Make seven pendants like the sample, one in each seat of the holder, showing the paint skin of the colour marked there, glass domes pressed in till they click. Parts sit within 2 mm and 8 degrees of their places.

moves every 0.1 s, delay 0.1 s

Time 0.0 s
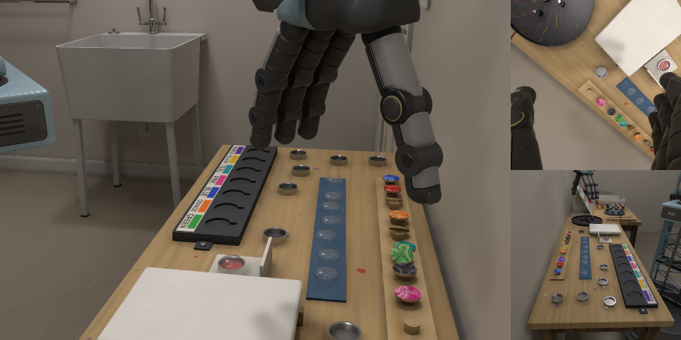C520 R518537368500600499446501584152t500408676i530590678m500590678r470590678e427404398

hold
Ri500503499r500503499
Ri500513494r500513494
Ri500520490r500520490
Ri500528482r500528482
Ri500522485r500522485
Ri500515489r500515489
Ri500507494r500507494
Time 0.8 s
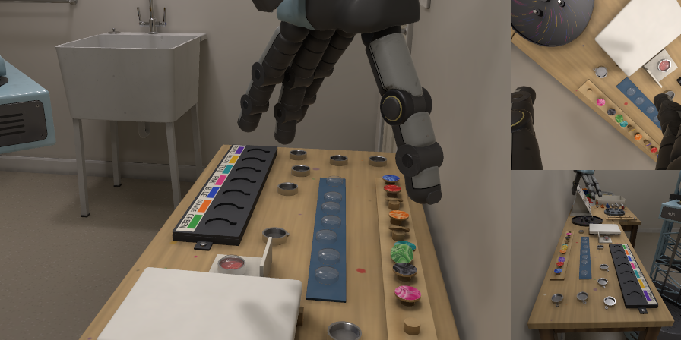C520 R518537368500600499446501584152t500407676i530620661m500590678r470620661e427404398

hold
hold
R499501506500501500500t500504500m500497500
R497504515500503500500t500507500m500493500
R494507528500506500500t500510500m500490500
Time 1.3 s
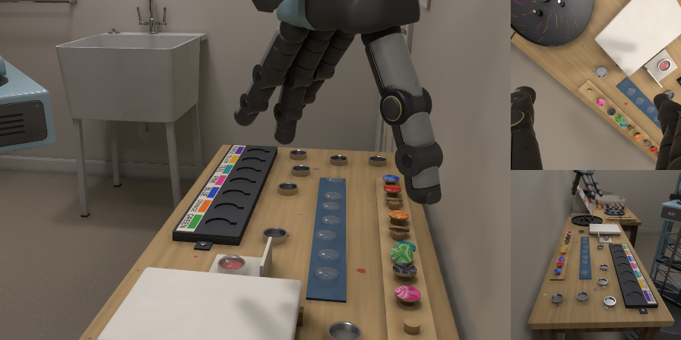C520 R518537370500600500446501584152t500410676i530620661m500588678r470620661e427403399

R491510541500509500500t500511500m500490500
R489512549501510501500t500510499m500490499
R488513551501510501500t500508499m500490499
R489513550501511500500t500506499m500489499
R489513551501511500500t500506500m500489500
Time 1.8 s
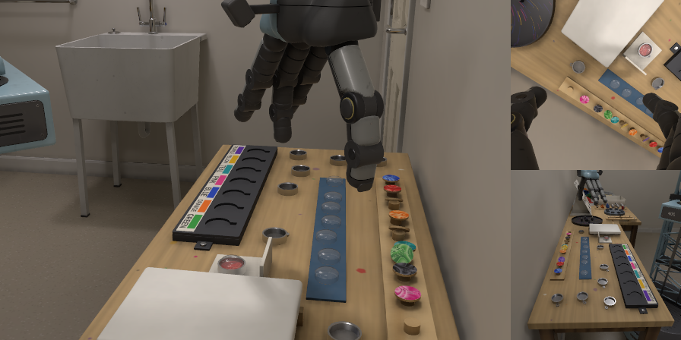C520 R513543391500600500461500592124t500424676i530620661m500571678r470620661e427399410

R489512552501510501500t500507500m500489500
R489513551501510501500t500508500m500489500
R489513550501511500500t500508500m500489500
R488513550501511500500t500509500m500489500
R488513551501510500500t500509500m500488498
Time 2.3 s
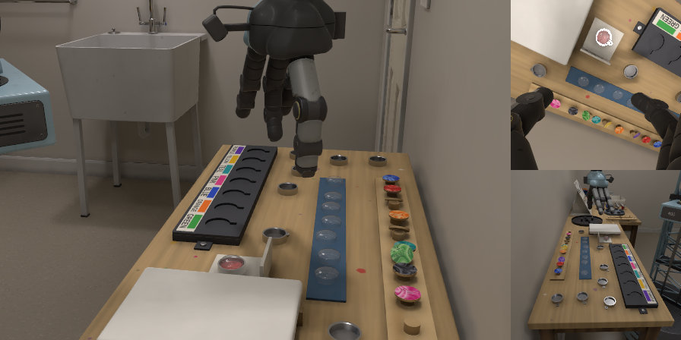C520 R507550417500600501480499598099t500433676i530620661m500555678r470620661e429397421

R489513551502510500500t500509500m500488493
R489513551502510500500t500509500m500488488
R489513550501510501500t500509500m500489485
R489513550501510500500t500509500m500490489e510501515
R489513550501511500500t500509496m500497494e510502515
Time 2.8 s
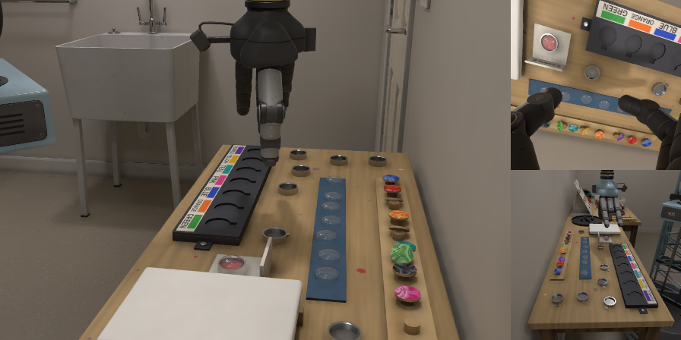C520 R501557444500600502499498600067t500445676i530620661m500535664r470620661e433397430

R489512547501510500500t500511491m500497498
R490511543501509500500t500511486m500497499
R493508534501507500500t500511485
R495506523502504500500t500510489
R497504513501502500500t500506498m500497499
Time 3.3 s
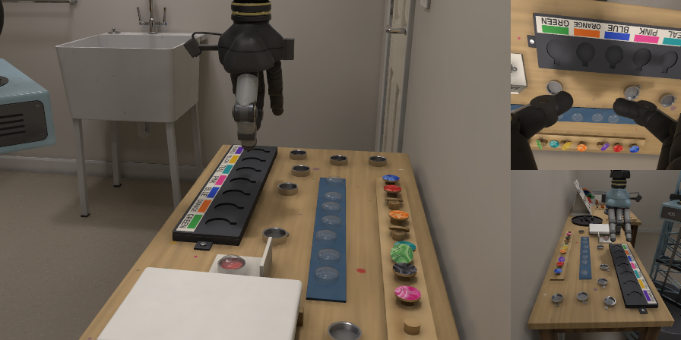C520 R497562465501600503515497599044t500463661i530620661m500530660r470620661e437398438

R499502505501501500500t500502504i500501499m500489496r500501499
Rt500496502i500504496m500499501r500504496
Rt500500498m500502501
Rt500502497
R503503504500501500500
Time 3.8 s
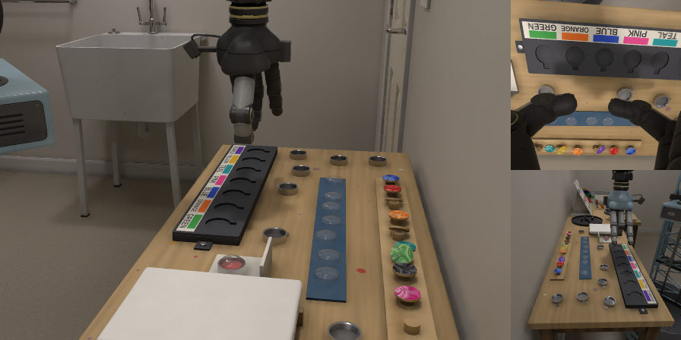C520 R496563467501600504516496599039t500465659i530619662m500527660r470619662e438398438

R509509510500502500500t500503499
R516519517500504500500
R521527522500505500500
R522532525500506500500
R523534526500506499500
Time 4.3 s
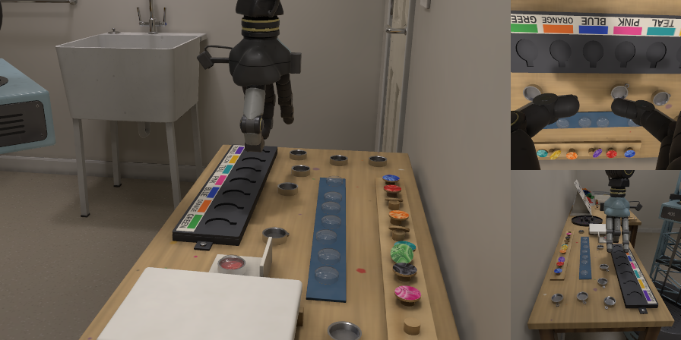C520 R503571474500600504522496597037t500468658i530619662m500529660r470619662e453405444

R521533524500506499500
R518531521500505499500
R513524514500504499500
R508515508
R504507504
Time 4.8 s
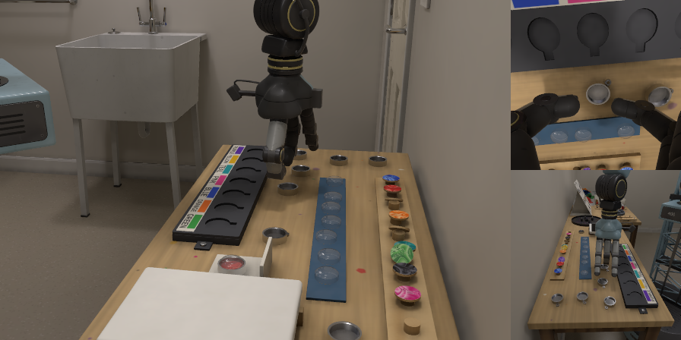C520 R512587485501600504531496595037t500469658i530619662m500529660r470619662e467416453

hold
R500501500500500500500
hold
hold
R500503499
R501508497
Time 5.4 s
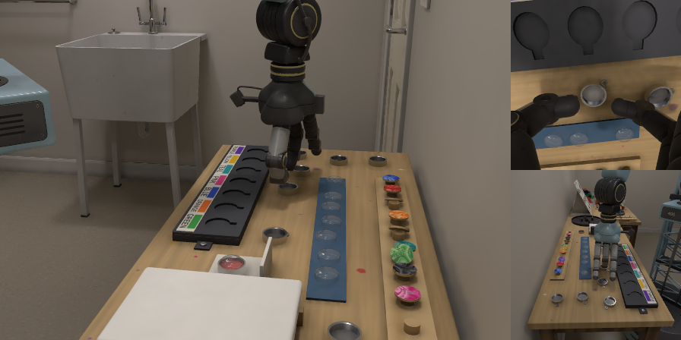C520 R513588485501600504531496595037t500469658i530619662m500529660r470619662e468417454

R502511497
R502510498
R500507500
R499506500
R500504500
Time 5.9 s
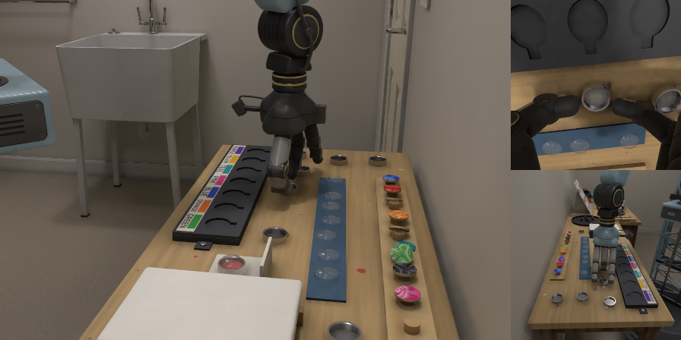C520 R513592484501600504531496595037t500469658i530619662m500529660r470619662e471419455

R500502500
hold
Rt500502500m500498500
Rt500505500m500495500
Rt500509500m500492500
Rt500511500m500489500
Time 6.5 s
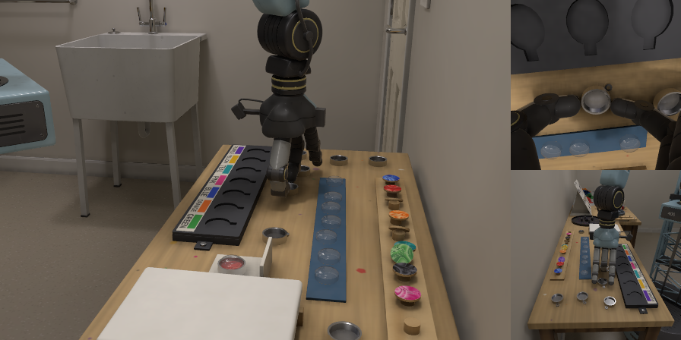C520 R513593484501600504531496595032t500471658i530619662m500526660r470619662e472420455

Rt500503500m500497500
Rt500499498i500504497m500496497r500504497
Ri500501499r500501499
Ri500498501m500495497r500498501
Rt500502499i500496503r500496503
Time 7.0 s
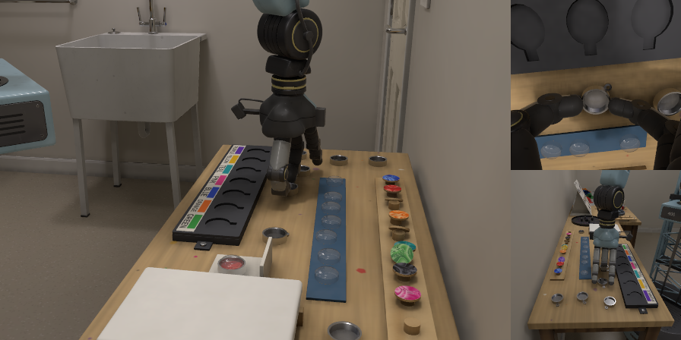C520 R513593484501600504531496595030t500471658i530621661m500524660r470621661e472420455

Rt500503499i500493505m500496499r500493505
Ri500492506r500492506
hold
R500498500i500494504r500494504
R500496500
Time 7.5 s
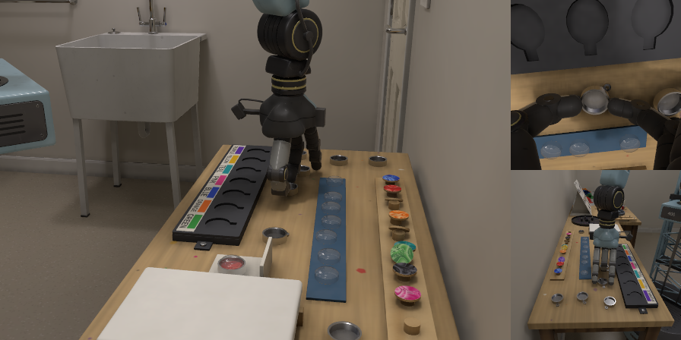C520 R513593484501600504531496595030t500471658i530611668m500524660r470610668e471420455

R500493500
R499492501500502500500
R497490507500510500500
R495488515499520500500
R493486524499531500500
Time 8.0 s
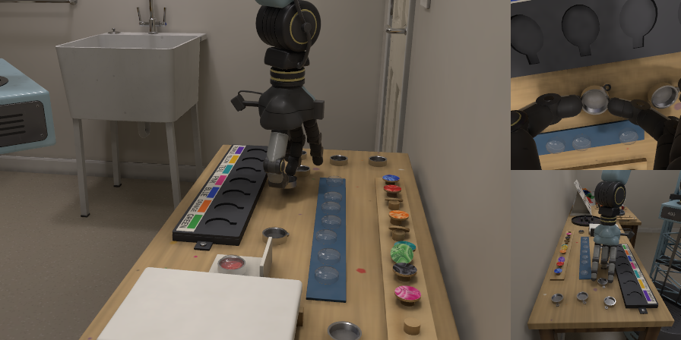C520 R512588487502600504544496590030t500471658i530608669m500524660r470608669e467416458

R492487529500538500500
R491491530500540500500
R491496530499539500500
R491499531499539500500
R492500530499539500500
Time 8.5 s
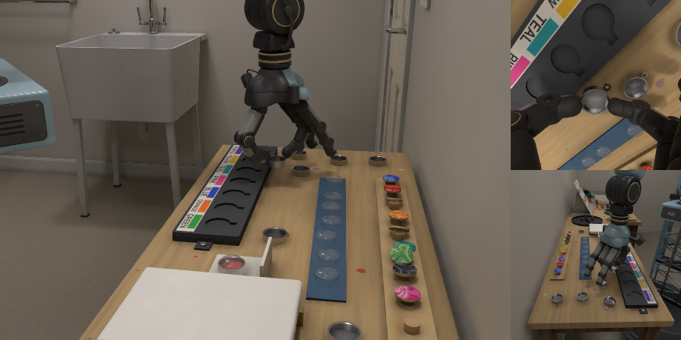C520 R508585502503600501591497541030t500471658i530608669m500524660r470608669e458413478

R491499529500539499500
R491500530500540499500
R490499531500540499500
R491499531499541500500
R491499531499541500500
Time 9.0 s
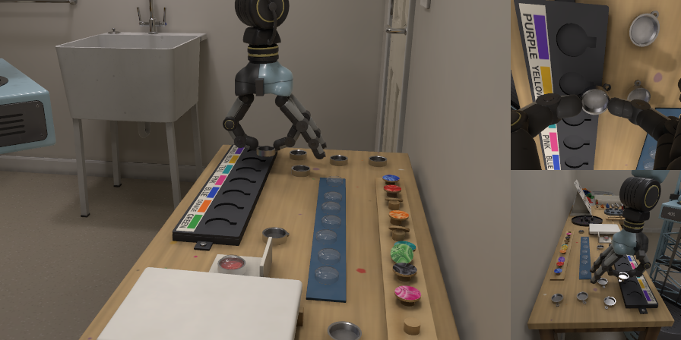C520 R503584517504600499595496470030t500471658i530608669m500524660r470608669e447415498

R491500531500541500500
R492502529500538499500
R492503526500534499500
R494503520500525499500
R497504511500515500500
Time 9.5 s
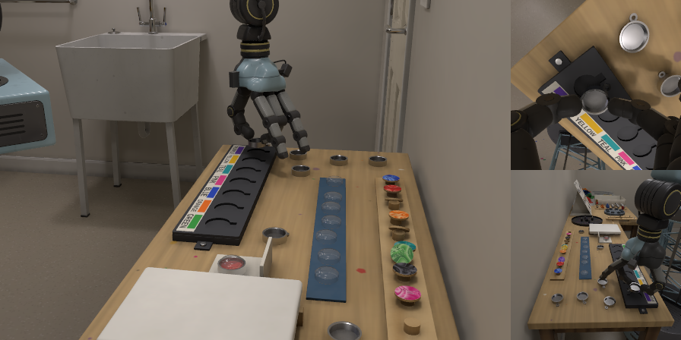C520 R499585531502600497559496419030t500471658i530608669m500524660r470608669e437420515

R499503504500506500500
R500501501500502500500
hold
hold
R501505500
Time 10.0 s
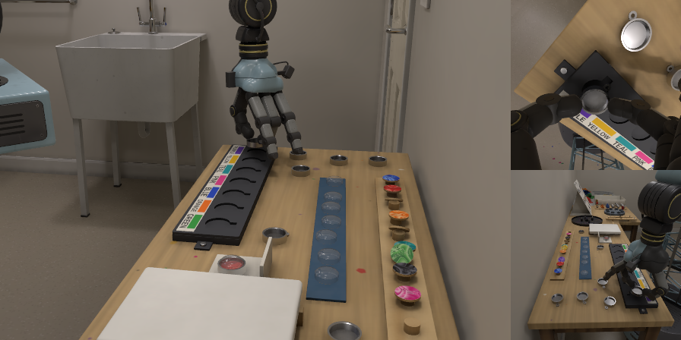C520 R499586532502600497554496416030t500471658i530608669m500524660r470608669e436421516

R501509500
R501510500
R501507500
R500505500
R500505500
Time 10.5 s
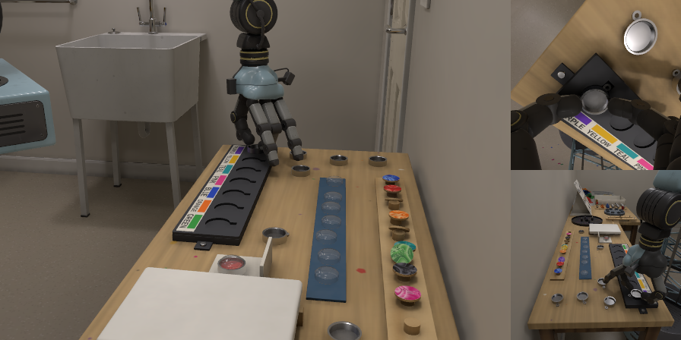C520 R499590533502600497554496416030t500471658i530608669m500524660r470608669e439423518

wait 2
R500502500t500502500
Rt500501500m500499500
Rt500499500m500501500
hold
Rt500498500
Rt500498500m500502500
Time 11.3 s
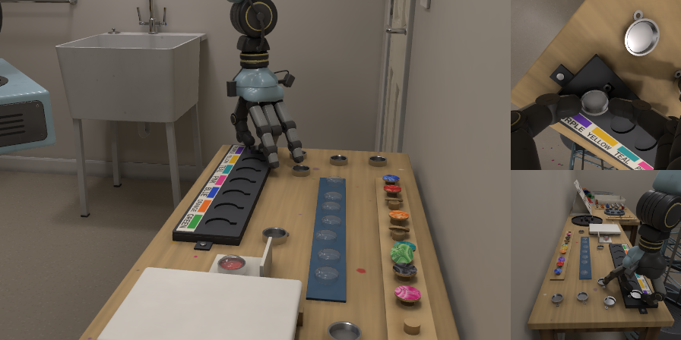C520 R499591533502600497554496416032t500470658i530608669m500525660r470608669e439424518

Rt500498500m500502500
R499500500500501500500t500498500m500502500
Rt500499500
R500496500500500500500t500501500i500507495m500501500r500507495
R502493499500498500500t500500501i500511492m500502500r500511492
R509489498500491500500t500500501i500513491r500513491
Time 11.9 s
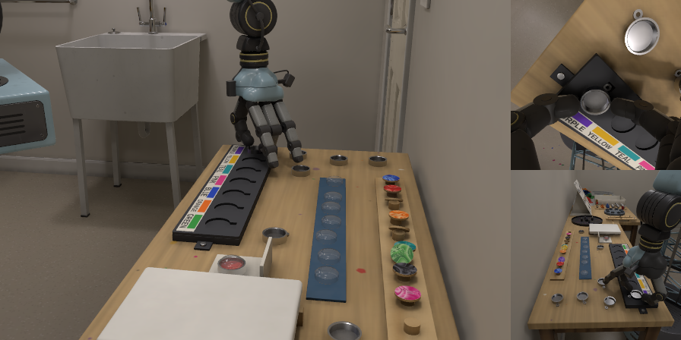C520 R499590533502600497554496416036t500469658i530614666m500528660r470614666e439423518

R518488497500483500500t500499500i500510492r500510492
R530490496500472500500i500506495r500506495
R537494494500465501500
R541497493500461501500r500502498
R541499493501460501500i500501499
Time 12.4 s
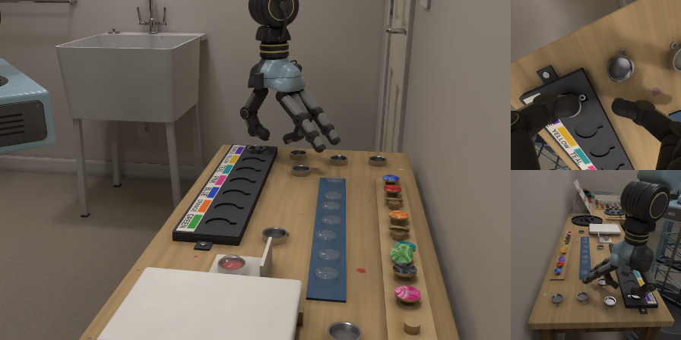C520 R514586530503600497588496453038t500468658i530624658m500529660r470624658e449423509

R541500494501460500500
R541501493501461500500
R541501493501461500500
R542500493501461500500
R541500493501460500500
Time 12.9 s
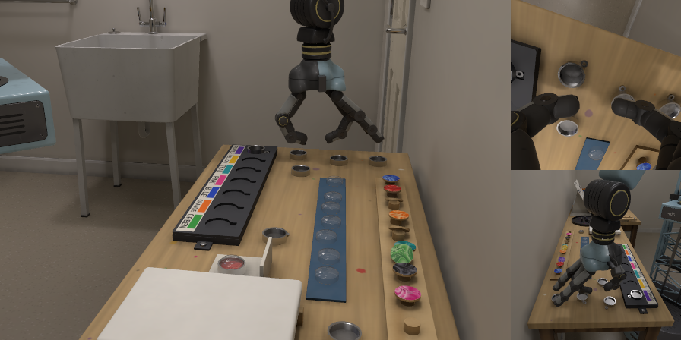C520 R535586527503600500597497522038t500468658i530624657m500529660r470624657e466428495

R541501494501460500500
R541502493501461500500
R541503493501462500500
R538504494501464500500
R533505495501468499500
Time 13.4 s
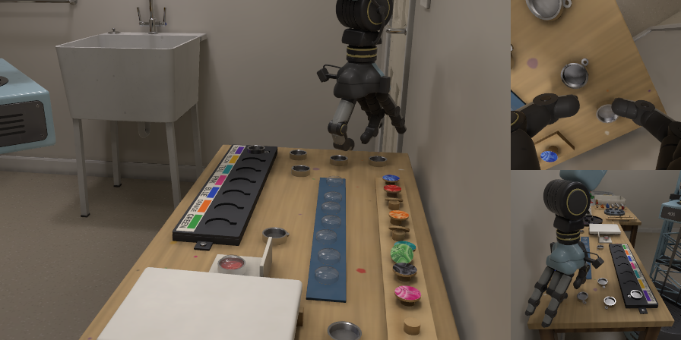C520 R556587524502600503560497580038t500468658i530624657m500529660r470624657e482438481

R523505497501478499500
R513505498501487499500
hold
R501501500500499500500
hold
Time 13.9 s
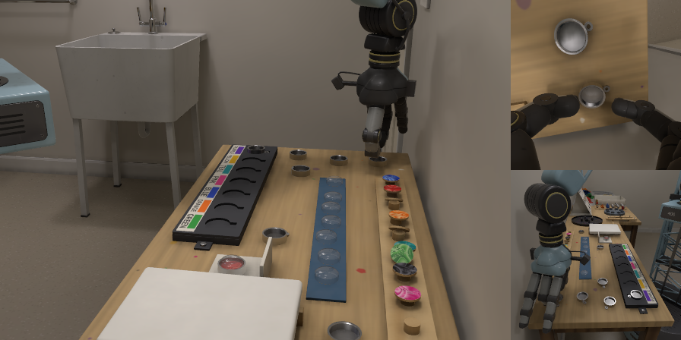C520 R563588523501600504540496591038t500468658i530624657m500529660r470624657e487443477

R500500500
R500501499500498500500
R500503498500488500500
R501506496500479500500
R501508496500483500500
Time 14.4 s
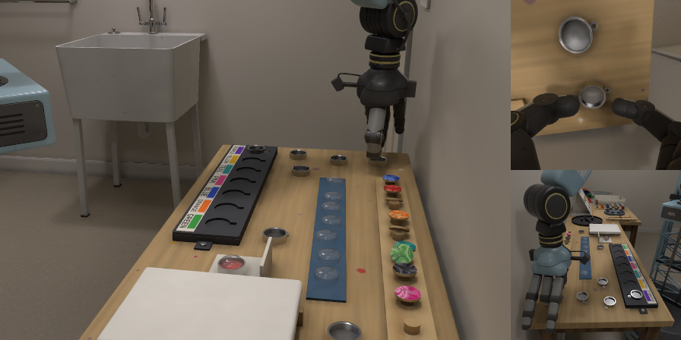C520 R563590522501600503526496596038t500468658i530624657m500529660r470624657e489445475

R501508499
R500507500
R500506500t500502500m500498500
Rt500505500m500495500
Rt500509500m500492500
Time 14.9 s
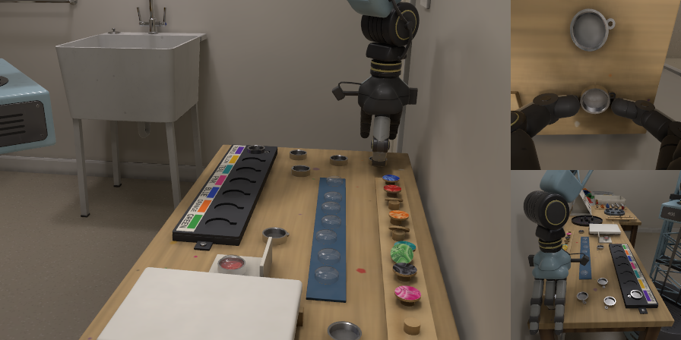C520 R563593522500600504520496598035t500470658i530624657m500528660r470624657e491447474

Rt500511500m500490500
Rt500506500m500497500
Rt500499499i500498502m500496498r500498502
Rt500498498i500493506m500495497r500494505
R500499500m500495497r500493506
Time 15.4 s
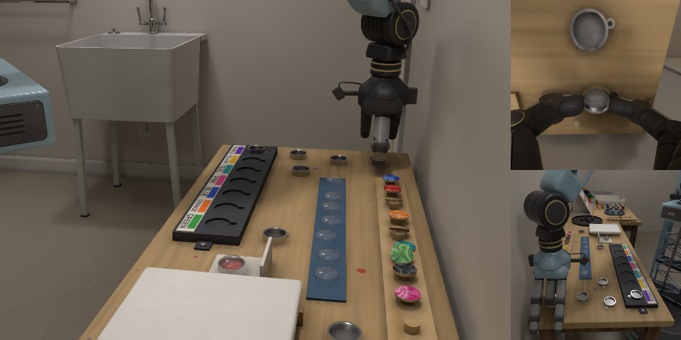C520 R563593522501600504520496598029t500473659i530622659m500525661r470623658e490447474

R500496500t500502499i500492506m500494498r500492506
R500494500t500503499i500492506m500496499r500492506
R498492500500501500500i500492505r500492505
R488489499500508500500i500493505r500494504
R476486499500518500500m500496498r500495503
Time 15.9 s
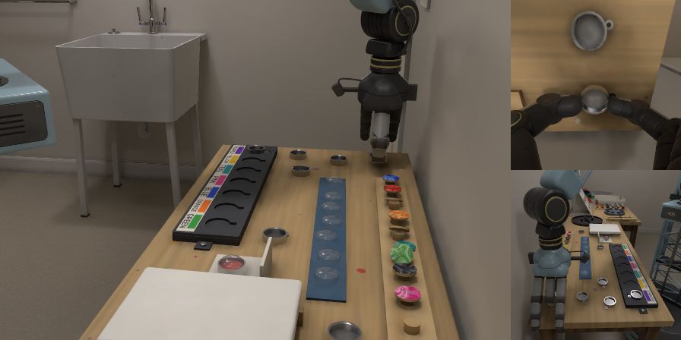C520 R562590522501600504524496597029t500472658i530610668m500524661r470611667e488444474

R459486498500530500500
R448489498500538500500
R441494496499542500500
R440496496499544500500
R440498497499544500500
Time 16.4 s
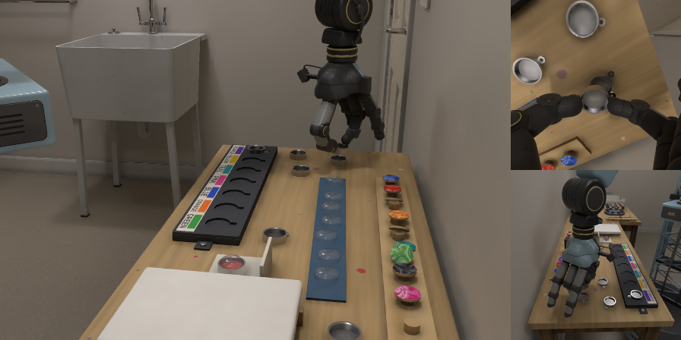C520 R536585520504600503579496562029t500472658i530608669m500524661r470608669e471426484

R440497497499544500500
R440498497499544501500
R440498497499544501500
R445500497499541501500
R452502498499535500500
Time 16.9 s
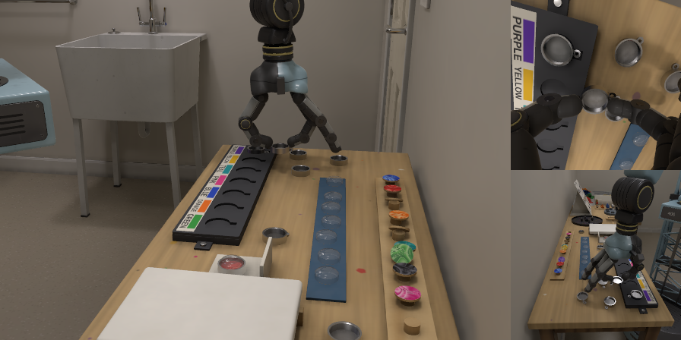C520 R506585518504600500599496488029t500472658i530608669m500524661r470608669e450416497

R467505498499524500500
R481505499500513500500
R493503499500505501500
hold
hold
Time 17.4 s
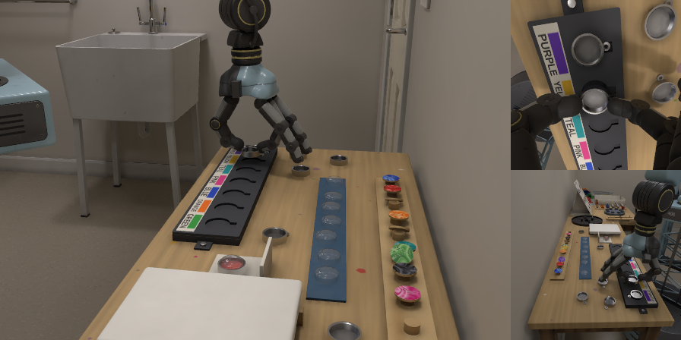C520 R496586518504600499593496464029t500472658i530608669m500524661r470608669e444415501

R500504501
R501508501
R501509501
R500506500
R499505500
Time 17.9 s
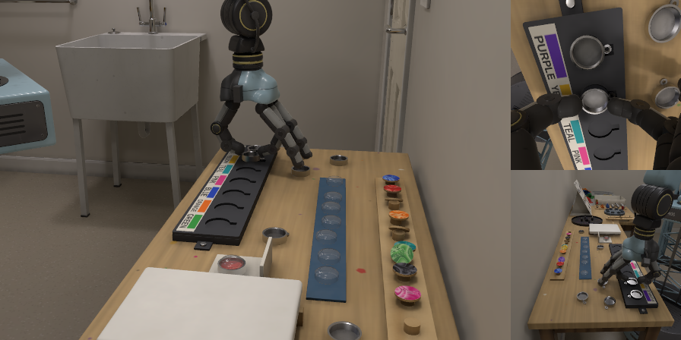C520 R497589518504600498594496465029t500472658i530608669m500524661r470608669e446417502

R500506500
hold
R500502500
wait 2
Rt500501499m500497499
Rt500499500m500499500
Rm500501500
hold
Rt500498500m500502500
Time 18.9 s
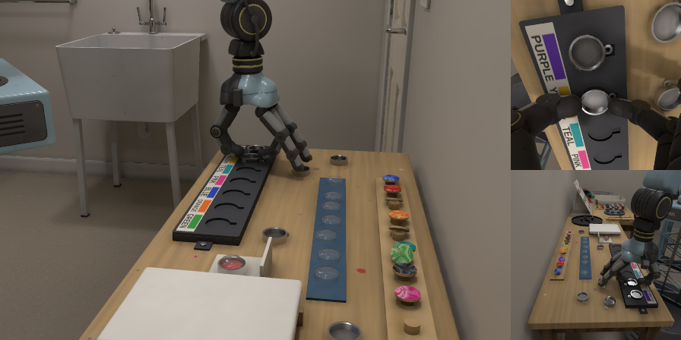C520 R496591518504600498594496465031t500471658i530608669m500525660r470608669e447418503

Rm500502500
Rt500497500m500503500
Rt500498500
R500498500t500500501i500501499r500501499
R500495500t500501500i500508494r500508495
R505491500500496500500t500500501i500512491m500501500r500512492
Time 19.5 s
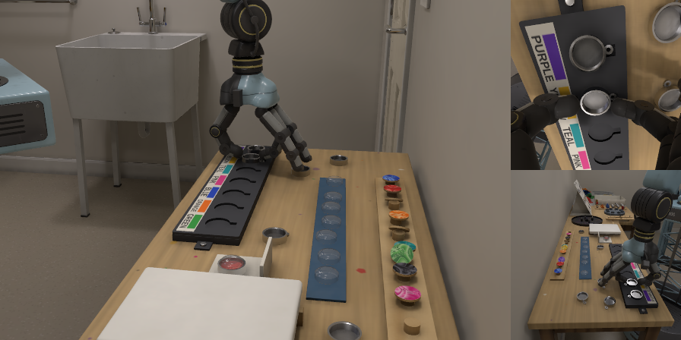C520 R496590518504600498594496465036t500469658i530610668m500528660r470610667e447417502

R512488501500489500500t500499500i500512491r500512491
R523489503500478500500t500499500i500509493r500509493
R533492504500468500500i500506495
R539496504500462501500
R541499504500461501500r500501499
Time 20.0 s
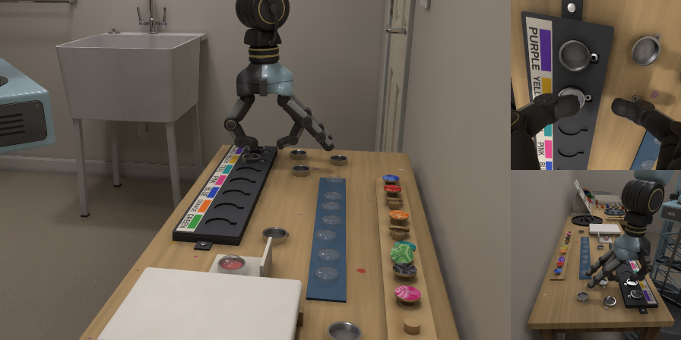C520 R509586520504600500600496507037t500469658i530623658m500529660r470624657e453417495

R541500504501461500500
R541501505501461500500
R542501504501461500500
R542502504501460500500
R539503504501462500500
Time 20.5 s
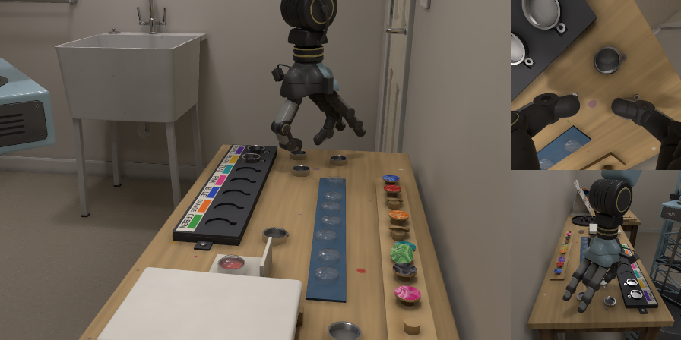C520 R530586522503600502571497571037t500469658i530624657m500529660r470624657e469425484

R536505504501466500500
R528506504501473500500
R518506502501483500500
R508504501501492499500
hold
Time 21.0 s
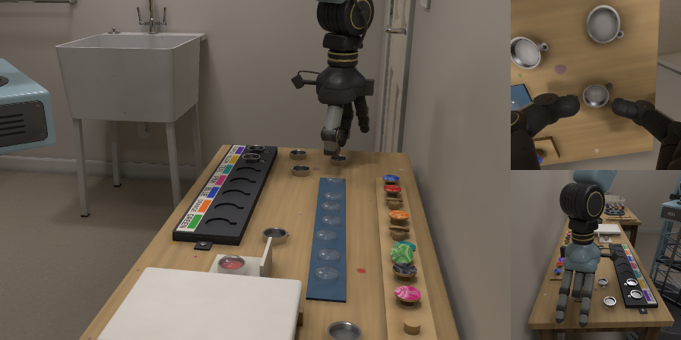C520 R543588524501600504536496593037t500469658i530624657m500529660r470624657e480433477

hold
R500500500500500500500
hold
hold
R499500500500494500500
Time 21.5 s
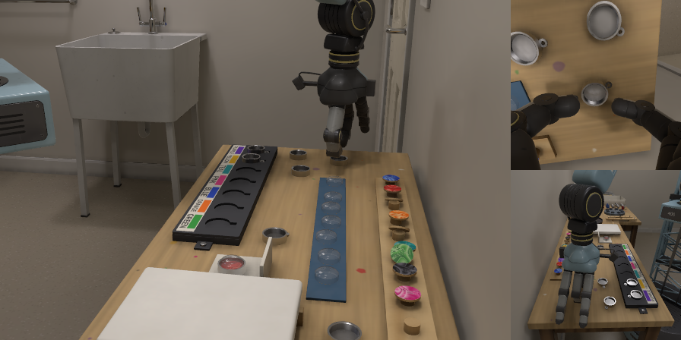C520 R543589524501600504536496593037t500469658i530624657m500529660r470624657e480433477

R499500500500486500500
R500500500500479500500
R500500499500476500500
R500500500500481500500
R500500500500489500500
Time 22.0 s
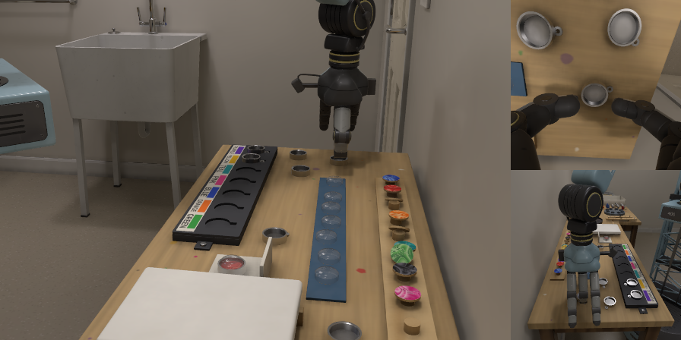C520 R543589524500600504504496600037t500469658i530624657m500529660r470624657e482435472

hold
R500500500500499500500
hold
hold
R500506499500502500500
R500512499500503500500
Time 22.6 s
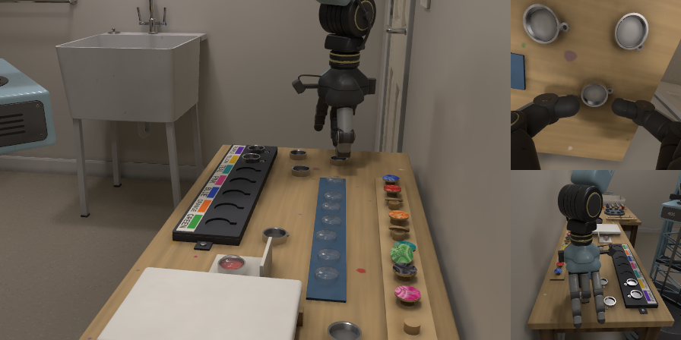C520 R543589524500600504501496600037t500469658i530624657m500529660r470624657e483435472

R500512499
R500508500t500502500m500499500
Rt500505500m500495500
Rt500509500m500492500
Rt500511500m500489500
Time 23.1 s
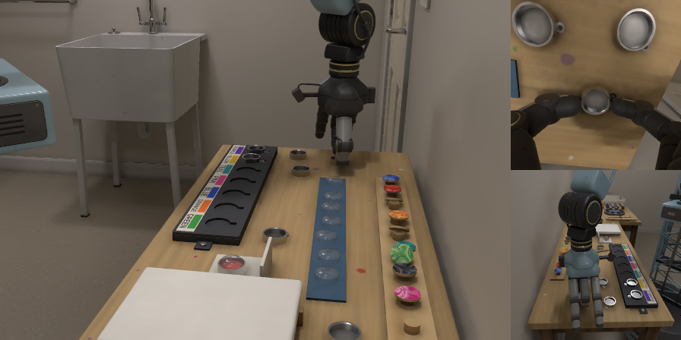C520 R543593524500600504503496600030t500472658i530624657m500525660r470624657e484437473

Rt500506500m500494500
Rt500499498i500499502m500496497r500498502
Ri500494505r500494505
R500499500i500493506r500493506
R500496500r500492506
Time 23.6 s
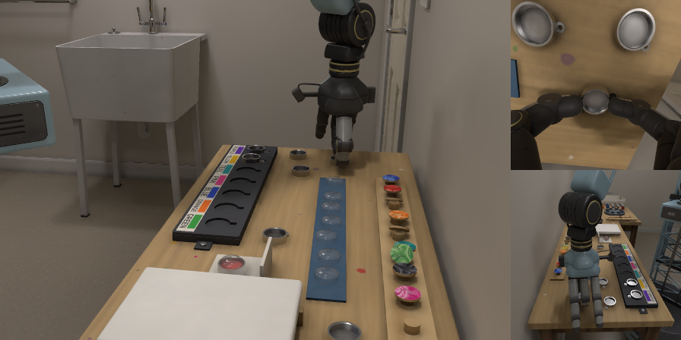C520 R543593524500600504503496600029t500472658i530617663m500524660r470620661e484437473

R500494500t500503499i500499501m500497499r500492506
R498493499500502500500i500501499r500492506
R492491496500509500500
R483489493500518500500r500495503
R473489490500529500500i500498501m500496499
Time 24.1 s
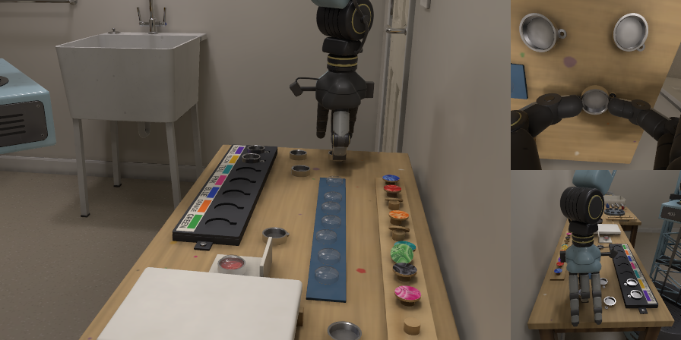C520 R540589522501600504515496599029t500472658i530615665m500524660r470610668e480432473

R467490486500536500500i500496503
R464492485499540500500
R464493485499540500500i500496503
R463494486499540500500i500498501
R463495485500540500500
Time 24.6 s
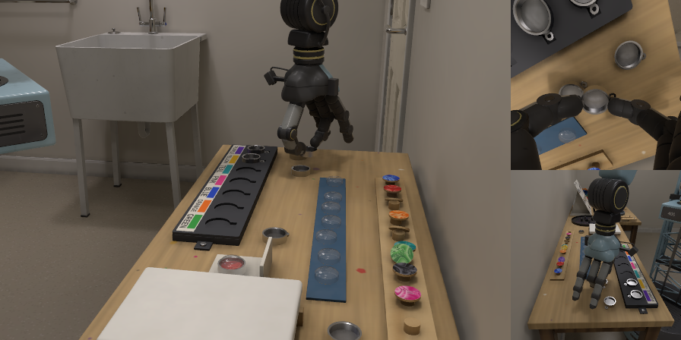C520 R522585515504600503575496566029t500472658i530610668m500524660r470608669e465420481

R463495485500540501500
R464496485499540501500i500498501
R464496485499540501500
R464498486499540500500
R466502486499537500500
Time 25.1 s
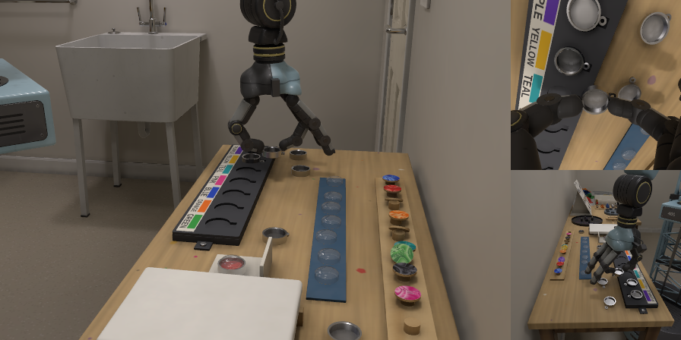C520 R503583507504600500600496500029t500472658i530608669m500524660r470608669e450412488

R471507488499532500500
R479508491499522500500
R488506495500513500500
R495503498
hold
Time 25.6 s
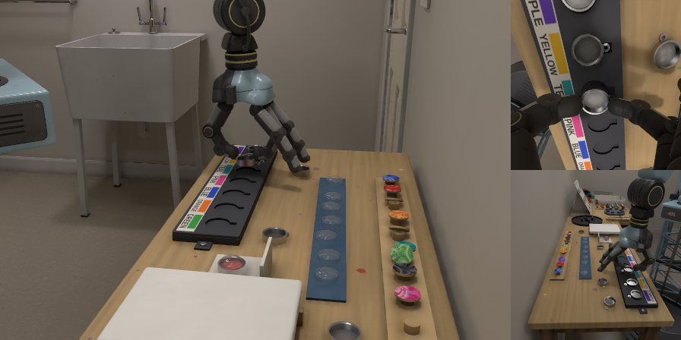C520 R494586503504600499593496464029t500472658i530608669m500524660r470608669e446411492

hold
hold
R500504501
R501508501500501500500
R501509501
R501506500
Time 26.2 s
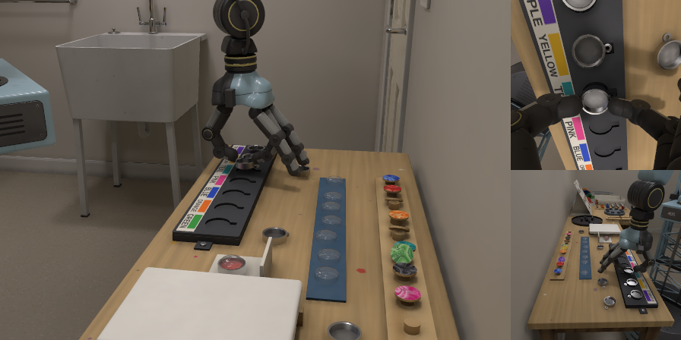C520 R494588503504600499593496464029t500472658i530608669m500524660r470608669e448413494

R500505499
R500506500
R500504500
hold
hold
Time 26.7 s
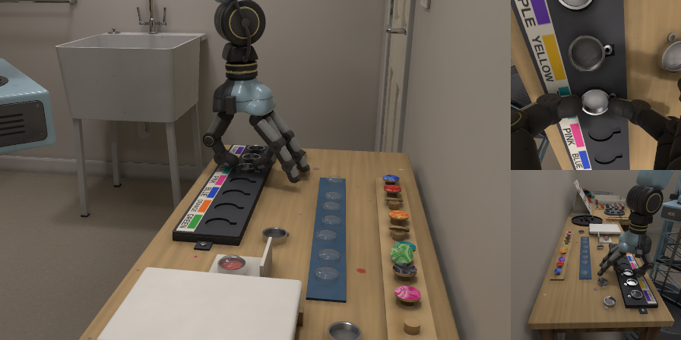C520 R494591503504600499593496464030t500472658i530608669m500525660r470608669e450414494

Rt500501500m500497499
Rm500499500
Rt500499500m500501500
hold
Rt500498500m500502500
R500501500t500498500
Rt500498500m500502500
hold
R500499500
R500497500i500508495m500501500r500508495
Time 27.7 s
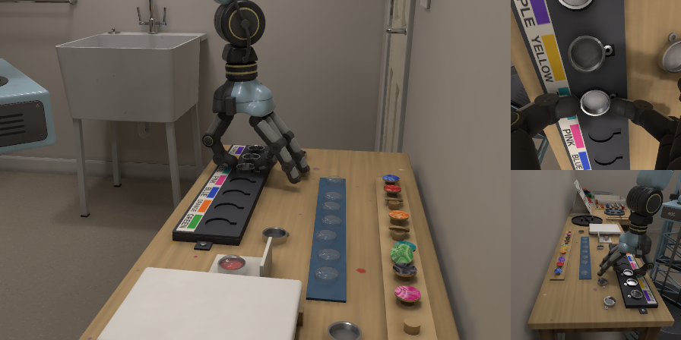C520 R494591503504600499593496464035t500470658i530608669m500527660r470608669e450415494

R501494501500498500500t500499500i500512491m500502500r500512492
R505490505500492500500i500513490r500512491
R511488511500483500500i500509493r500509493
R517490518500472501500i500506495r500506495
R522493524500463501500
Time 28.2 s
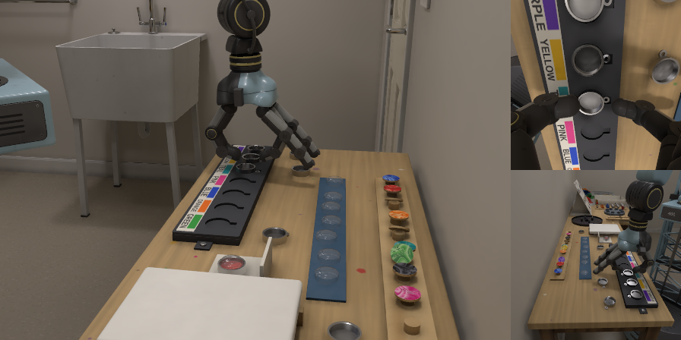C520 R498586507504600500599496486037t500469658i530624658m500529660r470623659e449413492

R525497526500459500500
R525499527500459500500i500504497r500501499
R525500527500460500500
R526501527501460500500i500504497
R525503526501459500500i500501499
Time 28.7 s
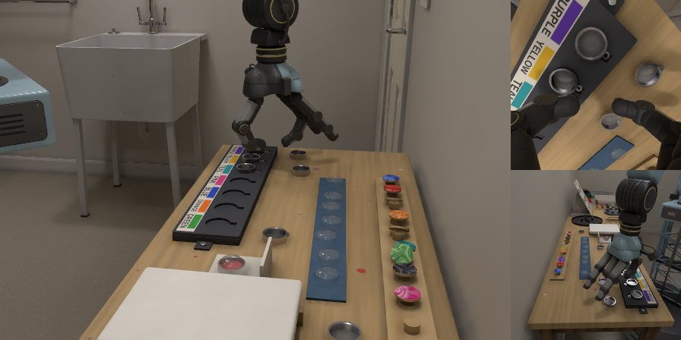C520 R511586521503600501583497556037t500469658i530625656m500529660r470624657e458418488

R525504526501460500500
R523505525501463500500
R520505522501467500500i500502498
R514505514501477500500
R508505508501487500500
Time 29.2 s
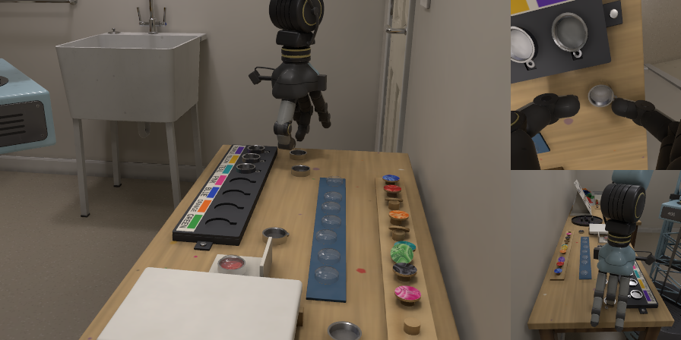C520 R521588533501600503535497594037t500469658i530622659m500529660r470624657e470426485

R503503504
R501502501500499500500
R500500500
hold
R500500499500499500500
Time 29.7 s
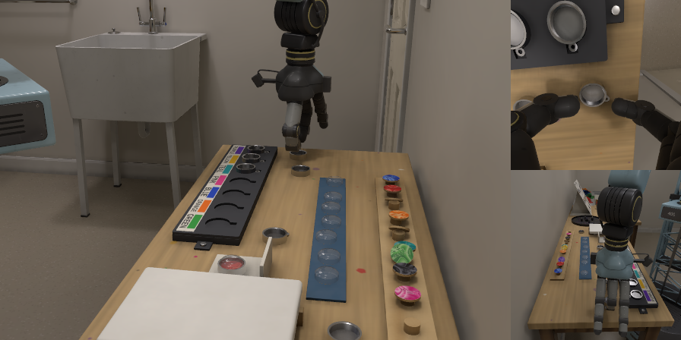C520 R522589534501600503531496595037t500469658i530623659m500529660r470624657e471427484

R499503498500493500500
R499506498500487500500
R499508499501489500500
R500508500
R500507499
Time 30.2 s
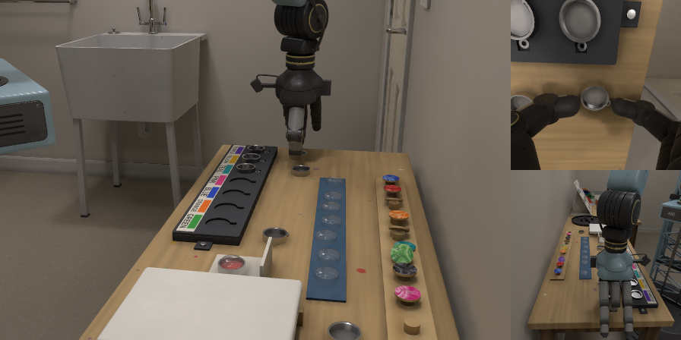C520 R522592533501600504517496598037t500469658i530623659m500529660r470624657e474429483

R500505500t500502500i500502498m500498500
R500503500t500505500m500495500
Rt500509500m500492500
Rt500511500m500489500
Rt500506500m500497500
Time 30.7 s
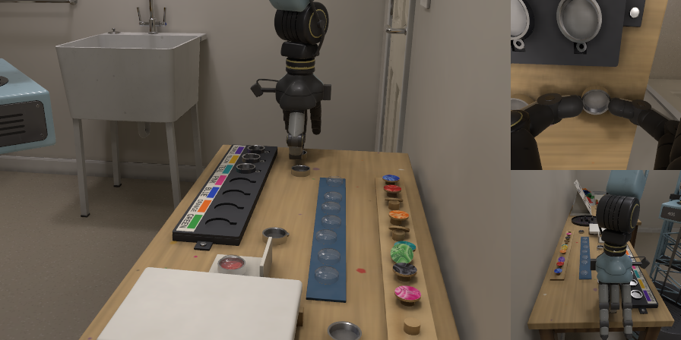C520 R522593533501600504518496598029t500473659i530622660m500526661r470624657e475430483

Rt500499499i500502498m500496498r500498502
Ri500499501m500495496r500493506
R500499500t500498498i500497503
R500496499i500496503m500496498r500493506
R500494500t500503498i500496503m500496499r500494505
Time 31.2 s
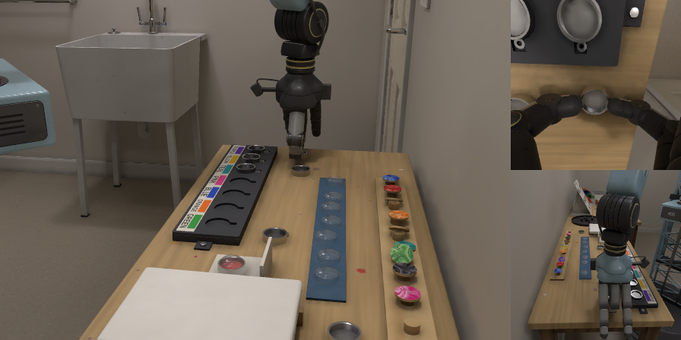C520 R522592533501600504518496598029t500471658i530618663m500524659r470618663e474430483

R499493499
R495490493500504500500i500495503r500499501
R489486484500510500500
R482483473500517500500i500495503
R476484466499521500500i500495503
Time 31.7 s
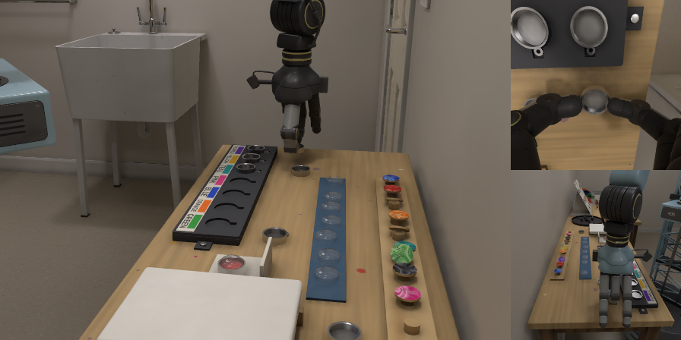C520 R518587527501600504530496595029t500472658i530612667m500524660r470615665e469423480

R473488462499524500500
R472491460499525500500
R472495459500525501500
R471498459500525501500
R471500459499526501500
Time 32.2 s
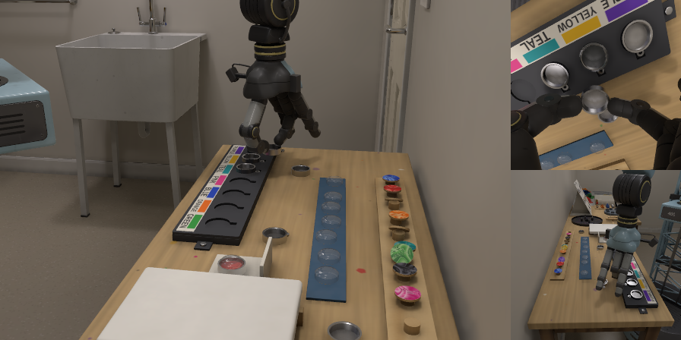C520 R504583507503600503568496573029t500472658i530608669m500524660r470615665e457412475

R472501460499525500500
R474504463499523500500
R478507467499520500500
R485508478499513501500
R492506488500507501500
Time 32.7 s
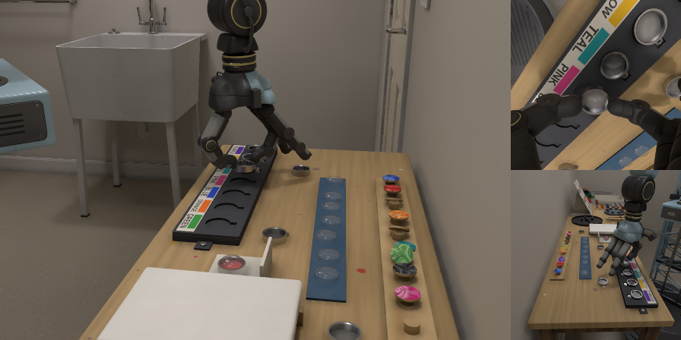C520 R492585489504600502590496543029t500472658i530608669m500524660r470615665e452408473

R497503496500503500500
R499501499
hold
hold
R500504500
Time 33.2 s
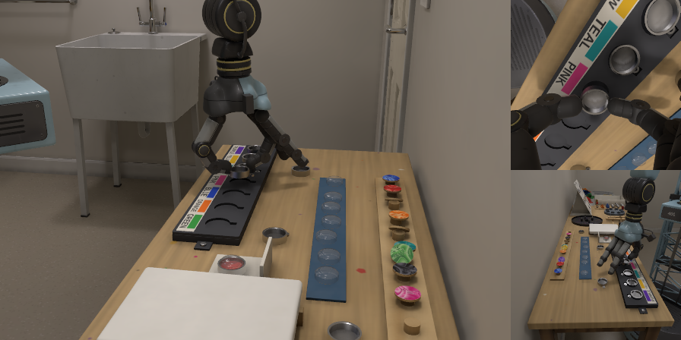C520 R491586488504600502591496540029t500472658i530608669m500524660r470615665e453409473

R500508501500499500500
R501509501
R501507500
R500506500
R500506500
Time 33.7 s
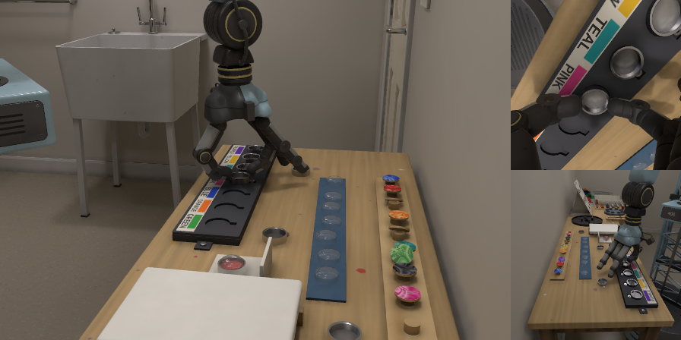C520 R491590488504600502591496541029t500472658i530608669m500524660r470615665e456411474

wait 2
Rt500502499m500497499
Rt500501500m500499500
Rt500499500m500501500
hold
Rt500498500m500502500
Rt500498500
Rt500498500m500502500
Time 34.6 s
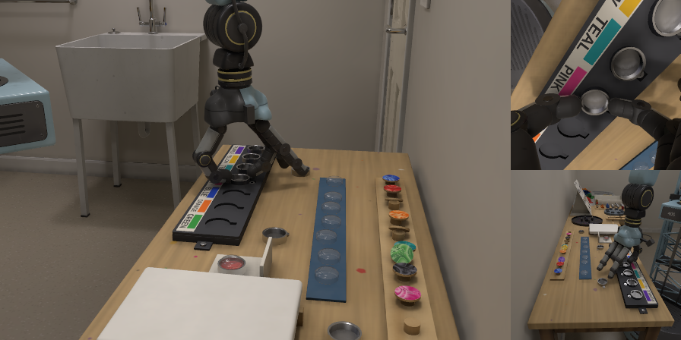C520 R491591488504600502591496541033t500470657i530608669m500526660r470615665e457412475

hold
Ri500505497m500502500r500503498
R500496500t500500501i500510493r500506495
R501492501i500512491m500502500r500507494
R507489505500499500500i500511492r500507494
R516488511500497500500i500508494
R529491519500496500500
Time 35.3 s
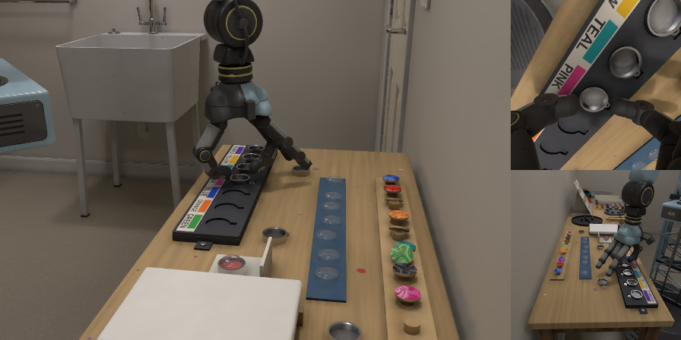C520 R493588490504600502591496542036t500469658i530622659m500529660r470623659e454410474

R538495524500495501500i500501499r500501499
R543500527500494501500i500501499
R543503527500494500500i500502498
R539505526500494499500
R534506523500495499500
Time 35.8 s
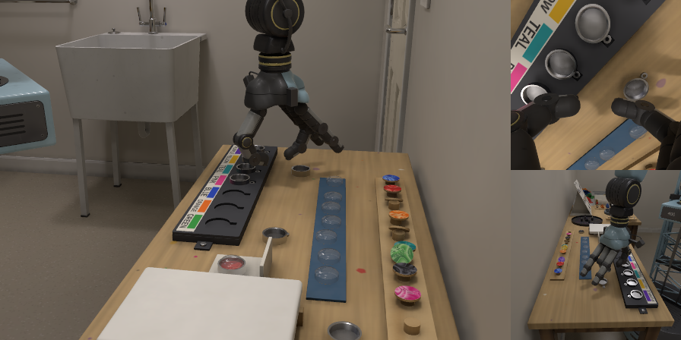C520 R513586502503600502586497551037t500469658i530623659m500529660r470624657e462417478

R524506515500496499500i500503497
R513505508
hold
hold
R500500500
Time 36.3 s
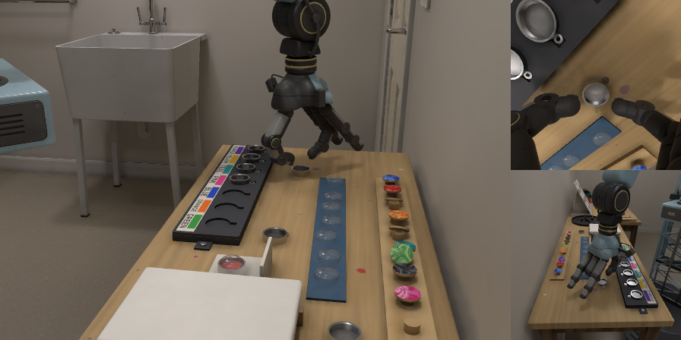C520 R521589508503600501584497555037t500469658i530622659m500529660r470624657e466421481

hold
R500501500
R500506500
R500512500500501500500
R501512500
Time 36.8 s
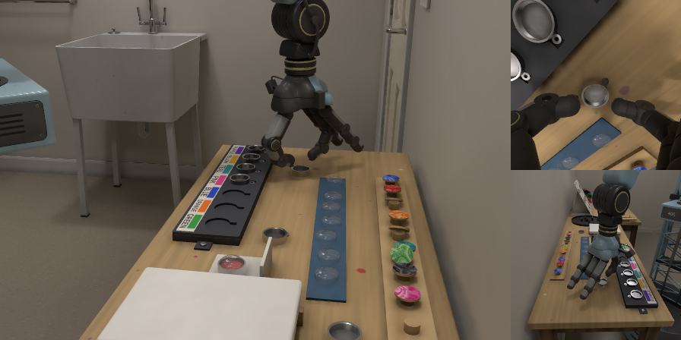C520 R522591508503600502584496554037t500469658i530622659m500529660r470624657e467422482

R500508500t500502499i500503498m500498500
Rt500505499m500495500
Rt500509499m500492500
Rt500511500m500490500
Rt500503500m500497500
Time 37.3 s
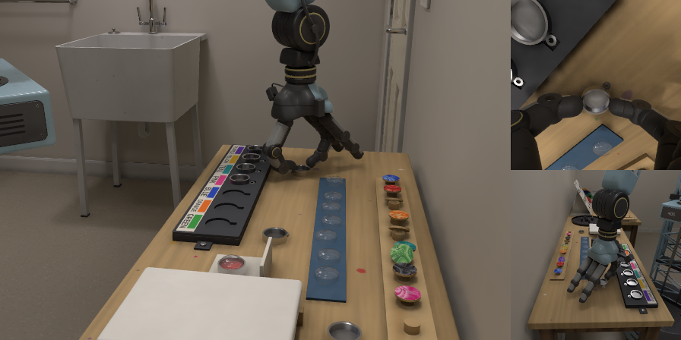C520 R522593508504600502584496554029t500474659i530624657m500526661r470624657e468424482

Rt500499498i500498502m500496497r500498502
Ri500493506r500495504
R500499500t500499498m500496497r500493506
R500496500i500492506r500494505
R500494500t500502499i500492506m500496499r500493505
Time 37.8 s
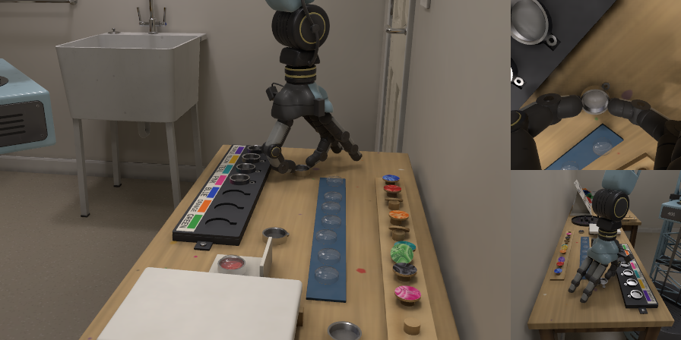C520 R522593508503600502584496554030t500472658i530618663m500524659r470618662e468423482

R499492499500502500500i500492506
R494490494500509500500i500493505r500495503
R487487487500519500500m500497499r500495503
R479486478500530500500
R474486473500539500500
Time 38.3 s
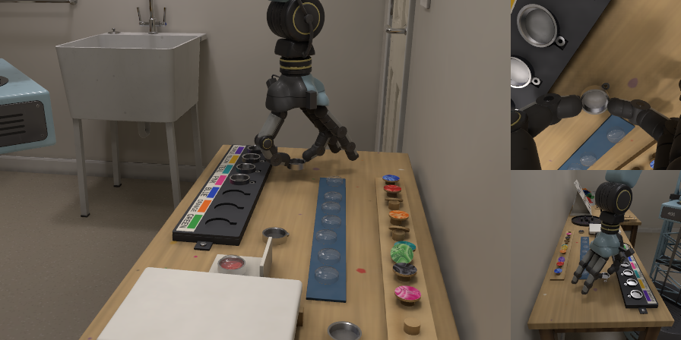C520 R517587503504600501595496531029t500472658i530609669m500524660r470610668e462418482

R471489470500543500500r500498502
R471491470500543500500
R471494470499543500500
R471496470499543501500
R471498470499543501500
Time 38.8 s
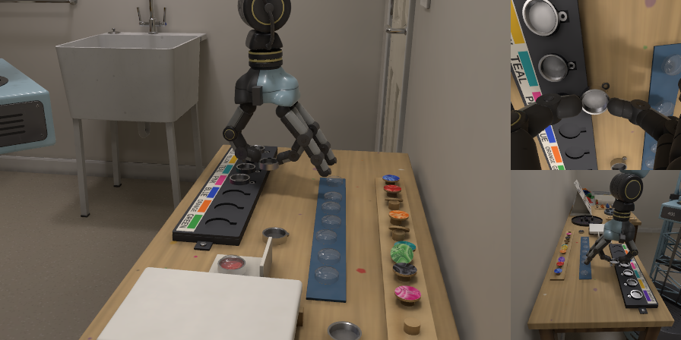C520 R502583488504600499590496456029t500472658i530609669m500524660r470608670e450410484

R472500470499542500500
R474504472499539500500i500499500r500501499
R477508476499534500500
R484508482499524500500
R490507490500514501500r500499500
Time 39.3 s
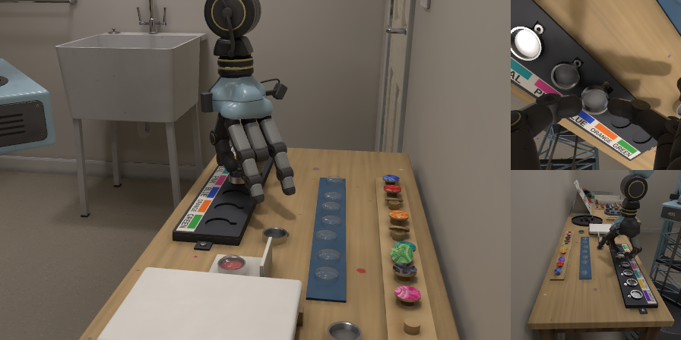C520 R490585475502600496545496411029t500472658i530607669m500524660r470609669e447409484

R496503496
hold
R500500500
R500500500499500500500
hold
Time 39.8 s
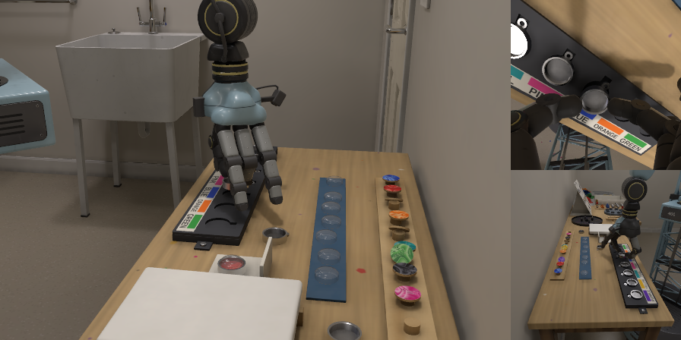C520 R489586474501600496541496409029t500472658i530608669m500524660r470607669e448409484

hold
R500504500
R500509499
R500509500
R500507500
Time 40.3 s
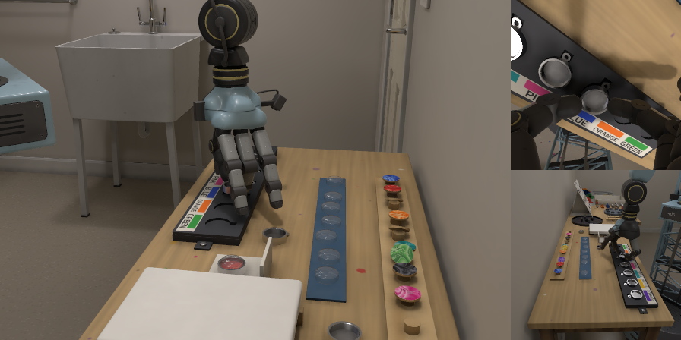C520 R489589473501600496541496409029t500472658i530608669m500524660r470608669e450411485

R500506500
R500506500
R500504500
hold
hold
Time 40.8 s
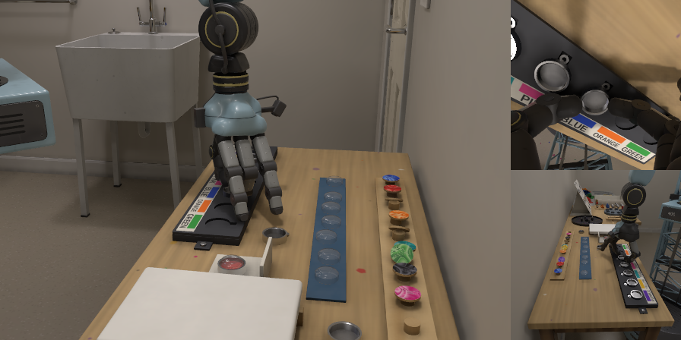C520 R489591473501600496541495409030t500472657i530608669m500525660r470608669e453412485

Rt500501500m500498500
Rt500500501m500499500
Rt500499500m500501500
hold
Rt500498500m500502500
Rt500498500
R500499500t500498500m500502500
R500496500501500500500t500499500
R502492495t500499500
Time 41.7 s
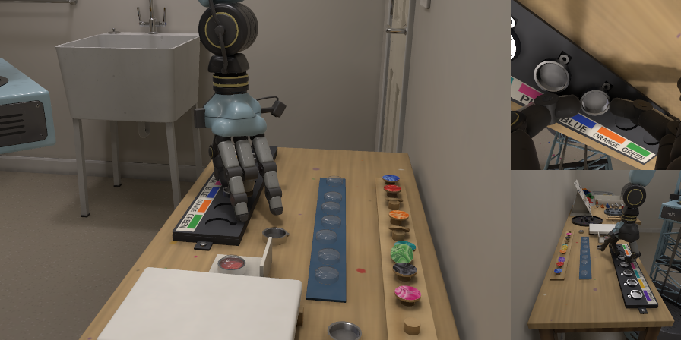C520 R489591474501600496541496409034t500469657i530608669m500527659r470608669e452412484

R505489485i500506497m500502500r500505497
R509487472i500511493r500511493
R514486460i500512491r500512492
R516488453499500501500t500500501i500510492r500510492
R517492450i500507494r500507494
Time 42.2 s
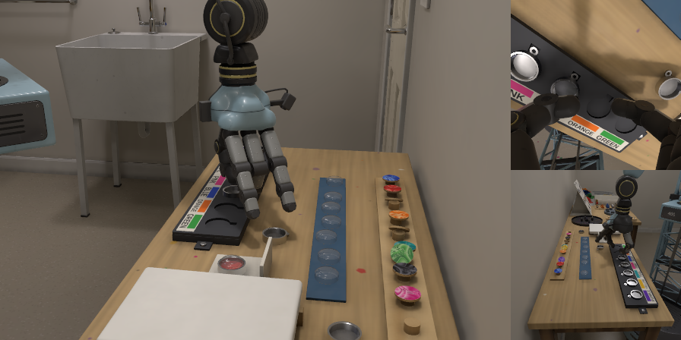C520 R494584458501600496541496409037t500469657i530620661m500529660r470620661e452408475

R518495450499500501500m500500501
R517496449i500502498
R517497449499500501500
R517498449i500501499r500501499
R518498449499501501500
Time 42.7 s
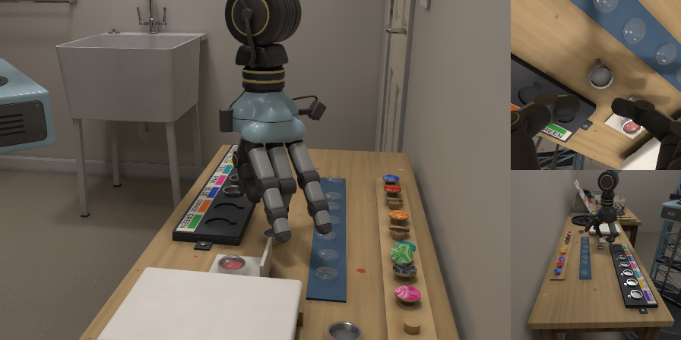C520 R503582432499600495541496409037t500469658i530624657m500529660r470624657e458410461

R518498449
R517499450500500501500
R517500450
R518501449499500501500
R517502449
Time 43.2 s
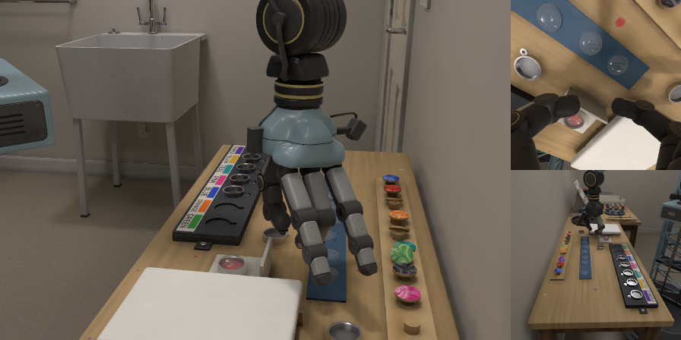C520 R512582406497600495541497409037t500469658i530624657m500529660r470625657e466415448

R517503450e515513471
R517505449499500500500e515515470
R516509453
R514514459499500500500
R510515469
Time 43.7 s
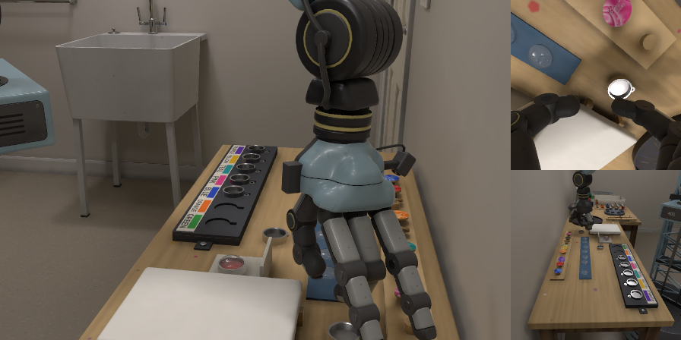C520 R521586382496600494541496409037t500469658i530624657m500529660r470625657e475423433

R506511481
R503506492
R501502497
hold
hold
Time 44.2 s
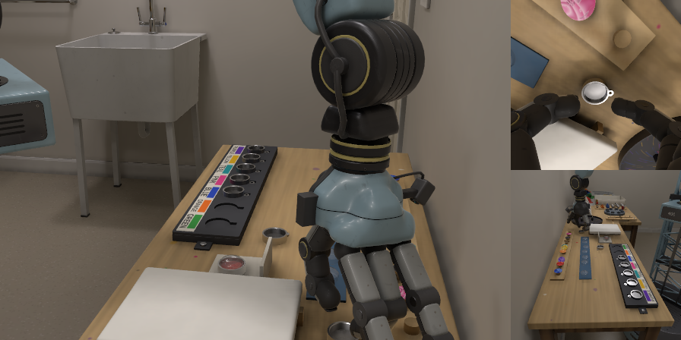C520 R523589376497600494541496409037t500469658i530624657m500529660r470625657e478427430

hold
hold
R500506501500499501500
R501511501500498501500
R501512501
R501507500
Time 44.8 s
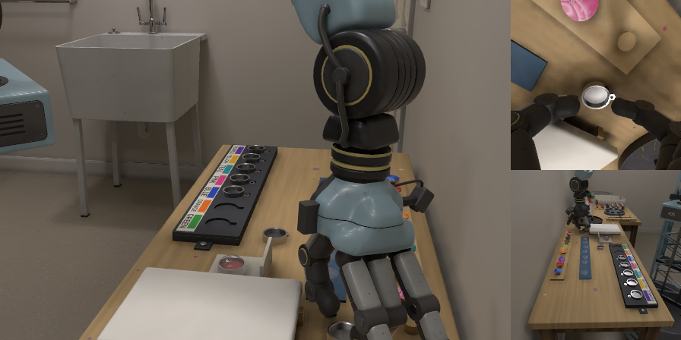C520 R523593377496600494542496410037t500469658i530624657m500529660r470625657e480429429

R500503500
hold
hold
Rt500504500m500496500
Rt500507500m500493500
Rt500510500m500490500
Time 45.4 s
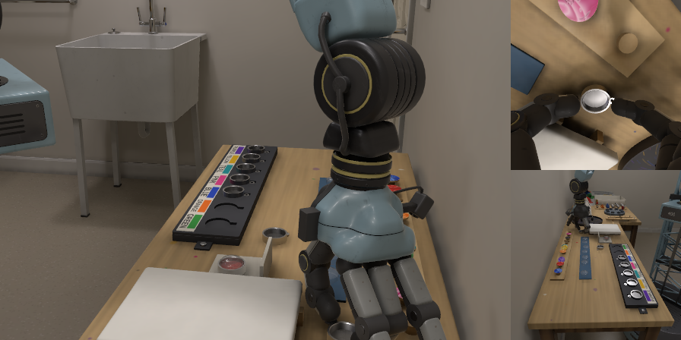C520 R523593377496600494543496410034t500470658i530624657m500527660r470625657e480430429

Rt500510500m500493500
Rt500499498i500500501m500497498r500499501
Rt500499497i500495505m500495496r500494505
Ri500493506r500493506
Ri500493506m500496498r500492506
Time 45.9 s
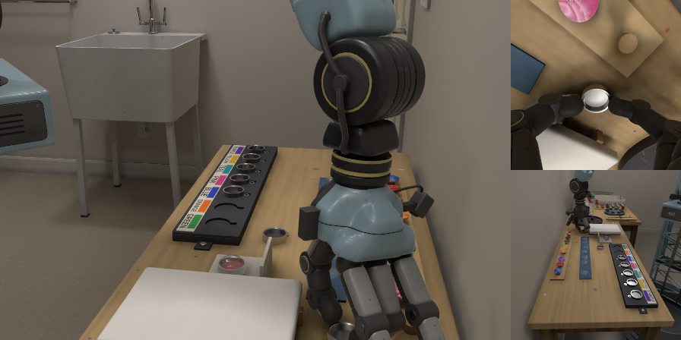C520 R523593377496600494543496410029t500472658i530623659m500524660r470622659e480430429

Ri500495504m500497499r500492506
Rt500503499i500495503r500492506
Ri500496503r500493505
R500499500i500496503
R500497500i500495504m500496499r500497502
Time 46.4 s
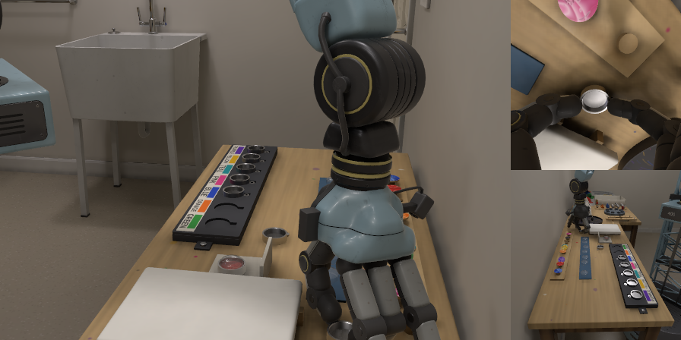C520 R523593377496600494543496410029t500472658i530614666m500524660r470611668e480430429

R500495500i500497502r500498501
R499493500
R498488503500498500500
R496480508500496500500i500499500
R490474518500492500500
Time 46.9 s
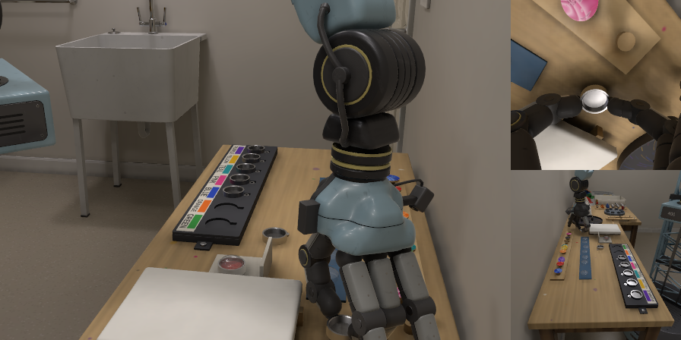C520 R522589377496600494544496410029t500472658i530611668m500524661r470608669e477426431

R483473529500487500500i500498501
R478479538500482500500
R475488544500479500500
R473496546500477501500
R472498547501477501500
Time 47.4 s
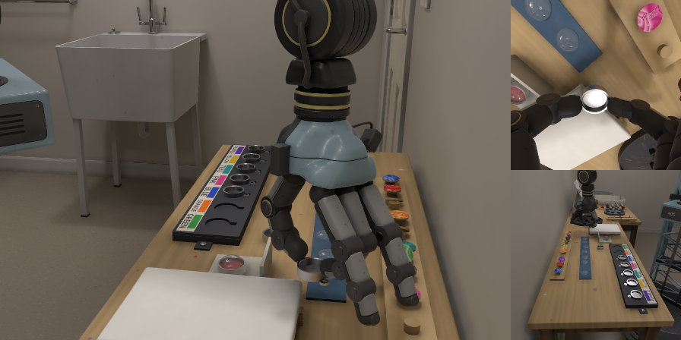C520 R513580395499600492568495427029t500472658i530608669m500524661r470608669e463413439

R472499547501477501500
R473499546501477501500
R473500547500477501500
R473501547500477500500
R473505547501477500500
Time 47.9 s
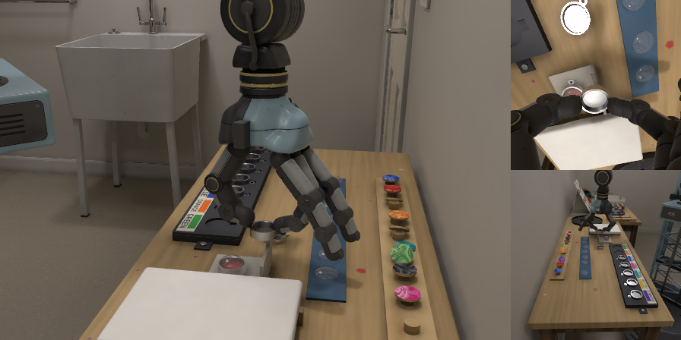C520 R498579419501600492592496460029t500472658i530608669m500524661r470608669e453405447

R474511545501478501500
R475514542501480501500
R477514540500481501500
R481511531500485500500
R488508520501490500500
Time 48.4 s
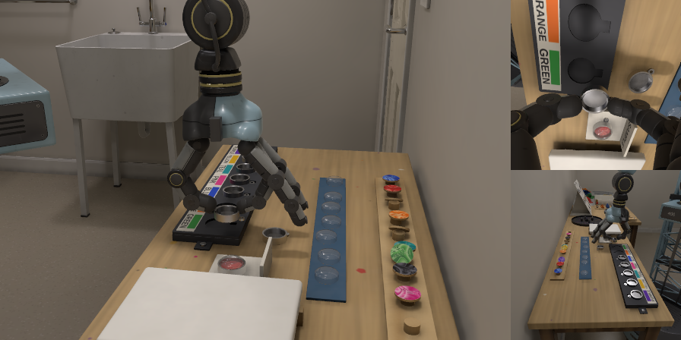C520 R486585440504600493600496497029t500472658i530608669m500524661r470608669e452405456

R495504509
R498501502
hold
hold
hold
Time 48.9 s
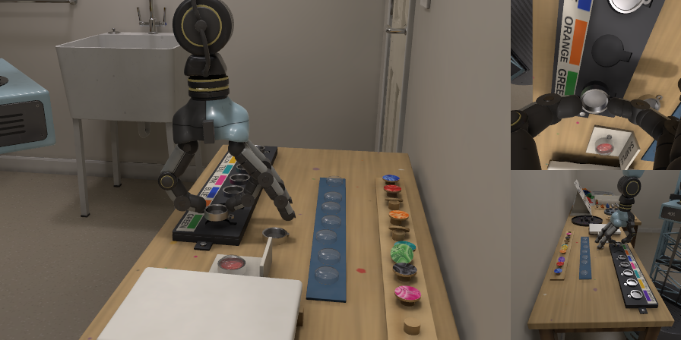C520 R483587444504600494600496502029t500472658i530608669m500524661r470608669e453406455

R501504500500499500500
R501507499
R501508499
R500506499
R500506500
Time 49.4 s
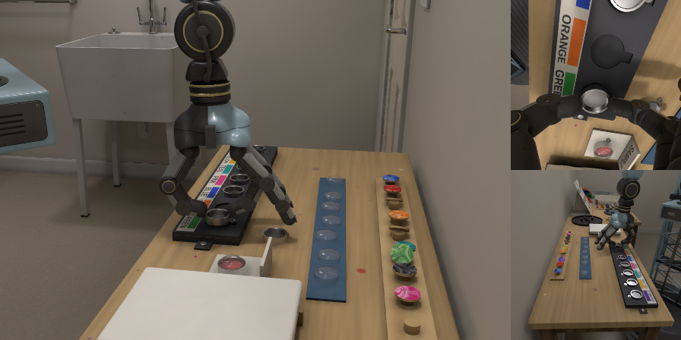C520 R484589444504600494600496503029t500472658i530608669m500524661r470608669e456408455

R500506500
R500504500
hold
hold
Rt500501500m500498499
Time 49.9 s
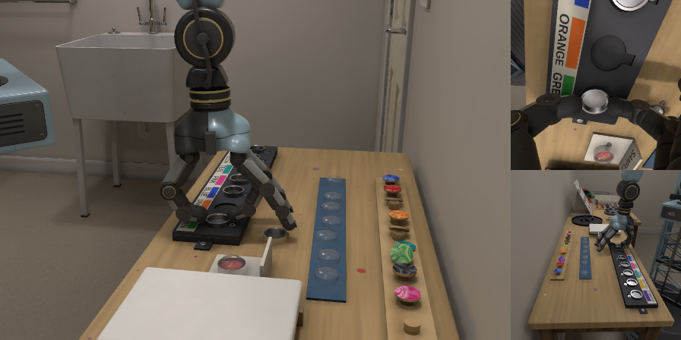C520 R484591444504600494600496503030t500471658i530608669m500524660r470608669e458409455

Rt500500501m500499500
Rt500499500m500501500
hold
Rt500498500m500502500
Rt500498500m500502500
Rt500497500m500503500
Rt500498500
R500498500t500499500i500503498r500503498
R500494500t500501500i500509494r500510494
R503490499500496500500t500500501i500512491m500501500r500512491
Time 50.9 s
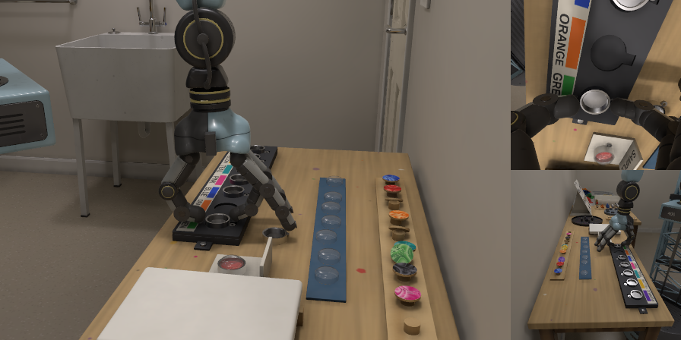C520 R484590444504600494600496503036t500469658i530611667m500528660r470612667e457408455

R508488497500490500500i500512491r500511491
R516489495500481500500r500505496
R524492493500472500500i500505496r500509492
R530497491500466500500
R531502490500463500500t500500499r500505496
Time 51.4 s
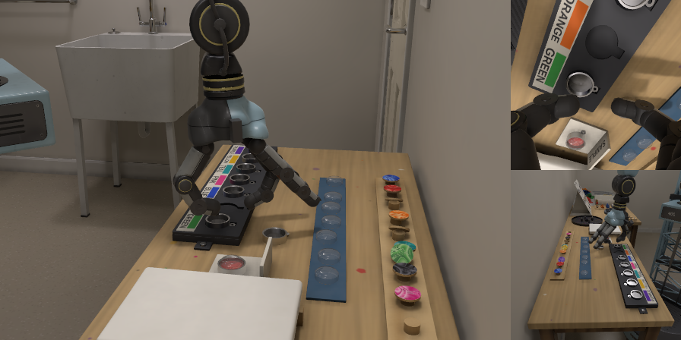C520 R493586441506600496591496540037t500468658i530624658m500529660r470622660e455407448

R529506490501465500500i500501499r500504497
R527507491501468500500r500502498
R522506493500475500500
R514505496500484500500
R507503499500492499500r500502498
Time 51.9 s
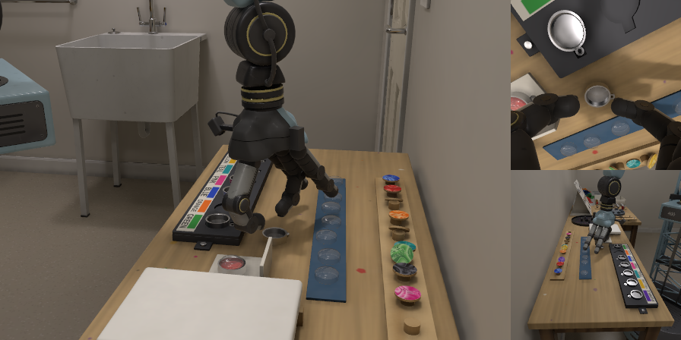C520 R505589438507600499560497580037t500469658i530624657m500529660r470623659e461411434

hold
hold
hold
R499506500
R499512501
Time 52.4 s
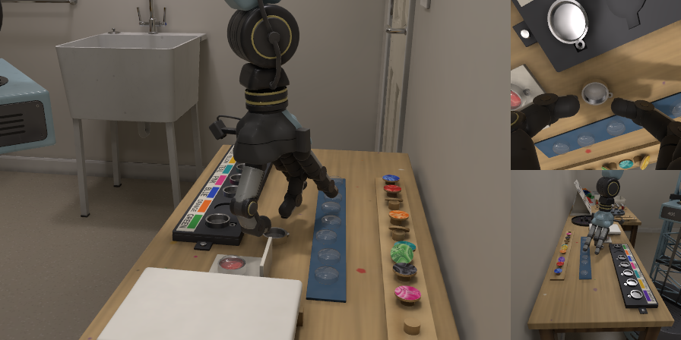C520 R506590437508600499558496581037t500468658i530624657m500529660r470623659e462412434

R499513501
R500508500t500502500m500498500r500502498
Rt500505500m500495500
Rt500509500m500491500
Rt500511500m500489500
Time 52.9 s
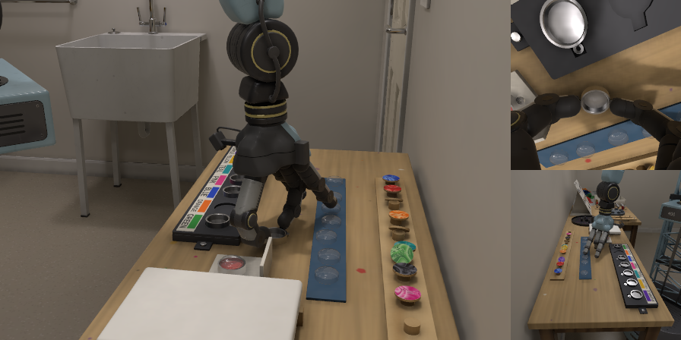C520 R506593437508600499559496581030t500472658i530624657m500525660r470622660e465415435

Rt500499500m500499499
R500501500t500500498i500497503m500496497r500501499
Ri500493506r500498502
R500498500t500502498m500495498r500496503
R500496500i500494505r500496503
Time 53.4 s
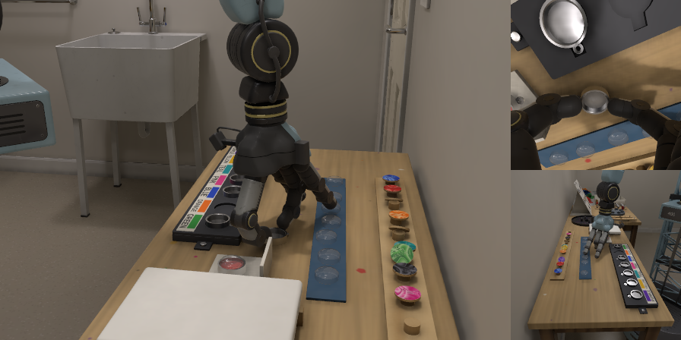C520 R506593437508600499559496581030t500471658i530619662m500524660r470619662e465415435

R500494500i500494504
R499493501500501501500i500494504r500495503
R495489506500506500500r500495504
R490485512500513500500i500495503r500494504
R483483519500521500500r500495503
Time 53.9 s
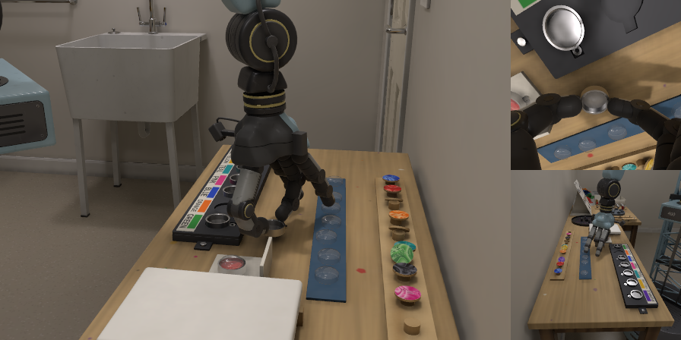C520 R504588440507600499565496576030t500471658i530612667m500524660r470612667e460411438

R478484524500527500500r500498501
R476488527500530500500i500498501r500498501e482487535
R475493528500531500500e485491531
R476500526500530501500e491496528
R478506525500528501500e497501530
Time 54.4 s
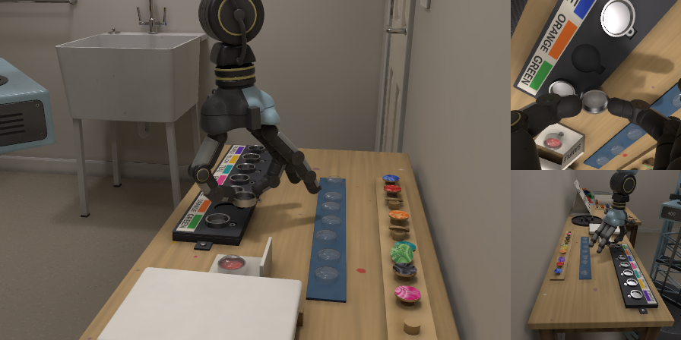C520 R492584453506600496594496533030t500471658i530608669m500524660r470608669e452405454

R481508521500523501500e501503529
R488507514499515500500e502503521
R494504506500507500500e502502510
R498502502500502500500e501501503
hold
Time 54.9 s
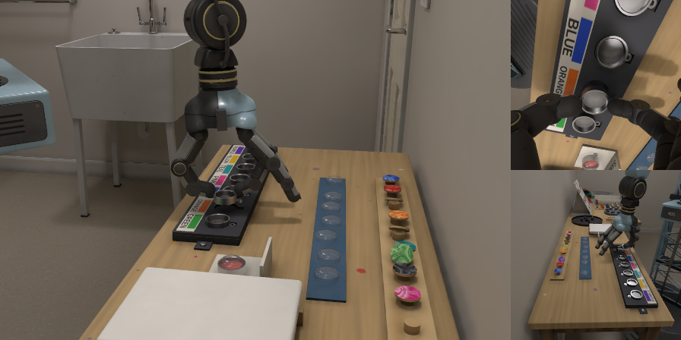C520 R486587459505600494600496509030t500471658i530608669m500524660r470608669e452406463

hold
hold
R500504500
R500508500
R501508500
R501506500
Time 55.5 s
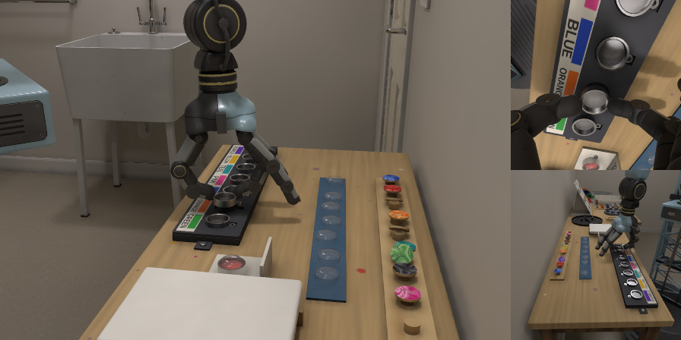C520 R486589459504600494599496509030t500471658i530608669m500524660r470608669e455408464

R500505500
R499506500
hold
hold
hold
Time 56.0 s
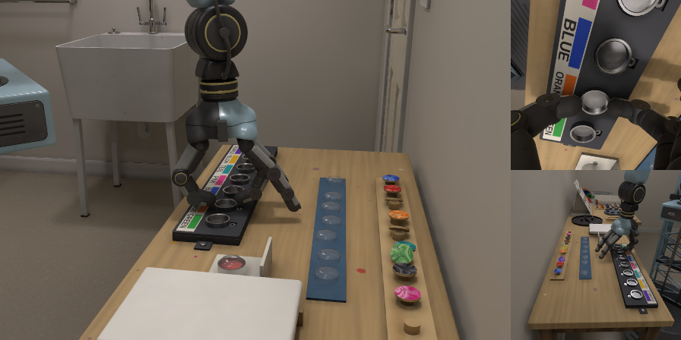C520 R486591459505600494599496509030t500471658i530608669m500524660r470608669e457409465

Rt500502499m500497499
Rt500501500m500499500
Rt500499500m500501500
hold
R500501500t500498500m500501500
R500501500t500498500m500502500
Rt500498500m500502500
Rm500502500
R500499500i500501499r500501499
R500495500t500500501i500509494m500501500r500508494
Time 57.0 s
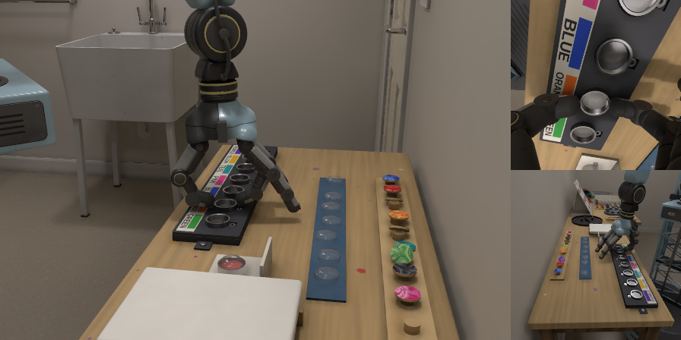C520 R486591459504600494599496509035t500469658i530608669m500527660r470608669e457410465

R502491499500501500500t500503500i500517488m500499500r500516488
R510487495500502502500i500514490m500497499r500514490
R521487490501504504500t500502500i500509493m500499500r500509493
R535487483501506506500t500502499i500502498m500498499
R544488478502507508500t500504498i500496503m500494498r500496503e515507472
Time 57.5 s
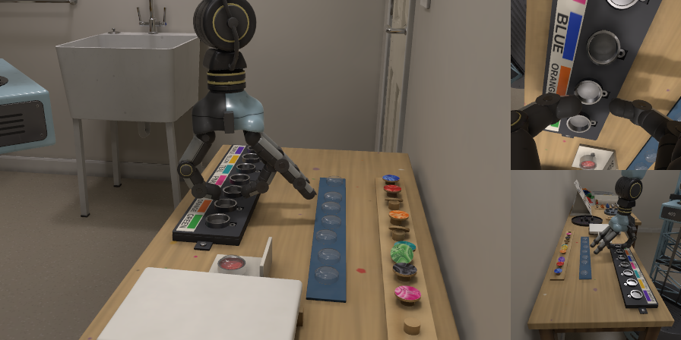C520 R492586456501600495600499505031t500471658i530624657m500526659r470624658e455408457

R550489477502508510500t500499500i500500499m500499500r500501499e520512474
R551490476502508510500t500502500i500499501m500497500r500499501e523516475
R551491475503508509500t500499501i500504497m500503502r500503498e525519477
R550492475503509508500e527521479
R546500477503508508500i500501499
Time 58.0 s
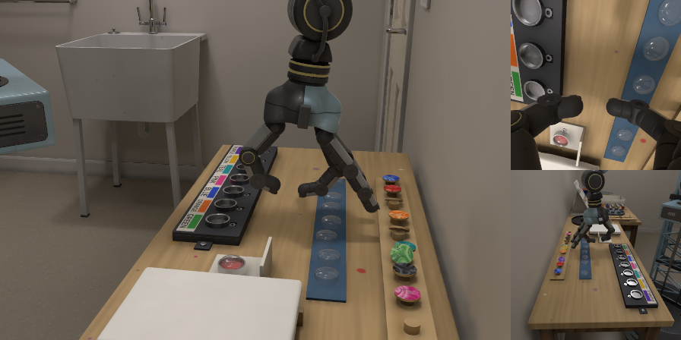C520 R517580444484599499598516492028t500473658i530624657m500523660r470624657e467416445

R540507480502507507500
R527510487501504504500
R515507493501502502500
R505503498
hold
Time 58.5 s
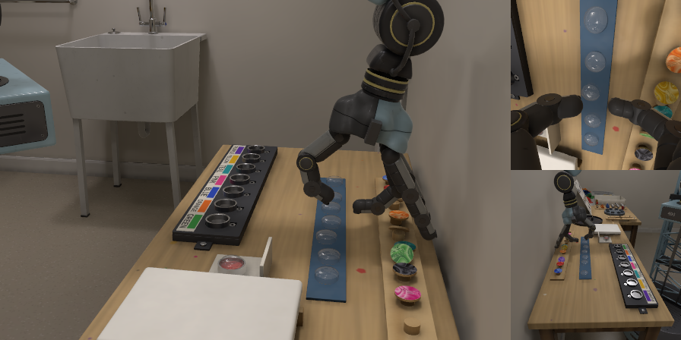C520 R531583437475597504595525484030t500472658i530624657m500525660r470625657e478426440

R500500500
hold
R500501500
R501506500
R501512500
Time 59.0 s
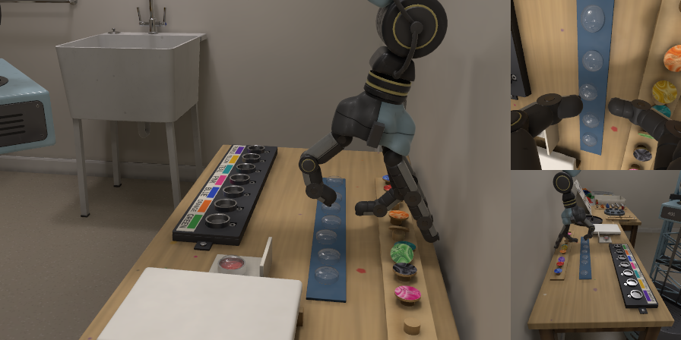C520 R532583437475597504595525484030t500472658i530624657m500525660r470625657e478426440

R501514500
R500511500
R497506500
R495502500
R493500501
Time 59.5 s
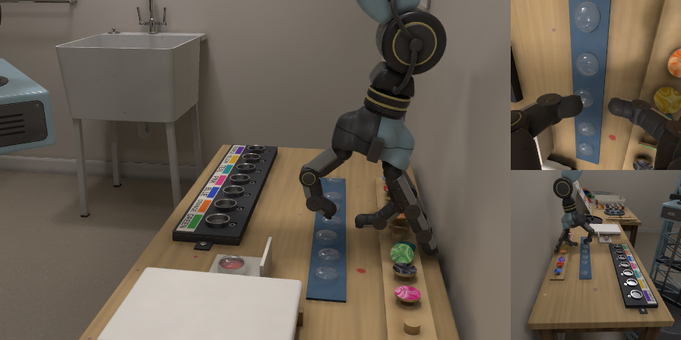C520 R531588437475597504595525484030t500472658i530625657m500525660r470625657e480429440

R491500502
R489500502
R488500502r500501499
R489500502r500499500
R490500502r500499500
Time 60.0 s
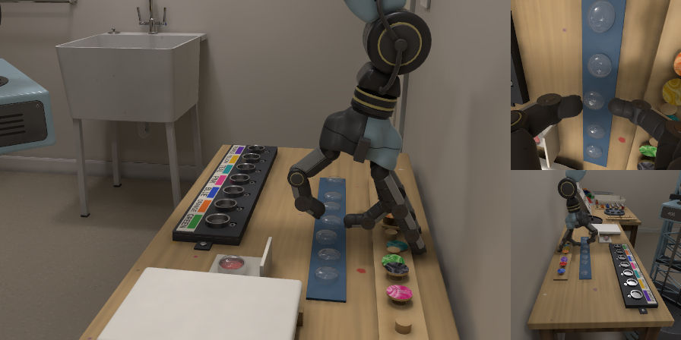C520 R526588438476597504596525484030t500472658i530625656m500525660r470625656e478426440

R494500501
R496499501r500499502
R499498500
R501495500r500500501
R503487499
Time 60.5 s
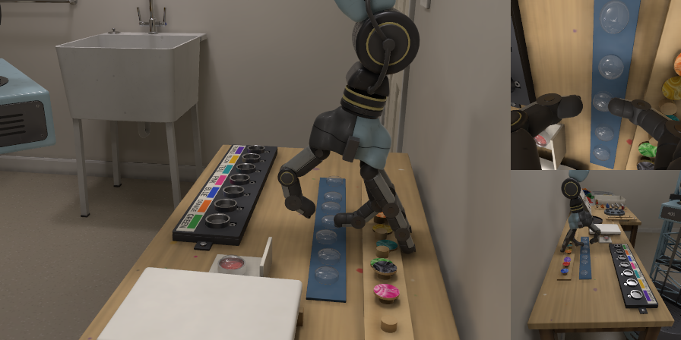C520 R524588438476597504596525484030t500472658i530625657m500525660r470624657e477425440

R503480499
R502484500
R500493500r500501499
hold
hold
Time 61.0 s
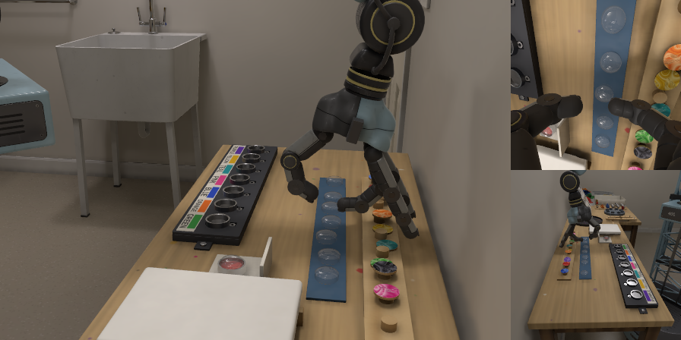C520 R525582438475597504596525484030t500472658i530625657m500525660r470623658e474422441

R502497492500492498500r500502498
R505495482500482496500
R508495472500472494500
R509498466501466492500
R510500462502462491500
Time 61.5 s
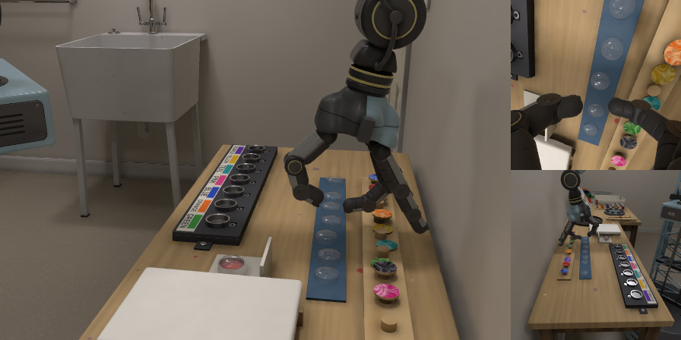C520 R528580430481598498597519512030t500472658i530625657m500525660r470623659e471420436

R510501460503462491500
R510502462503464493500
R509504465504466494500
R508504467505468494500
R508505467506470494500
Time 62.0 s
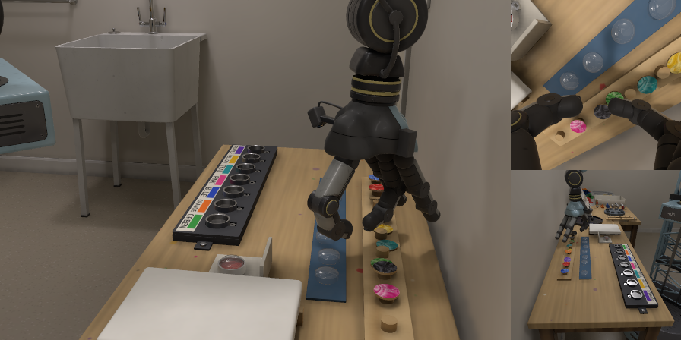C520 R533582411496600497571505570030t500472658i530625657m500525660r470623659e467420416

R508505468505470496500
R509508469504470497500
R509509471503472498500
R506508478501480499500
R503506488500489500500
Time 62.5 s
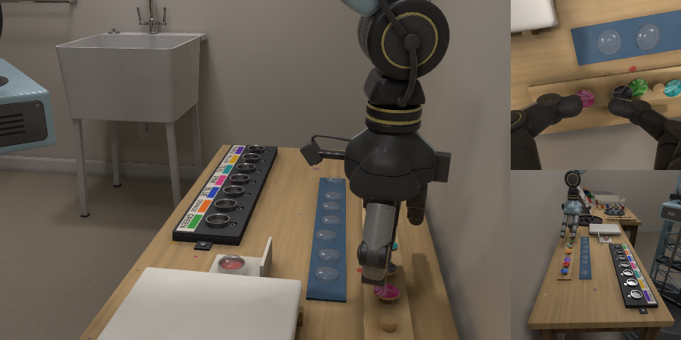C520 R538585395501600504527496596030t500472658i530625657m500525660r470623659e464428395

R502503497500496500500
hold
R500500499
hold
R499501500
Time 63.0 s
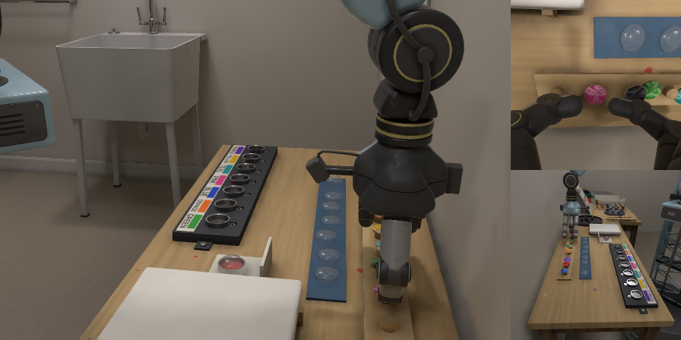C520 R538586393501600504521496598030t500472658i530625657m500525660r470623659e465429394

R499507500
R500512501
R500512501
R500507500e502505496
hold
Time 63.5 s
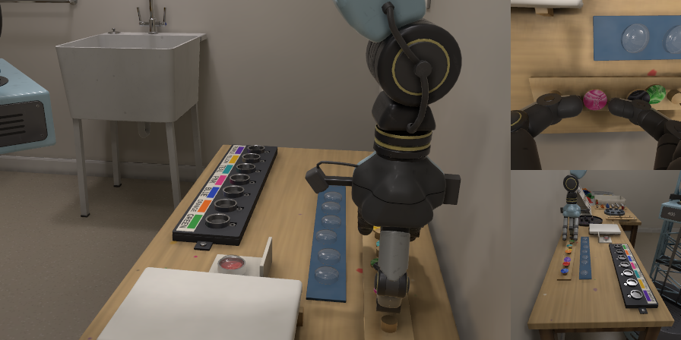C520 R538591393500600504521496598030t500472658i530625657m500525660r470623659e467431393

hold
Rm500499500r500502498
Rt500504500m500496500
Rt500508500m500495500
Rt500505500m500495500
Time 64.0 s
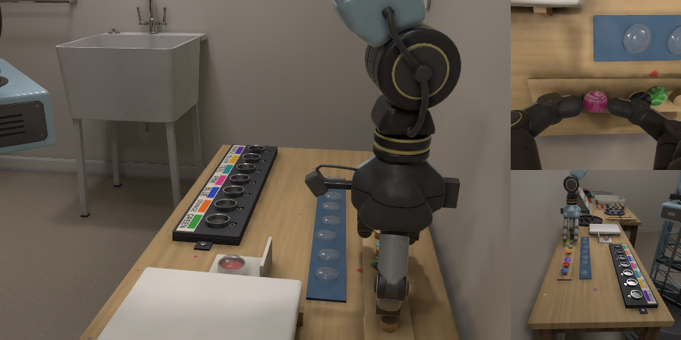C520 R538591393501600504521496598024t500475658i530625657m500522660r470622659e466431393

Rt500504500m500495500
Rt500499499i500499501m500497498
Rt500500498i500493506m500495497r500499501
Rr500496503
Rt500503498i500492506m500495498r500495504
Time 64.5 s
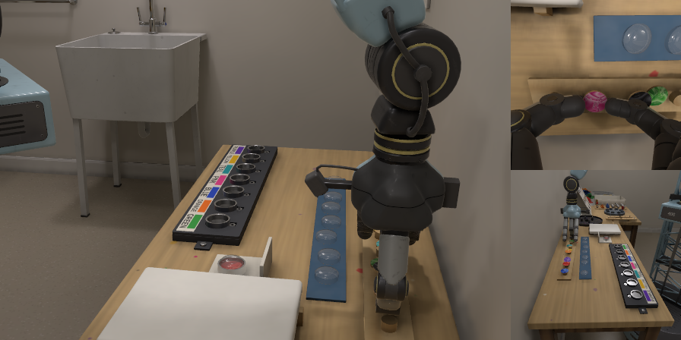C520 R538591393501600504521496598023t500475658i530620661m500521660r470620661e466431393

Ri500492506m500496499r500495504
Ri500492506r500494505
Rt500503499i500492505r500494504
R500499500i500493505r500497502
R500497500
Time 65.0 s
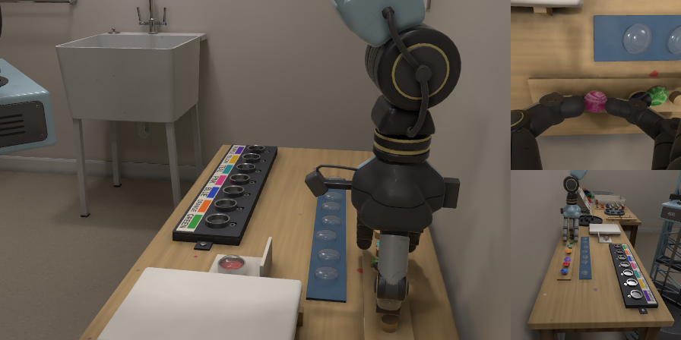C520 R538591393501600504521496598023t500475658i530609669m500521660r470611668e466431393

R500495500i500497502m500495498r500497502
R499493500
R496493507500498500500
R492492517500495500500
R486493530500491500500
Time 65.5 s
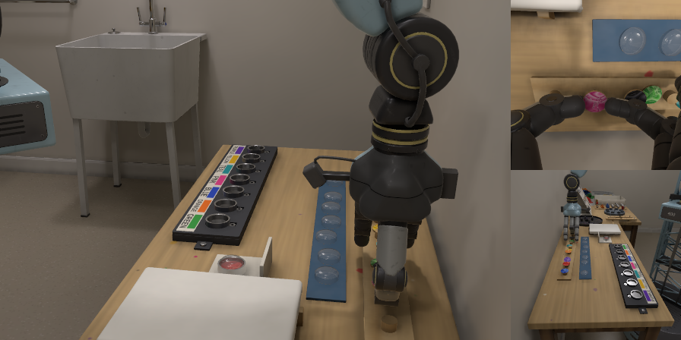C520 R537588396501600504518496598023t500475658i530605671m500521660r470609669e464428394

R480493541500488500500
R477494547500486500500
R476496549500485500500
R476497549500485501500
R476497549500485501500
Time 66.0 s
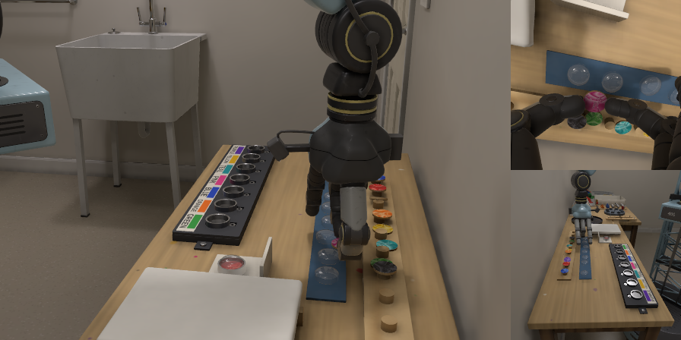C520 R525585419500600503494497600023t500475658i530606671m500521660r470609669e462421405

R477498549501486500500
R476498549501486500500
R476499549501485501500
R476499549500485501500
R476499548500486500500
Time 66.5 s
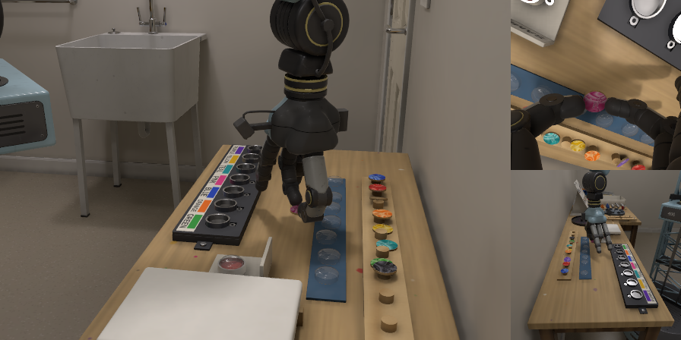C520 R513584444499600503468496595023t500475658i530606671m500521660r470609669e461416418

R476500549500486500500
R476500549501485501500
R477501549501485501500
R476501549501485500500
R475501549500486500500
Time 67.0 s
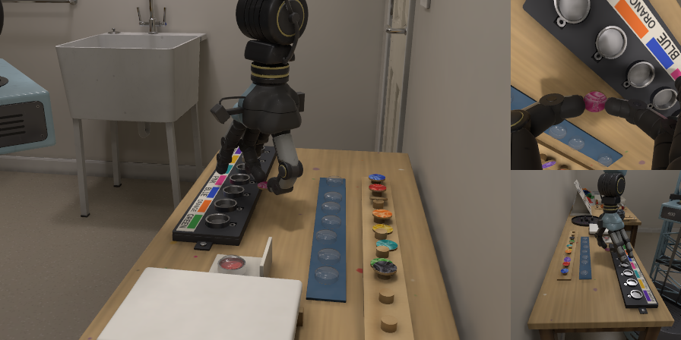C520 R501585469498600503445496583023t500475658i530606671m500521660r470609669e462413433

R477502546500487500500
R480504542500487501500
R484505532501490501500
R490505520501494500500
R495503509
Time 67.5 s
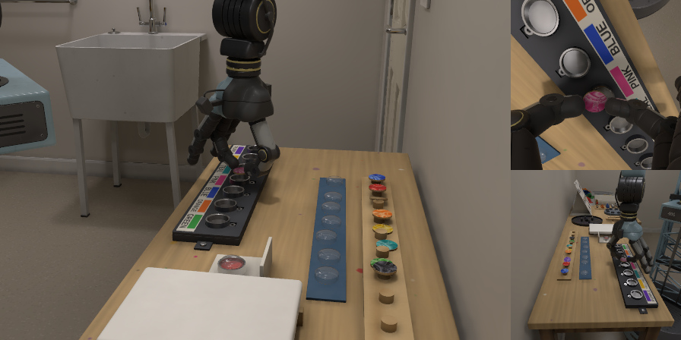C520 R491586488497600502430496571023t500475658i530606671m500521660r470609669e464413446

hold
hold
hold
hold
R501504500
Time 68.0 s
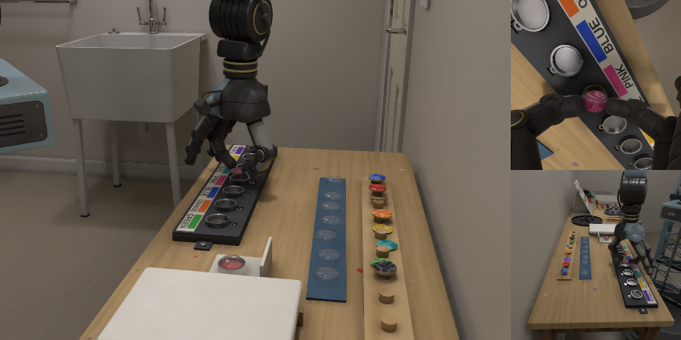C520 R491587488497600503429496571023t500475658i530606671m500521660r470609669e464414446

R501508499
R501508500
R500505500
R500502500
hold
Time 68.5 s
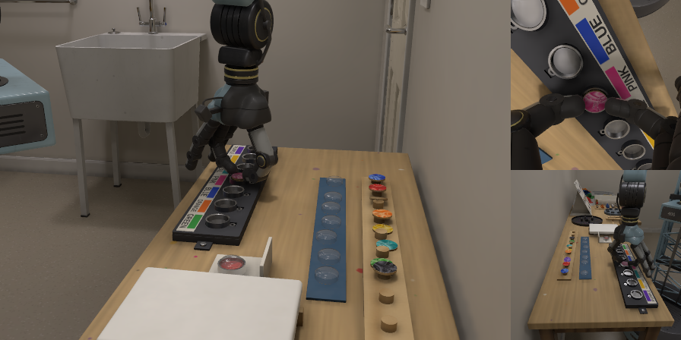C520 R491590488497600503430496571023t500475658i530606671m500521660r470609669e467415448

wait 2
Rt500501500m500498499
Rt500501500m500499500
Rt500499500m500501500
hold
Rt500498500m500502500
Rt500497500m500502500
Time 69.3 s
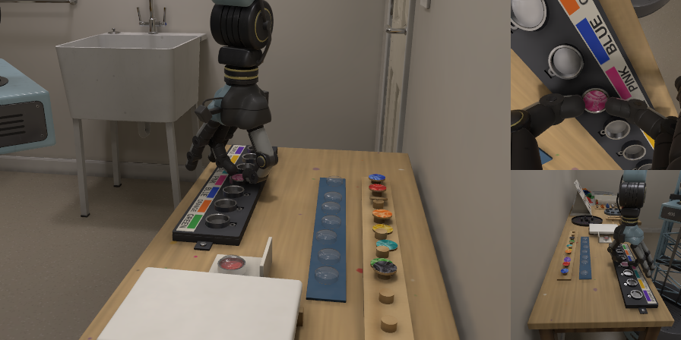C520 R491590488497600503430496571024t500475658i530606671m500522661r470609669e467415448

Rt500496500m500503500
Rt500496500
hold
Rt500499501i500505497m500501500r500504497
R500499500t500501501
R500496500t500502500r500504497
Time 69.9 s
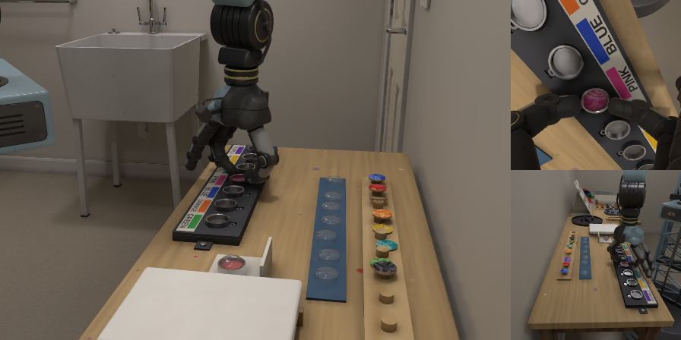C520 R491590488497600503430496571031t500470658i530609669m500525661r470611668e467415448

R505493497500499500500i500507495m500501500r500506496
R513491491500497500500i500510493r500508494
R525491483500496500500i500511492r500509493
R535493476500495500500i500508493r500507494e507508464
R541494472500494500500i500505496e510512460
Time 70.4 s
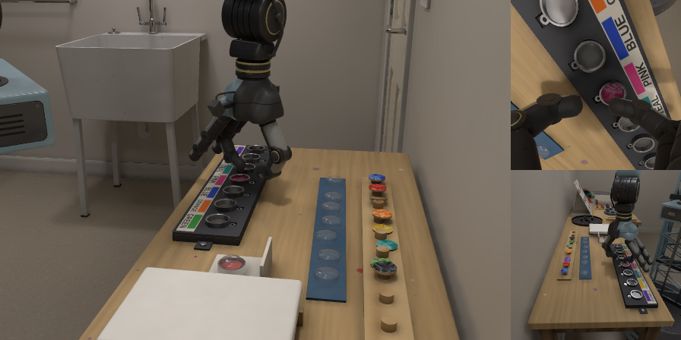C520 R500586482497600502426496567030t500472658i530621660m500526661r470622659e467416437

R543496470500493500500i500503497r500502498e510513463
R543497470500493500500i500503497r500503497e509514468
R543498470500494500500i500505496
R544499470500494500500
R544499470500493500500
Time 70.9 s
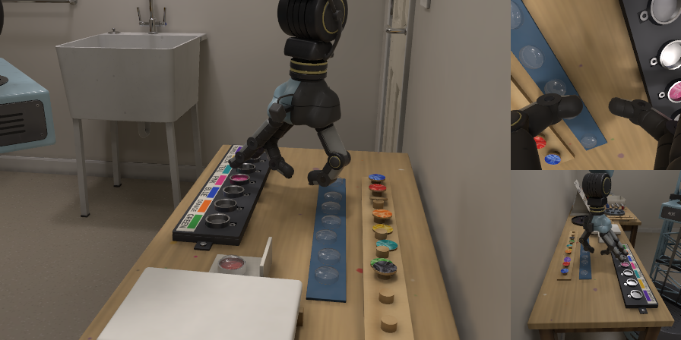C520 R523584467496600502418496558030t500472658i530622660m500526661r470622659e472424420

R543500471500493499500
R543501470500494499500
R541503471500494499500
R538504474500494499500
R529505480499496499500
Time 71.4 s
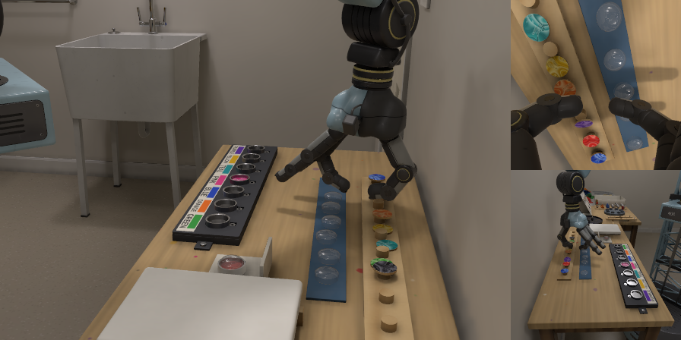C520 R544585452496600502412495547030t500472658i530623658m500526661r470622659e478434408

R518505488499497499500
R508504494
R503502498
hold
hold
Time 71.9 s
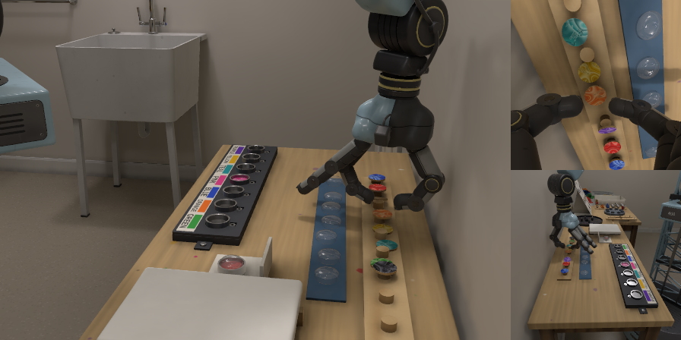C520 R549586449496600501411496545030t500472658i530623658m500526661r470622659e480438406

hold
R499506501
R499512501
R499512501
R500507500
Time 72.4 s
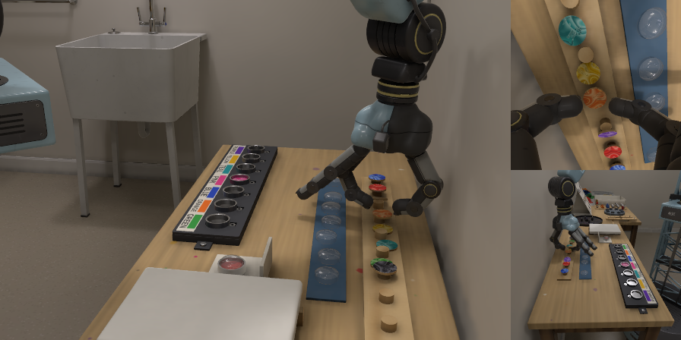C520 R549590449496600501411496545030t500472658i530623658m500526661r470622659e481439407

hold
R500501500
Rt500502500i500501499m500497499r500503497
Rt500505500m500494499
Rt500508500
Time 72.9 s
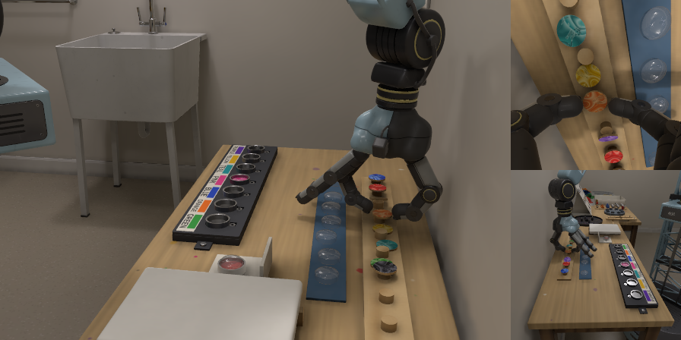C520 R549591449497600501411496545027t500474658i530623659m500523660r470622660e482440407

Rt500504500i500502498m500495500r500503497
Rt500498500m500499500
Rt500499499i500500499m500495498r500501499
Ri500497503m500495497r500498502
R500498500t500502499i500495504r500496503
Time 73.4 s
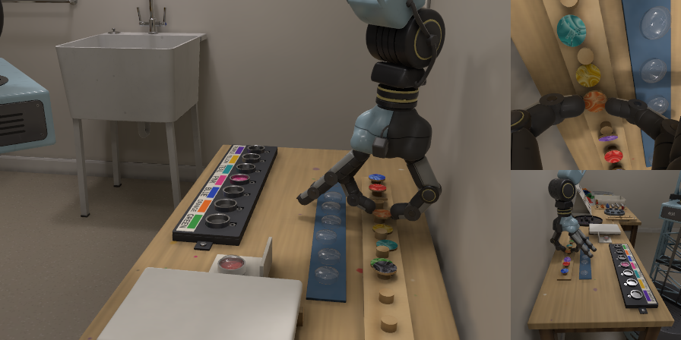C520 R549591449497600501411496545023t500474658i530619662m500521660r470620661e482440407

R500496500t500503499i500496503m500496499r500496503
R500494500r500496503
R498493501i500495503
R488491502i500495504
R476490504i500494504
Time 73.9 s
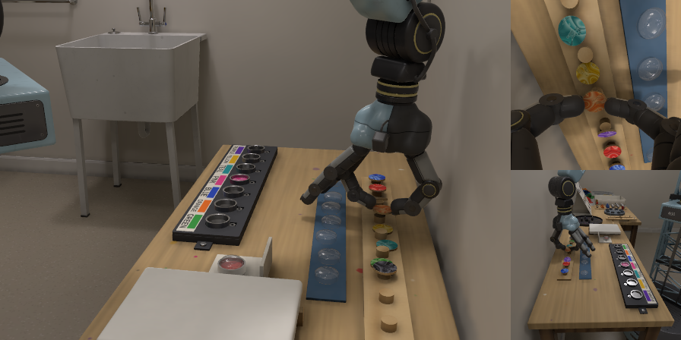C520 R547588449497600501411496545023t500474658i530613667m500521660r470611668e480437407

R461491506
R450493508i500499500r500502498
R444495509i500499500
R444495509i500497501
R444497509e479478507
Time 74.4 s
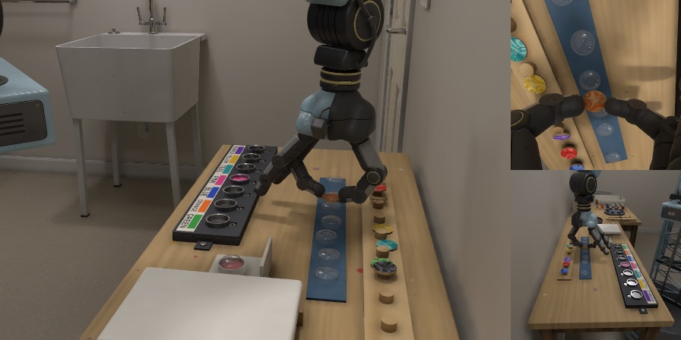C520 R523584453497600501411497545023t500474658i530608669m500521660r470608670e469423412

R444498509e480480508
R444500509e481481512
R445501509e483482516
R448503508e487485517
R455504507e491488517
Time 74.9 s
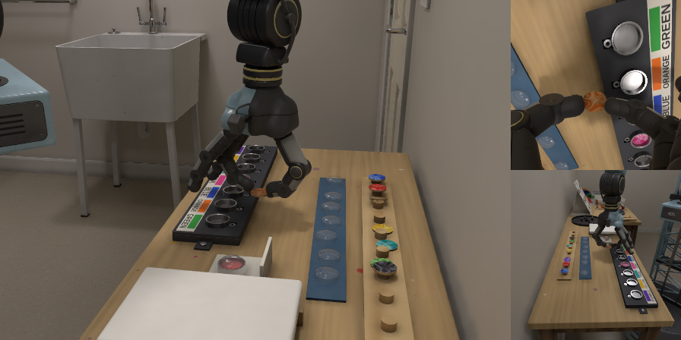C520 R495585457497600501411497545023t500474658i530606670m500521660r470608670e459413419

R469505505e496494513
R483505503e500499508
R493503501e502501502
Re502501499
hold
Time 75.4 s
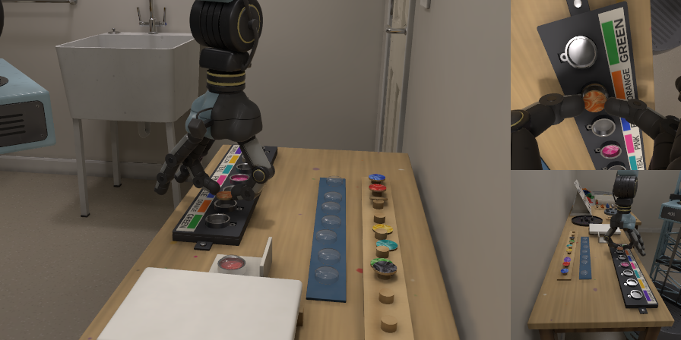C520 R485587459497600501411496545023t500474658i530606670m500521660r470608670e458411424

hold
R501505500
R501509500
R500509500
R500506500
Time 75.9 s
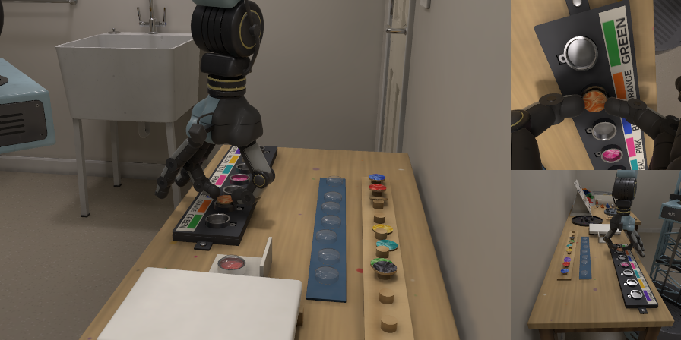C520 R486589459496600502411496545023t500474658i530606670m500521660r470608670e461413425

hold
R500501500
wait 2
Rt500501500m500498499r500503498
Rt500500499m500499500r500501500
Rt500499500m500501500
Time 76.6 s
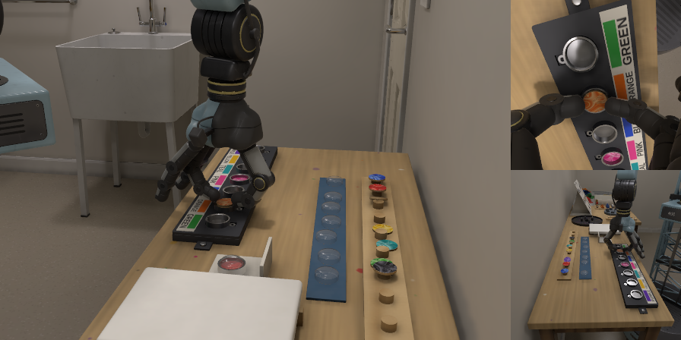C520 R486590459497600501411496545023t500475658i530606670m500521661r470608671e462413425

hold
Rt500498500m500502500r500499500
Rm500503500r500501500
Rt500496500m500504500
Rt500496501m500504501r500501500
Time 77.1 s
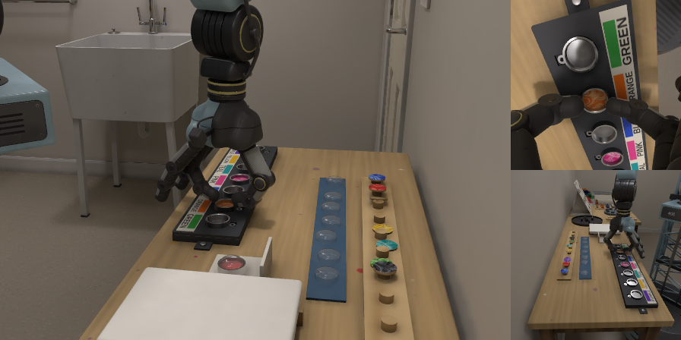C520 R486590459497600502411496545027t500473657i530606670m500523660r470608670e462414425

Rt500496501
Rm500503501
R500499500m500501500
R500496500t500501500i500509494m500500499r500508494
R505493497t500502500i500514491r500509493
R514492493500499500500i500515490r500509493
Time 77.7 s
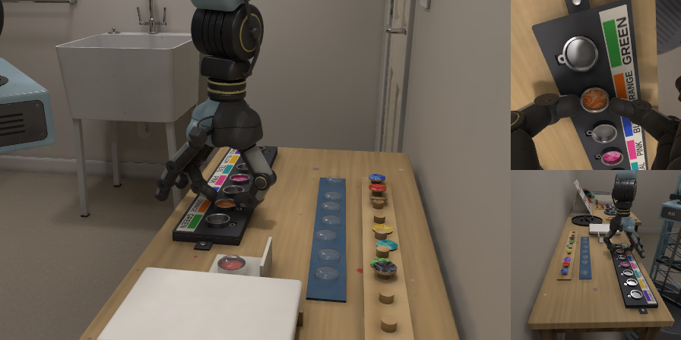C520 R486589459497600501411496545033t500470658i530610668m500526661r470611668e460413424

R526493487500498500500t500502500r500510492
R537494481500497500500i500506495r500508493
R543496477500497499500r500506495
R545498476500497499500r500502498
R546499477500497499500r500504496
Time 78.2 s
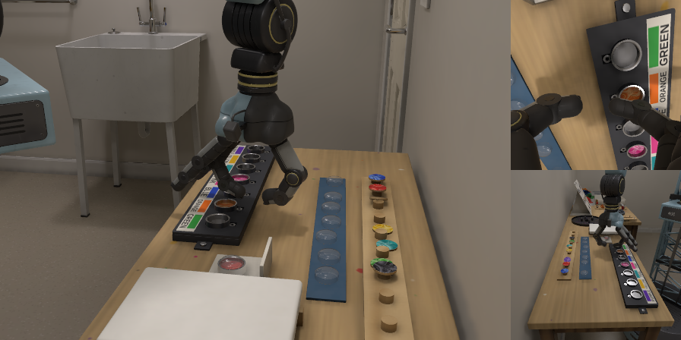C520 R502586450497600501409497541030t500472658i530624658m500526660r470622660e461418411

R546500477499497499500i500501499r500503497
R546501476499497498500
R545502477499497498500r500504496
R545502476500497498500
R545503477500497499500
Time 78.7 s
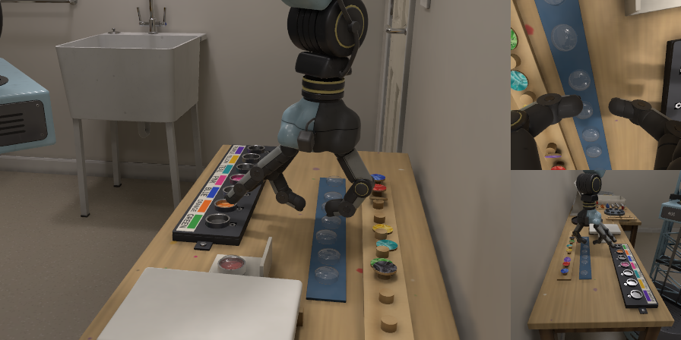C520 R526586438498600500407498536030t500472658i530625657m500526660r470622659e467427400

R543504478499497499500
R539506480499497498500
R530506484499497498500
R519506490
R509504496
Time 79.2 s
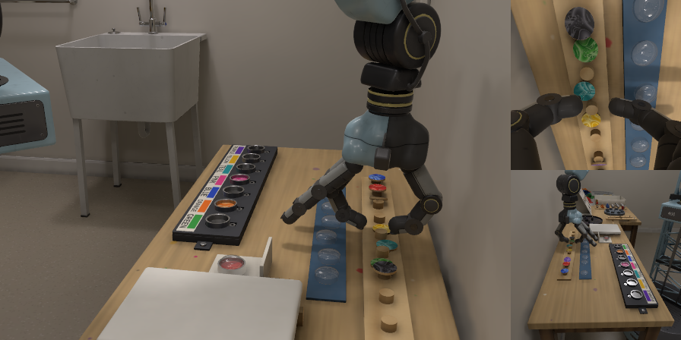C520 R545588428499600500405499531030t500472658i530625657m500526660r470622659e473437394

hold
hold
hold
R500500500
R500503500
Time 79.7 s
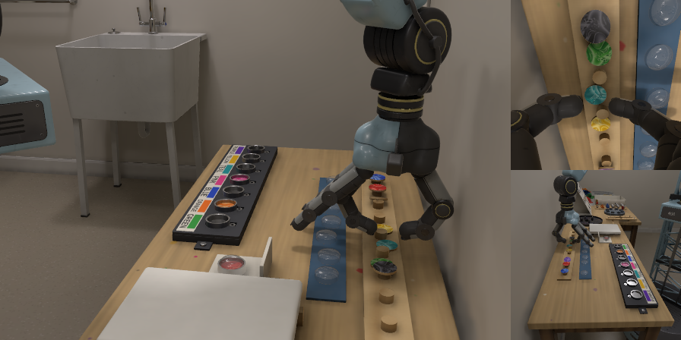C520 R546589428500600500405500531030t500472658i530625657m500526660r470622659e474438395

R500510500
R499513500
R499510500
R500504500
hold
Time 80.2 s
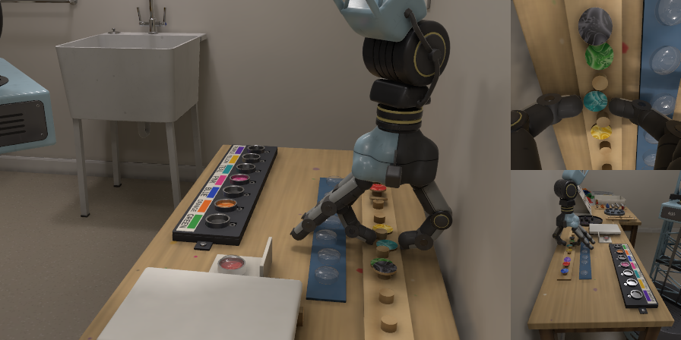C520 R546593428500600500405500531030t500472658i530625657m500526660r470622659e476440395

hold
Rt500502500m500498500r500503498
Rt500505500m500495500
Rt500508500
Rt500504500m500495500
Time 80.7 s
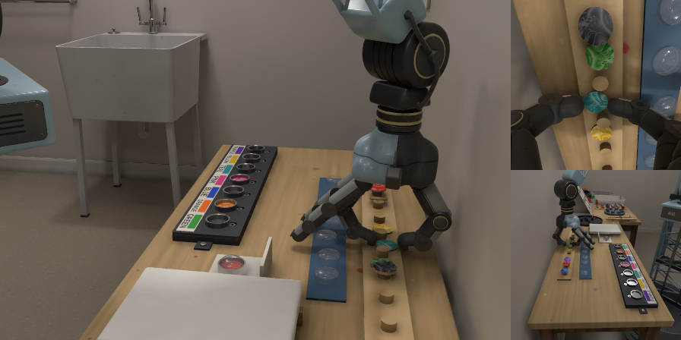C520 R546594428500600500405500531023t500476658i530625657m500522660r470624657e476440395

Rt500498500m500499500
Rt500499498i500498502m500496498r500498502
Rt500500498i500493506m500496497r500493506
Rt500502499m500496498
Ri500492506r500492506
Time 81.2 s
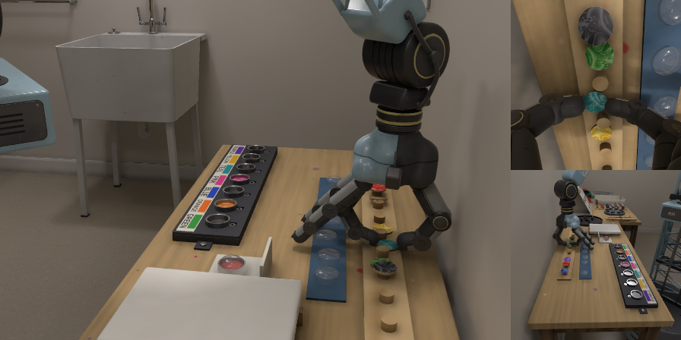C520 R546594428500600500405500531023t500475658i530620661m500521659r470620661e476440395

Ri500492506r500492506
Ri500492506r500492506
Ri500492505r500492505
R500498500
R500496500
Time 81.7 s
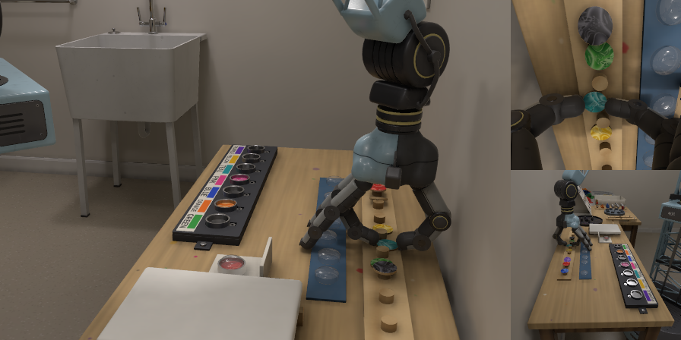C520 R546593428500600500405500531023t500475658i530609669m500521660r470611667e476440395

R500492500i500496502r500494503
R499489502
R494488509
R487490518
R479492530500499500500
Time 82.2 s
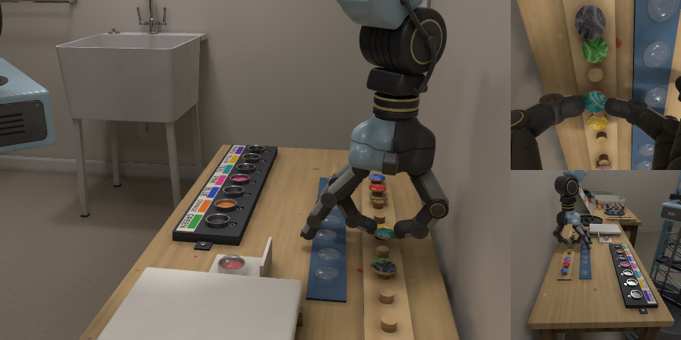C520 R544589431500600500405500531023t500475658i530606670m500521660r470605670e473435397

R473493539e495484519
R470493543
R470493544500499501500
R470493544
R470494544
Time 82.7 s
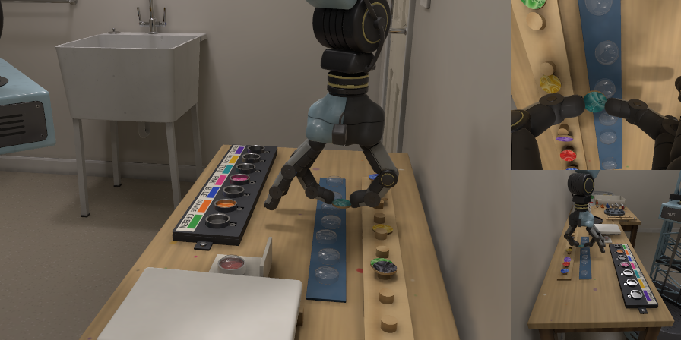C520 R529585452500600499404500529023t500475658i530605670m500521660r470605670e471427410

R470494543501499500500
R470496543
R470498543500499500500
R470500543500499501500
R470501544
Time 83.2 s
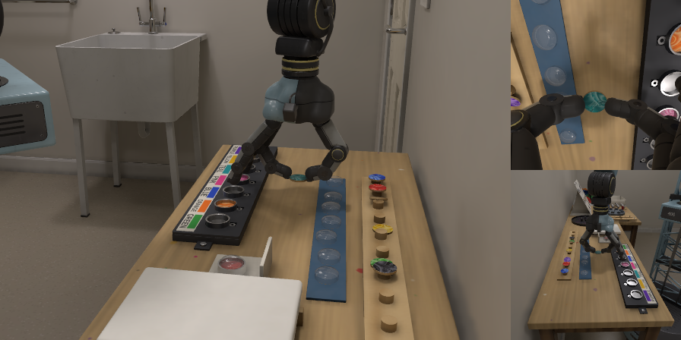C520 R514583475500600499404500528023t500475658i530605670m500521660r470605670e469420426

R470502543500499501500
R470503543
R470503543500499500500e503498531
R472504540501499500500e503499530
R476505535501499500500e502500528
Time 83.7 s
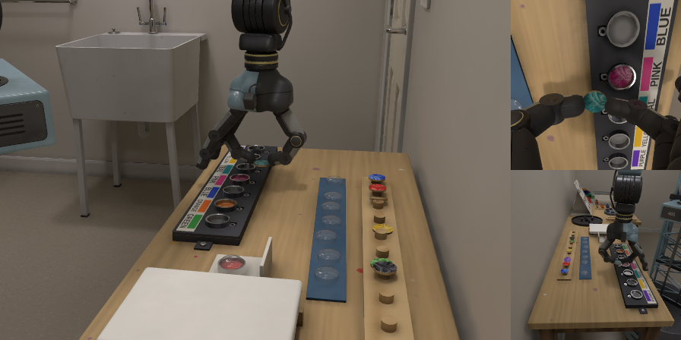C520 R498585496500600500404500527023t500475658i530605670m500521660r470605670e470418443

R483505524
R490504513
R497502504
hold
R500500500
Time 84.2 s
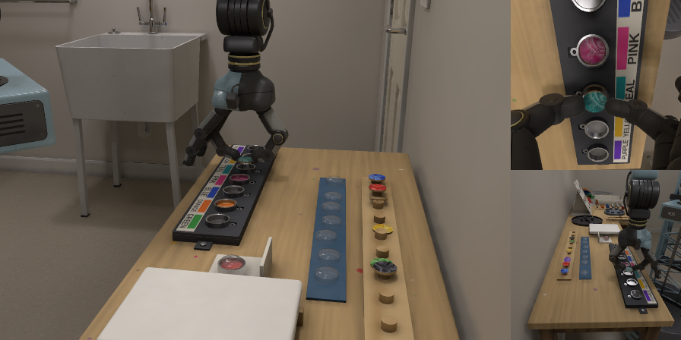C520 R493587503500600500403500526023t500475658i530605670m500521660r470605670e471419449

hold
hold
R500503500
R500507500
R500508500
R500506500
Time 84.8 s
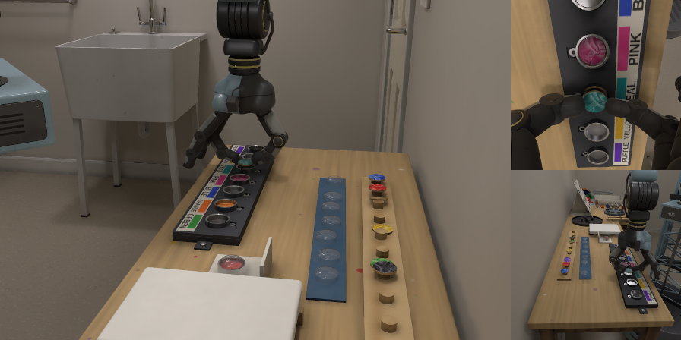C520 R494589503500600500403500526023t500475658i530605670m500521660r470605670e472420450

hold
hold
hold
Rm500498500
Rt500501500m500499500
Rt500499500m500501500
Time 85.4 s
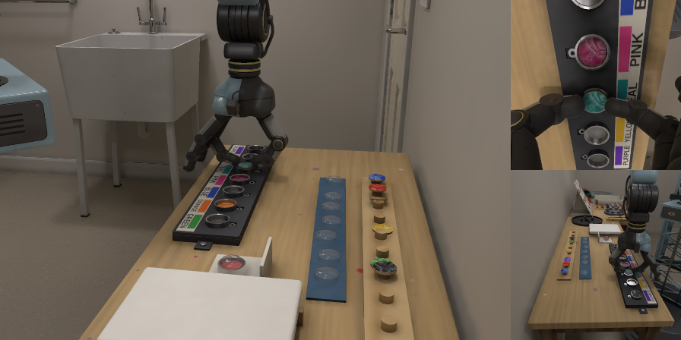C520 R493590503500600500403500526023t500475658i530605670m500521660r470605670e472420451

hold
Rt500498500
Rt500498500i500508495m500503500r500508495
Ri500512492m500503500r500511493
Ri500512492r500512493
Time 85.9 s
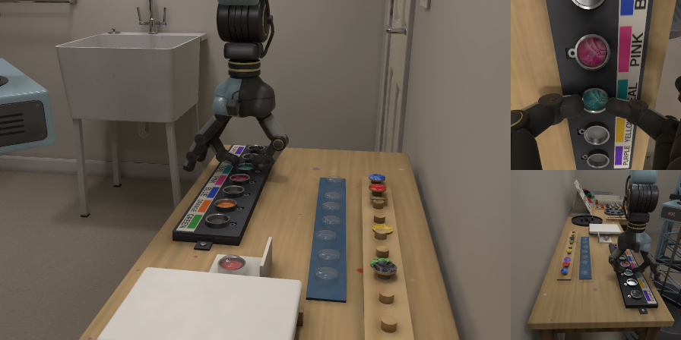C520 R493590503500600500403500526026t500473658i530609668m500523660r470608668e472420451

Ri500510493r500509494
R500497500i500508494m500501500r500508494
R501494499i500506495m500501500r500506495
R507492492r500505496
R515492482i500502498
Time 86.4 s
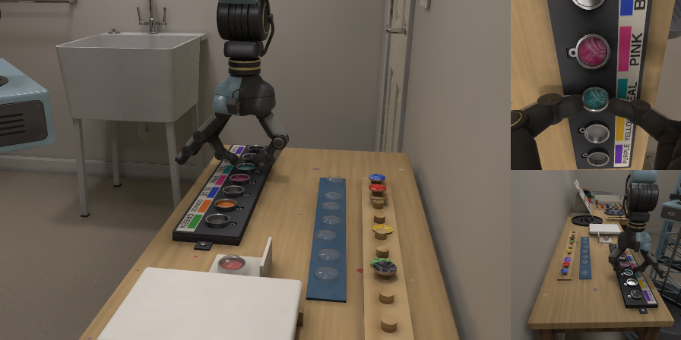C520 R494588503500600500403500526029t500473658i530623658m500525660r470623659e471419449

R525494471r500501499
R531495463500501500500
R535497460
R535498459500501500500
R535500459500501500500
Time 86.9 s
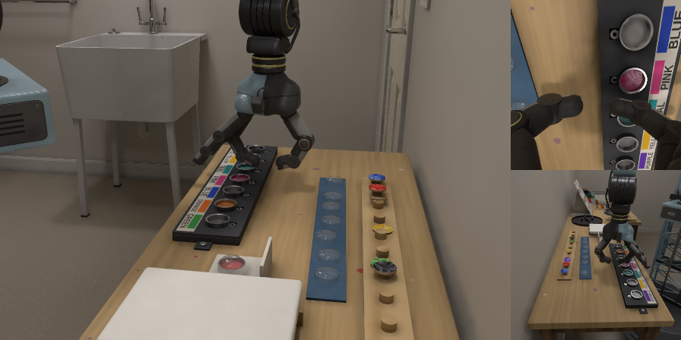C520 R508585486500600500404500527030t500472658i530624657m500525660r470624657e472421432

R535500459
R535500459500501500500
R535501459
R535501460500501499500e503513470
R535502460499502499500e504514472
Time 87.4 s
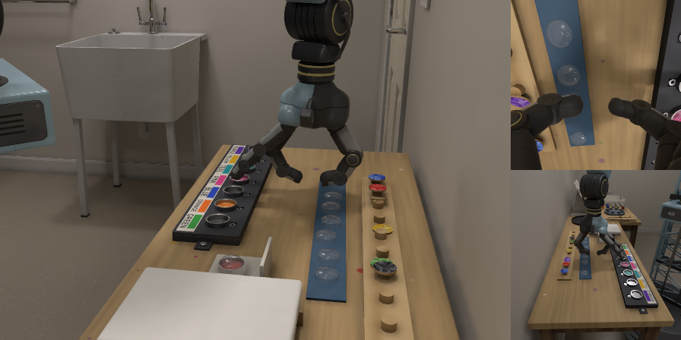C520 R526586465499600500404499528030t500472658i530624657m500525660r470624657e474427415

R535503460e504515474
R534504460e504516476
R532505463500501499500e504516479
R527506467
R519506478
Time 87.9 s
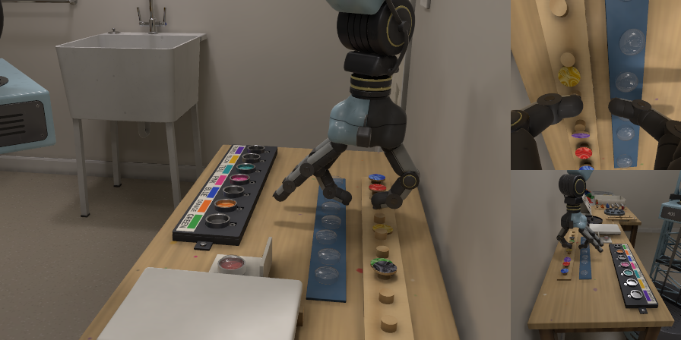C520 R543587446500600500405500530030t500472658i530624657m500525660r470624657e477436403

R511505488
R504502496
hold
hold
hold
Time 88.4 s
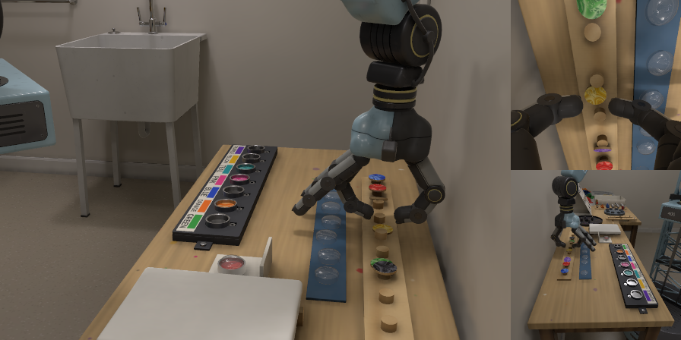C520 R548589441500600500405500530030t500472658i530624657m500525660r470624657e477438401

hold
hold
R500507500
R500513501
R500513501
R500507500
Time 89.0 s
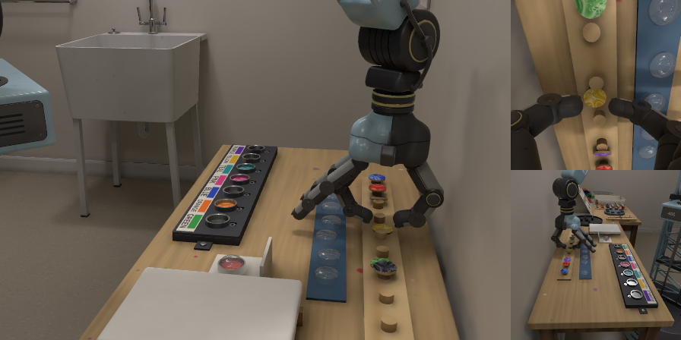C520 R548592441500600500405500530030t500472658i530624657m500525660r470624657e479440402

R500503499
hold
hold
Rt500502500m500499500
Rt500505500m500495500
Rm500492500
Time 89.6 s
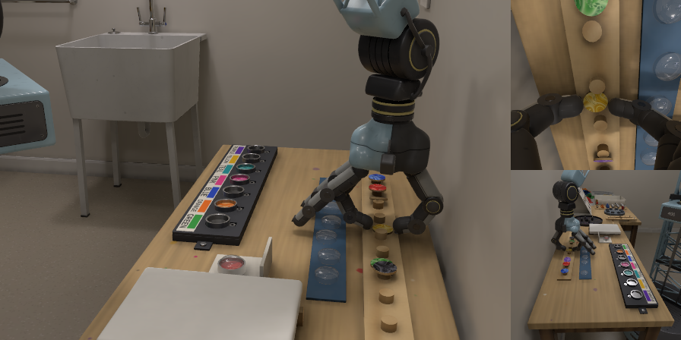C520 R548594441500600500405500530027t500474658i530624657m500524660r470624657e480440402

Rt500504500m500496500
Rt500499500m500499500
Rt500501498i500497503m500497498r500497503
Ri500493505r500493506
Rt500502499i500493506m500496498
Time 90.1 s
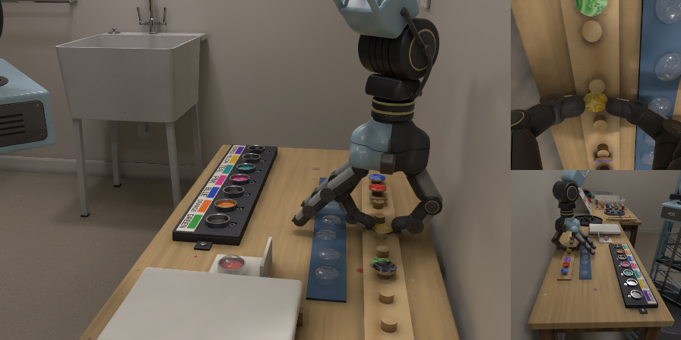C520 R548594441500600500405500530023t500475658i530622659m500521660r470622659e480440402

Ri500492506m500496499r500493506
Ri500493505r500493505
Ri500492506
Ri500493505r500497502
R500498500i500494504r500495503
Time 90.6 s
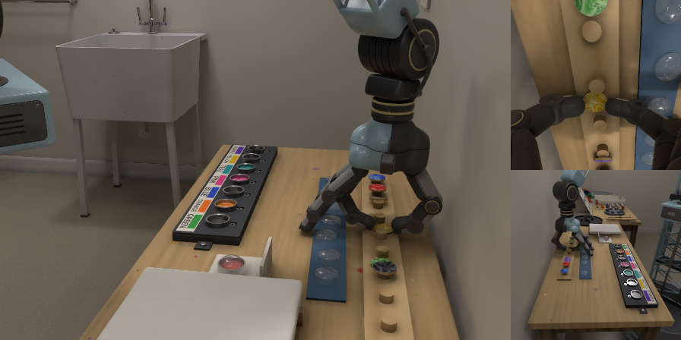C520 R548594441500600500405500530023t500475658i530611668m500521660r470614666e480440402

R500496500i500495503r500494504
R500492500
R499489502t500503499r500494503
R494488509
R487489519
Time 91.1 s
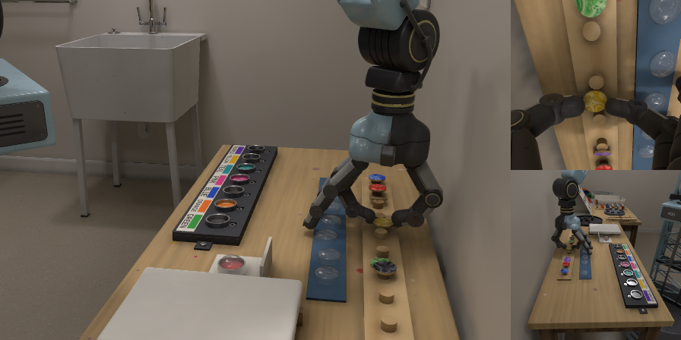C520 R547590442500600500405500530023t500475658i530606670m500521660r470606670e478437402

R480491532
R474492540
R471493544500500501500
R471493544
R471493544
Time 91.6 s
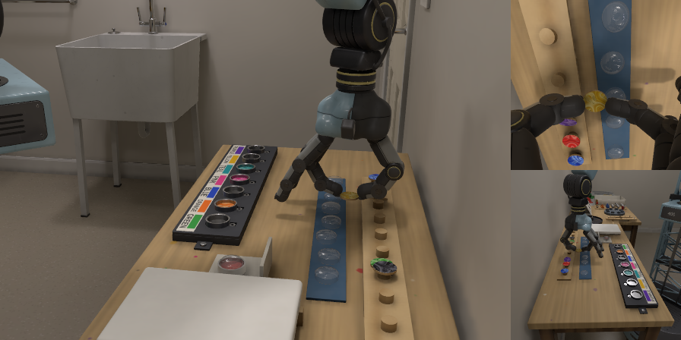C520 R534586461500600500405500531023t500475658i530606670m500521660r470605671e476429415

R471492545e497487526
R471495545e498489526
R471497544e499491528
R470500544e499493530
R471500545e499494531
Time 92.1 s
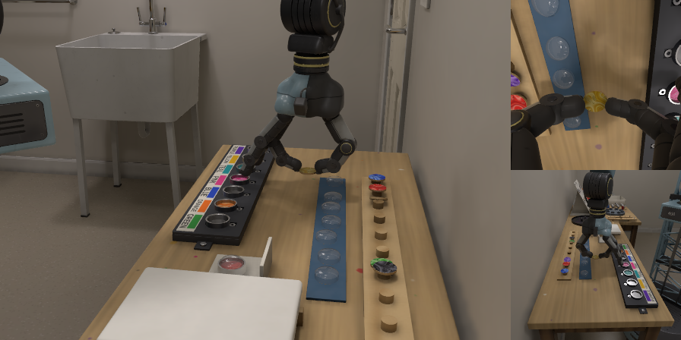C520 R519584484500600500405500531023t500475658i530606670m500521660r470605671e474423430

R470501545e500495532
R471502545e501496533
R470503544e501498534
R471504543500500500500e500499534
R473504540
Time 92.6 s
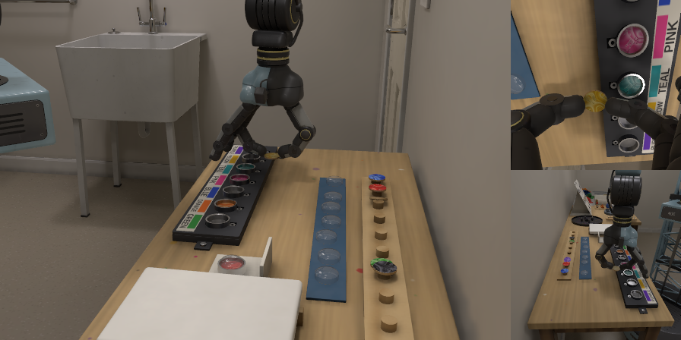C520 R504585507500600500405500531023t500475658i530606670m500521660r470605670e474421448

R476504535
R484504525
R491503514
R497502505
R499501501
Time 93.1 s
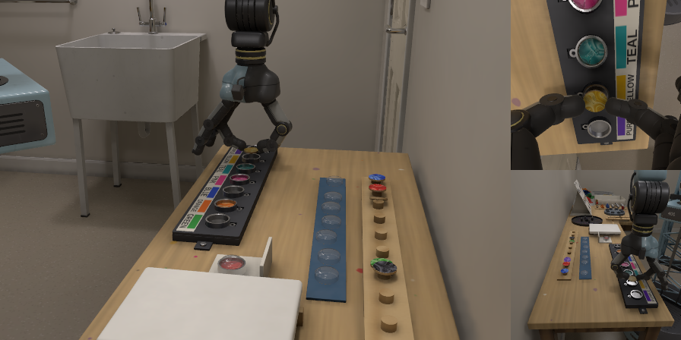C520 R496587518500600500405500531023t500475658i530606670m500521660r470605670e474422458

hold
hold
R500504500
R500507500
R500508500
R500505500
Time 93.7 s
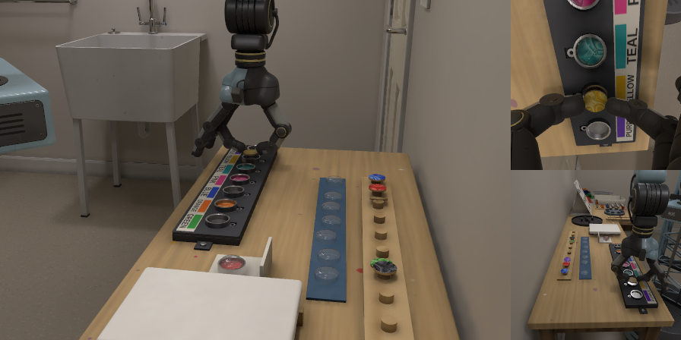C520 R496589518500600500405500531023t500475658i530606670m500521660r470605670e475423459

R500503500
hold
hold
Rt500502499m500497498
Rt500501500m500499499
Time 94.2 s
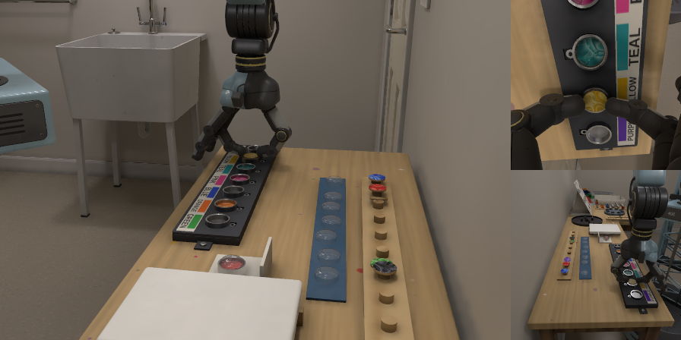C520 R496590518500600500405500531023t500475658i530606670m500521660r470605670e475424459

Rt500499500m500500499
Rm500501500
Rt500498500
Rt500498500m500502500
Rt500497500m500503500
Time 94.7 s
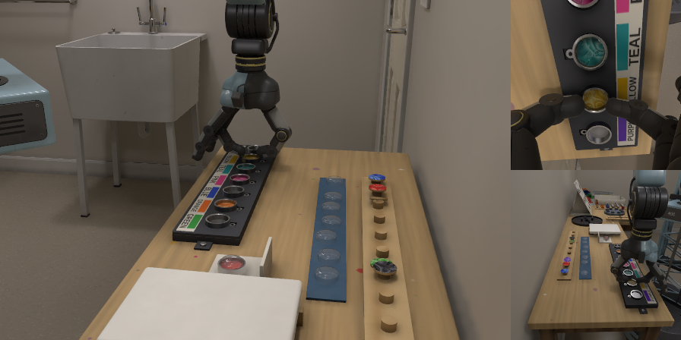C520 R496590518500600500405500531025t500474658i530606670m500522660r470605670e475424460

Rt500497500m500502500
R500499500t500497500
R500497500
R501494498t500499500i500506496m500501500r500506496
R508492492497499501500t500501500i500512492r500511493
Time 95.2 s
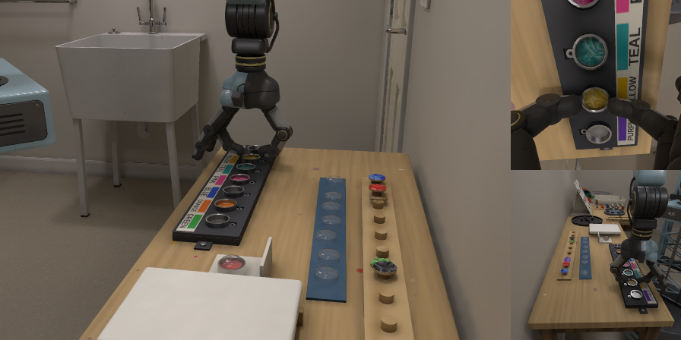C520 R496589518500600500405500531030t500471658i530606670m500524660r470605670e475423459

R518491483494498503500i500514491r500515490
R530493473491496505500i500512491m500501500r500513491
R537494466489495506500i500508494
R541496463487495506500r500505496
R541497462486495506500
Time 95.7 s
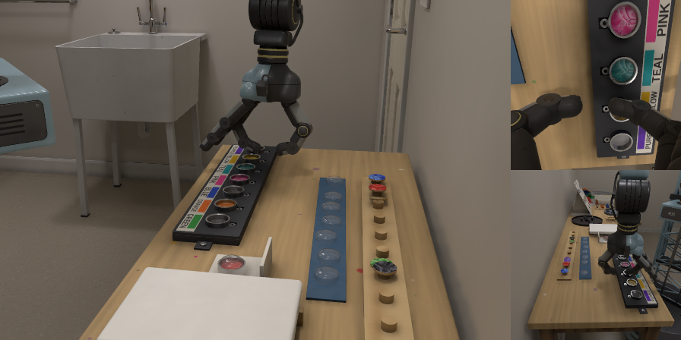C520 R509585506493599487403497525030t500472658i530623659m500525660r470622659e480428451

R541498462486495505500i500501499e517520498
R541499462486495504500r500501499e517521501
R541501461485495504500
R542501461485494504500
R541502462485494504500
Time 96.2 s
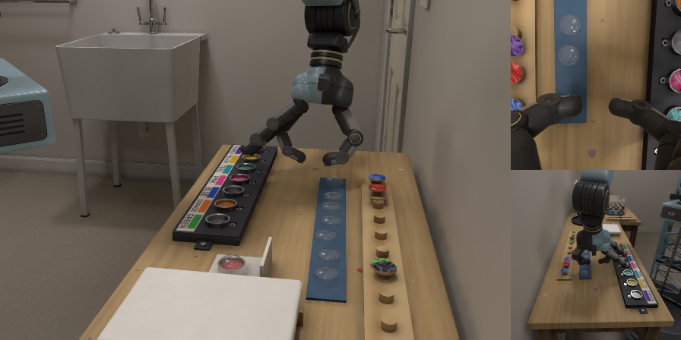C520 R530584486487592463402493517031t500472658i530624657m500526660r470624657e489439451

R540503463485495503500
R538505465486495502500
R533506469487495502500e515525509
R523506478491496501500
R513506488494498500500
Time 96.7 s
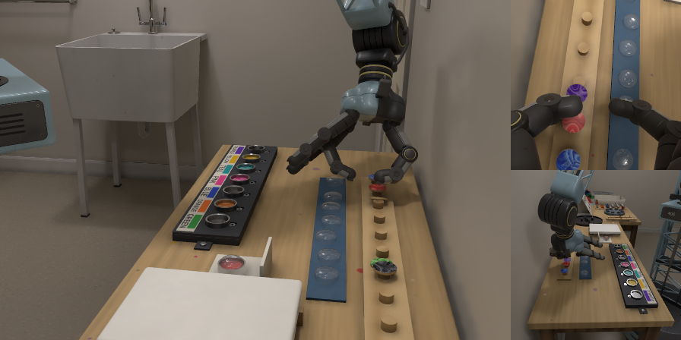C520 R548586468485580443401489511031t500472658i530624657m500526660r470625657e496451454

R505503496
hold
R500500500
hold
R500500501501500500500
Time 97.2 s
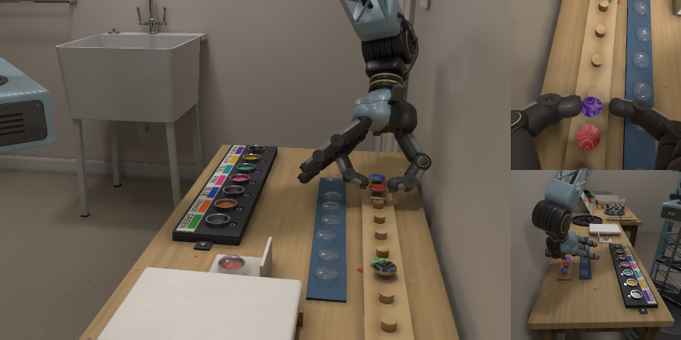C520 R551587466486579440401490510031t500472658i530624657m500526660r470625657e497452455

R501500502506502499500
R503500502511504498500
R503499501511504498500
R502500501508503499500
hold
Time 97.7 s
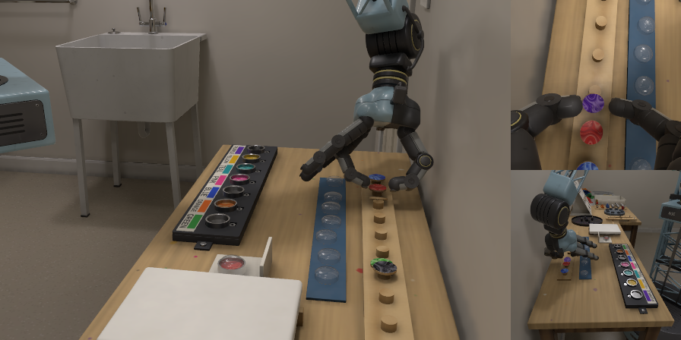C520 R551587467485586450401490513031t500472658i530624657m500526660r470625657e496450448

hold
R500500500501500500500
hold
R500501500
R500506500
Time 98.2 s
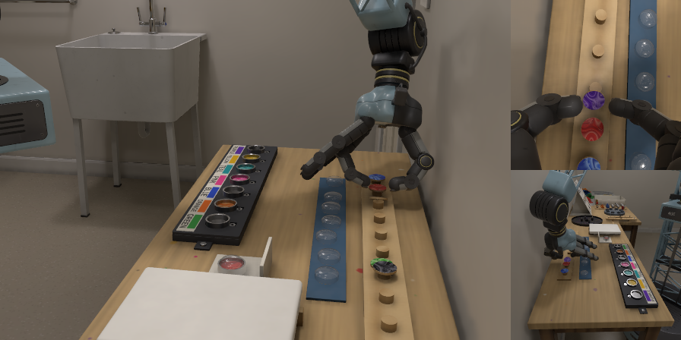C520 R552587467485587453401490514031t500472658i530624657m500526660r470625657e496449448

R500512500
R500512499
R500508499
R500504500
hold
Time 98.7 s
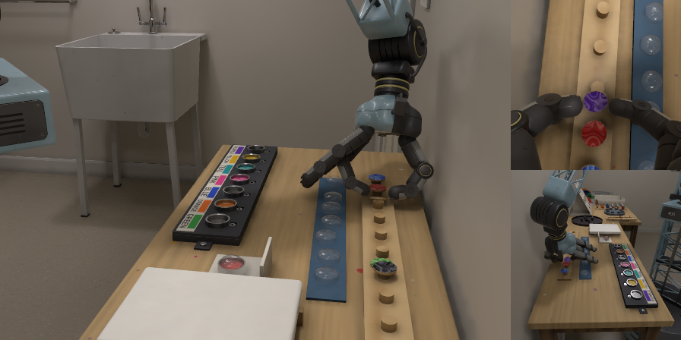C520 R552592467485587453401490514031t500472658i530624657m500526660r470625657e497452448

hold
Rt500502500m500499500
Rt500505500m500495500
Rt500509500m500492500
Rt500500501m500499500
Rt500501499i500496503m500497498r500496504
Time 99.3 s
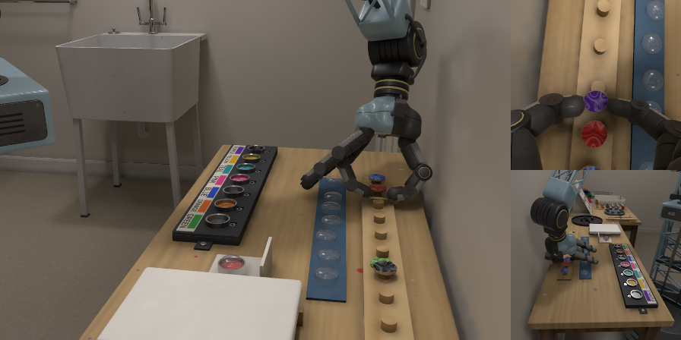C520 R552592467485587453401490514023t500476658i530624657m500522661r470625657e497452448

Ri500493506r500493506
Rt500502499i500492506m500496499r500493506
Ri500492506m500497499r500493505
Ri500492506r500493505
Rt500503499i500492505m500496499r500493505
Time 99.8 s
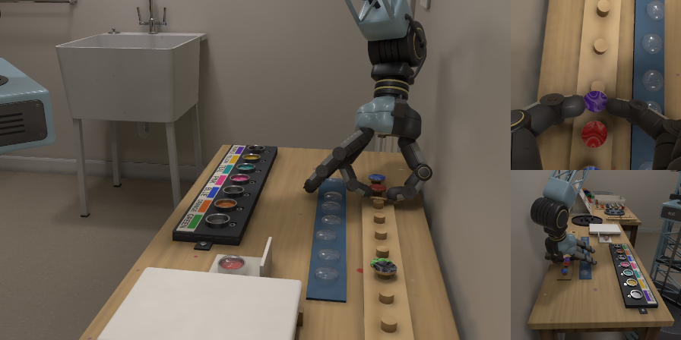C520 R552592467485587453401490514023t500475658i530615665m500522660r470616664e497452448

Ri500492505r500492505
R499499500
R499498500r500495503
R500496500
R500493500
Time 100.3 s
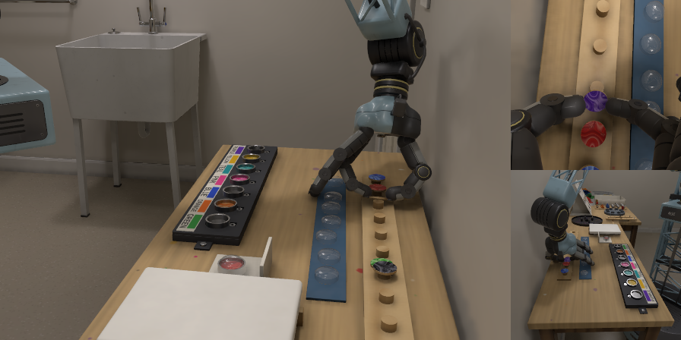C520 R551591467485587453401490514023t500476658i530606670m500522660r470607670e497452448

R499490501501500500500
R494487507502500500500
R488485515503500499500
R478488528506500499500
R469493537508500498500e489483499
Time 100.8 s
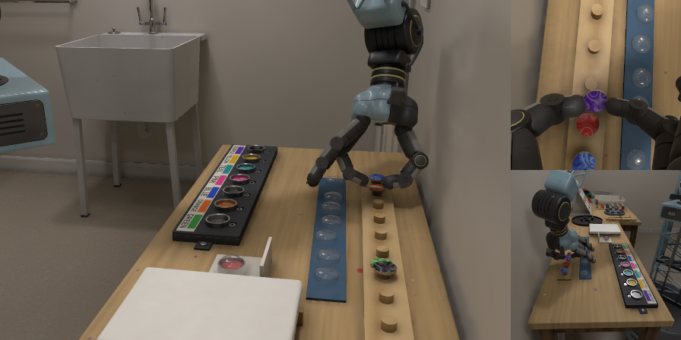C520 R548586471486589456401491513023t500476658i530606670m500522660r470606671e493445448

R466496541509500498500
R465496543510500498500
R465495544510501499500
R465496542510501499500
R465498542510500498500
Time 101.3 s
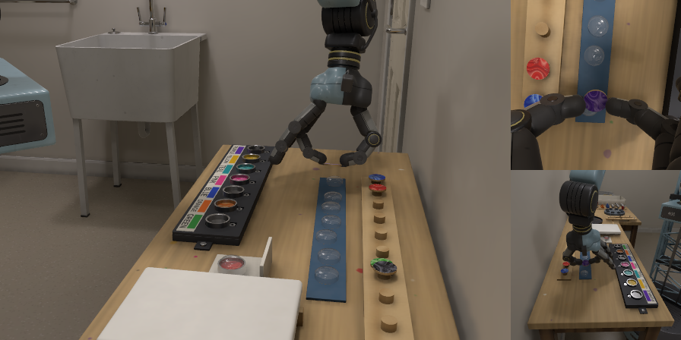C520 R531584493489595470401493512023t500476658i530606670m500522660r470606671e487436450

R465500542510500498500
R465501544510500498500
R466502543510500499500e494494506
R466502543510500499500e495495507
R466503542510500498500e495495509
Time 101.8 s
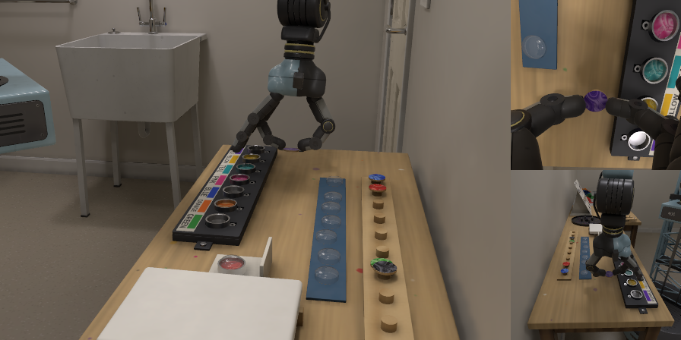C520 R513584515493599486401495511023t500476658i530606670m500522660r470606671e483432455

R467504539510500498500
R471504534509500499500
R481504523506500499500
R490504513
R496503505502500500500
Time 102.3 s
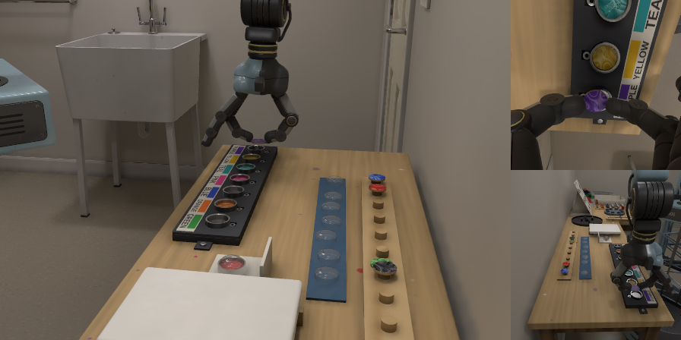C520 R499586532496600499401496511023t500476658i530606670m500522660r470606671e481430461

hold
hold
hold
R500504500
R500507500
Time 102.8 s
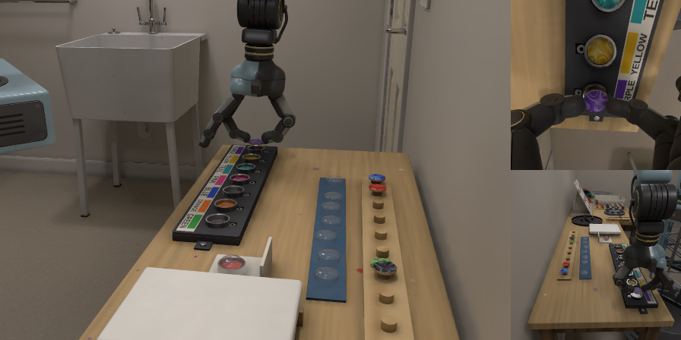C520 R499587533496600500401496510023t500476658i530606670m500522660r470606671e481430461

R500508501
R500506501
R500503500
hold
Ri500499501m500495497r500499500
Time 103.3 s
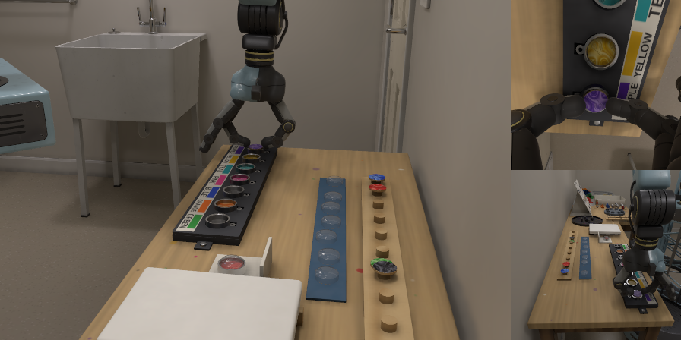C520 R499590533496600500401496510023t500476658i530606670m500522660r470606671e482432462

hold
Rt500502500m500496498
Rt500501500i500500499m500499500r500501500
Rt500499500m500500501
Ri500501499m500501500
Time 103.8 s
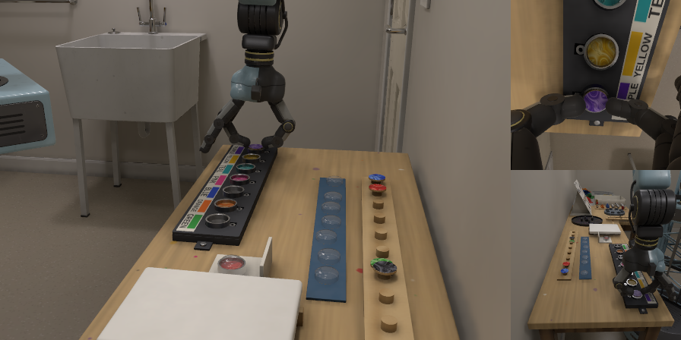C520 R499590533496600500401496510023t500476658i530605671m500522660r470606671e482432462

Rt500498500m500502500
Rt500498500
Rt500497500m500503500
Rt500497500m500502500
Rt500497500
hold
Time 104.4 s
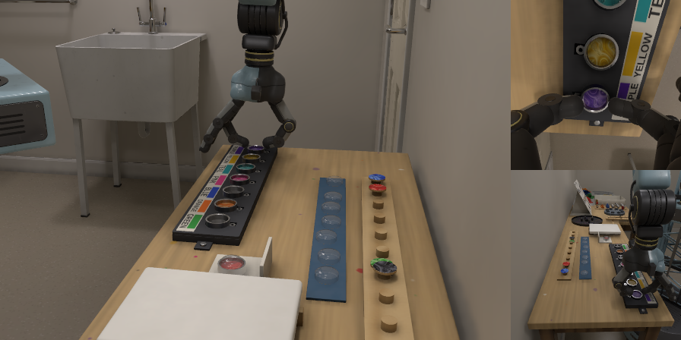C520 R499590533496600500401496510030t500472657i530606670m500525661r470606671e482432462

hold
R500497500t500500501
R502494499
R509492493i500506497m500501500r500506496
R518491486500501500500i500511493r500512492
R529492476500502500500i500512491r500514490
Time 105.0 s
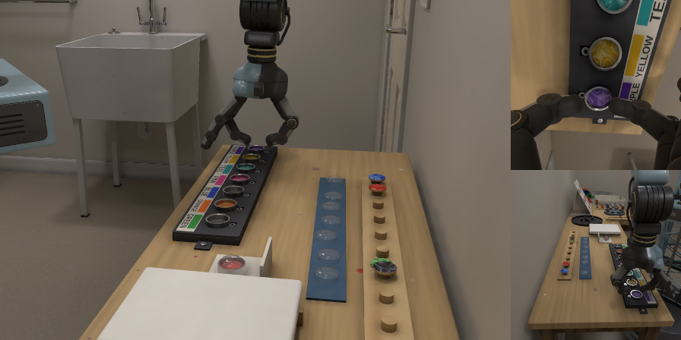C520 R502587530496600500401496511031t500472658i530612667m500526661r470611668e482431459

R538493470500502500500i500511491m500500499r500512491
R542495467500502500500i500508493r500508494
R542497467500502500500r500505496
R542497468500503500500i500503498r500502498
R542498467
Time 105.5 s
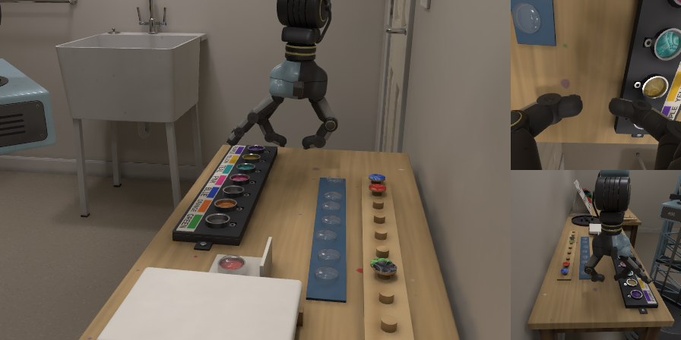C520 R523584514496600501401496515031t500472658i530623657m500526660r470623658e485433444

R542499467500502500500i500501499
R542500467500502500500r500503497e509514475
R543500467500503499500r500504496e509515477
R541502467499503499500
R538503469
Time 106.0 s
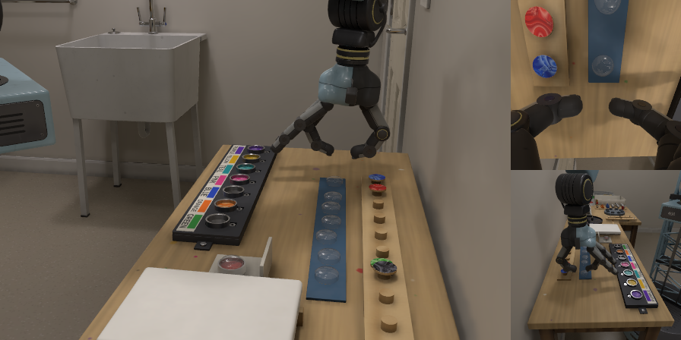C520 R545584497496600501402496519031t500472658i530624657m500526660r470622660e489441432

R533505474500502500500r500503497
R523505482
R513505490
R505502497
Rr500503497
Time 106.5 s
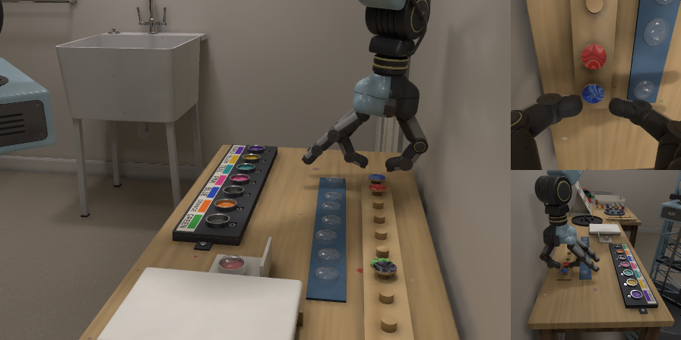C520 R555586489495600501402495520031t500472658i530624657m500526660r470621660e492446427

hold
hold
R500507500r500503497
R500513500
R500514500r500503497
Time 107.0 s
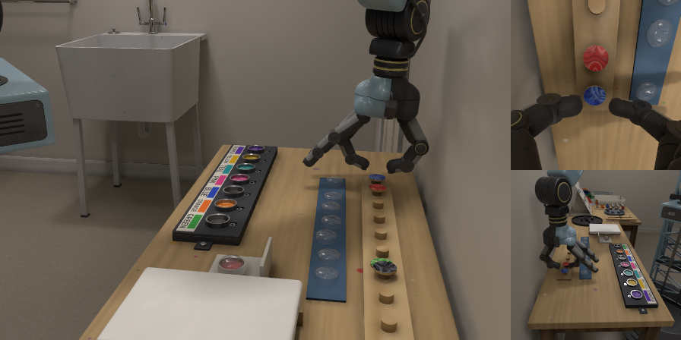C520 R555589489495600501402495521031t500472658i530624657m500526660r470619662e493447428

R499508501r500503497
R499503500r500503497
Rr500503497
Rr500503497
Rt500502499m500499500r500508493
Rt500506499m500495500
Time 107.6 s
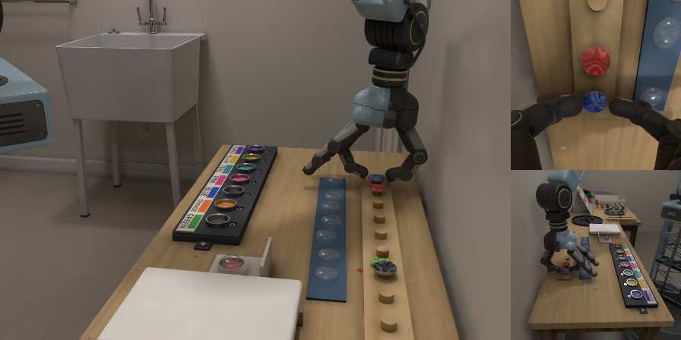C520 R555591489496600501402495521031t500472658i530624657m500526660r470616665e494448428

Rt500509499m500492500
Rt500500499m500499500
Rt500501499i500498502m500497498r500501499
Rt500500499i500496504r500497502
Rt500502500i500494505r500495504
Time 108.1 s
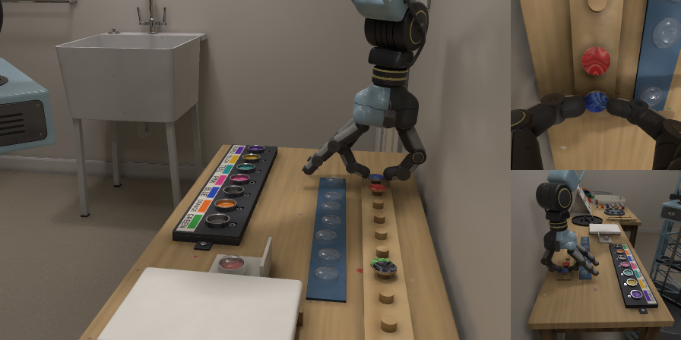C520 R555591489496600501402496521023t500476657i530624657m500522660r470621661e494448428

R500498500t500502499i500492506m500497499r500496503
R500496500i500492506
R500494500i500493505r500501499
R498492500i500494504
R490492498i500494504
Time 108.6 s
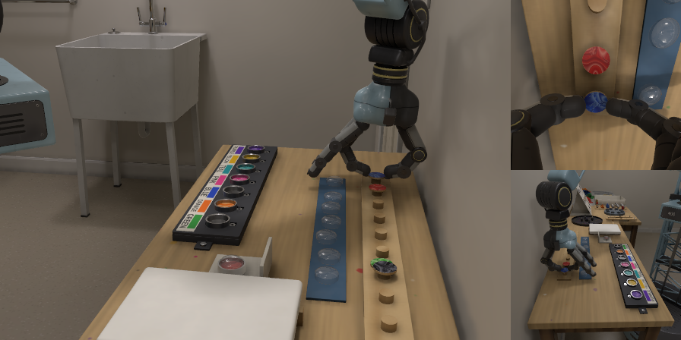C520 R555589489496600501402496521023t500476657i530613665m500522660r470611668e493447428

R479491496
R465492492i500496503r500503497
R455492490i500496503
R450494488e477473491
R450495489e477474492
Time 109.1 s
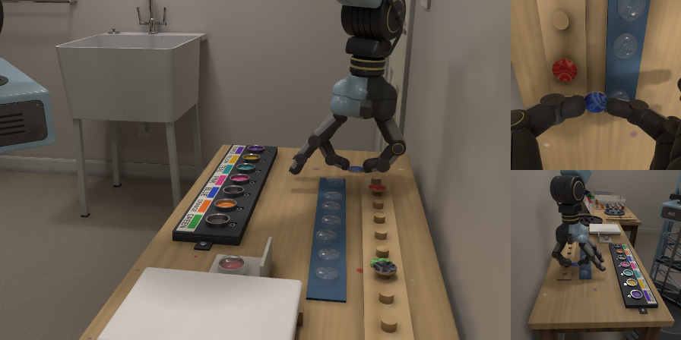C520 R540585485496600501402496521023t500476657i530607670m500522660r470608670e484435425

R450497488e478476495
R450498488e478476498
R449499489e479478499
R450499489e479479500
R450500488e480480502
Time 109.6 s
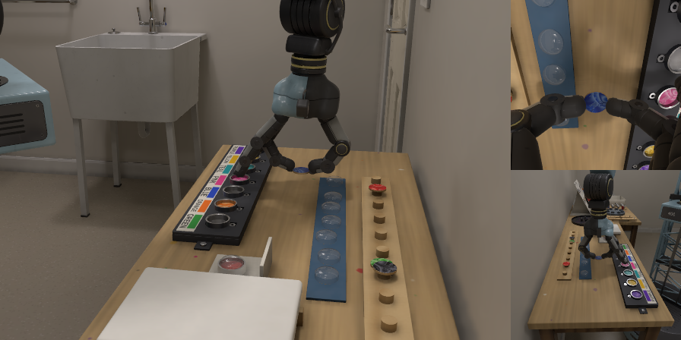C520 R514584480496600501402496521023t500476657i530605671m500522660r470608670e472422425

R450501489e481482504
R454503490e483485506
R460504491e487488507
R472505494e493494505
R485505496e499498503
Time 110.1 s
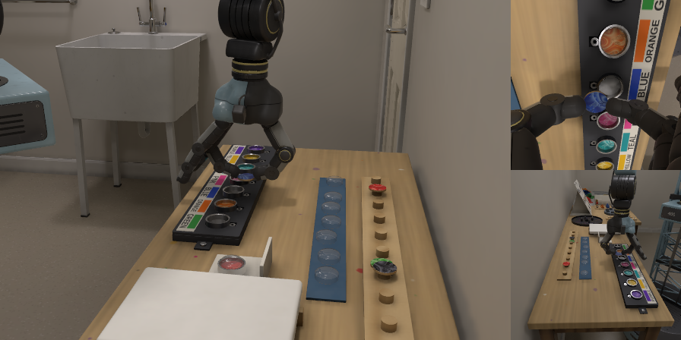C520 R491585474496600501402496520023t500476657i530605671m500522660r470608670e464415428

R494503498e501501501
Re501500500
hold
hold
R501505500
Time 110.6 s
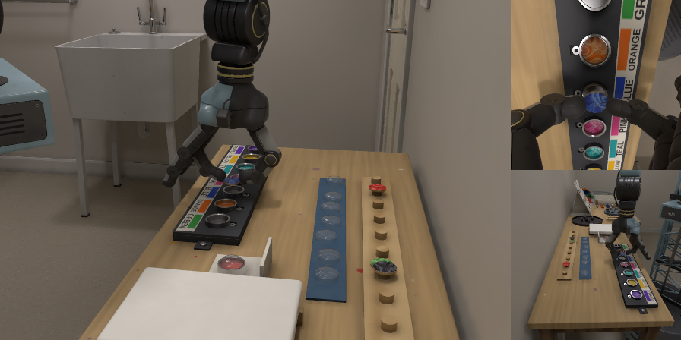C520 R488586474496600501402496521023t500476657i530605671m500522660r470608670e464415429

R501510500
R501510500
R501506500
hold
hold
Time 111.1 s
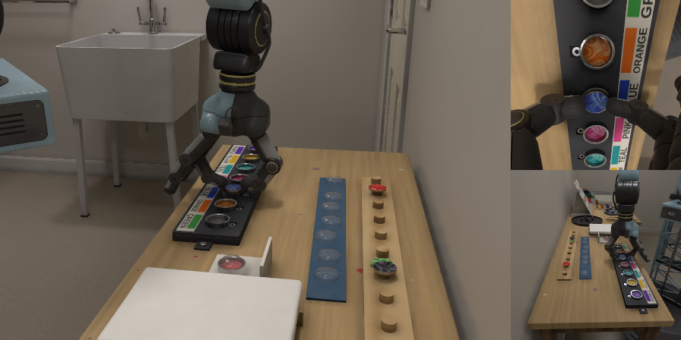C520 R489590474495600501402495521023t500476657i530605671m500522660r470608670e467417430

hold
Rt500501500m500498500r500503498
Rt500500501m500499500r500501500
Rt500499500m500501500
hold
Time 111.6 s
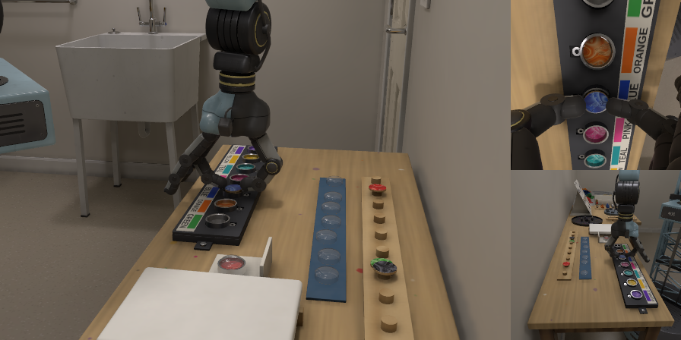C520 R489590474496600501402495521023t500476657i530605671m500522660r470608670e467417430

Rt500498500m500502500r500499500
Rt500498500m500502500r500501500
Rt500497500
Rr500501500
R500499499
R500496500
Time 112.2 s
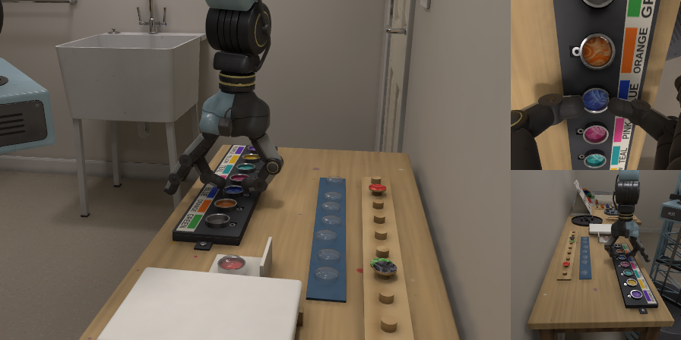C520 R489590474495600501402495521028t500473657i530605671m500525660r470609670e467417430

R504493495i500506496m500501500r500505497
R510492488500500499500t500499501i500513492r500510493
R520493477i500514490r500508494
R528494468i500512491r500506495
R534496462i500505496r500507494e497508462
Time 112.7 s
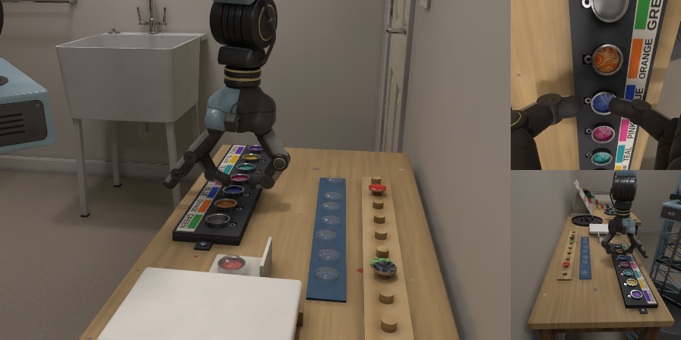C520 R494587467496600501402496520030t500472658i530617663m500525660r470616664e464416421

R535496460500500499500r500508493e497509463
R535497460i500504496e497510467
R535496460i500503497e496509471
R535496460499499499500e497510472
R535496461
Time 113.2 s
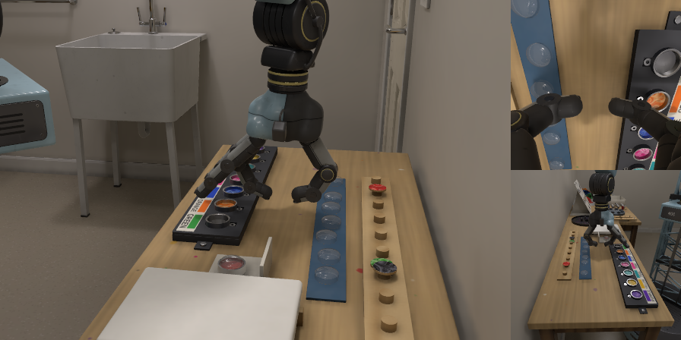C520 R512585447497600501402497520030t500472658i530623658m500525660r470624657e463422404

R534496461
R534497461500500498500
R535498460
R535500460
R533506464
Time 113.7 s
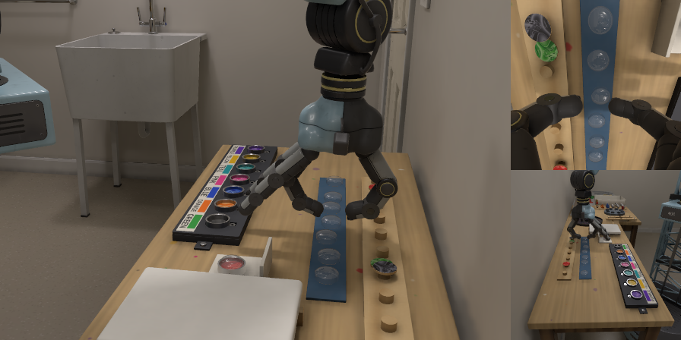C520 R530583427498600501402498519030t500472658i530624657m500525660r470624657e463429391

R527513469499500499500
R519517477
R512514487
R505509495
hold
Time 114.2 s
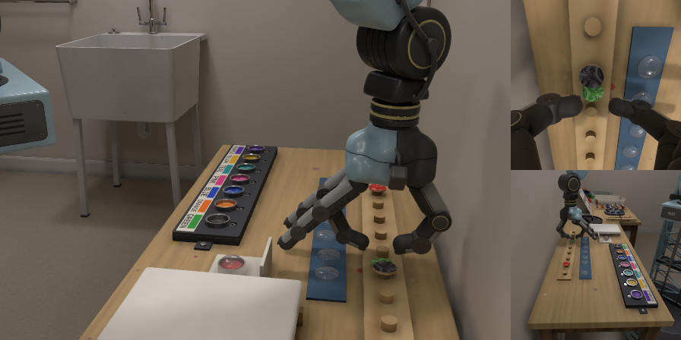C520 R542589414499600500402499519030t500472658i530624657m500525660r470624657e467438386

hold
hold
R500500500
R500503500
R500509500
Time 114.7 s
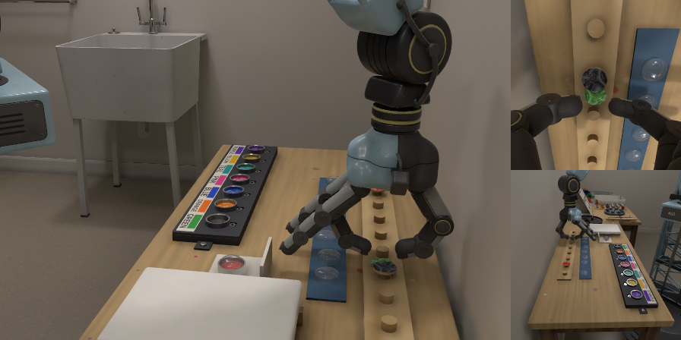C520 R542589414499600500402499519030t500472658i530624657m500525660r470624657e468438386

R499511500
R500509501
R500504500
R500502500
hold
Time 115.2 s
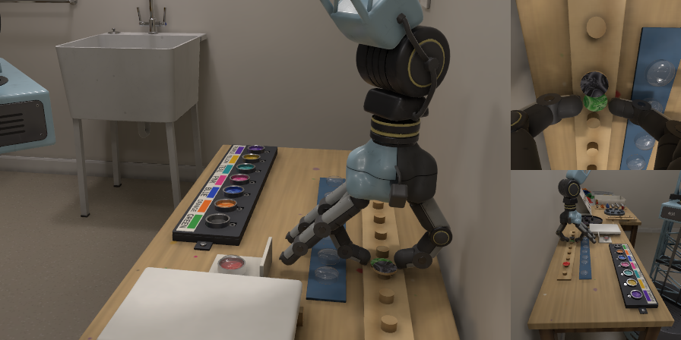C520 R542593414499600500402499519030t500472658i530624657m500525660r470624657e470440386

Rt500502500m500498500
Rt500505500m500495500
Rt500509500
Rt500504500m500495500
Rt500498500m500499500
Rt500499499i500497502m500495498r500497502
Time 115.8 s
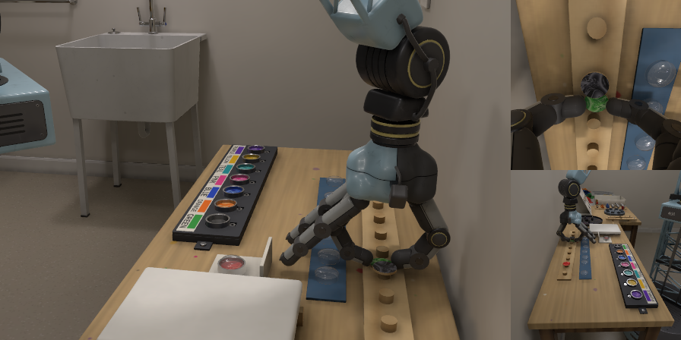C520 R541594414499600500402499519023t500475658i530624658m500521660r470624658e470440386

Ri500493506r500493506
Rt500502499i500493506m500495498r500493506
Ri500492506r500492506
Rt500503499i500492506r500492506
Ri500492506r500492505
Ri500492505r500492505
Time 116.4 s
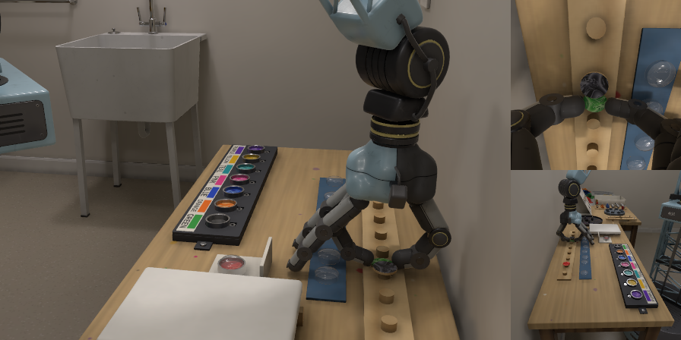C520 R541594414499600500402500519023t500475658i530612667m500521660r470612667e470440386

R498499502
R495499503
R493498504i500498501r500498502
R493498503
R496497502
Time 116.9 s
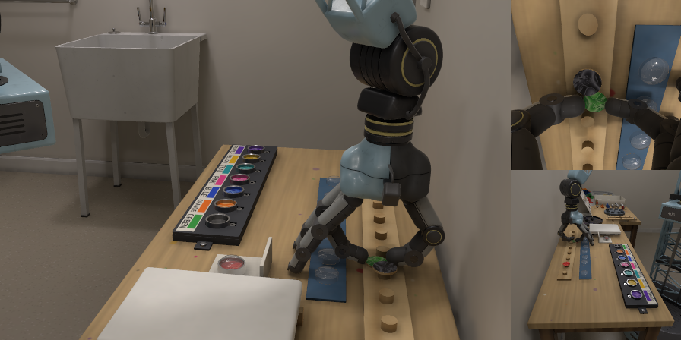C520 R539593415499600500402500519023t500475658i530606670m500521660r470607671e469438387

R499496501
R500492501
R499487501r500501499
R495479503
R488473506e481481502
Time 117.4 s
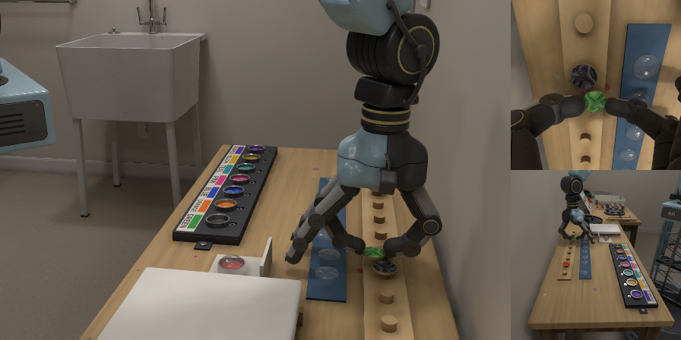C520 R538588416499600500402500519023t500475658i530606671m500521660r470606671e466434387

R474474514500501500500r500499500e477474506
R460480521
R451492526500502500500
R448503527
R447508527500502501500
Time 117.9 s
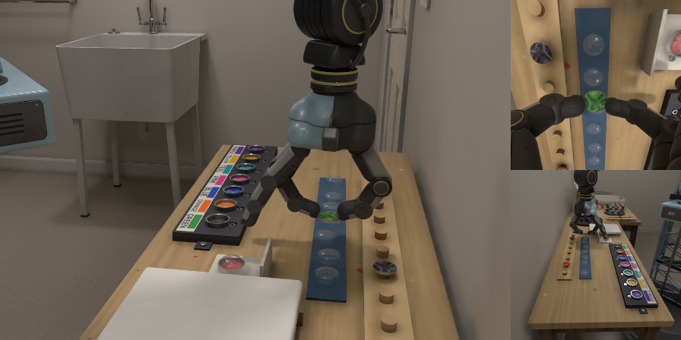C520 R518581426500600499402501521023t500475658i530605671m500521660r470605671e455420395

R448508526500502501500
R447507527
R448507526501502500500
R452507525
R458506522500501501500
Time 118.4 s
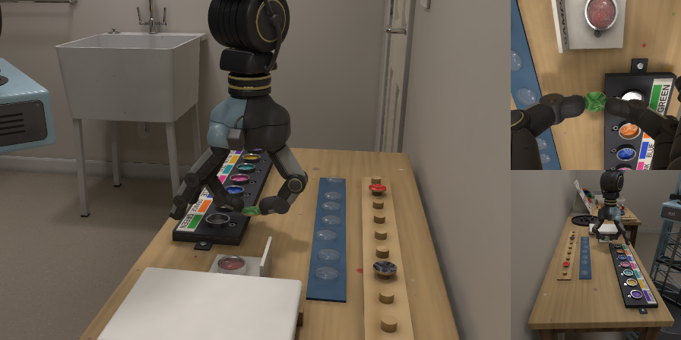C520 R492584439501600500403501525023t500475658i530605671m500521660r470605671e452411410

R471506515500501501500
R484505509
R493503503
hold
R500501500
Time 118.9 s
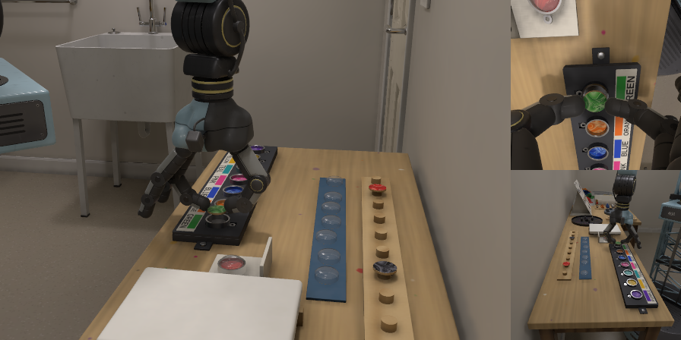C520 R483586444500600500403500526023t500475658i530605671m500521660r470605671e453409417

hold
hold
R500504500
R500509500
R501510501
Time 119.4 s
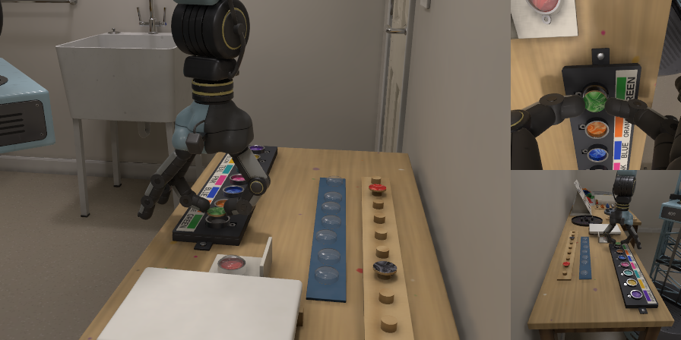C520 R483588444500600500403500526023t500475658i530605671m500521660r470605671e455411418

R501506500
R500502500
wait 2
Rt500501499m500498499
Rt500501500m500499500
Rt500499500m500501500
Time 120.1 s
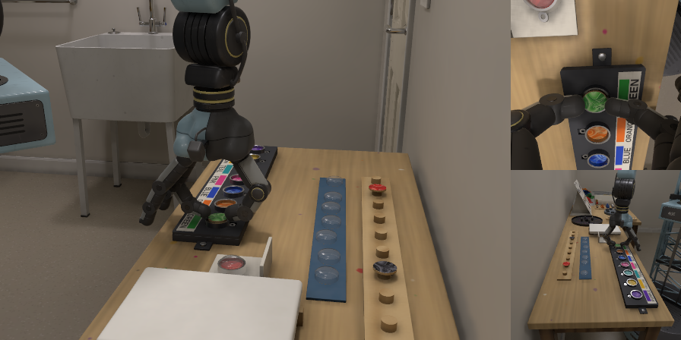C520 R483590444500600500403500526023t500475658i530605671m500521660r470605671e457412419

hold
Rt500498500m500502500
Rt500497500m500503500
Rt500496500m500504500
Rm500504501
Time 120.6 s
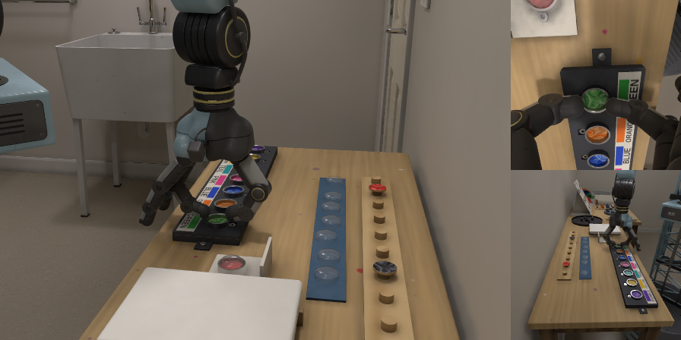C520 R483590444500600500403500526027t500473657i530605671m500523659r470605671e457412419

Rt500497501
hold
R500499500t500501500
R500496500
R505493497500502500500m500502501
R513491492500505501500i500509495m500501500r500509495
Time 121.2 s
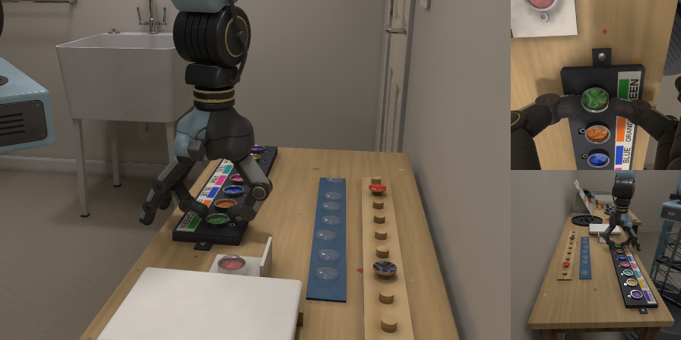C520 R484589444500600500403500526031t500471658i530605671m500525660r470605671e455411418

R525492486500510501500i500513492r500513492
R535494479501515501500i500514490r500514490
R543496476501517501500i500510492m500499500r500510492
R545498473501518501500r500507494
R545501474500518501500e509518477
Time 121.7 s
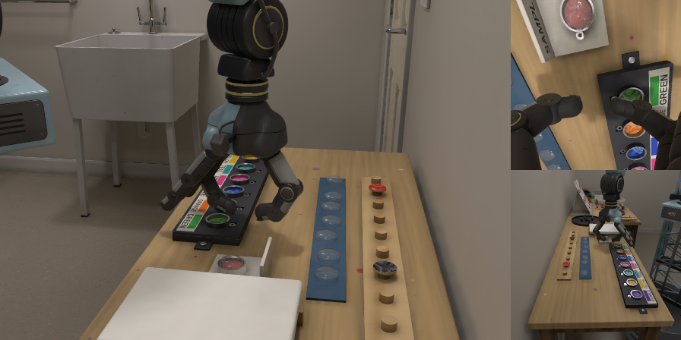C520 R500586435498600501412498547031t500472657i530620661m500526660r470621660e455416404

R544503474500518501500i500503497r500503498e512519480
R542504475500517500500i500502498e513518484
R539506477500516500500i500502498e514517487
R530507482500512500500i500504496e512515491
R518507489500507500500
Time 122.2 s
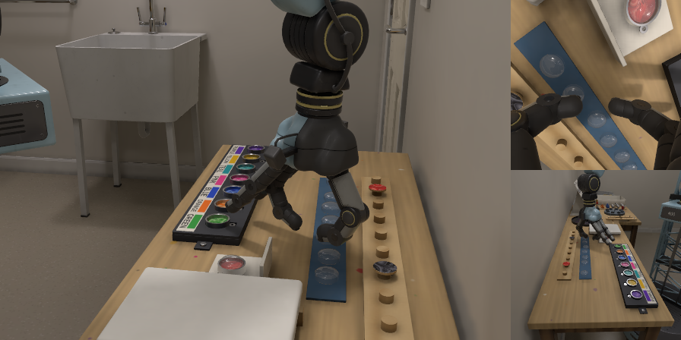C520 R521587422496600503430496571030t500472657i530622660m500525660r470623658e462425395

R508504495500503499500r500502498
R502502499
hold
hold
hold
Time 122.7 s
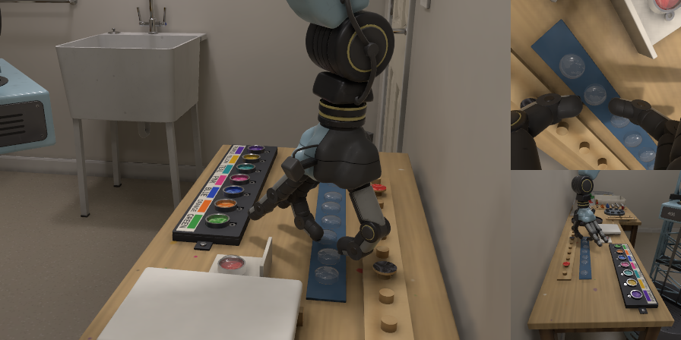C520 R524589420497600503433496574030t500472657i530622659m500525660r470623659e463427395

R500506501
R500511501
R500511501
R499507500
hold
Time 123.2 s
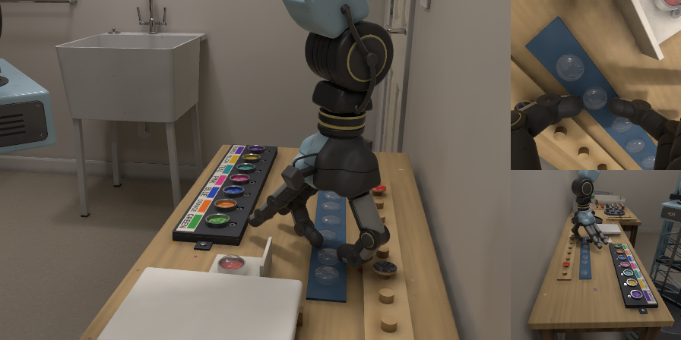C520 R524593420497600503433496574030t500472657i530622659m500525660r470623659e466429395

hold
hold
R500500500t500503501i500503498m500496500r500502498
Rt500507501m500495500
Rt500510500m500495499
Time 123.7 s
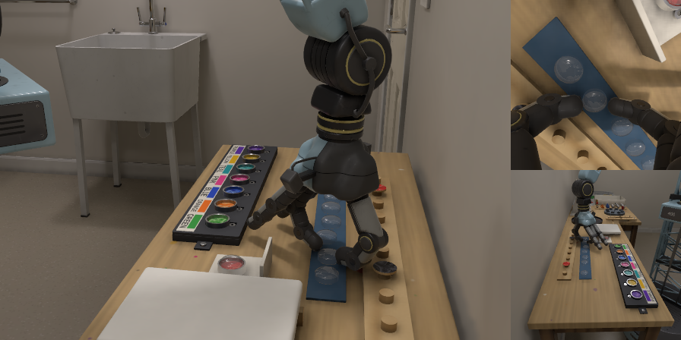C520 R524593420497600503433496574025t500474658i530623658m500523660r470622659e466429395

Rt500501500m500495500
Rm500497498r500502498
Rt500499498i500494505m500495497r500499501
Ri500493506r500497503
Rt500502498i500492506m500495498r500496503
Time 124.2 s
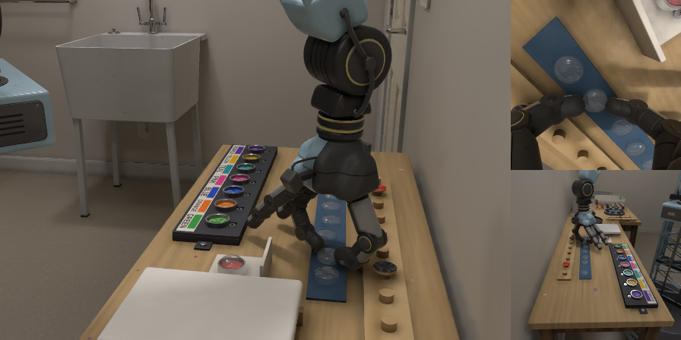C520 R524593420497600503433496574024t500474658i530620660m500521660r470620661e466429395

Rt500503499i500492506m500496499r500496503
Ri500492506r500497503
Rr500495504
R500499500i500495504r500496503
R500497500r500499501
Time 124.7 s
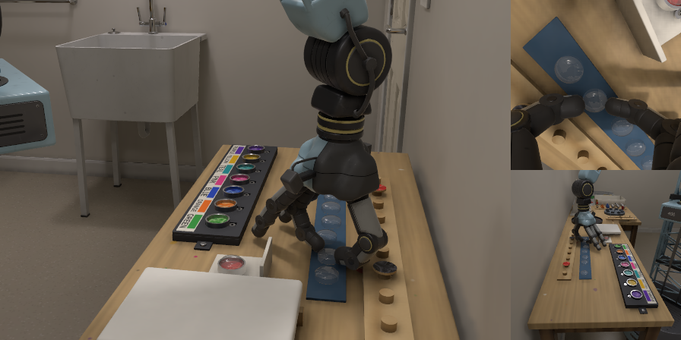C520 R524593420497600503433496574024t500475658i530611668m500521660r470613667e466429395

R500495500
R500493500
R495491503i500501499
R487488507
R476485514
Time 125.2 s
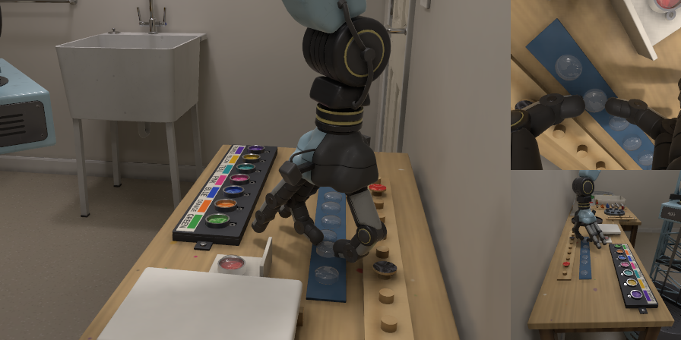C520 R522589422497600503433496574023t500475658i530609669m500521660r470614666e463426396

R466484520i500499501
R459486525
R456489527
R455494527i500501499
R455498526
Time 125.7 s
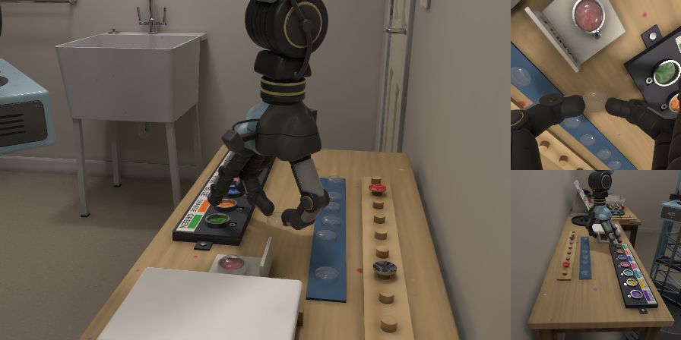C520 R502583434498600503433497574023t500475658i530609670m500521660r470614666e454413407

R457501525
R460503523i500499500
R469504519
R481504511
R491503505
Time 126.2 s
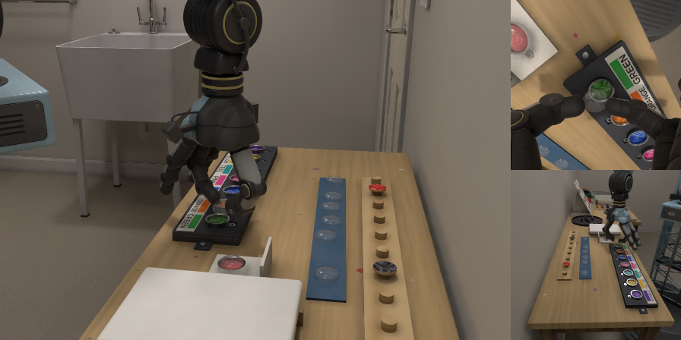C520 R484585444498600503433496574023t500475658i530608669m500521660r470614666e451408418

R497502501
hold
hold
R500505500t500503498i500501500m500494497
R500509500t500508497m500487494
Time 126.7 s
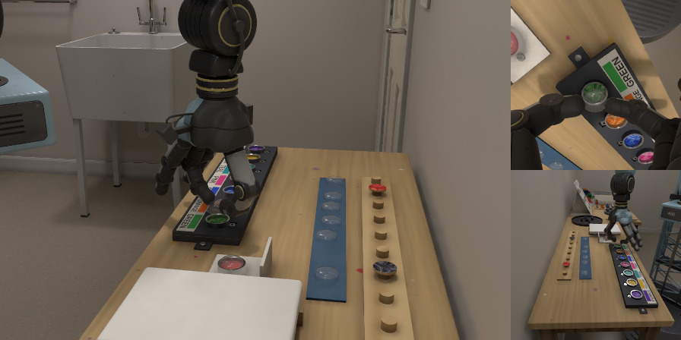C520 R483586444497600503433496574023t500475658i530609669m500521660r470614666e452409419

R500509500t500513494i500497502m500479489r500499500
R500506500t500515493i500494503m500477487r500497502
R500505500t500516492i500493504m500476487r500496502
R500505500t500512494m500482491
R500503500t500504498i500502499m500494498r500503498
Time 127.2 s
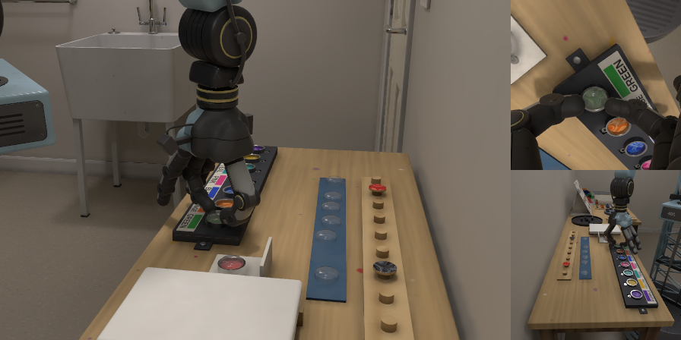C520 R484589444497600503433496574023t500475659i530603672m500521660r470606672e456411420

Rt500499500i500505497m500500499r500506496
Rm500501500
Rt500498500
Rm500501500
Rt500496501m500503500r500503498
Rt500496501
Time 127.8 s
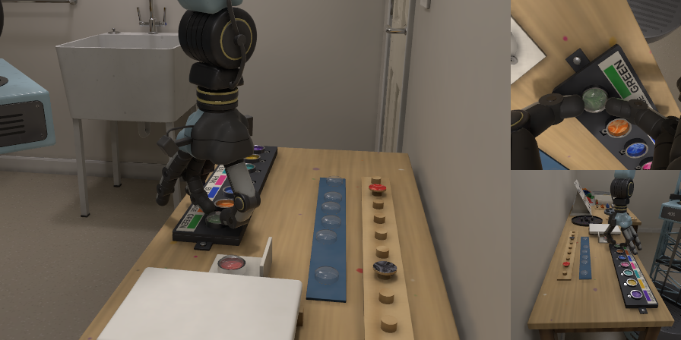C520 R483590444497600503433496574026t500474658i530607670m500522660r470609669e457411420

Rt500496501m500502500
Rt500496501
R500500500t500496501
R500498500
R500496500t500502501i500517487m500498500r500513489
R500495500t500507500m500495500
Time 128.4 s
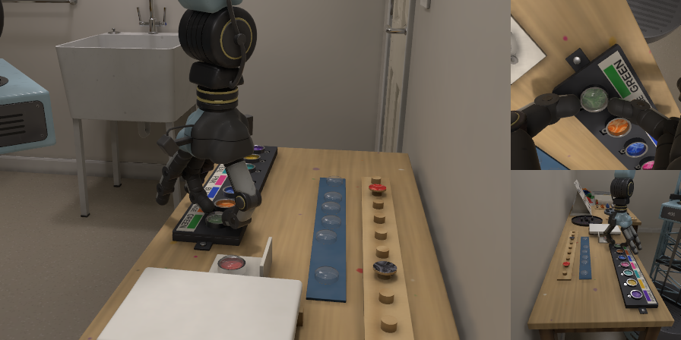C520 R483589444497600503433496574032t500469659i530610668m500524660r470613666e456411420

R500496500m500495500
Rt500506499m500495500
Rt500504499m500496500
R500501500
Rt500503500
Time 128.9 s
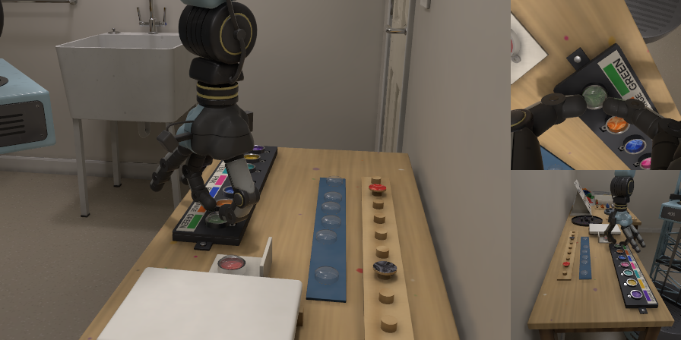C520 R483588444497600503433496574017t500477658i530624657m500517660r470621661e455410419

R500503500t500499499m500499499
R500504500t500501499i500498502m500496498r500503498
R499507500t500503498i500495504m500493496r500499501
R499510500t500505498i500493506m500491496r500494505
R499512500i500492506r500492506
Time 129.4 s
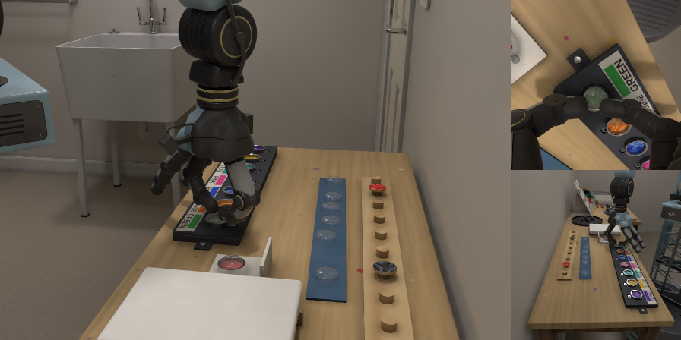C520 R484589444497600503433496574008t500480654i530620660m500511655r470620661e456411420

R499512501i500492506r500491507
R499511501t500501503i500492506m500499503r500492505
Rt500500504i500492505m500500504r500492505
Ri500492505r500493505
Ri500492505m500501504r500492505
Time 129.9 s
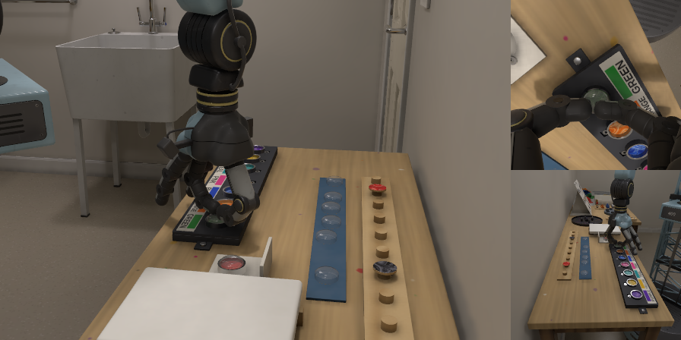C520 R484590444498600503433496574002t500483651i530608669m500508652r470608670e457411421

R499509500t500498505i500492505m500502505
R499503500i500492504r500499500
R499497500i500491504m500503505r500498501
R499495500m500504504r500497501
R501494500t500499503i500498501m500504503
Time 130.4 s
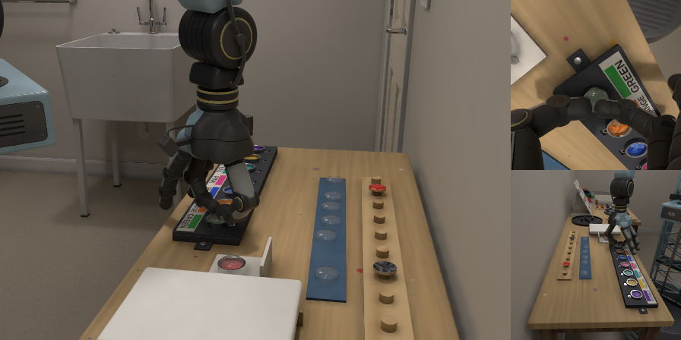C520 R483589444497600503433496574005t500482655i530596675m500510657r470603673e455411420

R509491493500502500500t500498502i500507497m500506502r500504497
R518488483500503500500t500494501i500519490m500510502r500516490
R529486472500505500500t500491502i500523486m500513502r500519487
R537486464500506500500i500519487r500516489
R542491460500507500500i500513490r500510491
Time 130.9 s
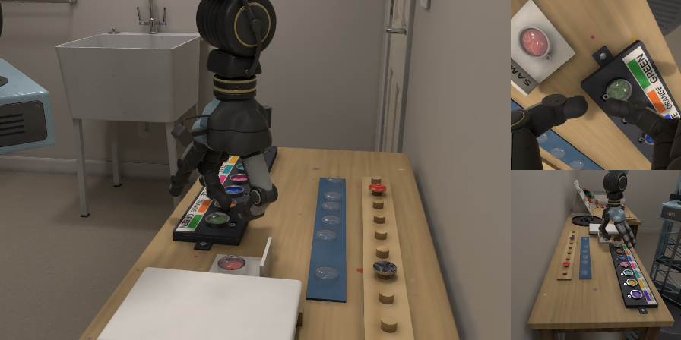C520 R494583434497600503438496578025t500475658i530618663m500523660r470619662e450411409

R542497459500507500500t500497500r500506495
R542503460500507500500
R541507461500506500500
R537513464500506499500
R532517469499505499500
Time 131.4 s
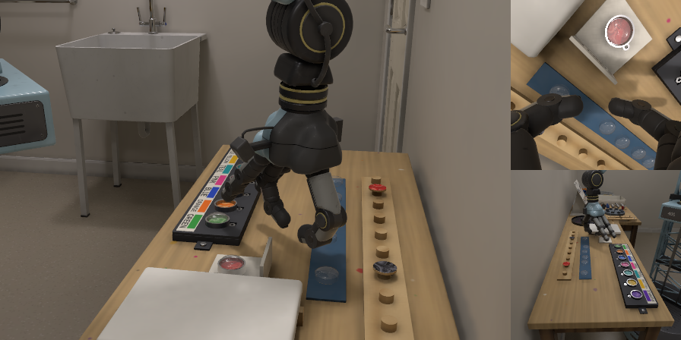C520 R515584414497600504447495585030t500472658i530624657m500525660r470625657e455420395

R522515479499503499500e514518487
R512510489e508511493
R504504496499501499500e504504498
R501501500e501500502
Re501499502
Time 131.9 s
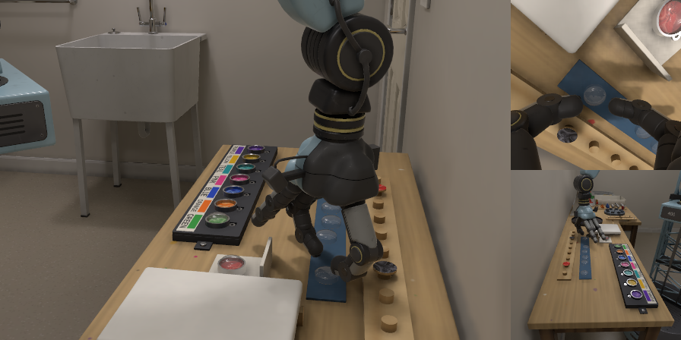C520 R522589408498600503450496587030t500472658i530624657m500525660r470625657e459426391

hold
R500501500
R500506500
R500511500
R500511500
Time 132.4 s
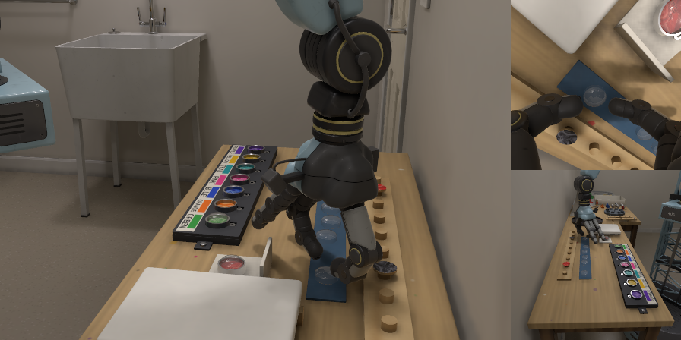C520 R522591408498600503450496587030t500472658i530624657m500525660r470625657e460427391

R500508501
hold
R500501500
hold
Rt500505500m500496500
Rt500506500m500495500
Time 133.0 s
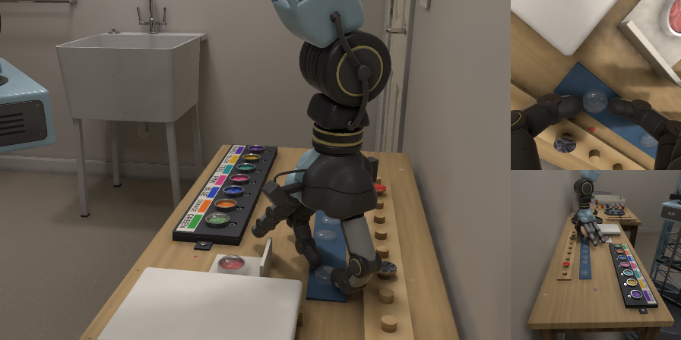C520 R522593408498600503450496587029t500473658i530624657m500525660r470625657e462428391

Rm500495500
Rt500504500m500495500
Rt500500499i500499500m500497498r500499501
Ri500496503m500496498r500496504
R500500500i500493506r500494506
R500497500t500502499i500493506m500496498r500493506
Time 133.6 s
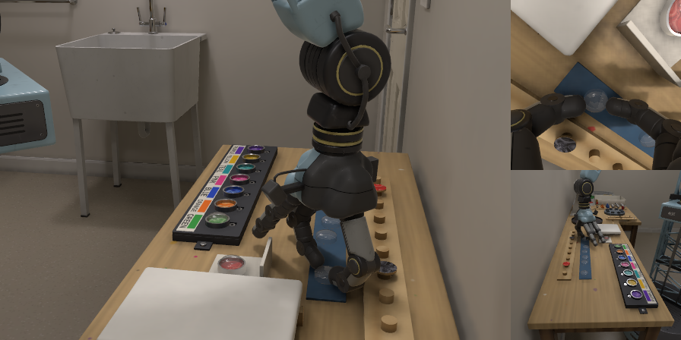C520 R522593408498600503450496587024t500475658i530622659m500522660r470623659e462428391

R500495500i500492506
R500493500t500503499i500493505r500496503
R497490505i500494504
R491486513i500494504
R483480524
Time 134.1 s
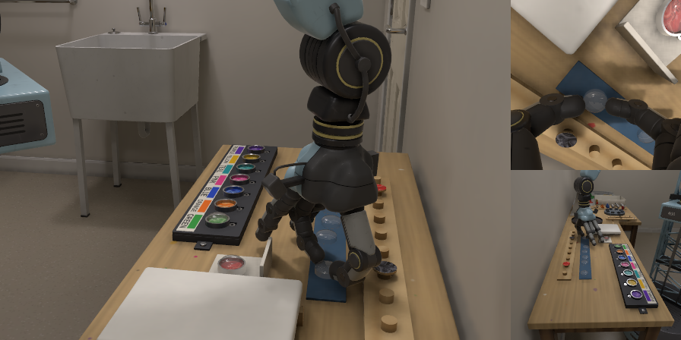C520 R521590409498600503450496587023t500475658i530612667m500522660r470613667e459425392

R477474533
R472476540
R469486545
R468498547
R467504547
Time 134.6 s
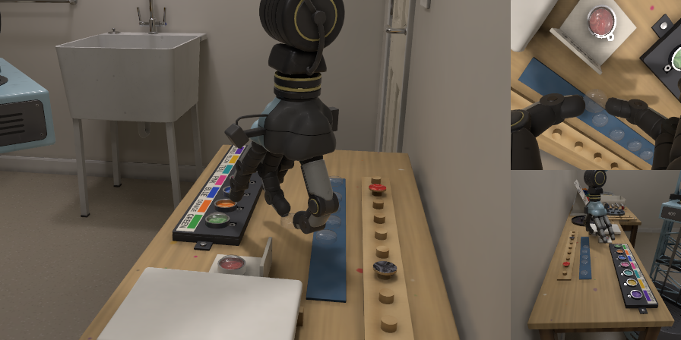C520 R508580428499600503450497587023t500475658i530608669m500522660r470612668e452413407

R467506547
R467506547
R468506545
R471505542
R477505533
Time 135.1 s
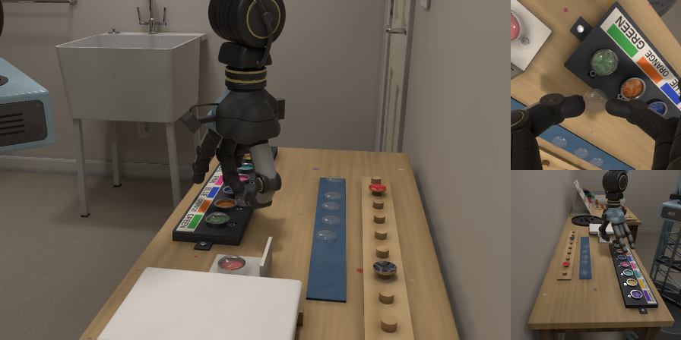C520 R491584451498600503450497587023t500475658i530608669m500522660r470612668e454408426

R486505520
R493504509
hold
hold
hold
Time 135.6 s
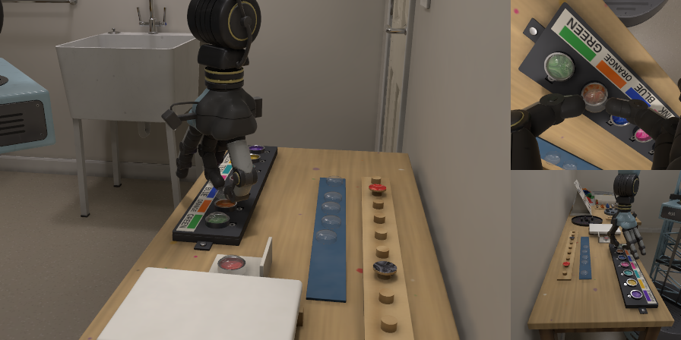C520 R486585459498600503450496587023t500475658i530608669m500522660r470612668e456408431

R501504500t500506497i500501499m500491496
R501508500t500511495i500499500m500484493
R500509500t500515492i500495503m500478488r500501499
R500507500i500492504m500477488r500499501
R500505500t500515492i500492504r500498501
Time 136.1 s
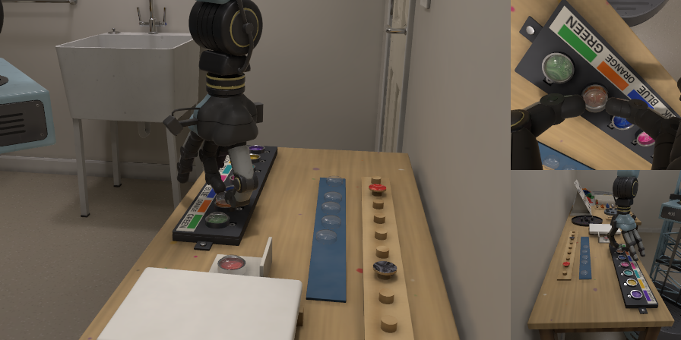C520 R486588459498600504450496586023t500475658i530606670m500522660r470610669e459410432

R500505500t500512494i500495503m500482491
Rt500504498i500502499m500494497r500501500
Rt500499500i500505497m500501500
Ri500505497
Rt500498500m500501500
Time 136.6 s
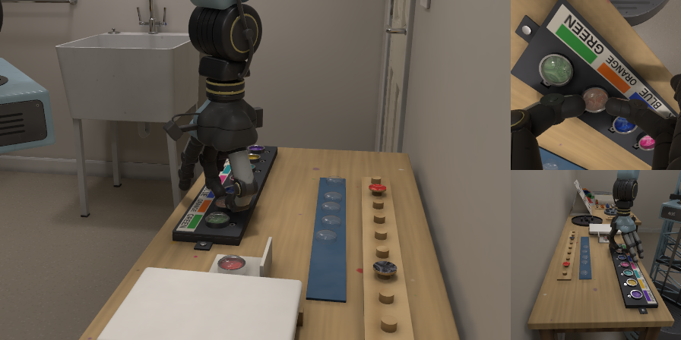C520 R486590459498600504450496587023t500475658i530603672m500522661r470610669e460411433

Rt500498500m500502500
Rt500497500m500503500
Rt500497500m500502500
hold
R500497500t500498501
R500495500t500502500i500520486m500498499r500516487
R500495500t500506500m500494500
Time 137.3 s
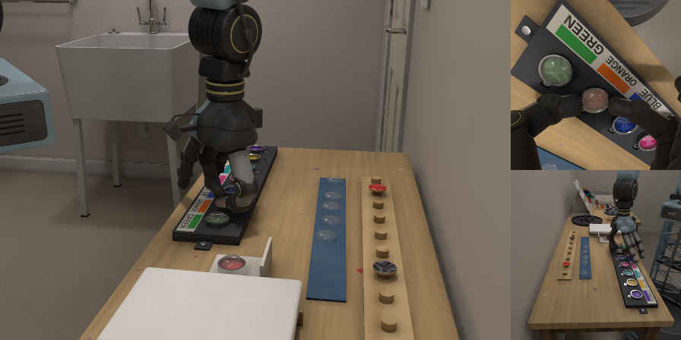C520 R486589459498600503450496587030t500472658i530606670m500524661r470609670e459410433

R500496500
Rt500505500m500495500
R500500500t500503500m500497500
Rt500503500
R500502500t500499500m500499500
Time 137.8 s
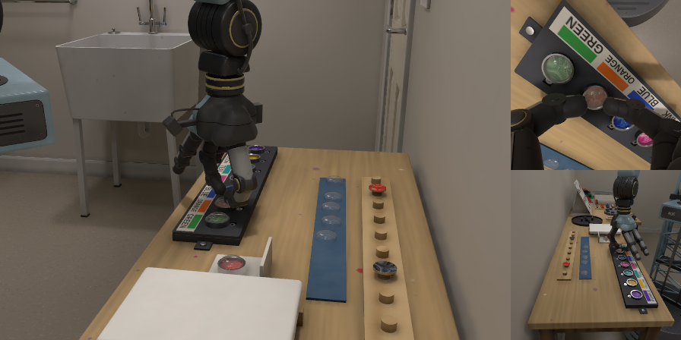C520 R486588459498600504450496586017t500478658i530625657m500518660r470622659e459410432

R500502500t500501499i500498502m500495498r500501499
R500504500t500503498i500493506m500492496r500498502
R500507500t500504498m500492496r500493506
R500509500i500492506r500491507
R499511501i500492506m500500501r500491507
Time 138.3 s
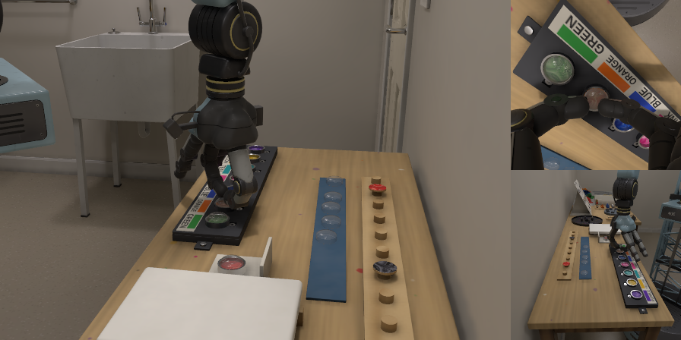C520 R486589459498600504450496587005t500481655i530619662m500510656r470618663e460411433

R499512501t500500502i500492506m500502503
R499511501i500492505m500503504
Ri500492505
R499510501i500493504m500502504
Rt500499504i500492505m500501504r500499501
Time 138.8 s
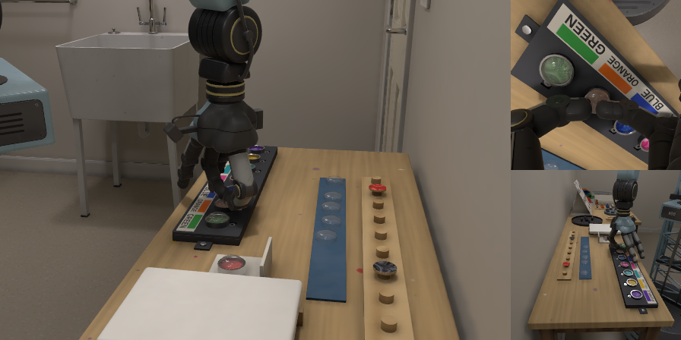C520 R486590459498600503450496587004t500483652i530607670m500510653r470610669e461411434

R499509501i500493504r500498501
R499503501i500494503m500500504
R499497501r500499501
R499495501i500497501m500501503r500496502
R501494500t500500502i500498501m500502502
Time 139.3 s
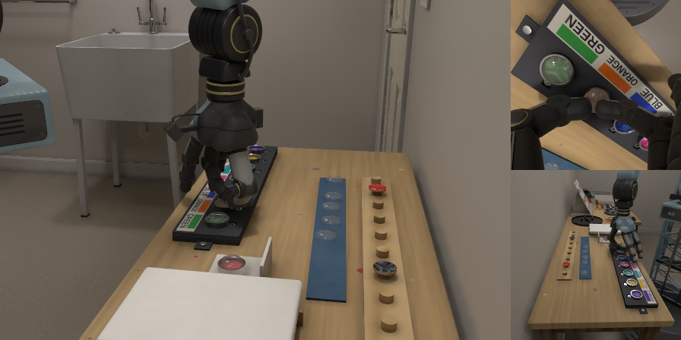C520 R486589459498600504450496587004t500483655i530598675m500510656r470608670e459411433

R508492495t500498501i500506497m500505501r500501499
R518491489t500493502i500517490m500511503r500513491
R530493482t500490502m500514503r500519486
R539496477i500516489m500511502r500514490
R543498474i500515489r500509492
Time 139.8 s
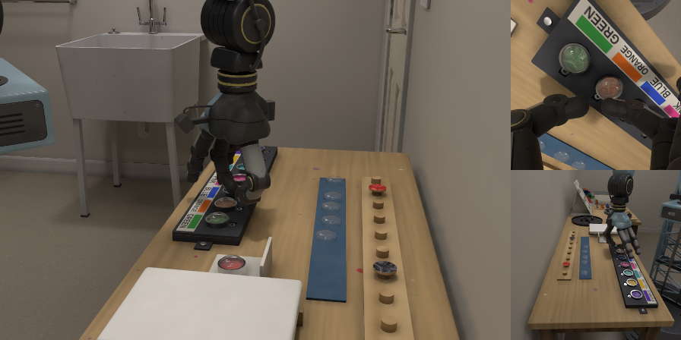C520 R495585454498600503450496586022t500476657i530612667m500521660r470619662e458412423

R543500473
R542502474r500503497
R542504475
R539506476
R534507479
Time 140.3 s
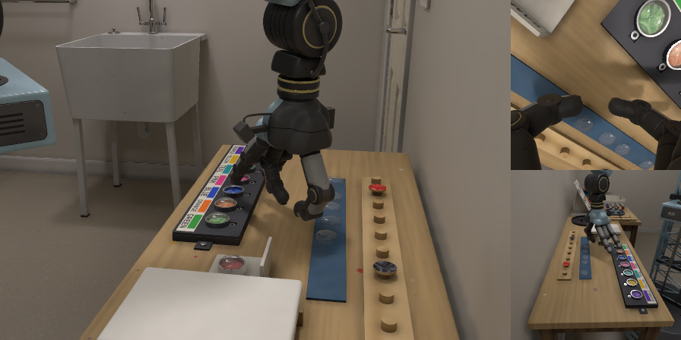C520 R517586440497600504450495586030t500472658i530624657m500525660r470621660e464420410

R523507486r500504496
R513506493r500504496
R504504498
hold
hold
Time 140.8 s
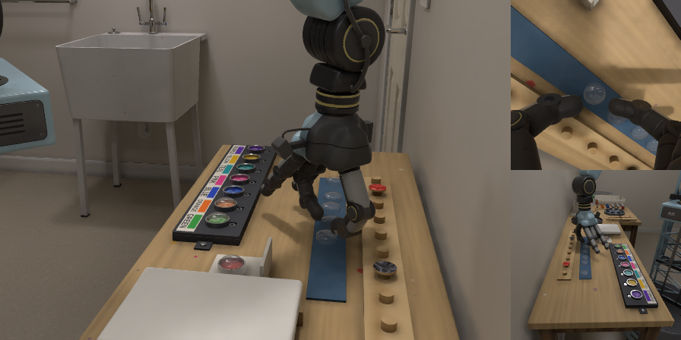C520 R525589435498600504450496586030t500472658i530624657m500525660r470622660e468424407

hold
R500500500
R500501500
R500506500
R500512500
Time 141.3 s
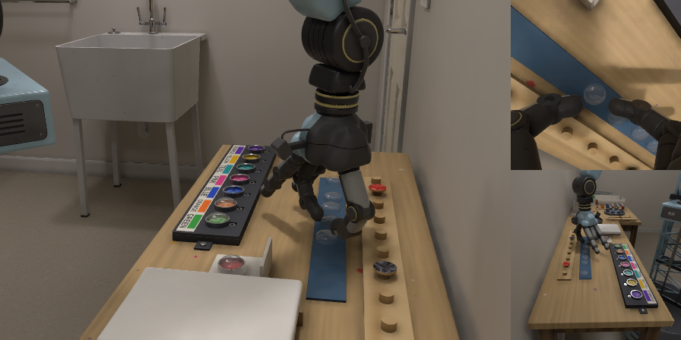C520 R525590435498600503450496587030t500472658i530624657m500525660r470622660e468425407

R500512500
R500508499
hold
R500501500
hold
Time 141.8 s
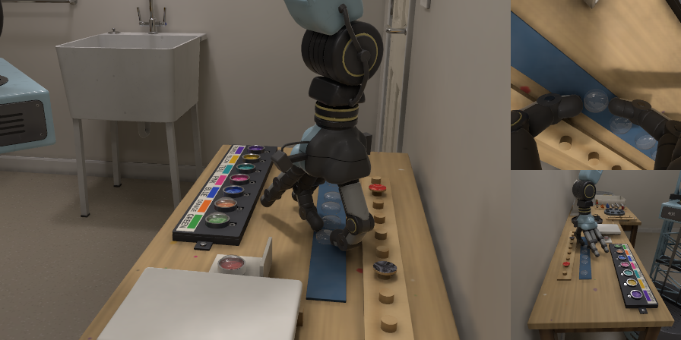C520 R525593435498600503450496587030t500472658i530624657m500525660r470622660e471427407

Rt500504500m500496500r500503497
Rt500505500m500495500
Rm500495500
Rt500504500m500495500
Rt500500499i500499500m500498499r500503497
Ri500496503m500496498r500500499
R499500500i500493506r500498502
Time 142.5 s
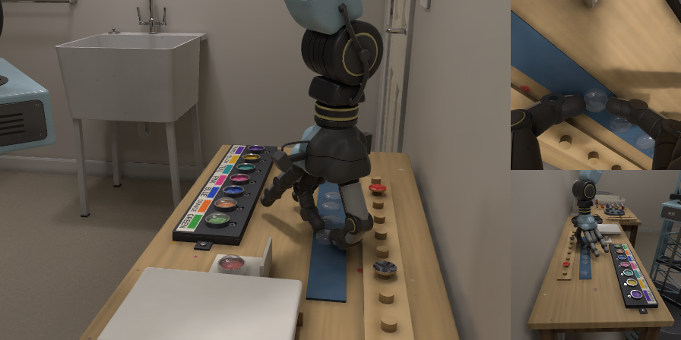C520 R525593435498600503450496587023t500475658i530623658m500522661r470621661e471427407

R500497500t500502499i500493505m500495498r500497502
R500495500t500503499i500492506r500499501
R500493500i500492506m500496499r500499501
R495492505
R488489513i500494504
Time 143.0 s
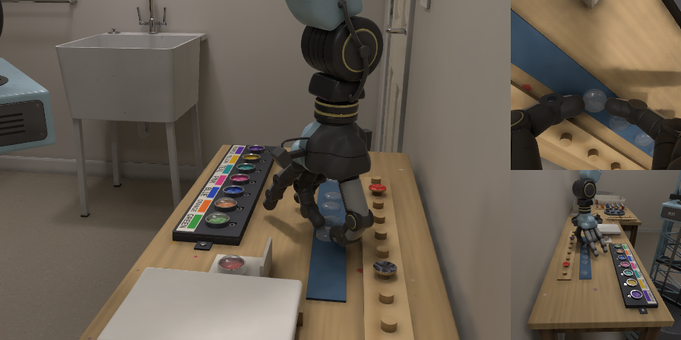C520 R525591435498600503450496587023t500475658i530613666m500521660r470615665e469425408

R479486523e488484512
R470483533
R463486539
R461492542
R460497543
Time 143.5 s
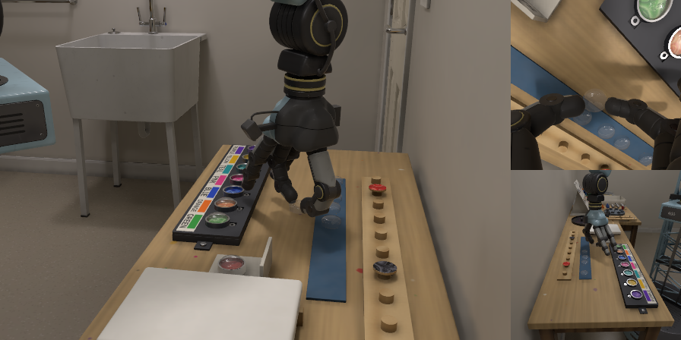C520 R511584450499600503450497587023t500475658i530608669m500521661r470615665e462415420

R460498543
R461499541
R464500537
R473502528
R483504518
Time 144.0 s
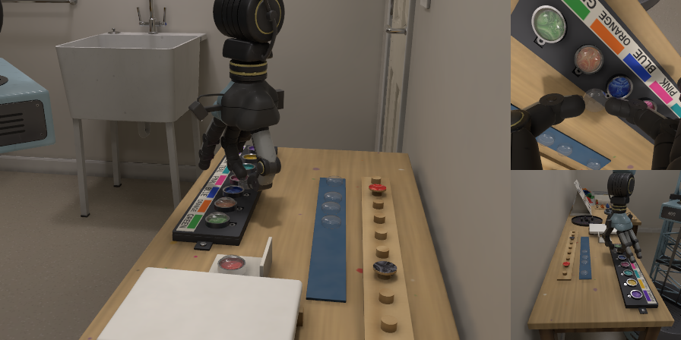C520 R492584470499600503450496587023t500475658i530608669m500521661r470616665e459410437

R492504509
hold
hold
hold
hold
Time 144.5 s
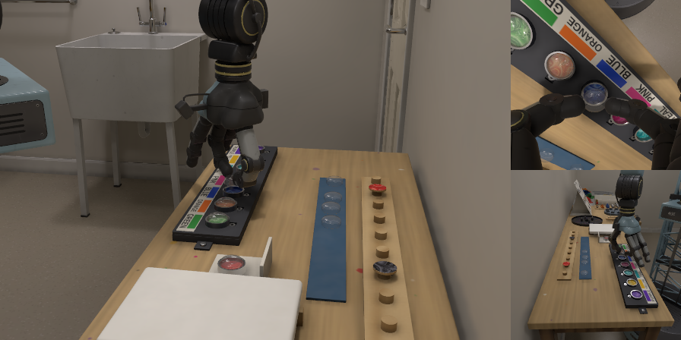C520 R489585474498600503450496587023t500475658i530608669m500521661r470616665e459410439

R500504500t500506497i500501499m500491495
R500508500t500511495i500499500m500483491r500499500
R500509500t500515492i500495503m500477486r500497502
R500507500i500494504r500496503
R500505500t500516492i500494504m500476486r500492505
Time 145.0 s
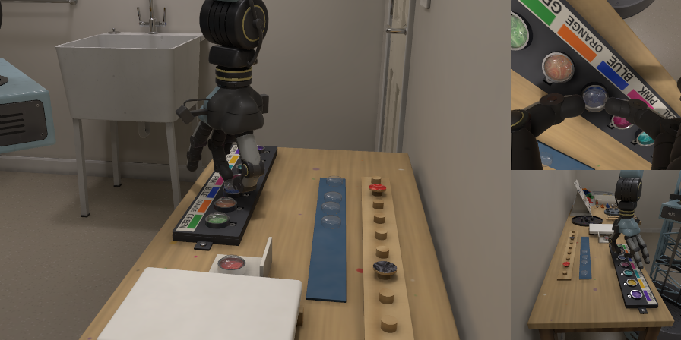C520 R489588474498600504450496587023t500475658i530606670m500521660r470613666e462412441

R500504500t500512494i500496502m500482490r500494504
R500503500t500504498i500501499m500493497r500500499
Rt500499500i500504498m500500501r500506496
Rm500501500
Rt500498500m500501500
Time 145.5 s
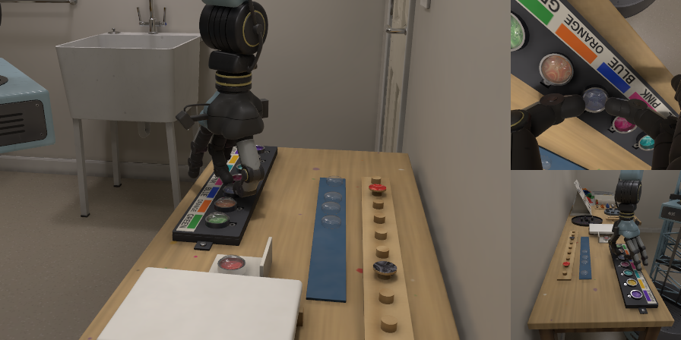C520 R489590474498600504450496587023t500475658i530604672m500521661r470612667e463412442

Rt500498500m500502500
Rt500496500m500503500
hold
Rt500496501
hold
Rt500497501
R500497500
R500495500t500503500i500519486m500497499r500511491
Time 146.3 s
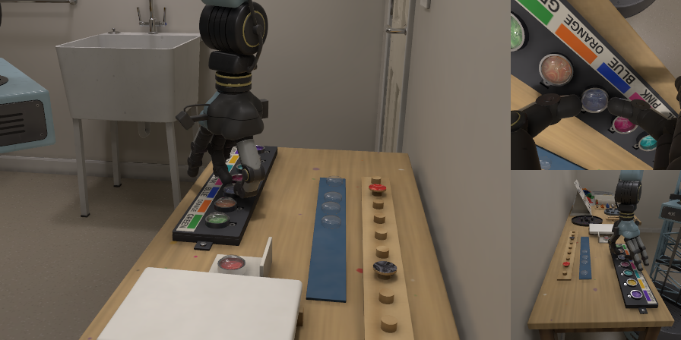C520 R489590474498600504450496587031t500470658i530606671m500525661r470614666e463412442

R500494500t500507499m500494499
R500496500
R501499500t500505500m500495500
Rt500503500
R500501500t500503500
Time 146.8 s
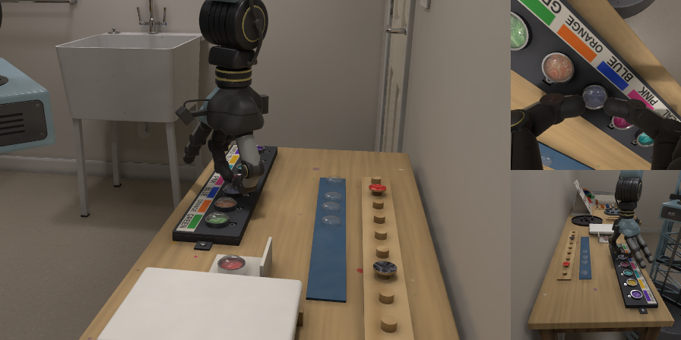C520 R489588474498600504450496587019t500476658i530624657m500518660r470624658e462411441

R500501500t500504500
R500503500t500500499m500498499
R500504500t500502498i500497503m500494497r500498501
R500507500t500504497i500493506m500490495r500494505
R500509500t500505498m500491496r500493506
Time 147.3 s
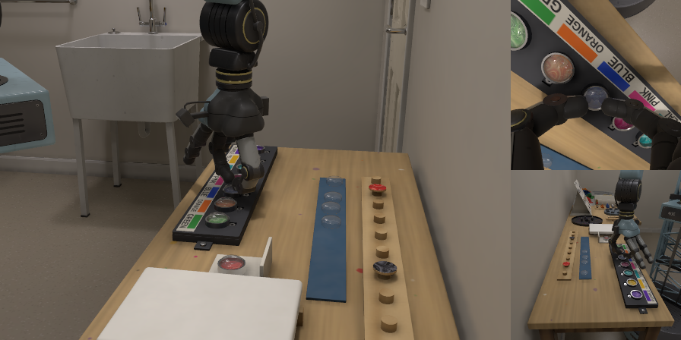C520 R489589474498600504450496587012t500479656i530623658m500515658r470623659e463412441

R499511500i500492506m500494499r500492506
R499512500i500492506m500499502r500492506
R499511500t500500503i500492506m500502503r500492506
Rt500499504i500492505m500503504r500492505
Rt500498505i500492505m500503505r500492505
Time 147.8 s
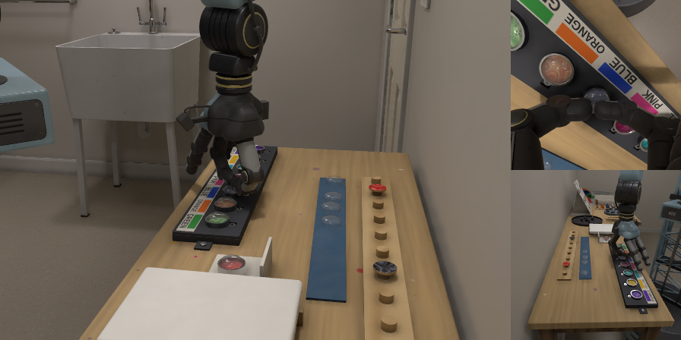C520 R489590473498600504450496587001t500484652i530611668m500509653r470612667e464413443

Rt500497505i500492505r500492505
R499509501i500492504r500492505
R499503501i500495503m500503505
R499497501r500496502
R499495500i500498501m500504505r500499500
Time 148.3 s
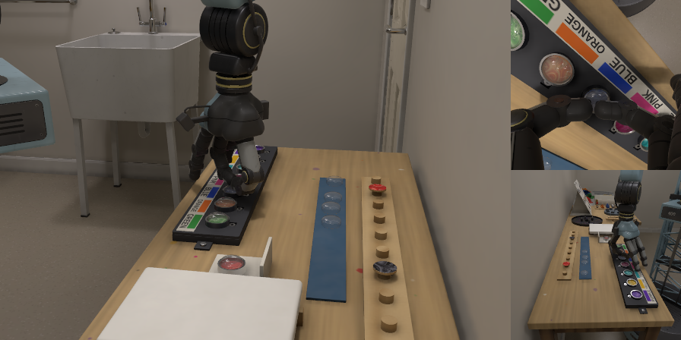C520 R489590474498600504450496586002t500484653i530600674m500509654r470602673e463412441

R501494499t500498503i500500499m500504503r500502499
R509492494t500497502i500506496m500505502r500508495
R519491488t500493502i500516490m500509502r500516490
R530493480t500491502i500522485m500512502r500516489
R538496475i500519487r500514489
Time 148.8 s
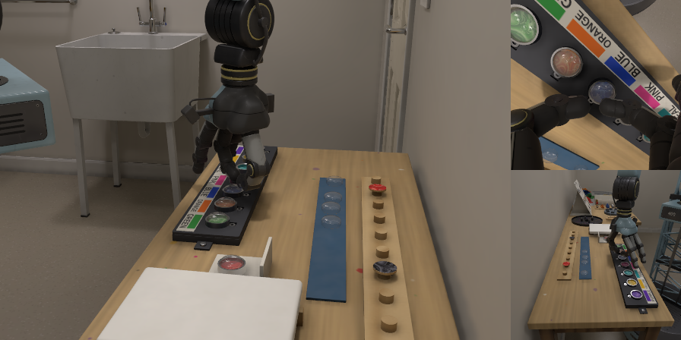C520 R494586470498600503450496586016t500478657i530609668m500518659r470612667e462412434

R543498472t500495500
R544500471i500505496r500509492
R544502472
R543504473
R539506474r500503497
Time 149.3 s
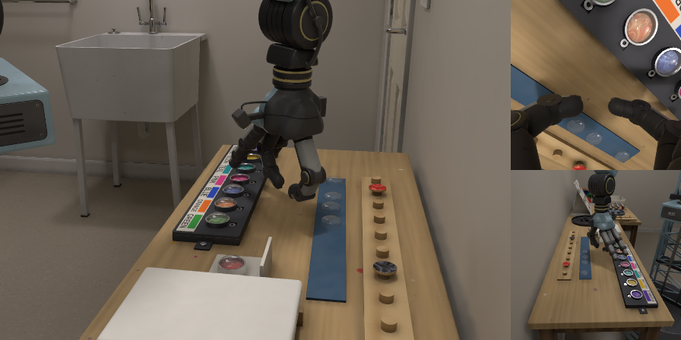C520 R516585456497600504450496586030t500472657i530625657m500525660r470623658e468420419

R534507477
R523508485r500501499
R513507492r500503497
R505504497
hold
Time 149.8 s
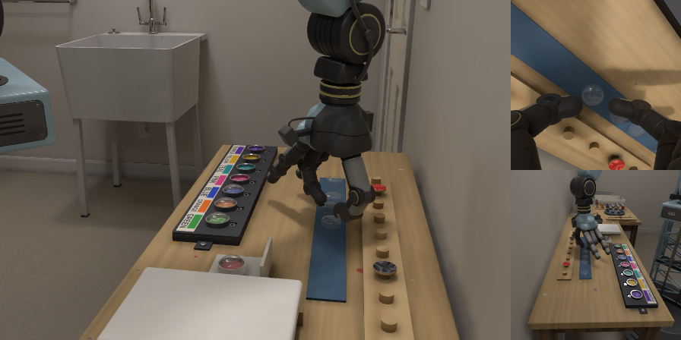C520 R529589448497600504450496587030t500472658i530625657m500525660r470622659e472426414

hold
hold
R499506501
R499511501
R499512501
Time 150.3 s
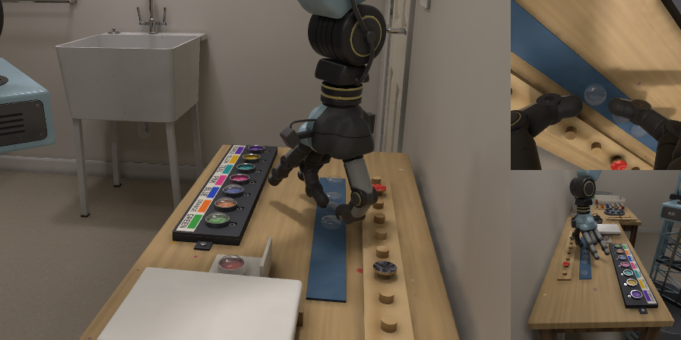C520 R529590448498600503450496586030t500472658i530625657m500525660r470622659e474427415

R500507500
hold
R500501500
Rt500502500m500498499r500502498
Rt500505500m500495499
Rt500509501m500495500
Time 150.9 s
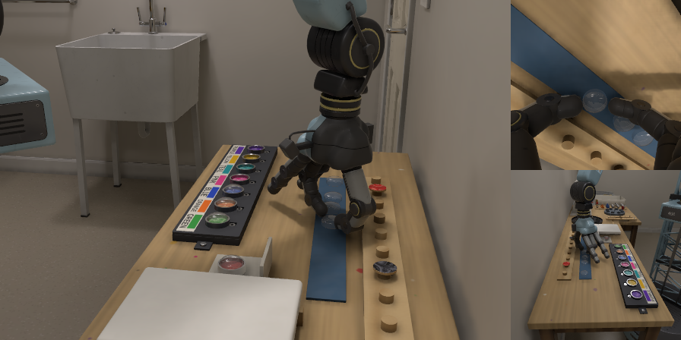C520 R529593448498600503450496587029t500473657i530625657m500524660r470622659e475428415

Rt500504500m500495500
Rt500499500m500499500
Rt500499498i500497502m500495497r500501499
R500500500i500494505r500498501
R500498500t500502499i500493506m500496498r500497503
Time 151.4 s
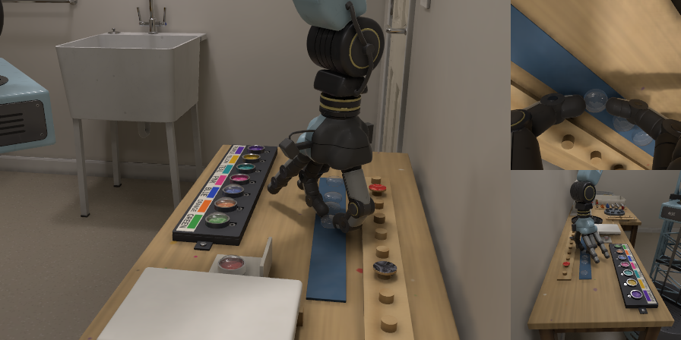C520 R529593448498600503450496587023t500475658i530623659m500521660r470621661e475428415

R500496500i500492506m500497499r500497502
R500494500i500492506
R499493501i500493505r500499501
R493491507i500494504r500495503
R486489515
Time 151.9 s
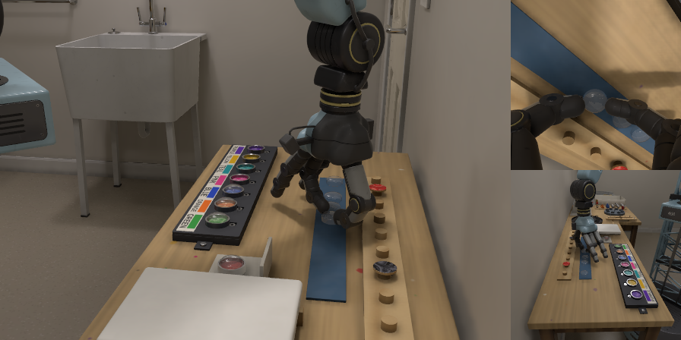C520 R528591448498600503450496587023t500475658i530612667m500521660r470617664e473426415

R478487525i500497502r500498502
R471486532r500496502
R468489535e488484521
R467492536r500498501
R467496536r500499501
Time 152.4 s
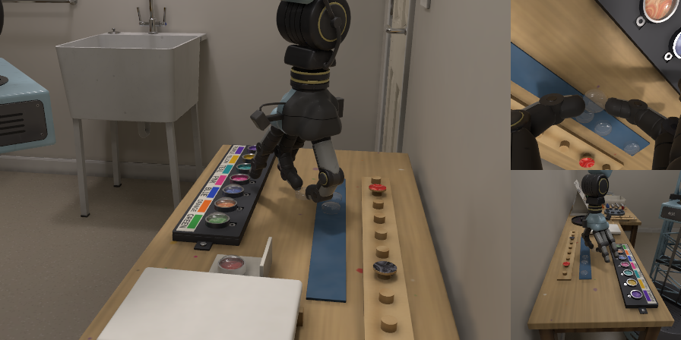C520 R515585463499600503450497587023t500475658i530608669m500521660r470608669e467417426

R466497537
R466498537
R467499535
R469500533
R472502529
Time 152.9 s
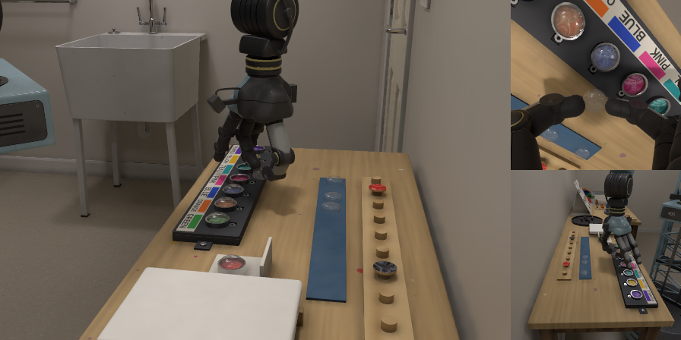C520 R498584481498600503450496587023t500475658i530608669m500521660r470608670e463412442

R481503520
R490504511
R497502504
R499501501
hold
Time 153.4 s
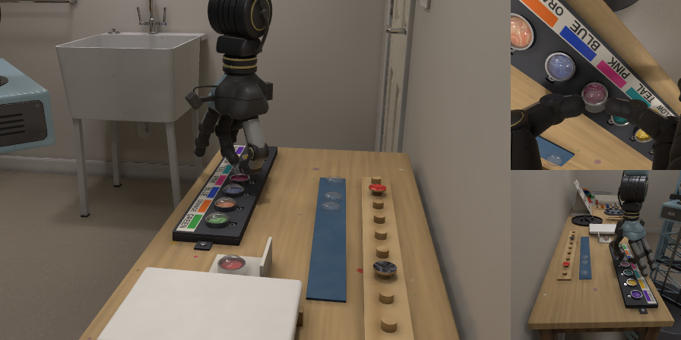C520 R491585488498600503450496587023t500475658i530608669m500521660r470608670e462412448

hold
R500504500t500506497i500501499m500492496r500501499
R500508500t500510495i500499500m500484493r500499500
R500509500t500515492i500495503m500478488r500496502
R500507500i500492505r500493504
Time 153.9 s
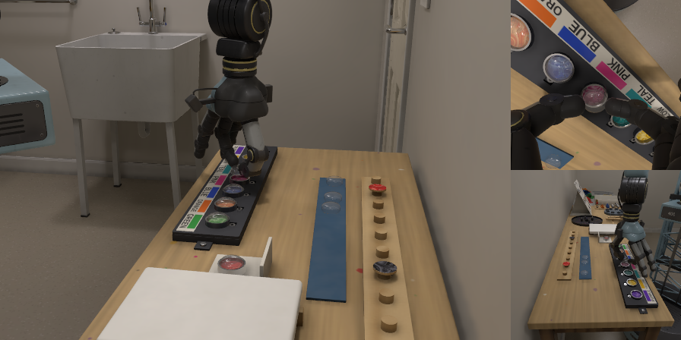C520 R491587488498600504450496587023t500475658i530608669m500521660r470607670e464413449

R500505500i500492505m500477488r500492505
R500505500t500512494i500495503m500482491r500495503
Rt500504498i500502499m500494497r500501499
Rt500499500i500505497m500500499r500505497
Rm500501500r500505497
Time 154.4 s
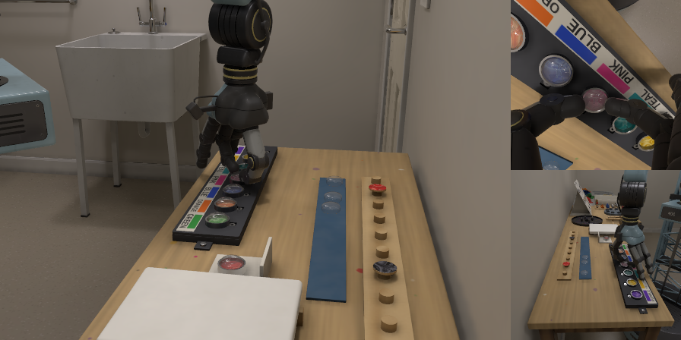C520 R491589488498600504450496587023t500475658i530601673m500521660r470601673e466414450

Rt500498500m500501500
Rt500498500m500502500
Rt500497500m500503500
Rt500497500m500502500
hold
R500498500t500498500
R500495500t500503500i500520486m500498500r500520486
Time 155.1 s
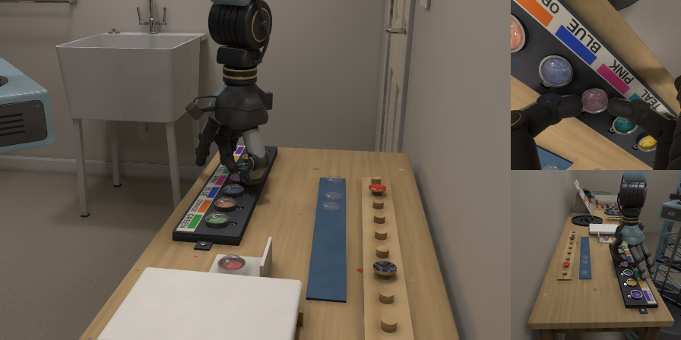C520 R491590488498600504450496587029t500472658i530605671m500524660r470605671e465414450

R500494500t500507500m500495500
R500496500t500506500
Rt500505500m500495500
Rt500503500
R500501500t500503500
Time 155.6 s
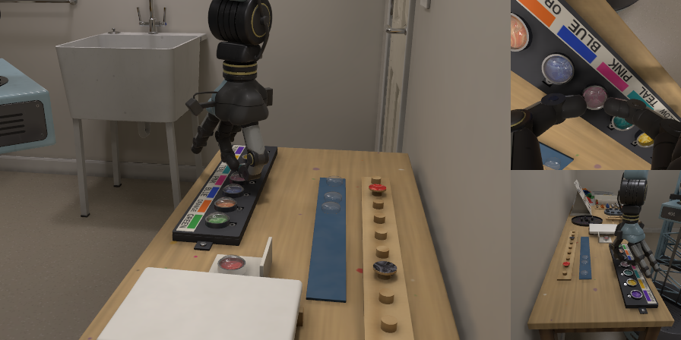C520 R491588488498600504450496587017t500478658i530624657m500518660r470625657e464413449

Rt500499500
R500503500t500501499i500498501m500495498r500499501
R500504500t500504497i500494505m500492496r500495504
R500507500t500505497i500493506m500490495r500492507
R500509500t500503499i500492506m500496498r500492506
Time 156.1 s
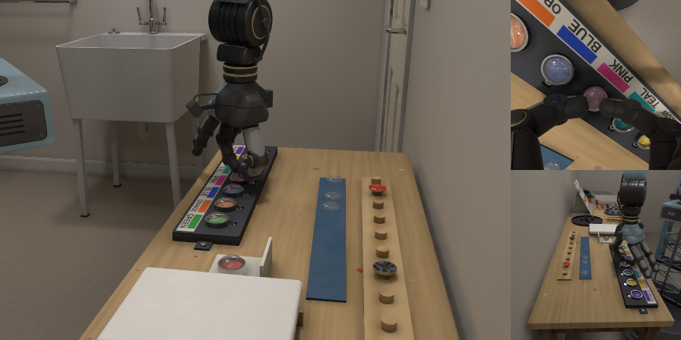C520 R491589488498600504450496587006t500481655i530620661m500511656r470621661e465414450

R500511501t500501501i500492506m500500501r500492506
R499512501t500499503i500492506m500503503r500492506
R499511501i500492505m500504504r500492505
Ri500492505r500492505
Ri500492505m500502505r500494504
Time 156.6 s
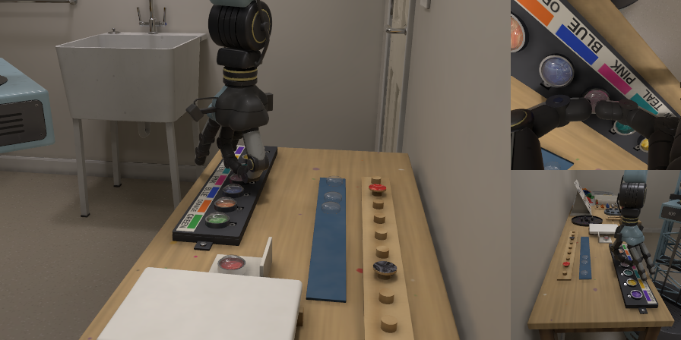C520 R491590488498600504450496587003t500483652i530608670m500509653r470608670e466415451

Rt500499504i500492505m500501504r500492504
R499509501i500492504r500493504
R499503501
R499497501i500496502r500494503
R499495501i500496502m500502504
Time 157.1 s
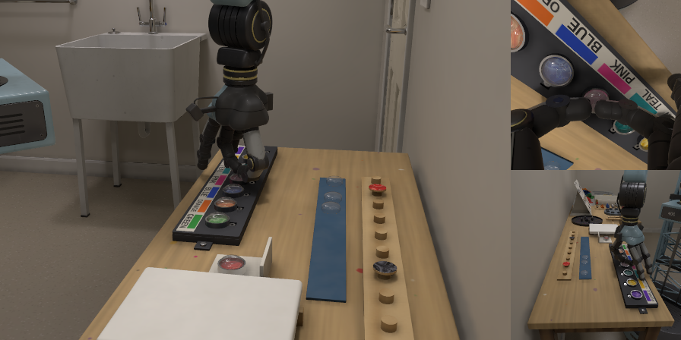C520 R491589488498600504450496587003t500483654i530598675m500509655r470600674e465414450

R501493499t500500503i500498501m500503503
R509492494t500498502i500506497m500505502r500506497
R518491487t500493502i500517491m500510502r500517490
R530493479t500490502i500522486m500513502r500523485
R538496474i500520486m500511501r500520486
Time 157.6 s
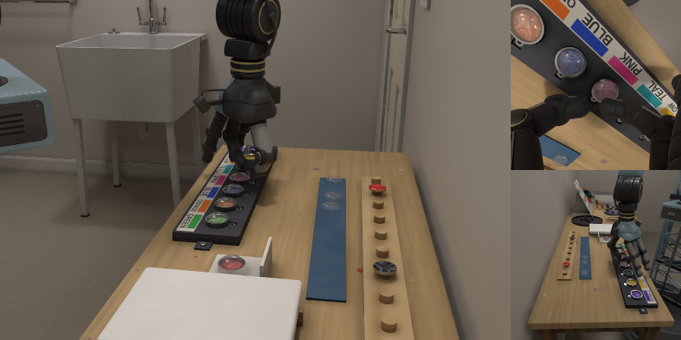C520 R498585484498600503450496586018t500478657i530610668m500519659r470612667e465414442

R543498471i500514488r500512490
R543500470
R543502470t500499500r500503497
R542504471r500503497
R539506473i500501500r500503497
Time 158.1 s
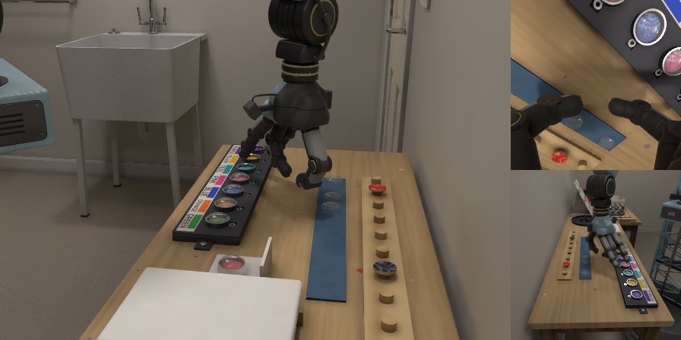C520 R520586469497600504450495586030t500472658i530624657m500525660r470621660e471421427

R534508477r500503497
R523508484r500503497
R512506491r500503497
R504503497
Rr500503497
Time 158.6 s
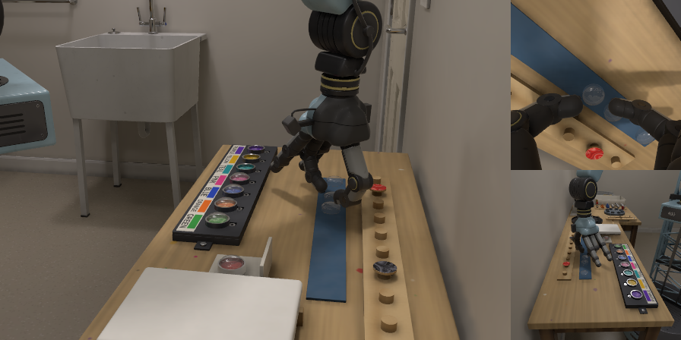C520 R530589462498600504450496587030t500472658i530625657m500525660r470618663e475427422

Rr500503497
Rr500503497
R500501500
R500506500r500505496
R500512500
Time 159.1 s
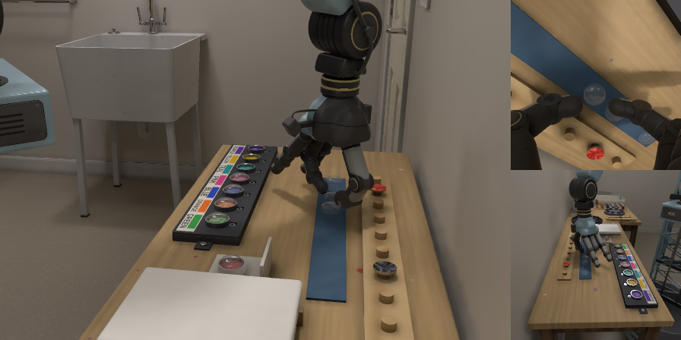C520 R530590462498600503450496587030t500472658i530625657m500525660r470616664e476427422

R500512500
R500507500r500505496
R499503500r500505496
R499501500
hold
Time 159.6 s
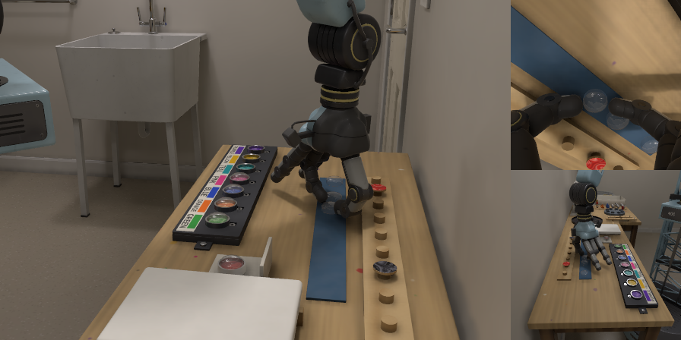C520 R530593462498600503450496587030t500472658i530625657m500525660r470623658e478429423

Rt500502500m500499500
Rt500505500m500495500
Rm500492500
Rt500504500m500495500
Rt500499500m500499500
Rt500501499i500498502m500497498r500497503
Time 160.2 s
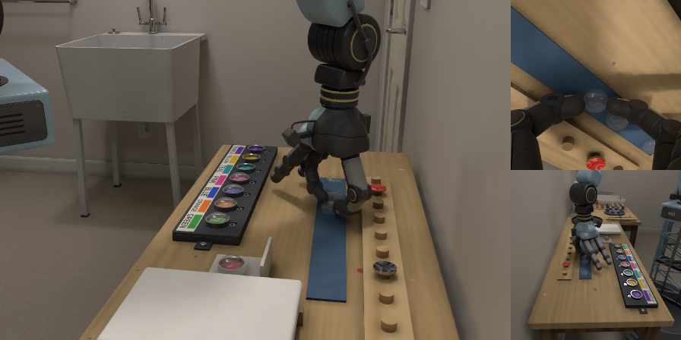C520 R530593462498600503450496587024t500475658i530625657m500522661r470625657e478429423

Ri500495504r500493506
R500498500t500502499i500493506m500496498r500493506
R500496500i500494505r500494505
R500494500i500493505r500495504
R499493501r500495503
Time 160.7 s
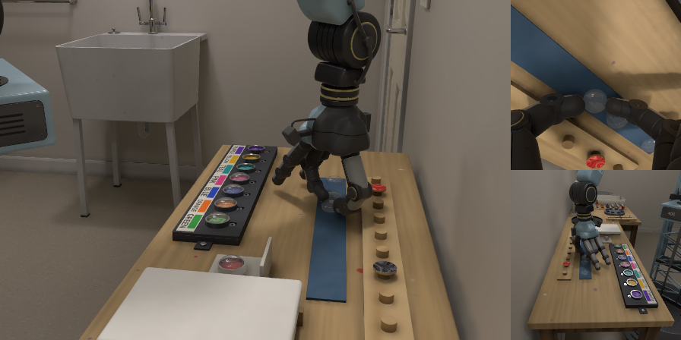C520 R530592462498600503450496587024t500475658i530617664m500522660r470617664e477428423

R494490507
R487488515i500495503r500497502
R478486526i500495503r500495503
R471487533
R469489536e489485522
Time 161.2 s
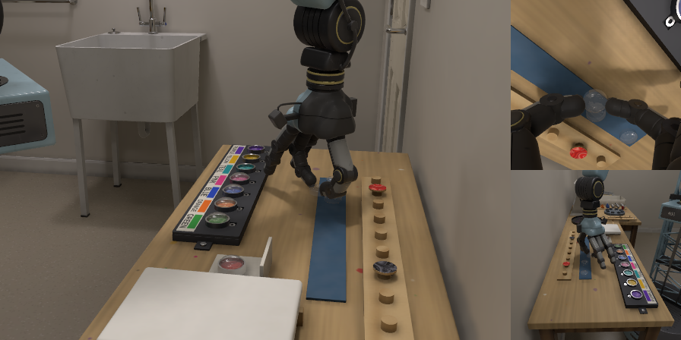C520 R522586471498600503450496587024t500475658i530609669m500522660r470609668e472422429

R468493537
R467496537
R467498538
R467498538
R468499537
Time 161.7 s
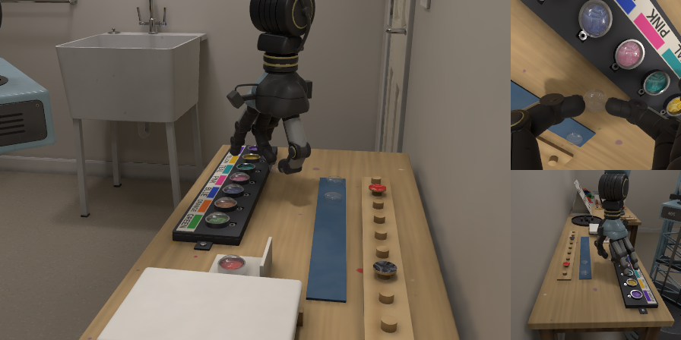C520 R505584490498600503450496587024t500475658i530608669m500522660r470608669e468416444

R470500535
R473502530
R482503520
R490503511
R496502504
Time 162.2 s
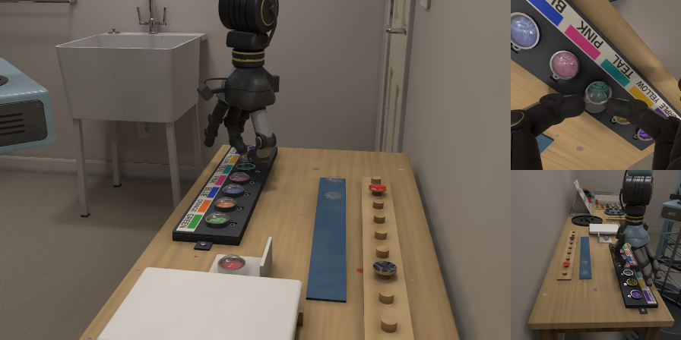C520 R494585503498600503450496587024t500475658i530608669m500522660r470608669e465414455

hold
R500500500
hold
R500501500t500504498m500494498r500501500
R500504500t500508496m500487494
R500508500t500513493i500497502m500480489r500497502
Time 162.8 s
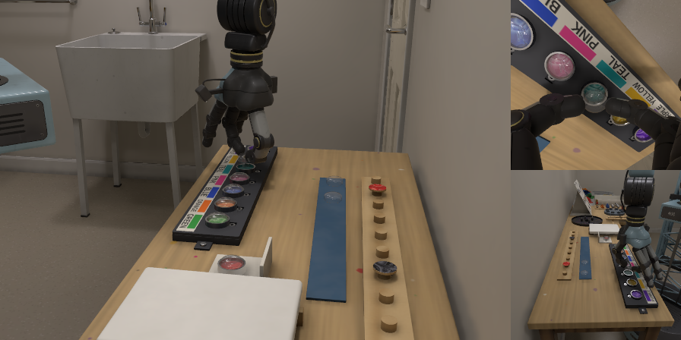C520 R494585503498600504450496587023t500475658i530608669m500522660r470609669e466415456

R500509500t500515492i500493504m500477487r500494504
R500507500i500492505r500493504
R500505500i500492505m500477487r500493504
R500505500t500512494i500495502m500482491r500497502
Rt500504498i500501499m500494497r500501499
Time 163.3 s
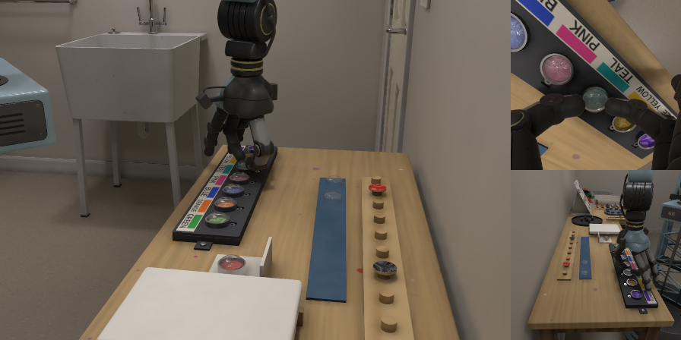C520 R494589503498600504450496587023t500475659i530600674m500521660r470602673e468417458

Rt500499500i500505497m500500501r500504498
Rm500501500
Rt500498500m500501500
Rm500502500
Rt500497501m500503500
Rt500496501m500502500
hold
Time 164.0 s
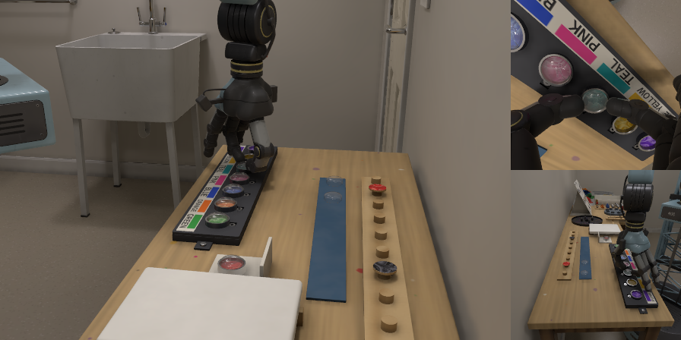C520 R494590503498600504450496587028t500473658i530604672m500524660r470605671e468417458

R500498500t500496501
R500495500t500502500i500521485m500498499r500519485
R500495500t500507500m500494500
R500496500
Rm500495500
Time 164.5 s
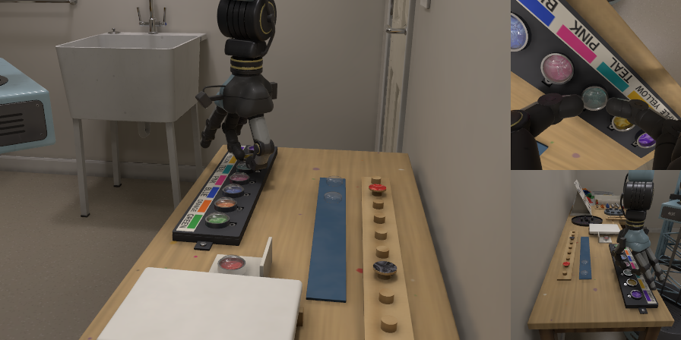C520 R494588503498600504450496586021t500476658i530623658m500520660r470622658e467416457

Rt500503500
R500501500t500503500
R500502500t500499499m500498499
R500503500t500502498i500497503m500494497r500499502
R500504500t500504497i500493506m500490495r500496504
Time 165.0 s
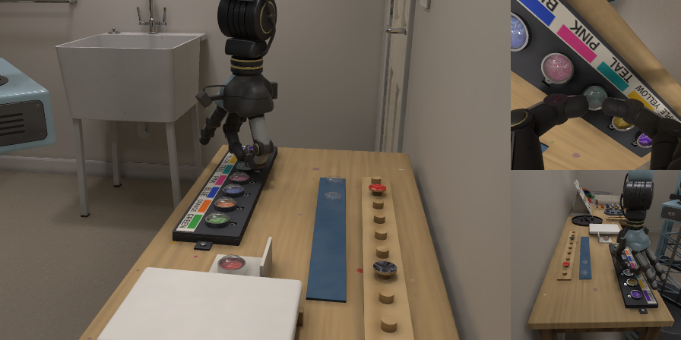C520 R494588503498600504450496587014t500479657i530624657m500516659r470625657e467416457

R500507500t500505498m500491496r500493506
R500509500t500503499i500492506m500497499r500493506
R499511501t500501502i500492506m500502502r500492506
R499512500t500499503i500492506m500504504r500492506
R499511501t500497504i500492505m500505505r500492506
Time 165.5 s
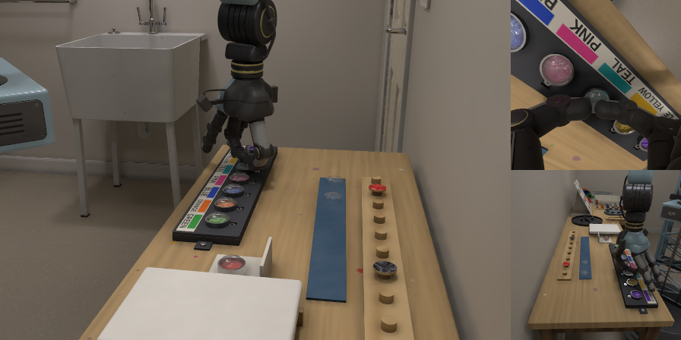C520 R494590503498600504450496587002t500484653i530612667m500509654r470614665e469417458

R499511501i500495503m500505505r500493505
Rt500497505r500496503
Rt500498505i500498501m500504505r500498501
R499509501i500497502r500499500
R499504501i500496502r500498501
R499498501i500496502r500496502
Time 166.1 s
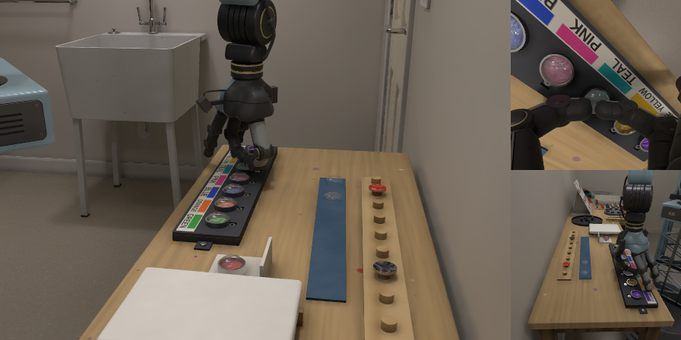C520 R494590503498600504450496587003t500484653i530605671m500509654r470607670e468417458

R499495501r500495502
R501494499i500501500m500503503r500497501
R509492493t500497502i500506497m500504502r500505497
R518491486t500493501i500514491m500509502r500513492
R530493477t500491501i500516489m500512501r500520486
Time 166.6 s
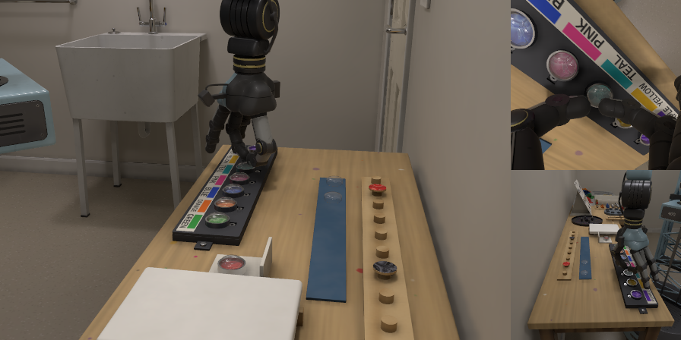C520 R497586501498600504450496586013t500480657i530609669m500516659r470608669e467416453

R538496470i500515488m500510501r500516488
R542498466i500510492
R543500466
R542502467
R542504467
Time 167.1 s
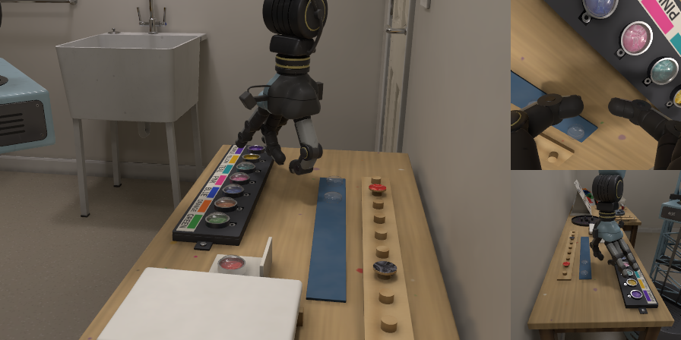C520 R518585484497600504450496586030t500473658i530625657m500525660r470624657e473421437

R539506468
R534507473
R523508482e510513486
R512507491
R504504497
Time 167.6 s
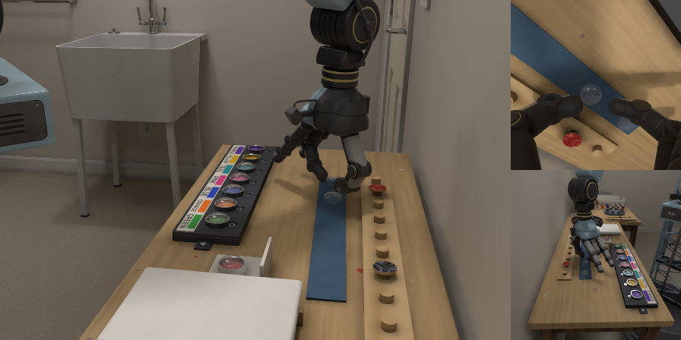C520 R532589473497600504450495587030t500472658i530625657m500525660r470624657e479428428

hold
hold
R500506499
R500512499
R500512500
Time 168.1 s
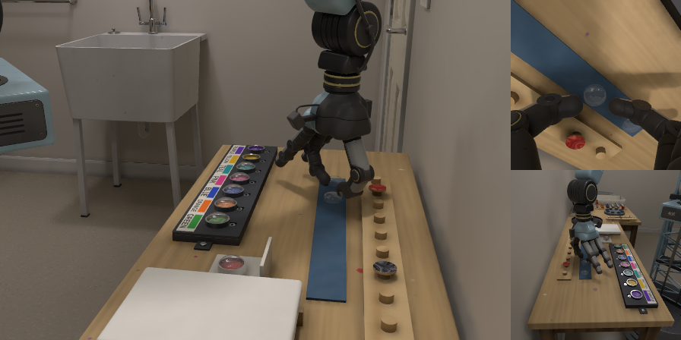C520 R533591472498600504450496587030t500472658i530625657m500525660r470624657e480430428

R499507500
hold
R500501500
hold
Rt500505500m500496500
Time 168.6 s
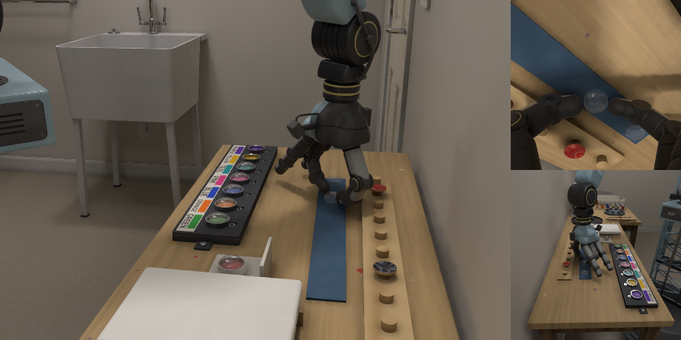C520 R533593472498600504450496587030t500472658i530625657m500525660r470624657e481431429

Rt500506500m500495500
Rt500506500m500495500
Rm500495500
Rt500500499i500499501m500497498r500499501
Ri500496503m500496497r500495504
R499500500i500494505r500493506
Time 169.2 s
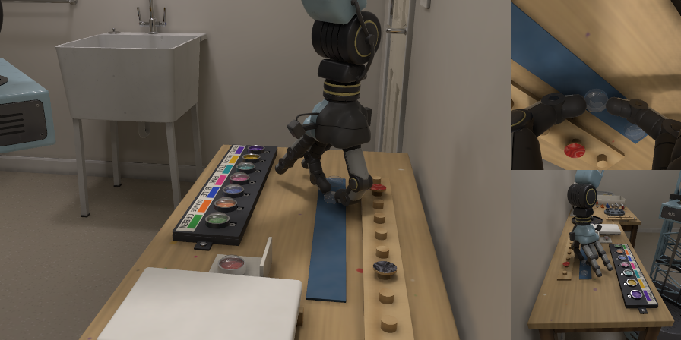C520 R533593472498600504450496587023t500476658i530624657m500522661r470624657e481431429

R500497500t500502499i500494505m500496499r500492506
R500495500i500492506r500493505
R500493500i500492506r500493505
R496492505
R491489512i500495503r500495503
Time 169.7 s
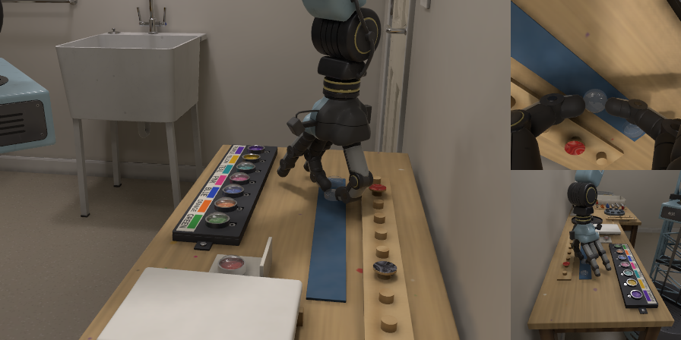C520 R533591472498600503450496587023t500475658i530613666m500521660r470613666e479429429

R483486522i500496502r500496503
R475483531
R470484537
R468489540
R468495541
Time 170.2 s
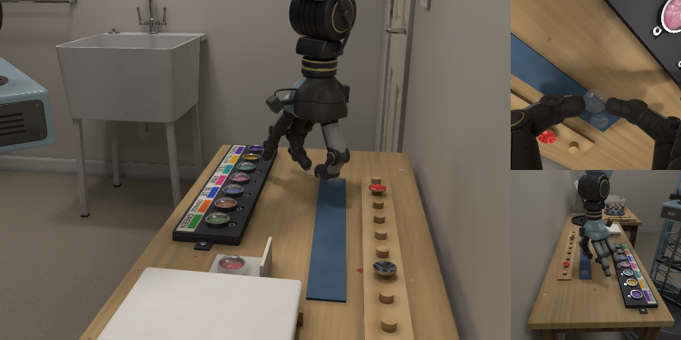C520 R521584486498600503450496587023t500475658i530609669m500521660r470609669e473421439

R467499541i500499501
R467501542
R468501542
R469501539
R471501536
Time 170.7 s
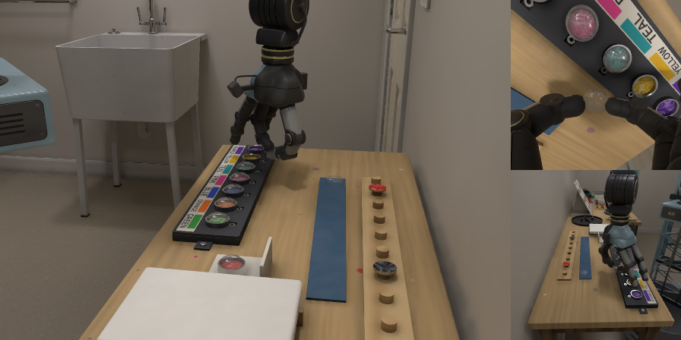C520 R505584508498600503450496587023t500475658i530608669m500521660r470608669e469418456

R477503528
R485504517
R494503508
R498501503
hold
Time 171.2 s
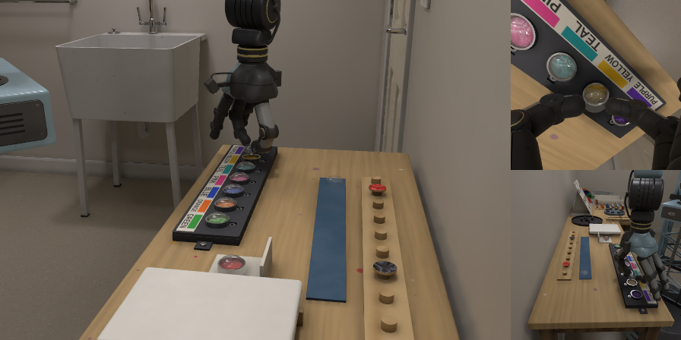C520 R496585518498600503450496587023t500475658i530608669m500521660r470608669e468418464

hold
hold
R501505499t500506497i500501499m500491496r500501499
R501509499t500511495i500499500m500484492r500499500
R501509500t500515492i500496503m500478487r500495503
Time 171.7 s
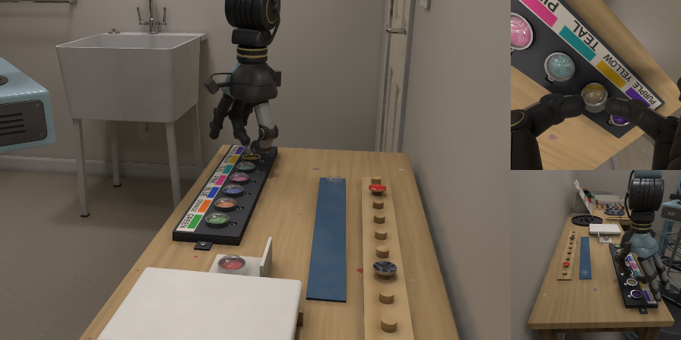C520 R496586518498600504450496587023t500475658i530608669m500521660r470608669e469419464

R500506500i500493504m500477487r500492505
R500505500t500516492i500492504r500492504
R500505500t500512494i500495502m500482491
R500503500t500504498i500502499m500494497r500502499
Rt500499500i500506497m500500501r500506497
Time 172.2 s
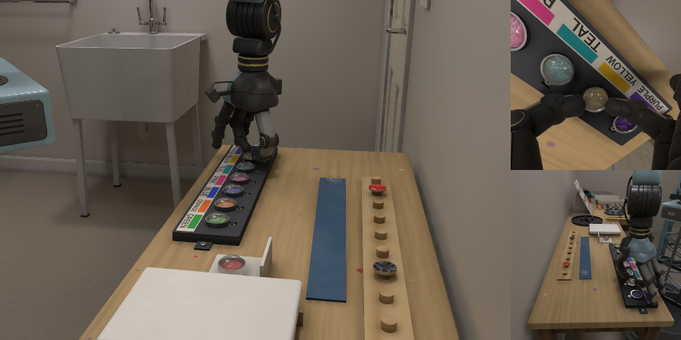C520 R497589518498600504450496587023t500476659i530600674m500521660r470599674e470420466

Rm500501500
Rt500498500m500501500
Rt500498500m500502500
Rt500497500m500503500
Rt500496501
Ri500501500
R500498500t500497501
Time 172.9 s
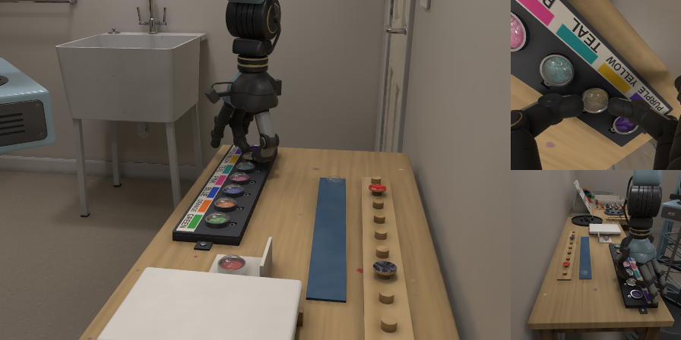C520 R496589518498600504450496587029t500473658i530606671m500525661r470605671e470420466

R500495500t500502500i500519486m500497499r500520486
R500494500t500506499m500494499
R500496500
Rt500505500m500495500
Rt500503500m500497500
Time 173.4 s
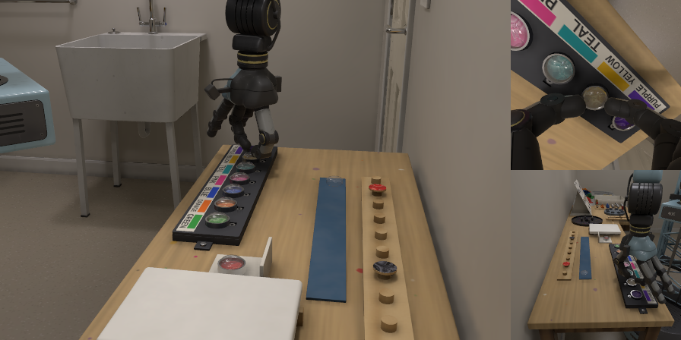C520 R496588518498600504450496587019t500477658i530624657m500519660r470624658e470419465

R500500500t500503500
R500501500t500500499m500500501
R500503500t500501498i500499501m500496498r500499500
R500504500t500501500i500501500m500499500r500500499
R500507500m500498499
R500509500t500502500i500496504m500496499r500501499e506507502
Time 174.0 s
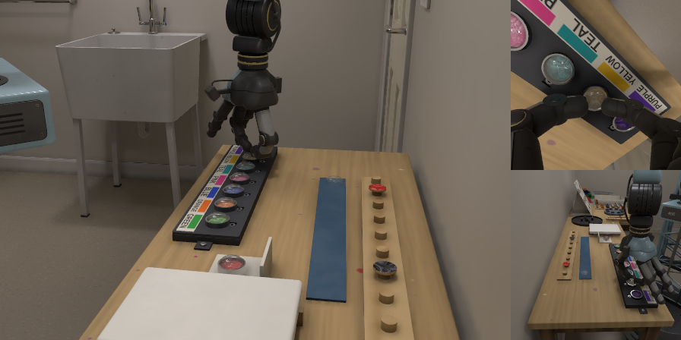C520 R496588518498600504450496587014t500479657i530625656m500516659r470620661e470420465

R500512500t500504499i500492506m500492497r500498501e508509504
R499514500t500505498i500491508m500491497r500495504e508509505
R499513501t500505500i500491507r500494505
Rt500503502i500494504m500497502r500496503
Rt500501504i500495503m500499503r500497502
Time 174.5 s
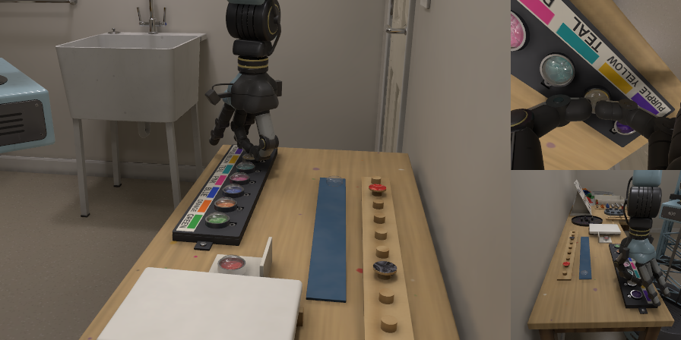C520 R497590518498600504450496587000t500485651i530612668m500508653r470612668e471421466

Ri500495503r500497502
Rt500499505i500493504m500502505
Rt500498505i500492504m500504505r500497502
R499509500t500497505i500494503m500505506r500498501
R499503500m500506506r500501499
R499497500t500496506i500503498m500507507r500504497
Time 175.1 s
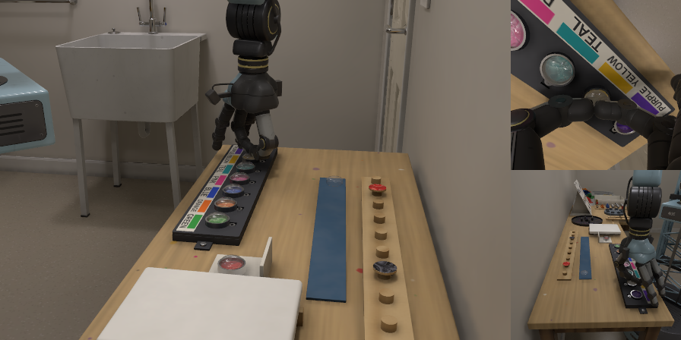C520 R497590518498600504450496587000t500486652i530601673m500508654r470607671e471421465

R499495500i500508496
R501494499i500509495m500505503r500503497
R509492494t500496502i500510493m500505502r500505496
R520491487t500492501i500512491m500508501r500510492
R532493479t500490501i500514489m500510501r500512490
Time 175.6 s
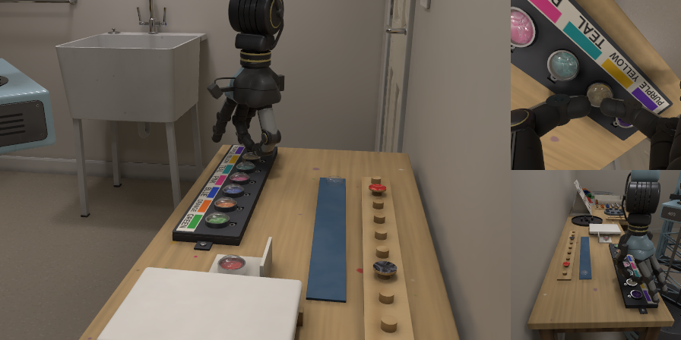C520 R500586515498600504450496586014t500480658i530614666m500517660r470615665e470419461

R540496474r500510492
R543499472t500495500i500506495
R543501471
R543502471
R543504472
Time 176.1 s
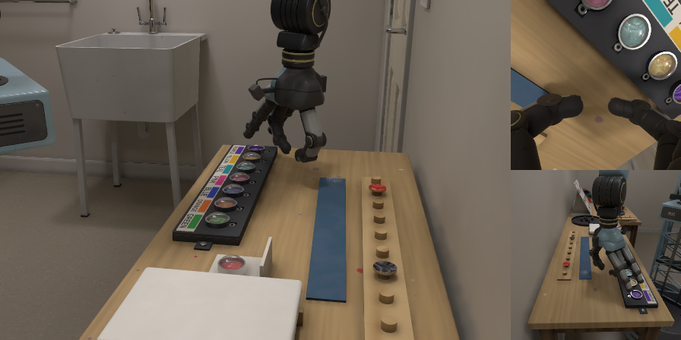C520 R521585502497600504450495586030t500472657i530625657m500525660r470625657e477425447

R539506474
R533508479
R522507486
R512506493
R504503497
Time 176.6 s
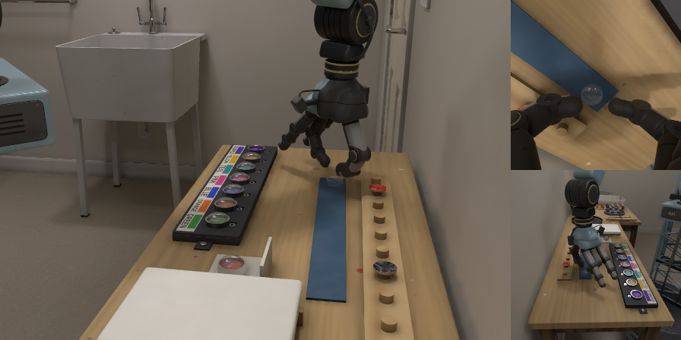C520 R536589492497600504450495586030t500472658i530625657m500525660r470625657e483431440

hold
hold
hold
R500507501
R500512501
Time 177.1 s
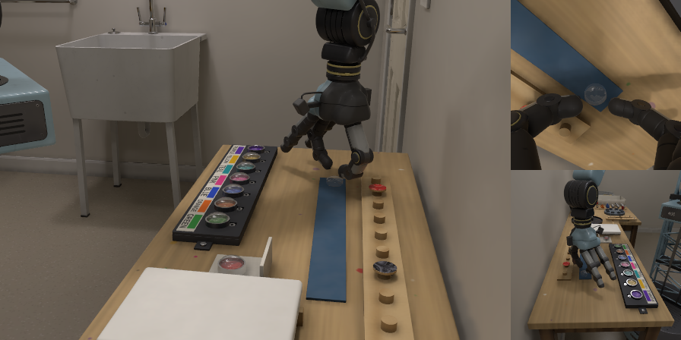C520 R536589492498600504450496587030t500472658i530625657m500525660r470625657e483432440

R500513501
R500507500
R499503500
hold
hold
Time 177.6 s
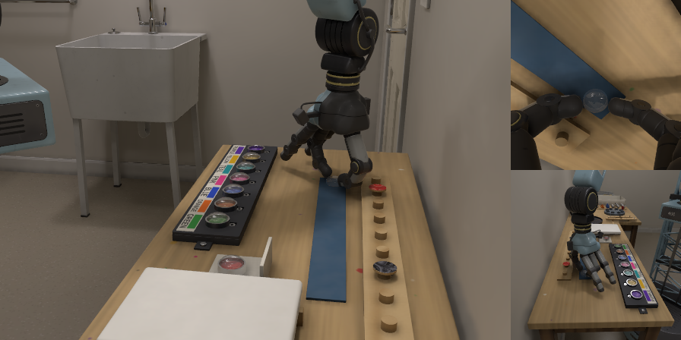C520 R536593492498600504450496587030t500472658i530625657m500525660r470625657e485434441

Rt500503500m500498499
Rt500506500m500495499
Rm500495500
Rm500495500
Rt500499500m500499500
Rt500500499i500495504m500497498r500495505
R500500500i500493506r500493506
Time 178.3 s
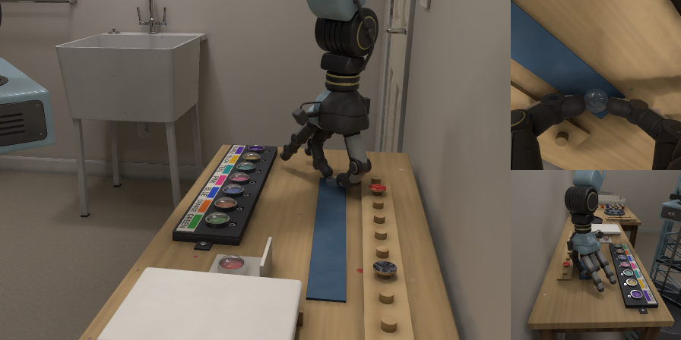C520 R536593492498600504450496587024t500475658i530625657m500522661r470625657e485434441

R500498500t500502499i500493506m500496498r500493506
R500496500i500492506r500494505
R500494500i500493505r500493505
R499493501i500494504
R494491507i500494504r500497502
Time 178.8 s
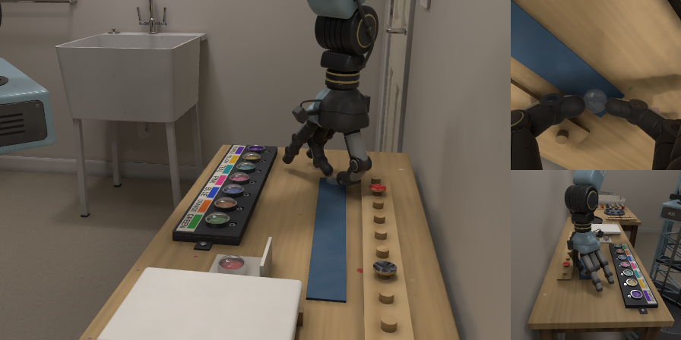C520 R536592492498600504450496587024t500475658i530614666m500522660r470614666e484433441

R487489515r500496502
R478487525
R471487532i500498501r500496502
R467489536
R466492536
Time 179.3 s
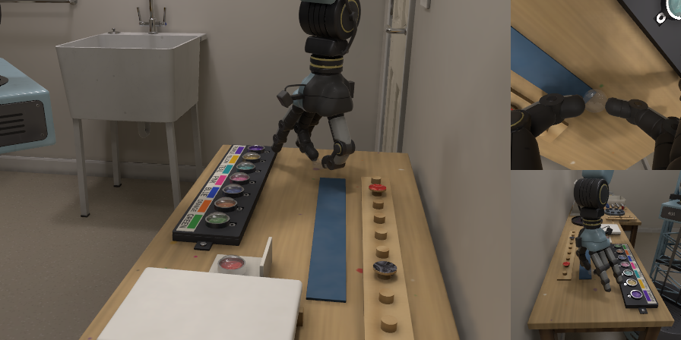C520 R526586503498600504450496587024t500475658i530608669m500522660r470608669e478426449

R467495536e491492523
R468497536
R467499536
R467499537
R468500534
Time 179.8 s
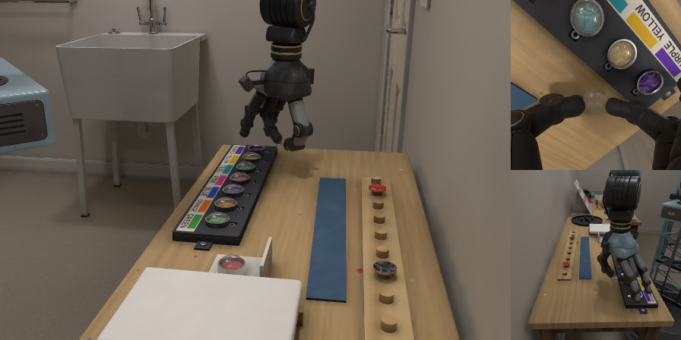C520 R509584522498600503450496587024t500475658i530608669m500522660r470608669e473422463

R473502529
R482503520
R490504511
R496502504
hold
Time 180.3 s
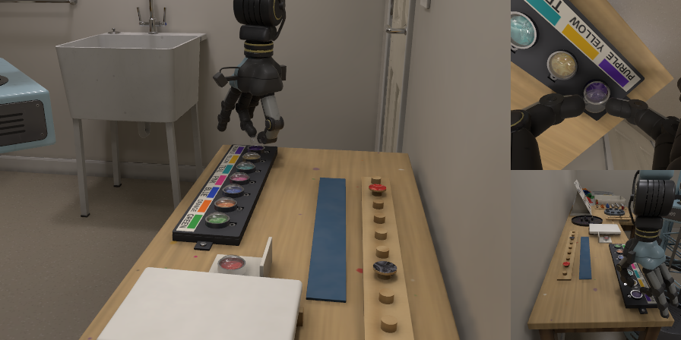C520 R499585533498600503450496587024t500475658i530608669m500522660r470608669e471422471

hold
R500500500
R500501500t500504498i500501499m500495498r500501500
R500504500t500508496i500501500m500488495
R500508500t500513493i500498502m500481490r500497502
R500508500t500515492i500493504m500478488r500493504
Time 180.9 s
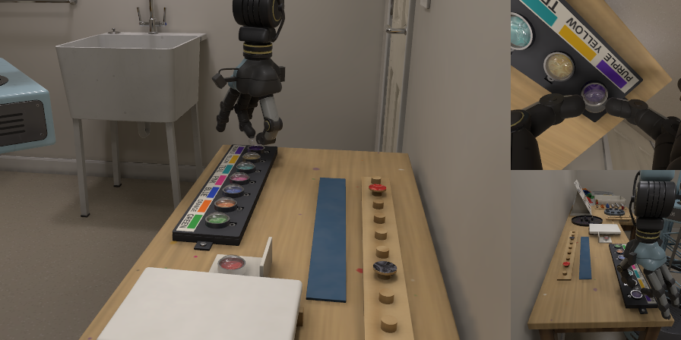C520 R499586533498600504450496587023t500475658i530609669m500522660r470609669e472423472

R500507500m500477488r500492504
R500505499i500494503r500492504
R500505499t500512494i500497502m500482491r500495502
Rt500504498i500501500m500494497r500501500
R500501500t500499500i500503498m500500499r500505498
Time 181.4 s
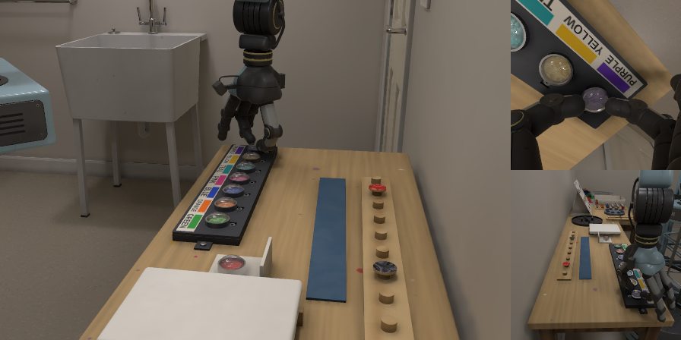C520 R499589533498600504450496587023t500475658i530601674m500521660r470599674e473424473

Ri500503498m500501500
Rt500498500m500501500
Rm500502500
Rt500497500m500502500
Rm500502500
Rt500497501
R500498500
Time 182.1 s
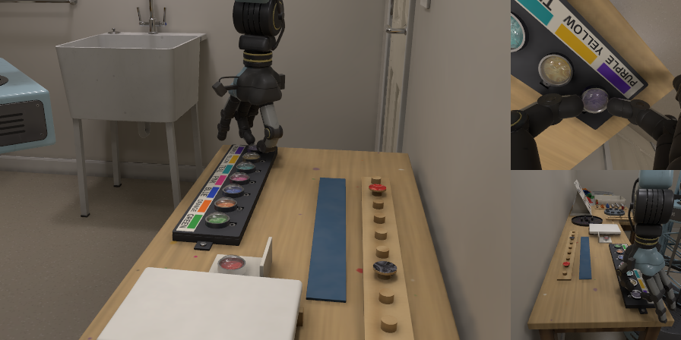C520 R499590533498600504450496587028t500473658i530604672m500524660r470604672e473425473

R500495500t500502501i500521485m500498500r500521485
R500494500t500506500m500495500
R500495500
Rt500505499m500495500
R500500500t500504500
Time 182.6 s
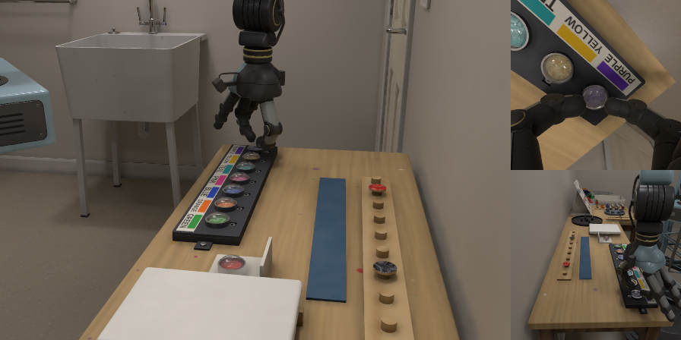C520 R499587533498600504450496587019t500477658i530624657m500519660r470624658e472423472

R500502500t500503500r500501499
Rt500499500
R500503500t500501498i500499501m500495498r500499500
R500504500t500503498i500494505m500491496r500497503
R500507499t500505497i500493506m500489495r500493506
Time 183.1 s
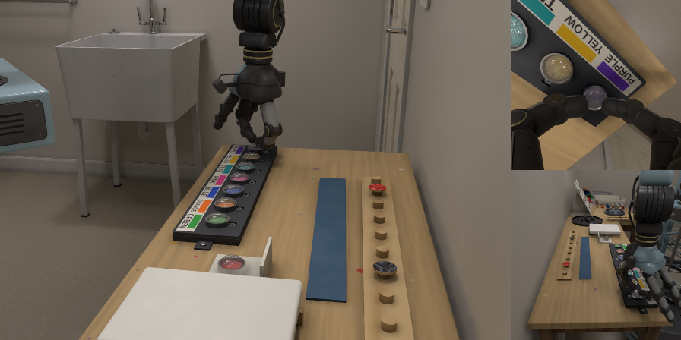C520 R499588533498600504450496587011t500480656i530623658m500514658r470620661e473424473

R499509500t500504499i500492506m500495498r500492506
R499511500t500502501i500492506m500500501r500491507
R499512500t500500503i500492506m500504504r500493505
R499511501t500498504i500492505m500505505r500495503
R499511501i500492505m500505505r500501499
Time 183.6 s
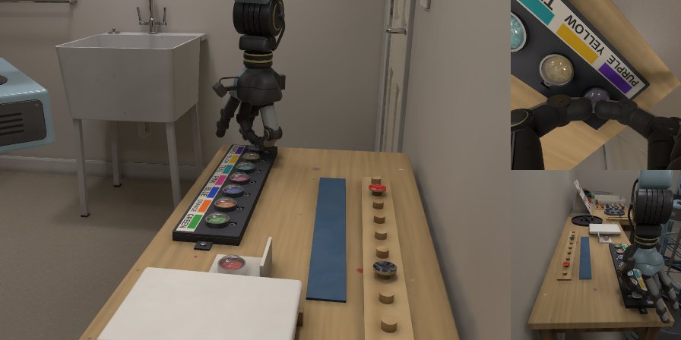C520 R499590533498600504450496587002t500484653i530611668m500509654r470610669e473425473

Rt500497505i500496503m500506506r500502499
Ri500501500r500501499
R499510501i500504498r500501499
R499504501m500505506r500503498
R499498501r500501499
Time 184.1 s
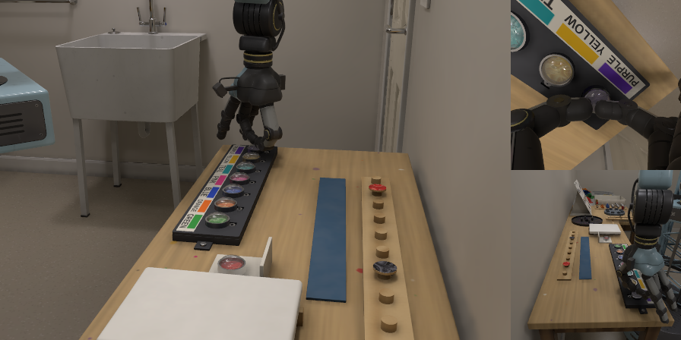C520 R499590533498600504450496587002t500484653i530610669m500509654r470612667e473425473

R499492501i500501499m500505505
R499487500i500501499m500505503r500502499
R500485500t500496501i500504497m500505501r500506496
R500487500t500492501i500510492m500510501r500509493
Rt500489502i500513490m500512501r500509492
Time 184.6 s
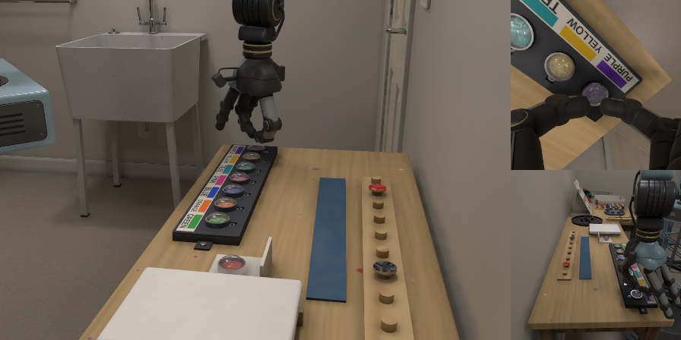C520 R499584533498600504450496587015t500479657i530614665m500518659r470618663e470421471

R500498500r500505495
Rt500494500i500506495m500506500
Rr500505496
Rt500499499r500508493
R500498500t500501500m500499500
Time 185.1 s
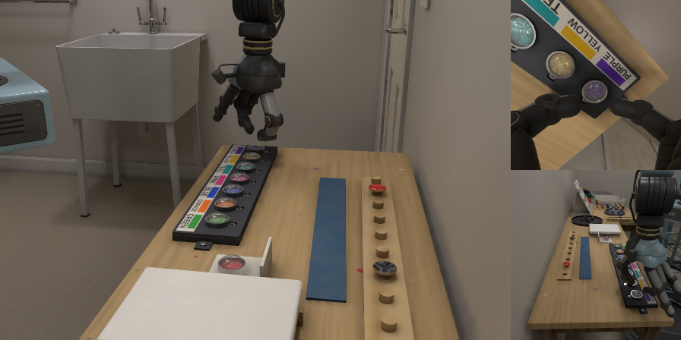C520 R499583533498600504450496587034t500470657i530625657m500527660r470621660e470421470

R497491498t500497500m500503500r500504496
R493482495t500494500m500506500
R485472488t500490504m500510504
R478466483t500488510m500511510
R474469480t500490512m500507510
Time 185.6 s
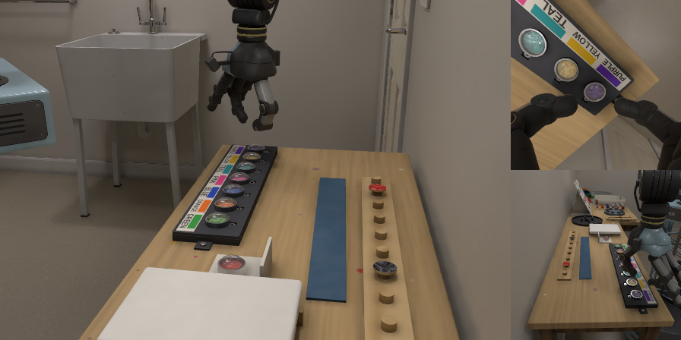C520 R493573528498600504450496587051t500462661i530625657m500537664r470625657e461413464

R474476481m500506509
R481486486t500497505m500503504
R489493492t500497503
R496498497t500499501
hold
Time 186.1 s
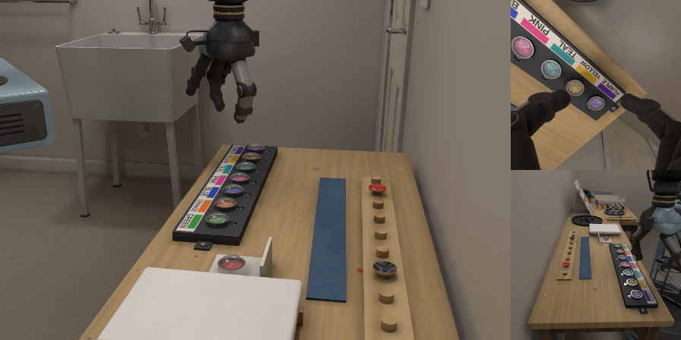C520 R485566522498600504450496586066t500454672i530625657m500543673r470625656e452405459

Rt500502498
R500500500t500501498
Rt500501499
hold
hold
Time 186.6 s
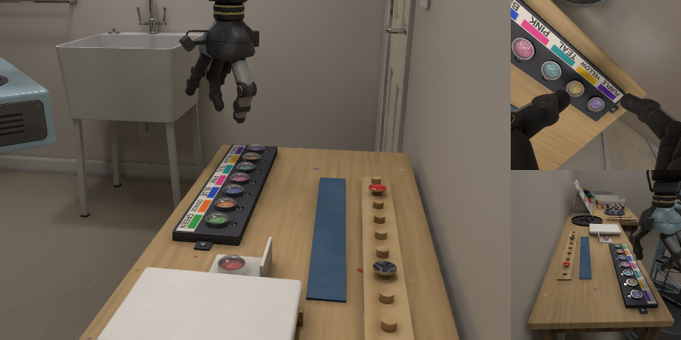C520 R485566522498600504450496587064t500455671i530625657m500543673r470625656e452405459

hold
hold
hold
hold
hold
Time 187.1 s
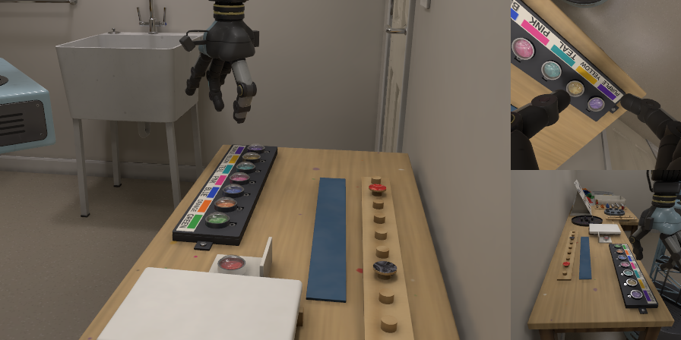C520 R485566522498600504450496587065t500455671i530625657m500543673r470625656e452405459

done
